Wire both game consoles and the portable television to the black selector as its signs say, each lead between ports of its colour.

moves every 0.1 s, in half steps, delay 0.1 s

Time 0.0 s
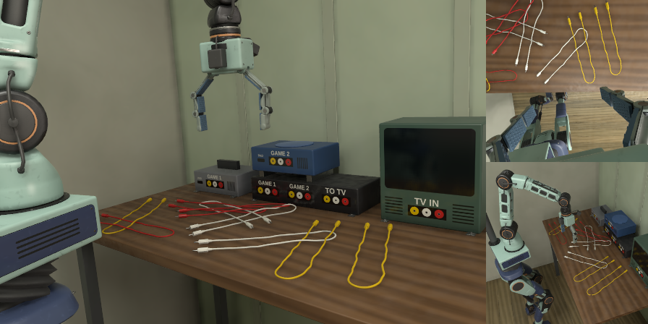C511 R489523476500600500589500455138e414421444

hold
B505499495
B516496484
B531493470
B544489457
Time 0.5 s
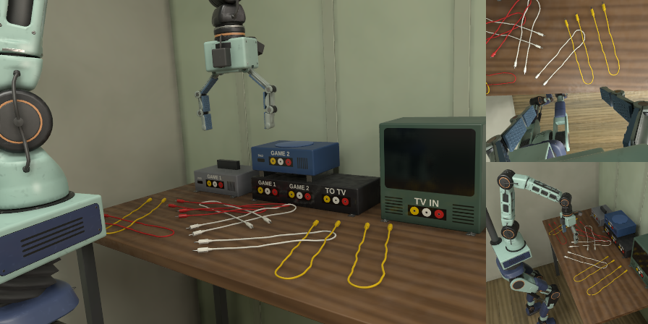C511 R493523476501600500588500452138e416421446

B551487449
B553486448
B548487453
B539490461
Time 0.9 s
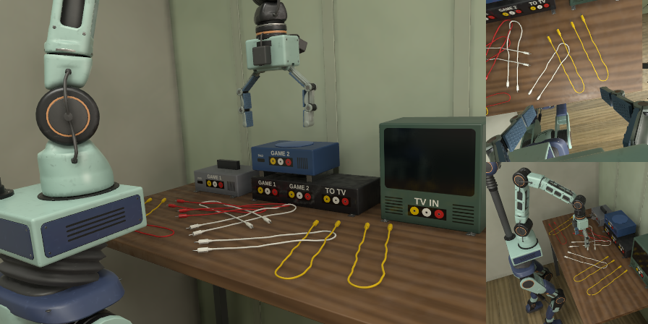C511 R515523477500600500580500440138e433421458

B525494474
B510498489
hold
hold
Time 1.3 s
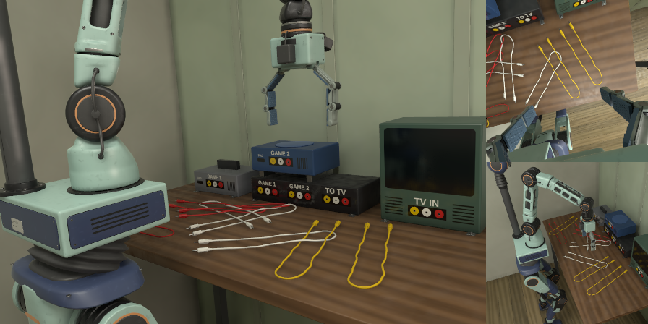C511 R525523477500600500576500434138e444421464

hold
hold
hold
E501502
E505519
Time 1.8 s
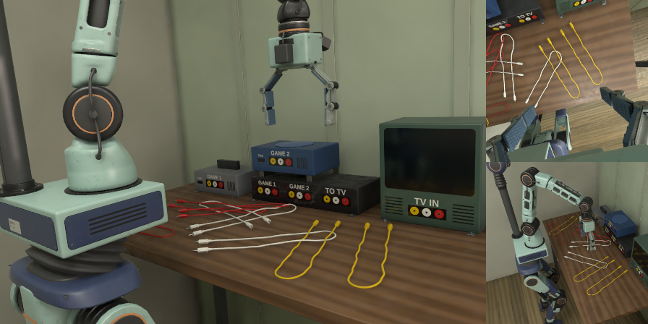C511 R524523476500600500576500435138e443421464

E512546
E520574
E523585
E520576
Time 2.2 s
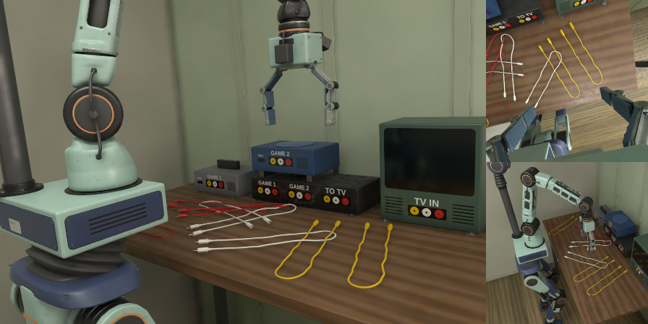C511 R524523476500600500576500435138e443421464

E513549
hold
hold
hold
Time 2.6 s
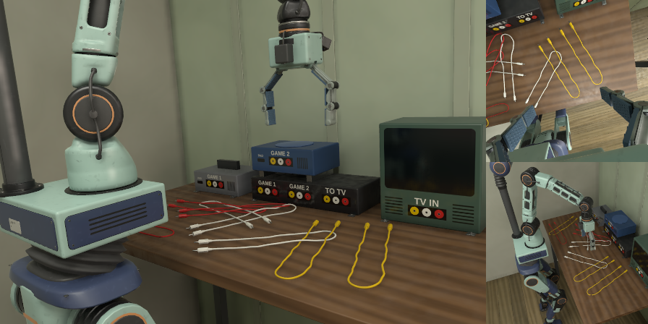C511 R524523476500600500576500435138e443421464

hold
hold
hold
R493506513500492500460
R484516528501484498460
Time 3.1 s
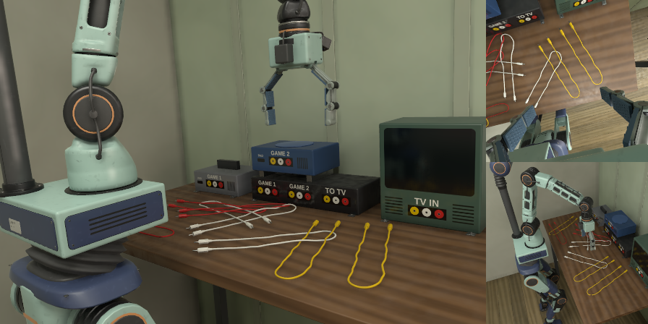C511 R524523476500600500576500435138e443421464

R471528553504470498460
R459538574507458497460
R452544584508450496460
R445548586508446496460
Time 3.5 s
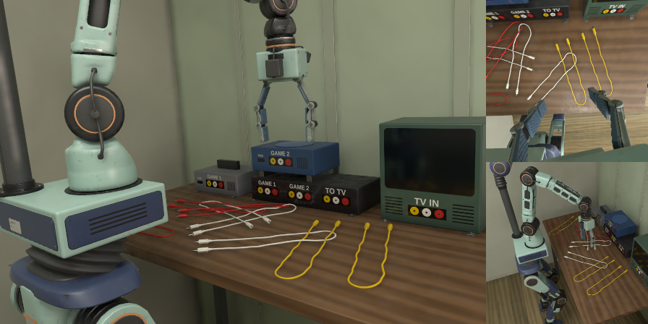C511 R518529487501600503588500453098e441420465

R441548588508446499460
R441548588508446499460
R441548585510446500473
R436548585509446501500
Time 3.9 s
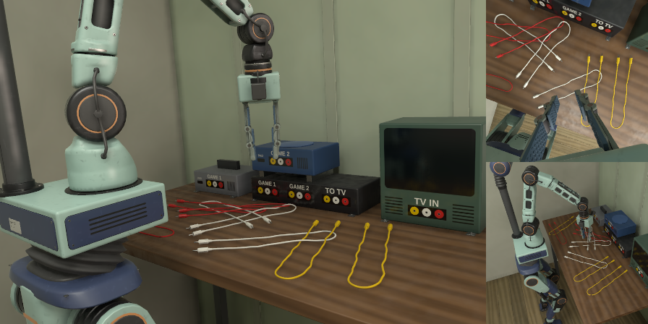C511 R504541509501600510600500497033e441420467

R435548583509446501500
R435546583510446503500
R431546581509446504500
R432546579509446504500
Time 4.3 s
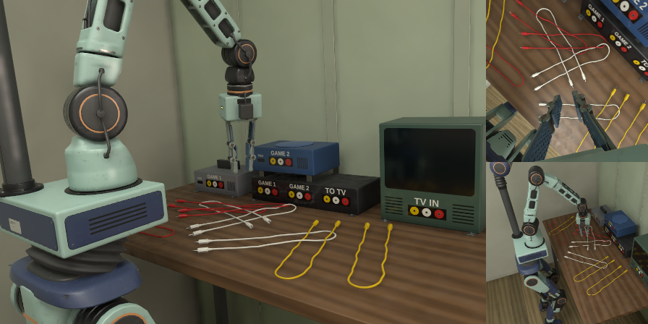C511 R490552527494599515592500538028e446422473

R431546581509446504500
R431546581508446506500
R430546580507448507500
R431544578507448507500
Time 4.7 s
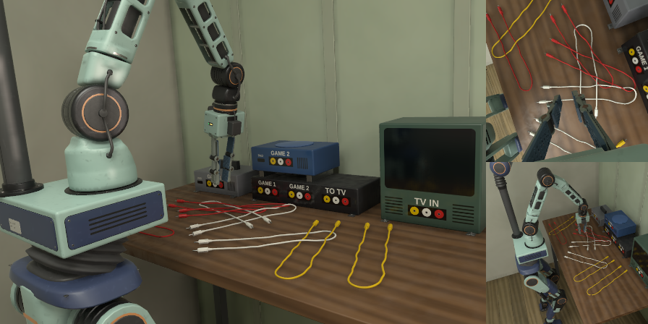C511 R474562545484598515569500573028e455427483

R431544578505448506500
R429546577505448506500
R429548577505450506500
R429546577504450508500
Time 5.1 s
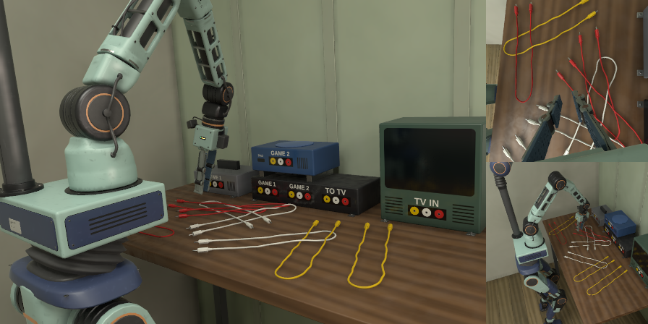C511 R461571560475596510539501592028e464438498

R433544575504452508500
R439542567503456507500
R459534547502470504500
R477524525503484502500
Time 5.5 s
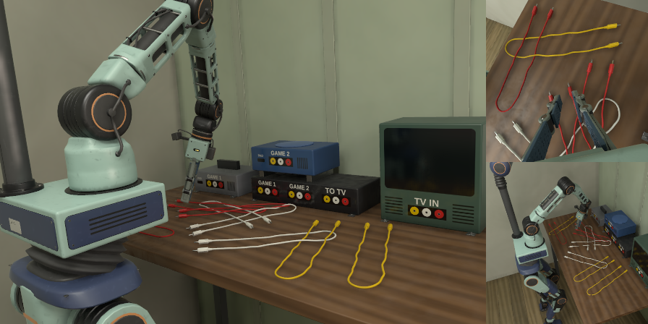C511 R445582578467594499500501600028e468453515

R491514509
R500508503
R502504501500500500500
hold
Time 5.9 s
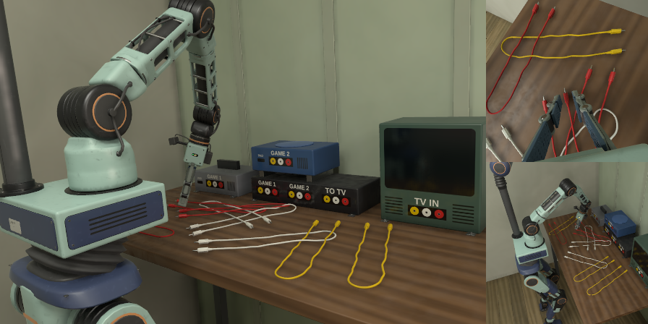C511 R443585580466594499496500600028e468457519

hold
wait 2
R501510491500502500500
R502520487500504500500
R503526490
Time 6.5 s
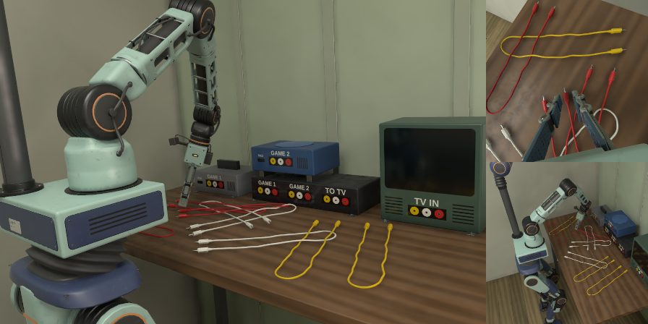C511 R443586580466594499496500600028e468458519

R502524497
R500516500
R499506502
hold
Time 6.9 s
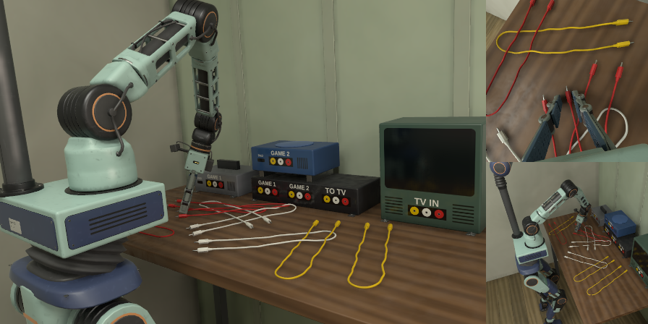C511 R443590578466594499497500600028e470460520

hold
hold
R499504502502500501490
R499504502502500501490
R499504502500500500490
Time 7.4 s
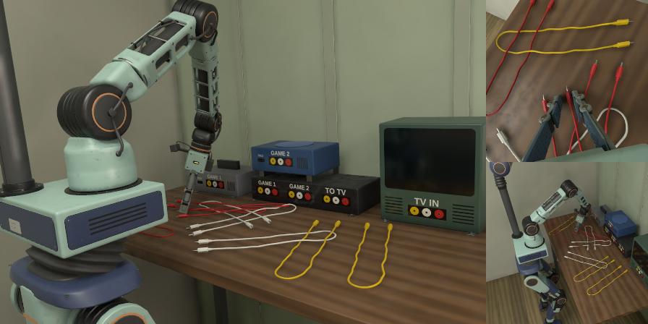C511 R443590578466594499497500600023e470460520

R499504502500500500482
hold
hold
hold
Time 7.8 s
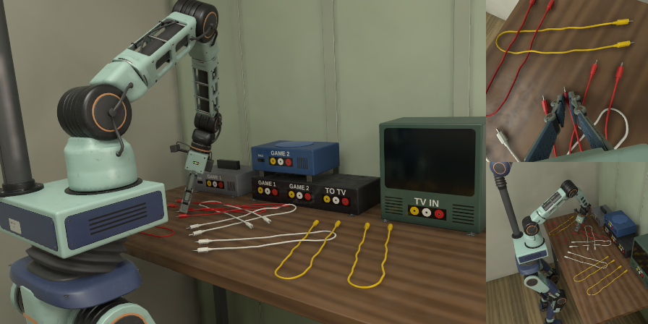C511 R443591578466594499497500600011e470460520

hold
R499494502
R499480502
R502470504500510500500
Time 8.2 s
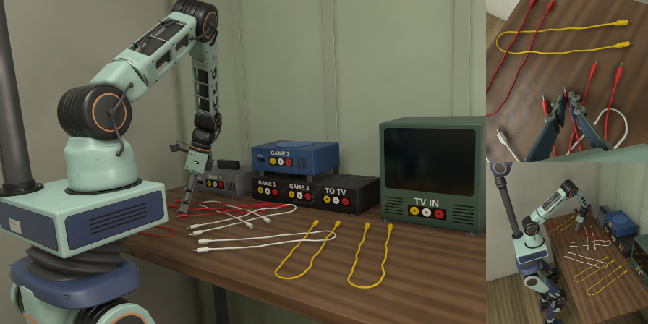C511 R443590578466594499497500600011e470460519

R506470512500528500500
R509476519499544502500
R509482521499552502500
R511488523500554500500
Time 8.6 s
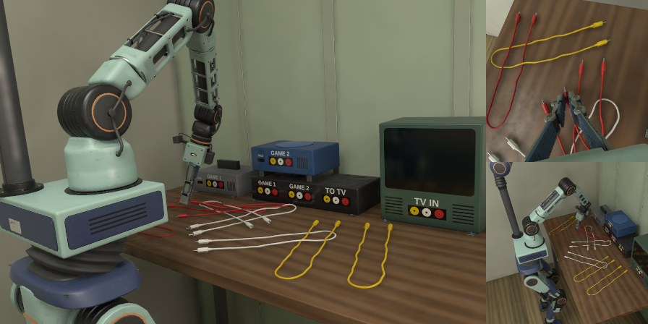C511 R445584581466594507522500598011e468455516

R513488527501556498500
R512488528500556500500
R513490529498556499500
R512492531498554499500
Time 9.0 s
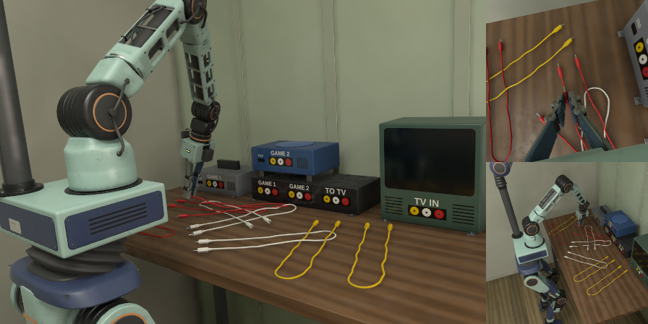C511 R447581587473594521560500580011e464450515

R512492531500554500500e455484512
R514492532500556500500e448484514
R513492534500556497500e447488516
R513494534500554497500e444494519
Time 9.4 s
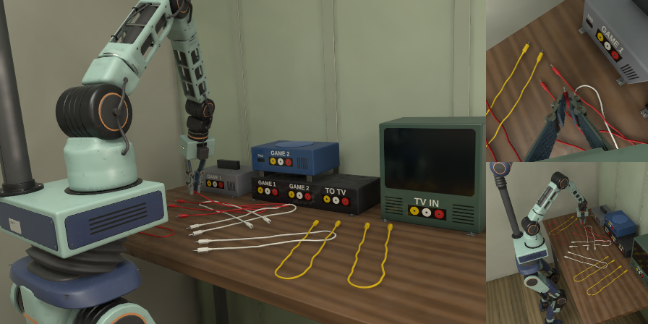C511 R450579594483594530588500548011e455447517

R513496534500554500500e436498523
R513498534500556500500e431504527
R514500535500556497500e426508530
R514502532500554497500e423514531
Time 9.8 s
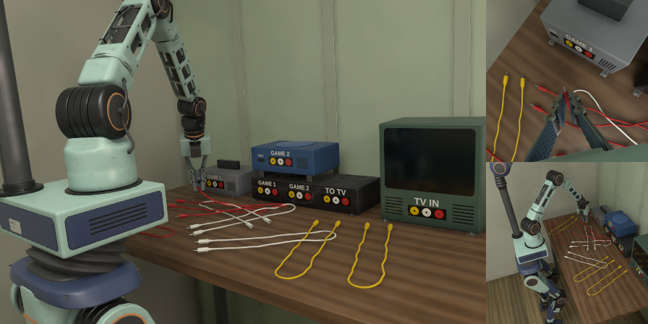C511 R453579602497594533600500508011e442446522

R513504529500552500500e424522529
R510506524500542500500e436522523
R505502516501528498500
R504502508501516498500
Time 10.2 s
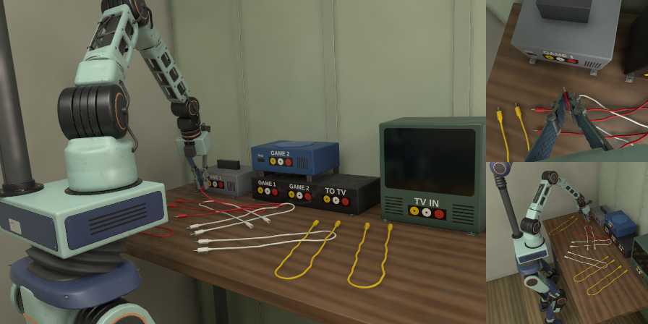C511 R455579608509594532596500473011e426450528

R503500507
hold
hold
hold
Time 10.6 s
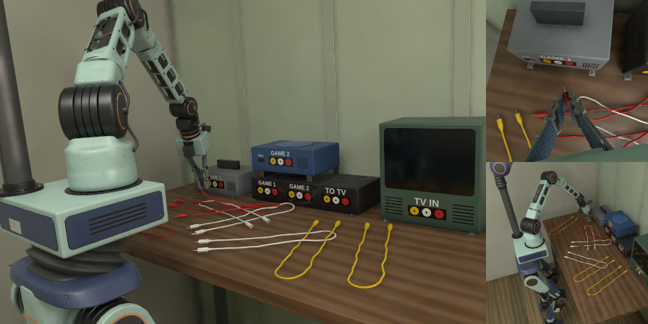C511 R456579609511594532595500468011e423452529

hold
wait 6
R500502503499508502500
R503504510499516502500
R509508519498526499500
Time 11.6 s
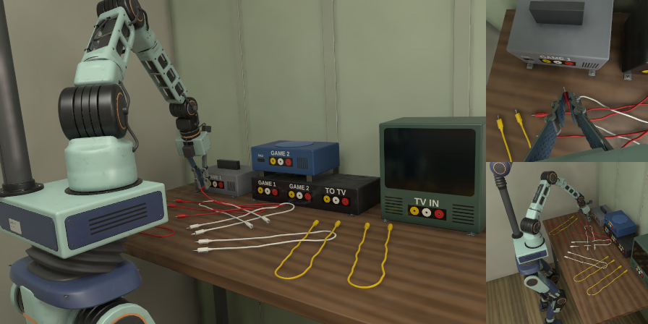C511 R456579609511594532595500468011e423452530

R511508525500538497500
R513508529501544498500
R513508529501540498500
R516510526501524498500
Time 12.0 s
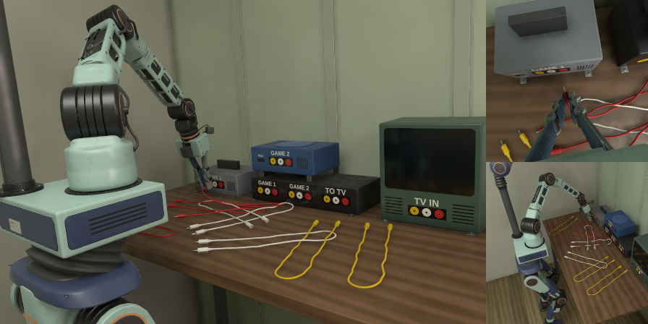C511 R458581614519594527582500443011e413460535

R518510523500510500500
R514504515
R507502507
R502500504
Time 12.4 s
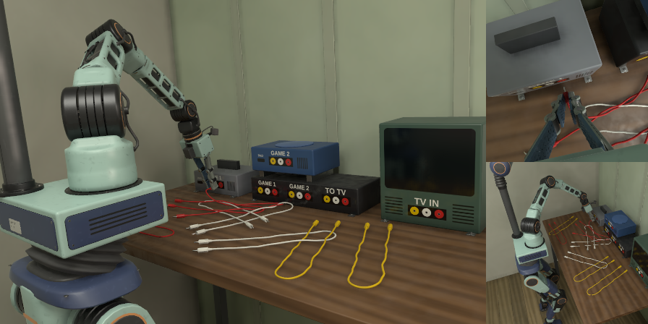C511 R461583619522594524575499434011e411467538

hold
hold
hold
hold
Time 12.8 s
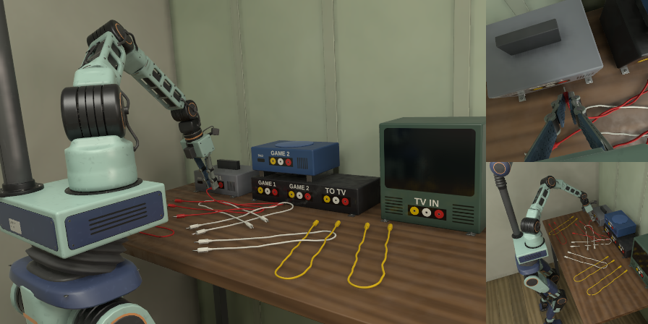C511 R462583620522594525575500434011e412467539

R505498504
R508498506
R508500506
R505502506
R504500508
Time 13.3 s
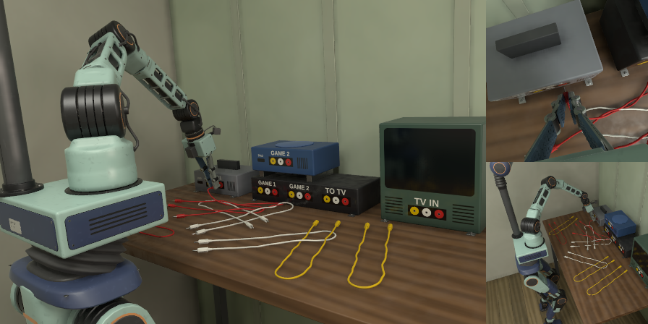C511 R463583620522594525575500434011e413468539

R506500509
R507500507
R508498506
hold
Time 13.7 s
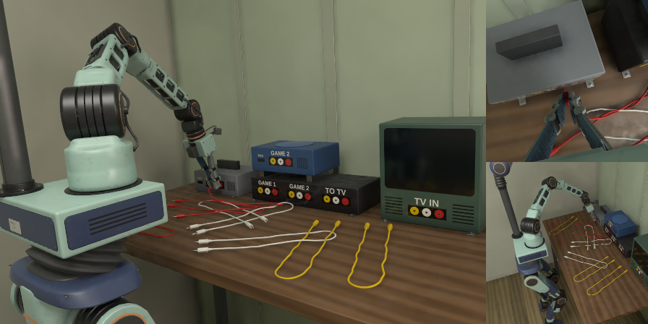C511 R464583622522595524575499434011e414469540

hold
R503498502
R500496497
R498496496
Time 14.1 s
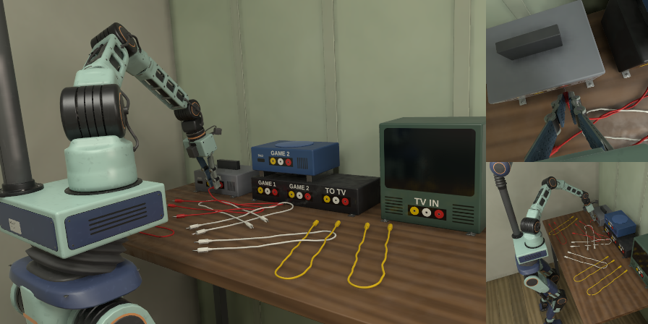C511 R464583621522594524575500434011e414469540

R498498496
hold
hold
R502500501
R502500504
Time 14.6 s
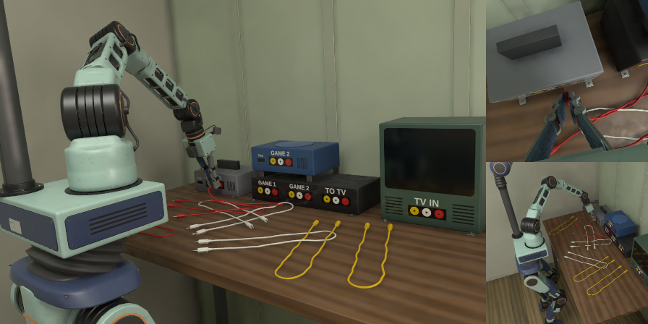C511 R463582621522594525575500434011e413468539

R504500505
R505500506
R508500506
hold
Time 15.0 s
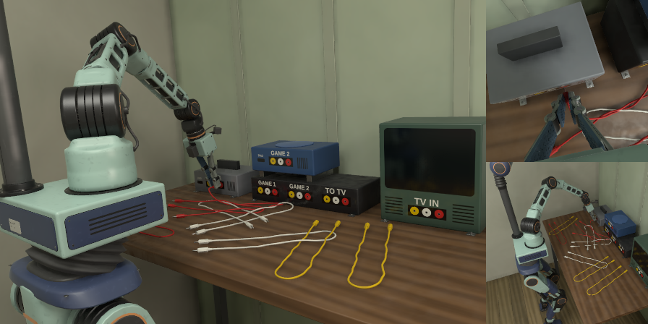C511 R464582622522594524575499434011e413469540

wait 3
R505502506
hold
R506500505
R506498505
R506500505
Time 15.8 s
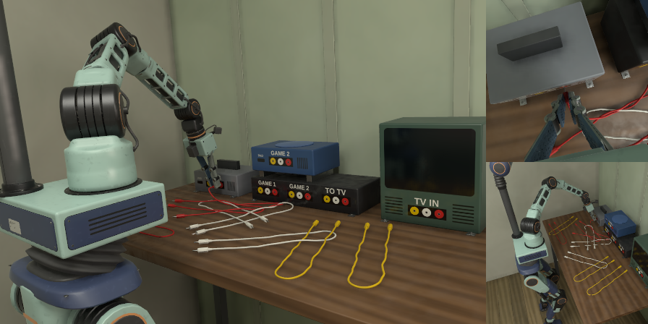C511 R464582622522595524575499434011e414469540

hold
hold
R505502504
R506500505
hold
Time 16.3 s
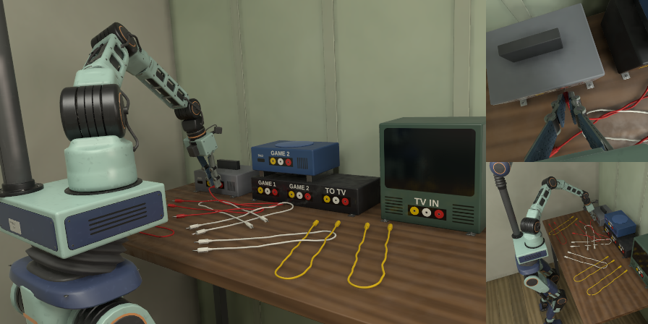C511 R464582622522594525575500434011e414469540

R508500506
hold
R508500506500500500500
hold
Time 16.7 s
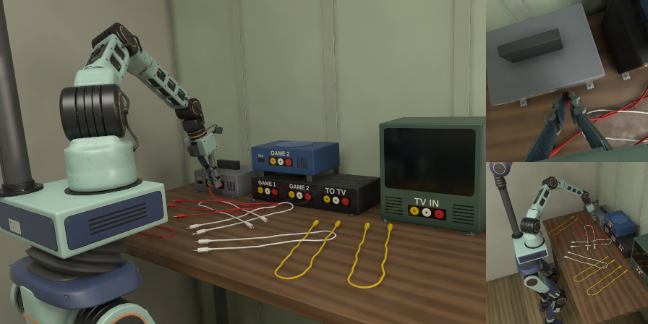C511 R464582622522595524575500434011e414469540

R508500506500500500500
hold
R506500505500500500500
hold
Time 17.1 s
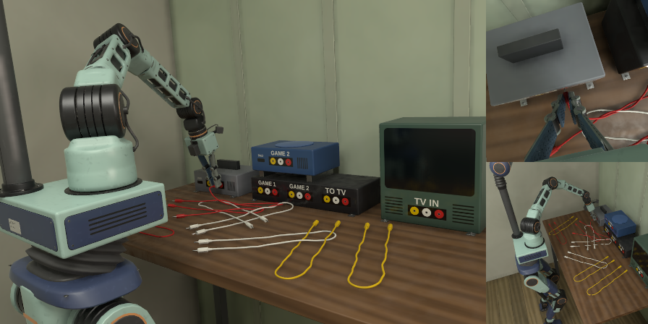C511 R464582622520595523576500435011e415470540

R505500506500500500500
R505500506500500500500
R506500505
R506502505
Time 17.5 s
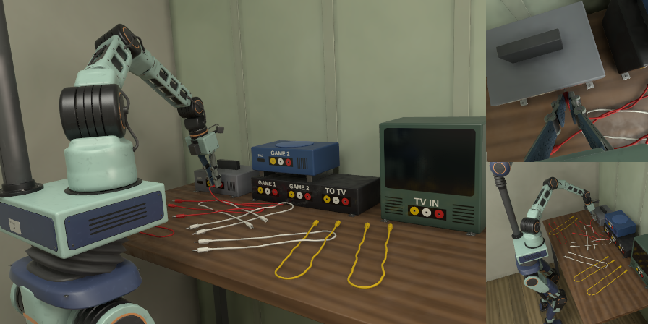C511 R464582622519596522576500435011e416470540

R504502505
hold
R505500506
R506500505
hold
R508500503
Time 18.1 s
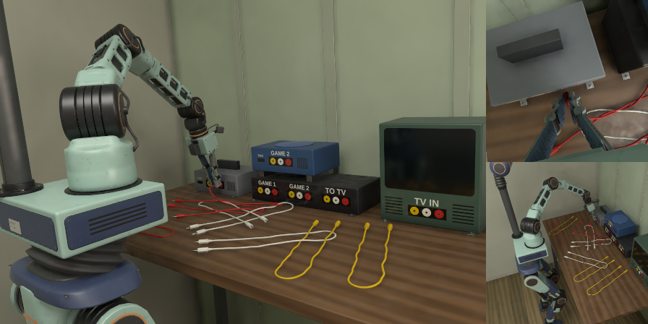C511 R464582622519596522576500435011e416470540

R508502503
hold
R508504503
R508506503
R505506504
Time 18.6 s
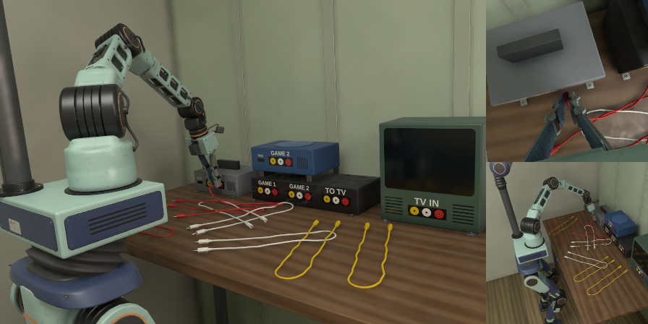C511 R464582622519596522576500435011e416470540

hold
R506508505500500500500
R504508505
R503506507
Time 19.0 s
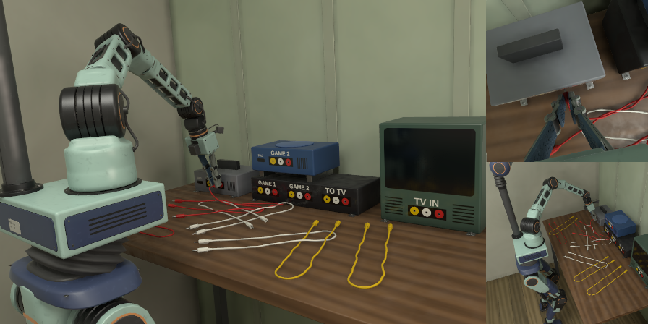C511 R464582622519595523576500435011e416470540

R503504507
hold
hold
R502502504
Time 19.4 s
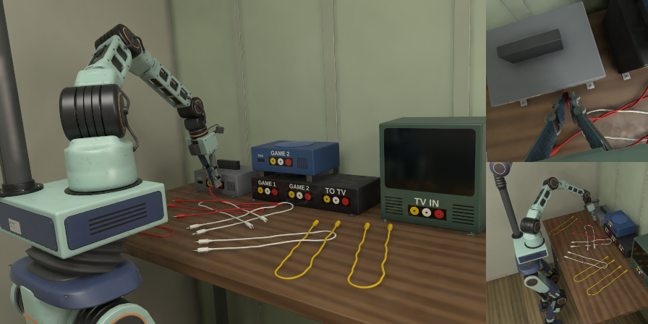C511 R465582623520595522576500435011e416470540

R502502504498500499500
hold
R504500505
R506500505501500498500
hold
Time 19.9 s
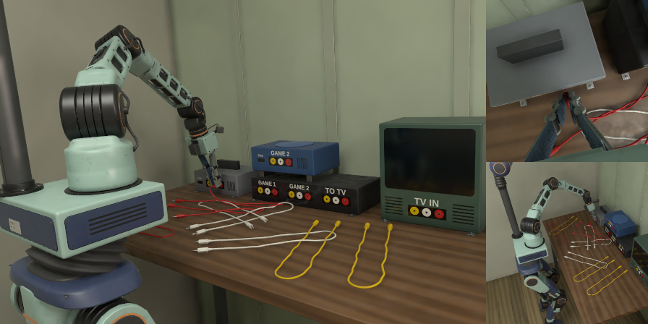C511 R464582623520596521576499435011e416471541

R507500507
R500500500500500500500
hold
hold
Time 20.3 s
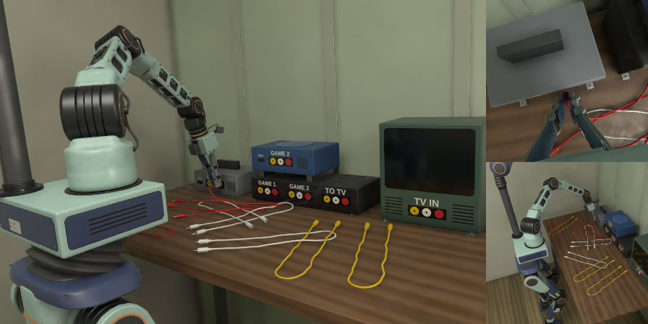C511 R464582623520596521576498435011e416471541

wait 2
R505500504
R505500506503502500500
R509498509
R511498513504500498500
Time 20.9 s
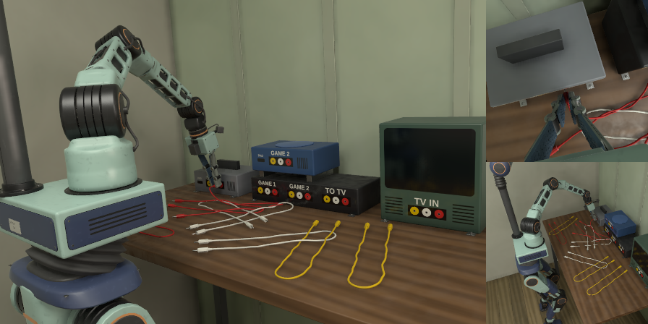C511 R464582623520596521575499434011e416471541

R514498515
R515498516
R516498519
R519498521
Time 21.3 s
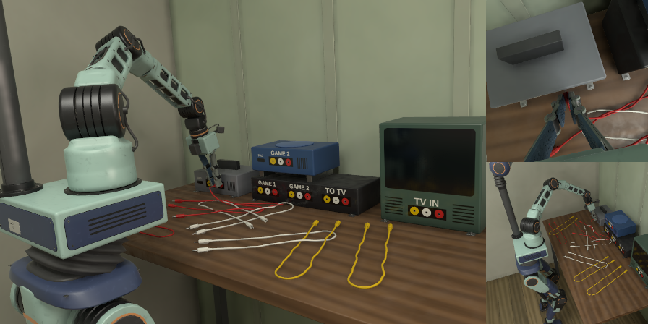C511 R465582623520596521575499434011e417471541

hold
hold
R519496521508500496500
R521494522
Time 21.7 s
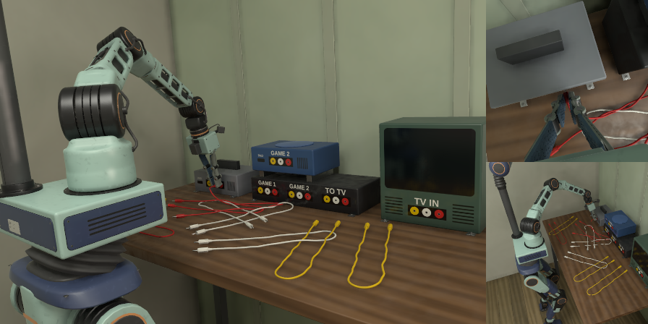C511 R465582623519596520575499434011e417472541

R522494524
R524494525
hold
hold
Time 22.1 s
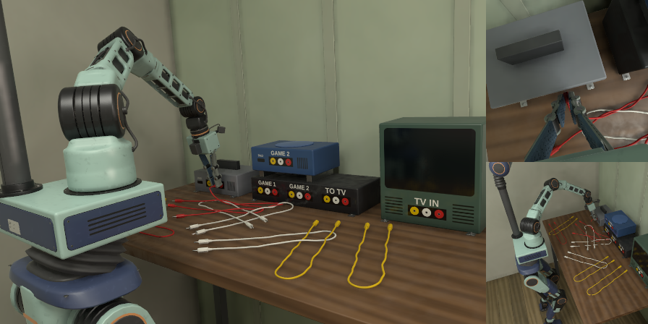C511 R465582623518596520576499434011e418472541

R524492528510500493500
R526490529
R526490529
R528488530
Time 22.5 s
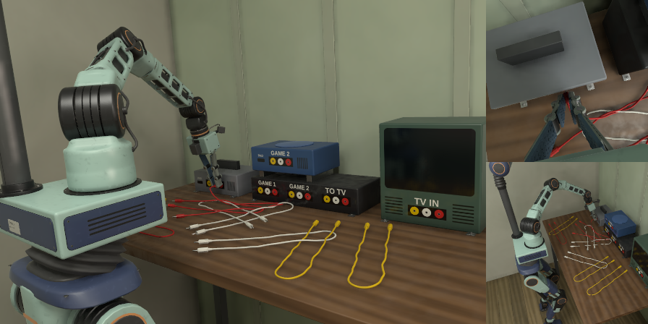C511 R465582623519596521575499434011e417472541

hold
hold
R529486531511500491500
R531484532
R533484533
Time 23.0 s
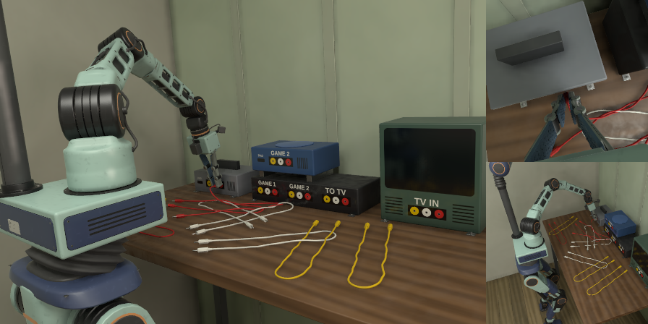C511 R465582623519596520575499434011e418472542

R534484535
hold
R531486532
hold
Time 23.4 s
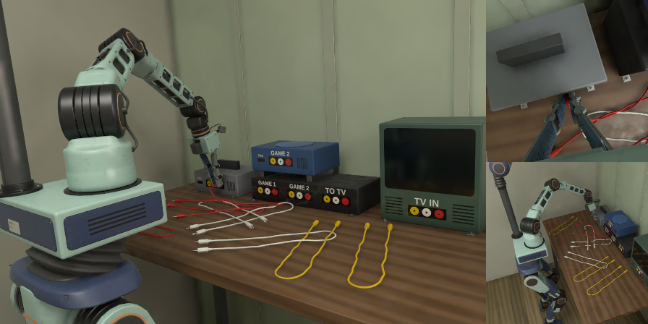C511 R466582624519596520575499434011e418473542

hold
R515492516506500495510
R503500502501500498507
R493506493
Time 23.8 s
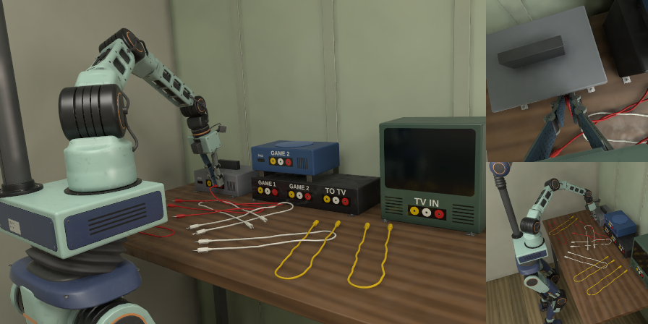C511 R466581625519596520575499434014e418473542

R489508487504500498500
R482508484508500496500
R481506482506500495500
R484508481506500495500
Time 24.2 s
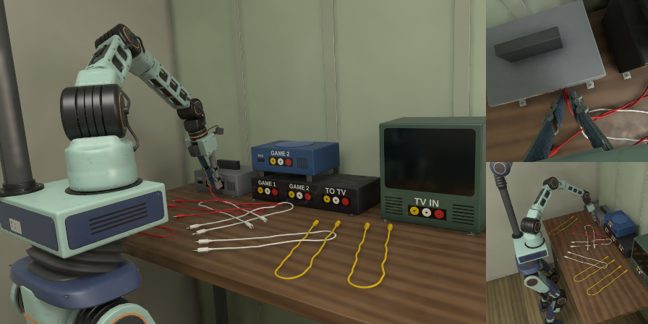C511 R464583622520595523575500434018e416470540

R488506486505500496500
R494502491
hold
R500500500
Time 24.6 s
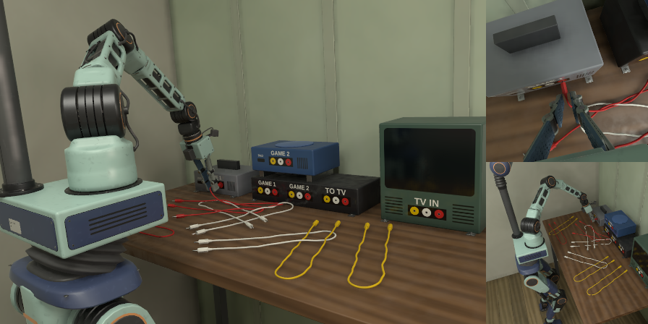C511 R461584619522594526575500434018e412467538

R500500500500500500483
hold
hold
hold
hold
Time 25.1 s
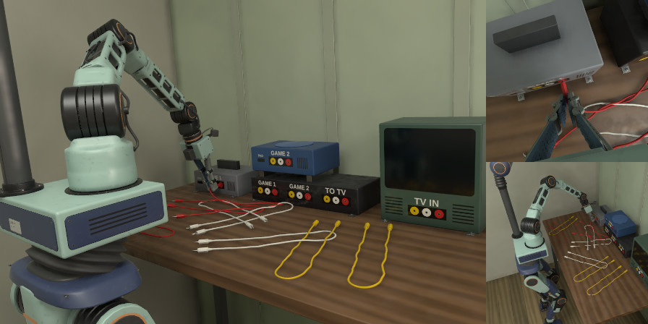C511 R461584619522594526575500434006e412467538

hold
hold
hold
hold
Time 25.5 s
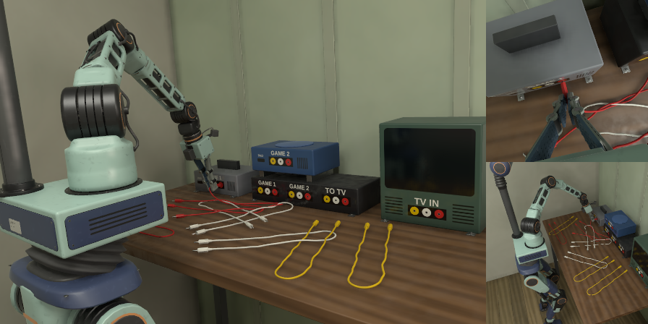C511 R461584619522594526575500434006e412467538

hold
hold
R500500503
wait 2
R504498505501500498500
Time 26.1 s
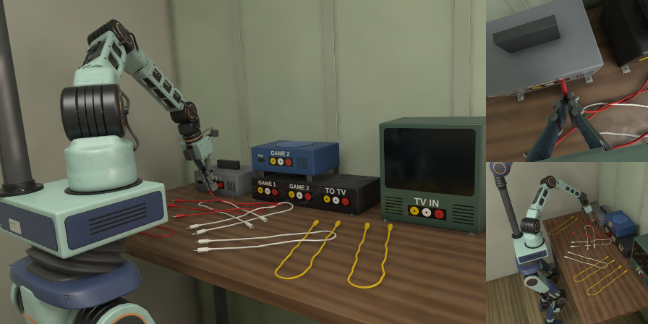C511 R461584619522594526575500434006e412467538

R505496506502500497500
R507494510505500496500
R511494513
R513492517505500496500
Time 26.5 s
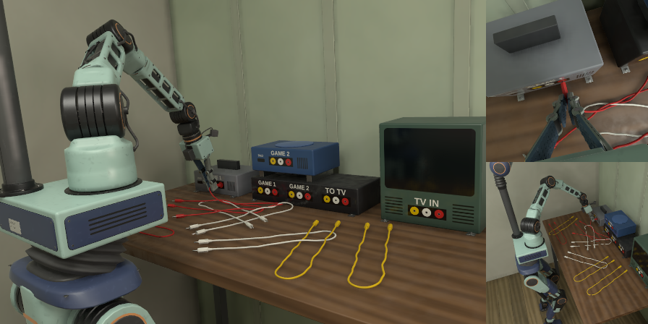C511 R461584619523594526575500434006e412467538

R516492519
R519490521506500495500
R520490524
R523490526509498494500
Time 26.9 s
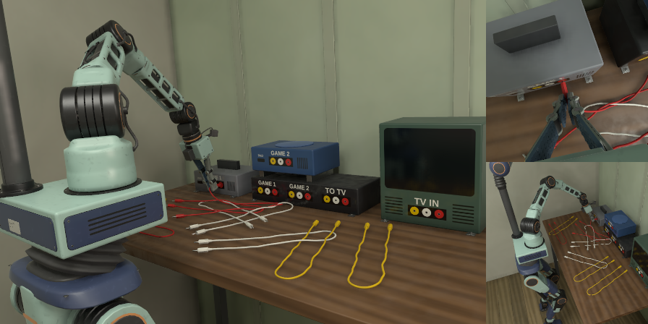C511 R461584619523594526575499434006e411468539

R525490530
R528488533
R530488534
R532490538
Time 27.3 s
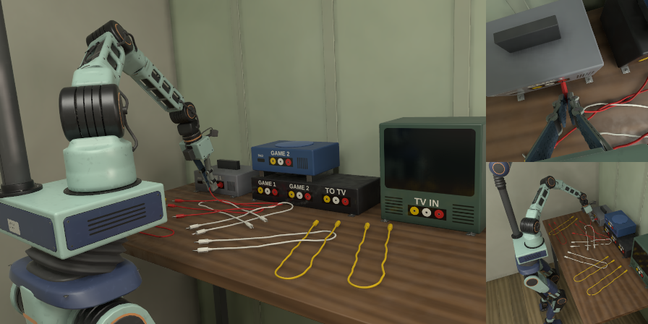C511 R461584619523594526576499435006e412468539

R535490540
hold
hold
R530486534
hold
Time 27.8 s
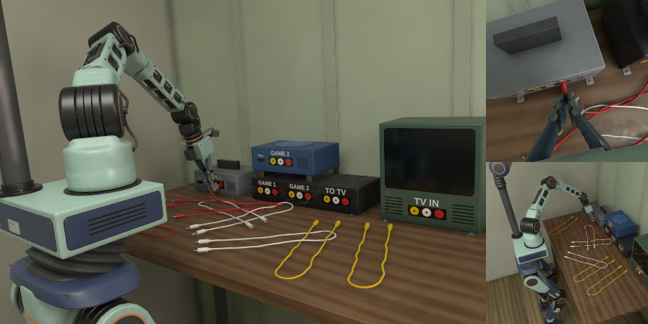C511 R462584620523594525576499435006e413469539

hold
R526488529509500494500
R521490522508502496500
R515492516505502496500
R512494511504500498500
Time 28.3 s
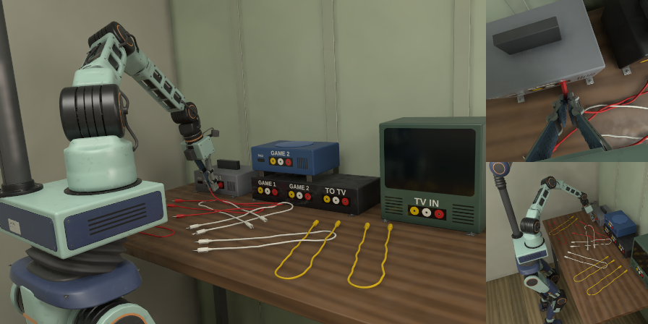C511 R462584620523594525575499434006e413468539

R506496505503500500500
R502496501502500501500
hold
hold
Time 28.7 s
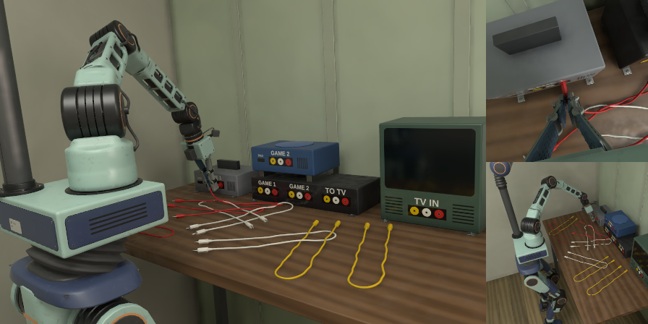C511 R462584620522594525576500435006e413468539

hold
R500498500501500498514
hold
hold
hold
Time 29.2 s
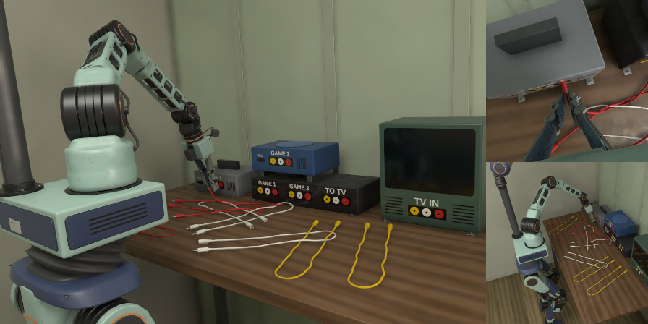C511 R462584620523594526576500435017e413467539

R498498499
R496486495
R493470490500498500507
R479450478500482500500
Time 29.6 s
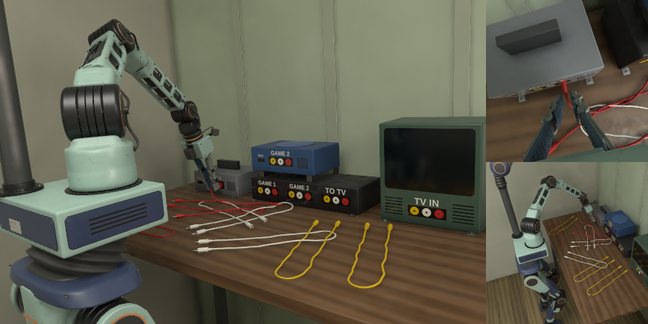C511 R462583620523594526576500435020e412466538

R467436464499464502500
R468438455499454502500e527418443
R470450453498448499500
R472466453498444499500
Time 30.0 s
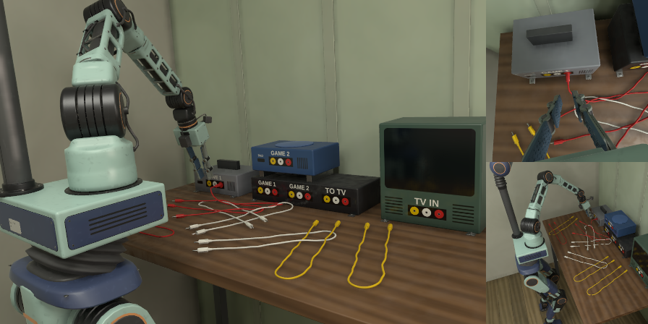C511 R456570612516594531589500454027e415451528

R477476454499442502500
R482486453499444502500
R484492454499444502500
R486500455499444502500
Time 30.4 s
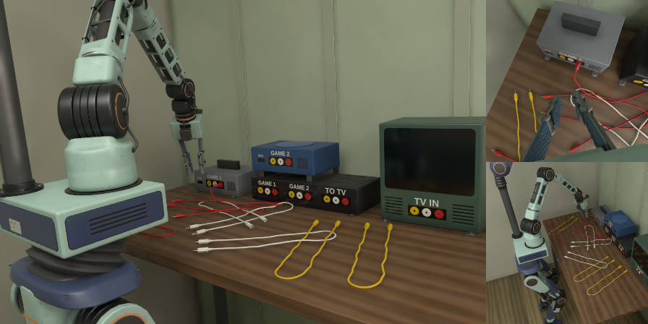C511 R451565602503594535600499495027e428439517

R491506454499444502500
R491512454499442502500
R491516454499442502500
R494520454499444502500
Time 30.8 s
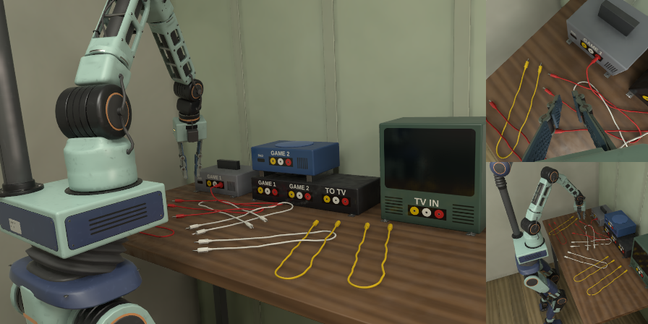C511 R449565593490594533595499532027e442437510

R495522456499444502500
R496526458500444500500e541514498
R496528455500442500500e538518503
R495528456500442500500e538520503
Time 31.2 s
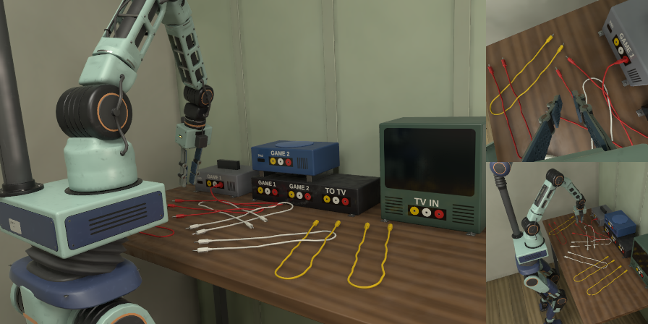C511 R447571582476594524569500572027e453439509

R498528459500444500500e534522505
R498526459499444502500e530522507
R495524459499444502500
R495524462500448500500
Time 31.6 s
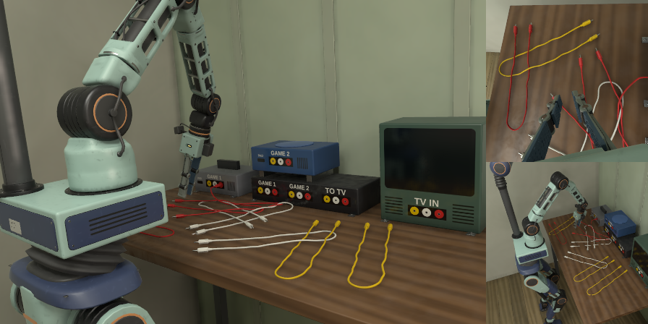C511 R446577572468594511531500595027e461444509

R495522466500452500500
R496518475500466500500
R498516486500480500500
R497512493500492500500
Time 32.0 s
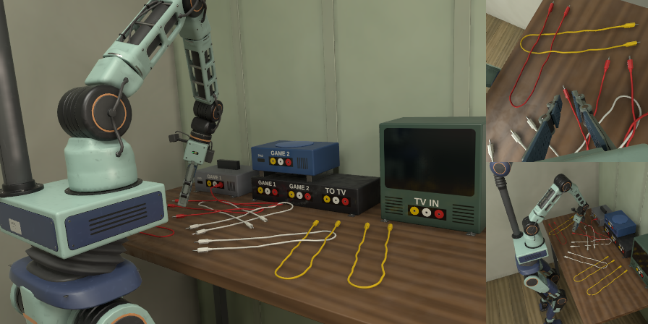C511 R445582565466594499497500600027e464447511

R498508499
hold
hold
hold
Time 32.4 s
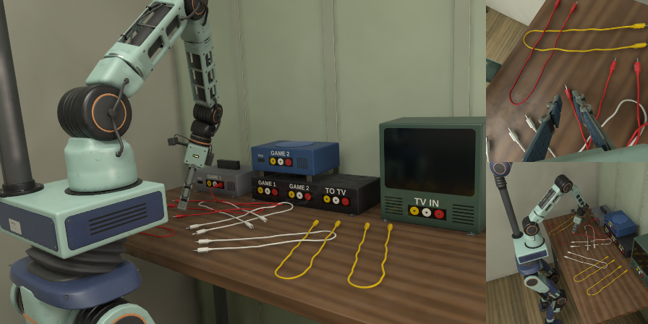C511 R445583564466594498494500600027e465449512

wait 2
R498506503500494500500
R494514505500488500500
R491522506500486500500
R492526504500488500500
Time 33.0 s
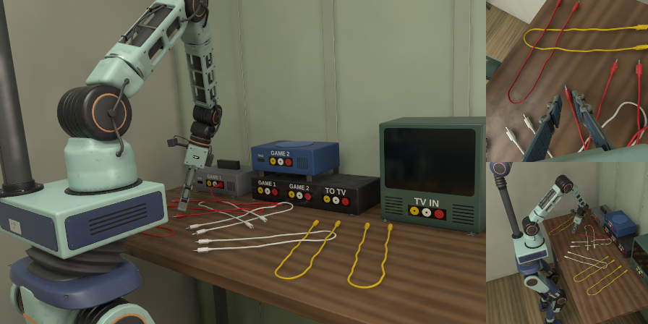C511 R444585565466594497489500599027e465450513

R496526502500492500500
R499520502
R500512500
hold
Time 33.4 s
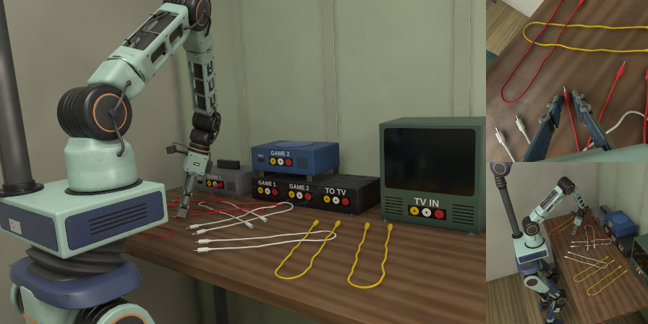C511 R443590566466594494483500599027e466454517

R500504500
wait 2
R500504500500500500490
R500504500500500500490
R500504500500500500490
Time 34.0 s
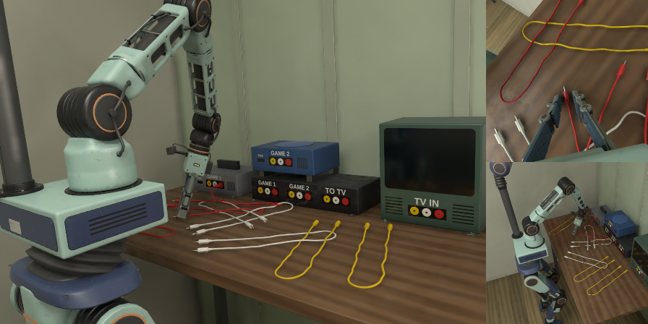C511 R443590566466594494483500599027e466454517

R500502500500500500481
hold
hold
hold
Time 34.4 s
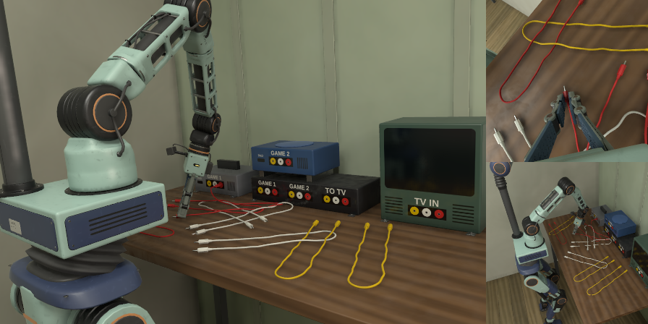C511 R443591566466594494483500599011e466455517

hold
R500492500500502500500
R501478498
R512466501500514500500
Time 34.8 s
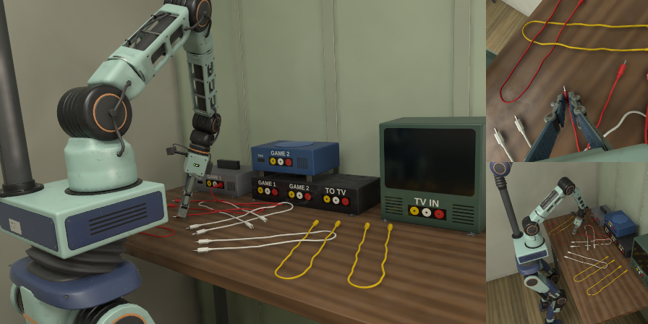C511 R443590566466594494483500599011e466454517

R528462506500534500500
R541466508500550500500
R549474508500556500500
R552480510500556500500e499478474
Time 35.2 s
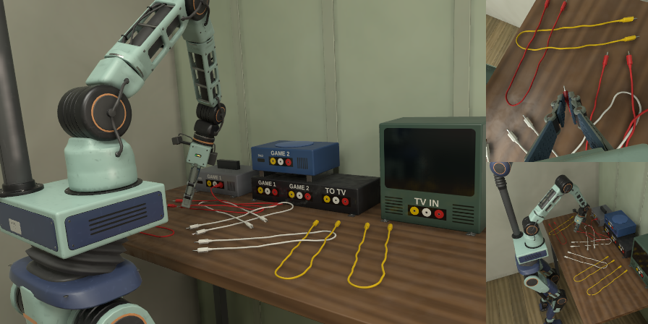C511 R449583566466594502506500600011e466448511

R553484509500556500500
R553486509500558500500
R556488508500558500500
R555490510498558499500
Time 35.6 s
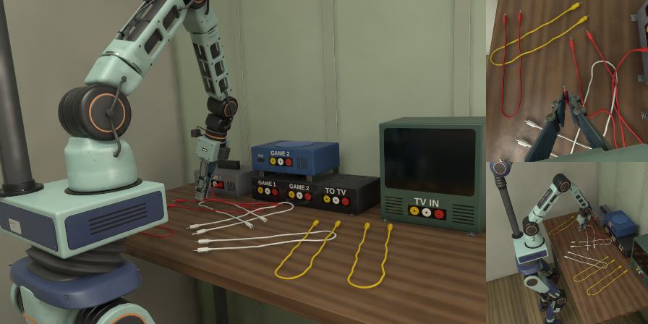C511 R459579568470594515544500590011e466444505

R556492511498558499500
R556494511500556500500
R557498509500558500500
R557500509501558498500
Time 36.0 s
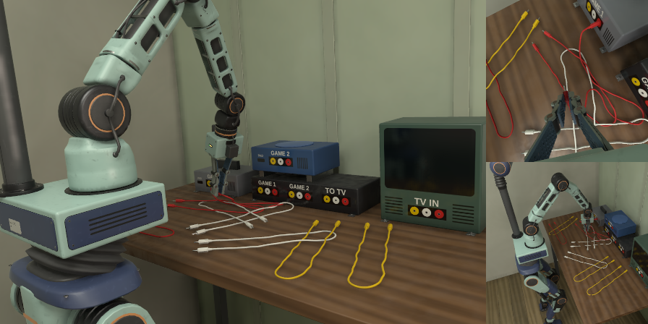C511 R473577571480594528582500558011e465441502

R555500510501556498500
R554502507500558500500
R553504509498558499500
R553506509498558499500
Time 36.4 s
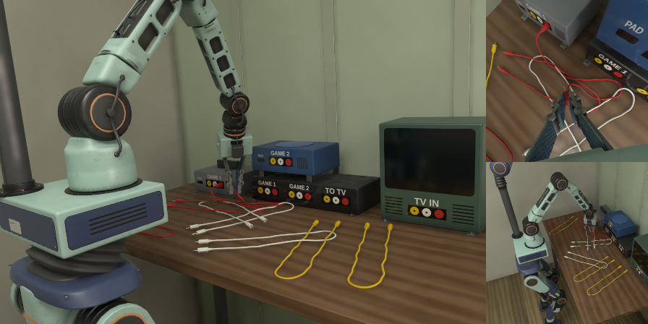C511 R485577572494594534599500517011e463441504

R550508509498558499500
R549510508501558498500
R544512507501558498500
R540514507498556499500
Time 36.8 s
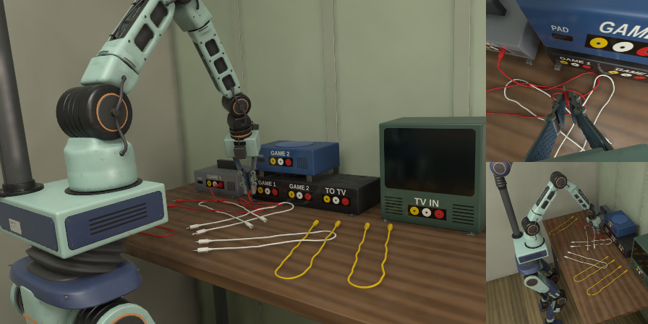C511 R495578574507594533597500478011e457443511

R539514508498554499500
R533514512500542497500e452530552
R527512517501524498500
R520510517500510500500
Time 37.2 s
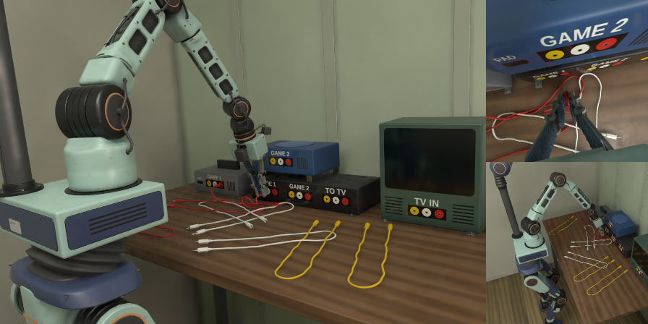C511 R504581576520594527580500440011e447448522

R512506511500504500500
hold
hold
R500500500
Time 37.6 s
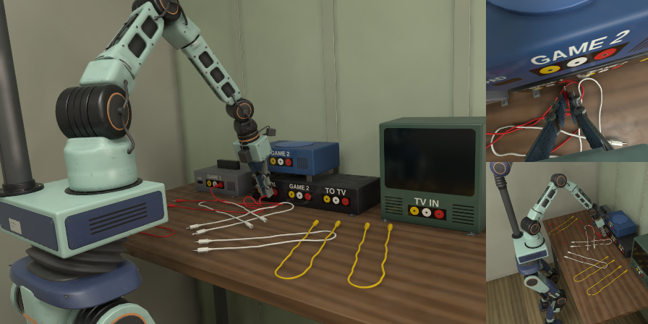C511 R508582579523594525575500434011e446451525

hold
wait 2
R502500501
R505500504
R505500506
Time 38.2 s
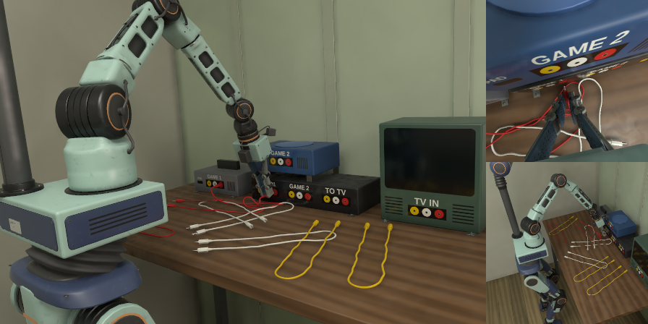C511 R508582579523594526575500434011e446451525

R505500506
R505500506
R505500506
R505500506
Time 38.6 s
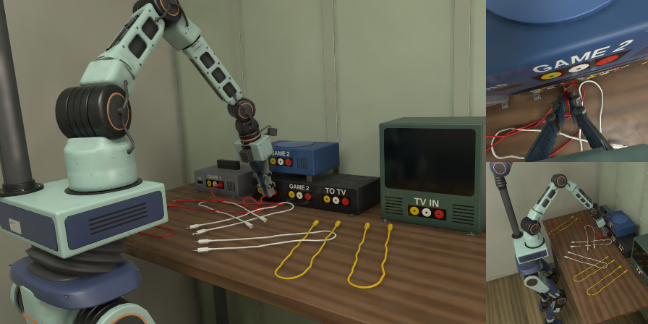C511 R509582580522594525575500434011e447452526

R505500506
R505500506
hold
hold
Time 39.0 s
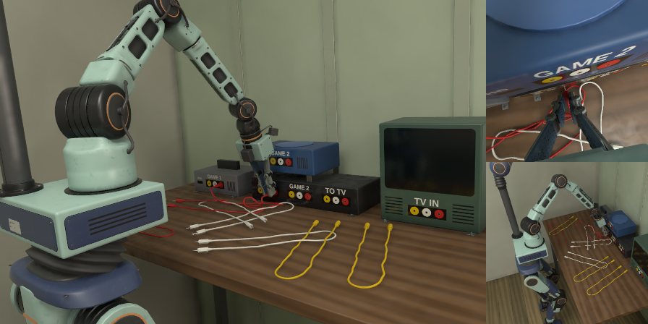C511 R510582581522594525575500434011e447453527

R503500502
R498500499
R498500496
hold
hold
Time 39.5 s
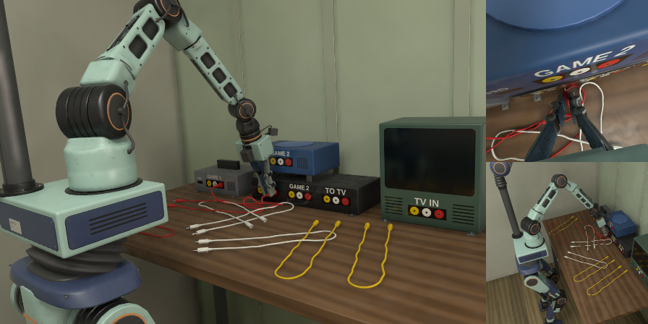C511 R510582581523594526575500434011e447453526

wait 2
R500500503
R504500505
R505500506
R505500506
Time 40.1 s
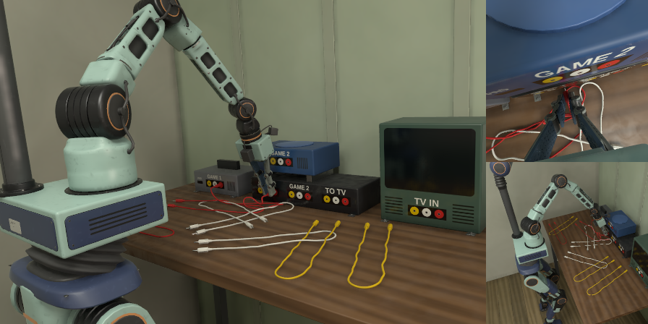C511 R510582581522594525575500434011e447453526

R506500505
R506500505
hold
hold
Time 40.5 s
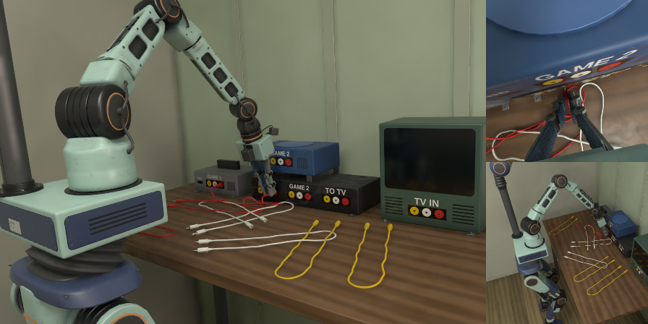C511 R510582582522594525575500434011e447453527

R505500506
R505502506
R506500505
R506498505
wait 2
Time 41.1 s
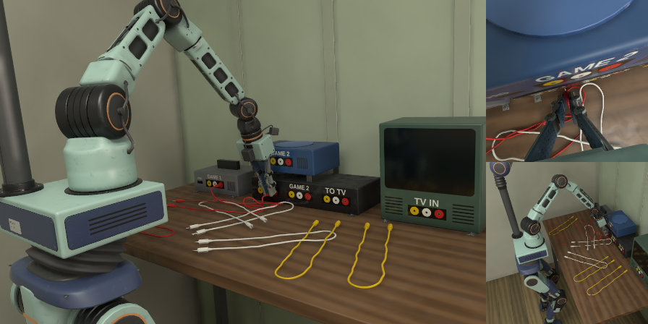C511 R510582582522594525575500434011e447454527

R506498505
R508498506501500498500
hold
R508498506500500500500
R507498507
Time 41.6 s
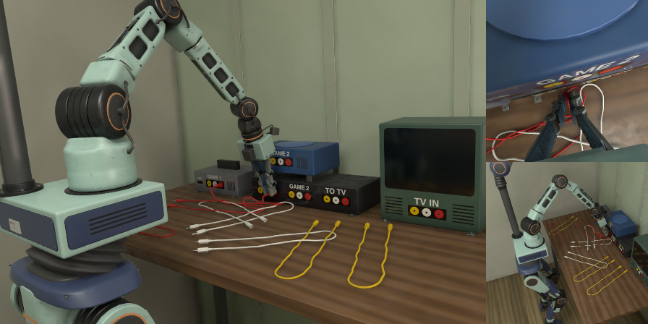C511 R511582582522594525576500435011e447454527

R507500507
R507500507500500500500
hold
R507500507500500500500
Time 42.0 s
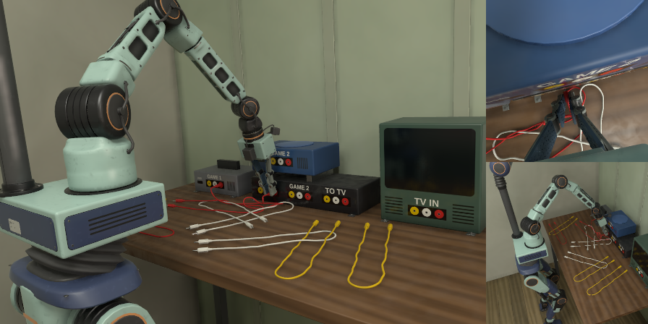C511 R511582582521595524576500435011e447455528

hold
R505500506500500500500
hold
hold
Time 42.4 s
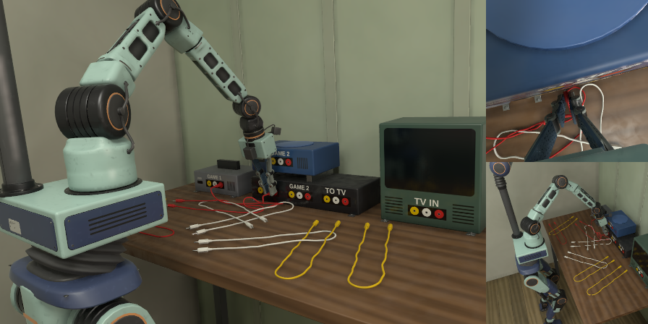C511 R511582582519595523576500435011e447455528

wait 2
R505502506
R504500508
hold
R505498506
R506500505
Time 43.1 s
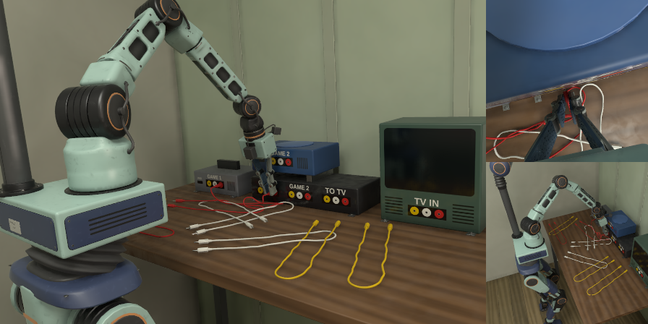C511 R511582582519596522576500435011e447455528

hold
R508500506
R508502506
R508504506
hold
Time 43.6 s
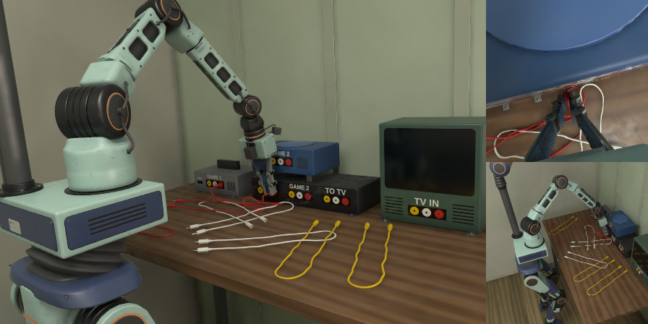C511 R511582582519596523576501435011e447455528

R505504506
R505506506
hold
R503504507500500500500
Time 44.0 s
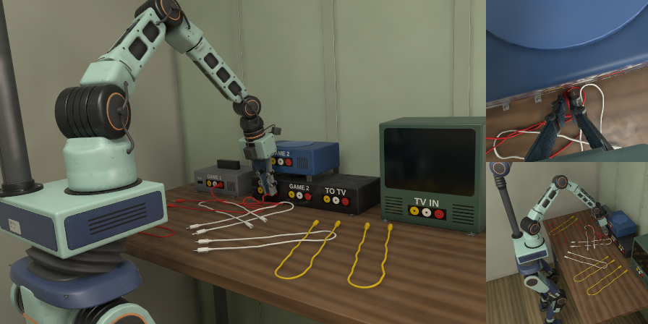C511 R511582582519595523576500435011e447455528

R501502508
R503500507
hold
R501498508
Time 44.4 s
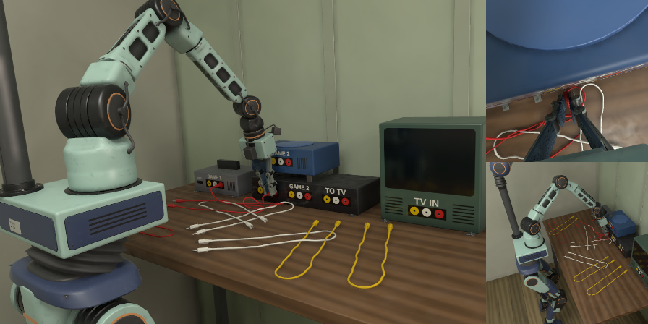C511 R511582582519596522576500435011e447455528

R503496510
R504494508
hold
hold
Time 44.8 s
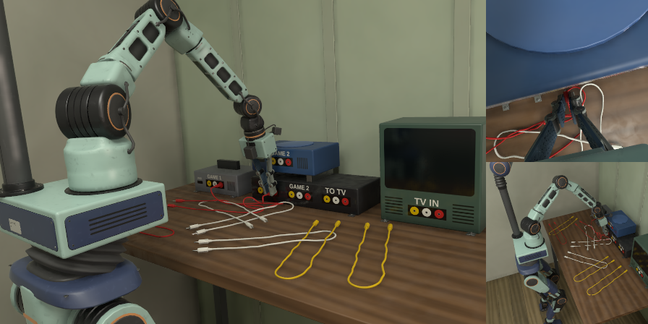C511 R511582582518596521576500435011e447456528

R504496508502500497500
hold
R504498508502500497500
R504498508502500497500
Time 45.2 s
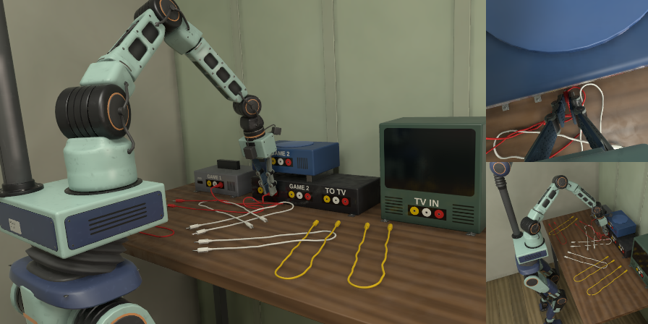C511 R511582582519596521576500435011e446456529

hold
R508496506
R509494504
hold
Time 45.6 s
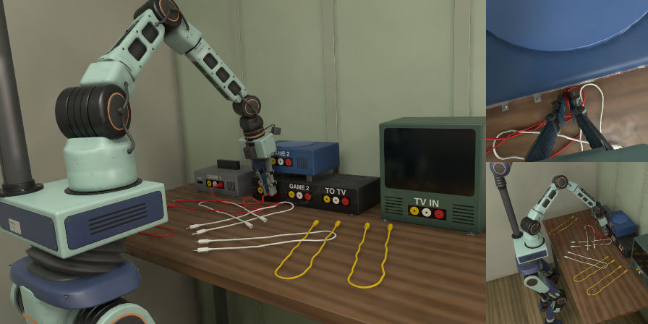C511 R511582582519596521576499435011e446456529

R510496503502500497500
R512496501
R514496501
hold
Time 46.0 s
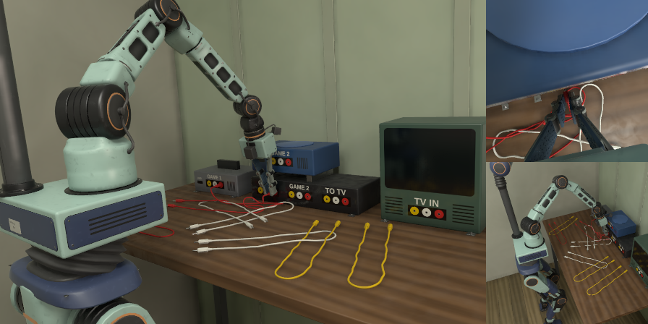C511 R511582582519596521576500435011e447456528

R514498501
R516500499
R516502499
R514502501
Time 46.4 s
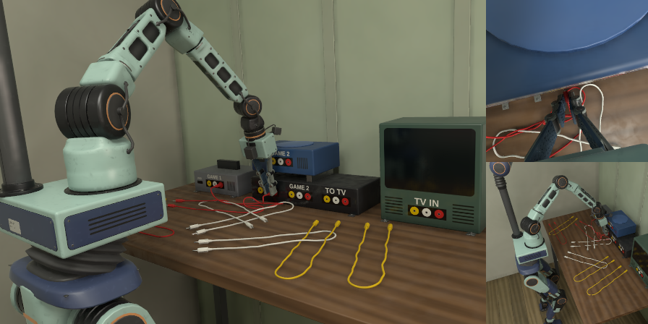C511 R511582582518596522577500436011e447455528

R513504499
R513506499
hold
R512506501
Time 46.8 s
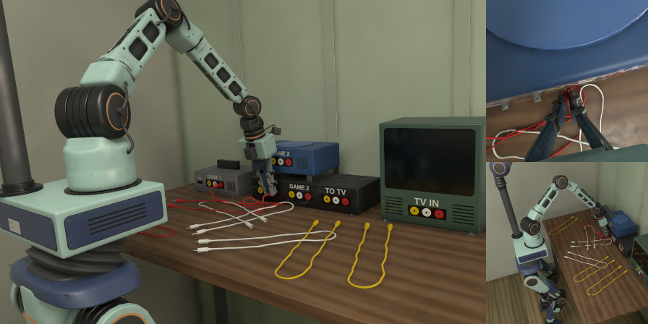C511 R511582582519596522577500436011e447455528

R510506503
R508506503
hold
R506506505
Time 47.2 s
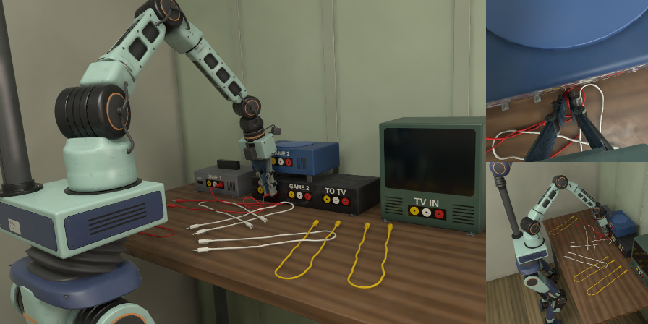C511 R511582582520596522576499435010e447456528

R505504506
R503502507
R503500507
R501498508
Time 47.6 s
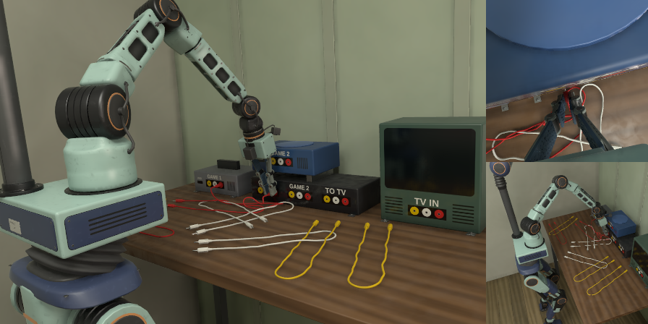C511 R511582582520596521576499435010e446456529

R501496508
R501494508
R500492510
R503490510
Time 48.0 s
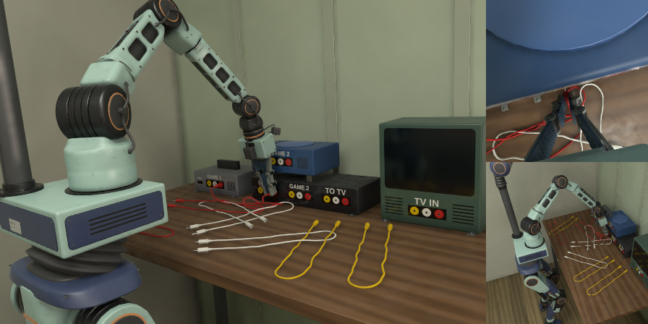C511 R511582583520596521576499434011e446456529

R503488510
R503494510
R503496510502500497500
R505498511501500496500
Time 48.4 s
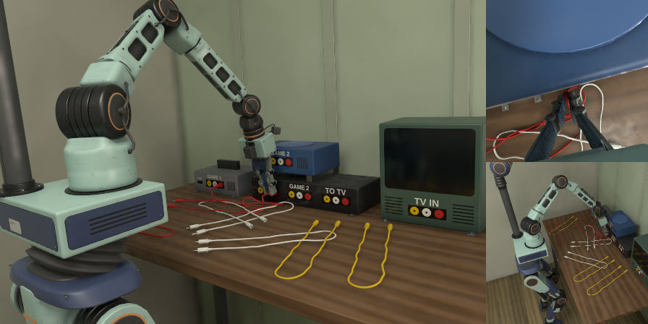C511 R511582583519596520576499434011e445456529

R506498509
R506498509502498497500
R505498506
R507496507502500497500
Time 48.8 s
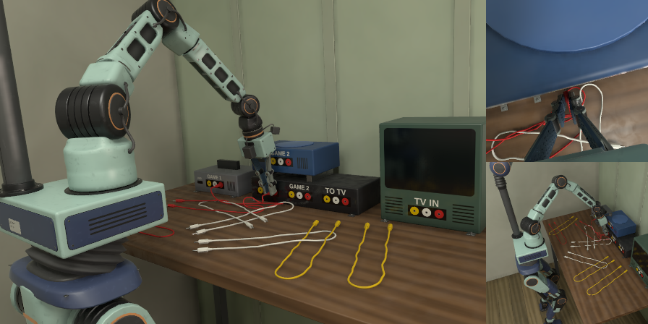C511 R511582583521596519576497435011e444456530

R508492506
R510492503
hold
R513490502
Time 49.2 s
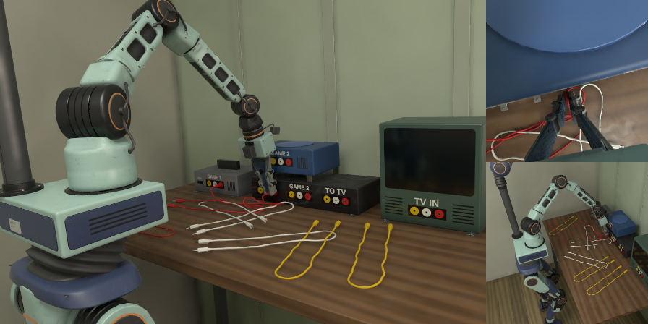C511 R511582583520596519576497435011e444456530

R516490499
R518490499
hold
R518492499
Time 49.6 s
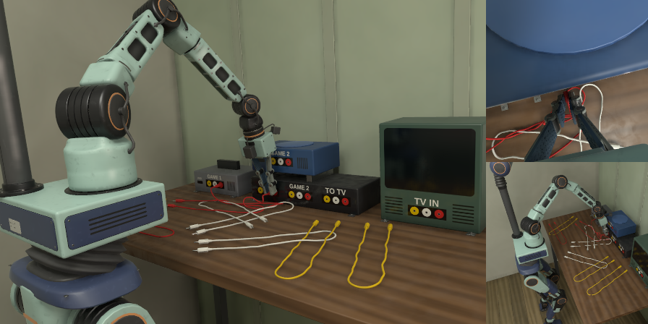C511 R511582583520596520576498435011e445456529

R517494500504502498500
R516496502506502499500
R512498504506502499500
R511500505506502499500
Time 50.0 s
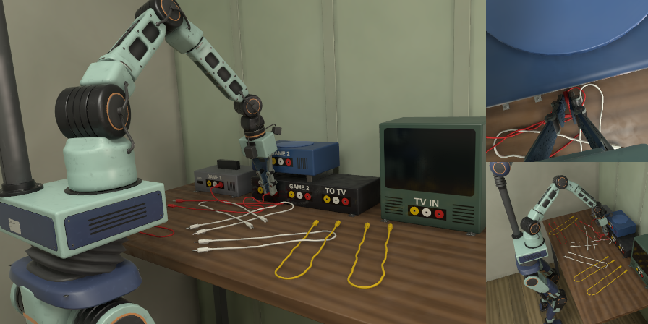C511 R511582582518596521576500435011e447456528

R508500506506502502500
R507500507506502502500
R504500508504502501500
R503498510
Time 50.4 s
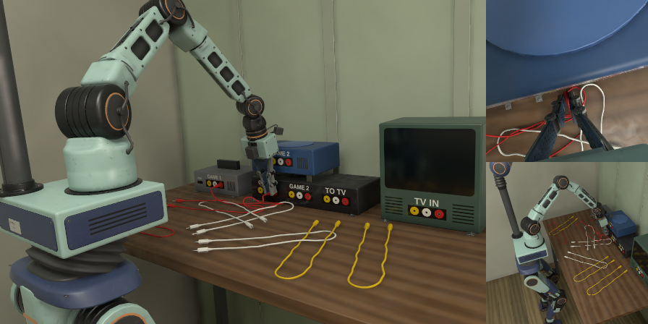C511 R511582582516596524576504435011e450455526

R504498508504500501500
R504500508
R504502508
R504504508501500498500
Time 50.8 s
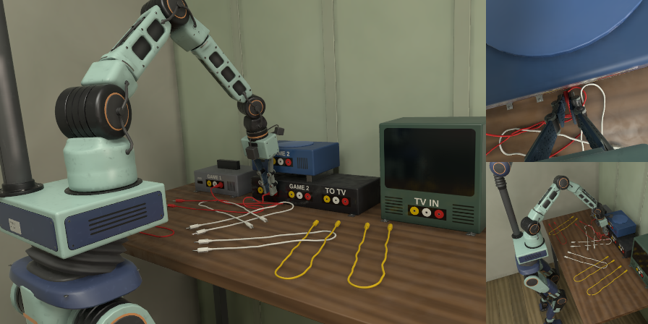C511 R511582582515596526576506435011e451454526

hold
R503506510
R503510510
R503512507
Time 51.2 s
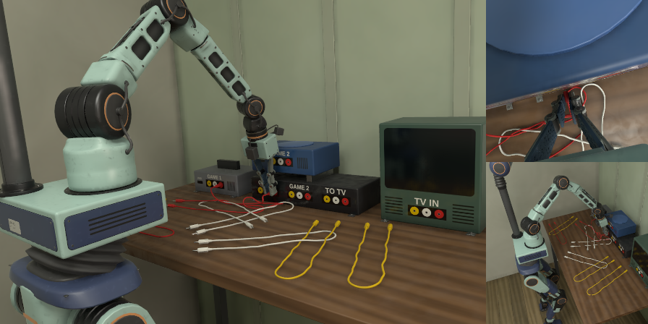C511 R511582582515595525575505435011e451454526

R501510508
R500508510
R500510510
R499510509
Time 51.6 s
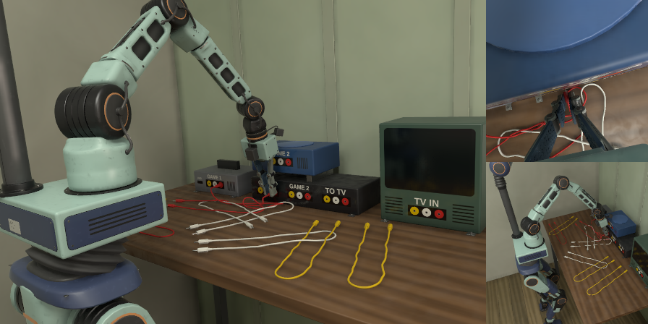C511 R511583582516595526575505435011e451455526

R497510510
R497508510
R499506509498498499500
R499502509
R501500508500500497500
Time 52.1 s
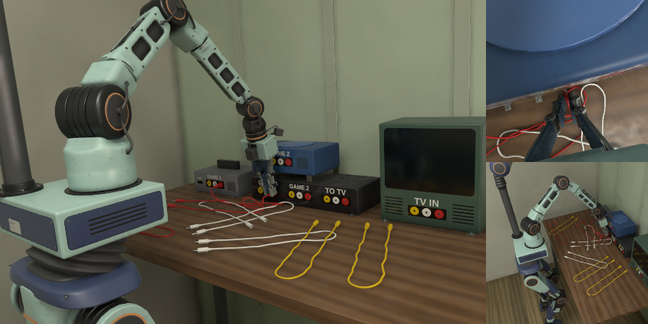C511 R511583583516595525575504434011e451455526

R503498507500500497500
R504496505500498497500
R505496504500498497500
R506496505
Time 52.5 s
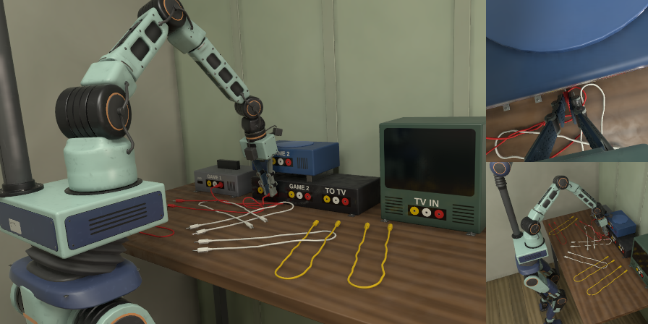C511 R511583583517596523576502435011e449455527

R506496505501500496500
R505496506
R504496508
hold
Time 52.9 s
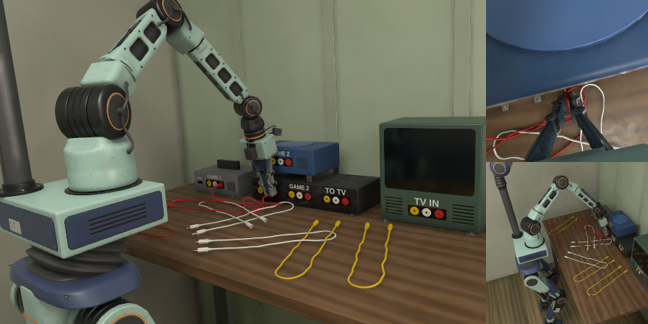C511 R511583583518596522576500435011e448456528

R503496510
R502496511
hold
R499494514
R497492515
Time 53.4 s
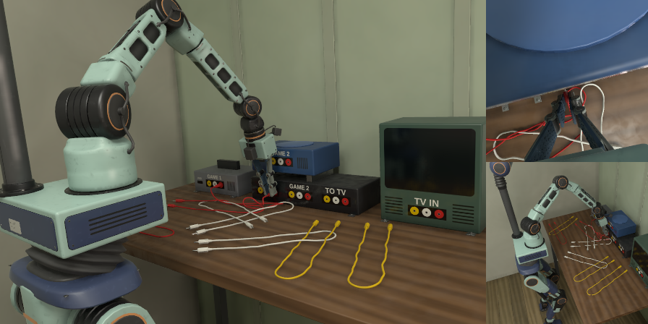C511 R511583583519596522576500434011e447456528

hold
R495492516
R494490518
R492488519
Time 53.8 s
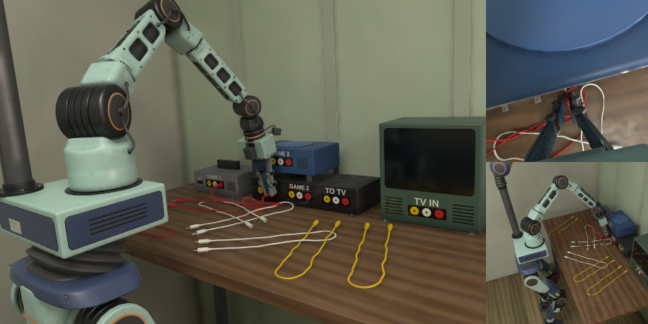C511 R511582583519596521575500434011e446456529

R494490518504498498500
R497492515502496497500
R501494513499496494500
R503496510500498493500
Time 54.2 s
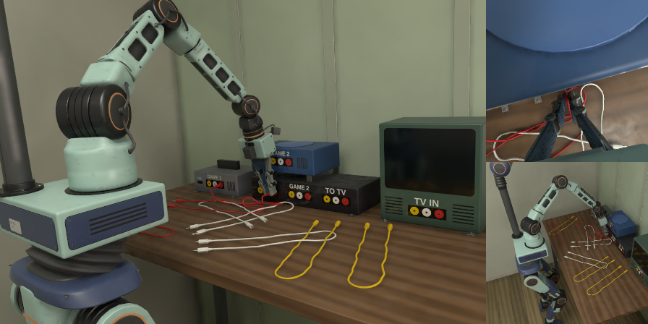C511 R511582583520596520575498434011e445456530

R504498508500498493500
R507500507499498494500
R508500506
R509500504
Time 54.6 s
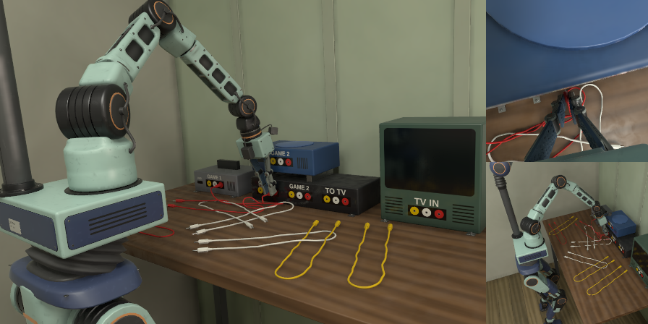C511 R511582583523596517575493435011e442458531

hold
hold
R506498505
R508496506
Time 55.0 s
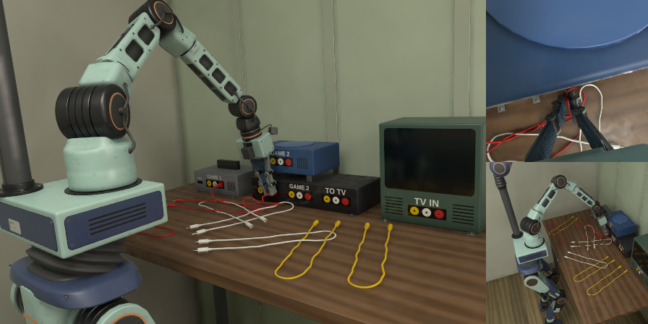C511 R511582583523596517576493435011e442457531

hold
R509494504
R508492503
R509490504
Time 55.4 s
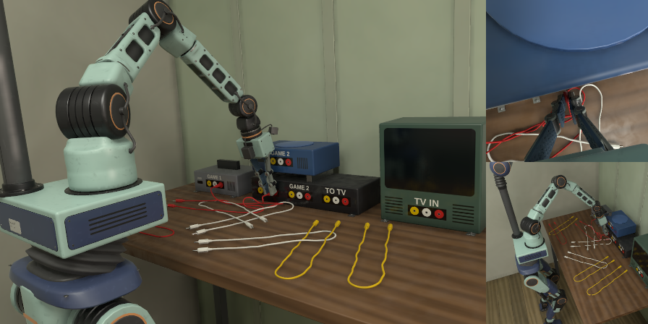C511 R511582583523596517576493435011e442458531

R509488504
R509486504
R512484504
R512484504
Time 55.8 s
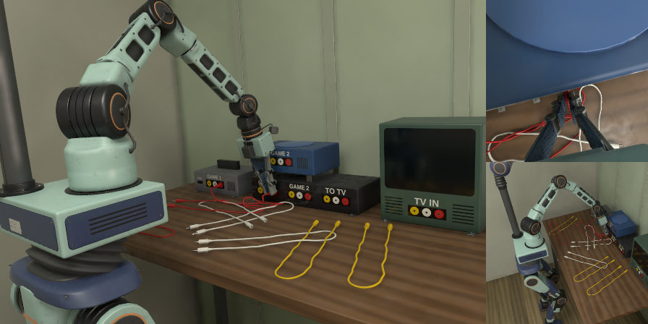C511 R511582583523596517576493435011e442457531

R513482502
R514484505505500496500
R514488505
R511492505504500498500
R510496507504500498500
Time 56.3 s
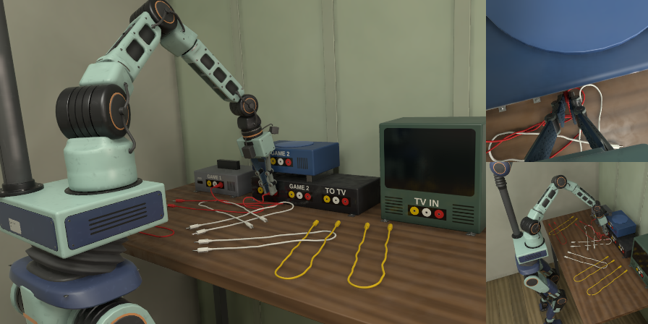C511 R511582583522596518576494435011e443457531

R509498509506500499500
R509500509
hold
hold
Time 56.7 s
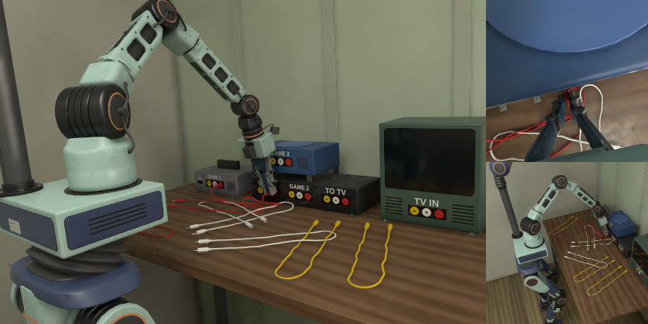C511 R511582583521596519576496435011e444457530

R509500511507502500500
R511498513509504501500
R514498515507502500500
hold
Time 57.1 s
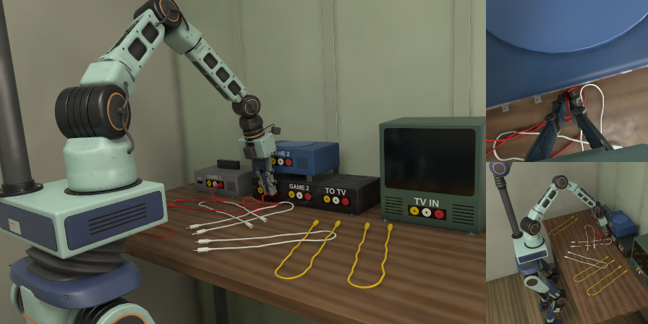C511 R511582583520596521575499434011e446456529

R514498515
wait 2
R511498513504502498510
R507500510502502497507
R500502503504500495500
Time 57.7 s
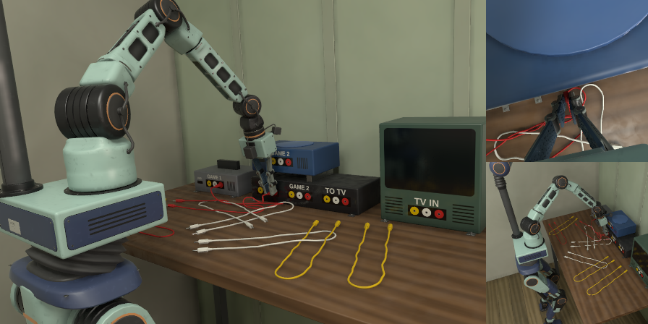C511 R511582583519596521575500434012e447456529

R488506489505500496500
R486506482505500496500
R484506481505500496500
R486506482505500496500
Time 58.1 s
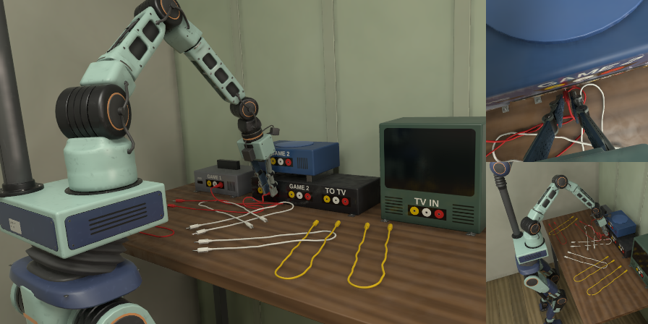C511 R510583582522595524575499434018e447454527

R489504485
R493502493501498498500
hold
hold
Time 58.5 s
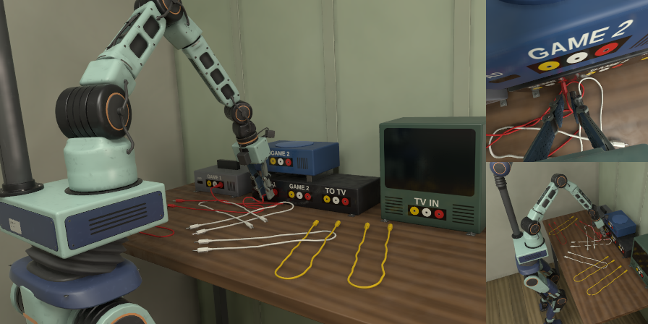C511 R508584579524593526575500434018e448451524

R500500500499500502483
hold
hold
hold
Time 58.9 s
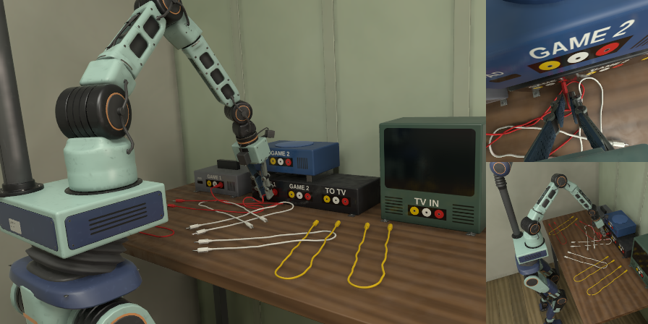C511 R508584579524594526575500434009e448451524

R500500500
hold
hold
hold
R500500500501500498500
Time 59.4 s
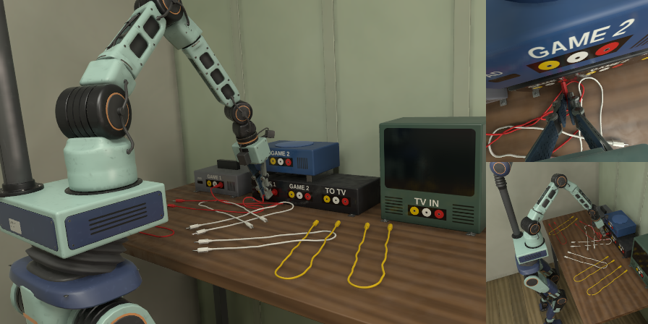C511 R508584579524594526575500434006e448451524

hold
R502498501503500500500
R505496504503500500500
R507496507
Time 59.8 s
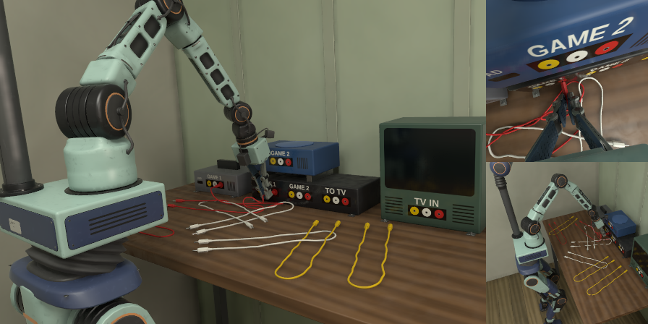C511 R508584579524593527575500434006e449451524

R510496510502502497500
R511496513
R514496515
R517496517
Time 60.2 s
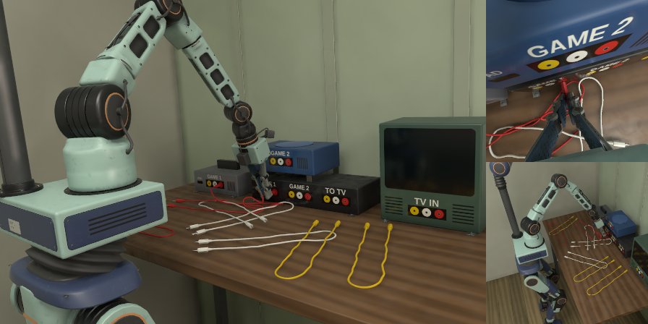C511 R507584579524593527575500434006e448451524

R520496520
hold
hold
R519494521506500495500
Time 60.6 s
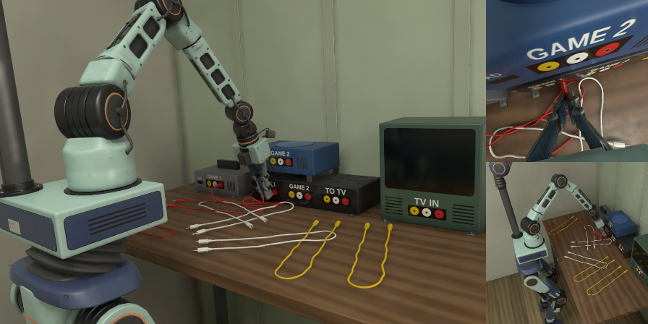C511 R508584579523594526575500434006e448452525

R520494520
R520494520505500494500
R519494521
hold
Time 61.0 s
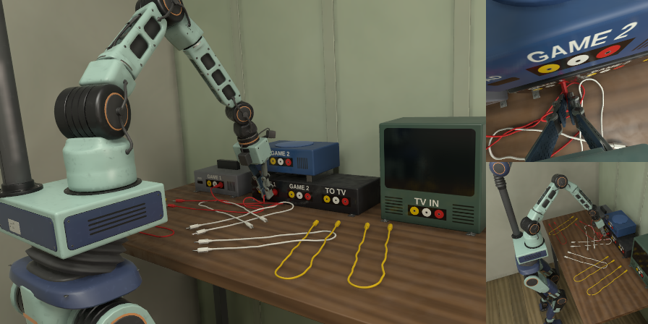C511 R508584580523593527575500434006e449452525

hold
R515496516505500496500
R510498510502500497500
R506498505501500498500
R502500501500500500500
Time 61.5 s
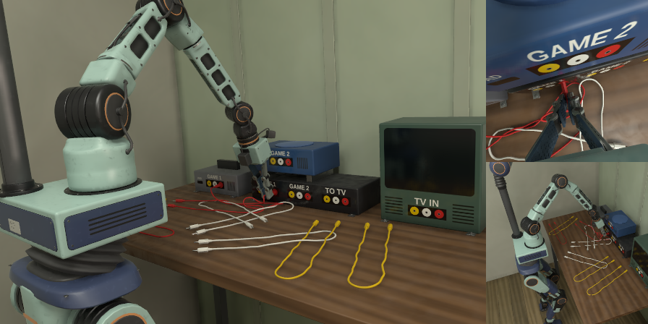C511 R508584580524593527575500434006e449452525

R501500498
hold
hold
R500500500500500500514
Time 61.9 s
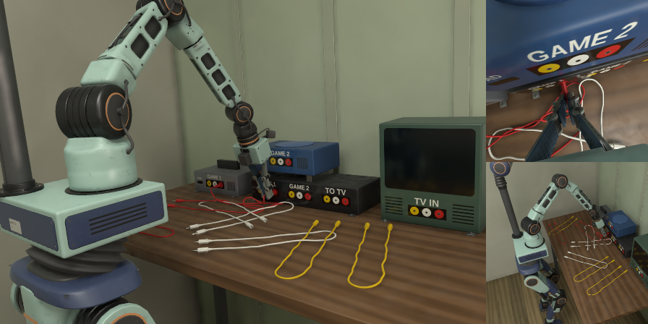C511 R508584580524593527575500434006e449451524

hold
hold
R500500500
hold
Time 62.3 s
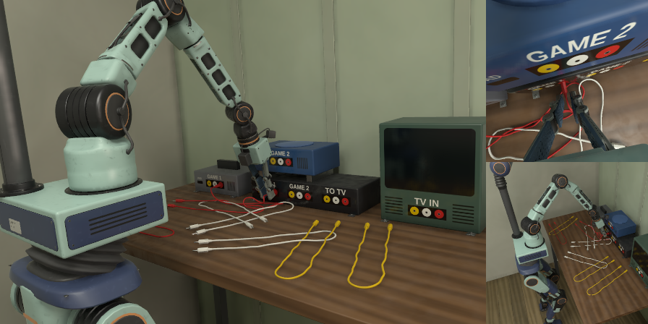C511 R508584579524593527575500434017e449452524

hold
R498492499
R495480494
R501460486500498500507
R514438473500494500500
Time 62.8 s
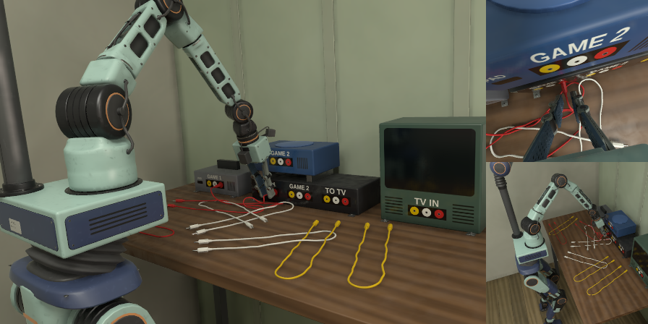C511 R508582579524593527575500434020e448450523

R537438453500490500500
R560458435500488500500e539470447
R572482424499488502500e556484449
R576494422499490502500
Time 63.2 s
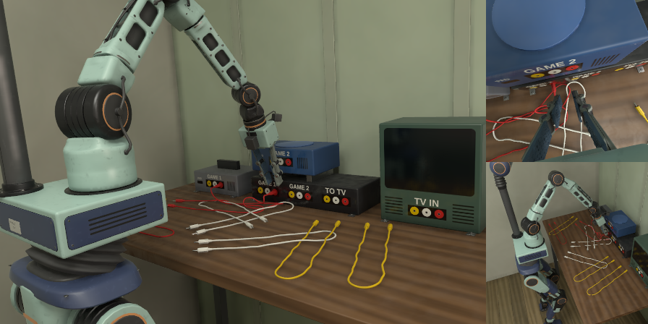C511 R513571571523593528579500438027e451442513

R576500419500490500500
R576504419500490500500
R576508419500492500500
R576512422500492500500
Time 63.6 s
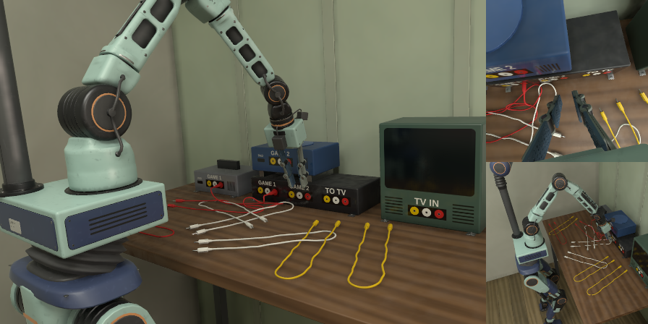C511 R532570551519593530584500446027e466441501

R575514421500492500500
R576518419500492500500
R576520419500492500500e555530461
R575522421500490500500e554534463
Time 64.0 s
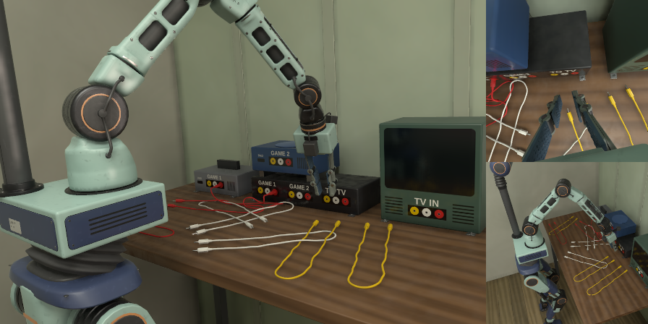C511 R549573533517594531587500451027e479445490

R571526426500490500500
R569530429501492498500
R553528444501494498500
R532524466
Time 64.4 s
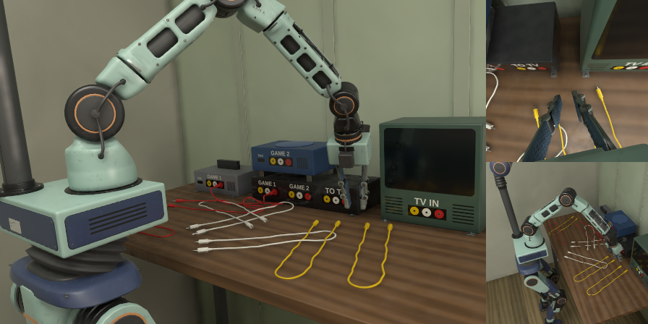C511 R565579517515593532591500458027e492454482

R513518485498498499500
R504512495
R500506500
hold
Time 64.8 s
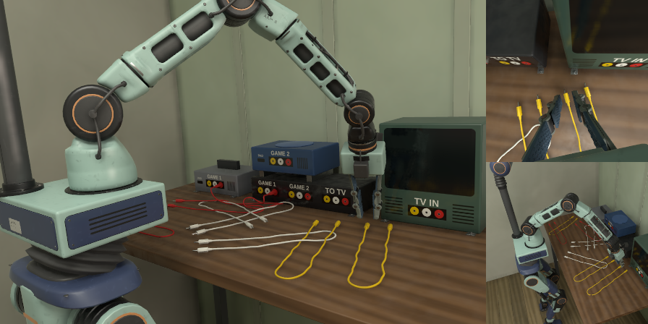C511 R569583512514594532592500460027e496458479

hold
hold
R497506500500498500500
R496516499500496500500
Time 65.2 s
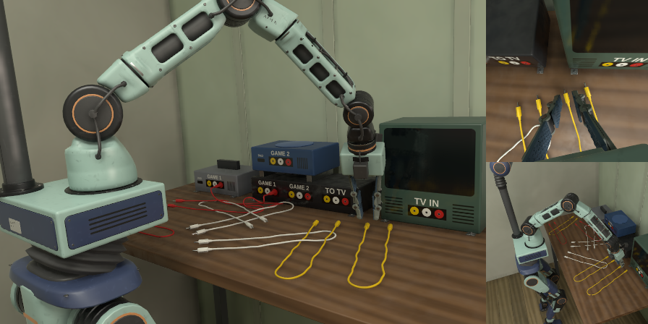C511 R569584512514594532592500460027e496458479

R496524499500496500500
R497526498
R498520499
R500516500
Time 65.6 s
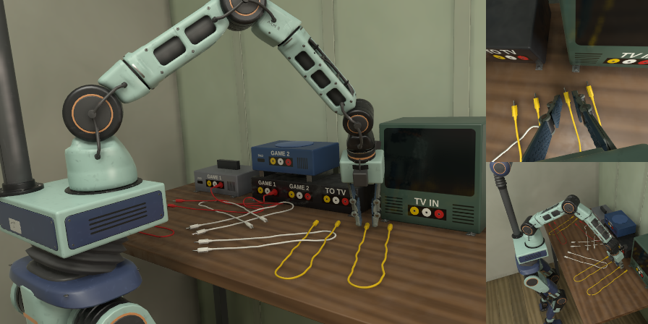C511 R568588512514594532593500462027e498461478

R499512502
hold
R500504500
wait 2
R500504500500500500490
R500504500500500500490
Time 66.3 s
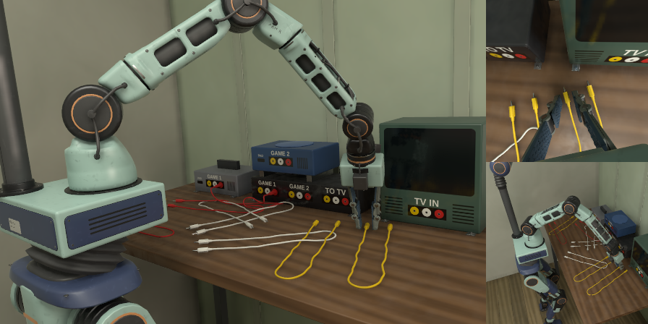C511 R568590512514594533593500462027e498462478

R500504500500498500490
R499504502500498500491
R499504502500500500492
R502502501500500500489
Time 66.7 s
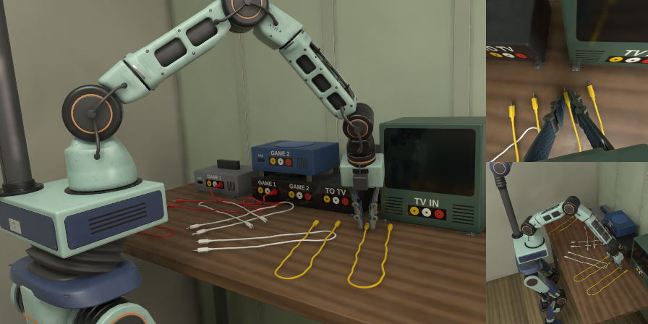C511 R568590512514593533593499463012e499462478

hold
hold
R500494500
R499478502
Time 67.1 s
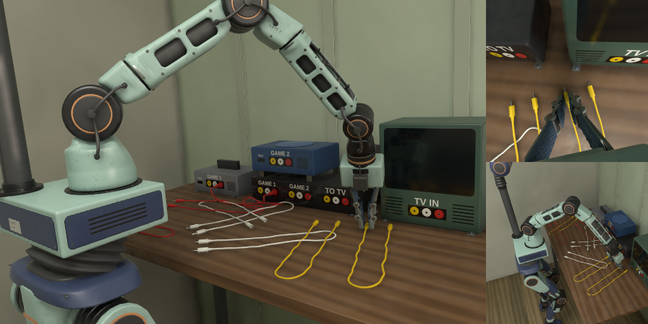C511 R568590512514593533593500463010e499462478

R484458515500504500500
R455450539500508500500
R431450561500510500500
R418458572500510500500e436446545
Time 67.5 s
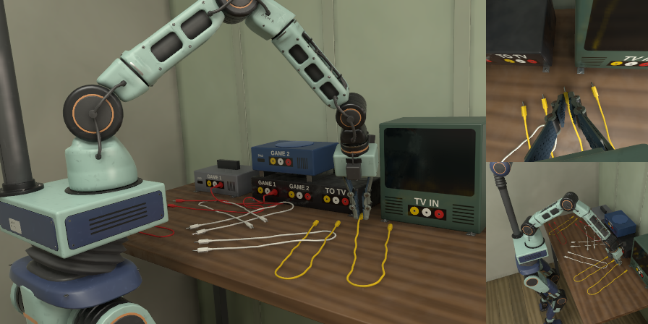C511 R564583516515593533592499460010e493455480

R416466575500510500500
R413472575499508502500
R413476575500508503500
R414482578502508501500
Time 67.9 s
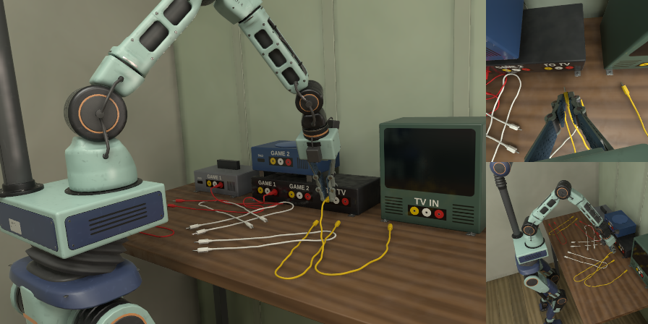C511 R547575530518593532589499454010e479444489

R411484581500506500500
R412486580500506500500
R412488580500506500500
R412492580500506500500
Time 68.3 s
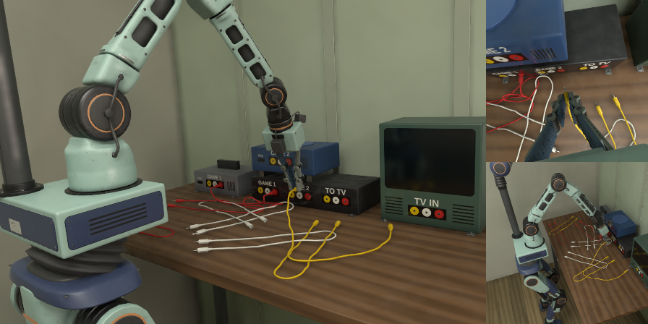C511 R526571550519593531586499448010e465438498

R411494581499506502500
R413496583502506501500
R413498583500506500500
R412502584500506500500e412516557
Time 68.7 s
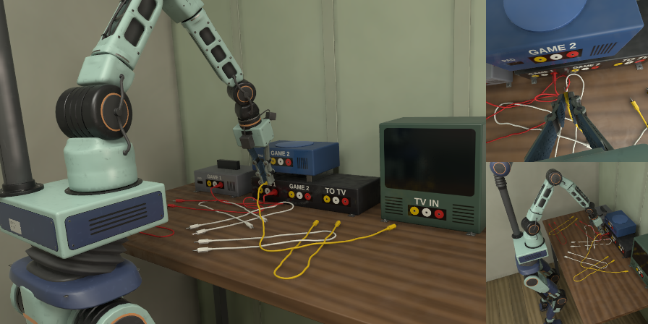C511 R506569568521593530583500444010e449438509

R412502584500504500500e410522553
R412504584501504498500
R413506585501506498500
R416508585500506500500
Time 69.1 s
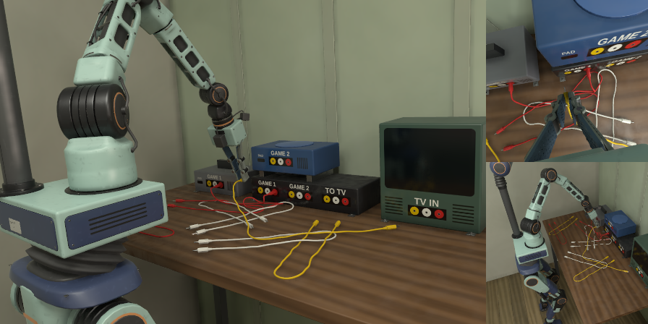C511 R489570584521593529581500441010e429443521

R416512585502504501500
R416514585503504500500
R416516585503506500500
R416516585502506501500
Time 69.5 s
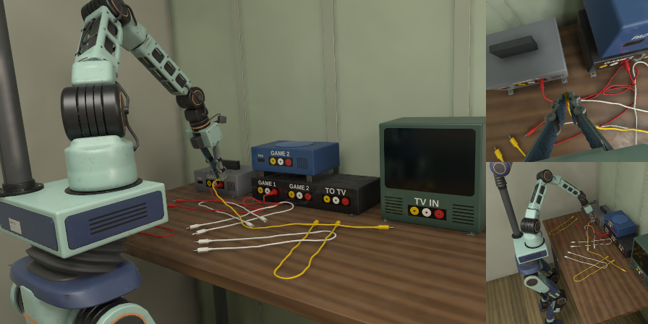C511 R468572605523593528578500438010e412453529

R422522584502504501500
R434528581501504498500
R457532563e474568528
R487534538e496548522
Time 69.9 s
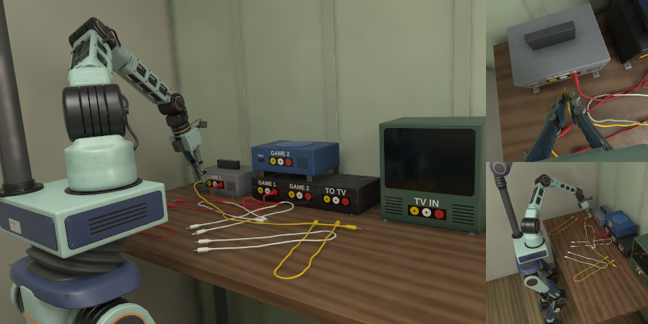C511 R451577624525593527575499434010e400468536

R507526517503500502500e509526514
R511510508e511510508
R505502504e508502503
hold
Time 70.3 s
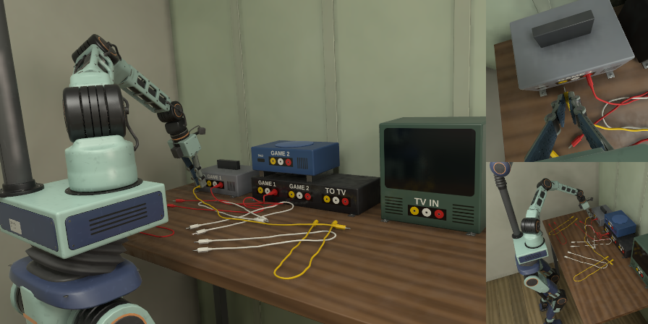C511 R450582629524593528575500434010e400476540

hold
hold
R502498501497500500500
R504498505
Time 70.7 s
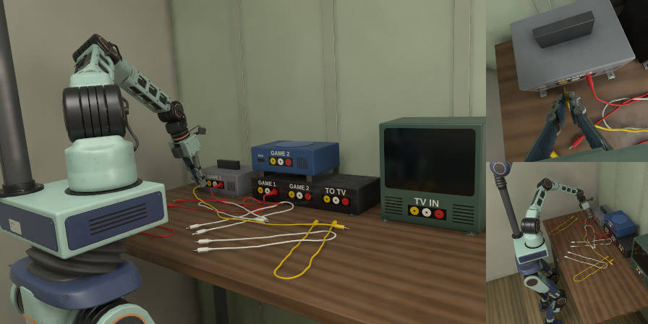C511 R450582629524593528575500434010e401475540

R507500507497500500500
R507500507
R505500506
R504500505
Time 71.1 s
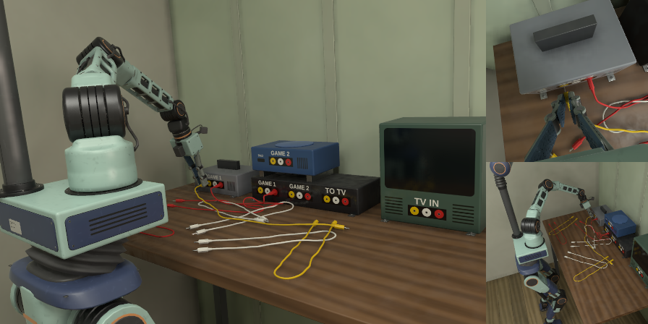C511 R452582631524594526575499434010e402477541

R505500506
R506500505
R505500506
hold
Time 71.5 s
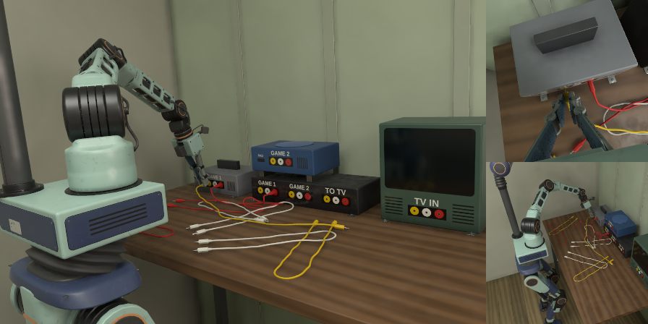C511 R453582632524594526575499434010e404478542

hold
R504498505
R505498506
R507498507503500500500
R509498509504500498500
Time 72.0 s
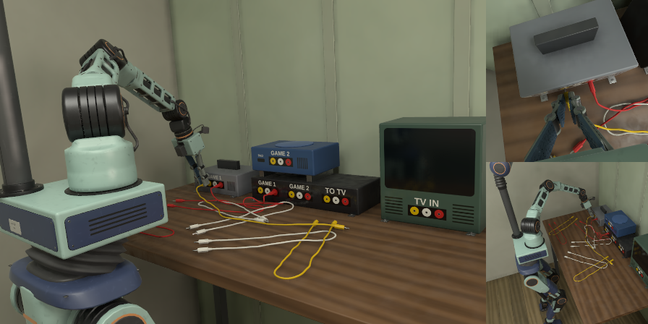C511 R453582632524594526575499434010e404479542

R509496511
R511496513504500498500
R512494514505500496500
R514494515
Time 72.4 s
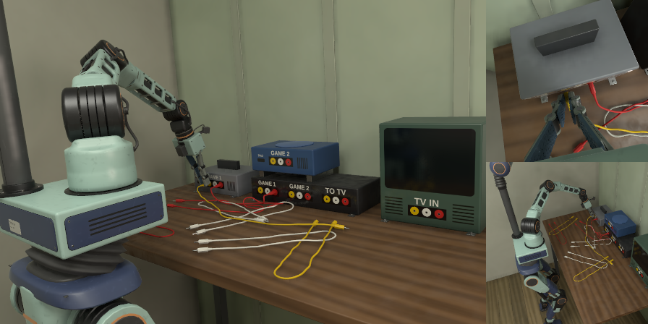C511 R453582633523594526575499434010e405479542

R514492518
R518492520506498495500
R519492521
R519492521508500496500
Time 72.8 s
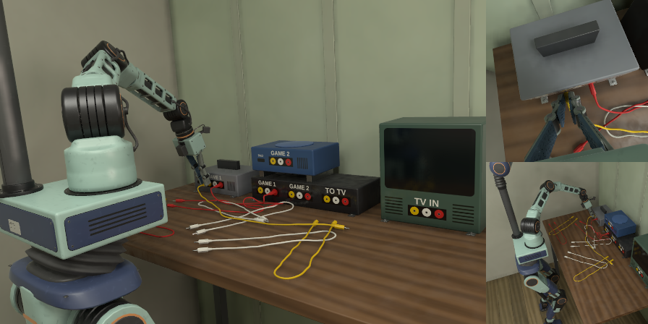C511 R454582633524594526575499434010e405480543

R519492521
R519492521
R521492522
hold
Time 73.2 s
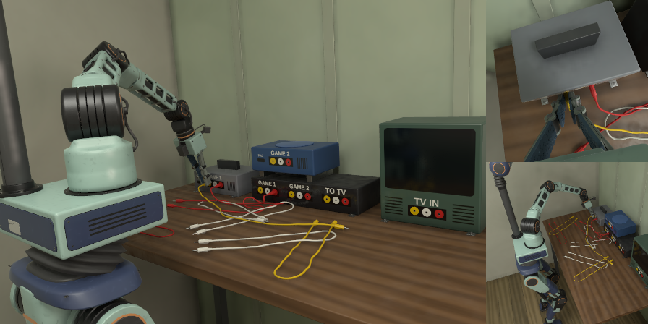C511 R454582634524594526575499434010e406480543

hold
R514494518505500496500
R507496510504500498500
R502498504503500500500
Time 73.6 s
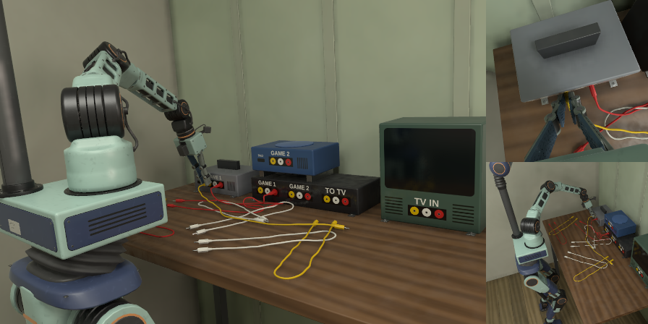C511 R454582634524594526575499434010e406480543

R498498499
R500500497
hold
hold
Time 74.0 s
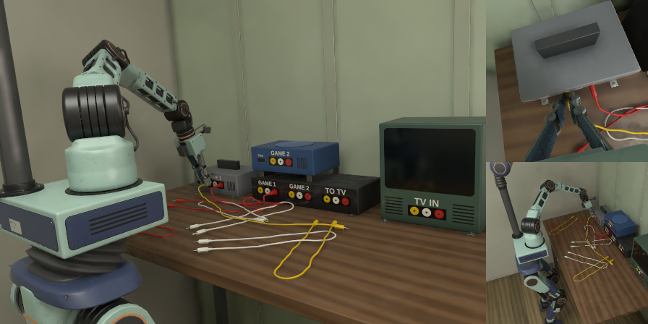C511 R454582634524593527576500435010e405479543

R498498499499500502510
hold
hold
R500500500
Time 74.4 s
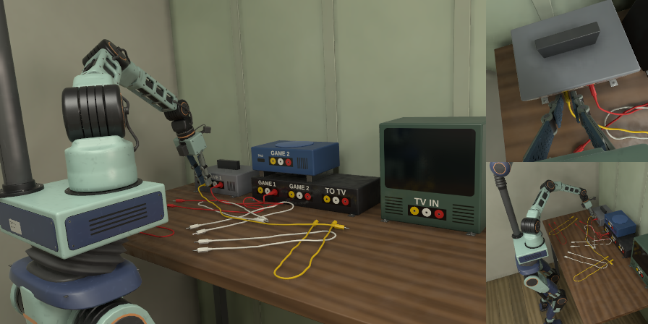C511 R454582633523594527576500435021e406479542

R500492497
R496478492
R506466475500504500507
R530462448498510499500
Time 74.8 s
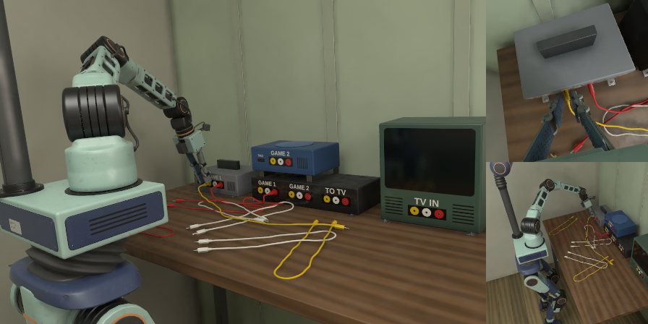C511 R454579632523594527575500434021e405477542

R553464427498516499500
R565470417500520500500
R572474411500522500500e509450474
R576476409497522500500e509458477
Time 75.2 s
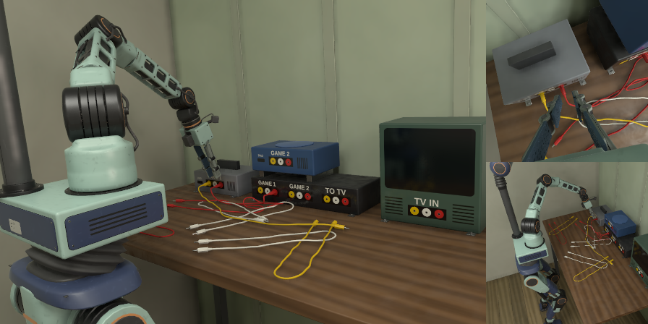C511 R465571616526593524566500425028e405465536

R573480410497522500500
R575484411498522499500
R575488411498522499500
R573490412500522500500
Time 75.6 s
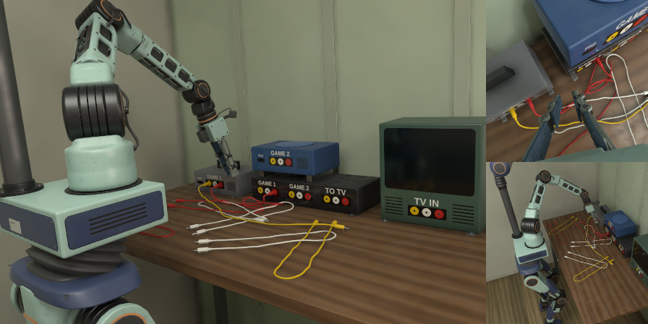C511 R482567596530594519553500415028e409455530

R577494410499524502500
R575496411497524500500e527488493
R576500409498526499500e528492496
R575502411498526499500e534494497
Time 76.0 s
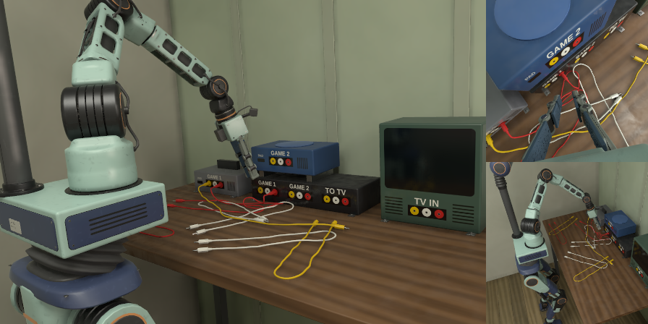C511 R499566576532594513537500407028e416449527

R576504412498526499500e540498499
R576508412500526500500e546502501
R575512414500528500500e549506504
R576516412497530500500e553512506
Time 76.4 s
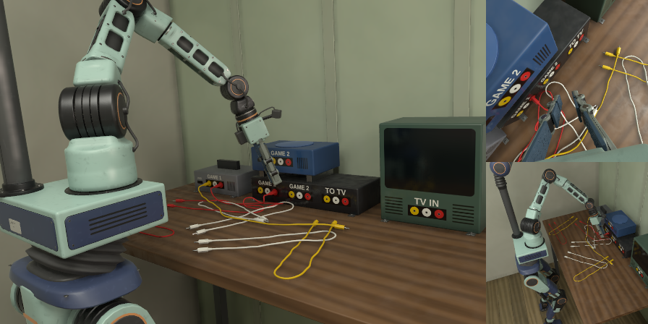C511 R515567556534594507518500402028e426448526

R575518414498530499500e554518507
R575520414500532500500e556522508
R573524412500534500500e561530512
R574530415500536500500e562536513
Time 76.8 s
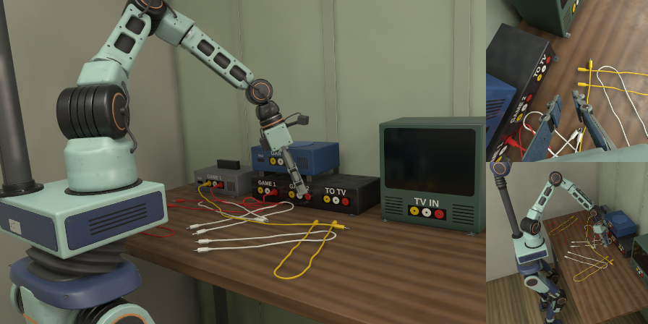C511 R532572537534594498494500400028e438452527

R572534418500538500500
R566534422500538500500
R553532437498532499500
R534526463498520499500
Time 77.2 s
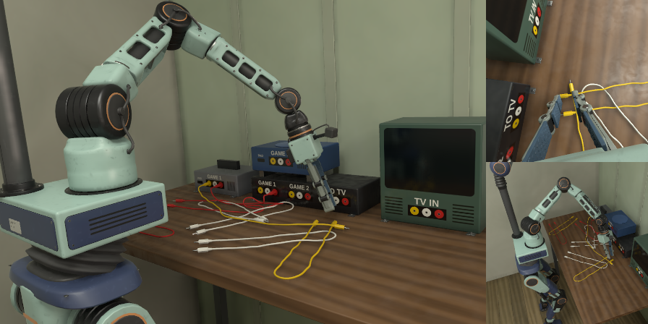C511 R547579519531594488466500406028e453461530

R515518483501512498500
R504512495501504498500
R501506498
hold
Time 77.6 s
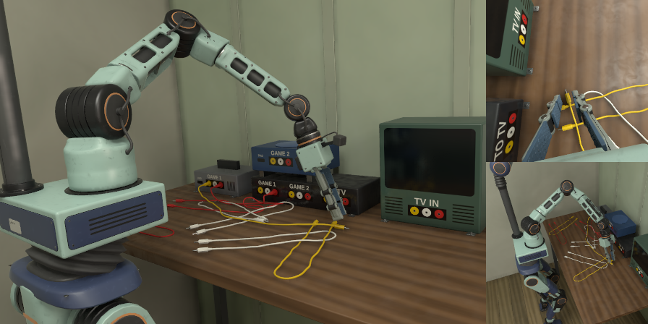C511 R551583516531594486459500409028e458466531

hold
hold
R501504498500494500496
R504510498500490500500
R505518496500492500500
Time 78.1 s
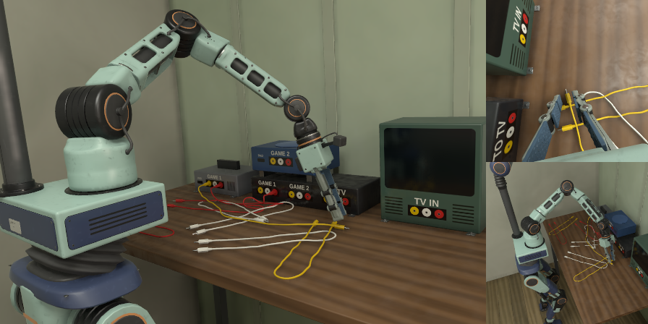C511 R551583516531594486460500408028e458466530

R501524498
R497526500
R493524503
R490514503
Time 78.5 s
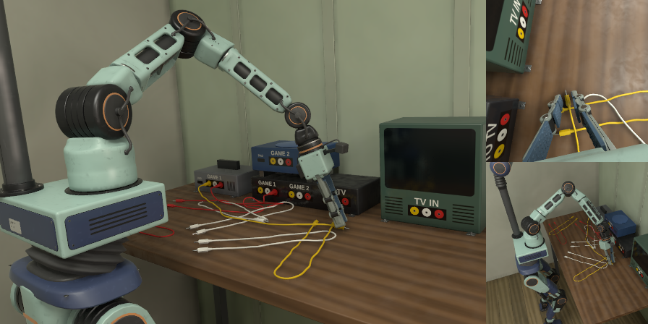C511 R551588515532594488464500407024e461467530

R490504503
R492504504
R496504502
hold
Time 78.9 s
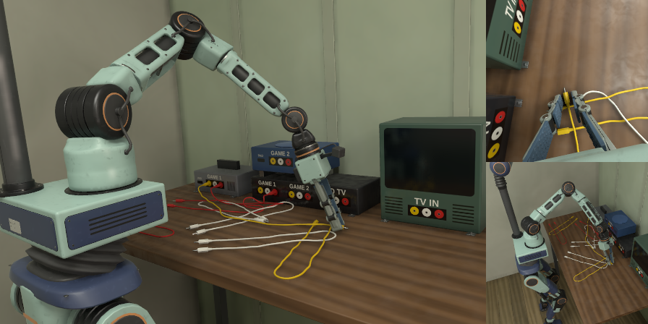C511 R550590516532594488464500407023e461467530

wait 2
R496502502
R495500504
R495502504
R499504502
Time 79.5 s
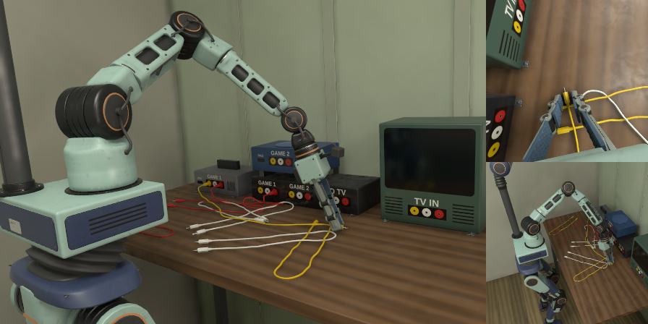C511 R549590516532594488464500407024e460467530

hold
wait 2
R496502502
R495500504
R495502504
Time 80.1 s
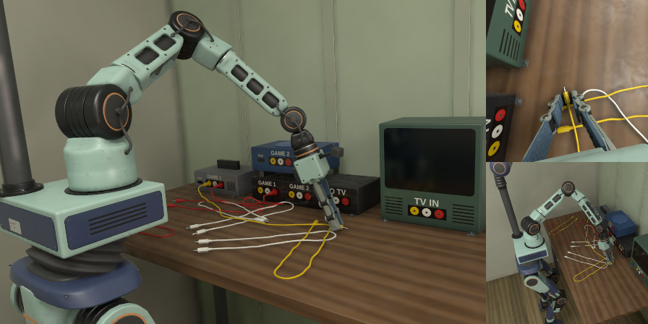C511 R549590516532594488464500407024e460467530

R499504502
hold
hold
hold
R498504499500500500477
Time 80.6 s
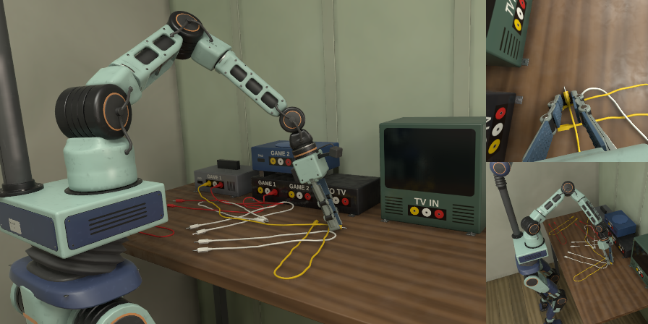C511 R548590517532594488464500407024e460467531

hold
hold
R500504500
hold
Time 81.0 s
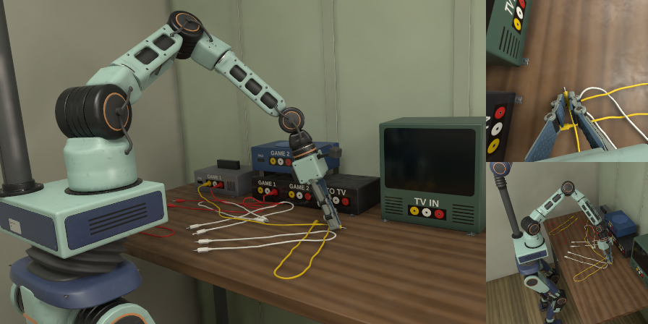C511 R548590517532594488464500407011e459467531

hold
R500494500
R500478500e486496505
R488458516500490500500e471476499
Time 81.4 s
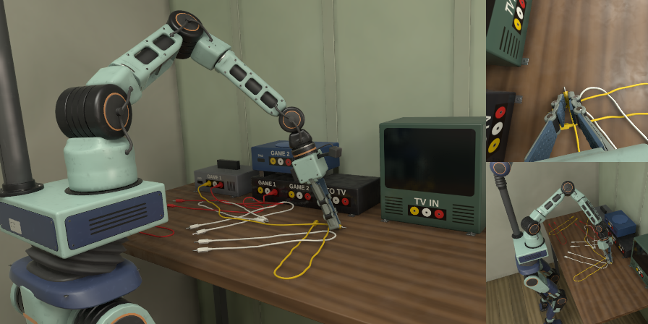C511 R548589517532594488464500407011e459467531

R464448546500470500500
R442448569498458499500
R429458584497452500500
R426470592499450502500
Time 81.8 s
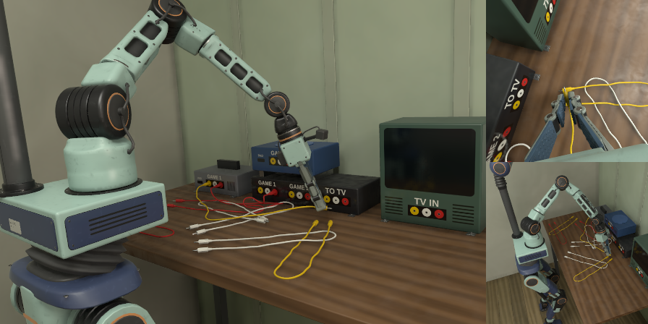C511 R541580525534594494482500402011e450457528

R426478592500452503500
R426484592502454501500
R425490594500454500500
R424494595500454500500
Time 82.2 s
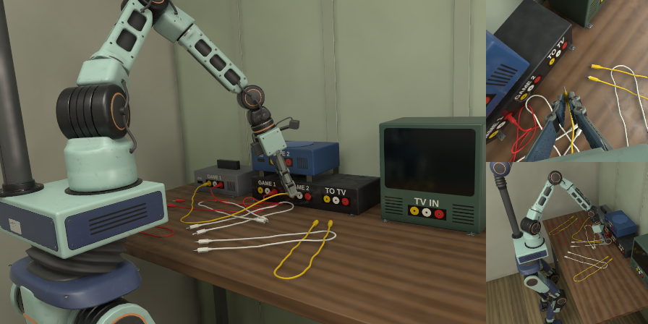C511 R522574548534594508523499403011e440448524

R425498596502454501500e475492497
R428504596502456501500e482498501
R427508598500456500500e491504506
R434514595500456500500e497510510
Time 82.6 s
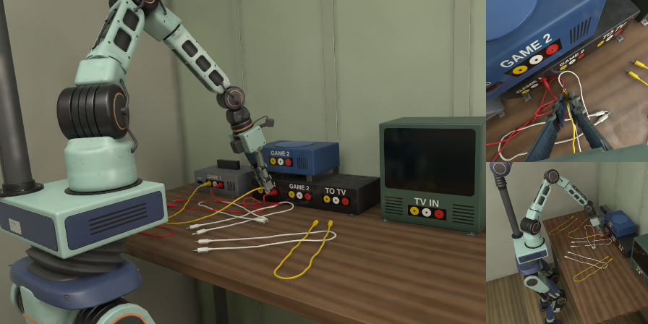C511 R505574570529594518555499417011e433446523

R443524589502458501500e510520517
R463532572502470501500
R493534540502486501500
R507526517
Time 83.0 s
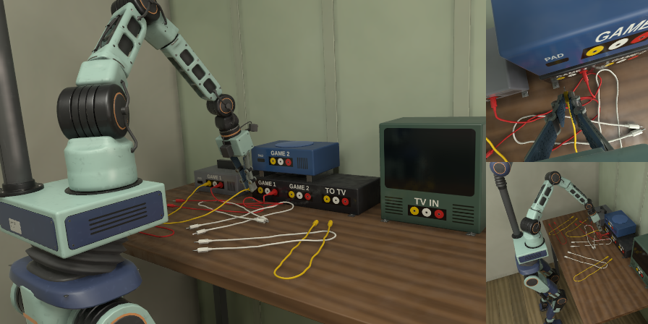C511 R495580587524594525575498434010e433451528

R510512507
hold
R502500501
hold
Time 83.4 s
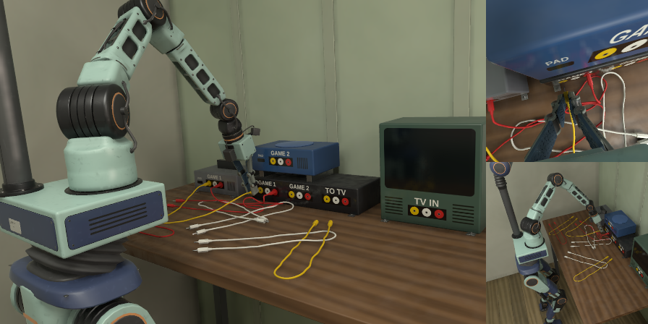C511 R497582589523594526576500435010e436453529

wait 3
R503500500
R506500502
R506500505
R506500505
R505498506
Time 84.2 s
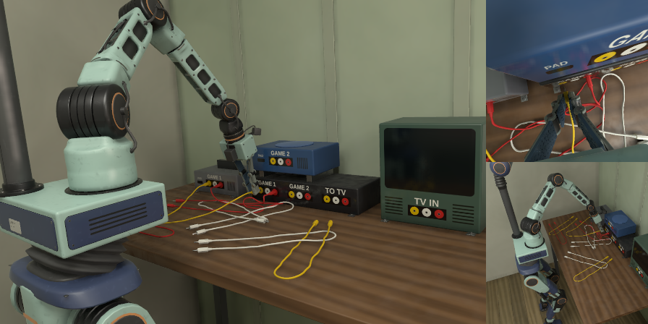C511 R497582589523594526576499434010e437454530

R505498506
R505500506
R504500505
R504500505
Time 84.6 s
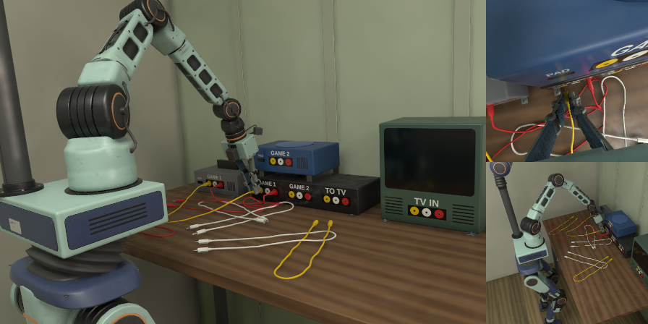C511 R499582591523594525576499434010e437455530

hold
hold
hold
R504500501
R506500505
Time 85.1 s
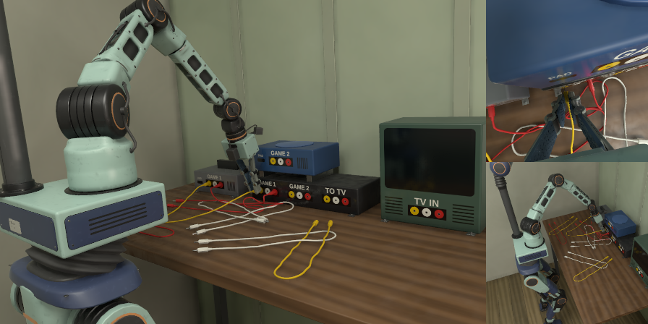C511 R499582591523594526576500435011e437455531

R510500507501502498500
R510498507502502497500
R513498509504500495500
R513496512
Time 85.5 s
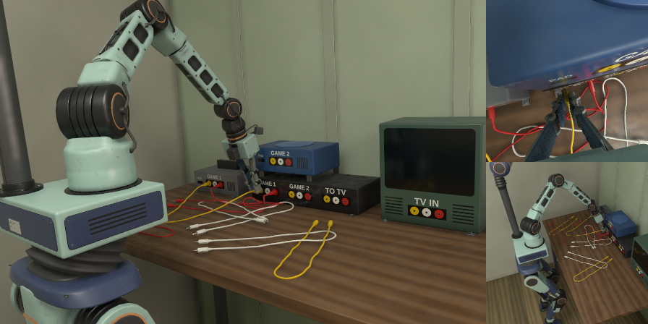C511 R499582592523594526575499434011e437456531

R517496515505500496500
R520494517
R520494520506502495500
R524494522
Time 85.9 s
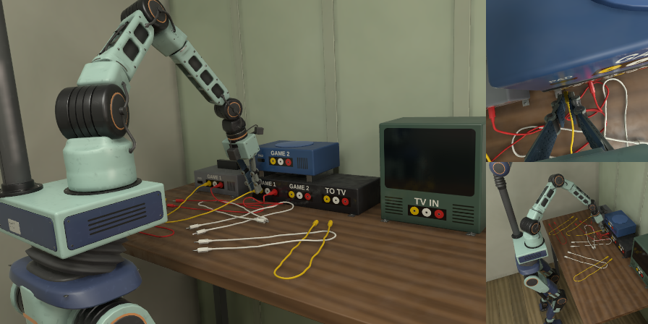C511 R499582592523594526576500435011e438456531

R526494526
R527494527
hold
hold
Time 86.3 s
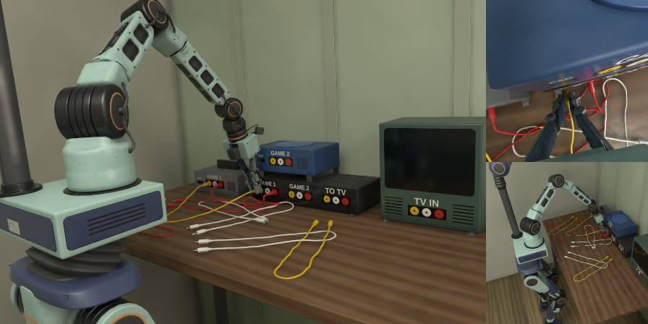C511 R499582592522594525576500435011e438456531

R530494530
R532492531509502491500
R534492532
R534492535
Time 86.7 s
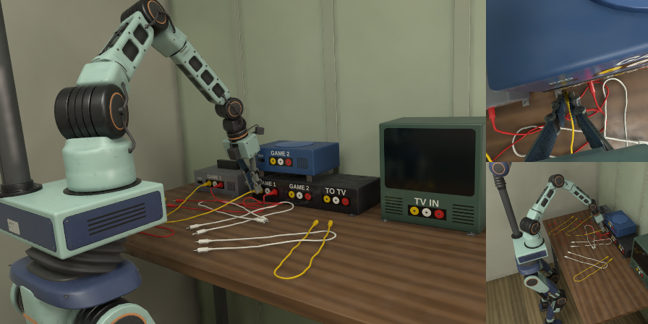C511 R499582592522594525576500435011e438457531

hold
hold
hold
R527490524
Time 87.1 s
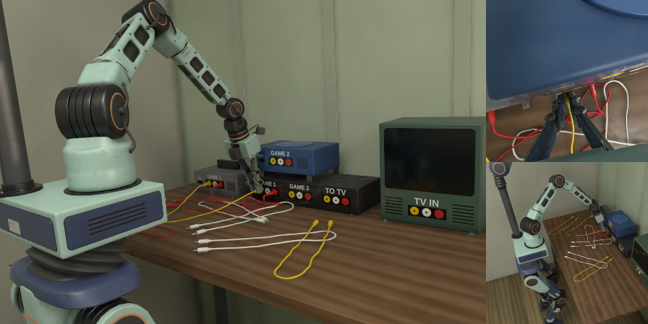C511 R500582593522594525575500434011e438457532

hold
hold
R527488524
R530486524509500491500
R530484527
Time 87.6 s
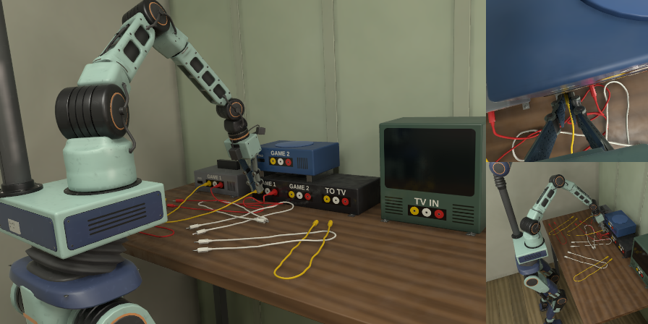C511 R501582594523594526576500435011e438457532

R530484527
hold
R530484527
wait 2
R517492515504502495510
R503498502501500498507
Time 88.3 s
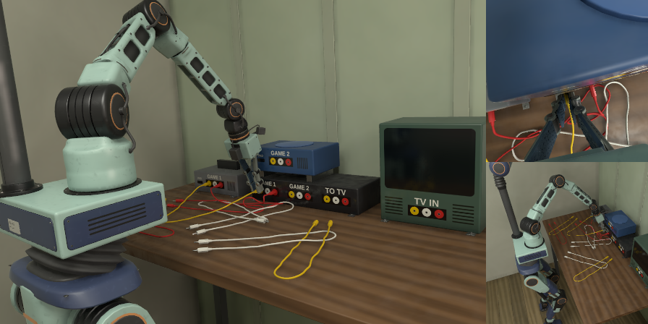C511 R501582594523594526576500435011e439457532

R498502496501500498500
R490506490
R483506485
R483504483
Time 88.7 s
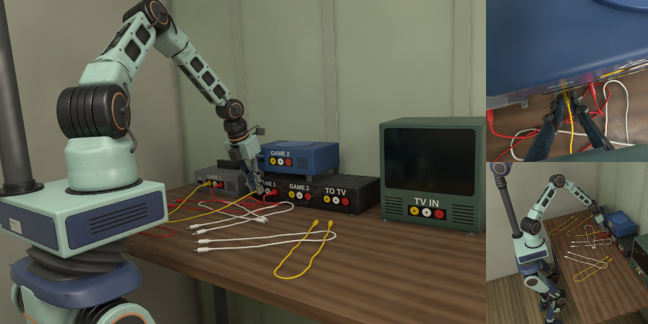C511 R500583593523594525576499435018e438456531

R486504482500502500500
R488502486
R493502493
hold
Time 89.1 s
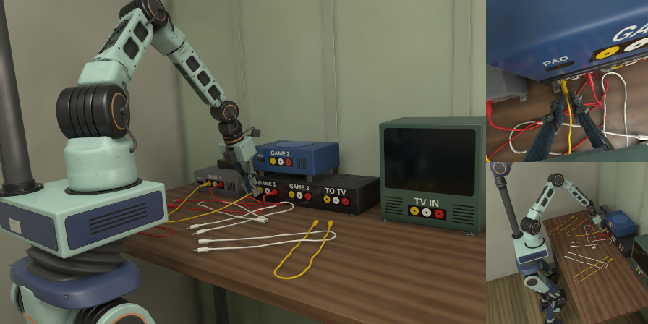C511 R497583589523594526575499434018e437454530

hold
R500500500500500500483
hold
hold
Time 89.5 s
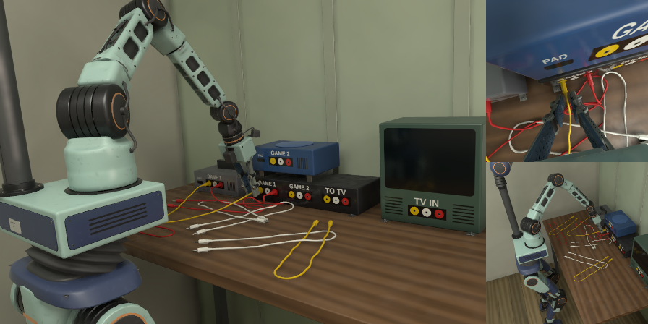C511 R497584589523594526575499434013e437454530

hold
hold
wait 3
R502498504501500498500
R505496506504500498500
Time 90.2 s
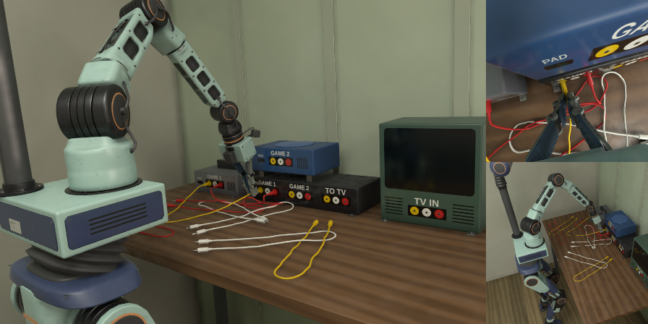C511 R497584589523594526575499434006e437454530

R507494507505500496500
R509492511
R512492514
R514490518505498496500
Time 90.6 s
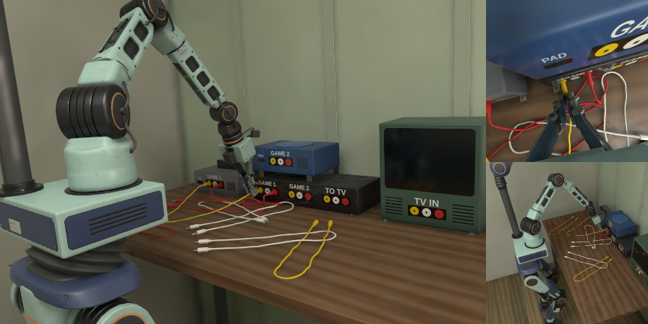C511 R497584589524593527575500434006e437454530

R516490519506498495500
R518490523507500493500
R521488525
R524488528
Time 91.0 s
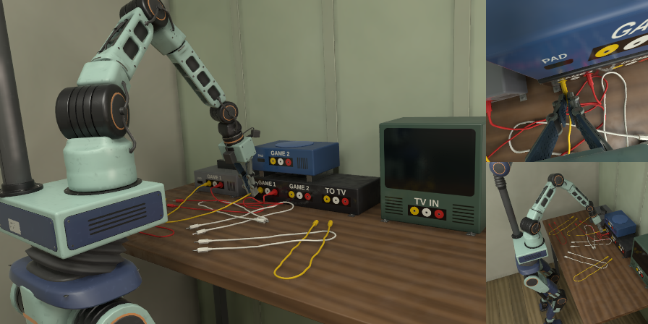C511 R497584589524593526575499434006e437454530

R526488529
R527488532
R528488533
R531488535
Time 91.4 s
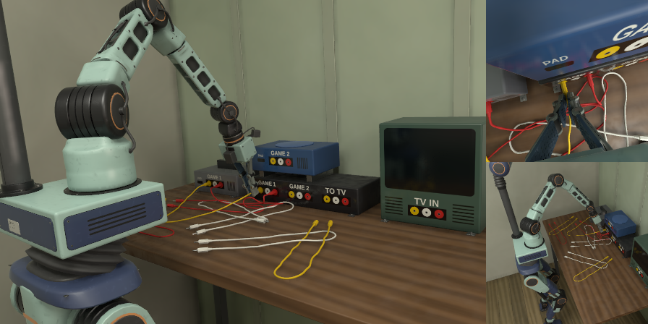C511 R497584589523594526575499434006e437455530

hold
R531488535
hold
hold
R526490529507500493500
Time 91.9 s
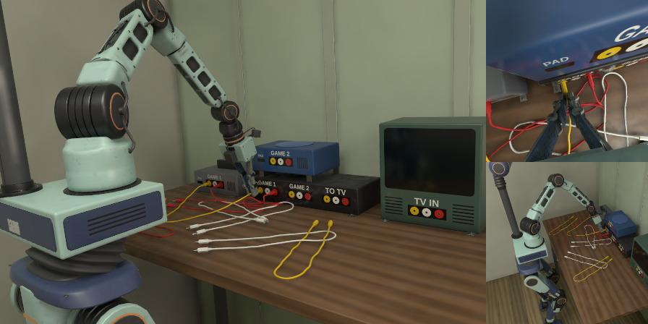C511 R497584589523594525576499434006e438455530

R521492522506500495500
R515494516505500496500
R510496510504500498500
R505498504501500498500
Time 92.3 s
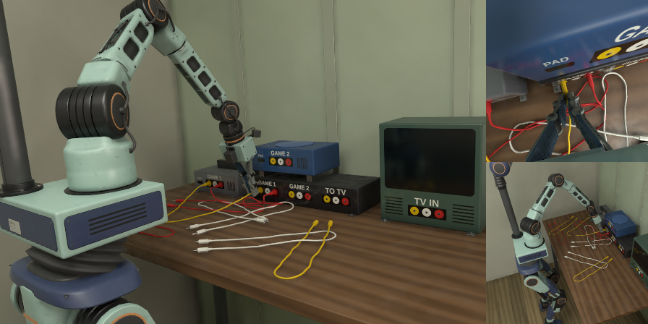C511 R497584589523594526576500435006e438455530

R500498500
R500500497
R500498497500502500500
hold
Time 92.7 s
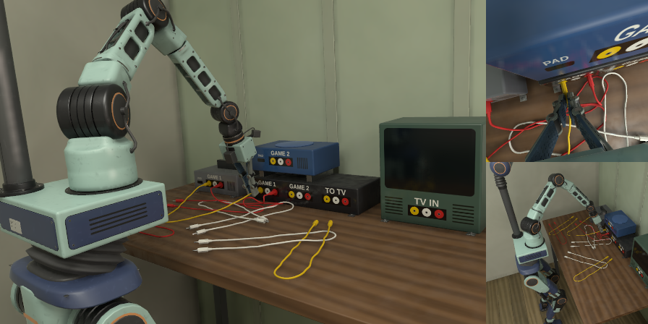C511 R497584589523594526576499435006e438454530

hold
R500500497500500500514
hold
hold
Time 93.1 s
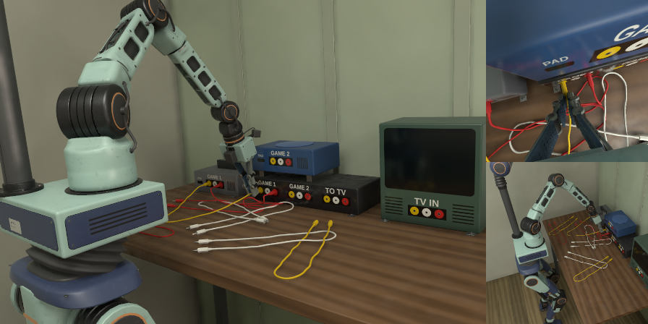C511 R497584589523594525575499434010e438454530

hold
R498498499
R495486496
R494472491500500500507
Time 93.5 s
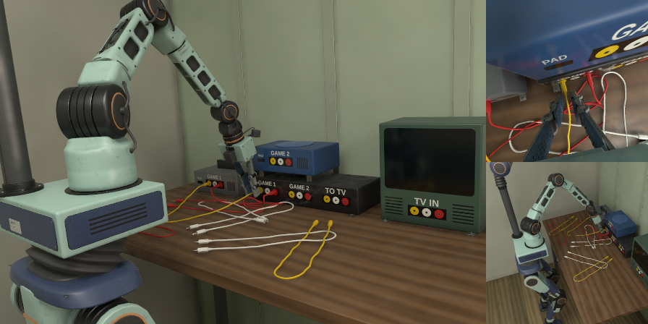C511 R497584589523594525575499434020e437454530

R502450477500496500500
R515438459500492500500e501450454
R535450434500490500500e527452446
R552474419500490500500e554460443
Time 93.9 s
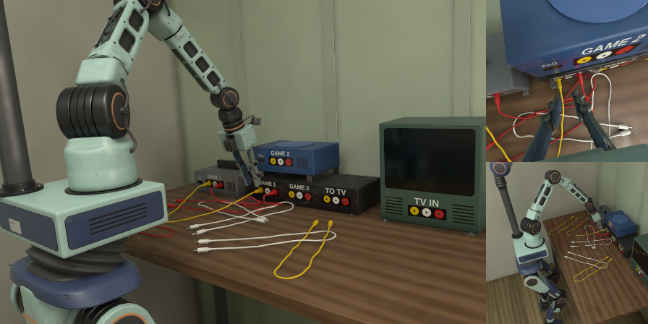C511 R497574584522594526577499437027e436446523

R562492414499490502500e568470443
R563500413499490502500e572480446
R563508413500492500500e569488446
R565512411500492500500
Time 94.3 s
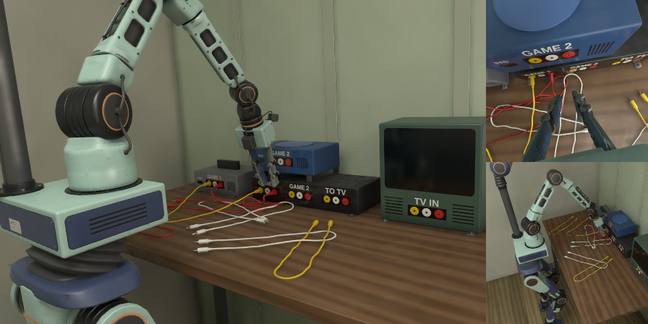C511 R512571563520594528582499443027e450439510

R563514413500492500500
R563518413500492500500
R562522411500492500500
R561524413499490502500
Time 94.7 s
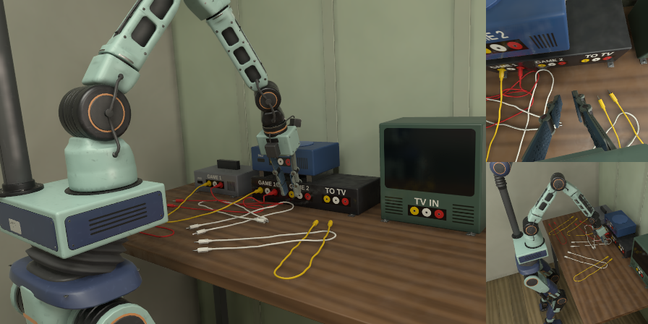C511 R526574543518594529586499449027e466439497

R554524418500490500500
R546526427500488500500
R530526448500490500500
R516524472498494499500
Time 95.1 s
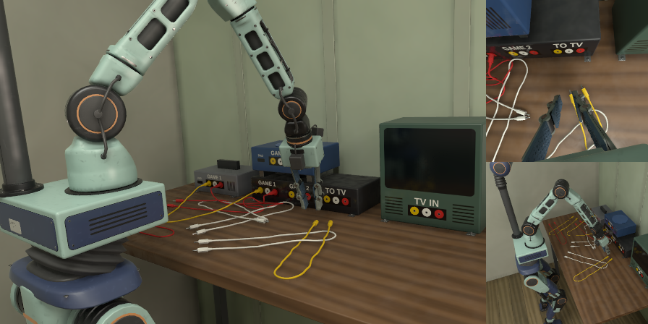C511 R536579527516594531589500455027e479442484

R505514489498498499500
R500508497
R500504500500500500500
hold
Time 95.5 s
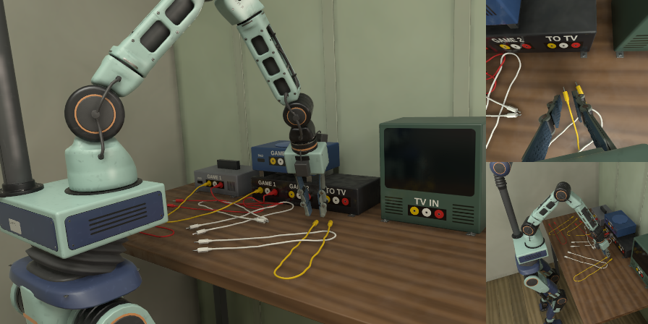C511 R538583523515594531591499458027e483445482

hold
hold
R499508502500498500500
R498516503500496500500
R498524503500496500500
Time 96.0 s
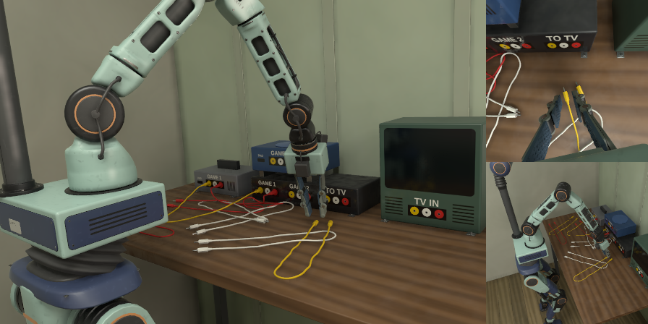C511 R538584524515594531591499459027e484445481

R498526503
R499522502
R500516500
R500512500
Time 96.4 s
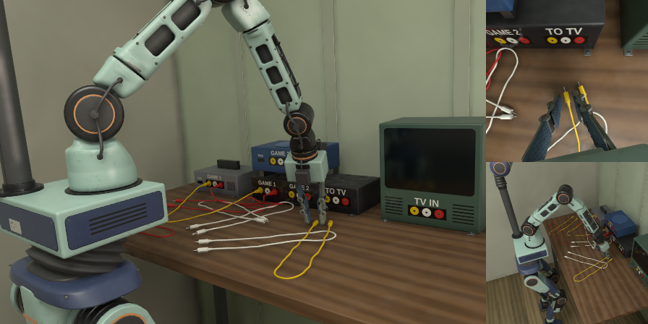C511 R537589524514594531592499460027e487448481

R500506500
hold
R500504500
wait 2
R500504500500500500490
R500504500500498500490
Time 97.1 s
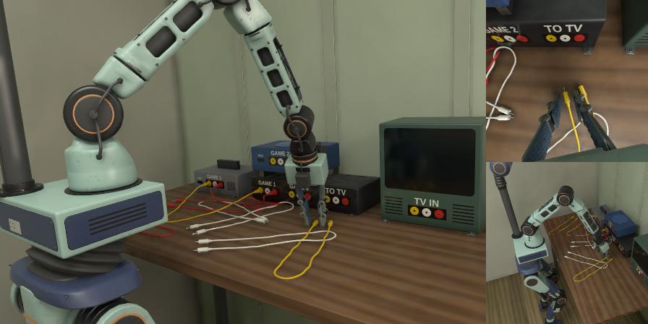C511 R537590524514594531592499460027e488449481

R500504500500500500490
R501504498498500499478
hold
R501502498500500500500
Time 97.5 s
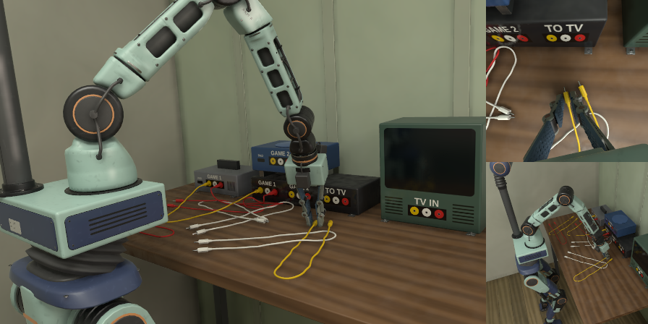C511 R537590524514594531592499461017e488449481

hold
hold
R500494500
R500478500e482484511
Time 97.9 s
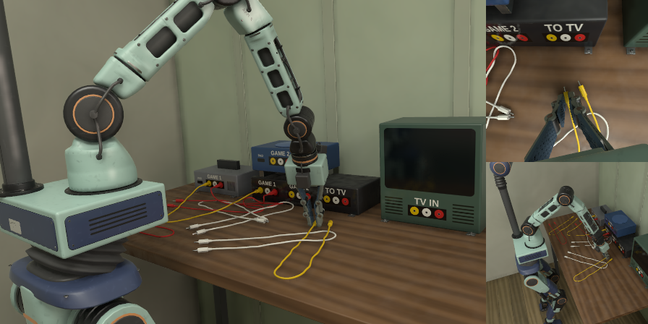C511 R537590524514594531592499461010e488450480

R504464518500508500500
R512456551500524500500
R516464576498536499500
R519482590498540499500
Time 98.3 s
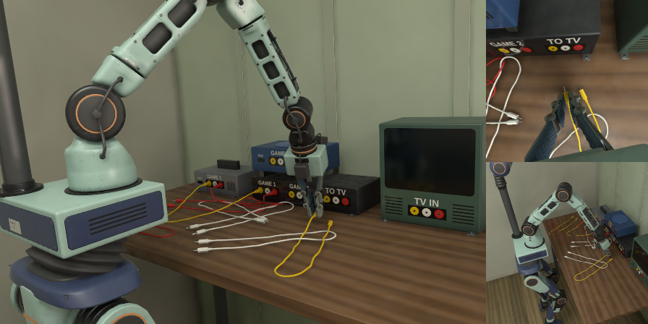C511 R539584529516594530588500453010e482446487

R517500582500532500500
R520508554500516500500
R517506527501506498500
R511502513
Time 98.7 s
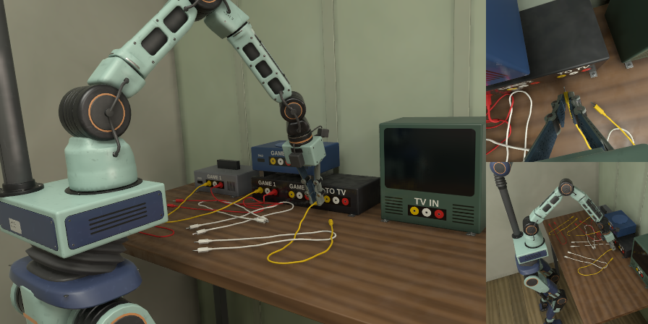C511 R543582546522594525576499435010e474450506

R504500505
hold
hold
R500500500
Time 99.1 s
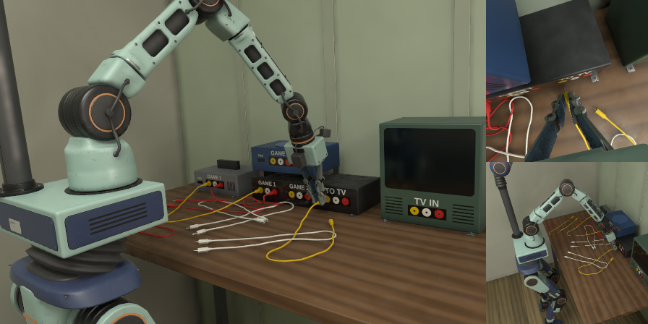C511 R544582547523594525575499434010e474451507

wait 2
R502500501
R504500505
R507500507
R507500507
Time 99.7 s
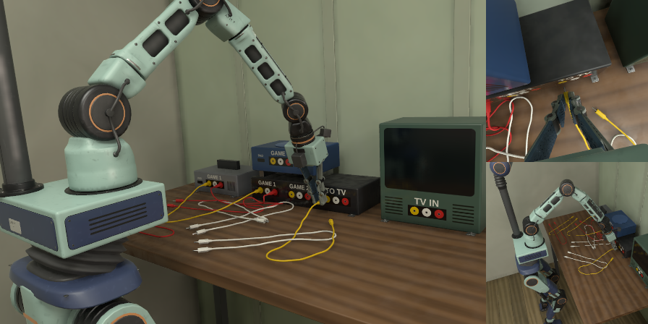C511 R544582547523594526575499434010e474451507

R507500507
R507500507
R509500509
R509498509
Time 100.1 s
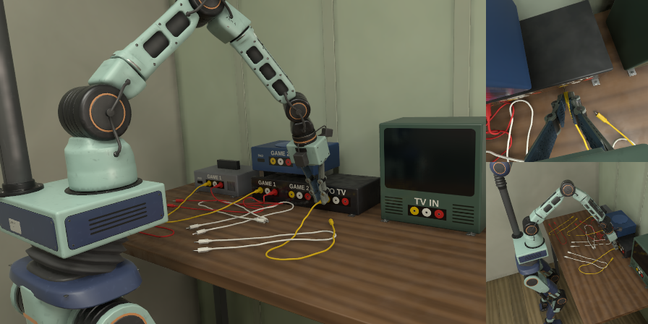C511 R546582549523594525575499434010e475453508

R509496509502500497500
R510496510
R513494512
R515494516504500495500
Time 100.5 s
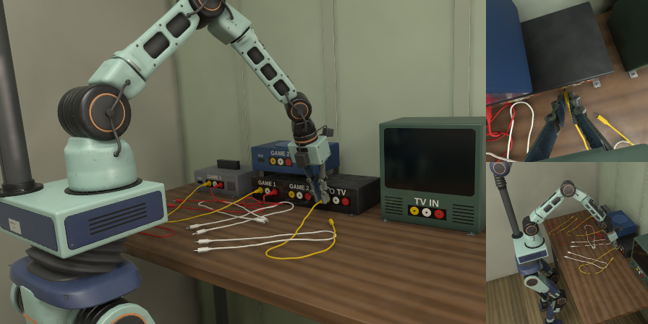C511 R547582550523594526576500434010e475454509

R517494517
R517492517506502495500
R519492521
R522492524505500494500
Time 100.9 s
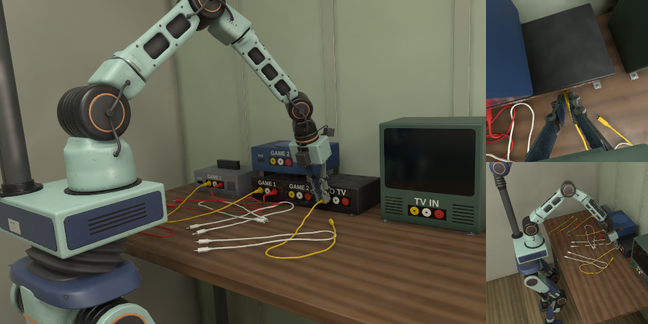C511 R547582551523594526575500434010e475454509

R524492525
R524492525
hold
hold
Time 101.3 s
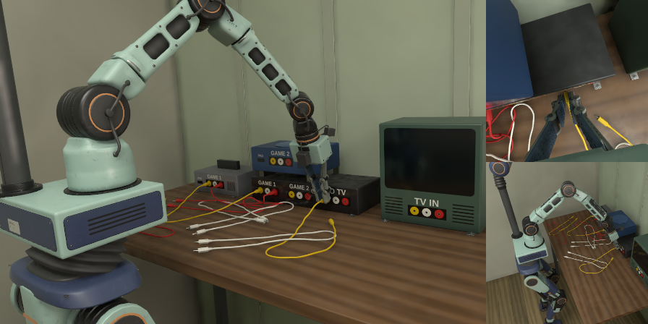C511 R548582551522594525576500435010e475455510

R524490525
R526490526509500491500
R527490527
R529490528
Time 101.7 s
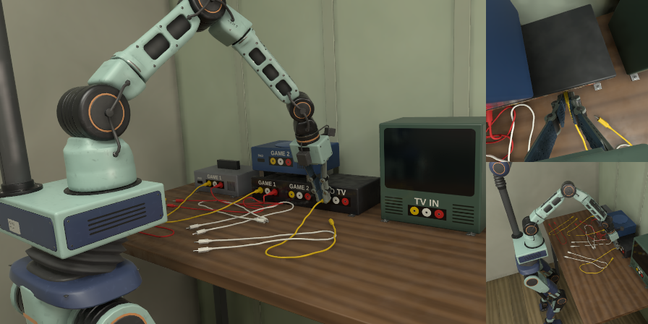C511 R548582552522594526576500435010e476455510

hold
hold
R522490521505502494500
R517492515502502494500
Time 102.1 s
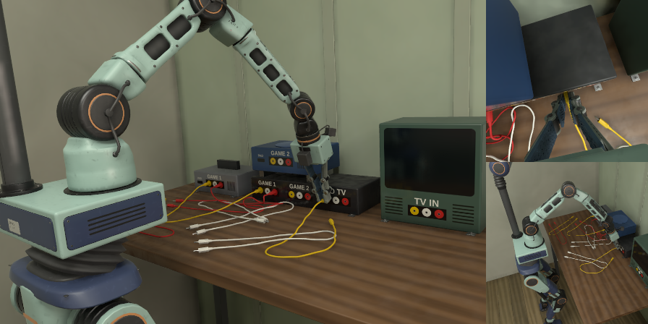C511 R548582552522594526576500435010e476455510

R512494511502500494500
R508496506502500497500
R504498501
R501498496501500498500
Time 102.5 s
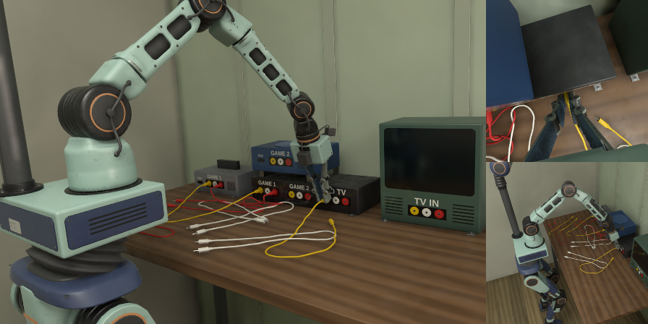C511 R548582552522594525576500435010e475455510

R499498494
hold
hold
R500498500
hold
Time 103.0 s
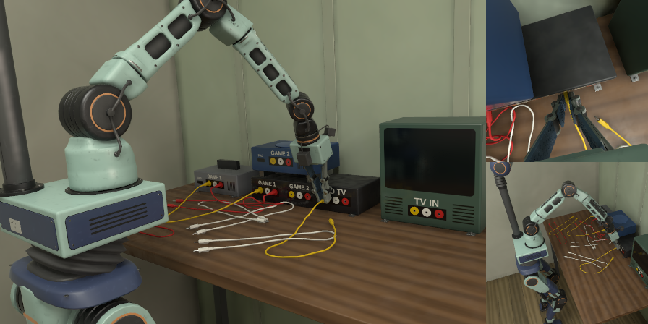C511 R548582552523594526576500435010e475454509

hold
hold
R500500500
hold
hold
hold
R500500500500500500510
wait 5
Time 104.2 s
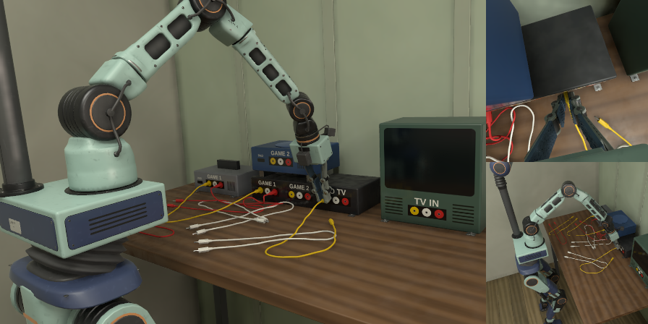C511 R548582552523594526576500435011e475455509

hold
hold
R498496499
R495484494
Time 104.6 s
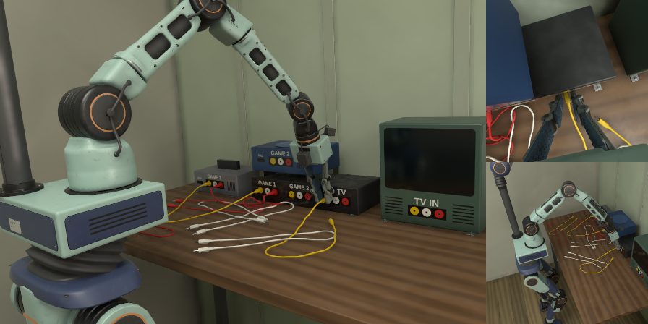C511 R548582552523594526576499435021e475455510

R493472483500498500507
R488462462500486500500
R489462440500472500500
R499486416500464500500
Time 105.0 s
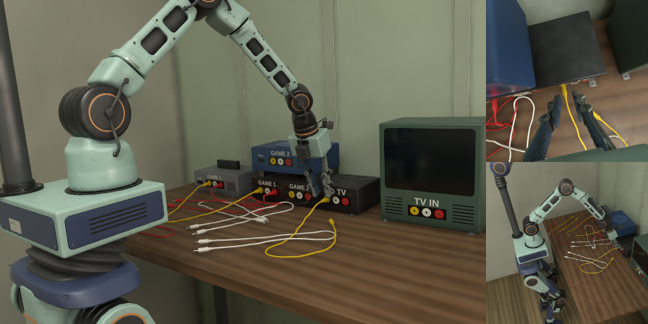C511 R546576546521594527580499440028e474449505

R509512403499462502500
R509528405499464502500
R503534418500468500500
R500528446500478500500
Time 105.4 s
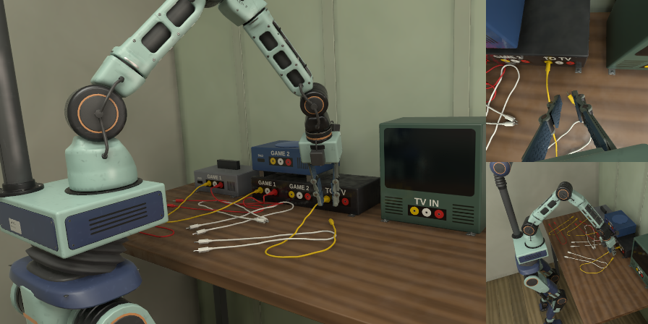C511 R547579526513594531593499464028e482446487

R498522472500488500500
R499514492
R500508497
R500504500500500500500
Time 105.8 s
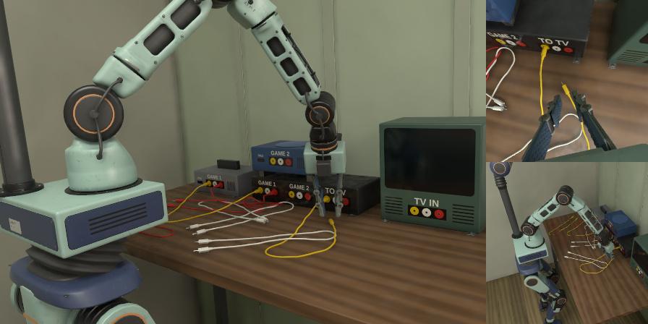C511 R547583520511594533596499472028e488448480

R500502500
hold
hold
R502500501500498500500
R502502504500494500500
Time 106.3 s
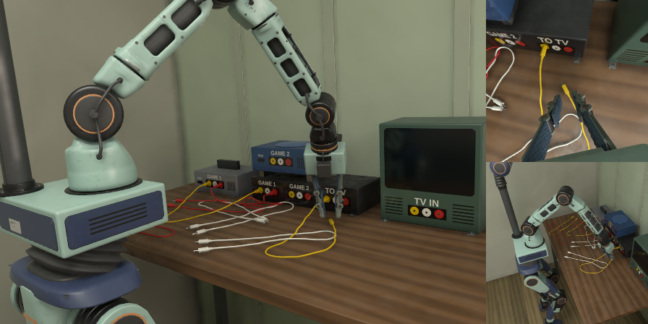C511 R547583520510594533596499472028e488449480

R504506508500488500500e506510509
R505508514500480500500
R504512518500474500500
R505518516500474500500
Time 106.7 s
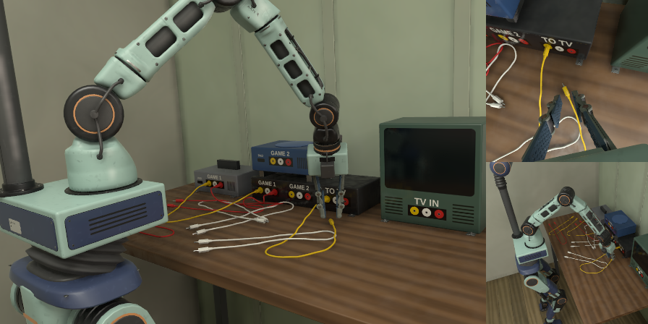C511 R548584521508594533598499479028e489451481

R505524514500478500500
R504522508500488500500
R502518501
R500512500
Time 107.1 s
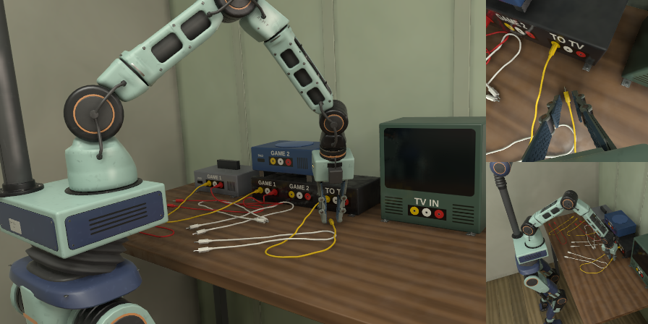C511 R549589525502594534600499497028e494457482

R500508500
hold
hold
hold
R500504500500500500490
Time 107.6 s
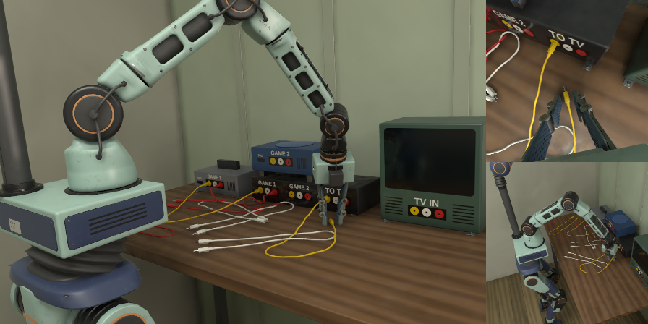C511 R549590524502594534600499497028e494458482

R500504500500500500490
R500504500500500500490
R500502500500500500481
hold
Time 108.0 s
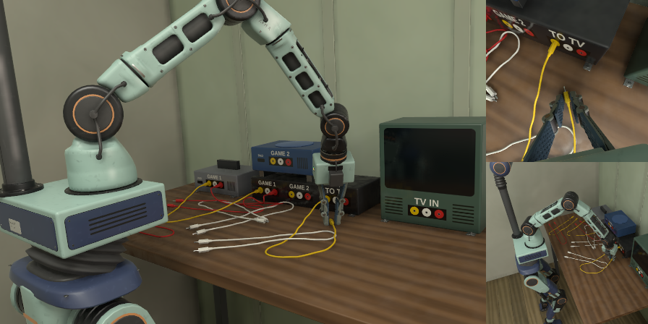C511 R549590524501594534600500497018e494458482

hold
hold
hold
hold
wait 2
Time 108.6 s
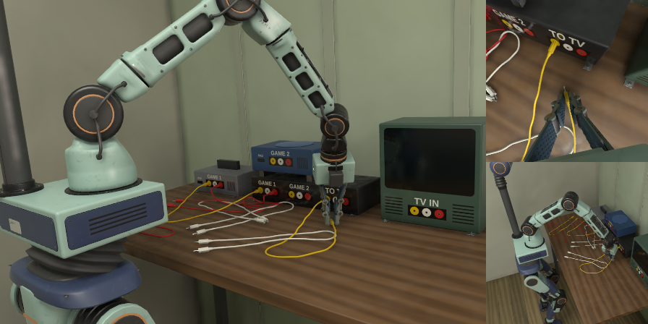C511 R549590524501594534600500497011e495458482

hold
R500492500
R500478500
R519462494500510500500
R549452486500526500500
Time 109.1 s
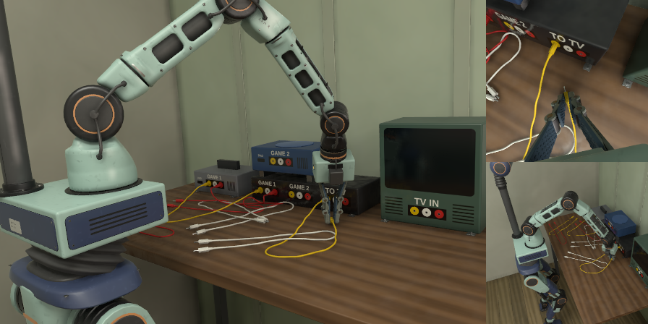C511 R549589524501594534600499497011e493456481

R576454474500538500500
R592468458500544500500
R599484446500544500500
R602496438498546499500
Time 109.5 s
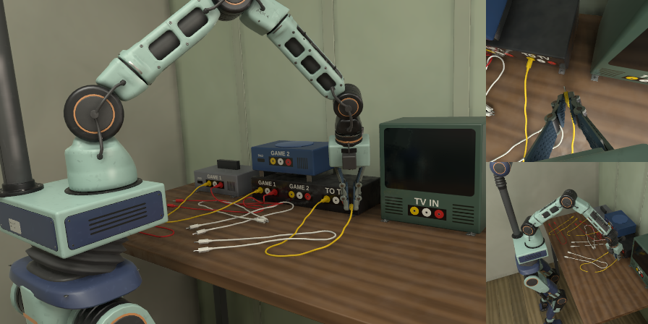C511 R561579520508594533597500476011e493455482

R596506439500544497500
R589514441500544497500
R571518460500536497500
R547518492500520497500
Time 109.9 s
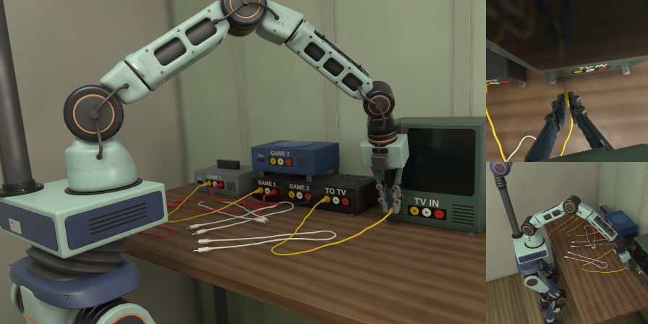C511 R582579507519594528584500445011e499464481

R527512510
R513504509e504514515
R504500505500500500500
hold
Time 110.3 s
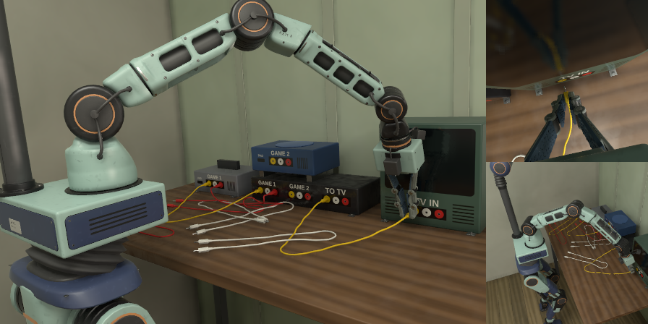C511 R592582505523594525576499435011e501470483

hold
hold
R500500503
R503500507
R505500511
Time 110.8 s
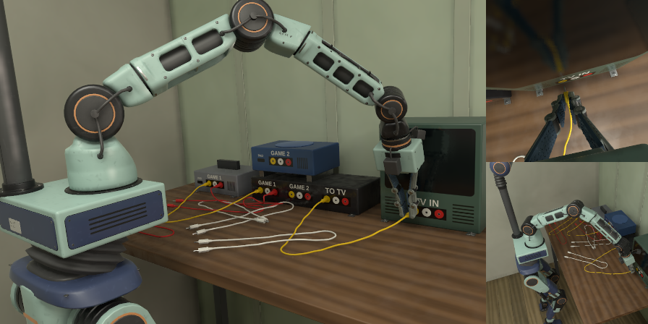C511 R592582505523594525576499435010e501470484

R506500509
R507500507
R507500507
R507500510
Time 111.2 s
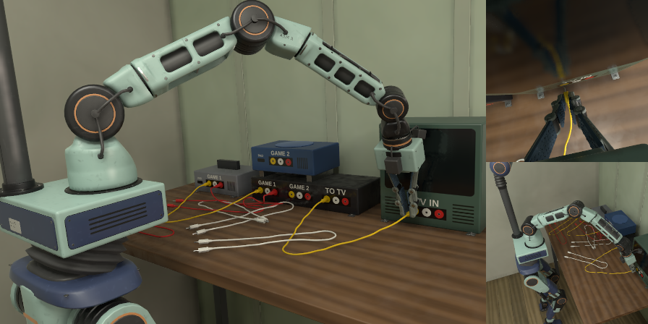C511 R593582507523594525576499435010e502472485

R506500509501500498500
R507498510
R509496511
R509496514504500498500
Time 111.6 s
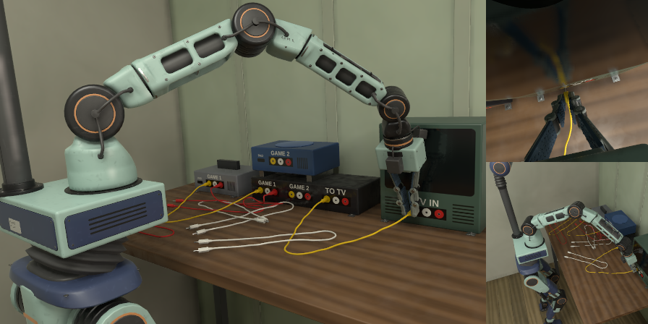C511 R594582508523594525576499434010e502473485

R513496517505500496500
R513494517505500494500
R515492521505500494500
R518490523506500495500
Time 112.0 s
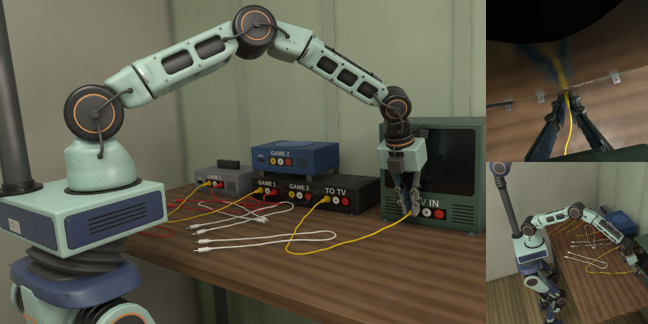C511 R595582509523594526576499435011e503474485

R518490526
R522490528
R524490532
R524490532
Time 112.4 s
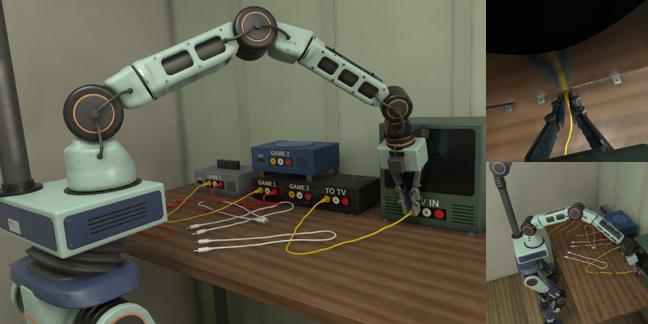C511 R595582509522594526576500435010e503475485

hold
R522492528
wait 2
R517492525505500494500
R513494519
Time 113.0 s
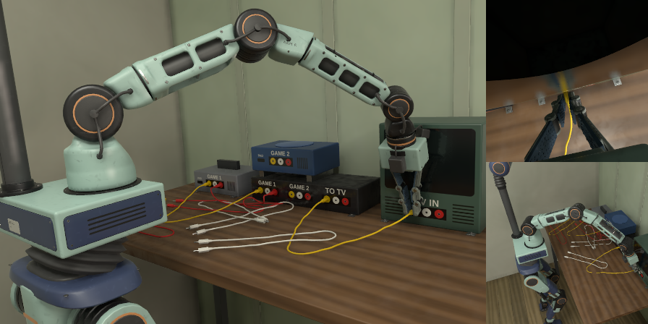C511 R596582510522594526576500435010e503476486

R509496514504500495500
R505498511502500497500
R501498506501500498500
R496498502500500500500
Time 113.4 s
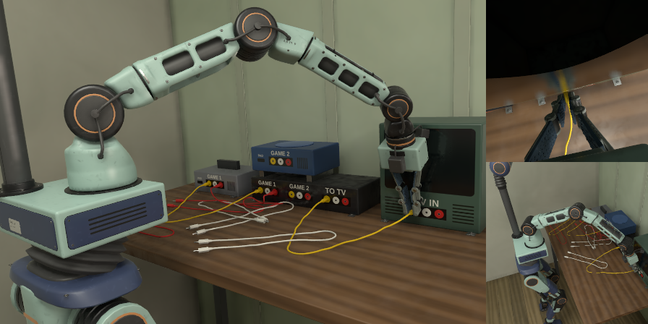C511 R596582510523594525576499434010e503475486

hold
R497500500
hold
hold
R497500500500500500510
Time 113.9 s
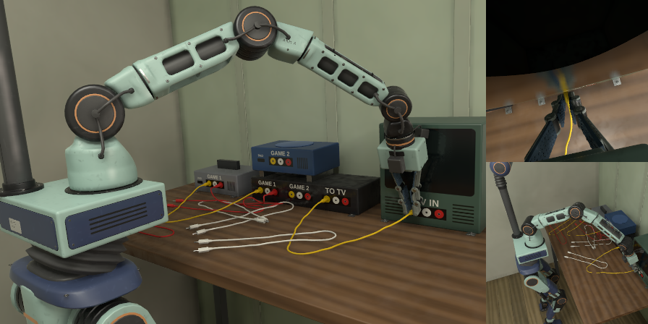C511 R596582510523594525575499434010e503475486

hold
hold
hold
R497492498
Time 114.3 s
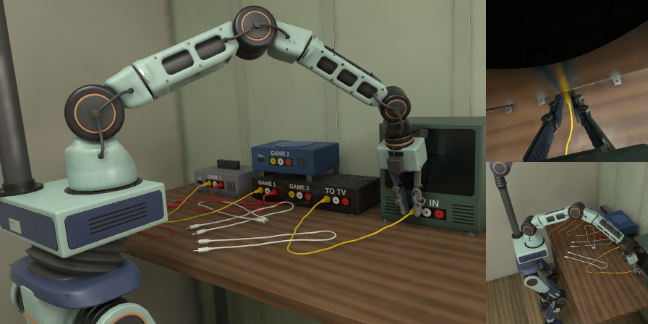C511 R595582510523594525575499434021e503474486

R495478494
R474464491500488500507
R441456487500472500500
R413454487500458500500
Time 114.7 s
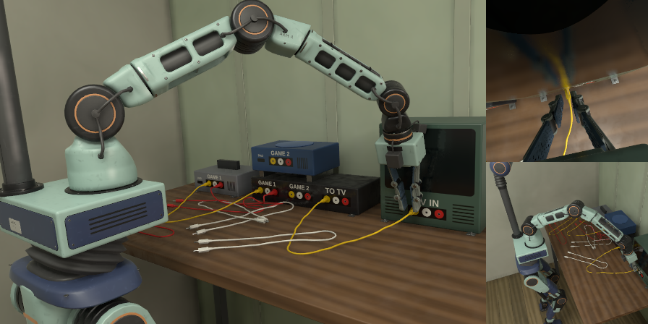C511 R593578509522594526578499437021e501470485

R396460486499448502500
R391470487499442502500
R389476486499442502500
R389480486500442503500e464452471
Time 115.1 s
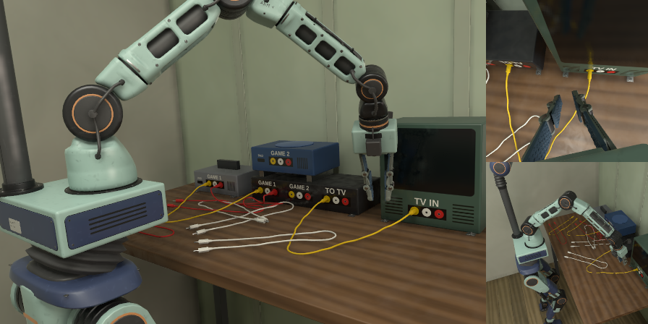C511 R572569506512594532595498469028e492453476

R390484485500442503500
R389490483500442503500
R388494481499442502500
R389500483499442502500
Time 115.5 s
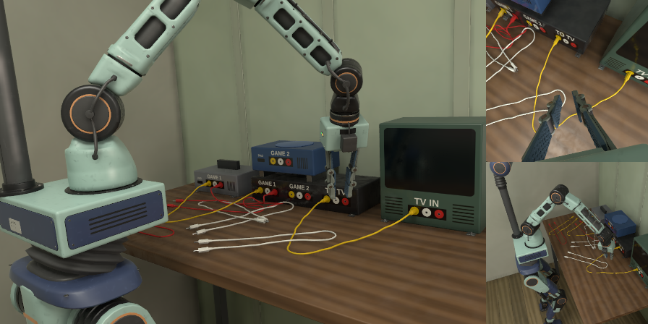C511 R547566503498594534599498512028e484442470

R389504483499442504500
R391508483499442504500
R392512481499442502500
R392514481499442502500
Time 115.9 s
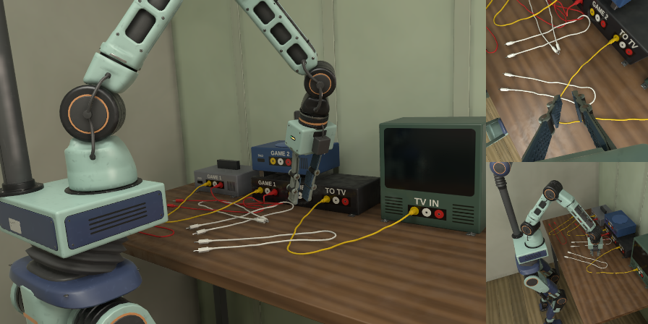C511 R526566500485594530588499548028e477436466

R396518484499444502500
R397522485499444502500
R397524485499442502500
R401528487500444503500
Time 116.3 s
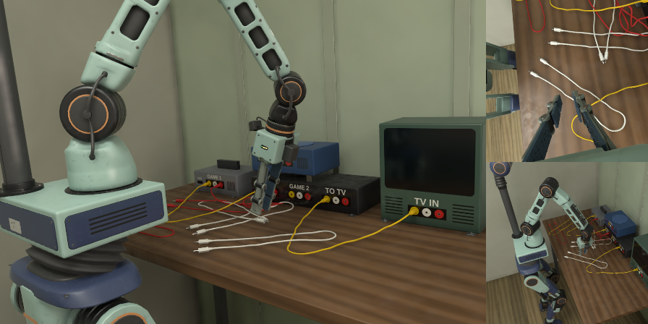C511 R502570496474594520559499581028e472432466

R405530488500444503500e492498521
R411532490500444500500
R414532492500448500500e503504520
R432528495499458502500e513510512
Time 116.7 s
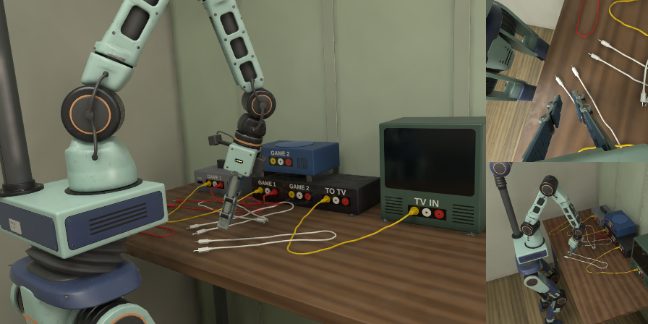C511 R478577493467594506514499599028e470432470

R460524498499474502500e517512507
R481518499500488500500e517512500
R494512498500496500500e515508493
Re509506494
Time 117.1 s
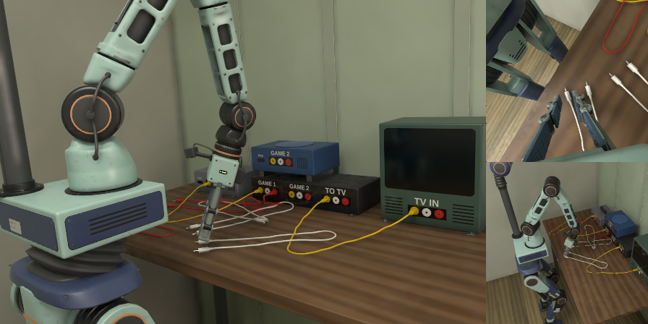C511 R468583492466594497492500600028e473434472

R502502501
hold
hold
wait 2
R499506502500494500500
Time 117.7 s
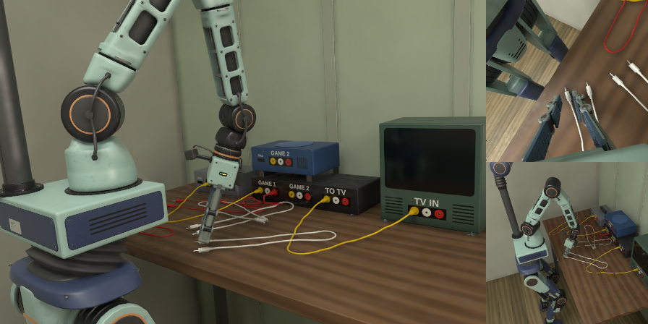C511 R468583492466594497491500600028e474435471

R499512502500488500500
R500522503500486500500
R500528503500486500500
R500526500
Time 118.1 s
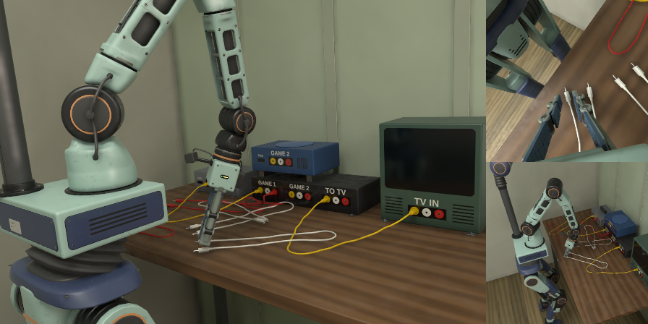C511 R468586492466594495484500599028e477437473

R500518500
R500510500e514510495
R500506500e511506488
hold
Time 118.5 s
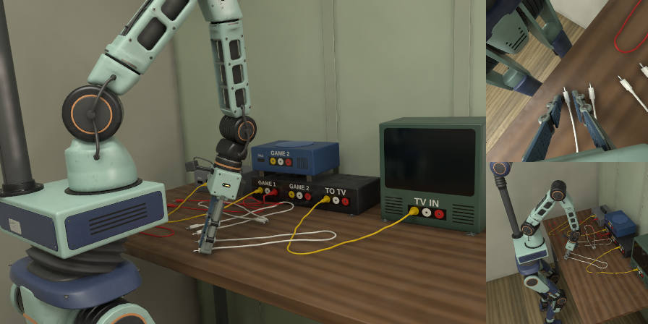C511 R468590492466594493481500598028e481441475

hold
hold
R500504500500500500490
R500504500500500500490
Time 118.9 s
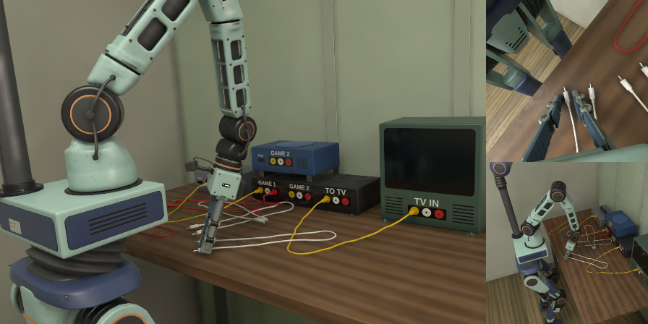C511 R468590492467594493481500598028e481441474

R500504500500500500490
R500502500501500498480
hold
hold
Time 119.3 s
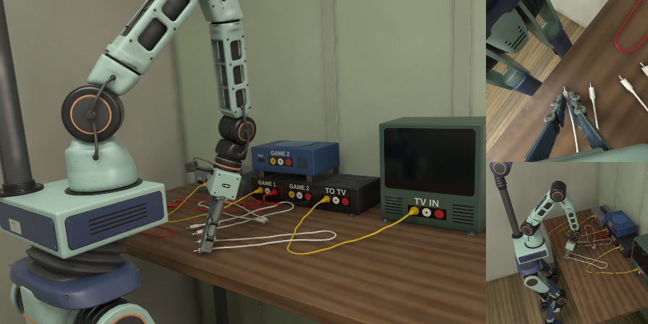C511 R468591492467594494481500598011e481441474

hold
hold
R499492502
R500476503500502500500
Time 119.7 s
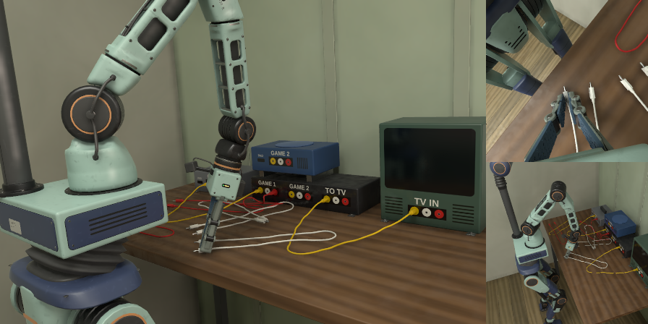C511 R468591492467594494481500598010e481441474

R511464505499516502500
R527462514500536503500
R539468521502550501500
R548472525500558500500
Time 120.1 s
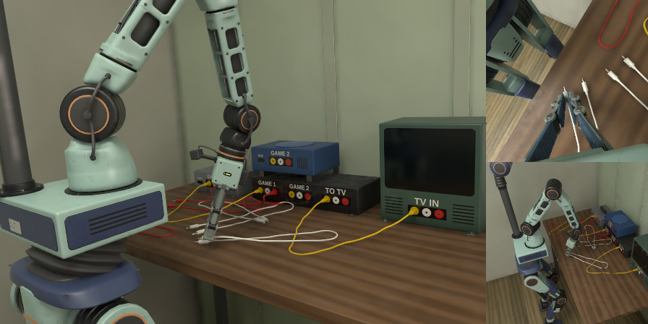C511 R471584494466594498494500600010e476436469

R549478528500560500500
R552482530500560500500
R554484532500560500500
R557486531500560500500
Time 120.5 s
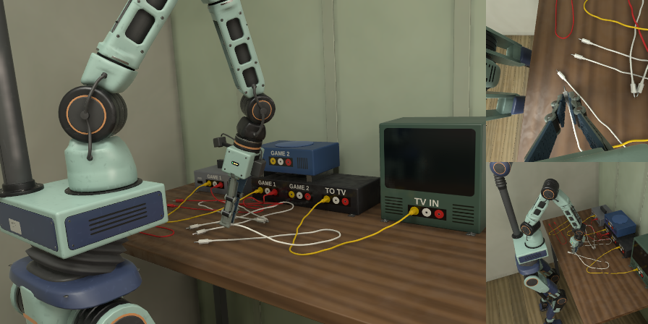C511 R483578501470594515543500590010e474434465

R561488535501560498500
R562490537501558498500
R562492537501558498500
R565496537500560500500
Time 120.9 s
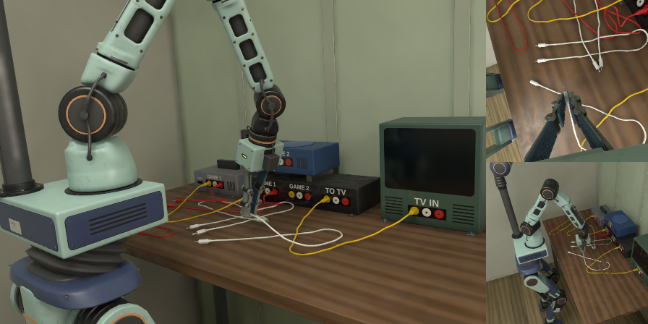C511 R495576508478594526575500566010e474434464

R568496539500560500500
R570498543501558498500
R573498543501560498500
R573500543501560498500
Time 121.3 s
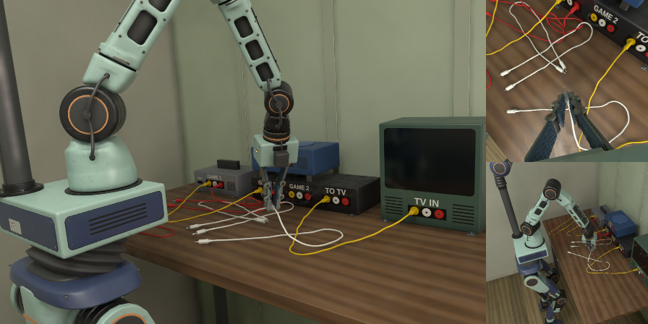C511 R511575518493594533598500521010e476436467

R576502545498560499500
R578504546498560499500e501514563
R578504549501560498500e499518569
R581506549501560498500e499524573
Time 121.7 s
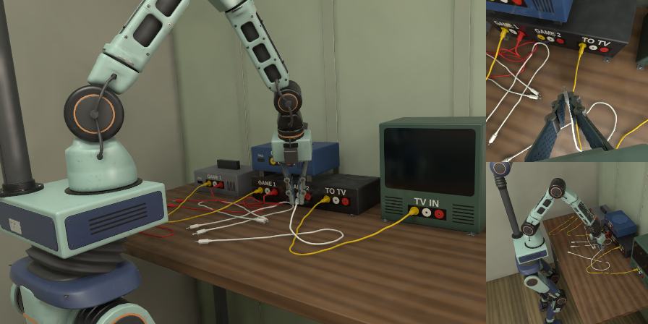C511 R526575526507594533598500480010e477438478

R581510549498558499500
R578518552498554499500
R562524545500540497500
R536530529
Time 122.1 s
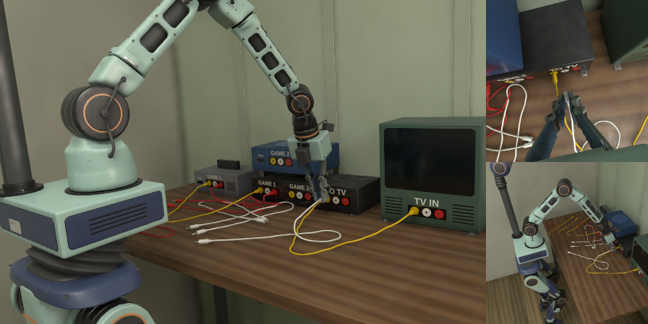C511 R546578539521594526578500438010e477446496

R517526515501504498500
R508514506
R503502502
hold
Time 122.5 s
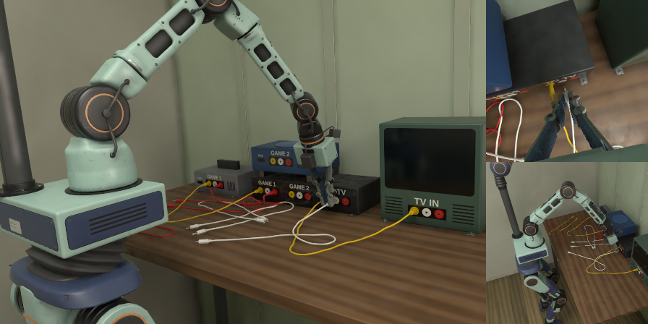C511 R550582542523594525575499434010e479452502

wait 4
R500500503
R504500505
R507500507
R507500507
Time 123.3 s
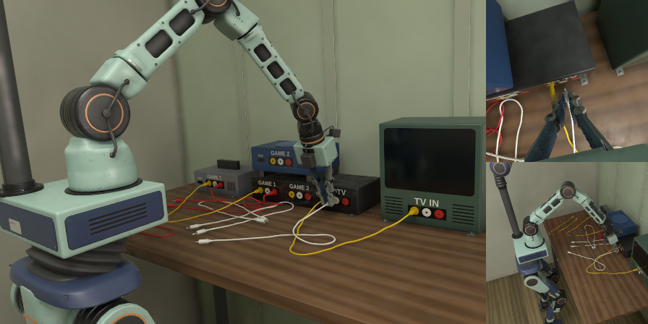C511 R550582543523594525575499434010e479452502

R507500507
R507500507
R507500507
R507500507501500498500
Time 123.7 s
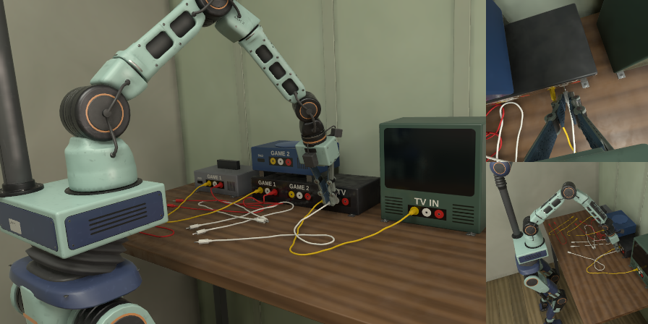C511 R551582544523594525575499434010e479453503

R507498507
R509498511502500497500
R511496513
R512496514505500496500
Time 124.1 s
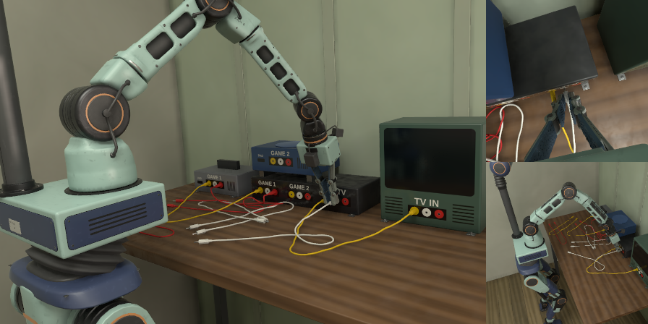C511 R552582545523594525575499434010e480454504

R514494515
R514492518504500495500
R518492520505500494500
R521492522
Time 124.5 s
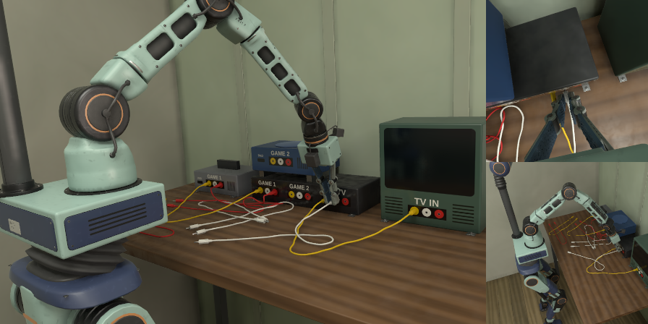C511 R553582546523594526575500434010e480455504

R521492525
R524492528
R523492526
hold
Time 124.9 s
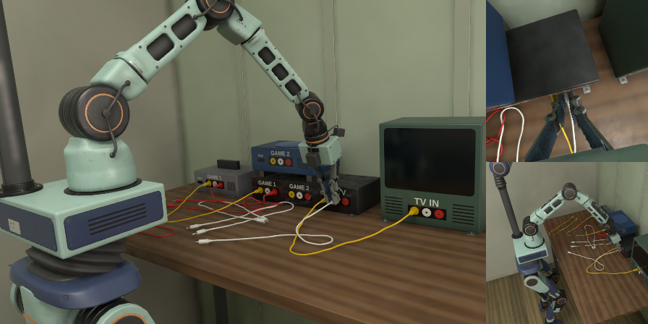C511 R553582547523594526576500434010e480456505

hold
R518494520505500494500
R514494515504500495500
R509496511502500497500
R505498506
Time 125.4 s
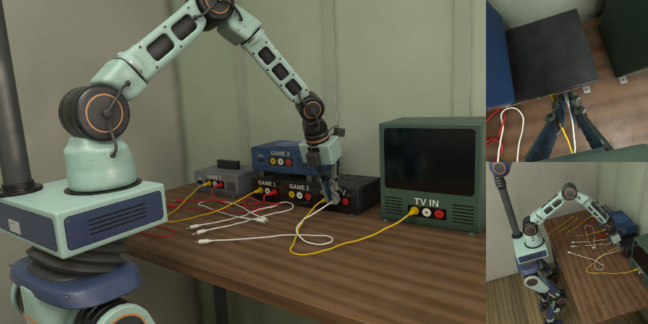C511 R554582547522594525575500434010e480456505

R502500501501500498500
R498500499
R497500498
hold
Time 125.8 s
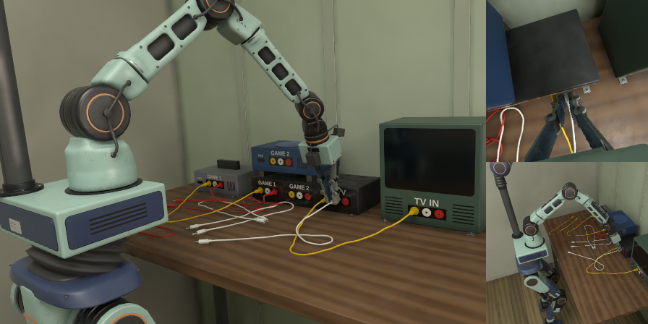C511 R554582547523594525575499434010e480455505

hold
R497500498500500500510
hold
hold
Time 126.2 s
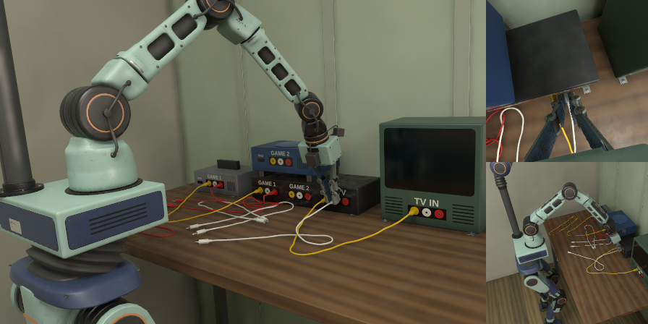C511 R553582547523594526575499434013e480455504

hold
R500492497
R495478494
R478464486500490500507
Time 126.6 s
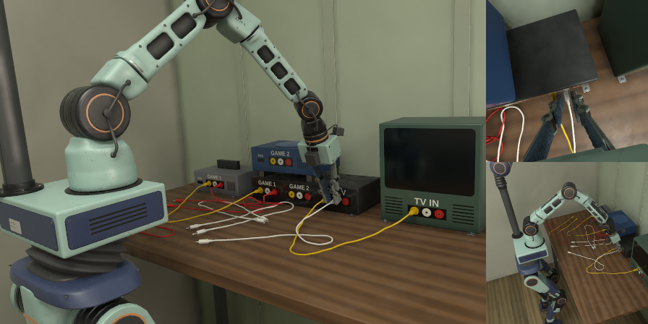C511 R553582546523594526575499434021e480454504

R453454476499472502500
R431452465499458502500
R421458462500448500500
R415466463500444500500e478452435
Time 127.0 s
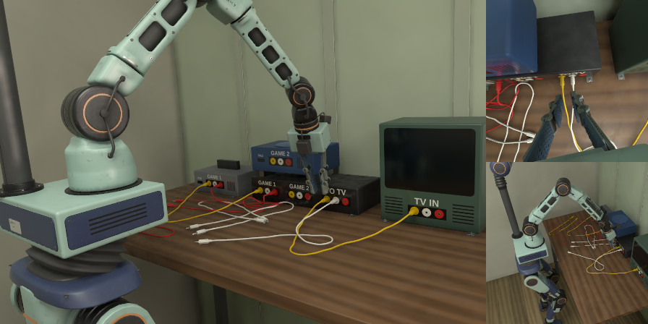C511 R541572540517594530588499453021e476444495

R415474463499442502500e478462445
R415482463499442502500e482470450
R418488463500444503500
R417494465500442503500
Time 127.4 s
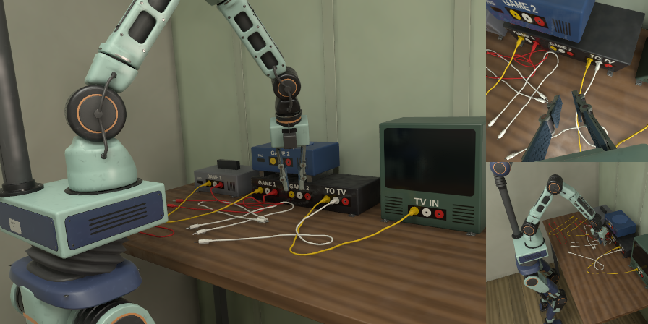C511 R523566532503594534600498495028e471435482

R419500466499442502500
R420506467499444502500
R423510466499444502500
R426514466499444502500
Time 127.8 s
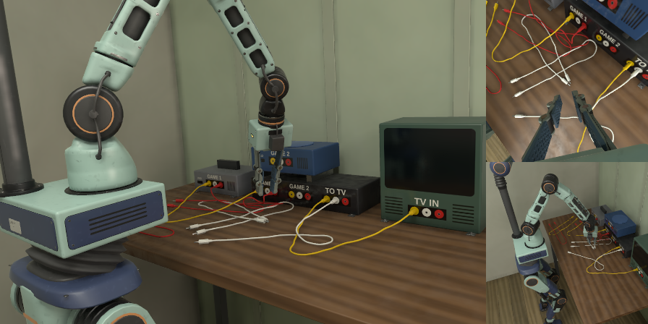C511 R505567524489594532593499537028e468431474

R426518469499444502500
R428520470500444503500
R431524469499444502500
R435524470500444500500
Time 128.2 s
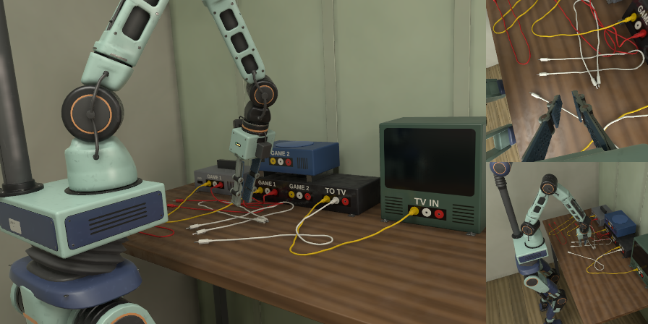C511 R489571517476594524568499573028e468431472

R438526473500444500500
R441526472499444502500
R444526474499444502500
R449524475500446500500e505508524
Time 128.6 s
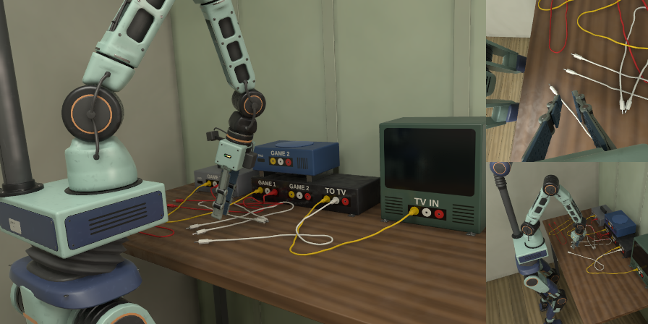C511 R475577511468594511531499595028e470433473

R456522475500450500500
R467520481500460500500
R478518489500472500500
R489514495500486500500
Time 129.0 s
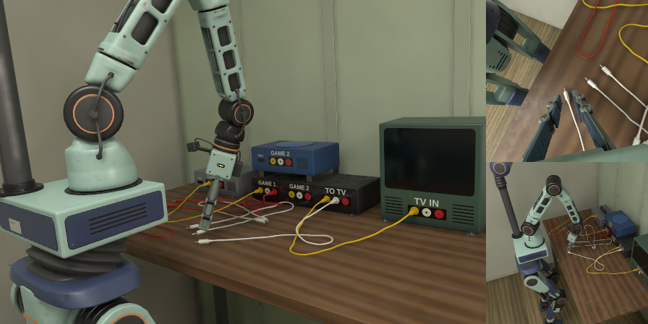C511 R466582507466594500497499600028e472435477

R498510499
R500506500
hold
hold
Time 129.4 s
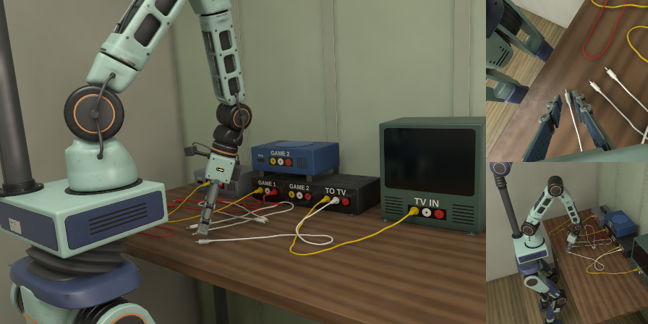C511 R466583506466594499494499600028e474436479

hold
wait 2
R503508500
R506518499500498500500
R504524501
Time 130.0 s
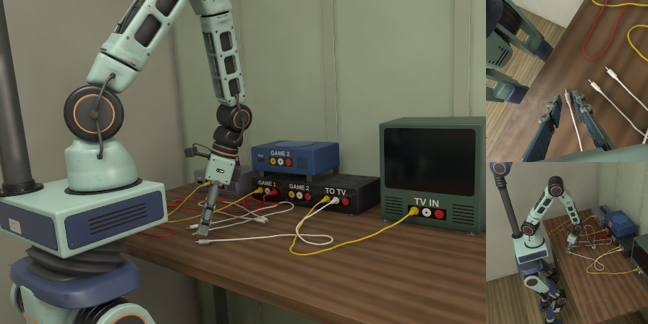C511 R466585506466594499494499600028e474437479

R503526502
R502522501
R501516498
R501510498
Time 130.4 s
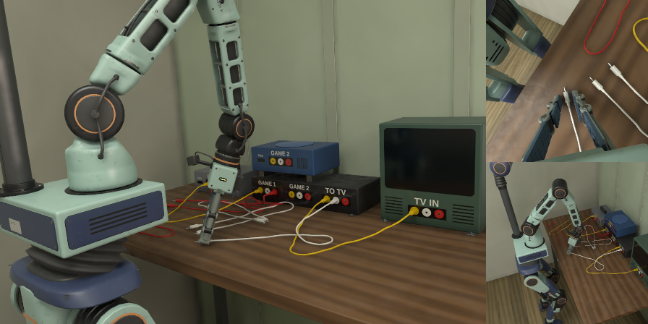C511 R467590506466594498493499600028e479441481

R500506500
hold
hold
R500504500500500500500
hold
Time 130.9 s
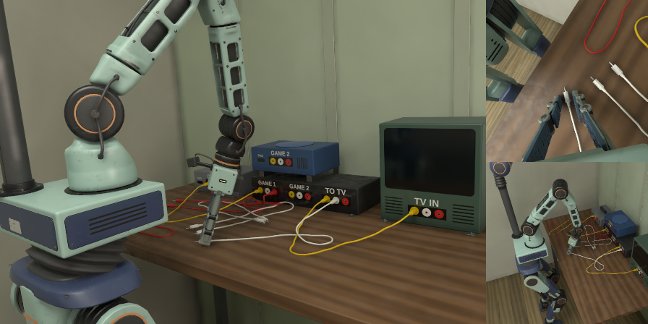C511 R467590506466594498493500600028e479441482

hold
R500504500500500500490
R500504500500500500490
R499504502500500500490
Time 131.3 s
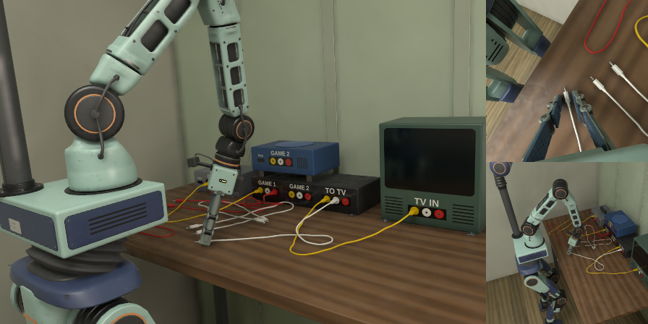C511 R467590506466594498493500600025e479441482

R500502503502500501482
R499502502
hold
hold
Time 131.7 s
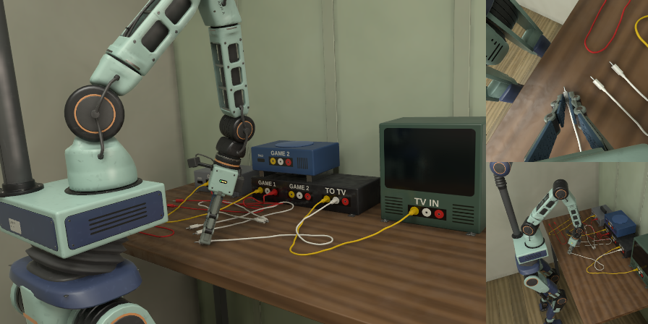C511 R467591506466594498493500600011e480442482

hold
R500492500
R500478500
R520462500500512500500
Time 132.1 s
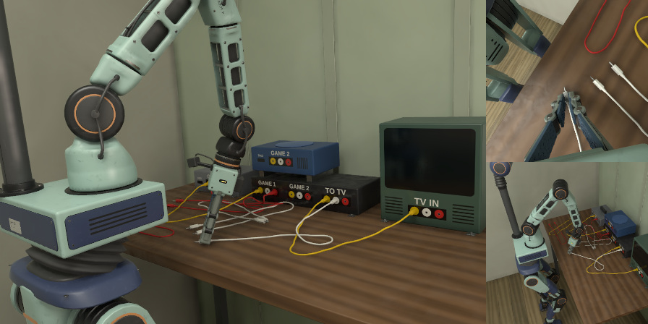C511 R467591506466594498493499600010e479441482

R554454497500532500500
R581452497500548500500
R594458497500554500500
R600466496500556500500
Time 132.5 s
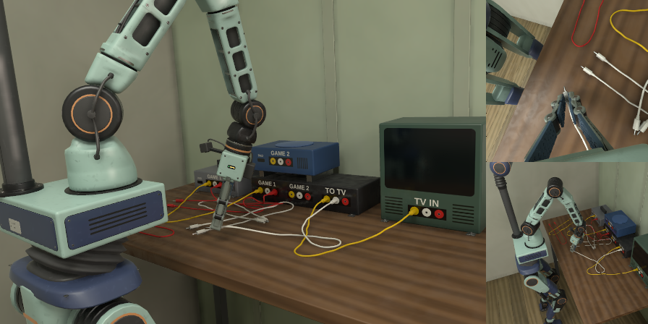C511 R477581506467594506514499599010e475436474

R604470494500558500500e502500480
R605474495500558500500
R607478496498558499500
R608484494498558499500
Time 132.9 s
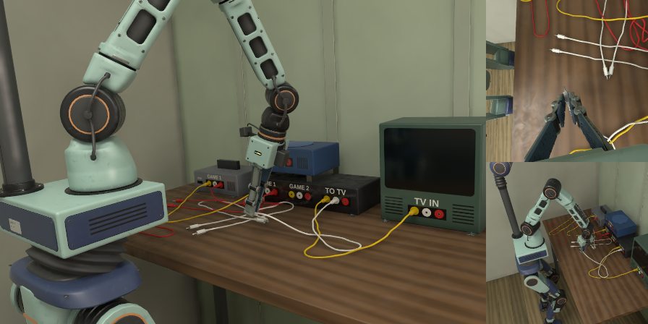C511 R500573505472594519555499583010e476435468

R608488494501556498500
R611492494501558498500
R611494494501558498500
R611498494498556499500
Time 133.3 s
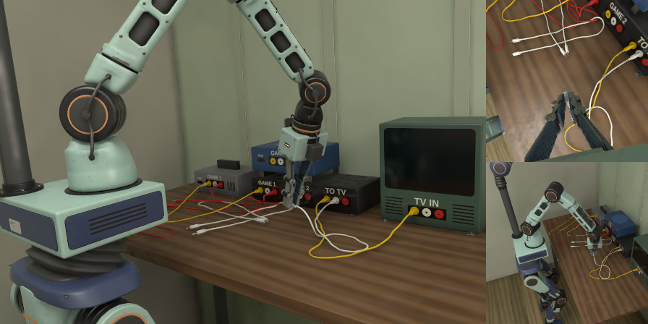C511 R521570503481594528583500556010e480439466

R612502492498556499500
R612504495500558497500
R614506493500558497500
R613510491500558497500
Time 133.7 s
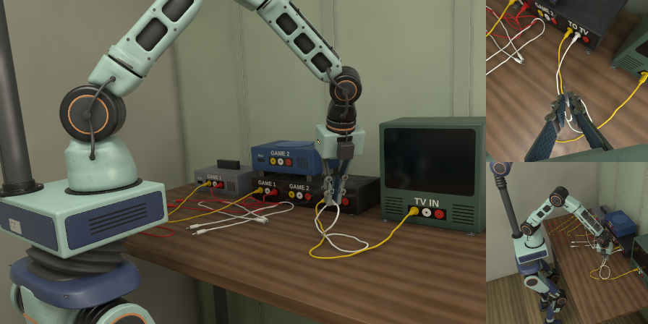C511 R546570502494594533599500516010e487445467

R613514491500558497500
R616516490500558497500
R613520491500558497500
R607524491500556497500
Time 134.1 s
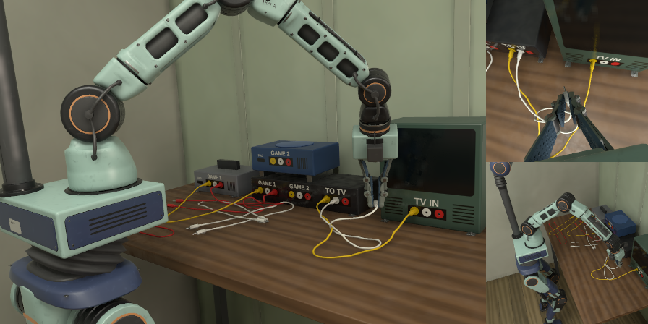C511 R574573500511594531594500467010e495455471

R600530496500550497500
R576534501500536497500
R541536508
R517526510
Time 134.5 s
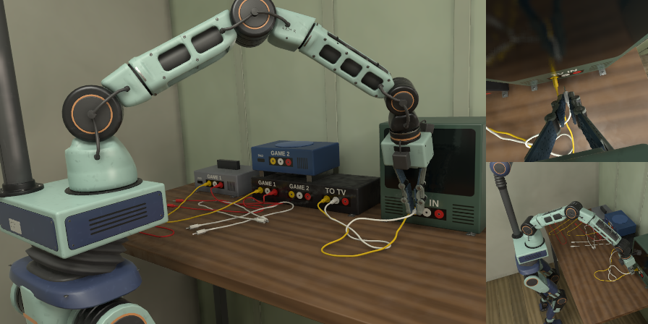C511 R593578498521594526578500437010e503470477

R506512509
R503502507500500500500
hold
hold
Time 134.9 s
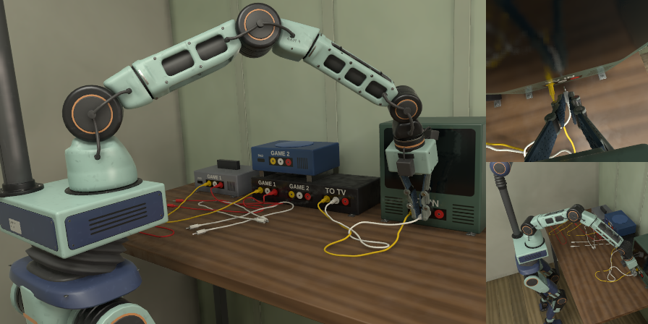C511 R597582500523594525575499434010e505474479

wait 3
R502500501
R504500505
R507500507
R509500509
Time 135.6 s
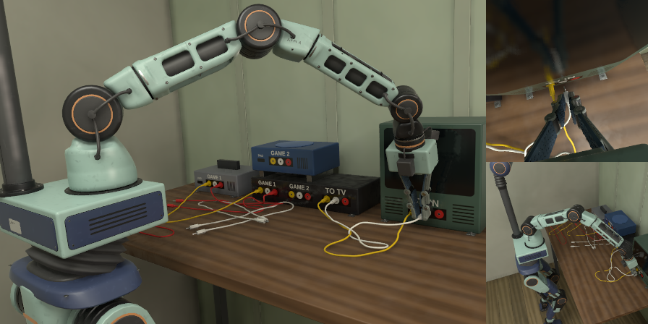C511 R598582501523594525576499435010e505475479

R509500509
R506500509
R506500509
R509500509501500498500
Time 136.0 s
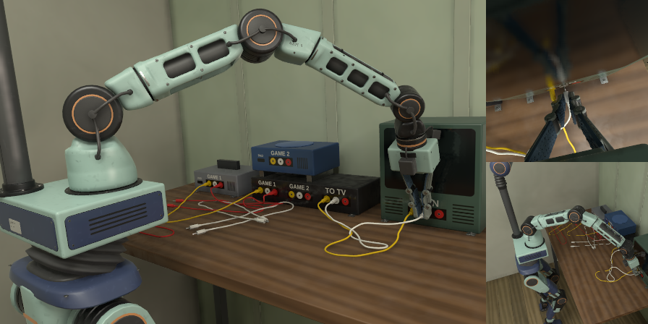C511 R599582503523594525576499435010e505477480

R510498510502500497500
R511496513
R512494514505500496500
R514494515
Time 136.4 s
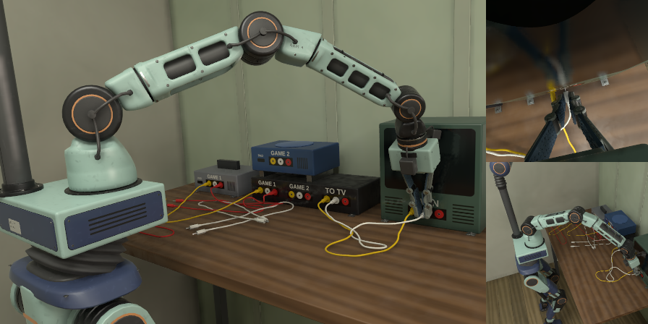C511 R600582504523594525576499435010e506478480

R516492519505500494500
R519492521
R520492524
R523492526
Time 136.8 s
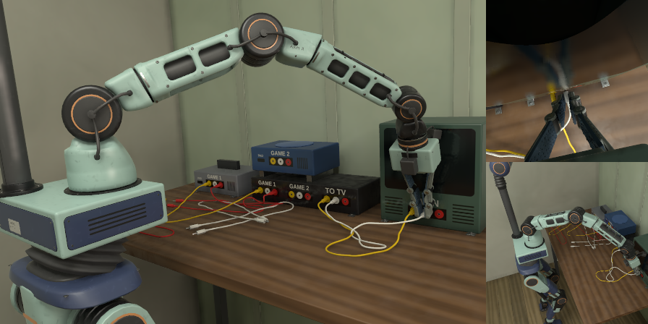C511 R601582504523594526576499435010e506479480

R523492526
hold
hold
R516494519505502494500
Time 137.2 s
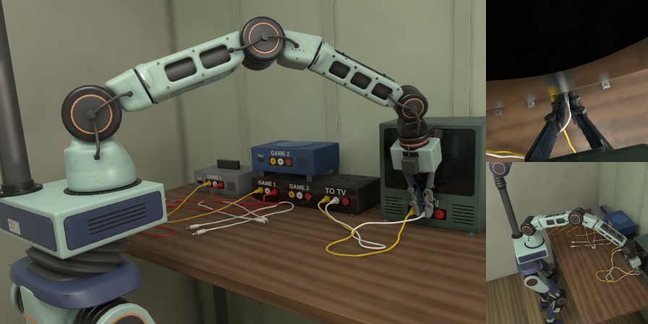C511 R601582505522594525576500435010e507481480

R512494514504502495500
R509496509502500497500
R505498506
R502498501501500498500e496494505
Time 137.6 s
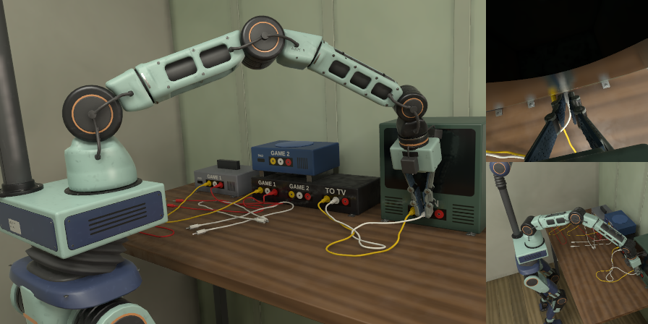C511 R601582505522594525575499434010e506480481

R498500499
R497500498
hold
hold
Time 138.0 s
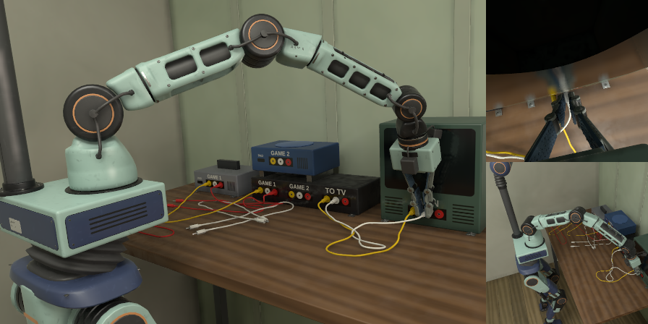C511 R601582505523594525575499434010e506479481

R500500500500500500500
hold
hold
hold
R498500499500500500510
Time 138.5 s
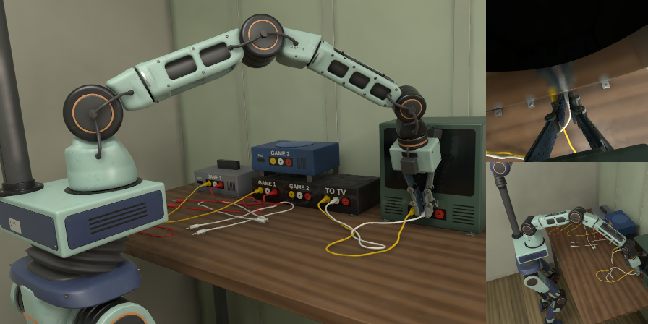C511 R601582505523594525575499434010e506479481

hold
hold
hold
R500494497
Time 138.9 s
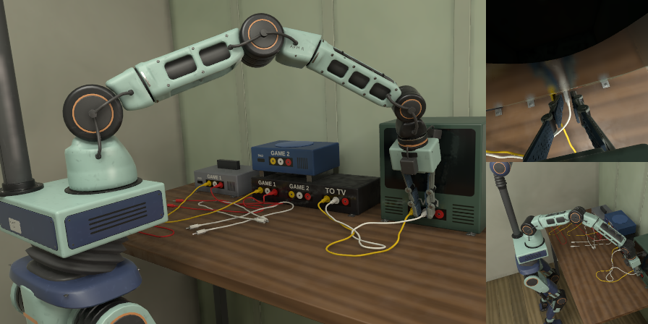C511 R601582505523594525575499434021e506479481

R495482494
R480466493499504502507
R454454506499514502500
R428448522500526500500
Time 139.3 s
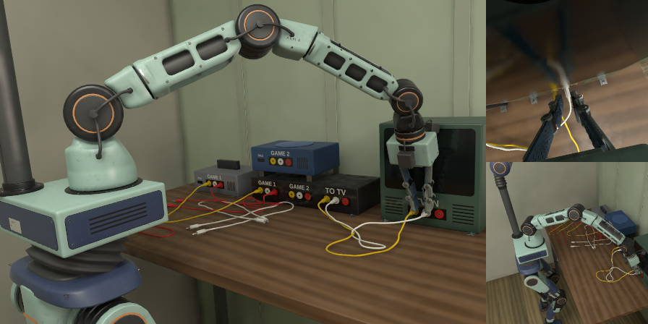C511 R598577504524594524574499432025e504475481

R410452531500534500500
R401460534499538502500
R397470539499540502500
R395476540499542502500
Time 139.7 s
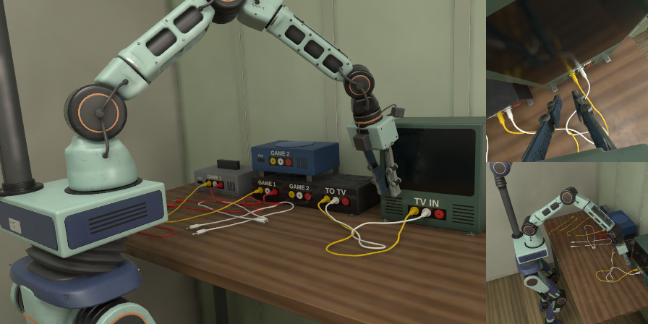C511 R578567511530594518553499416028e489454489

R396486538499542502500
R397494539499542502500
R393502541499544502500e401488579
R393508541499546502500
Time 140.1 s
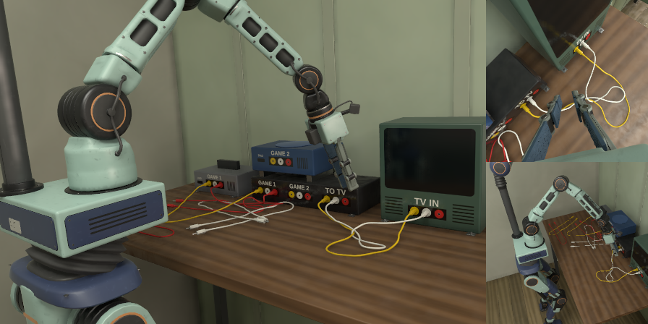C511 R555565520534594508524500403028e468443502

R396514541499546502500
R397522539499548502500
R399528540499546502500
R396532541499546502500
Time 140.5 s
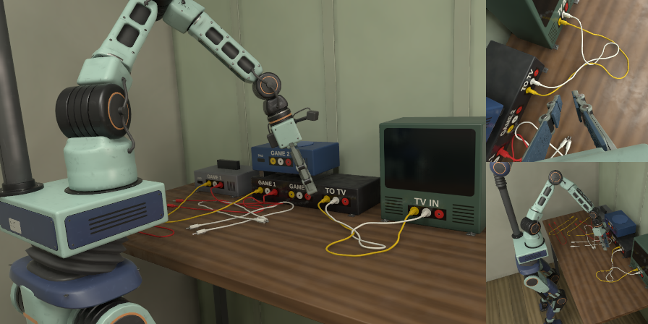C511 R535568527534594498493501400028e446444519

R400536539499548502500
R403540538500548500500
R408542535500544500500
R423538528500536500500e428558534
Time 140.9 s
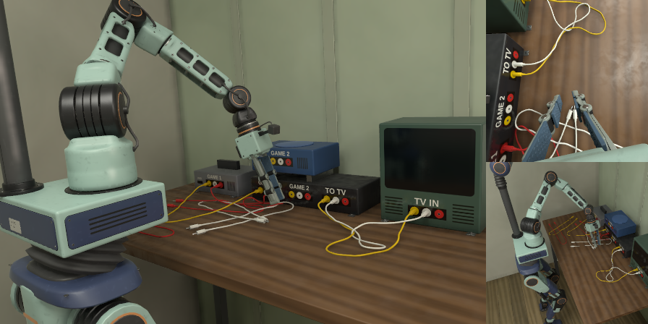C511 R510577537530594485455500411028e423455532

R451530519499524502500e456544523
R475522511499514502500
R492512504
R497506500
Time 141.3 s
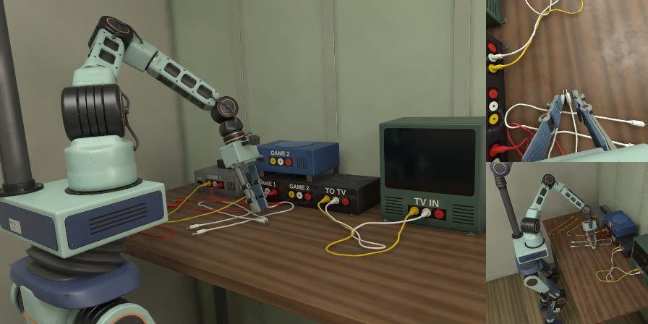C511 R500582541527594479441500420028e412465538

R500504500
hold
hold
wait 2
R488510506500500500485
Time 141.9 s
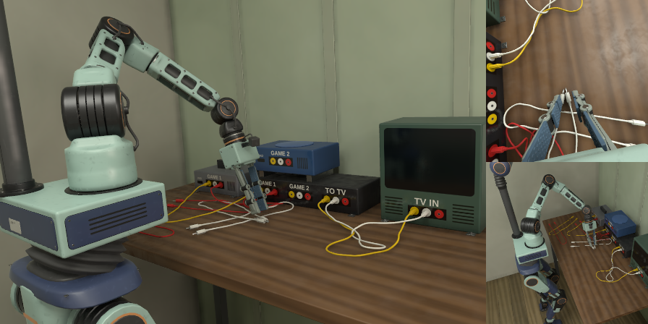C511 R500583541527594480441500419028e413466538

R477520511500498500500
R477526511
R485526507
R489522505
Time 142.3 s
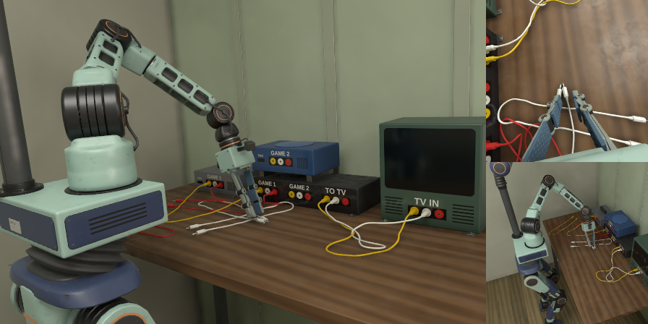C511 R497586543527594480441500419028e411467539

R492516501
R496508499500500500477
hold
hold
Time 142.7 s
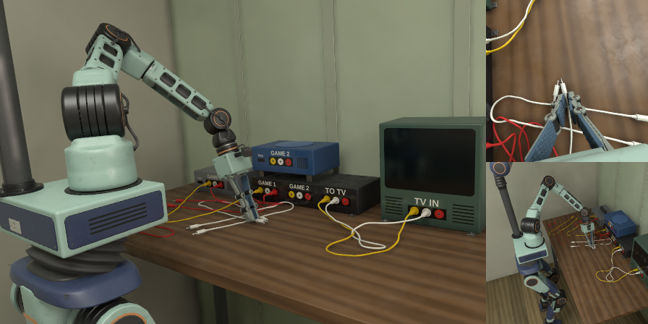C511 R495590544528594480442500419006e410469539

hold
hold
hold
R498502499
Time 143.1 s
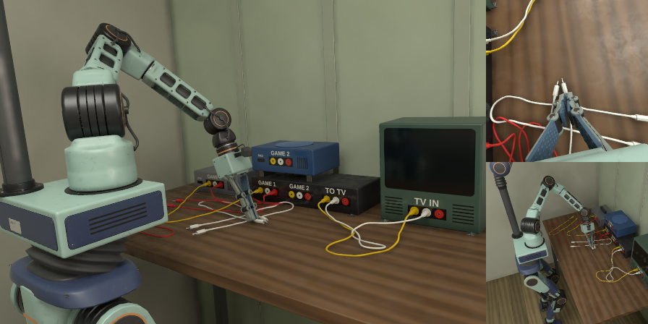C511 R495590543528594480441500419003e410469539

R494502491
R487502483
R484502478
R485502479
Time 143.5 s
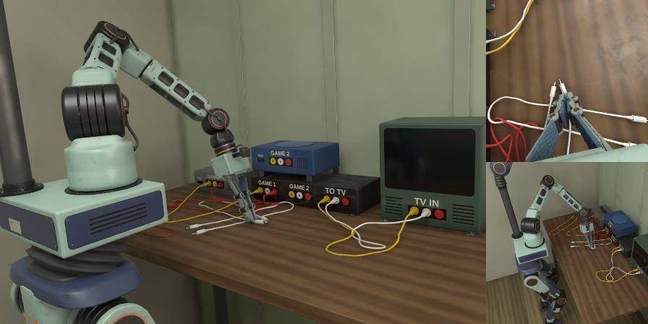C511 R493590541528594480442500419003e409468539

R491502486
R495502494500500503520
R498502499
hold
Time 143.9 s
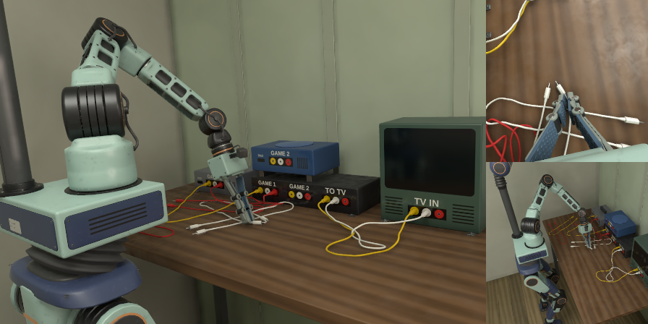C511 R492590539528594481442500419010e408466537

hold
hold
hold
R501502498500492500500
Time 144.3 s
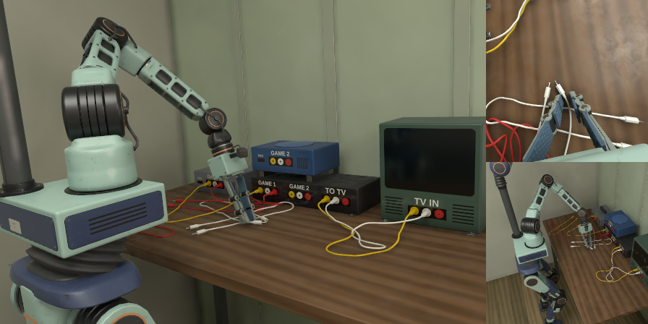C511 R492590539527594481442500419022e409466537

R501502498500480500500
R504500498500472500500
R507500497500468500500
R512500497500474500500
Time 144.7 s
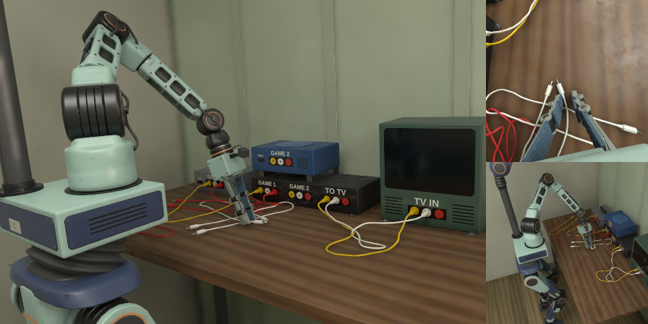C511 R492590539530594485455500410023e410462536

R517500493500484500500
R520502492
R520502492499498502500
R514502495
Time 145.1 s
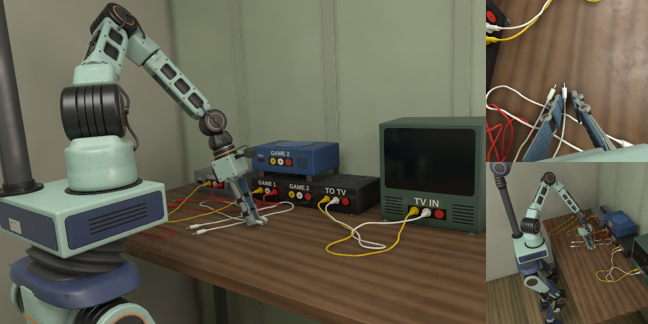C511 R496590537532594488465500406023e416458534

R504504498
hold
hold
hold
R500504500500500500477
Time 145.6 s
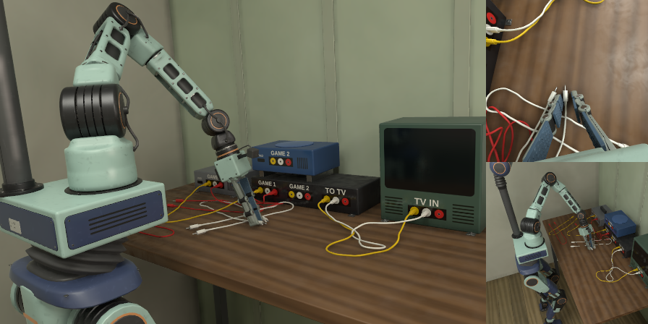C511 R497590537531594488465500406023e418458534

hold
hold
hold
hold
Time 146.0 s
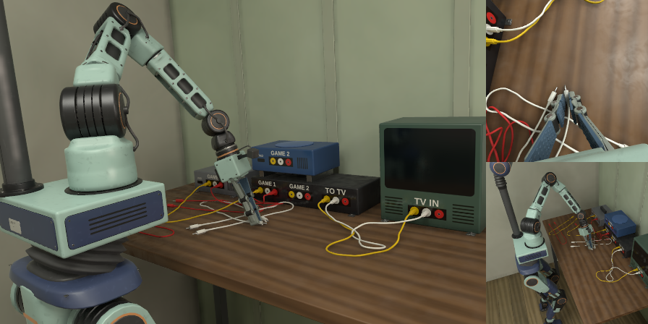C511 R497590537532594488465500406011e419458534

hold
R498494499
R498478499
R502466511500490500500
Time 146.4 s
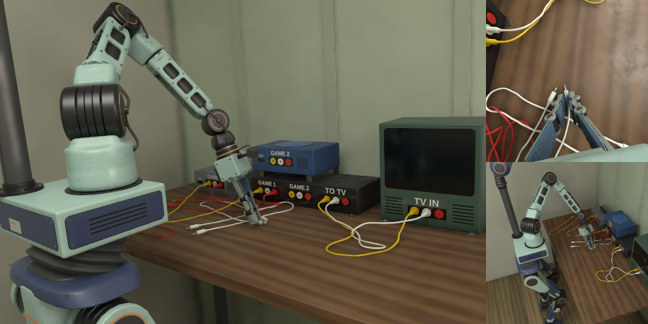C511 R497590537531594488465500406011e418458534

R503464530500470500500
R504466545498454499500
R503470554500446500500
R501472560500444500500
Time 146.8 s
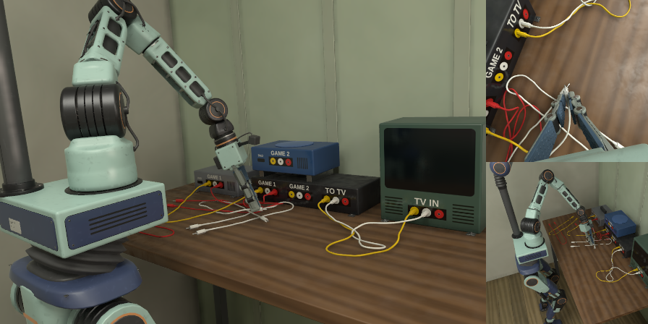C511 R497582544534594496490499400011e418451529

R499474563502444501500
R497478565502444501500
R498480568502444501500
R500486572500444500500
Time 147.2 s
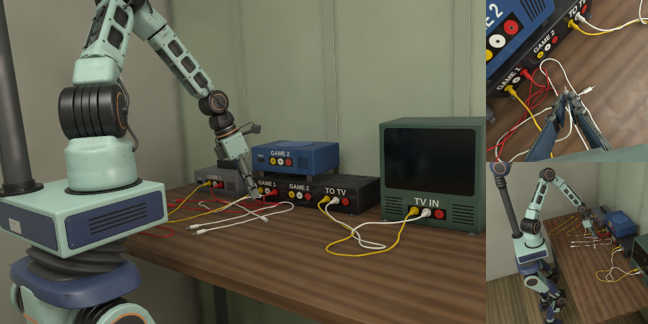C511 R497576558532594511533500405011e426444522

R502494578500444500500
R507508579502448501500e560510502
R512522578502454501500
R513532564502466501500
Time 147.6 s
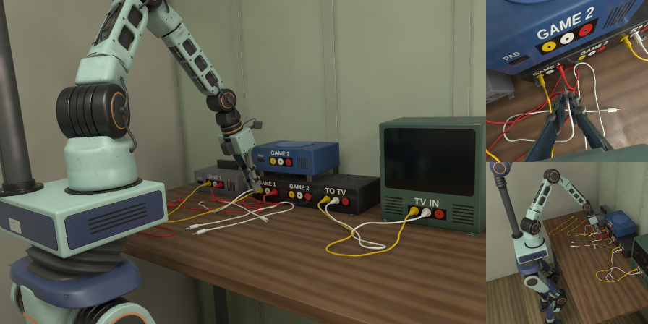C511 R498575573526594521564499423011e437443520

R513534537
R511524515
R507512507501500498500
hold
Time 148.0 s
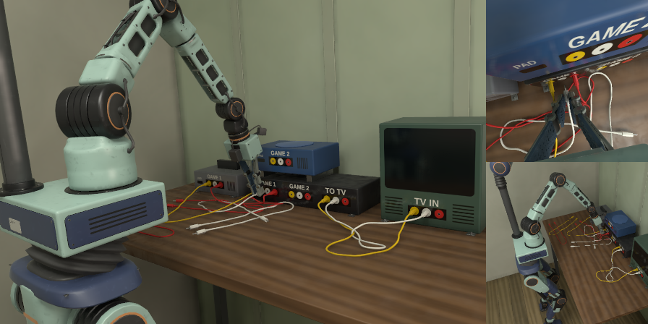C511 R501582583523594525575499434011e445450524

R500500500500500500500
hold
hold
hold
hold
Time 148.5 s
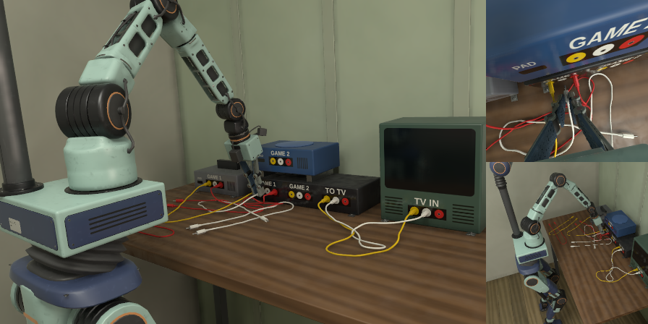C511 R501582583523594525575499434011e445450524

R502500501
R505500506
R507500507
R507500507
R507500507
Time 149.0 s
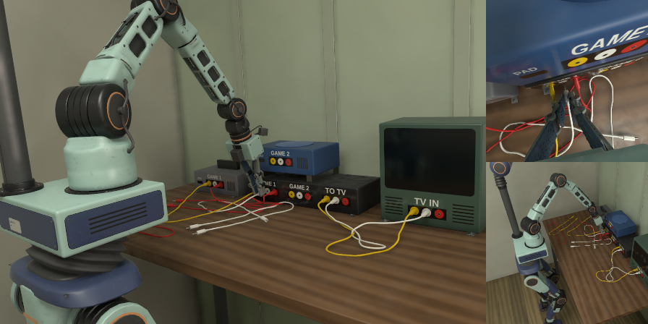C511 R502582584523594525575499434011e446451525

R509500509
R507502507
R507500507
R507498507
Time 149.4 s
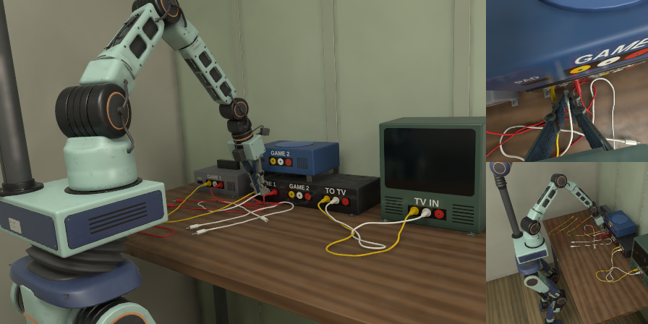C511 R504582586523594525575499434011e446452526

hold
hold
hold
R505500504
R508498506
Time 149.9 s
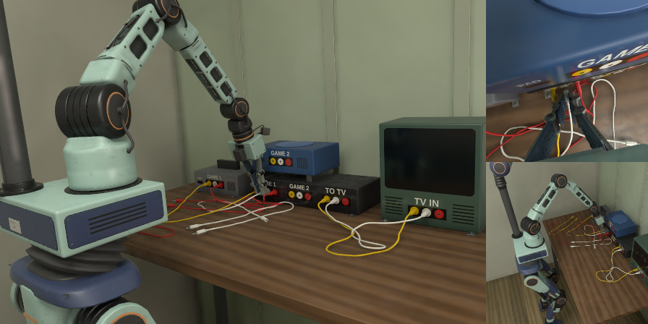C511 R504582586522594525575499434011e446452526

R511498508
R512496511504500498500
R513496512505500496500
R515494513
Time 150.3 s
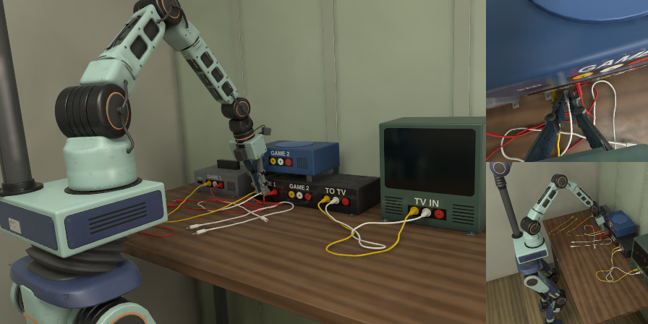C511 R505582587522594525576500434011e447453526

R517494517505500494500
R519492519
R522492521
R524492525506502495500
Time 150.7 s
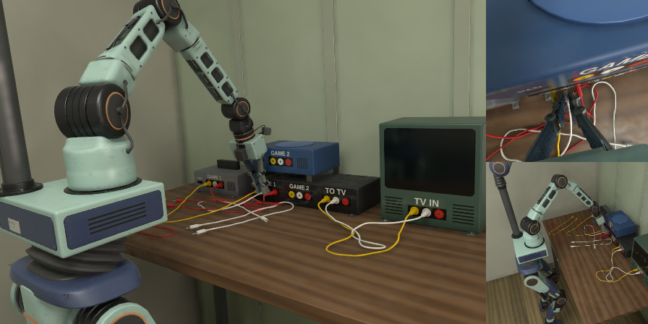C511 R505582587523594525576499435011e447453527

R522492524
R524492525
R524492525507500493500
hold
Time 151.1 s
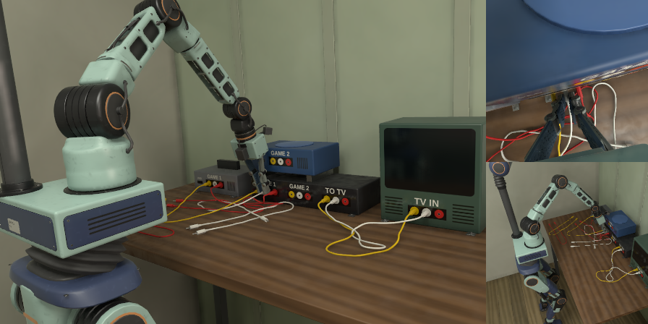C511 R506582588522594524575499434011e447454528

hold
R524492528
R526490529
hold
hold
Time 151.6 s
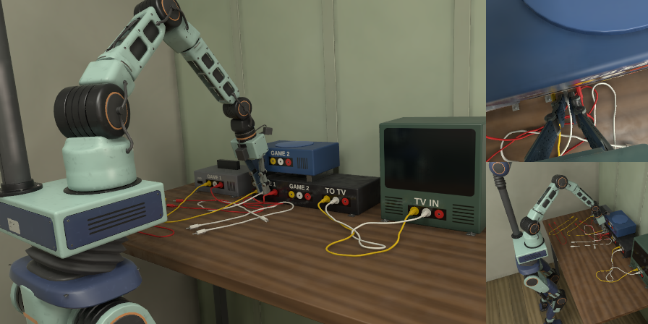C511 R506582588522594524575499434011e447455528

R521492522
R517494517507500493500
R511494513505500496500
R507496507504500498500
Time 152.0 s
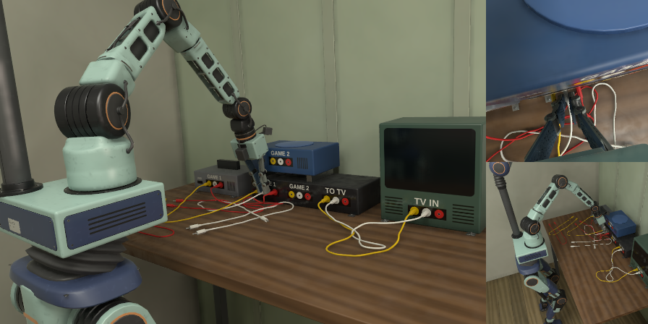C511 R506582588522594525576499434011e447454527

R502498501
R500498497501500498500
R498498496
hold
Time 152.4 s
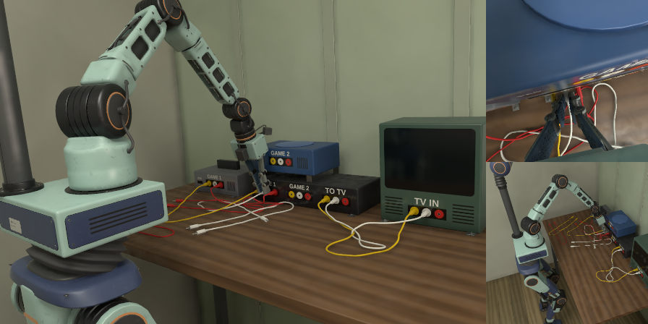C511 R506582588523594525576499435011e447453527

hold
R500498500
hold
hold
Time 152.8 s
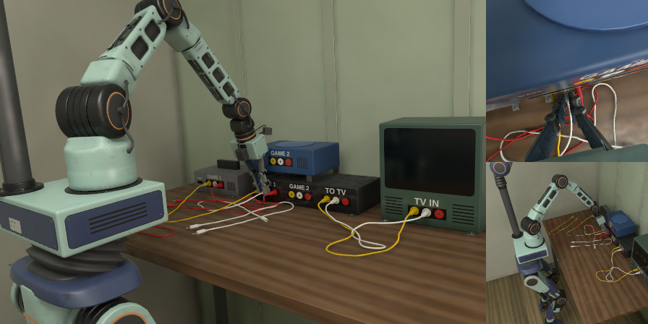C511 R506582588523594525576499435011e447453527

hold
R500500500
hold
hold
hold
R500500500500500500510
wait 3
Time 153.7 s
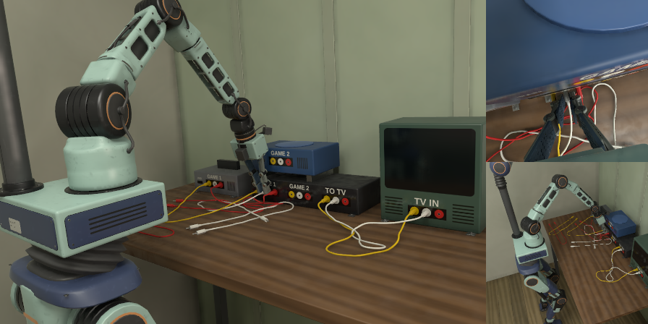C511 R506582588523594525576499435014e447454527

R498496499
R495484494
R491468486500506500507
R491452471500522500500
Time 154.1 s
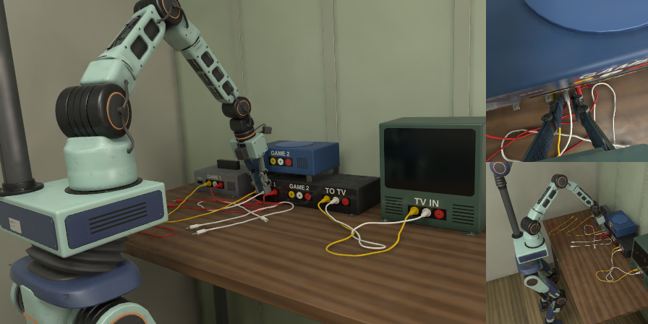C511 R505581587523594525576499435021e446452526

R493444458500538500500
R497450453500550500500
R498462454499556502500
R501476458498558499500
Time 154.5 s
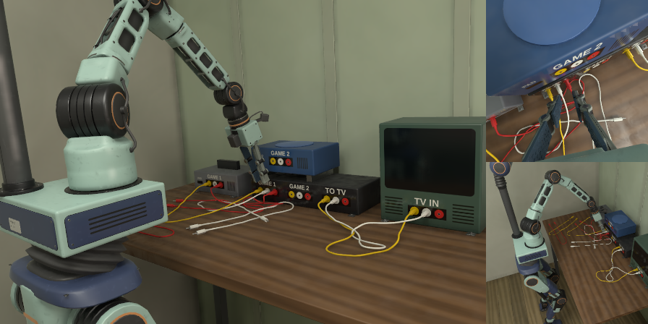C511 R504570579528594519556500417028e434446523

R501488458498558499500
R499496460498556499500
R501502461498556499500
R500510463500558500500
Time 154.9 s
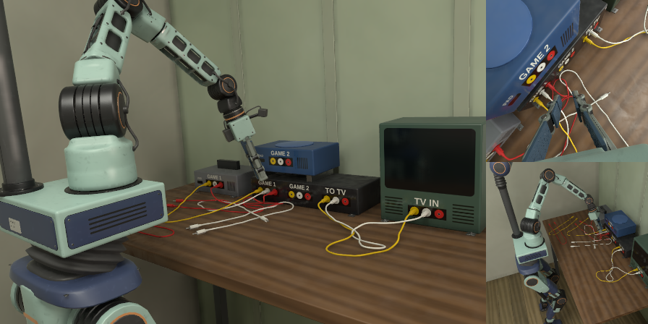C511 R504566570533594506516500401028e422448527

R500516463500558500500
R501522464500556500500
R499526464498556499500
R499528464497556500500
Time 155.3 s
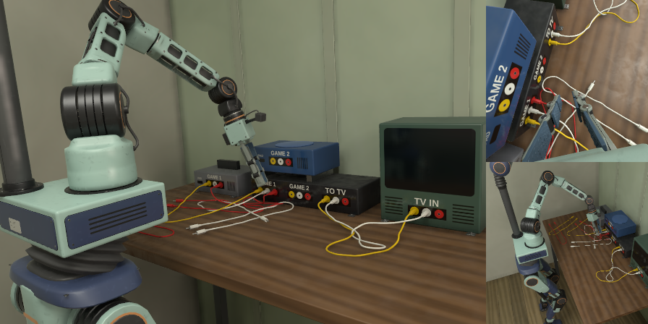C511 R504569562532594491473501404028e416456533

R500528463500556500500e499550529
R501528461500556500500
R497530460500556500500
R499528460500554500500
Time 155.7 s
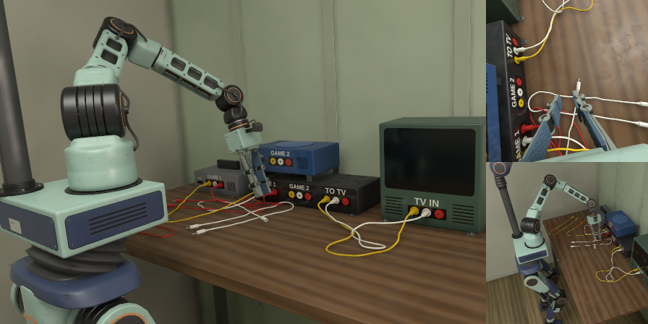C511 R503576554526594478435500424028e415467539

R500524463500548500500
R500520473500532500500
R501516486500518500500
R500512493
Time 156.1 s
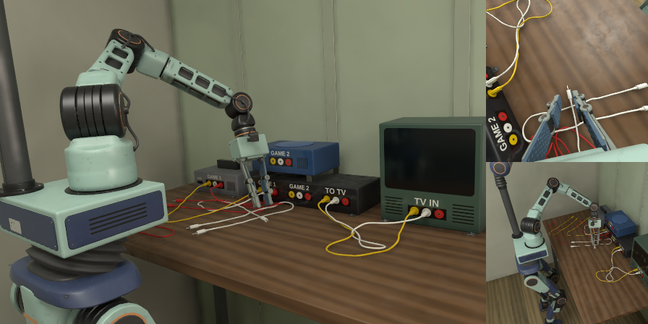C511 R503581546517594471413500450028e419473542

R501508498
R500504500
hold
hold
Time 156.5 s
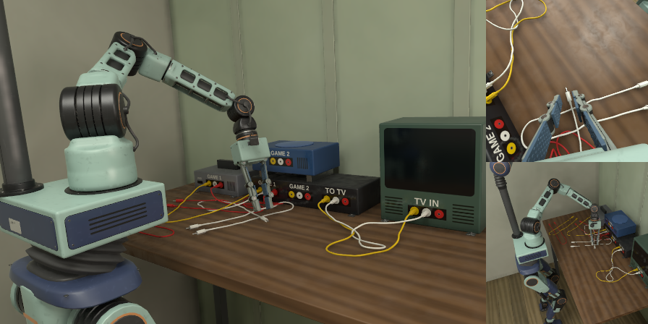C511 R503583545516594470411500454028e420475543

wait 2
R497508500500498500500
R496516499500496500500
R496524499500496500500
R498526499500496500500
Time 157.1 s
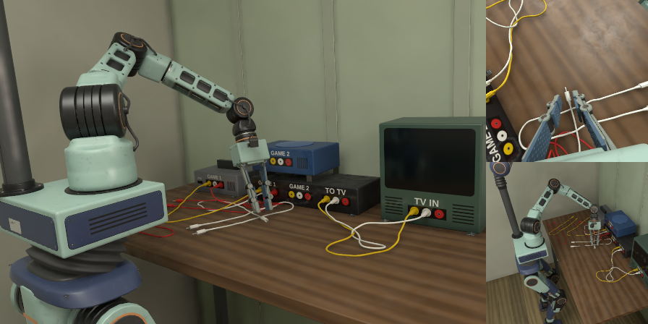C511 R503585545516594470412500452028e419475543

R500522500
R500516500
R500510500
R500506500
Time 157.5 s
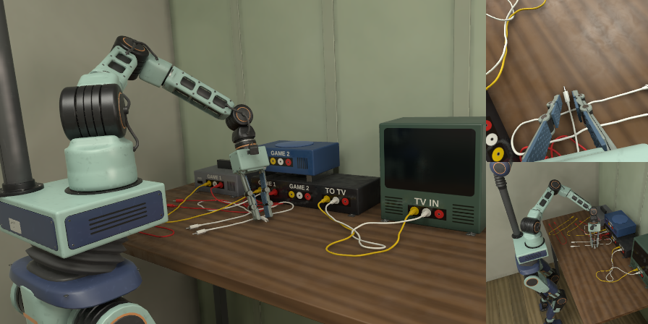C511 R503590545516594471413500451028e420477544

hold
hold
hold
R500504500500500500490
R500504500500500500490
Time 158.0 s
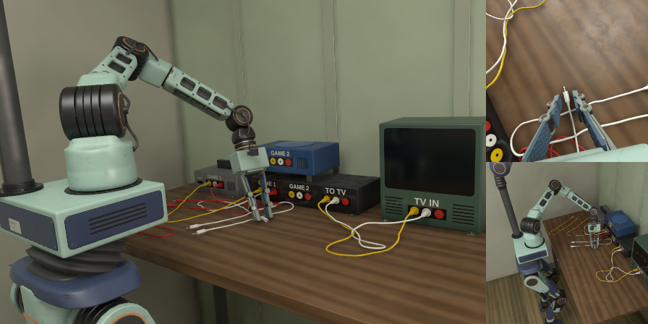C511 R503590545517594471413500451028e420478544

R500504500500500500490
R500502500499500502480
hold
R500502500500500500500
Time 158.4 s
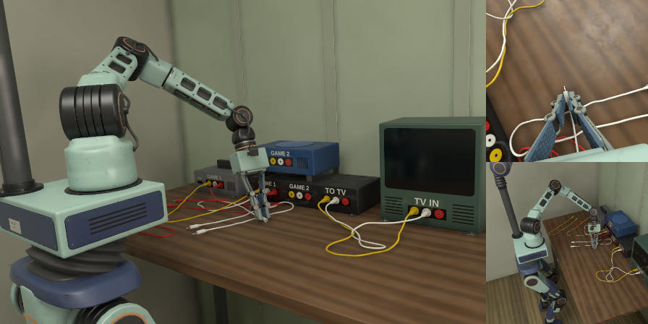C511 R502590545516594470413500451011e420478544

hold
hold
R500492500
R500478500
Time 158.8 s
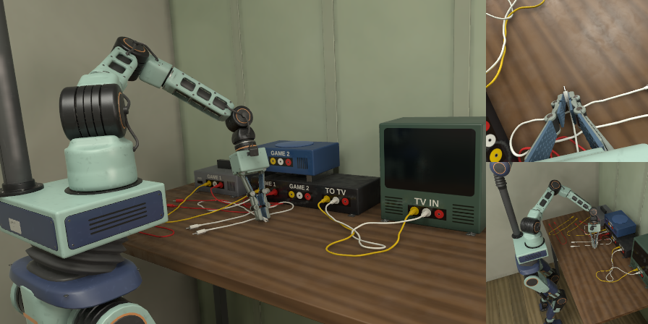C511 R503590545517594471413500451011e420478544

R493464510500488500500
R479460529500468500500e462468485
R467462545500452500500e450466481
R461466553500444500500
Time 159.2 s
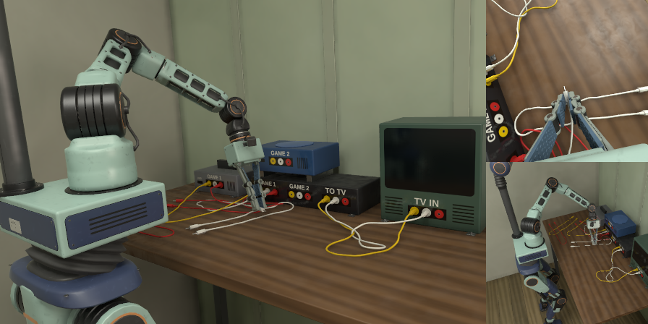C511 R500584548520594473419500441010e416473542

R458470558500442500500
R453474562500444500500
R448478568500444500500
R446480572500442500500
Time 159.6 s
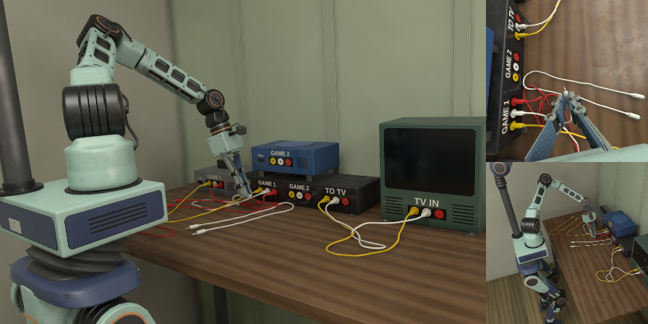C511 R490576563530594485456500410010e406464536

R445482576500444500500
R442484579500444500500
R441488585502442501500
R442494584502444501500
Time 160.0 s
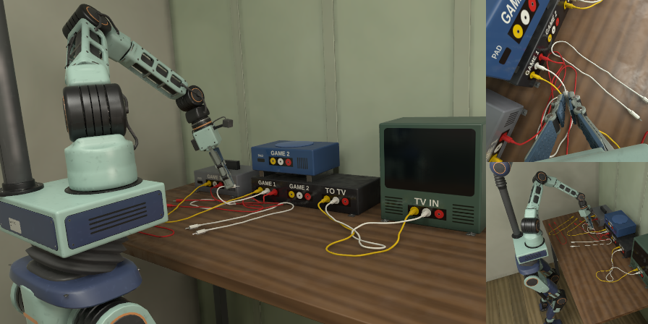C511 R477572580534594499499500400010e400458531

R443498589502444501500
R442504594500442500500e504506505
R444510595500442500500
R445514596502442501500
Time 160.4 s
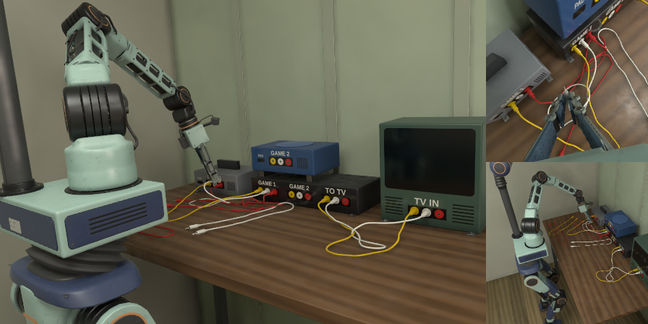C511 R464572600532594513541499409010e400458530

R451520595502446501500
R460530589502452501500
R477536570502464501500
R498534540
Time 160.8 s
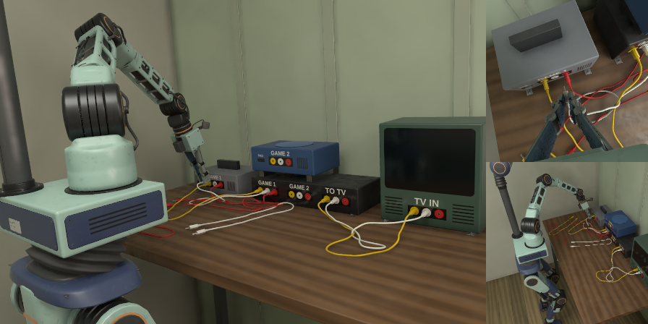C511 R454578620524594524573499431010e406463535

R509526519502496501500
R507512507
R503502502
R502500501
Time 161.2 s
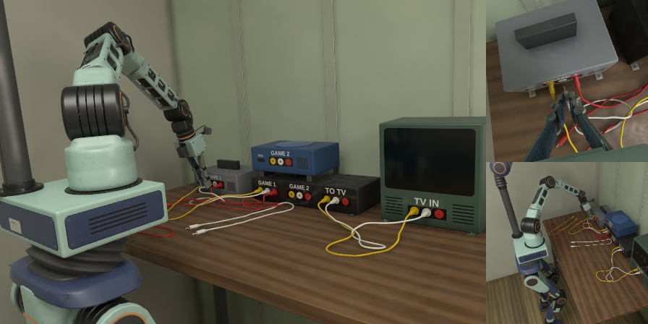C511 R455582624523594525576499435010e410468539

hold
hold
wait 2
R502498501
R506500505
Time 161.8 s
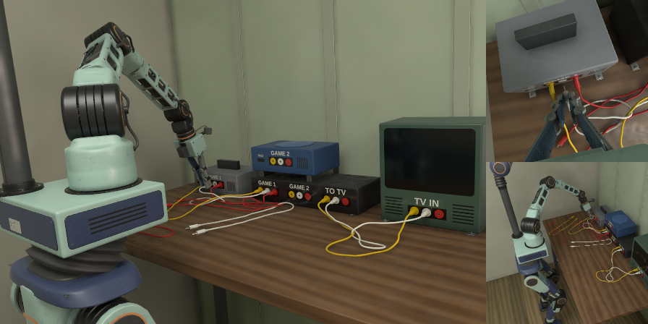C511 R456582624523594525575499434010e410468539

R509500509
R509500509
R507500507
R507500507
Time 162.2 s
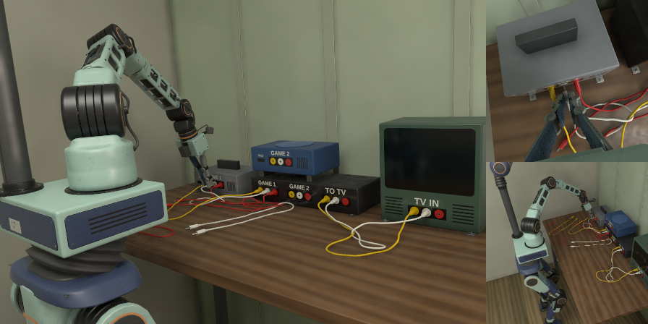C511 R457582625523594525575499434010e411470540

R507500507
R507500507501500498500
R509498509
R512496511504500498500
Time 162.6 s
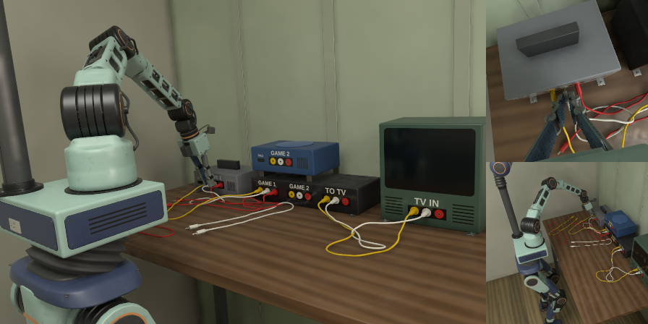C511 R458582627523594525576499435010e412471540

R514496515505500496500
R515494516
R515494516505500496500
R519492519
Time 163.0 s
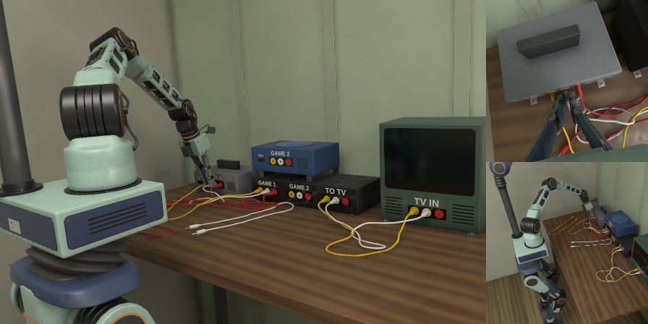C511 R459582628523594525576499435010e412472541

R521492522
R524492525
R526492526
hold
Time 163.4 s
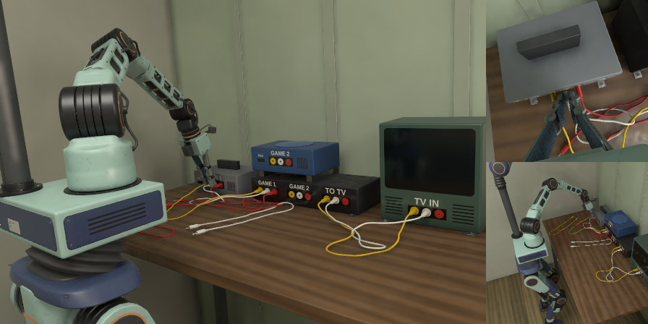C511 R459582628522594525576499435010e413472541

hold
R526492529510500493500
R528490530
R529490531
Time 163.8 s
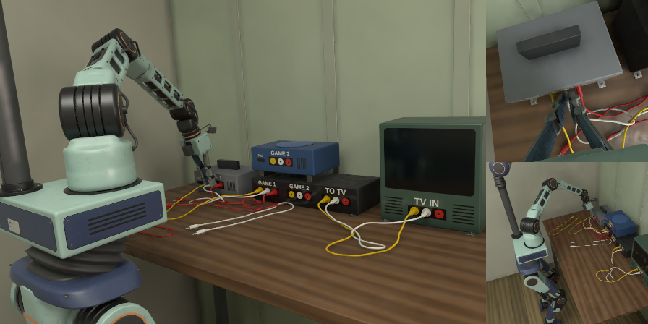C511 R459582628523594525576499435011e414473541

R530488530510500493500
R527488527
hold
hold
R522490521509500494500
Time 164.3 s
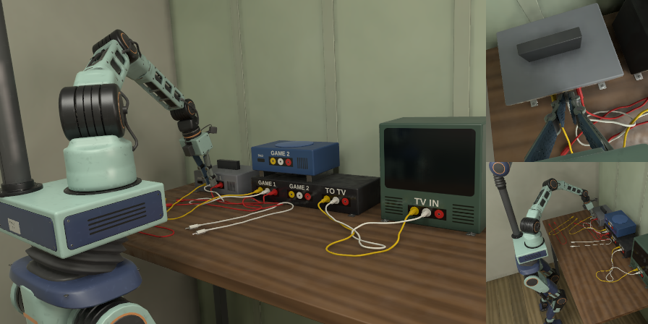C511 R460582629523594525576499435010e414473542

R518492516507502497500
R513494509504502498500
R508496506
R504496501502500497500
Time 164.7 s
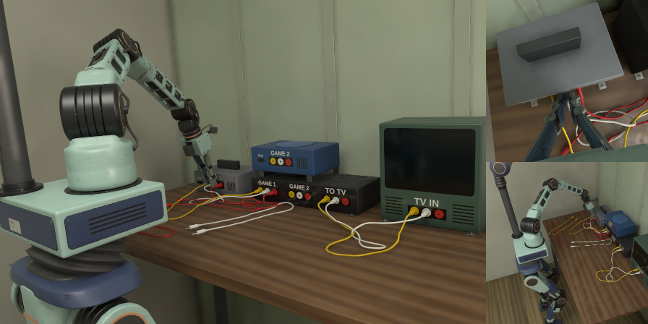C511 R460582629522594525575500434010e414473542

R501498496501500498500
hold
hold
R500498500500500500500
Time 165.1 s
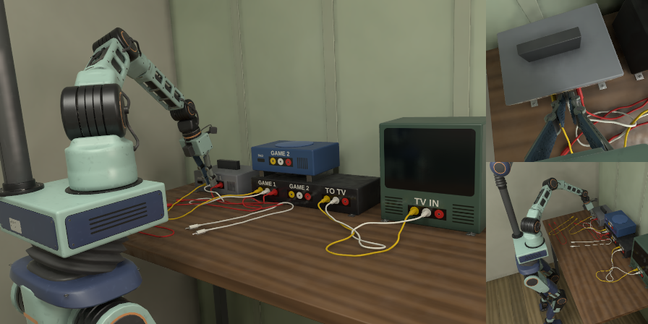C511 R460582629523594526576500435010e414472541

hold
hold
hold
R500500500
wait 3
R500500500500500500510
hold
hold
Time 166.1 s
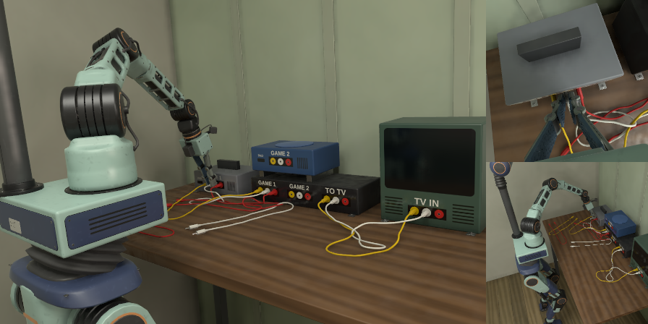C511 R460582629523594526576500435011e414472541

hold
hold
R498492496
R494478491500500500507
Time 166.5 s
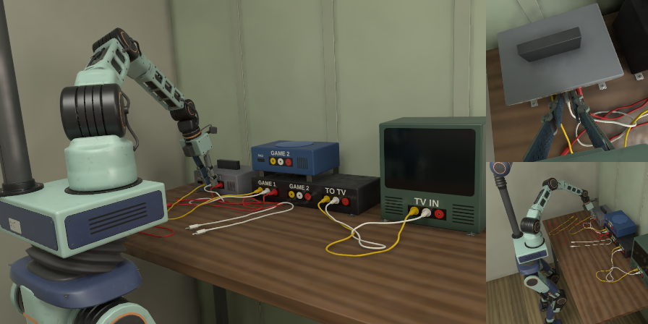C511 R460582629523594526576500435021e414472541

R479462482500492500500
R459456475500478500500
R433466473500466500500
R407488475497462500500
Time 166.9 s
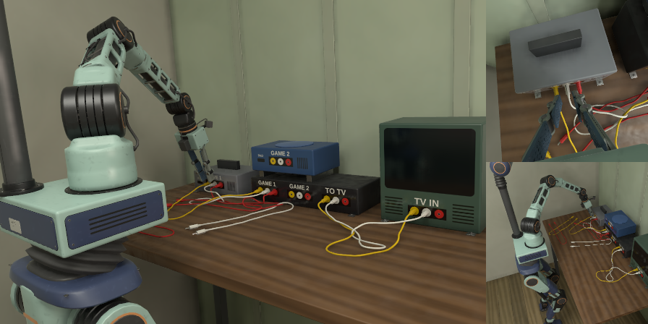C511 R455575625521594528581500441028e412463537

R398508478497460500500
R395518478500460500500
R404524475500460500500
R411530473500460500500
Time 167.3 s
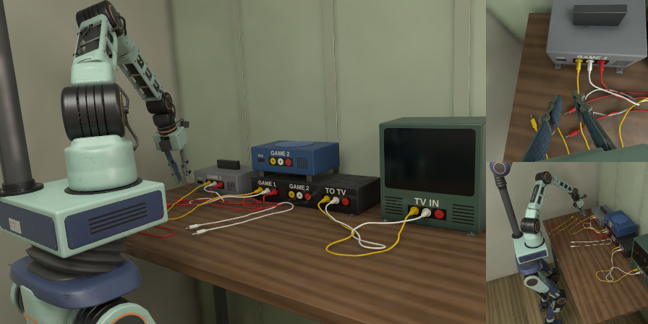C511 R434575620512594533594499467028e408455531

R434528479499470502500
R462524485499482502500
R485518494499492502500
R497512498
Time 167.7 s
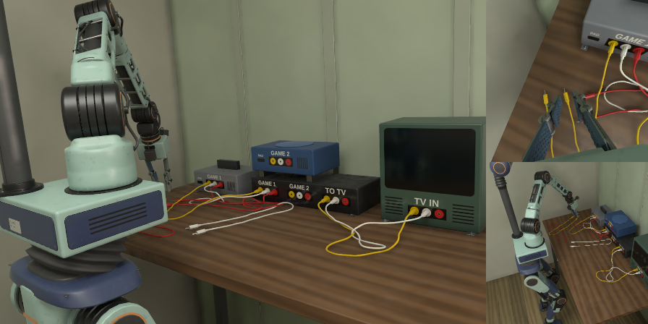C511 R419581615505594534599499490028e408454530

hold
R502502501500500500500
hold
R500500500
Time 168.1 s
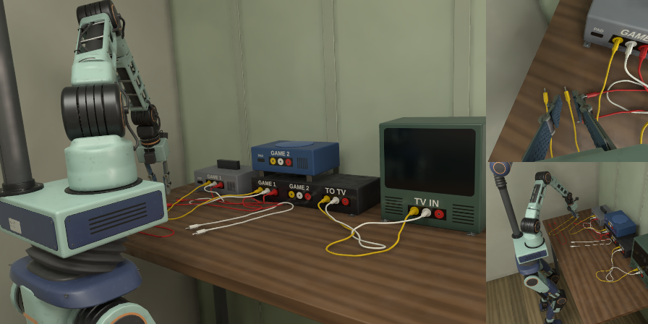C511 R419583615504594534600499491028e409455530

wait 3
R499508502
R499516502
R499524502
R499526502
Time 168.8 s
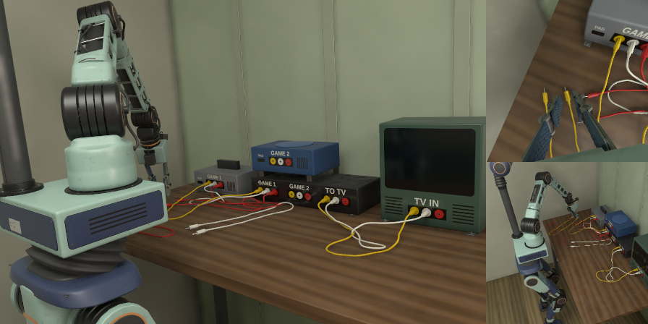C511 R418585615504594534600499491028e409456531

R500522500
R500516500
R500510500
R500506500
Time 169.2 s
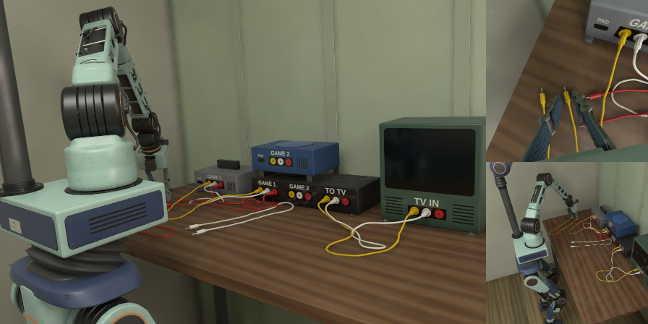C511 R418589615504594534600499491028e409459533

R500504500
hold
hold
R500504500500500500473
hold
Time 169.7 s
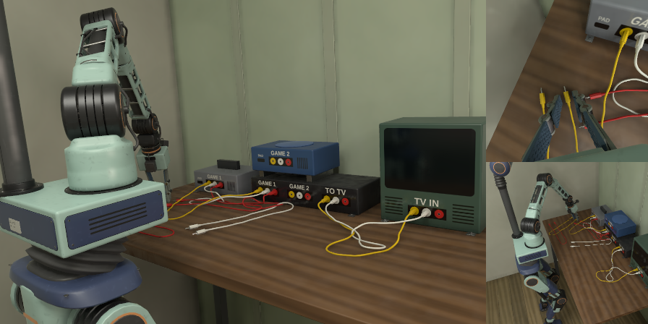C511 R418590615504594534600499491028e409459533

hold
hold
hold
hold
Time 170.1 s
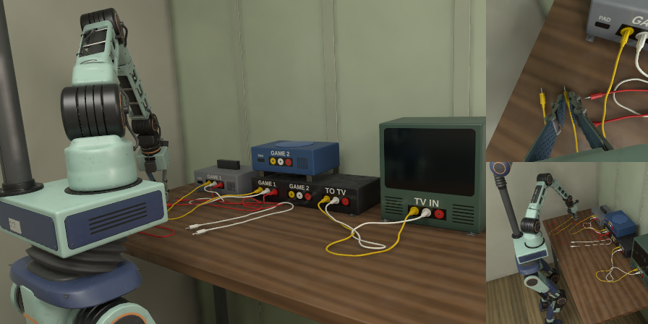C511 R418590615504594534600500491011e409459534

R503492500
R503476500
R520460492500502500500
R554452477500508500500
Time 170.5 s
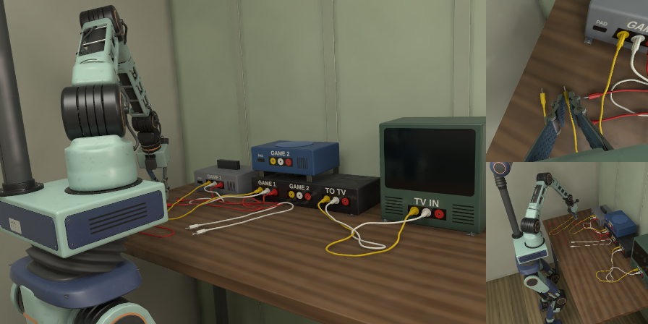C511 R419587615504594534600499491011e409458532

R583452464500512500500
R598456457500512500500
R603462454498514499500
R602470451497514500500
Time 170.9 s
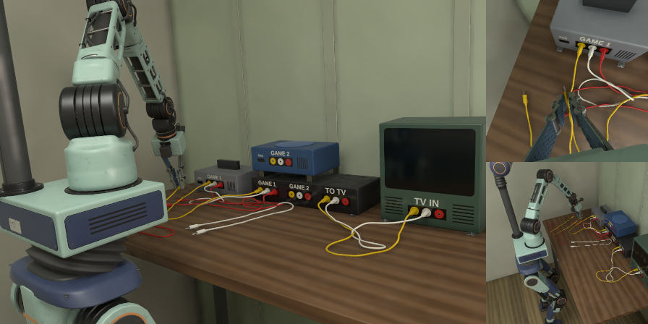C511 R438577607507594534598499482011e418448526

R603476446498514499500e547472470
R606480443500514500500e547474470
R604484445500516500500
R606488443498516499500
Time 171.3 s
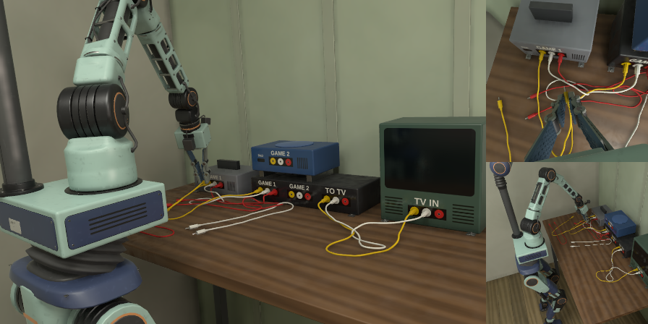C511 R458572596510594533596500473011e429441519

R606492443498516499500
R604494442500516500500
R604500442500516500500
R604506442500516500500
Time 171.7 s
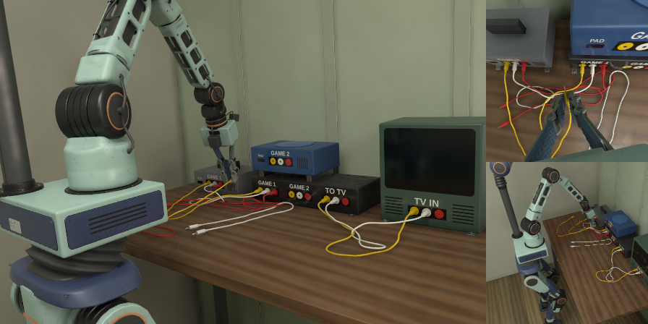C511 R481570584514594532592499461011e441438513

R604512442498518499500
R603518444498520499500
R598532450500524500500
R587548462500530500500
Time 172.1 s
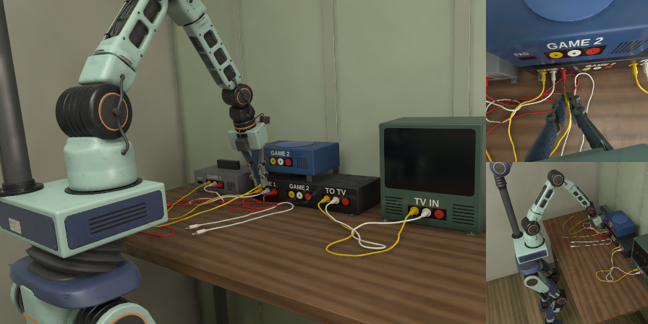C511 R507573569518594528585499447011e454439509

R568548481500526497500
R541534505500516497500
R521518515
R511506513
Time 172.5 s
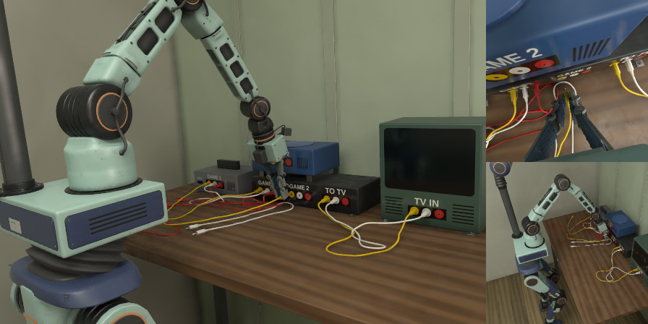C511 R519582566523594525576499435011e462447513

R505500506
hold
hold
hold
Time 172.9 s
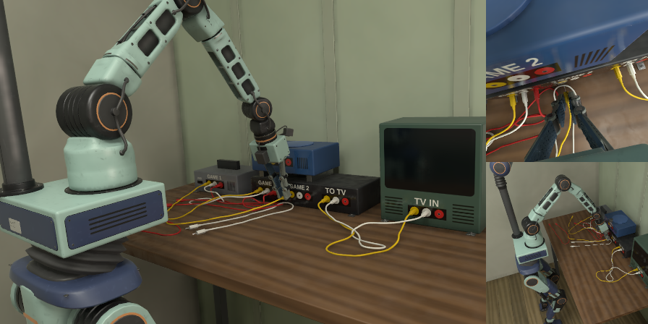C511 R521582568523594525575499434011e462449515

R499500502
R502500504
R507500507
R507500510
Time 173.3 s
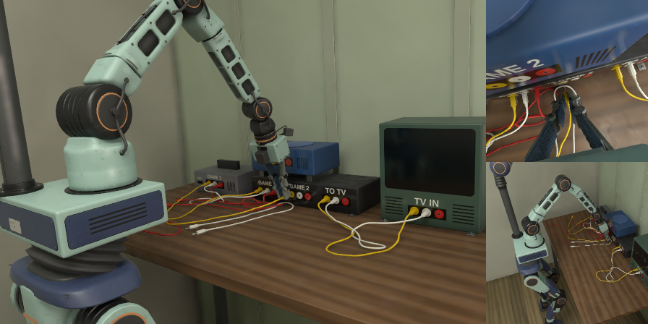C511 R521582568523594525575499434011e462449515

R507500510
R507500507
R507500507
R509498509
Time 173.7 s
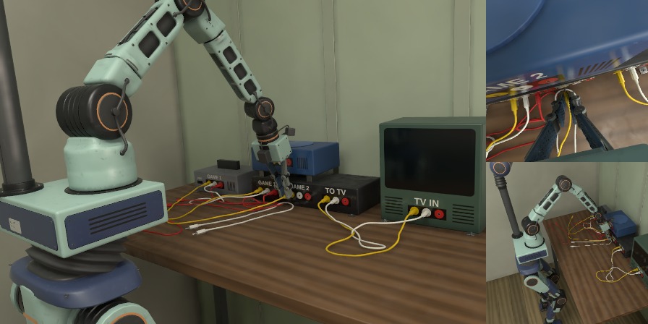C511 R522582570523594525575499434011e462450516

R510498510503500500500
R512496511505500496500
R514494515
R517494517504500495500
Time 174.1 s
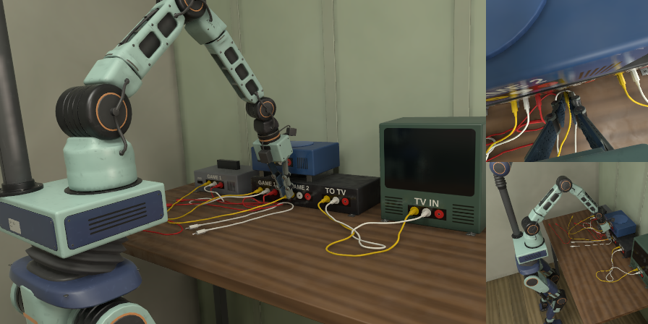C511 R523582571522594525576500435011e463451516

R516492519505500494500
R519492521
R522492524506500495500
R524492528
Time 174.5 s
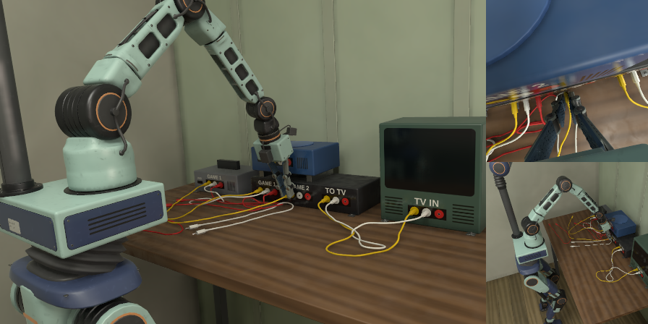C511 R523582572523594525576499434011e463452517

R528492530
R528492530
R526492529
hold
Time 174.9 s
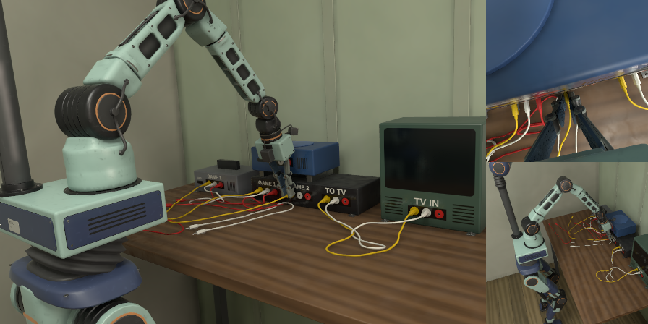C511 R524582573522594525576500435011e463452518

hold
R519492521
R515494516506500495500
R512496511504500495500
R507498507502500497500
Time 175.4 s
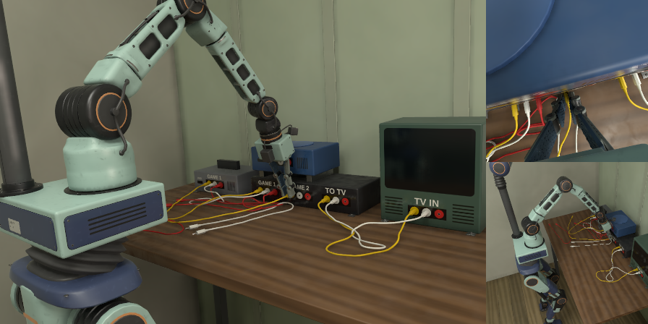C511 R524582573522594525576500435011e463452517

R503498502
R500498497501500498500
hold
hold
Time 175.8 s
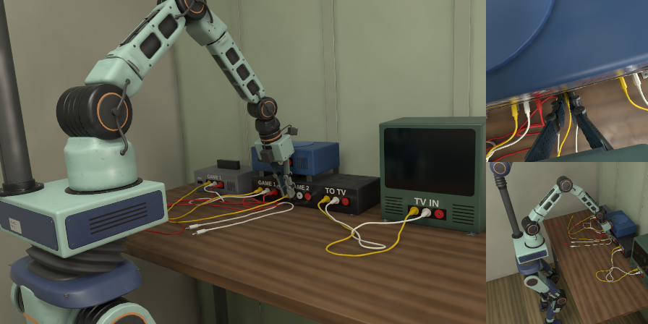C511 R524582573523594525576499435011e463452517

R500498497500500500510
hold
hold
hold
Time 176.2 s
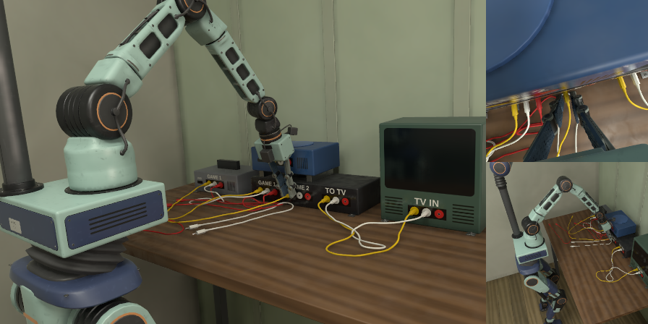C511 R524582572523594525576499435021e463451517

R497494498
R494480495
R484464488500490500507
R469454478500470500500
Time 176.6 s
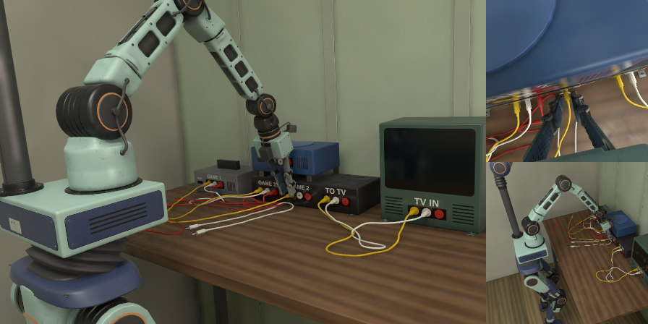C511 R523579571523594526576499435021e462450516

R459456468500454500500e512452432
R455464467499446502500
R452472470499444502500
R453476469500444503500
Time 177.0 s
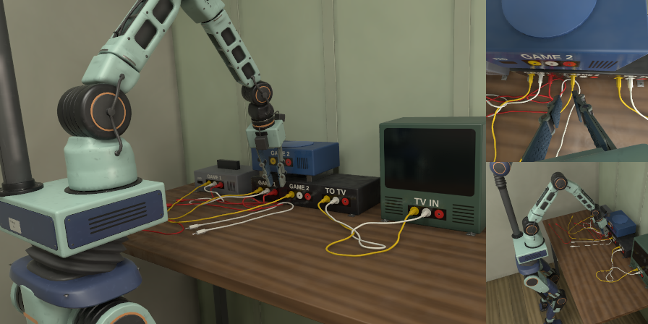C511 R515571566515594531592499460028e464440503

R455482467500444503500
R456486468500442500500
R455490470500442500500
R456494468499444502500
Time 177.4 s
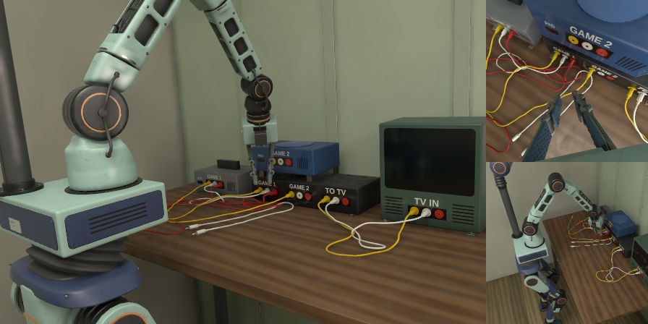C511 R505567558501594534600498503028e468436489

R458498469499442502500
R458502469499442502500
R458506469500444503500
R459508468502444501500
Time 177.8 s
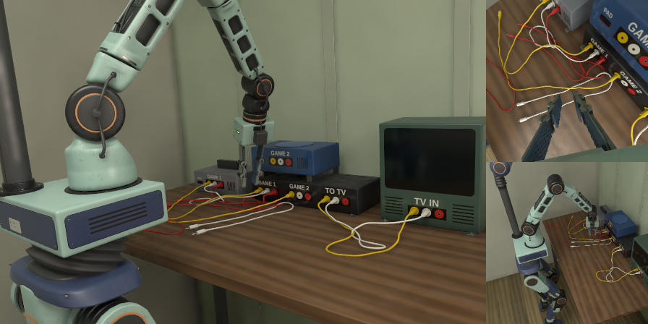C511 R494566551484594529587499550028e472435482

R461510469500444500500e509506494
R460512471500444500500
R460514471499444502500
R461516469499442502500
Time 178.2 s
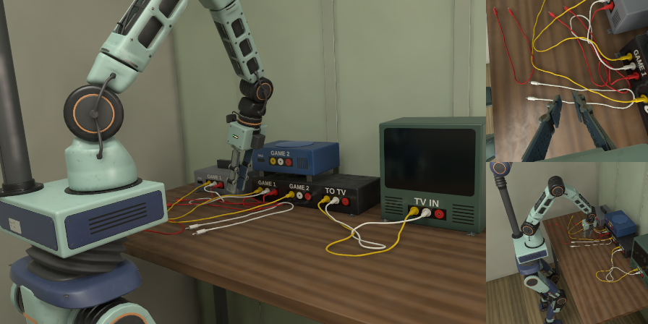C511 R485569544473594520558499582028e474437480

R462520470500444500500
R461520469500444500500
R461520469500444500500
R460522471500444500500
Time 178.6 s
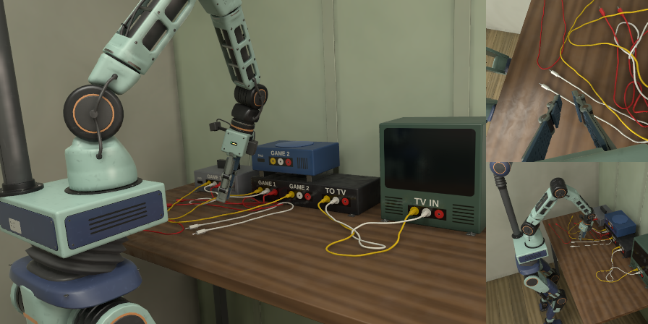C511 R477573537467594507518499598028e477439481

R462524470498444499500
R461524469498444499500
R461522472499446502500
R463520473499448502500
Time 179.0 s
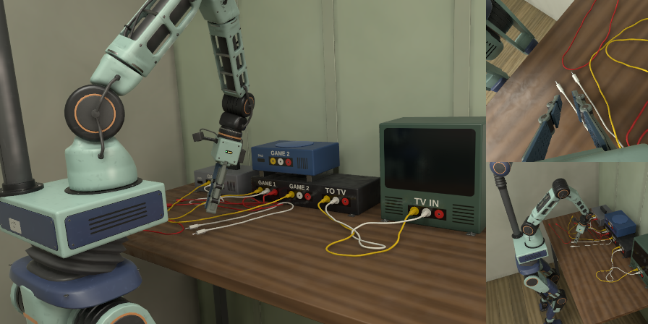C511 R468578530467594492475500597028e479442484

R472518477500458500500
R481518486500472500500
R490514493500486500500
R497510498
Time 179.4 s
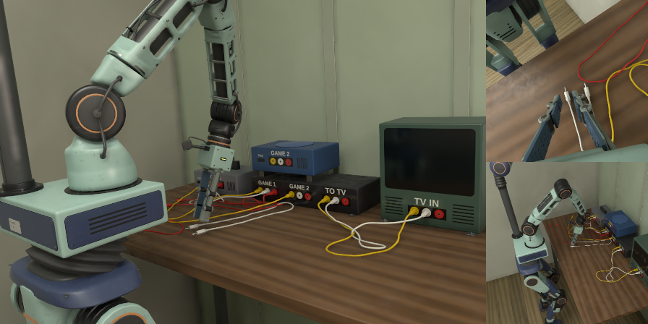C511 R462582526470594483449500586028e479444489

R500506500
hold
hold
R500500500
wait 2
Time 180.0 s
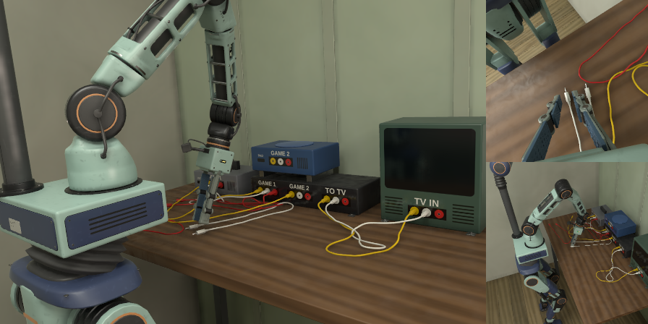C511 R462583526471594483448500586028e480445490

R500508500500498500500
R503518500
R503524500500498500500
R500524500500498500500
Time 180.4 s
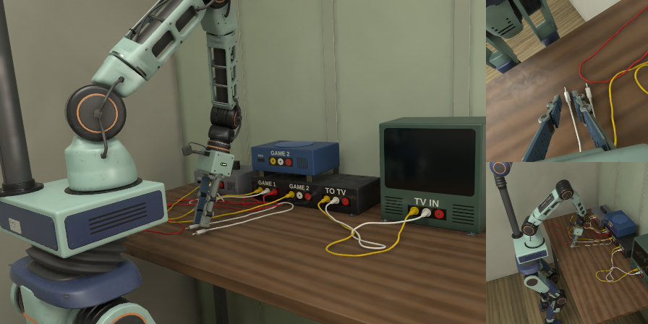C511 R463585526471594482448500585028e481446491

R500522500500498500500
R500516500
R500510500
R500506500
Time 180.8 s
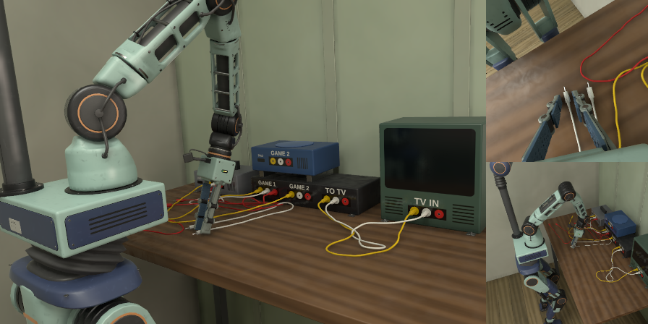C511 R463590526471594482447500585028e483449493

hold
hold
hold
R500504500500500500490
R500504500500500500490
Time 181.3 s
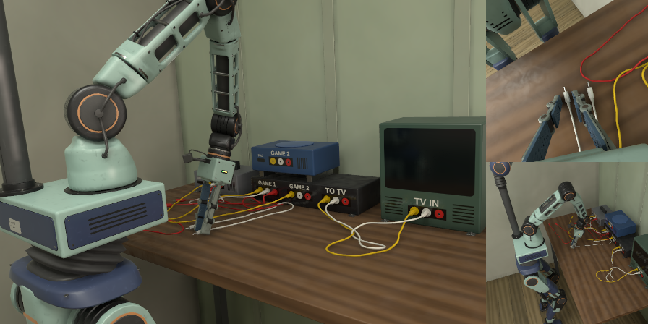C511 R463590526471594482447500585028e483450493

R500504500500500500490
R500502500502500501482
hold
R500502500500500500500
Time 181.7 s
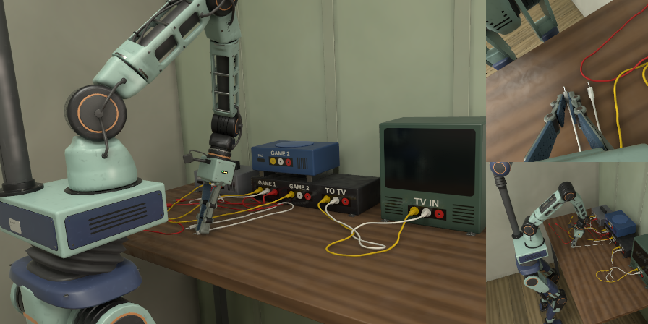C511 R463591526471594482447500585011e483450493

hold
hold
R499492502
R500478503
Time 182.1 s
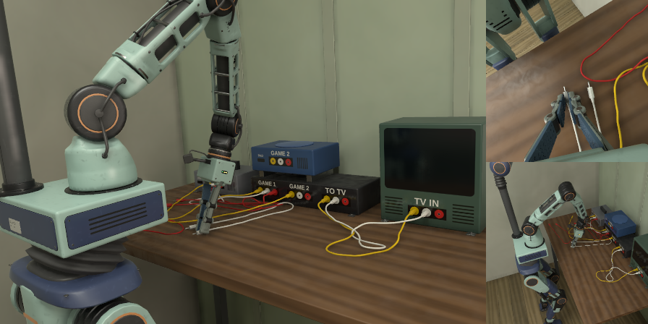C511 R463591526471594482447500585011e483450493

R511466505500514500500
R525464513500534500500
R535468520500548500500e494482471
R540474524500556500500e497486473
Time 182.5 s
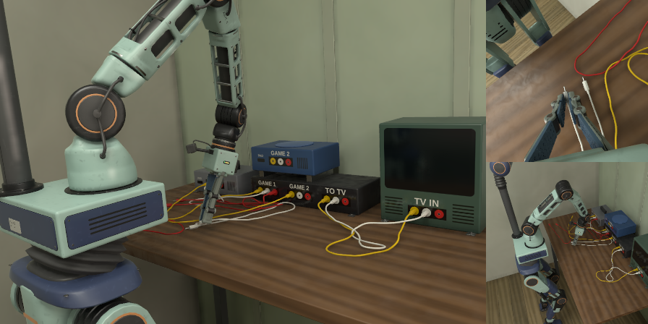C511 R466584528469594487462500592011e481446489

R540480524500558500500e500488476
R541482522502558501500e499490477
R542484523500558500500e498490479
R542486523500558500500e497492480
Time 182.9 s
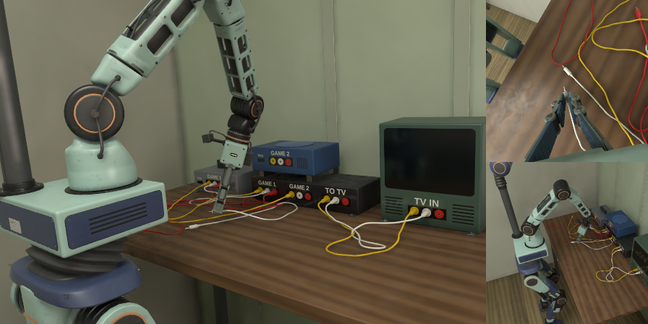C511 R475579533466594502505500600011e481443483

R541488522500558500500
R542488521500558500500
R541488522501558498500
R541492522501556498500
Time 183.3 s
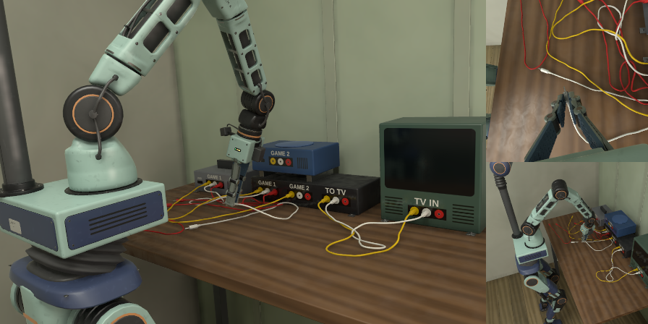C511 R485576538470594516548500588011e480441480

R541492522500556500500
R544494522500558500500
R542496521500558500500
R541496522501558498500
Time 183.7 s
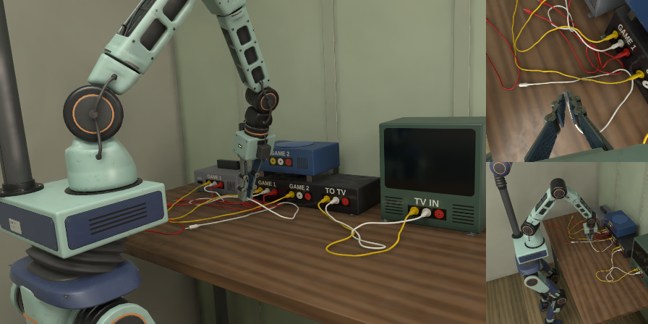C511 R494575543480594528581500558011e478439479

R542498523501556498500
R542500523500556500500
R544500525500558500500
R544500525500558500500
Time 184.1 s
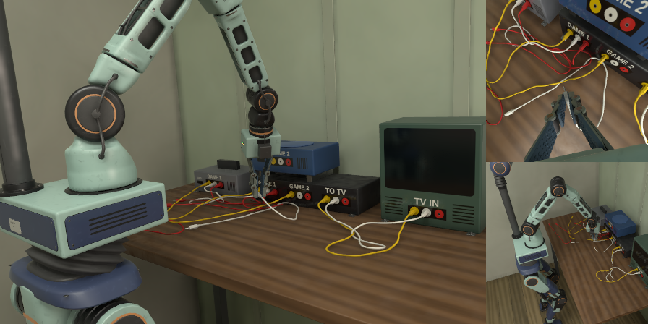C511 R502574547492594533597500523011e475438482

R542504523500558500500
R542506523498556499500
R544506527500558497500
R544506527500558497500
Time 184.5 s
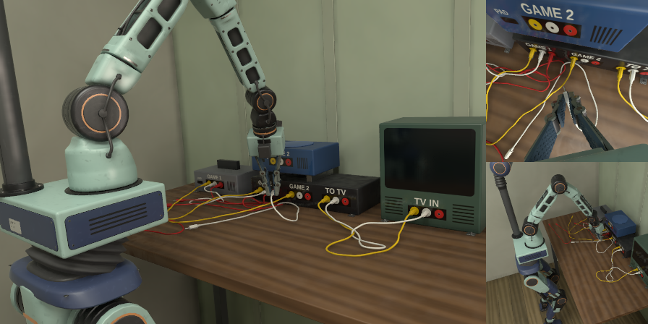C511 R513575554509594533597500474011e471439491

R544512527500556500500
R545522530500552500500
R539528528500540500500
R525530520500520497500
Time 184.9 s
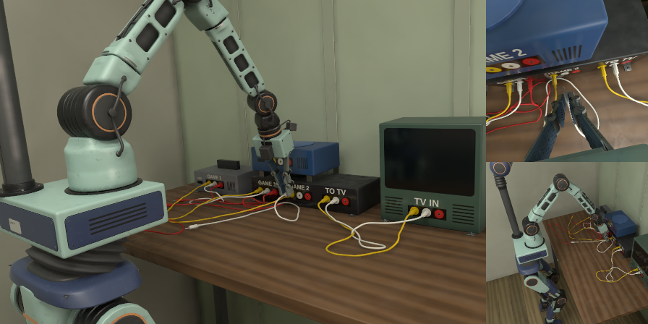C511 R523578560521594527579500438011e465443506

R513524512
R507512507
R504502505
hold
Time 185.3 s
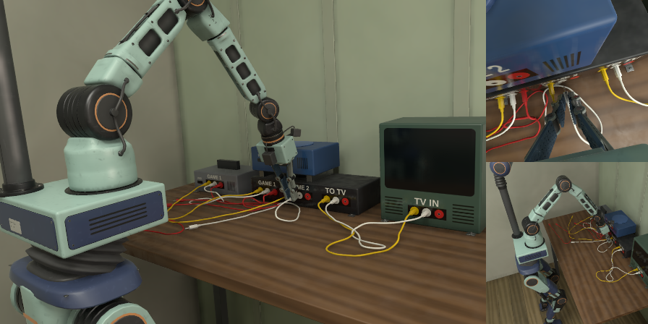C511 R526582563524594525575499434011e465449512

hold
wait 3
R502500501
R504500505
R507502507
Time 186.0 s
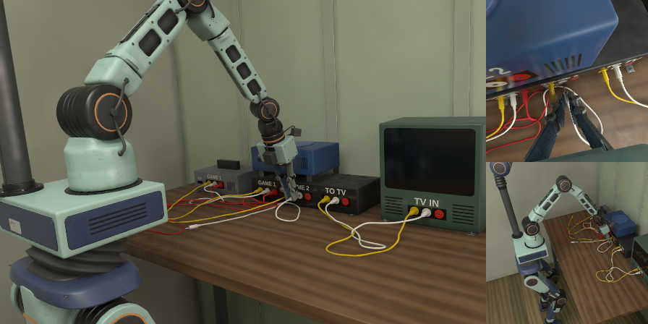C511 R526582563524594525575499434011e465449512

R509500509
R509500509
R507500507
R505500506
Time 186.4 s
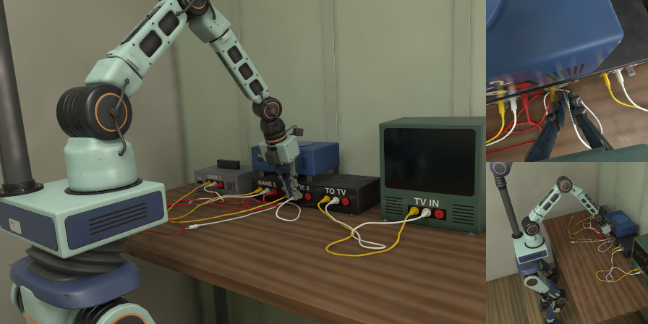C511 R528582565524594525575499434011e465450514

R507500507
R507498510
R509498511503500500500
R511496513505500496500
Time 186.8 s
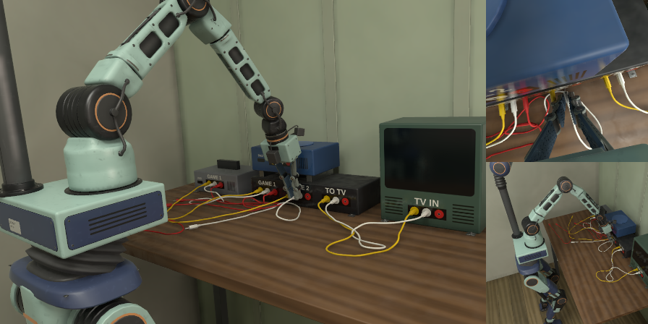C511 R528582566523594525575499434011e465451515

R514496515
R515494516504500495500
R516492519
R519492521506500495500
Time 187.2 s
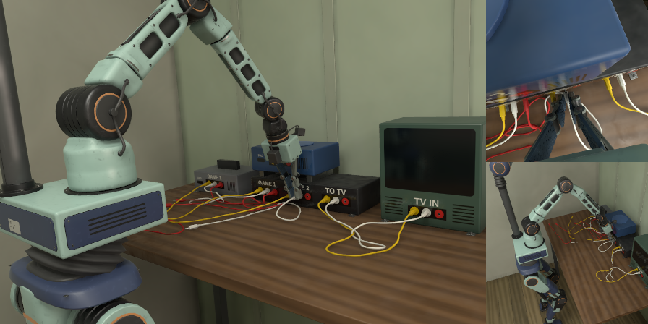C511 R529582567523594526575499434011e466452515

R521492525
R523492526
R526492529
R526492529
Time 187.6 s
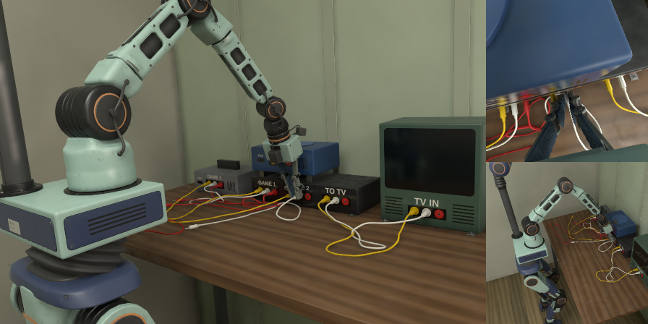C511 R530582567522594525576500435011e466452515

hold
hold
R518494520
R514494515505500494500
R509496511504500495500
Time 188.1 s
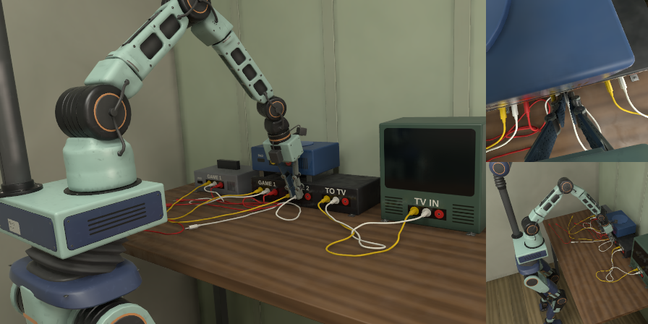C511 R530582568523594526576500434011e466453515

R505498506502500497500
R502498501501500498500
R500500497
R498500496
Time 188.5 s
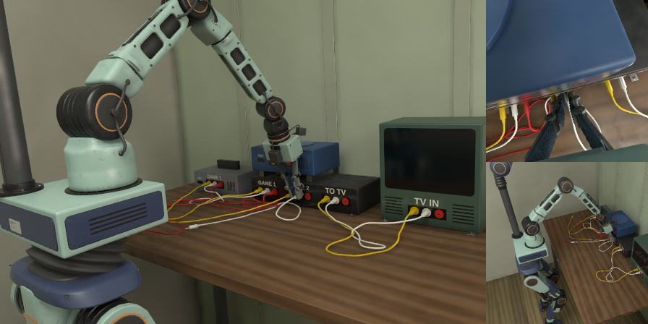C511 R530582568523594525576499434011e466452515

hold
hold
R500500500
hold
hold
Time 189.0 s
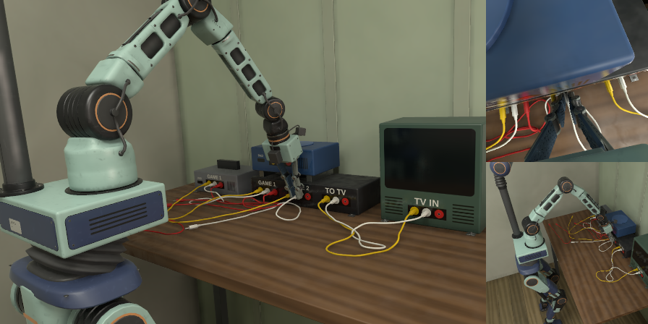C511 R530582568524594526576499435011e466452515

hold
R498500499500500500510
hold
hold
hold
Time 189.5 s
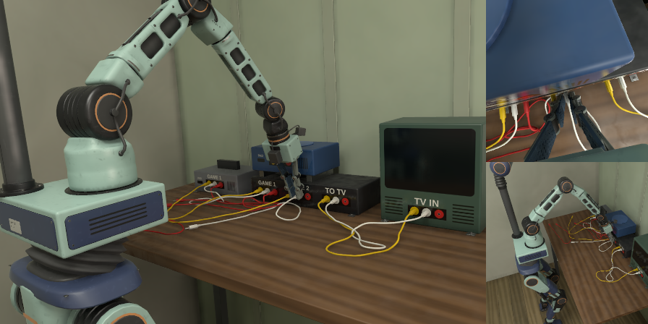C511 R530582567524594526576499435017e466452515

R498494499
R495480494
R483466485499492502507
R465456480499474502500
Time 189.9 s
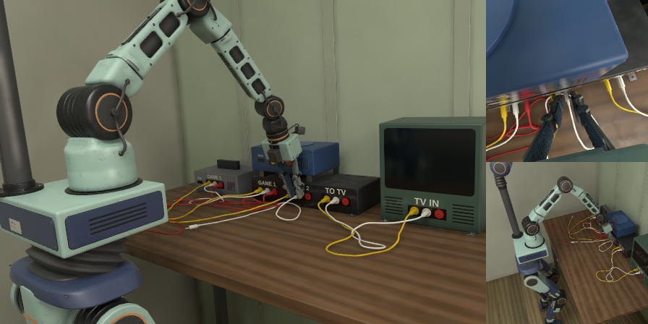C511 R529581567524594526576499434021e465450514

R450454476500458500500
R443458476500450500500
R440468477499444502500
R439476478499442502500
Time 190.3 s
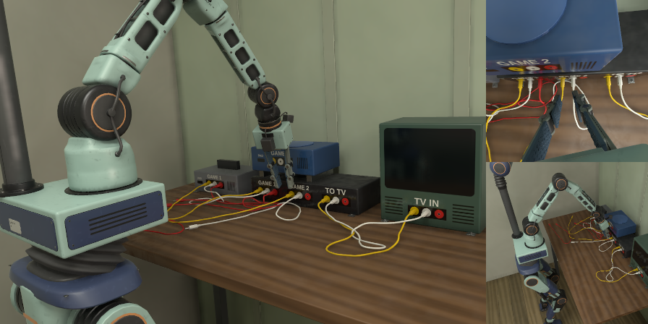C511 R519571562516594531590499457028e465440502

R439482478500444503500
R441486479502444501500
R442492478500444500500
R442496478499444502500
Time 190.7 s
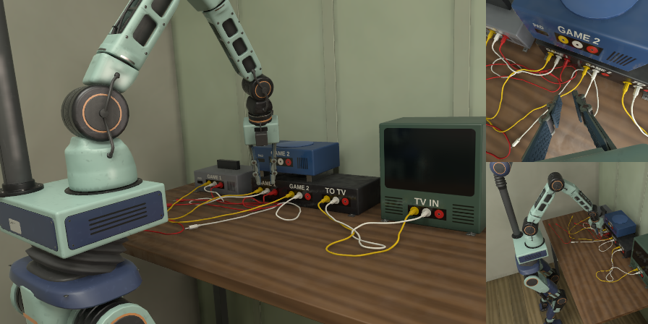C511 R506567557501594535600499500028e467435489

R442500478499442502500
R445504477499442502500e509500487
R444508479499444502500e510504493
R442512481499444502500e514506495
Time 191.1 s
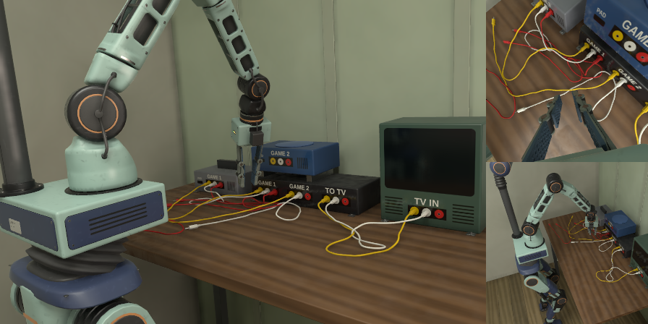C511 R493567552487594531591499542028e469434484

R446516478502444501500e513508499
R450516481502442501500e513510502
R450518481499442502500
R451520482500444500500
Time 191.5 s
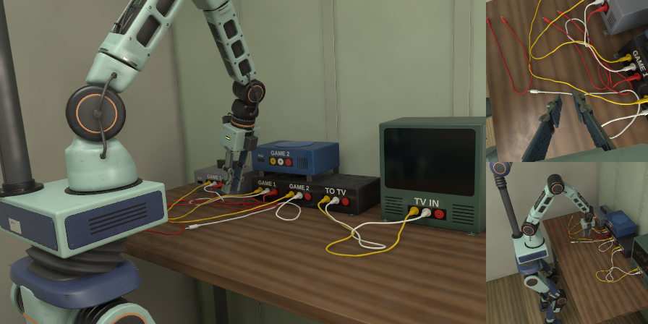C511 R483569548476594524569499573028e471436483

R453520483500444500500
R454520482500444500500
R457520484500444500500
R460522483498444499500
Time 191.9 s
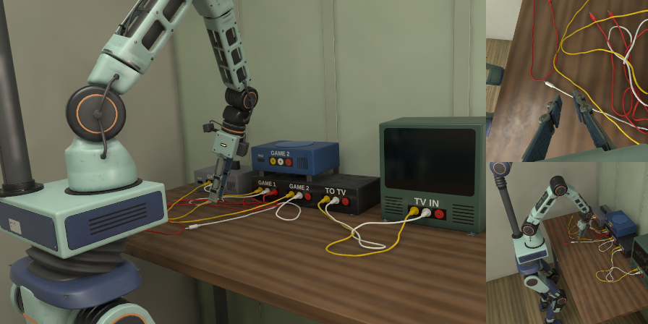C511 R471574544468594510526499596028e474439486

R463522486498444499500
R465518487499444502500
R468516489499446502500
R473514490500448500500
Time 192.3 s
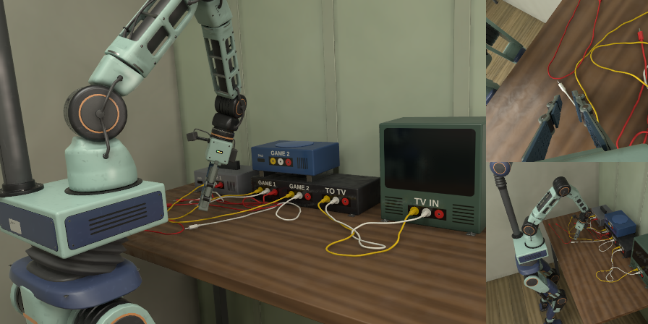C511 R462579540467594495483500599028e476443492

R477514491500454500500
R485514494500470500500
R494514498500484500500
R498510499
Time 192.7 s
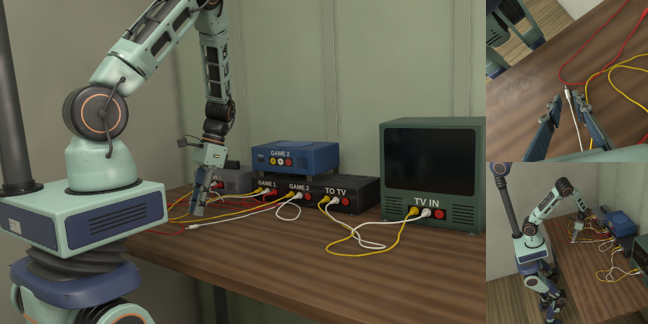C511 R458582538470594484452500588028e476446497

R500506500
hold
hold
hold
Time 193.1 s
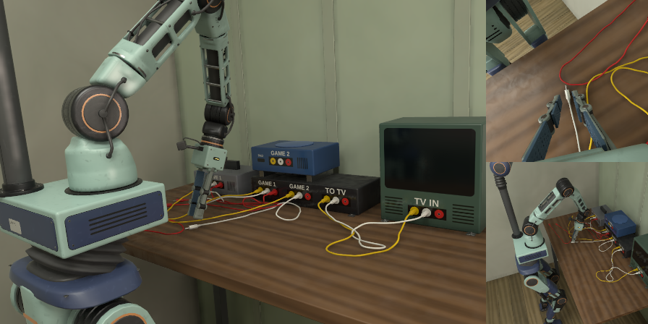C511 R457583538471594483450500586028e476447499

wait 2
R497508498500502500500
R494516495500504500500
R494524498500504500500
R497526500500504500500
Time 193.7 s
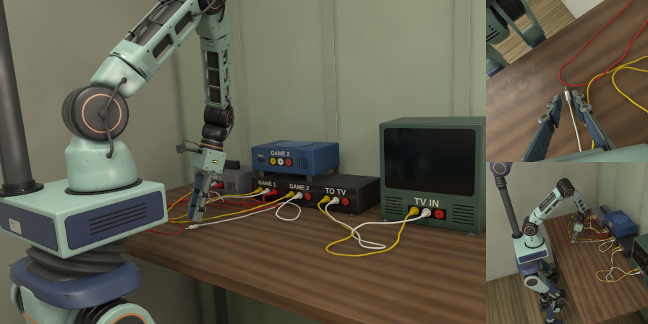C511 R457586538470594483451500587028e477448499

R500522500
R500516497
R500510500
R500506500
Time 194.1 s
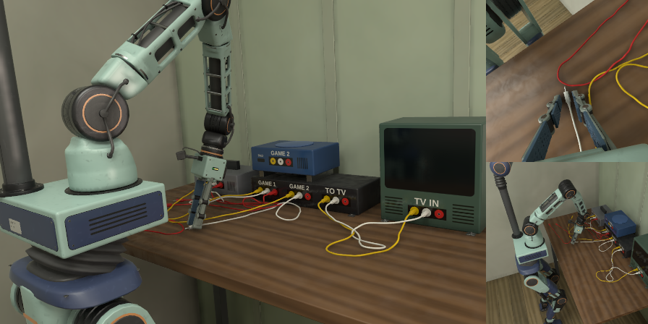C511 R456590538470594484453500588028e478451501

hold
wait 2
R500504500501500498490
R500504500501500498490
R500504503500500500490
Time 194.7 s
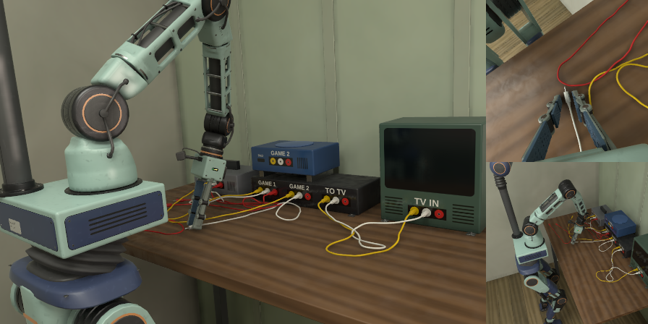C511 R456590537470594484453500588027e478451502

R499502504502500501482
R499502502502500501500
hold
hold
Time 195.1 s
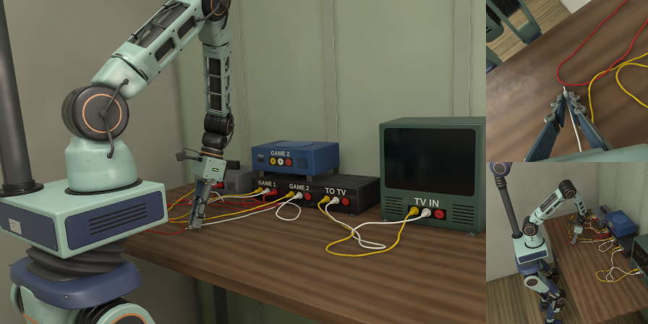C511 R456591538470594484453500588011e478451501

hold
R500494500
R500478500
R508468506500512500500
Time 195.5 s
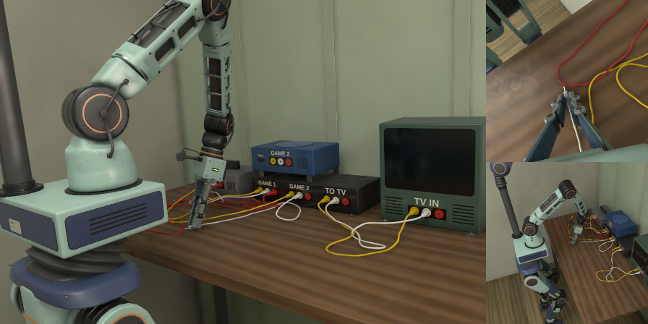C511 R456590538470594484453500588011e478451501

R522466514500532500500
R532470521499548502500e497480473
R537474524499554502500
R537478524500556500500
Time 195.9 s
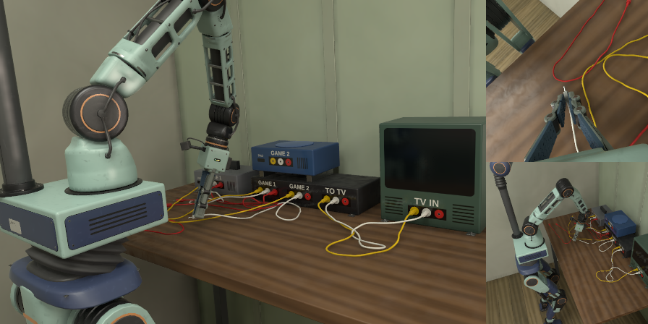C511 R460583540467594491473500596011e477446496

R538480523500556500500
R538480523500556500500
R540480524501556498500
R538480525501556498500
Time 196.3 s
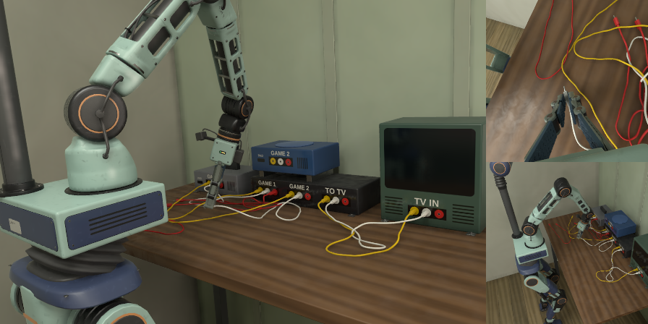C511 R469578545466594505515500599011e477443491

R537480524500556500500
R538480523500554500500
R538480523500556500500
R538480523500556500500
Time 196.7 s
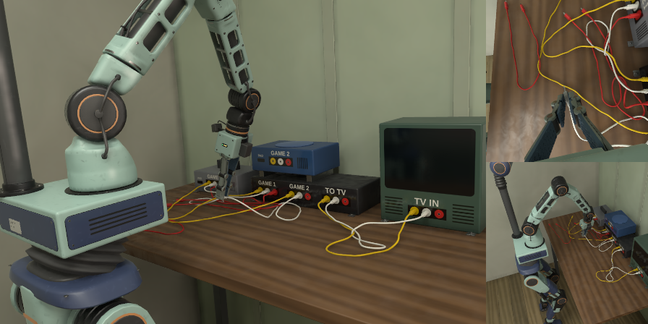C511 R476575550471594518551500586011e474440487

R538480523501556498500
R537480524501554498500
R538480523500556500500
R540480524500556500500
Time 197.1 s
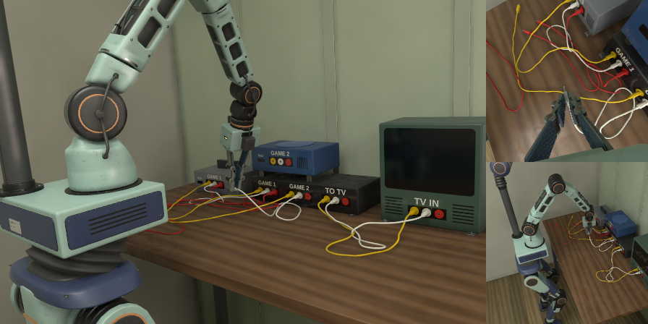C511 R486569556483594529585499553011e470436487

R540480524500556500500
R538480523500556500500
R538480523500554500500
R540478524501554498500
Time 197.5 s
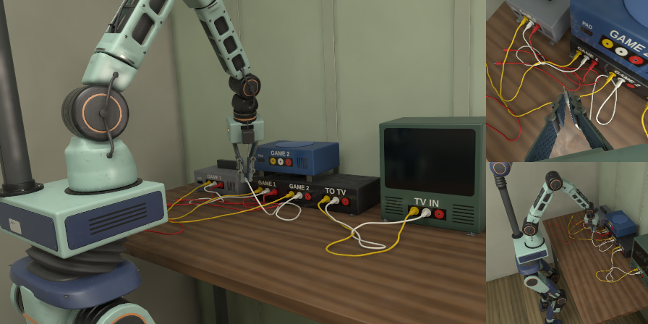C511 R493565560494594534598500518011e463434490

R538480523498556499500
R538480523498558499500
R538480523501556498500
R538480520501554498500
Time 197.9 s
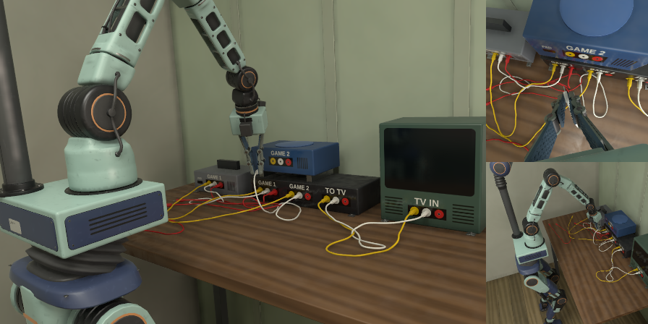C511 R503560566511594532595499470011e455433497

R538480520500552500500
R534488522500542500500
R528500523498524499500
R519504519
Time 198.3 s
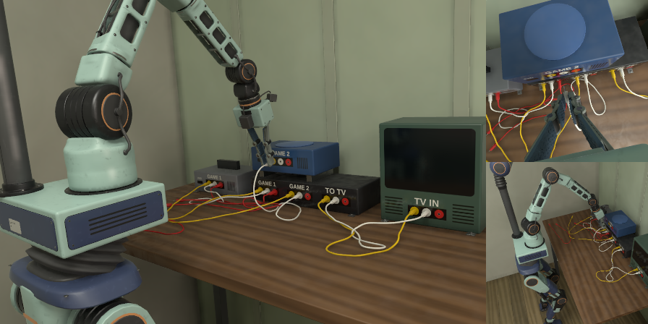C511 R510556570521594527580500440011e447435505

R511502513501502498500
hold
hold
hold
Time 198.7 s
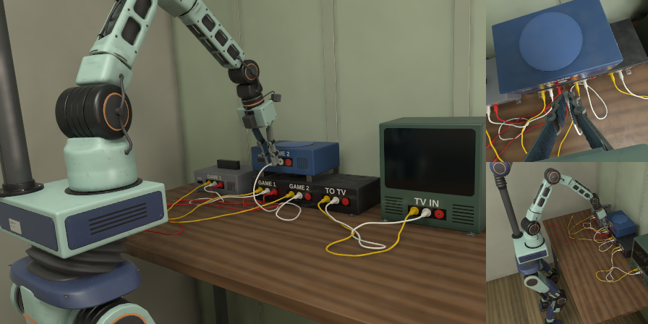C511 R513557574524594526575499434011e447437508

hold
hold
R500500500499500502500
hold
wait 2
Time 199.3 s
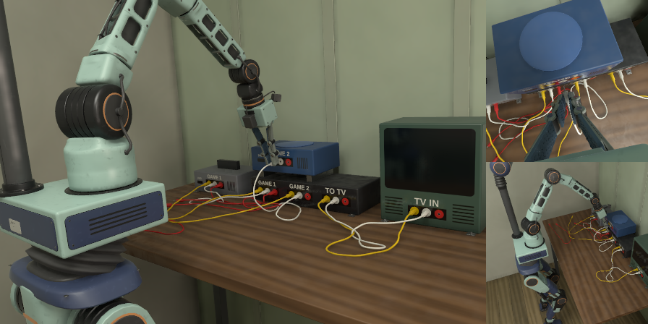C511 R513557574523594525575499434011e447437508

R502500501
R504500505
R507502507
R507502507
R507500507
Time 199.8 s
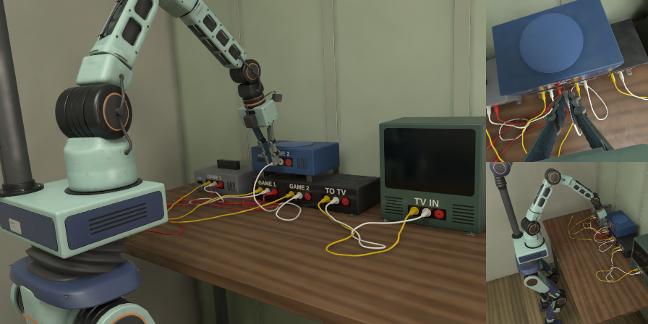C511 R514557574523594525575499434011e448438509

R507500507
R507500507
R507500507501500498500
R509498509
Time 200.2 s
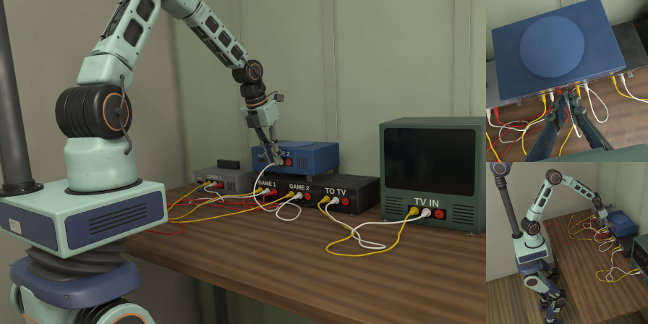C511 R516557576523594525575499434011e449439510

R509496511504500498500
R512496514
R514494515505500496500
R514494515
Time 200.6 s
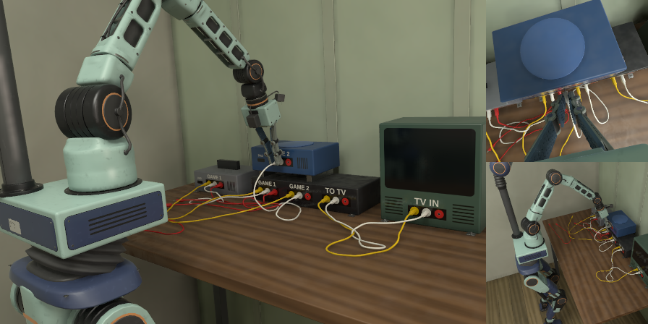C511 R516557577523594526575500434011e449439511

R516492519506500495500
R519492521
R520492524507500493500
R523492526
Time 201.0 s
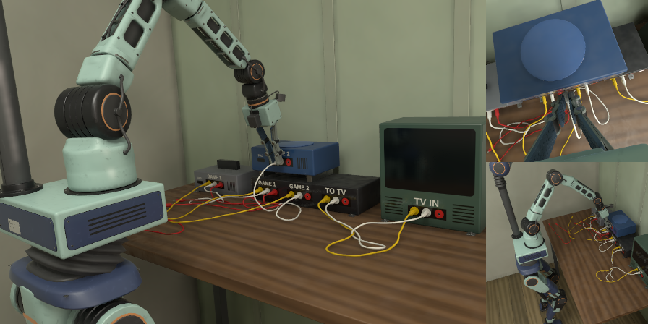C511 R517557577522594526575500434011e450440511

R526492529
R528492530
hold
hold
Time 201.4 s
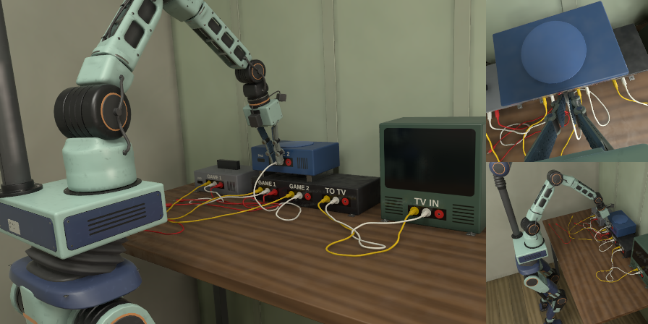C511 R517557578522594525576500434011e450440512

R518494520506500495500
R514494515
R510496510504500495500
R505498506502500497500
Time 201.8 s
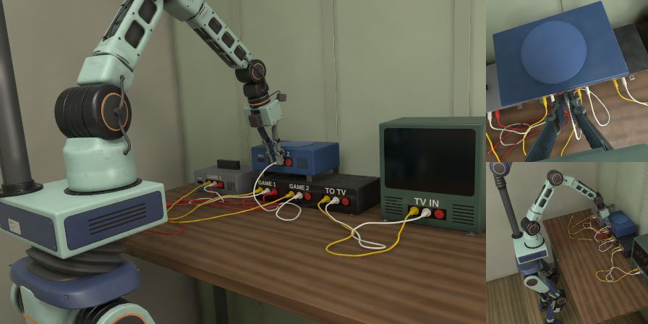C511 R517557578522594526576500434011e450440512

R502498501
R500500497501500498500
R498500496
hold
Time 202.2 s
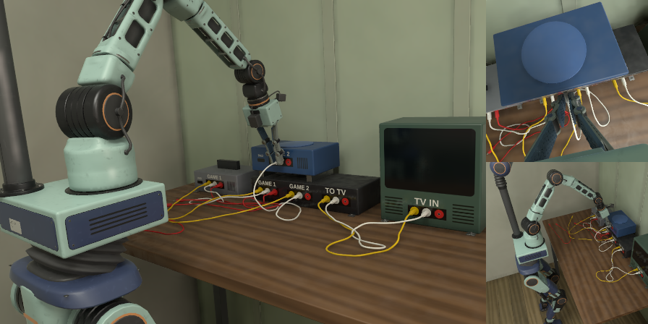C511 R517557578523594526575499434011e450440511

hold
R498500496499500502510
hold
hold
hold
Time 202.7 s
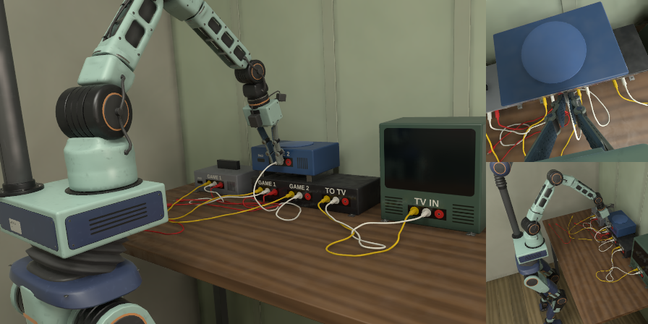C511 R517557578523594526576500434011e450440511

hold
hold
hold
hold
R498492499
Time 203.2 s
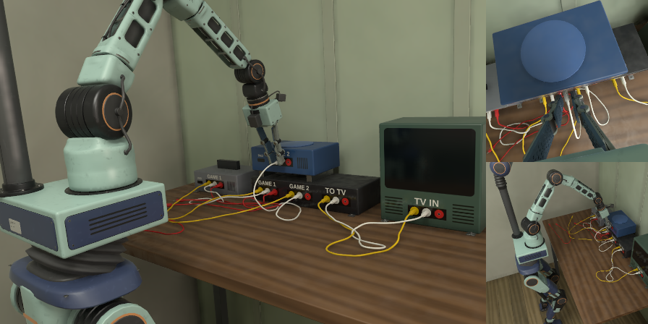C511 R517557578523594525575500434021e450440511

R494478495
R476460500500496500507e472478484
R449444510501486498500
R421448524500478500500
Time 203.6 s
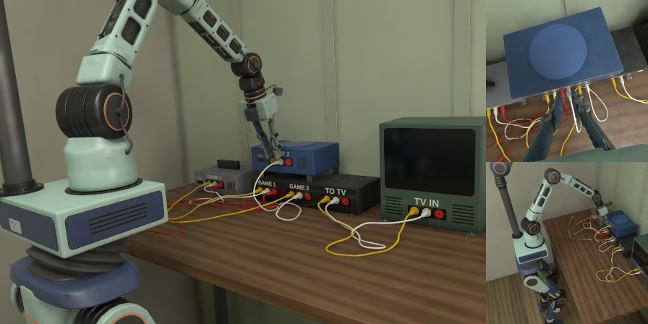C511 R513550578522594526577500436026e447437509

R404462534500474500500
R395484542500472500500
R391502545499472502500
R392516543499472502500
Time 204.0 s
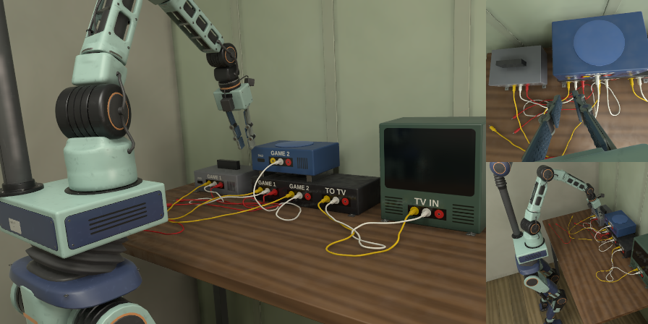C511 R495544584518594530587499451028e438431504

R394524544500474500500
R396532541500476500500
R396538541500476500500
R398542542500476500500
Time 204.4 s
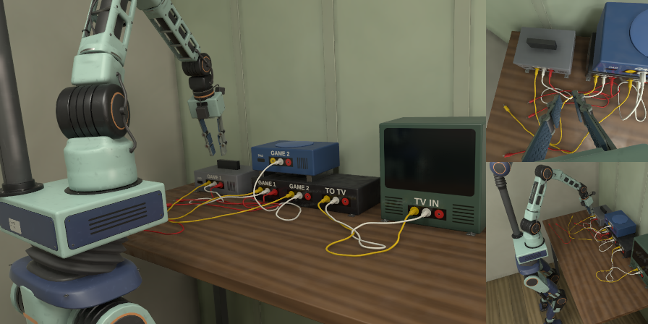C511 R468550595511594533596499471028e433432506

R399544540499476502500
R400546539500476503500
R400548539502476501500
R403548538502478501500
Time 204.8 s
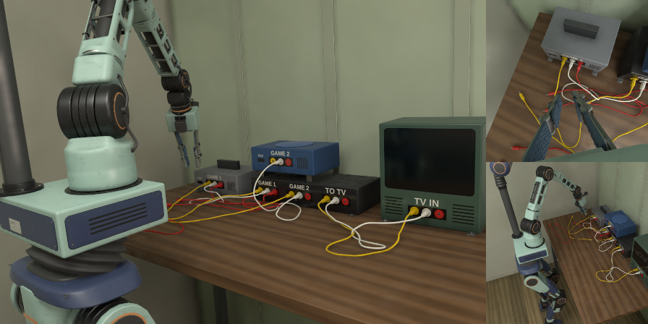C511 R446560604504594534599499489028e428437514

R403550536500478500500
R401552537500476500500e465540541
R400552536502476501500
R404550534502476501500
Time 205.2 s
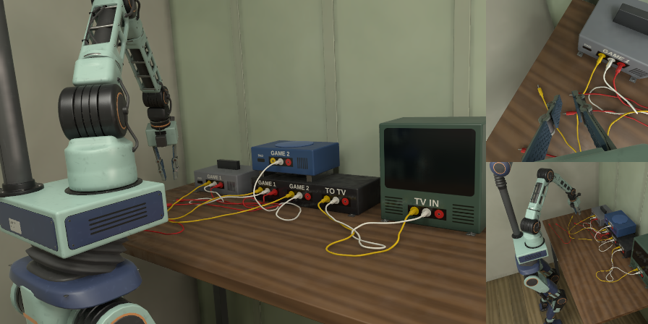C511 R424571612499594533600499507028e421445523

R408546532502476501500
R427540526502482501500
R452530515502488501500
R478518506500494500500
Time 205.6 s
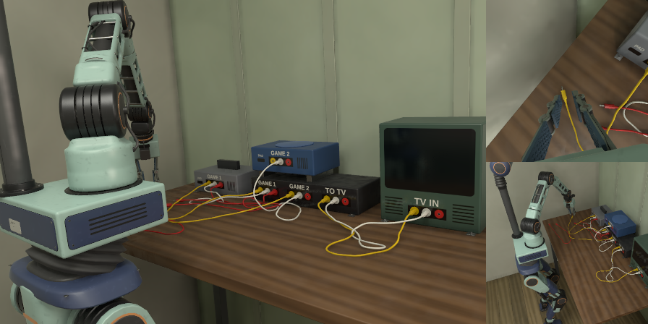C511 R406581619493594533597499522028e415454531

R493510503
R499506502
hold
hold
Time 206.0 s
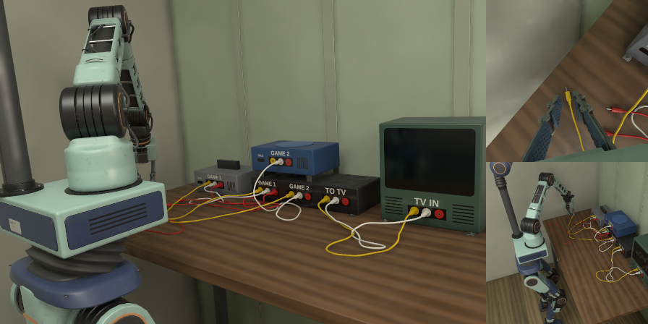C511 R404583619493594533597499524028e414457533

R501500498
hold
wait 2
R500508500
R502518501500502500500
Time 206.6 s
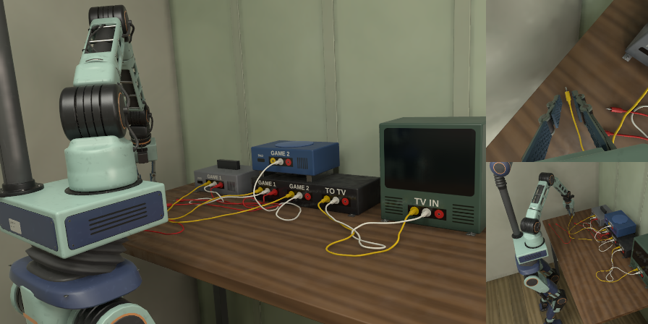C511 R405583619493594533597499524028e415457533

R502524501500504500500
R502524501
R500522500
R500518500
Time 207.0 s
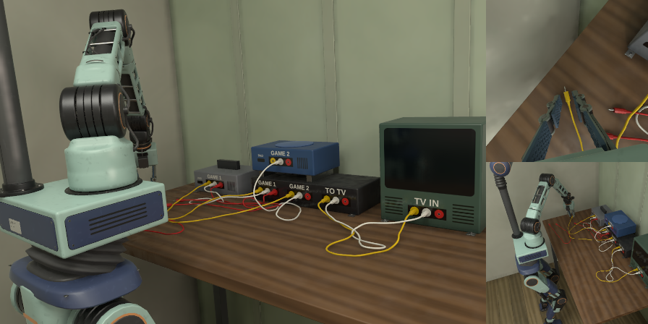C511 R405588619493594533598499522028e414460534

R500510500
R500506500
hold
hold
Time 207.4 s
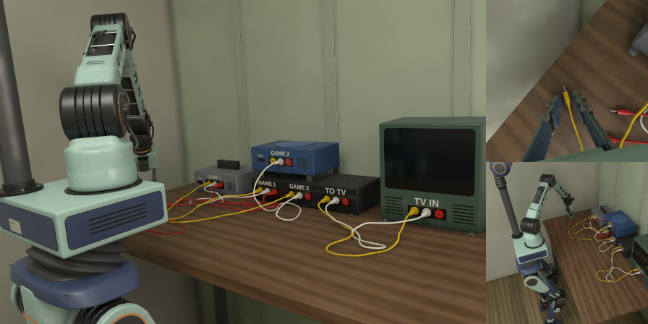C511 R405590619493594533598499522028e414461535

hold
R500504500500500500473
hold
hold
hold
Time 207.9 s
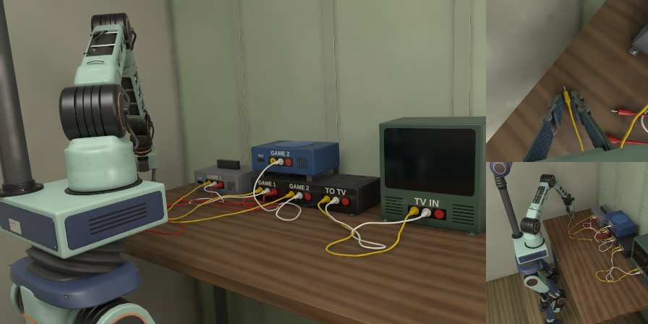C511 R405590619493594533598500522022e414461535

hold
hold
R503492500
R503476500
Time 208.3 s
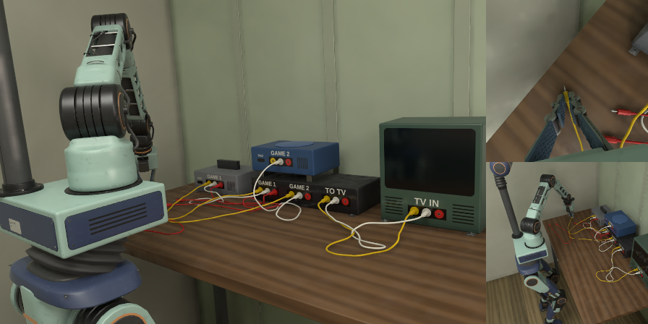C511 R405590619493594533598499522010e414461535

R520460492500506500500
R555450476500514500500
R583446464500520500500
R596446456500524500500
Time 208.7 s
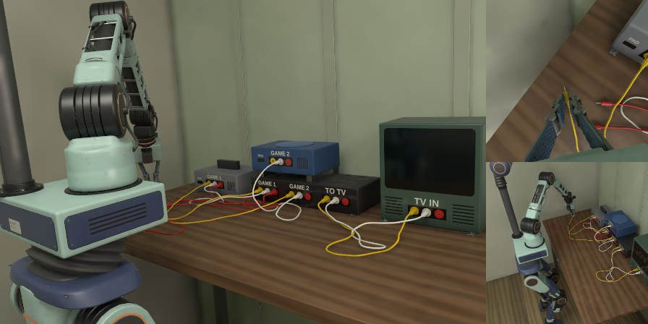C511 R413581616496594534599499515010e416455531

R598450453498526499500
R597450452497528500500
R600448451497530500500
R598452450498530499500
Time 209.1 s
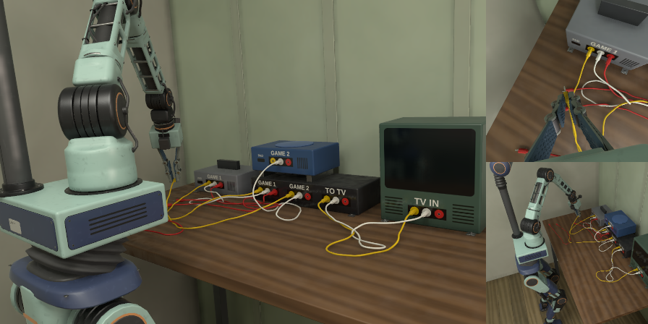C511 R435570605502594534600500495010e423443521

R596454449498530499500
R600454447498530499500
R602458448500530500500
R604464449500532500500
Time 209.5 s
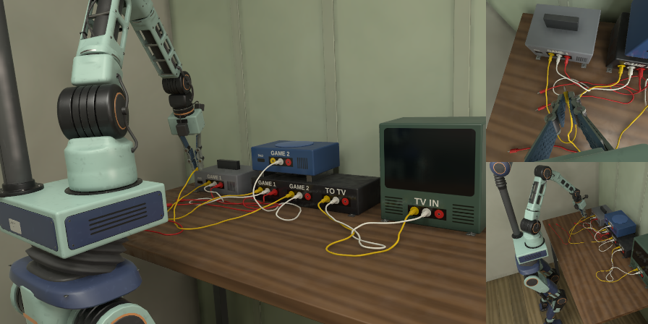C511 R454560595509594533597500475010e427435511

R604470452498532499500e508488479
R606474456498530499500e511494488
R611480459498528499500
R617486461498528499500
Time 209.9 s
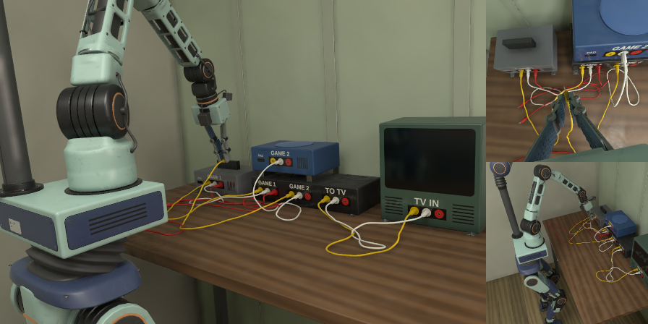C511 R480553583517594529587500450010e431431505

R612496468500526500500
R604508476500522500500
R581520490500516497500
R544528505
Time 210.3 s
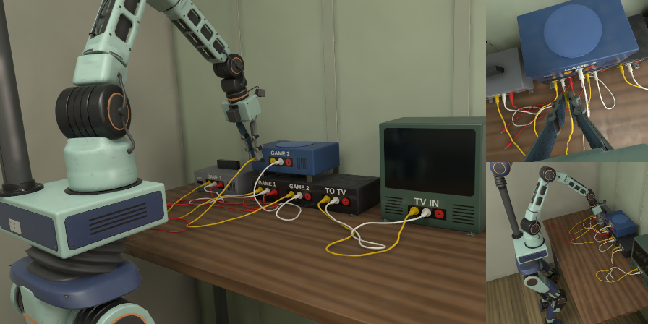C511 R501552577521594526577500437010e440434507

R516524512501502498500
R507512510
hold
hold
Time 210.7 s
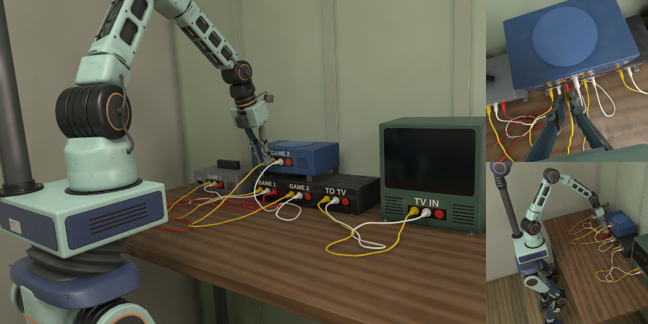C511 R508557578523594525575500434010e443437511

R499500502
hold
R500500500
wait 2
R502500501
R504500505
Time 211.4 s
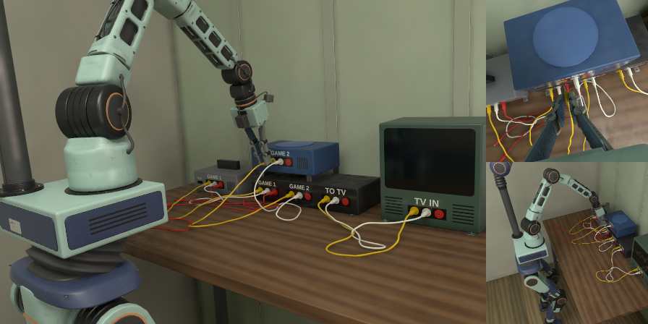C511 R508557579523594525575500434010e443438511

R506500509
R507500510
R507500507
R507500507
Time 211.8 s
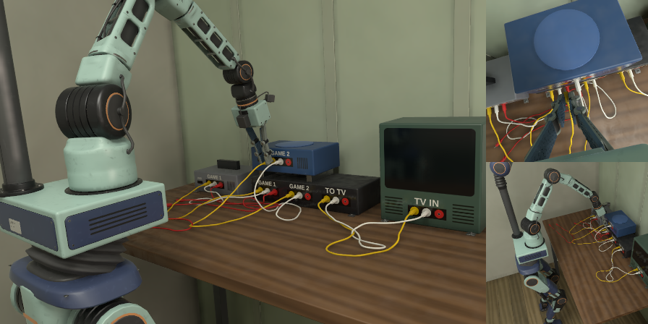C511 R509557580523594525575500434010e444439512

R507500507
R507500507
R509498509501500498500
R509498511
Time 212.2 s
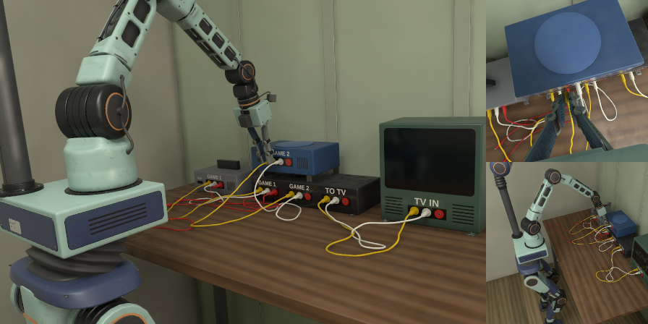C511 R510557581522594525575500434010e445440513

R511496513502500497500
R512496514505500496500
R514494515
R516494519506500495500
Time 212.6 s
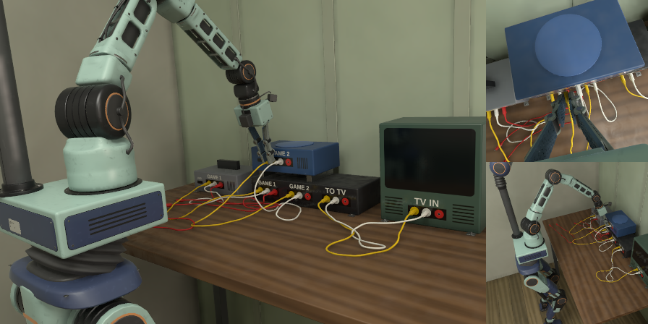C511 R511557582523594525575499434010e445440514

R519492521
R521492522
R523492526
R523492526
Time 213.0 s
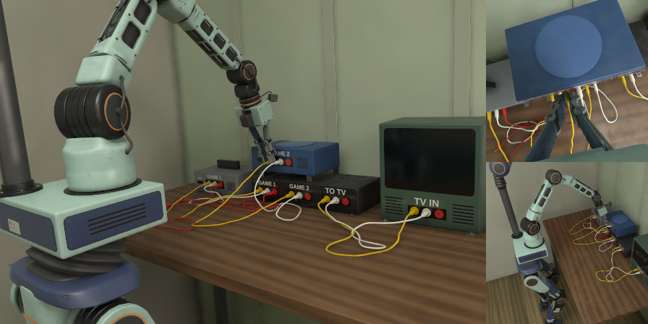C511 R512557583523594525575499434010e446441515

R523492526507500493500
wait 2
R524492528
R526492529510500493500
hold
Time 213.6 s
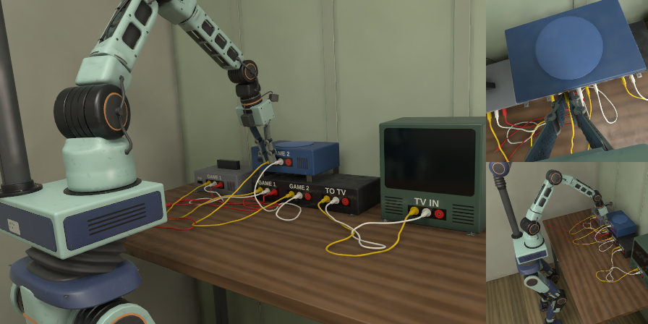C511 R512557583522594524575499434010e446442515

hold
R520494524507500493500
R516494519
R511496513506500495500
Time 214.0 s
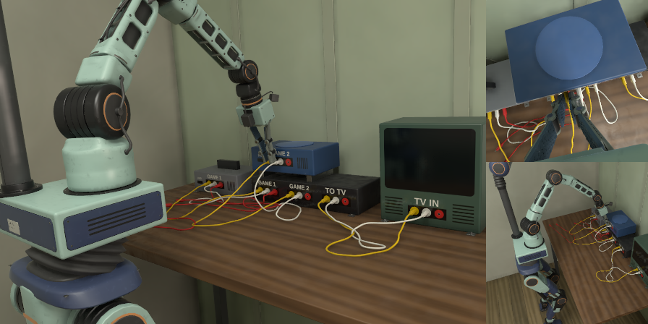C511 R512557583522594525576500434010e446442515

R507498507502500497500
R502500504501500498500
R498500499
R497500498
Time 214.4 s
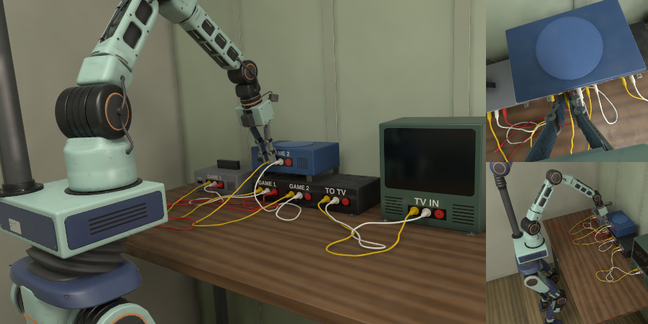C511 R512557583523594525576499435010e446441514

R497500498500502500500
hold
hold
R498500496499500502510
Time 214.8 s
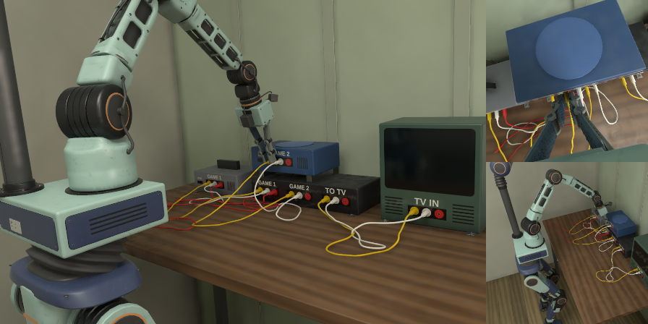C511 R512557583523594526575499434010e446440514

hold
hold
hold
hold
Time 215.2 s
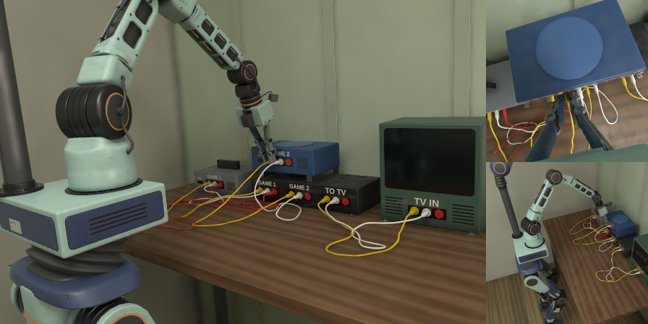C511 R512557583523594525575500434014e446440514

hold
R499498502
R497486498
R490470493500496500507
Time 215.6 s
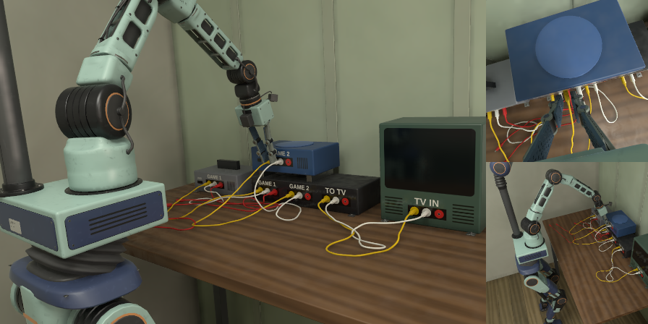C511 R511556583523594525575500434021e445440514

R471456496500478500500
R450450504500460500500
R441458509500450500500
R435470515500446500500
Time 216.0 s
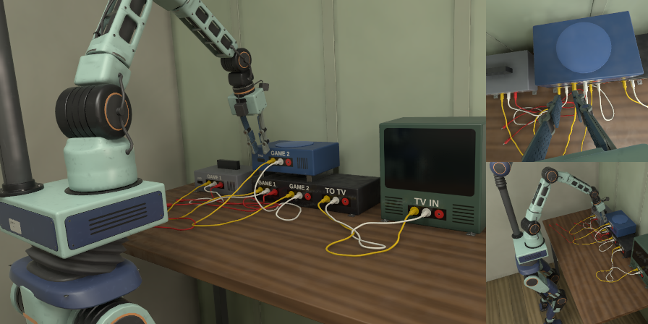C511 R505548582519594529585499447028e444435507

R432486515500444500500
R431500517499442502500
R431512517499442502500e511502498
R427522519500442500500
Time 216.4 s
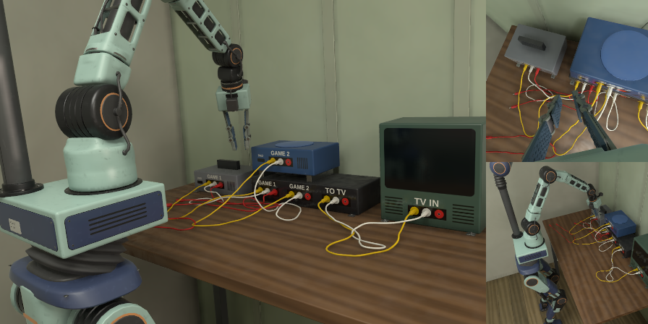C511 R489544586504594534600499492028e446432501

R425530518502442501500
R427536516500442503500
R425544518499444502500
R423550518500444500500
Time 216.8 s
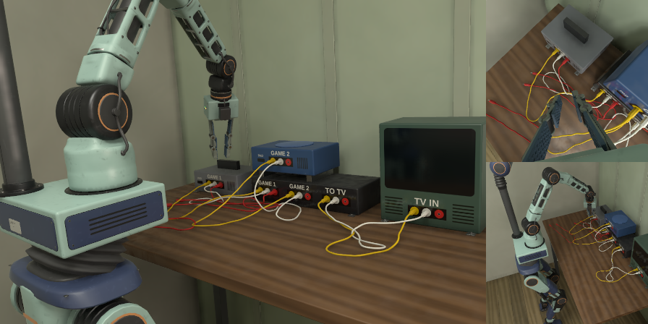C511 R472552590488594532593499536028e449434503

R423554518502442501500
R423556518502442501500
R421558517500444500500
R418558517500444500500
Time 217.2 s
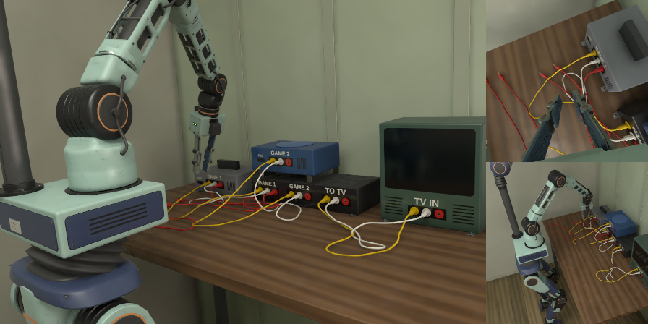C511 R457562593477594525573499568028e454441511

R419556516500444500500
R421554514502444501500
R423546514502446501500
R429540513500450500500
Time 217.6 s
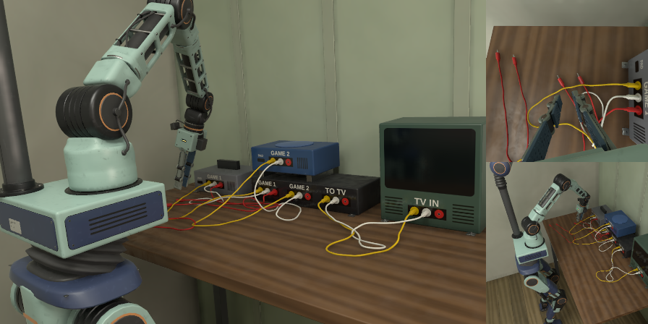C511 R437576597468594511532499595028e455452522

R450532508500464500500e483534534
R472524504502480501500
R489514502
R497508500
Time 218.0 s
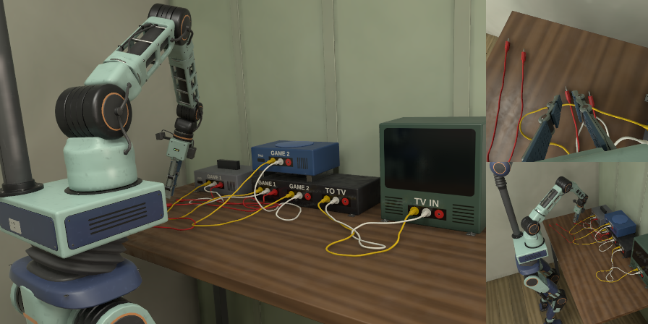C511 R428583599466594504509499600028e453460529

R500504500500500500500
hold
hold
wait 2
R494510501
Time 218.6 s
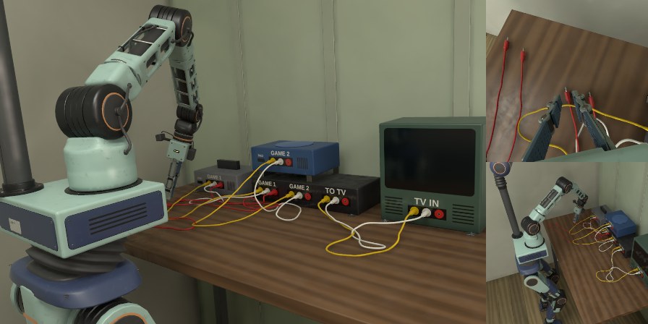C511 R428583599466594504509499600028e453461530

R492520501
R492528501500498500500
R499528502
R507522500
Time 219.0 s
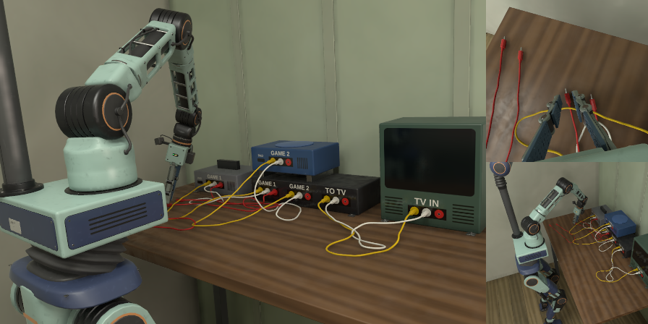C511 R426587599466594503508499600028e453463532

R516512499
R513504499
R504504501
R500504500
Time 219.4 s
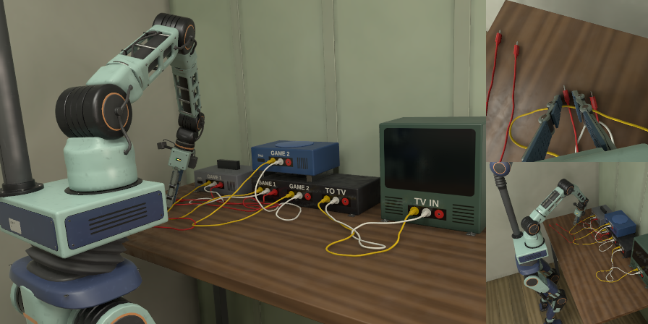C511 R428590599466594503508499600028e454466532

hold
hold
R500504500500500500473
hold
hold
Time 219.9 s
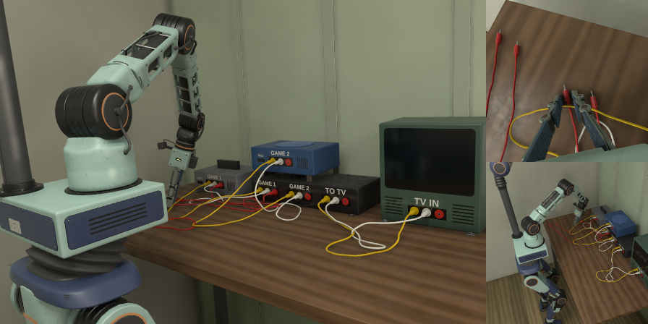C511 R428590599466594503508500600025e454466532

hold
hold
hold
R492500501
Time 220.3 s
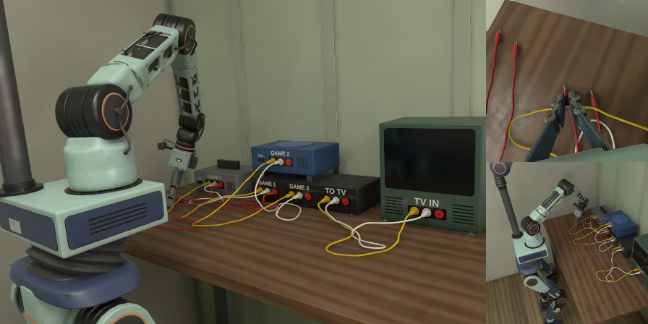C511 R429591599466594503508500600011e454466532

R479496502
R466494503
R455496504
R460484501500506500500
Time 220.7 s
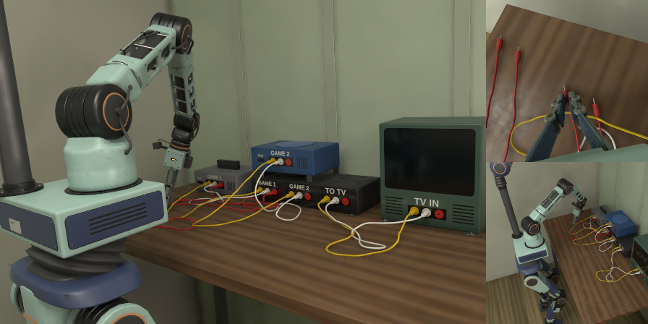C511 R423590600466594503508499600011e452465533

R480460493500516500500
R522444479500530500500
R567446465500546500500
R597448459499556502500
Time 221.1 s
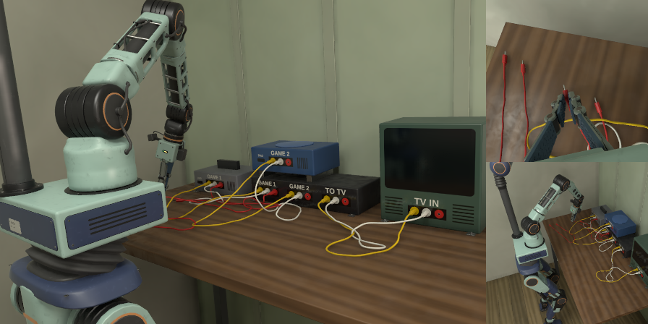C511 R421583598467594508520499598011e449457529

R604450459499556502500
R604452459498556499500e507444436
R603452461498554499500e497450439
R604452462498554499500e497456443
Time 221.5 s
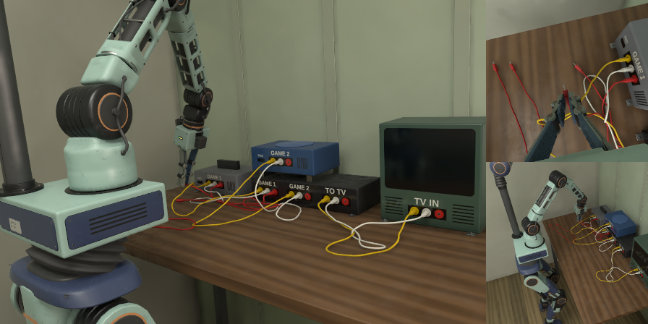C511 R446570588474594523564499577011e454443513

R609454463499554502500e496462448
R606456463499554502500e494470454
R607456464498554499500
R607458464498554499500
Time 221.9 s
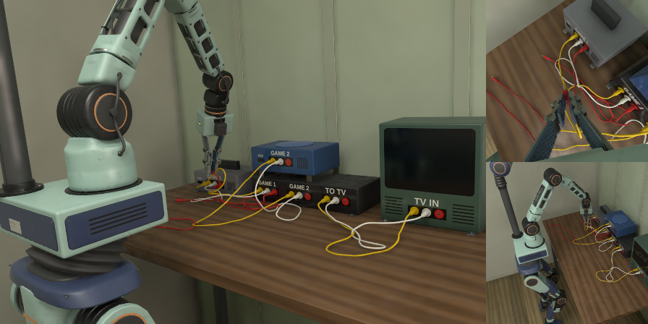C511 R469560579485594531590500544011e453434501

R609462465498554499500
R612466465498554499500
R613470463500554500500
R614478462501554498500
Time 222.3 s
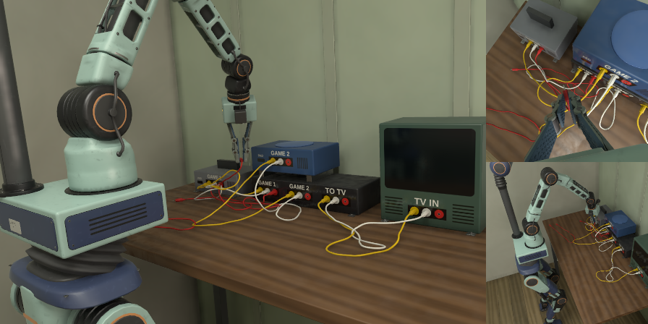C511 R494551571499594534600500504011e452431495

R615488460500556497500
R613506461498558499500
R607530459498558499500
R585560461498552499500
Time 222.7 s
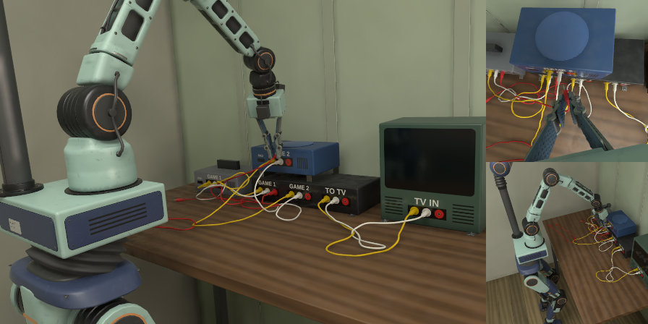C511 R519551563513594532592500461011e455432495

R557588465500544497500
R529606474500532497500
R507610483500518497500
R501594496501510498500
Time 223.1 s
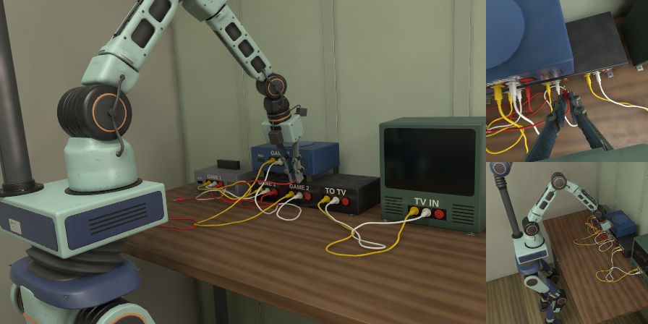C511 R530570556522594526577500436011e462440503

R505564506
R509530511500500500500
R506510509
R504502505
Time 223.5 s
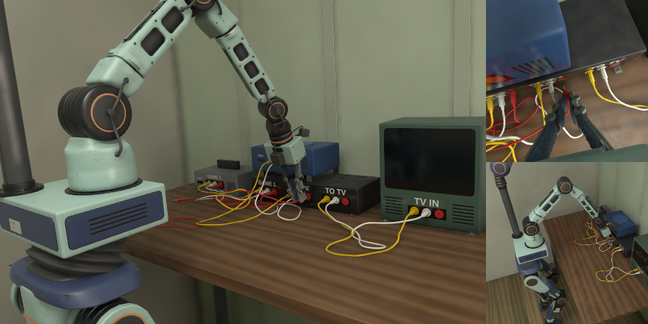C511 R531582557523594526575500434011e470448507

R502500501
hold
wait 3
R502500501
R504500505
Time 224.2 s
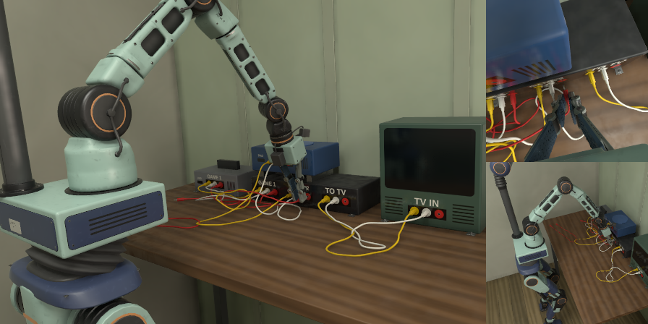C511 R531582558523594526575500434011e470449508

R506500509
R509498509
R509498509
R507500507
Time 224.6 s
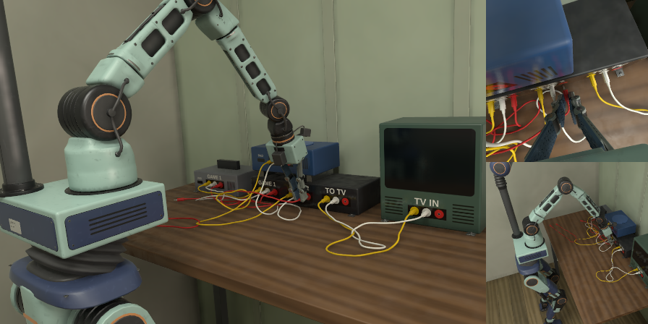C511 R532582559523594526575500434011e470449509

R507502507
R510498510501500498500
R509496511502500497500
R512496514504500495500
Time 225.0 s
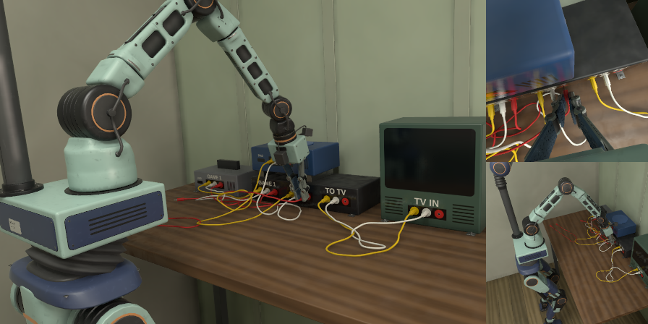C511 R533582560522594525575500434011e470451510

R515494516
R514492518506500495500
R518492520
R521492522
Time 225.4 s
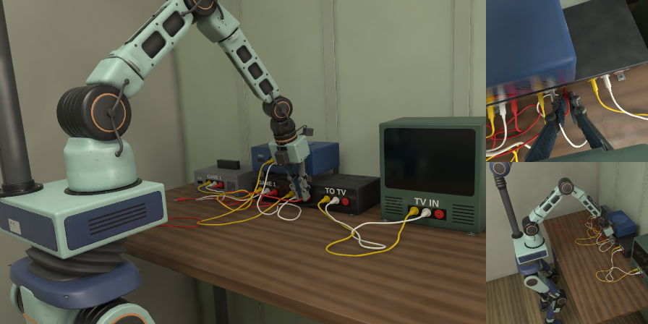C511 R534582561523594526575500434011e470451510

R523492526
R524492528506500492500
R526492529
hold
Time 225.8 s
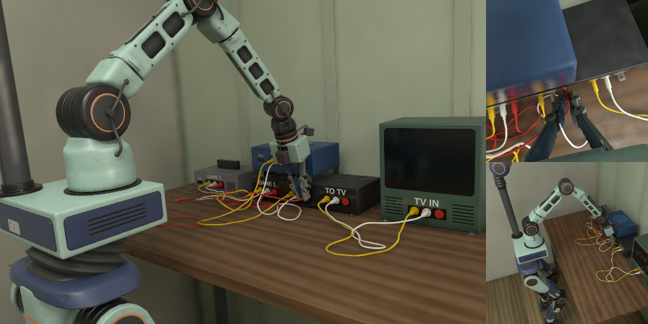C511 R534582561522594525575500434011e470452511

R523492526
hold
hold
R518492520506500495500e501500498
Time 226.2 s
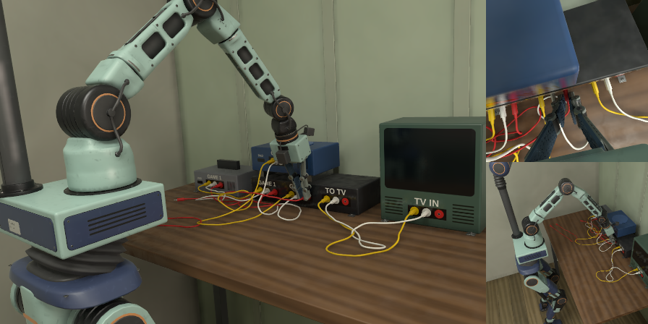C511 R535582562523594525575499434011e470452512

R514494515e500498500
R510496510504500495500e500498497
R505498506502500497500
R502498501501500498500
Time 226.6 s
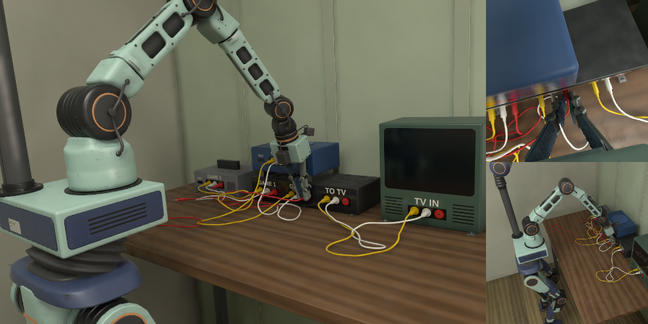C511 R535582562523594526575500434011e470452512

R498498499
R498500496
R498498496500500500500
hold
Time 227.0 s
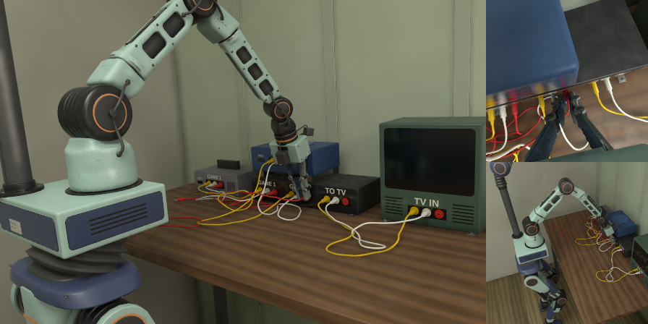C511 R535582562524594526575499434011e470451511

hold
R500498500
hold
hold
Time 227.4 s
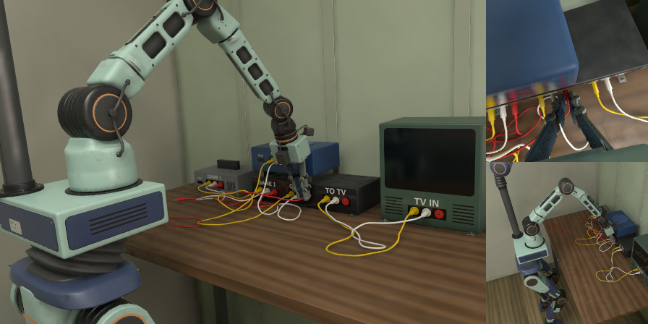C511 R535582562523594526575499434011e470452512

hold
R500500500
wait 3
R500500500500500500510
hold
hold
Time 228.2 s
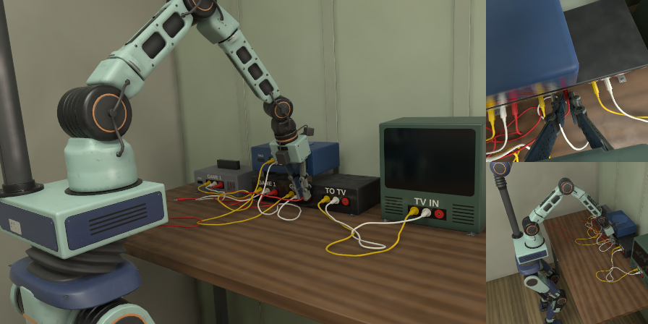C511 R535582562523594526575499434011e469452512

hold
hold
R496490495
R491474491500498500507
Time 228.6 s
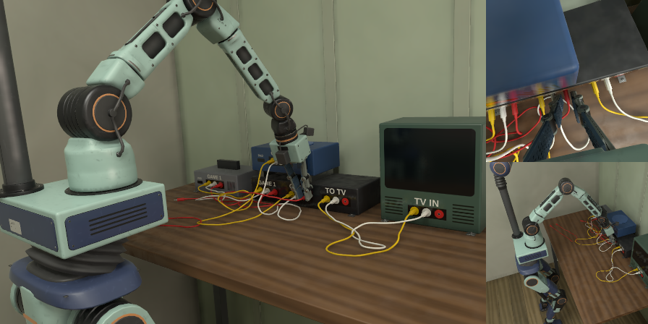C511 R535582562523594526575499434021e469452512

R490444490500488500500
R490414490500474500500
R485398497500458500500
R473398510499448502500
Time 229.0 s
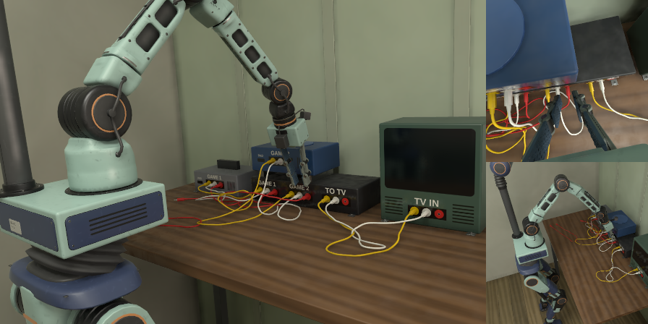C511 R532568560520594529584499445028e466444505

R457410525499442502500
R440430538500440500500
R428452549500440500500
R417472556499442502500
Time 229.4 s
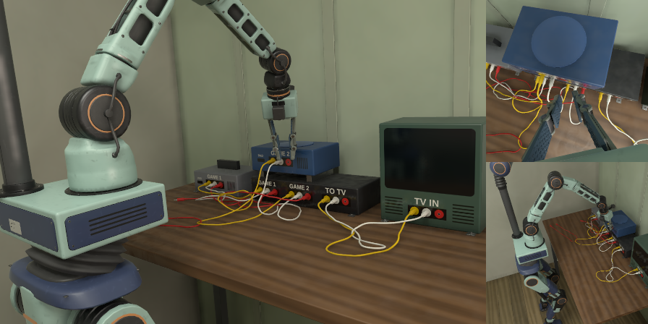C511 R524551564508594534598499480028e463436495

R411490561499442502500
R404504564502442501500e497510525
R401516564502442501500
R400524563500442500500
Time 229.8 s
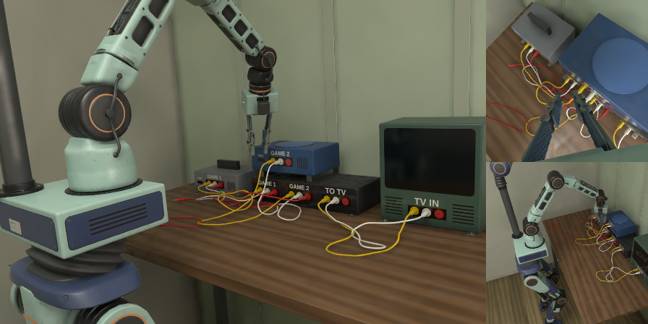C511 R501548579491594533595499530028e461436497

R402532560500444500500
R403536558502446501500
R404540557502446501500
R403546556500444500500
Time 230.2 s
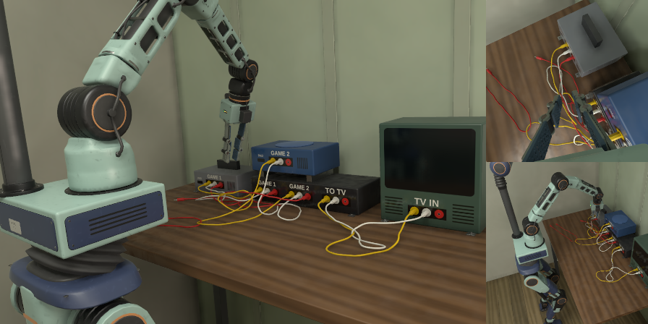C511 R480555593478594526574499567028e462442506

R405550552500444500500
R406552551502444501500
R409554547502444501500
R407556546500444500500
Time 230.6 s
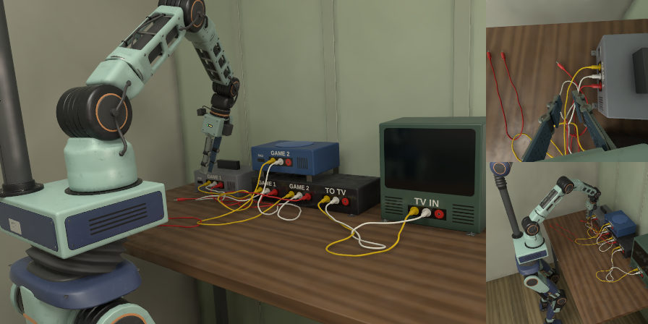C511 R459567604469594513538499593028e462455520

R411556544500444500500
R416556541502446501500
R436546530502460501500
R460534518503474500500
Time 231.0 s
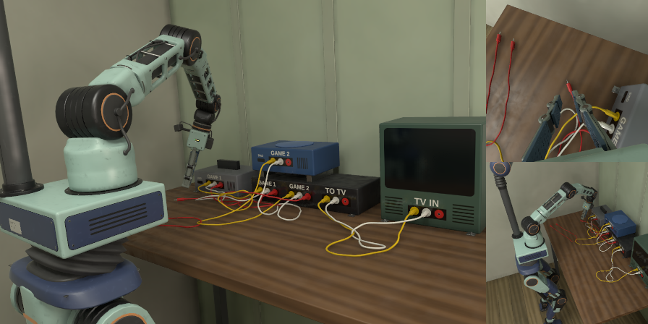C511 R440579614466594499497500600028e457472535

R481520509503488500500
R495512504
R500506500500500500500
hold
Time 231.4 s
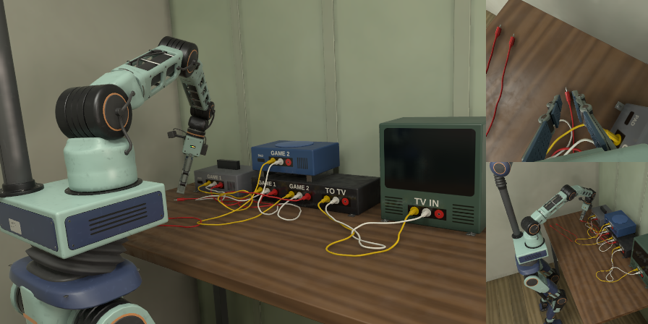C511 R436583615466594497488499599028e454479539

hold
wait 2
R502508501500502500500
R502518501500504500500
R500524500
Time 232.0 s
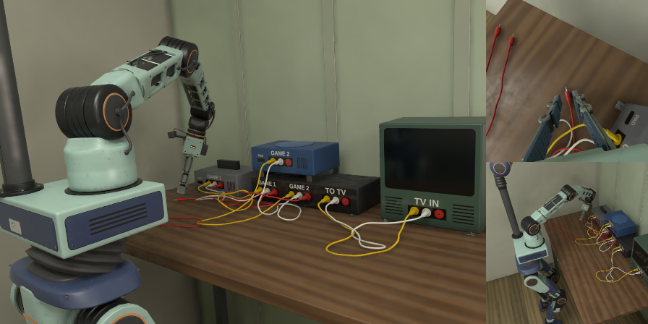C511 R436584615467594497489499599028e454480539

R500524500500502500500
R500522500
R500518500
R500512500
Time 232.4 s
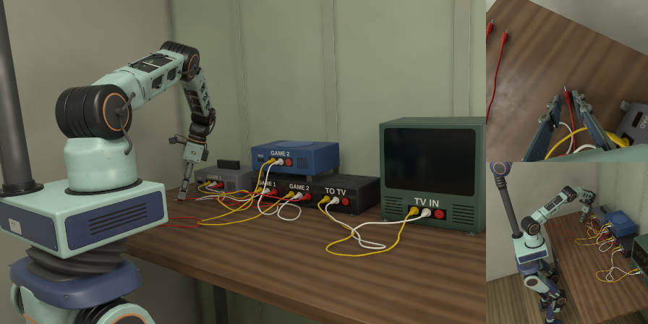C511 R436588615466594497491500600028e454483540

hold
R500504500
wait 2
R500504500500500500472
hold
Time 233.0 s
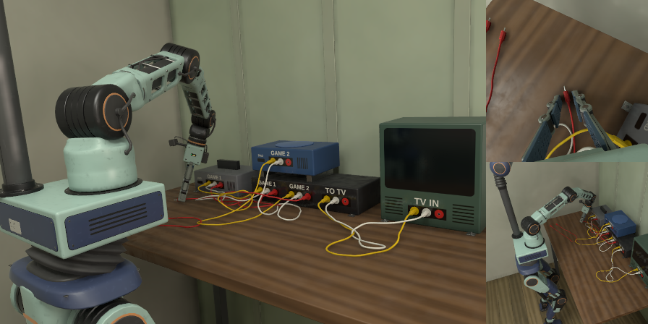C511 R436590615466594497491500600028e454483540

hold
hold
hold
hold
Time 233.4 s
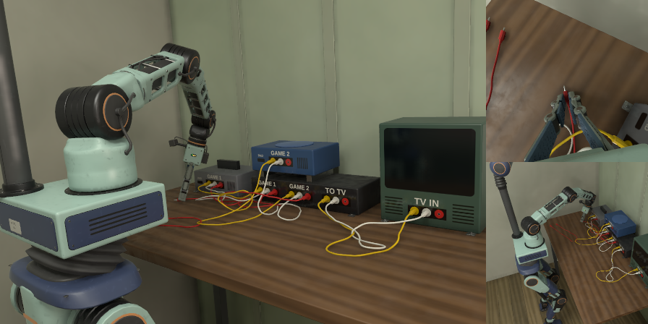C511 R436590615466594497491500600011e454484540

R500492500
R500478500
R502452501500512500500
R503430500500532500500e493428473
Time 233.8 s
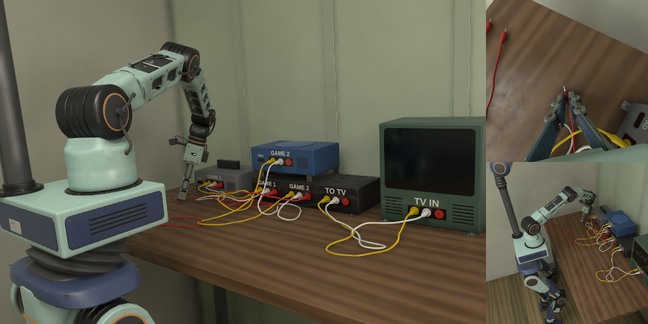C511 R436589615466594497491500600010e455482540

R511420491500546500500
R522422484500554500500
R538430475499558502500
R547436470499558502500
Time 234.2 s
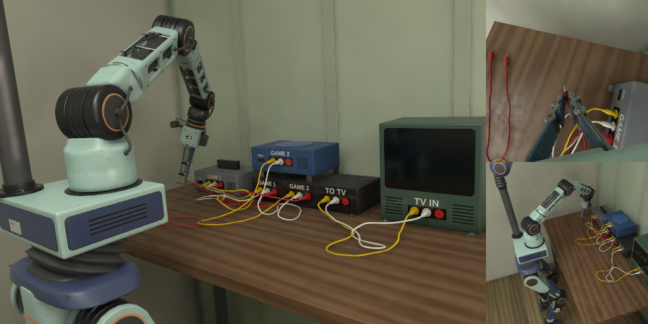C511 R439572614468594509523499597010e454464531

R557444462497556500500
R561450457498556499500
R568456453500558500500
R574462450500556500500
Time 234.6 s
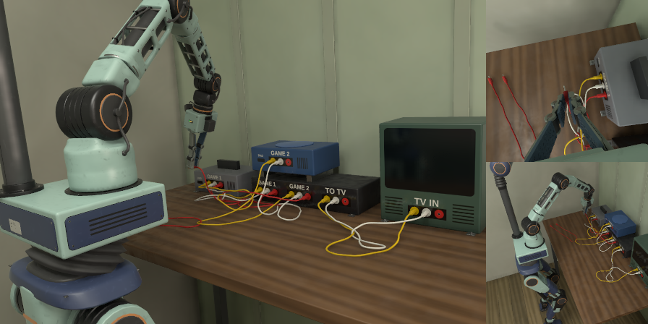C511 R451560606474594522563499578010e453447518

R579468449497556500500
R582472448497556500500
R583476447498556499500
R587480445498558499500
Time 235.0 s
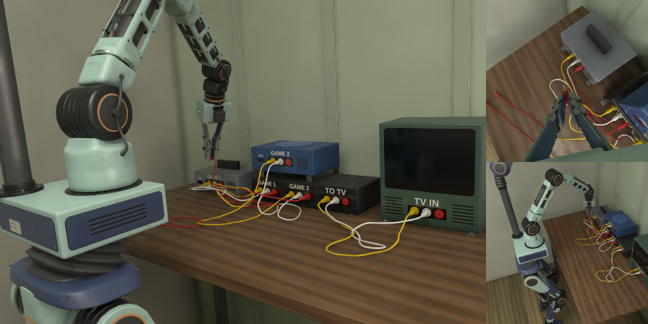C511 R466553596484594530588499548010e451437506

R586484446498558499500
R588488447498558499500
R588494447498556499500
R586498449498556499500
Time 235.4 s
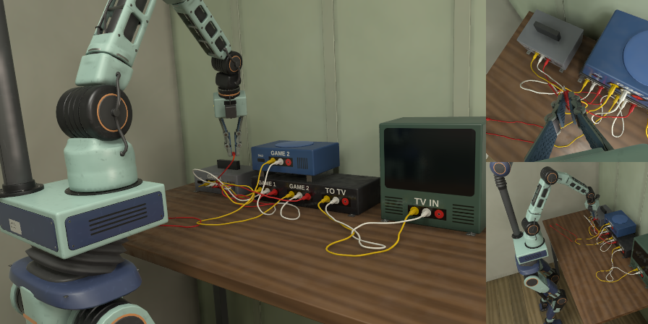C511 R487548582500594534600500500010e449432498

R582504451498558499500
R583506454497558498500
R579516459498556499500
R574524470500550497500e500518534
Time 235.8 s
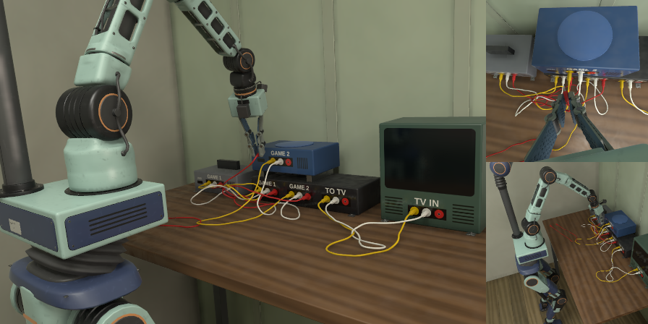C511 R503549573513594531593500462010e448431498

R559532483500538497500e505524538
R532532501e512522531
R515524511500504500500e512516521
R507512507e507510510
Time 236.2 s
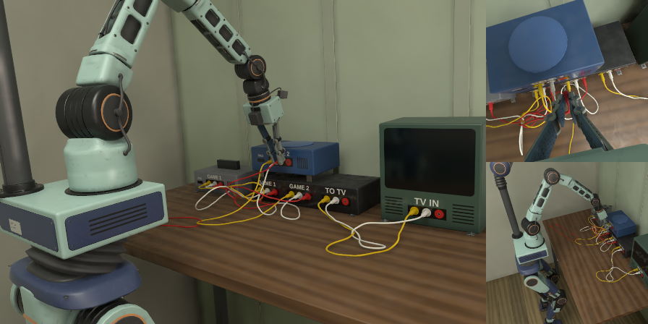C511 R518555568523594525575499434010e449436505

R502502504e502504504
hold
hold
hold
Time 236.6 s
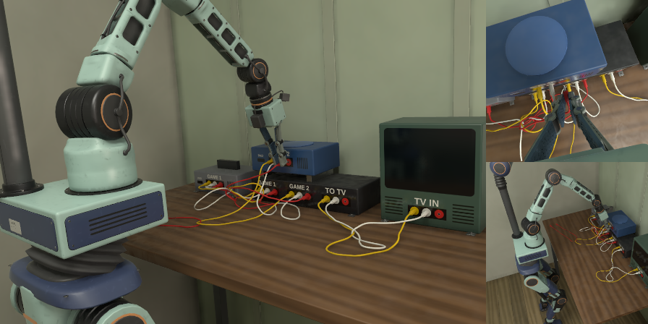C511 R519556569523594525575499434010e450437507

hold
R500500500
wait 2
R503500502
R506500505
R507500507
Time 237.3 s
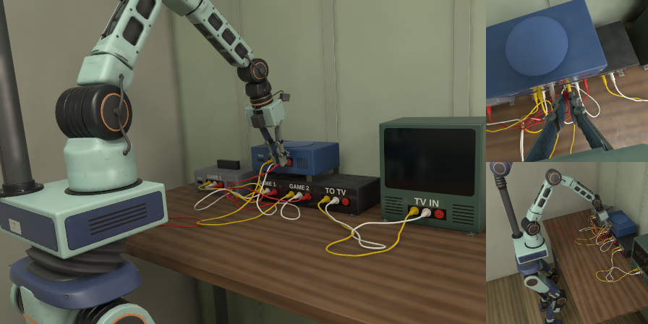C511 R519557569523594525575499434010e450437507

R507500507
R507500507
R509502509
R509500509501500498500
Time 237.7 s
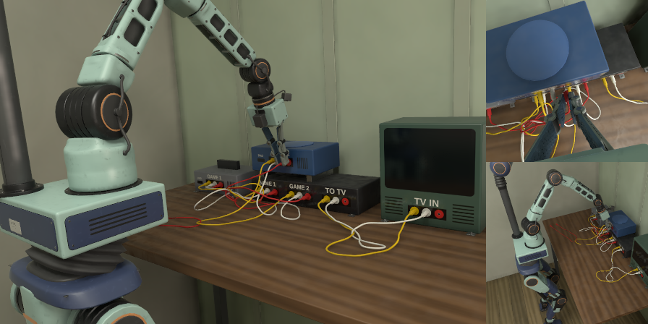C511 R521557571523594525575499434010e451438508

R509498509
R511496513504500498500
R512496514505500496500
R514494515
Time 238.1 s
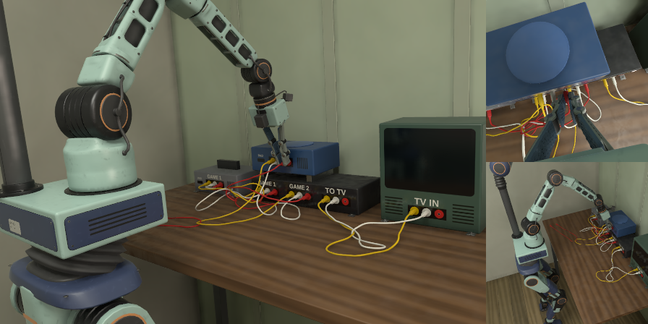C511 R522557572523594525575500434010e452439509

R515492516505500496500
R518492520506500495500
R521492522
R523492526
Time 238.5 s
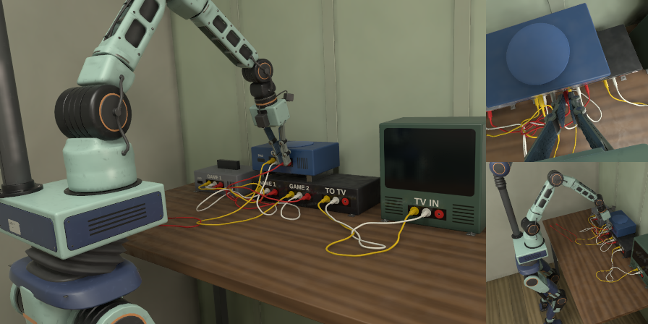C511 R522557572522594525575500434010e453440509

R526492529
R526492529
R523492526
R522492524509500491500
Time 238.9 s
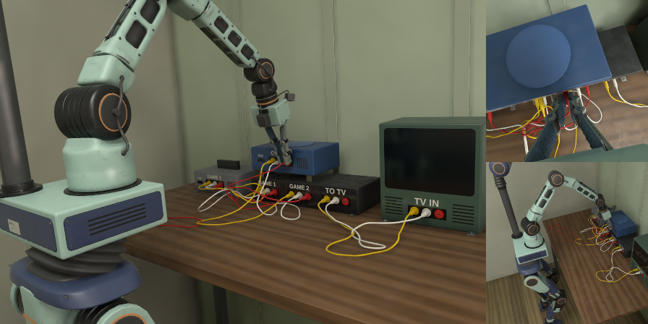C511 R523557573522594525575500434010e453441510

hold
hold
R518492520506500495500
R514494515
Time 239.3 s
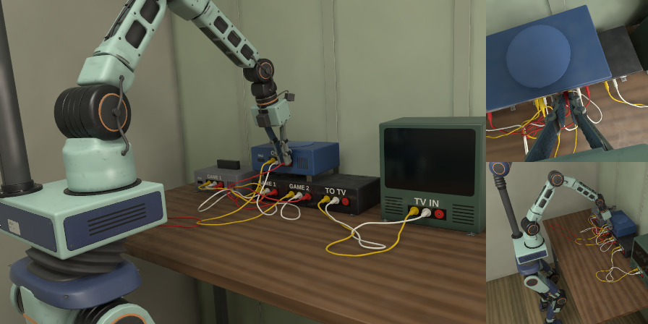C511 R523557573522594525575500434010e453441510

R510496510504500495500
R505498506502500497500
R502498501
R500500497501500498500
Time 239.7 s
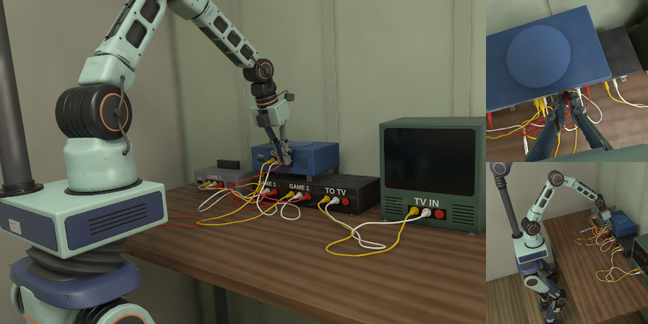C511 R523557573523594525575500434010e453440510

hold
hold
R500500497500500500510
hold
hold
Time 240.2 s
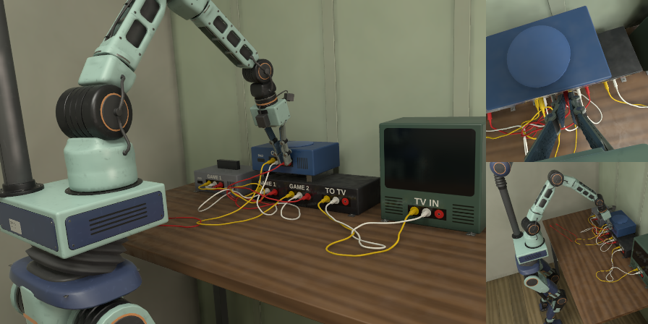C511 R523557573523594526575499434010e453440509

hold
R496492499
R492478494
R473462493500490500507
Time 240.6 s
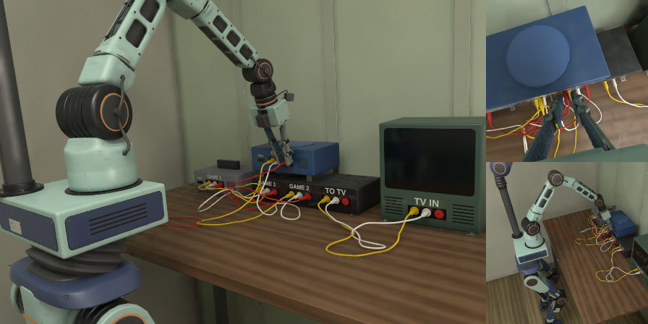C511 R523556573523594526575499434021e452439509

R442450495500474500500
R413450501500460500500
R394460502499452502500
R388476505499446502500
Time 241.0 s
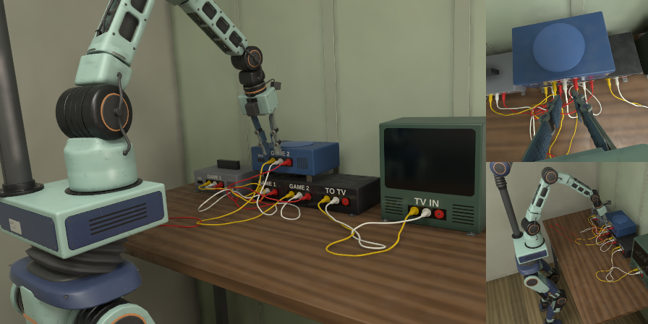C511 R514548572520594529583499444028e447432500

R385490505500444500500
R382502506500444500500
R382512506499444502500
R385520505499446502500
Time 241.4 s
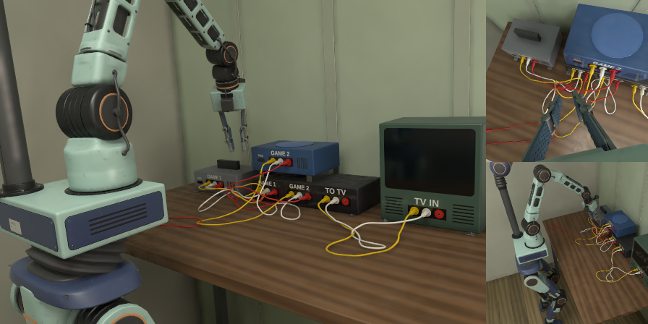C511 R485544573506594534599498487028e442426490

R385528505499446502500e492500504
R388534505499448502500e495504514
R389540506499450502500e500508520
R390544505500452503500
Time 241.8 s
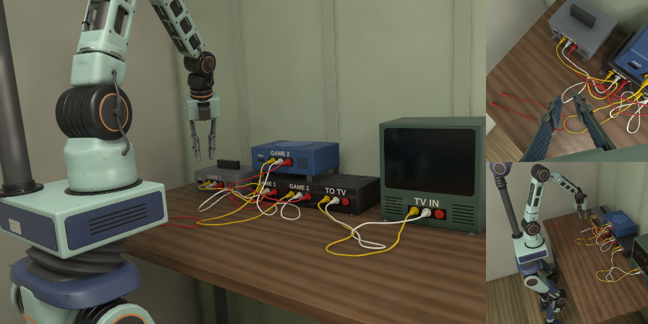C511 R460549574492594533596499528028e440426491

R392544506500452503500
R392548506500454500500
R393548504500456500500
R393548504502456501500
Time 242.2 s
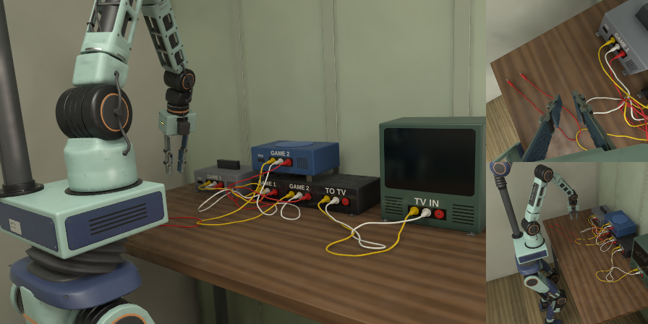C511 R439558575481594528582499557028e441429498

R395548505500458503500
R395548505499458502500
R393548504500460500500
R396546504502462501500
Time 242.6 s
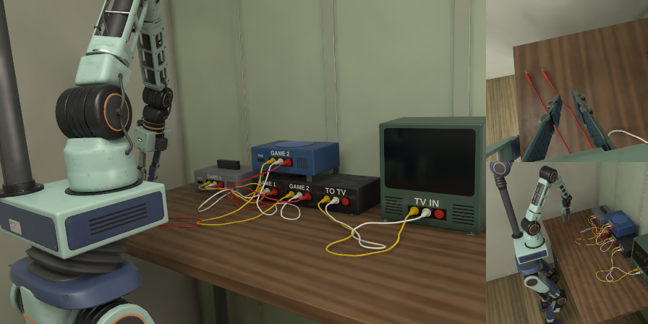C511 R412571576472594519556500583028e440436510

R400544504502464501500
R420538504500472500500
R450530501500482500500
R477520501502490501500
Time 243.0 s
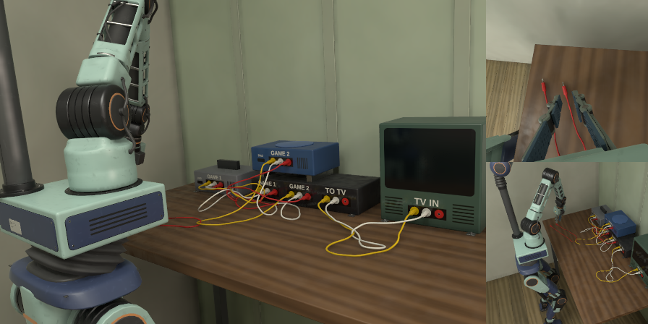C511 R391580577468594511532500595028e433444521

R494510501
R500504500
hold
hold
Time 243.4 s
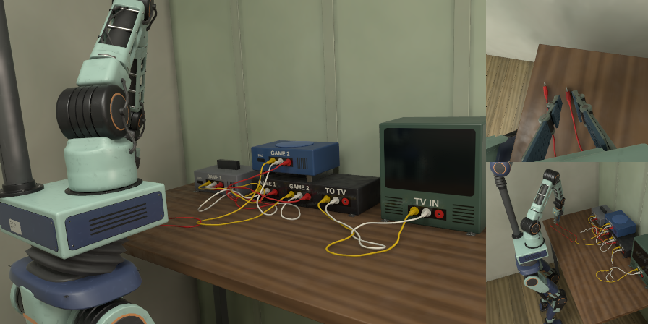C511 R388583577468594510527499596028e433447524

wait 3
R502508501500504500500
R503518502500506500500
R503524500500506500500
R503526500
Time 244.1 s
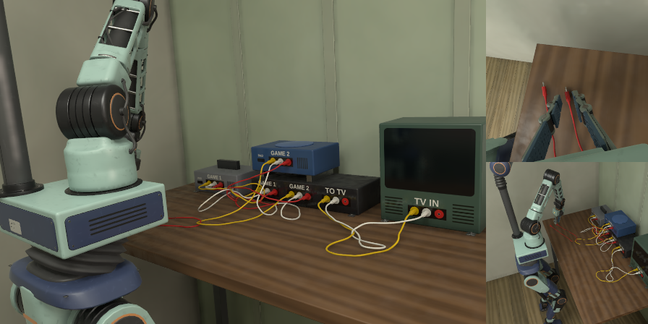C511 R389585578468594511530499595028e433448525

R500522500
R500518500
R500512500
hold
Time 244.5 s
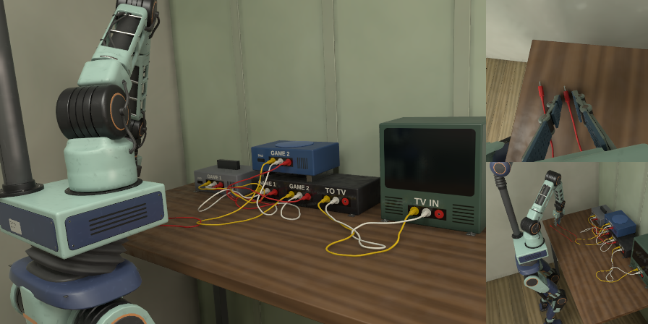C511 R389590577468594511531499595028e434451528

R502504501
hold
hold
R502504501500500500473
hold
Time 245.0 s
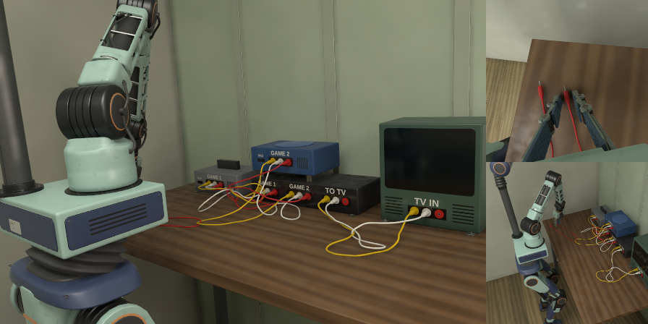C511 R389590577468594511531499595028e434451528

hold
hold
hold
hold
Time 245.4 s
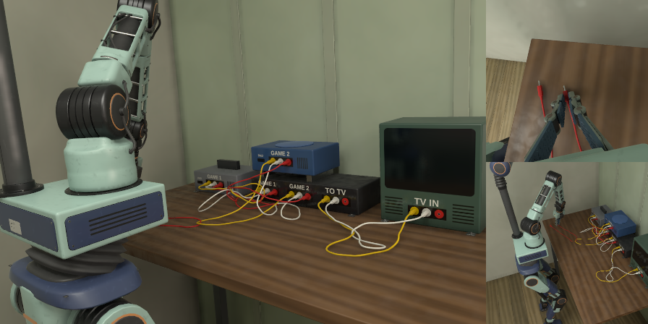C511 R389591578468594511531499595011e434451528

R500492500
R500478500
R519462494500506500500e497466470
R555452483500514500500e517454453
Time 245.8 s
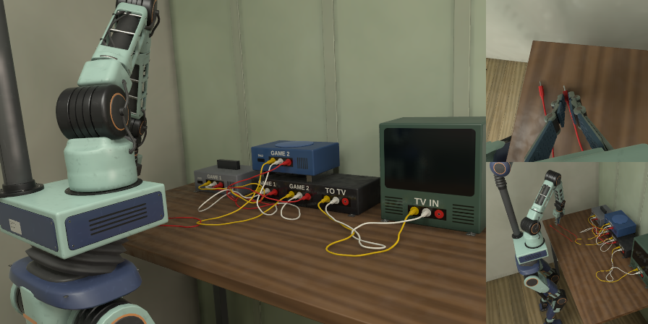C511 R389587578468594512532499595011e434450527

R585450475500522500500e539452442
R600452471498526499500
R602456468497528500500
R603460466499528502500
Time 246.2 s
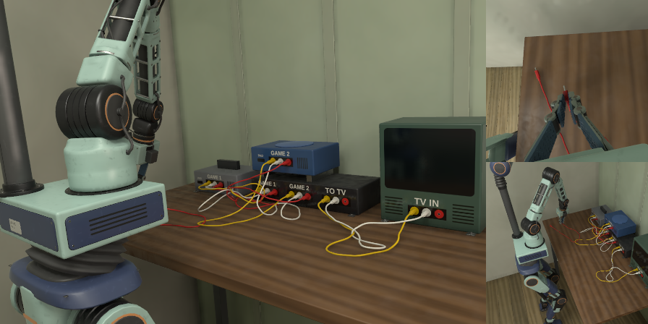C511 R408577572471594517548499588011e440439514

R608462467500530500500
R608464467498530499500
R608468467498532499500
R609470465498534499500
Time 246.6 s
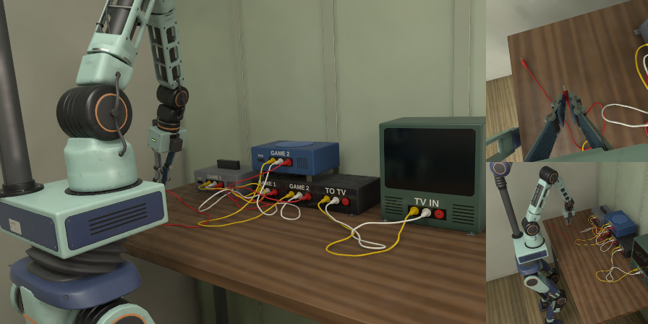C511 R432568564475594524567499574011e448432499

R609472465498534499500
R609476465500534500500
R609478465500536500500
R610480464498538499500e498490472
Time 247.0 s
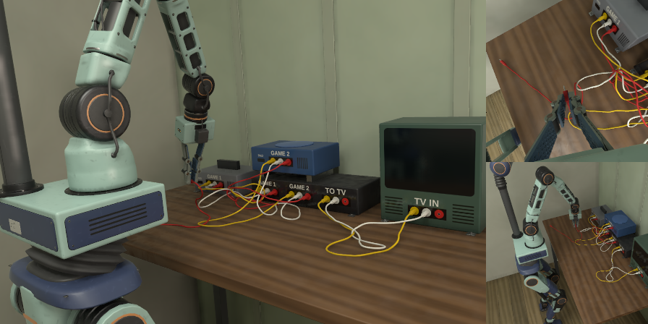C511 R453563558481594529582499557011e450427487

R612484465498538499500e500494480
R611488467498540499500
R615492467498542499500
R613494466500540497500
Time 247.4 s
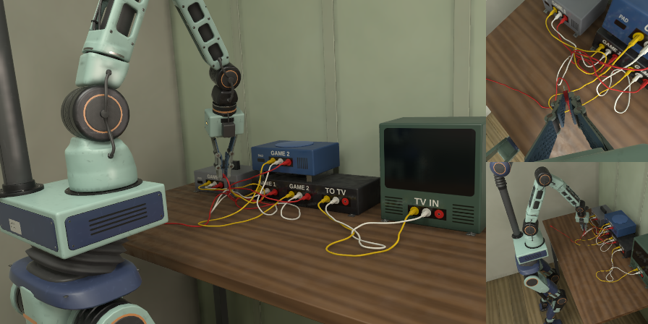C511 R481558549491594533596500526011e451426482

R614500469501540498500
R615504467500544500500
R616510470498544499500
R614514472500544497500
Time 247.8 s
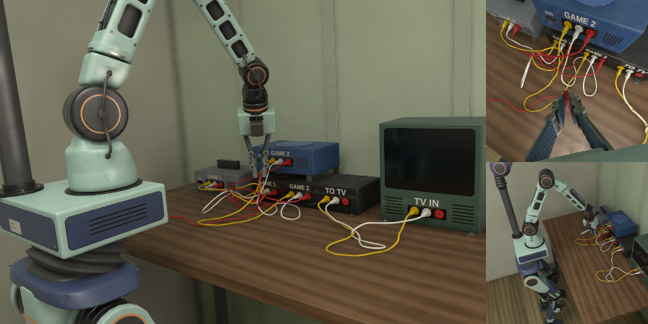C511 R506559541501594534600500495011e457428481

R615522475500546497500
R611530477501546498500
R609540483500546500500
R607548486498544499500
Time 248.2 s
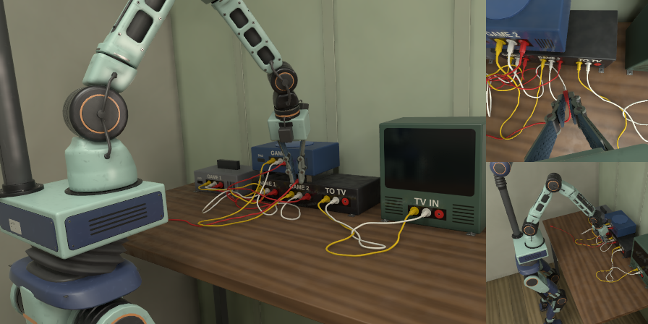C511 R528563536512594532594500465011e467434484

R598558494500542497500
R585566502500536497500
R563560509500526497500
R534546515
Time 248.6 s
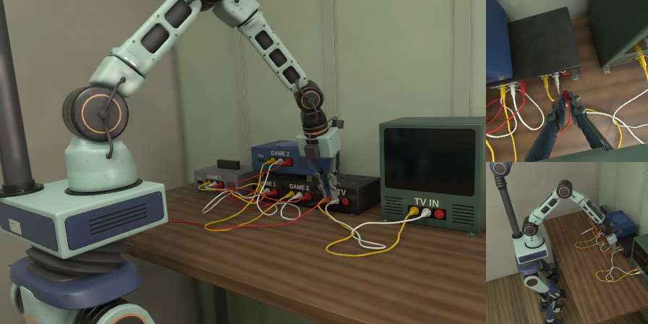C511 R552577535521594526577500436011e479447493

R512528514
R505510511
hold
R500498503
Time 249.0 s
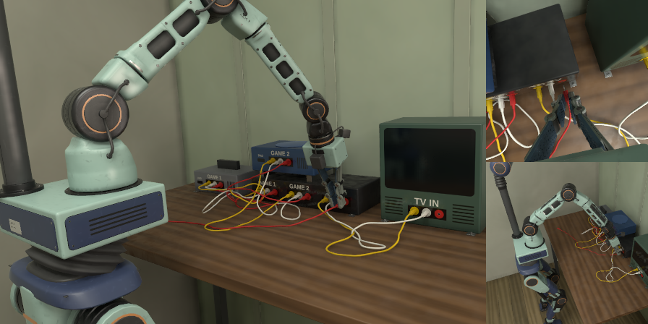C511 R555582537523594525575499434011e483453497

hold
R500500500
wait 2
R502500501
R505500506
R507500507
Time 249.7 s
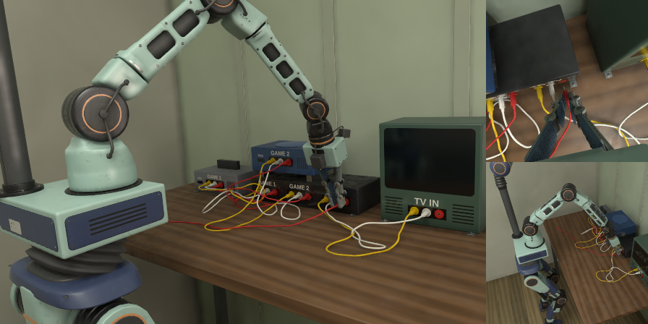C511 R555582537523594525575499434011e483453497

R507500507
R507500507
R507500510
R507500510
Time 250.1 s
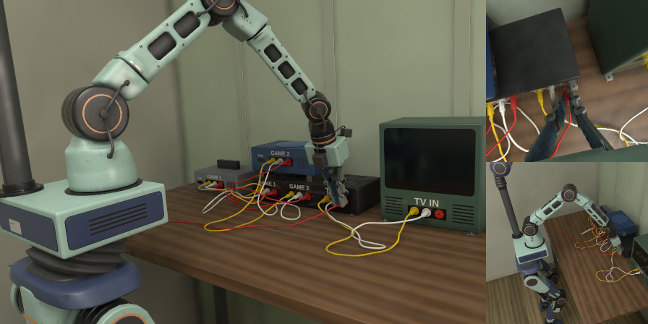C511 R557582539523594525575499434011e484454499

R509498509501500498500
R511496513504500495500
R512496514
R515494516505500496500
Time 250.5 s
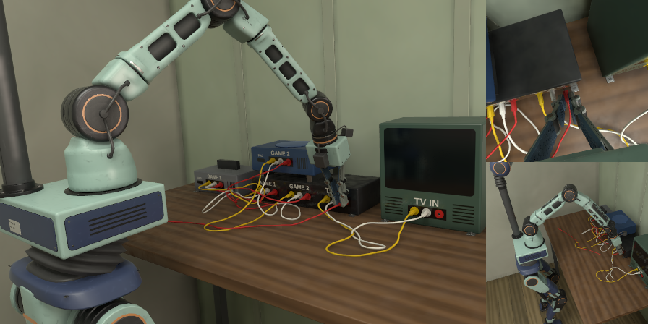C511 R558582540523594525575499434011e484455499

R517494517505500496500
R518492520505500494500
R521492522
R523492526
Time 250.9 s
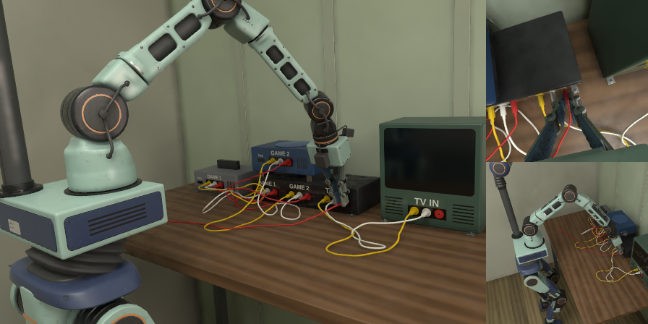C511 R558582541523594526575500434011e484456499

R526492529507500493500
R528492530
R526492529
hold
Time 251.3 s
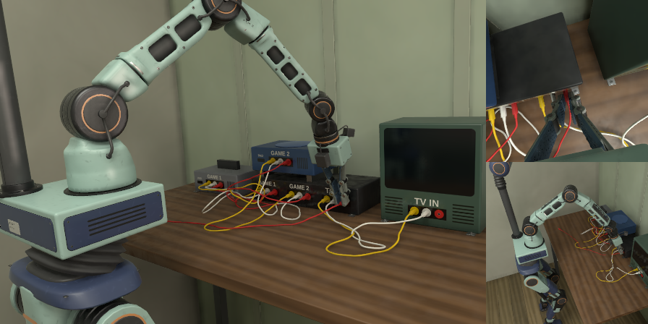C511 R559582541522594526576500434011e485457500

hold
R518492520505500494500e496500505
R514494515504500495500e496498505
R509496511e497498500
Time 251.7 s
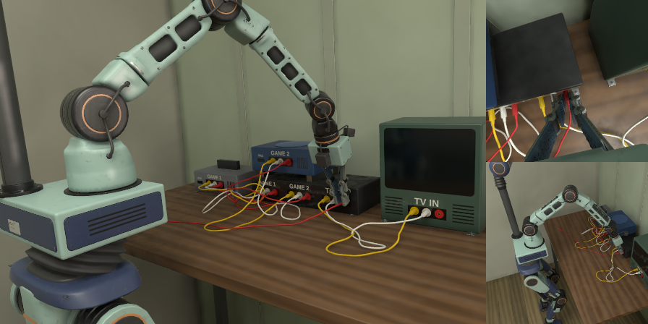C511 R559582542522594526576500434011e484457501

R505498506501500496500e498498499
R502498501500500497500
R498498499
R498500496500500500500
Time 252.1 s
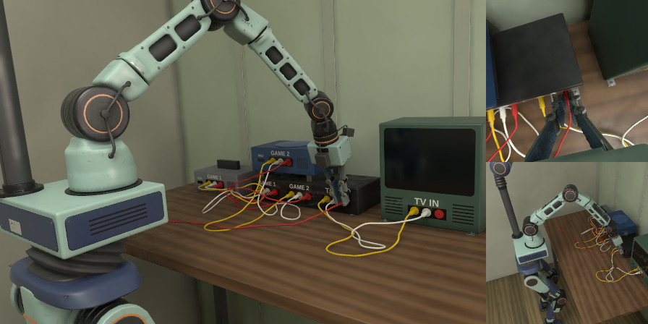C511 R559582542523594525575499434011e484456501

hold
hold
R498500496500500500510
hold
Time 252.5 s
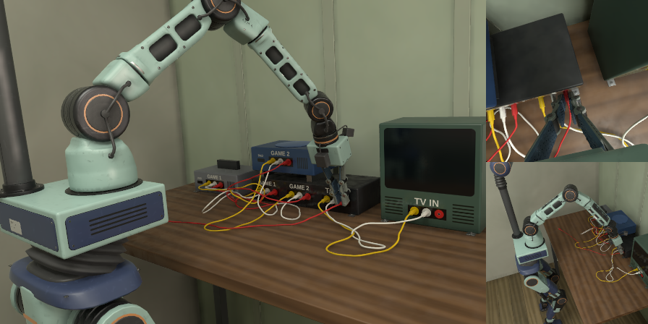C511 R559582542523594526576499434011e484456501

hold
R500498500
R498490499
R494476495
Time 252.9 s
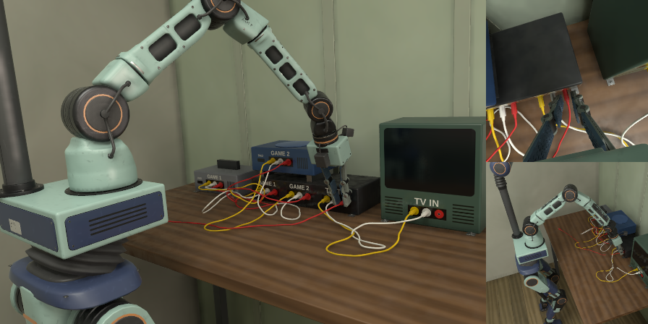C511 R559582541523594526575499434021e484456500

R473458490500492500507
R442440488500476500500
R417434489499462502500
R400436494499454502500
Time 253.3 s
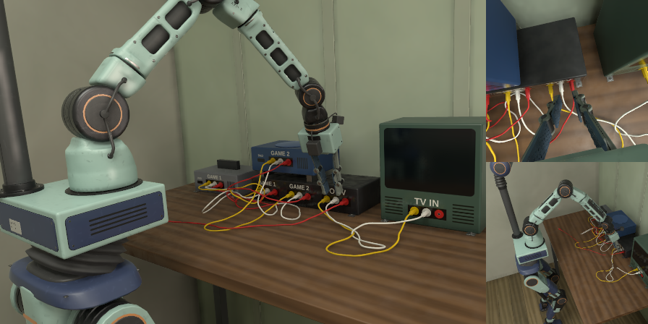C511 R550571539521594528583499444028e478447496

R391446500499448502500
R385454505499444502500
R381466510500442503500
R378476515500440503500
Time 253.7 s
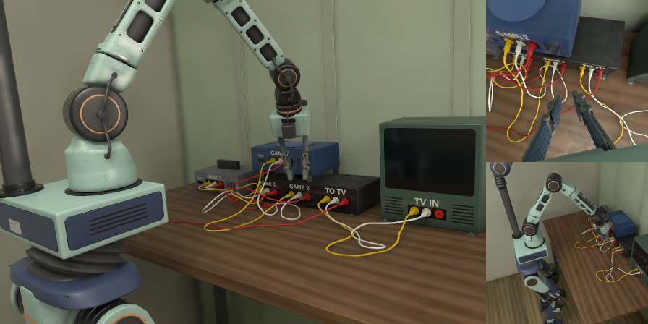C511 R526560539509594533598498480028e467434485

R378486518499440502500
R377494520499440502500
R376500524500442503500
R378506525500444503500e479492509
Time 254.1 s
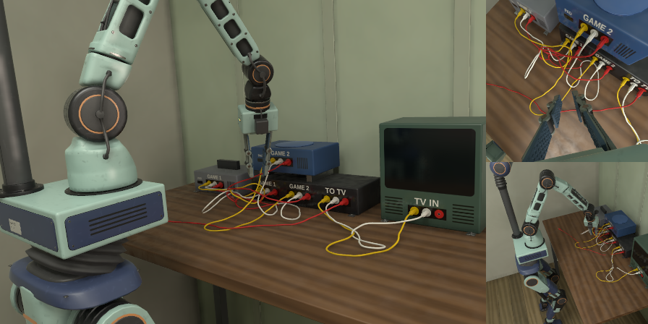C511 R499557543493594533597498525028e459429480

R380514526499448502500
R378520528499450502500
R381522528500452503500
R384526527500456503500
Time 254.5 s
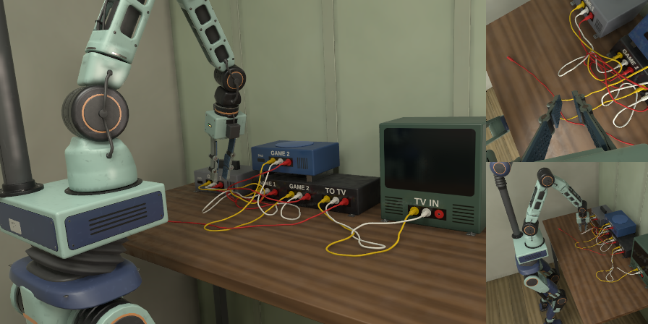C511 R472561549481594528580499560028e455427483

R384530527500458500500
R384530527500460500500
R385532525502464501500
R385534525502466501500
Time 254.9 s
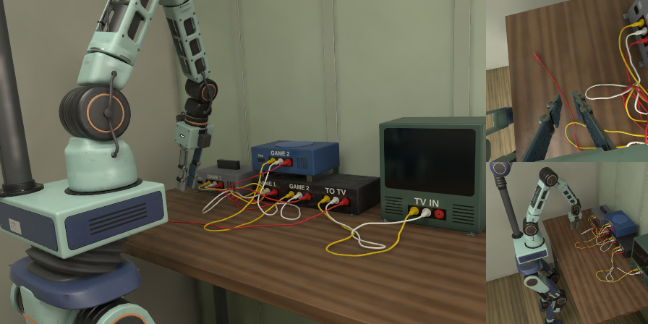C511 R450566555474594521560499580028e454430490

R386536524500468500500
R388536525500472500500
R389538523500474503500
R393536521500476503500
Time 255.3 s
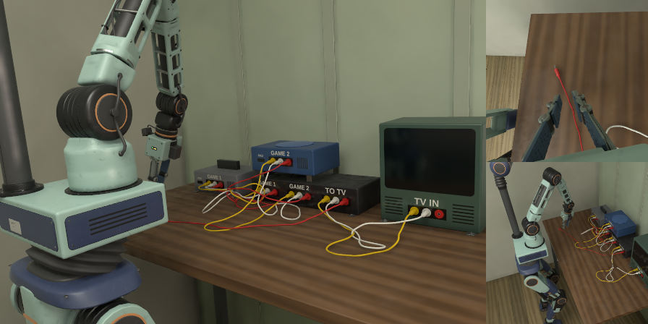C511 R421576561469594513537499593028e451435503

R414532517500482500500
R445526512500490500500
R474518506502494501500
R493510503
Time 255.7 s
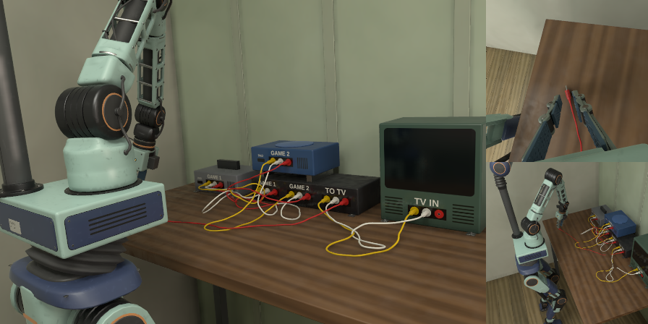C511 R405582564468594508525500597028e444441515

R500506500
hold
hold
hold
R502508501
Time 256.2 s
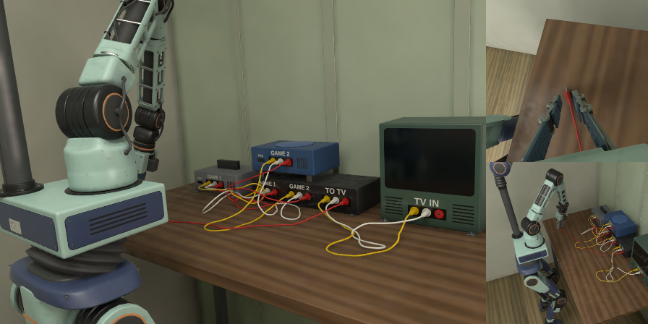C511 R405584564467594509524499597028e445442516

R503516502500502500500
R502524501
R501526498
R503522500
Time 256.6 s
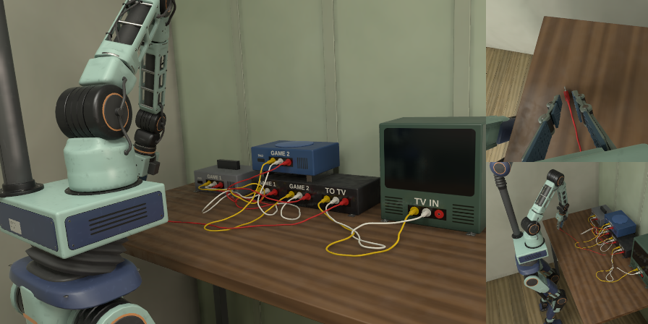C511 R405586564467594509525499597028e446445519

R502516501
R500510500
R498506499
hold
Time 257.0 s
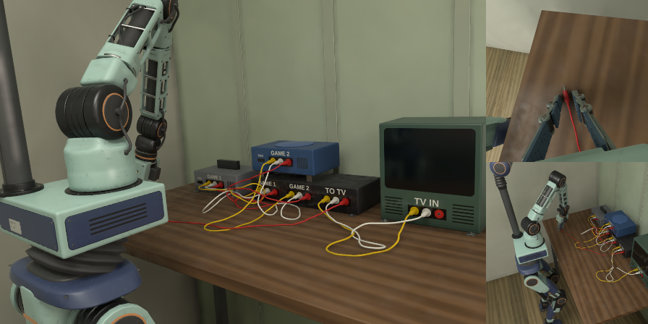C511 R406590564467594509525500597028e447447521

R500504500
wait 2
R500504500500500500490
R500504500500500500490
R500504500500500500490
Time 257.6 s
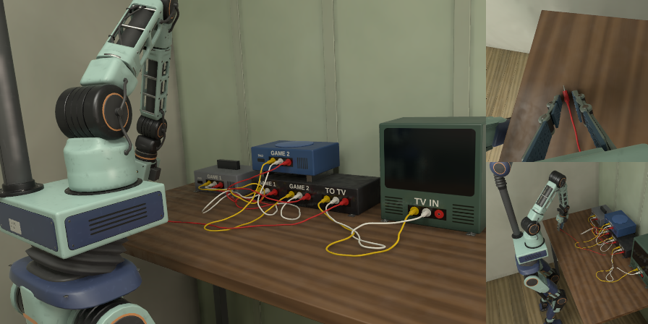C511 R405590564467594509525500597026e447448521

R500504500501500498478
hold
hold
hold
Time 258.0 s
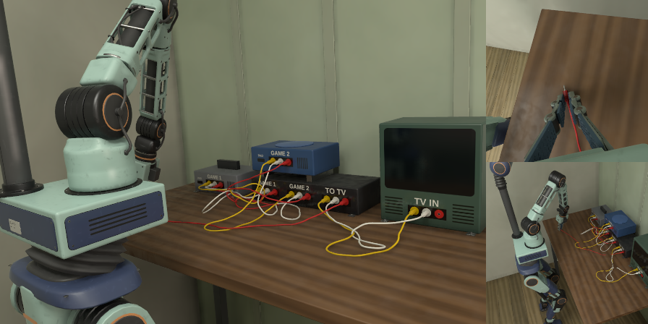C511 R405591564468594509525499597011e447447521

hold
R502492501
R502476501e490480483
R522460494499506502500e497468466
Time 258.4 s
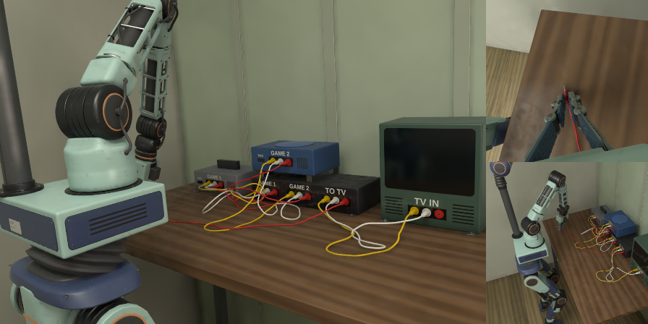C511 R406589564468594509525499597010e447447521

R559452483499514502500e520460445
R589450476500520500500
R602454468500524500500
R608460467500526500500
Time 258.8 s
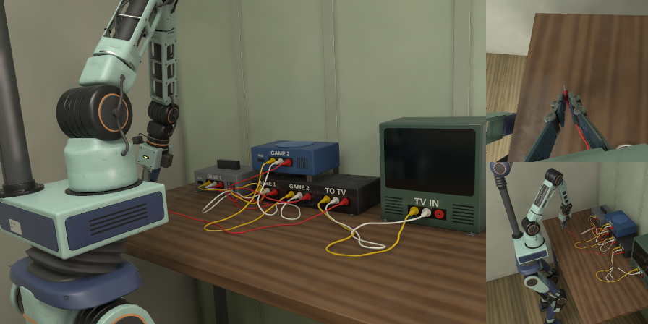C511 R420579560469594513537499593010e450439510

R611464467499526502500
R612470468497528500500
R613474463498528499500
R611476462498528499500
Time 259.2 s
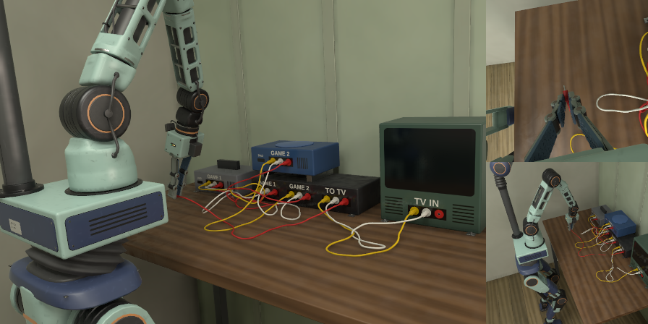C511 R445571553472594519555500583010e457432494

R613480463498530499500
R615484465500532500500
R614488462500532500500
R614490459500532497500e512500477
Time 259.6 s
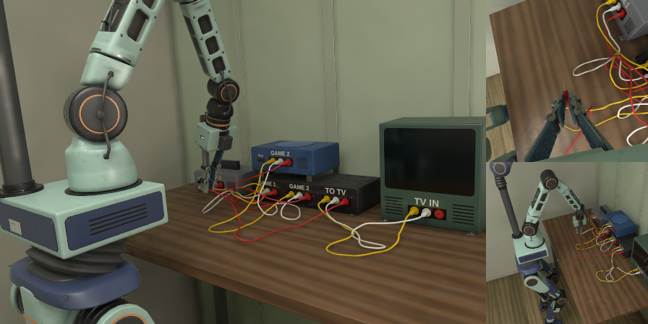C511 R470567544476594526573500568010e460430483

R614494459500532497500e516502482
R614496459498532499500
R614500459500532500500
R614502459500534500500
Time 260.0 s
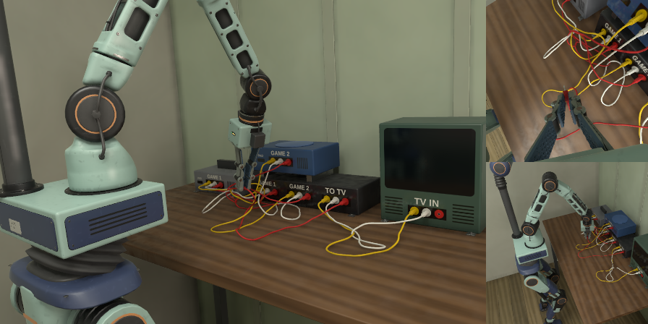C511 R495566535483594530587500549010e465431478

R615504457498536499500
R613506456498536499500
R612508455500536497500
R613510456500536497500
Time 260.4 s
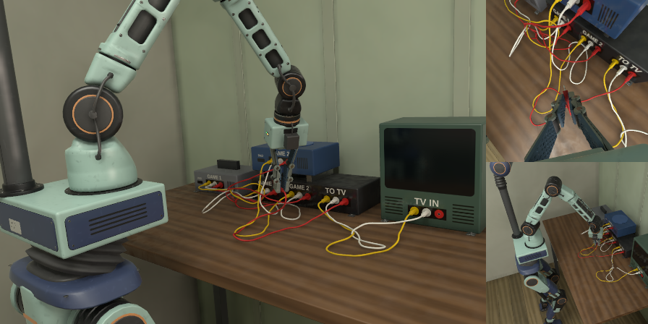C511 R520566525492594533597500523010e473435475

R612512458501536498500
R611512457501536498500
R613512453500538497500
R612514455498538499500
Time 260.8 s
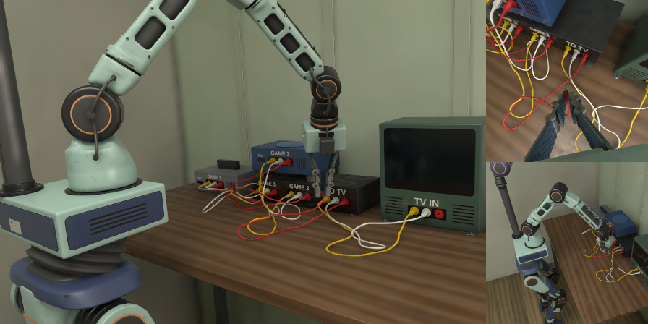C511 R545569515501594534600500496010e482442472

R612516455498538499500e540544507
R613516453500538497500e540546507
R612516455500538497500e541550505
R612516455500540497500e542556503
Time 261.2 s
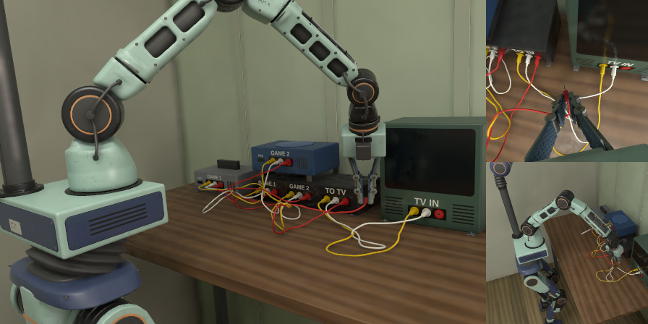C511 R570572505511594532595500468010e492452473

R612518455500540497500e542562503
R608518457500540497500e541568505
R600524464501536498500e539576504
R578530480500526497500
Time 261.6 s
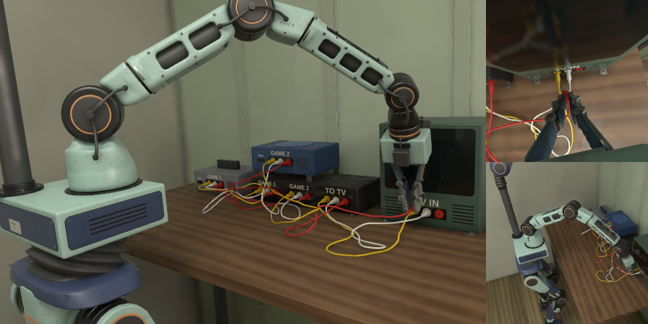C511 R593576495520594527581500441010e502466474

R546534498500514497500
R519526511
R507512510
R504500505
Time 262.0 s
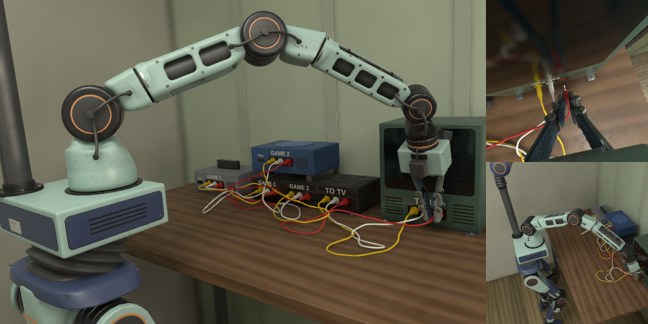C511 R603582495523594525575499434010e507479475

hold
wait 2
R502500504
R505500506
R507502507
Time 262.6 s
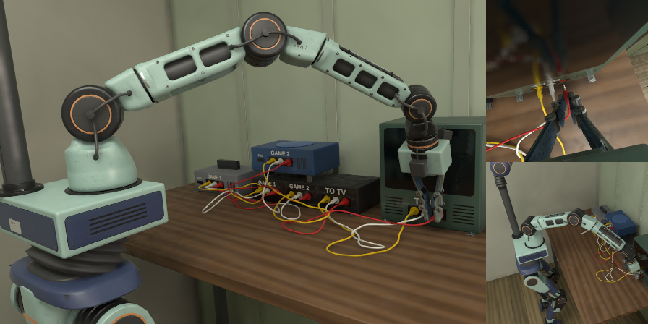C511 R603582496523594525575499434010e507479475

R507500507
R507498510
R507500510
R509500509
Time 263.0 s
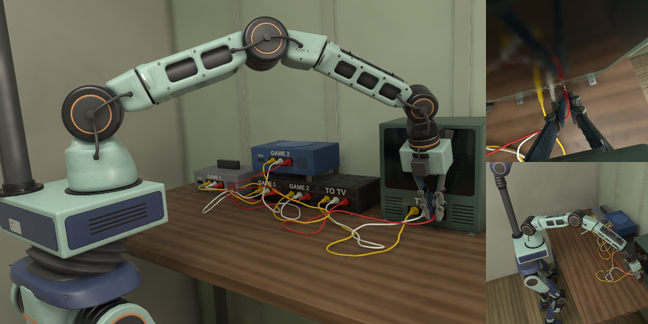C511 R604582497523594525575499434010e508482476

R507498510501500498500
R509498511502498497500
R512496514504498495500
R513494517505500496500
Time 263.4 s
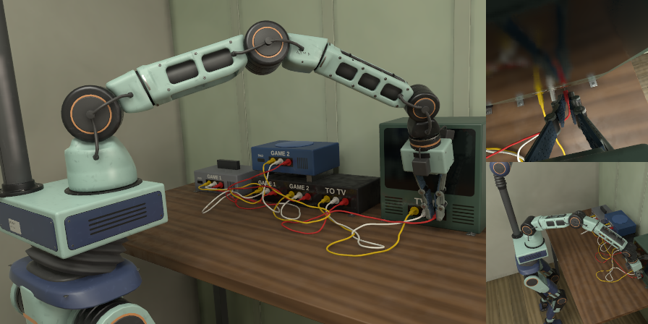C511 R605582498523594525576499434010e508483477

R514494518505500496500
R518492520505500494500
R520492524
R523492526
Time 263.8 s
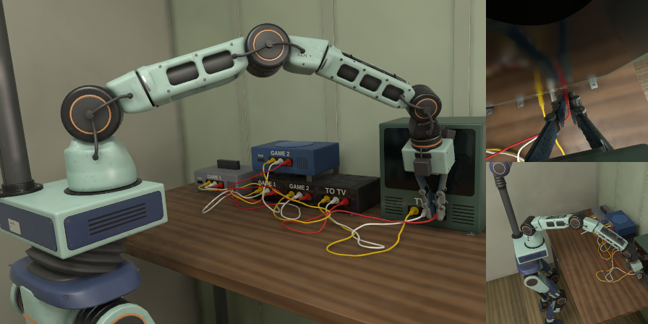C511 R606582499523594526576500435010e509485476

R525492530
R525492530
R523492526
hold
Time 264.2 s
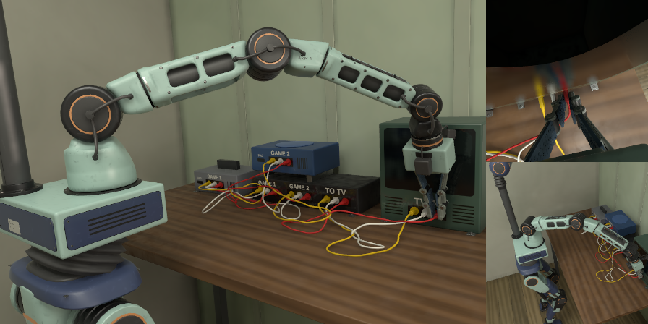C511 R607582500522594525576500435010e509487477

hold
R516492522
R513494517505500494500
R511496513504500495500
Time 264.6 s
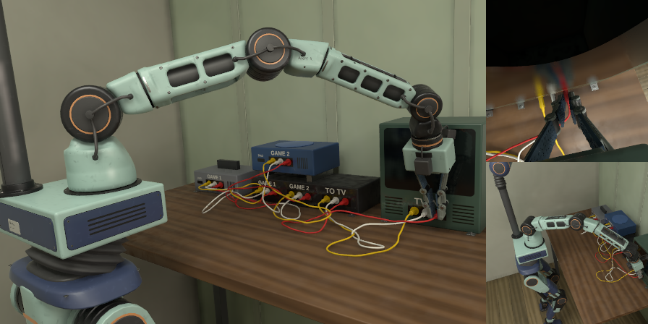C511 R607582500522594525576500435010e509486477

R506498509502500497500
R502498504501500498500
R497498500
hold
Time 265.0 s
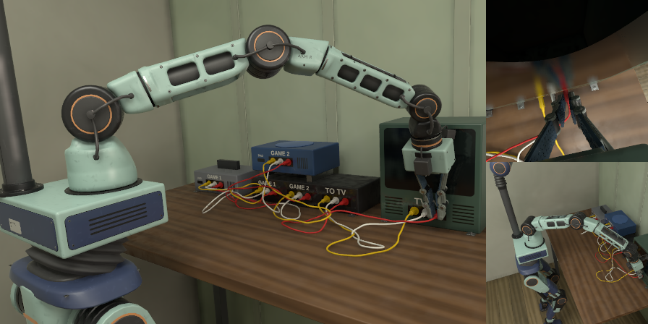C511 R607582500523594525576499435010e509485477

R497498500500500500500
hold
hold
R498500499500500500510
hold
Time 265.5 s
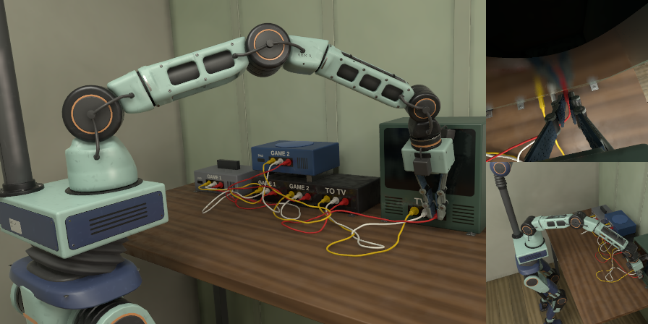C511 R607582500523594525575499434010e509484477

hold
hold
R497490498
R493474493
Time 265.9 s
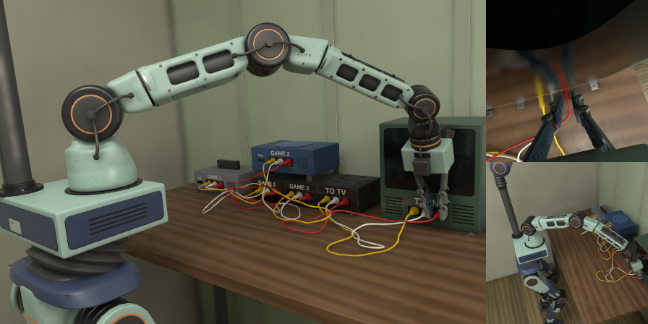C511 R606582500523594525575499434021e508484477

R487448483500500500507
R479422475
R465410460500500500531
R448418442
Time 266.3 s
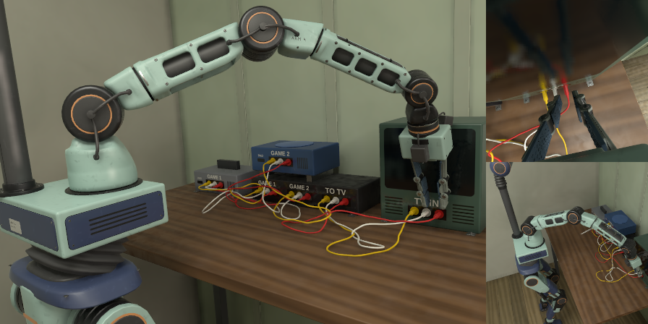C511 R603571496524594525575499434028e505474475

R437432430
R435444426
R444456434
R461472455e473468486
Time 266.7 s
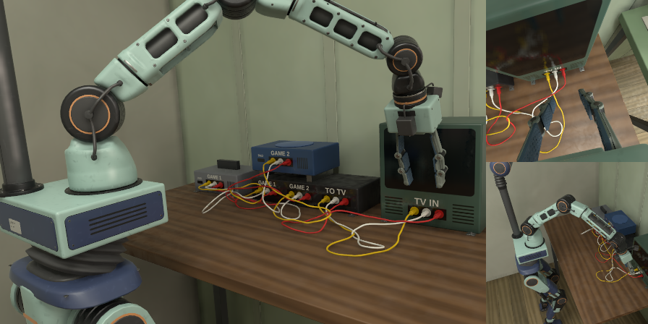C511 R591556482525594525575498434057e494453468

R479486475e487486498
R491496491
hold
hold
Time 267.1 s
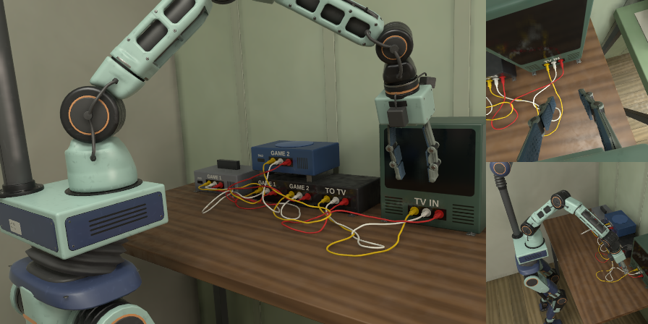C511 R585551475524594525575499434057e490448466

hold
hold
hold
hold
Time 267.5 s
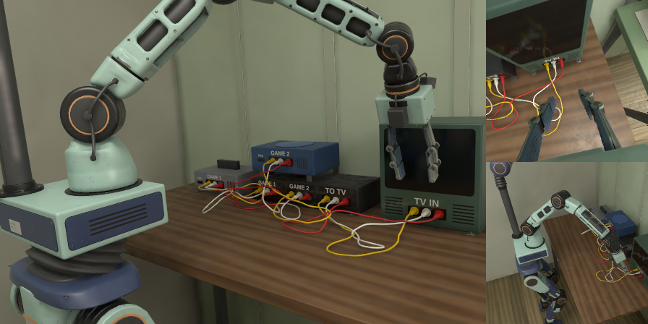C511 R585551475524594525575499434057e490448466

hold
hold
hold
hold
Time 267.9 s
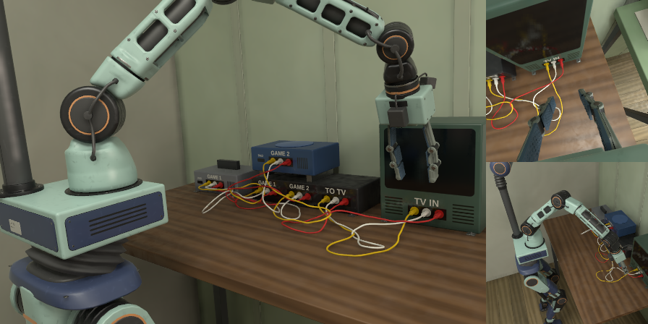C511 R585552475524594525575499434057e490448466

hold
hold
hold
hold
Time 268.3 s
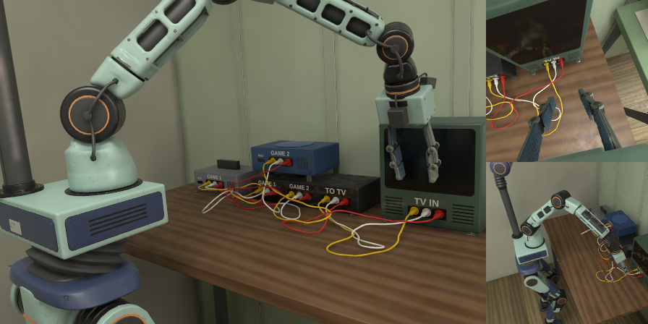C511 R585552475524594525575499434057e490448466

done
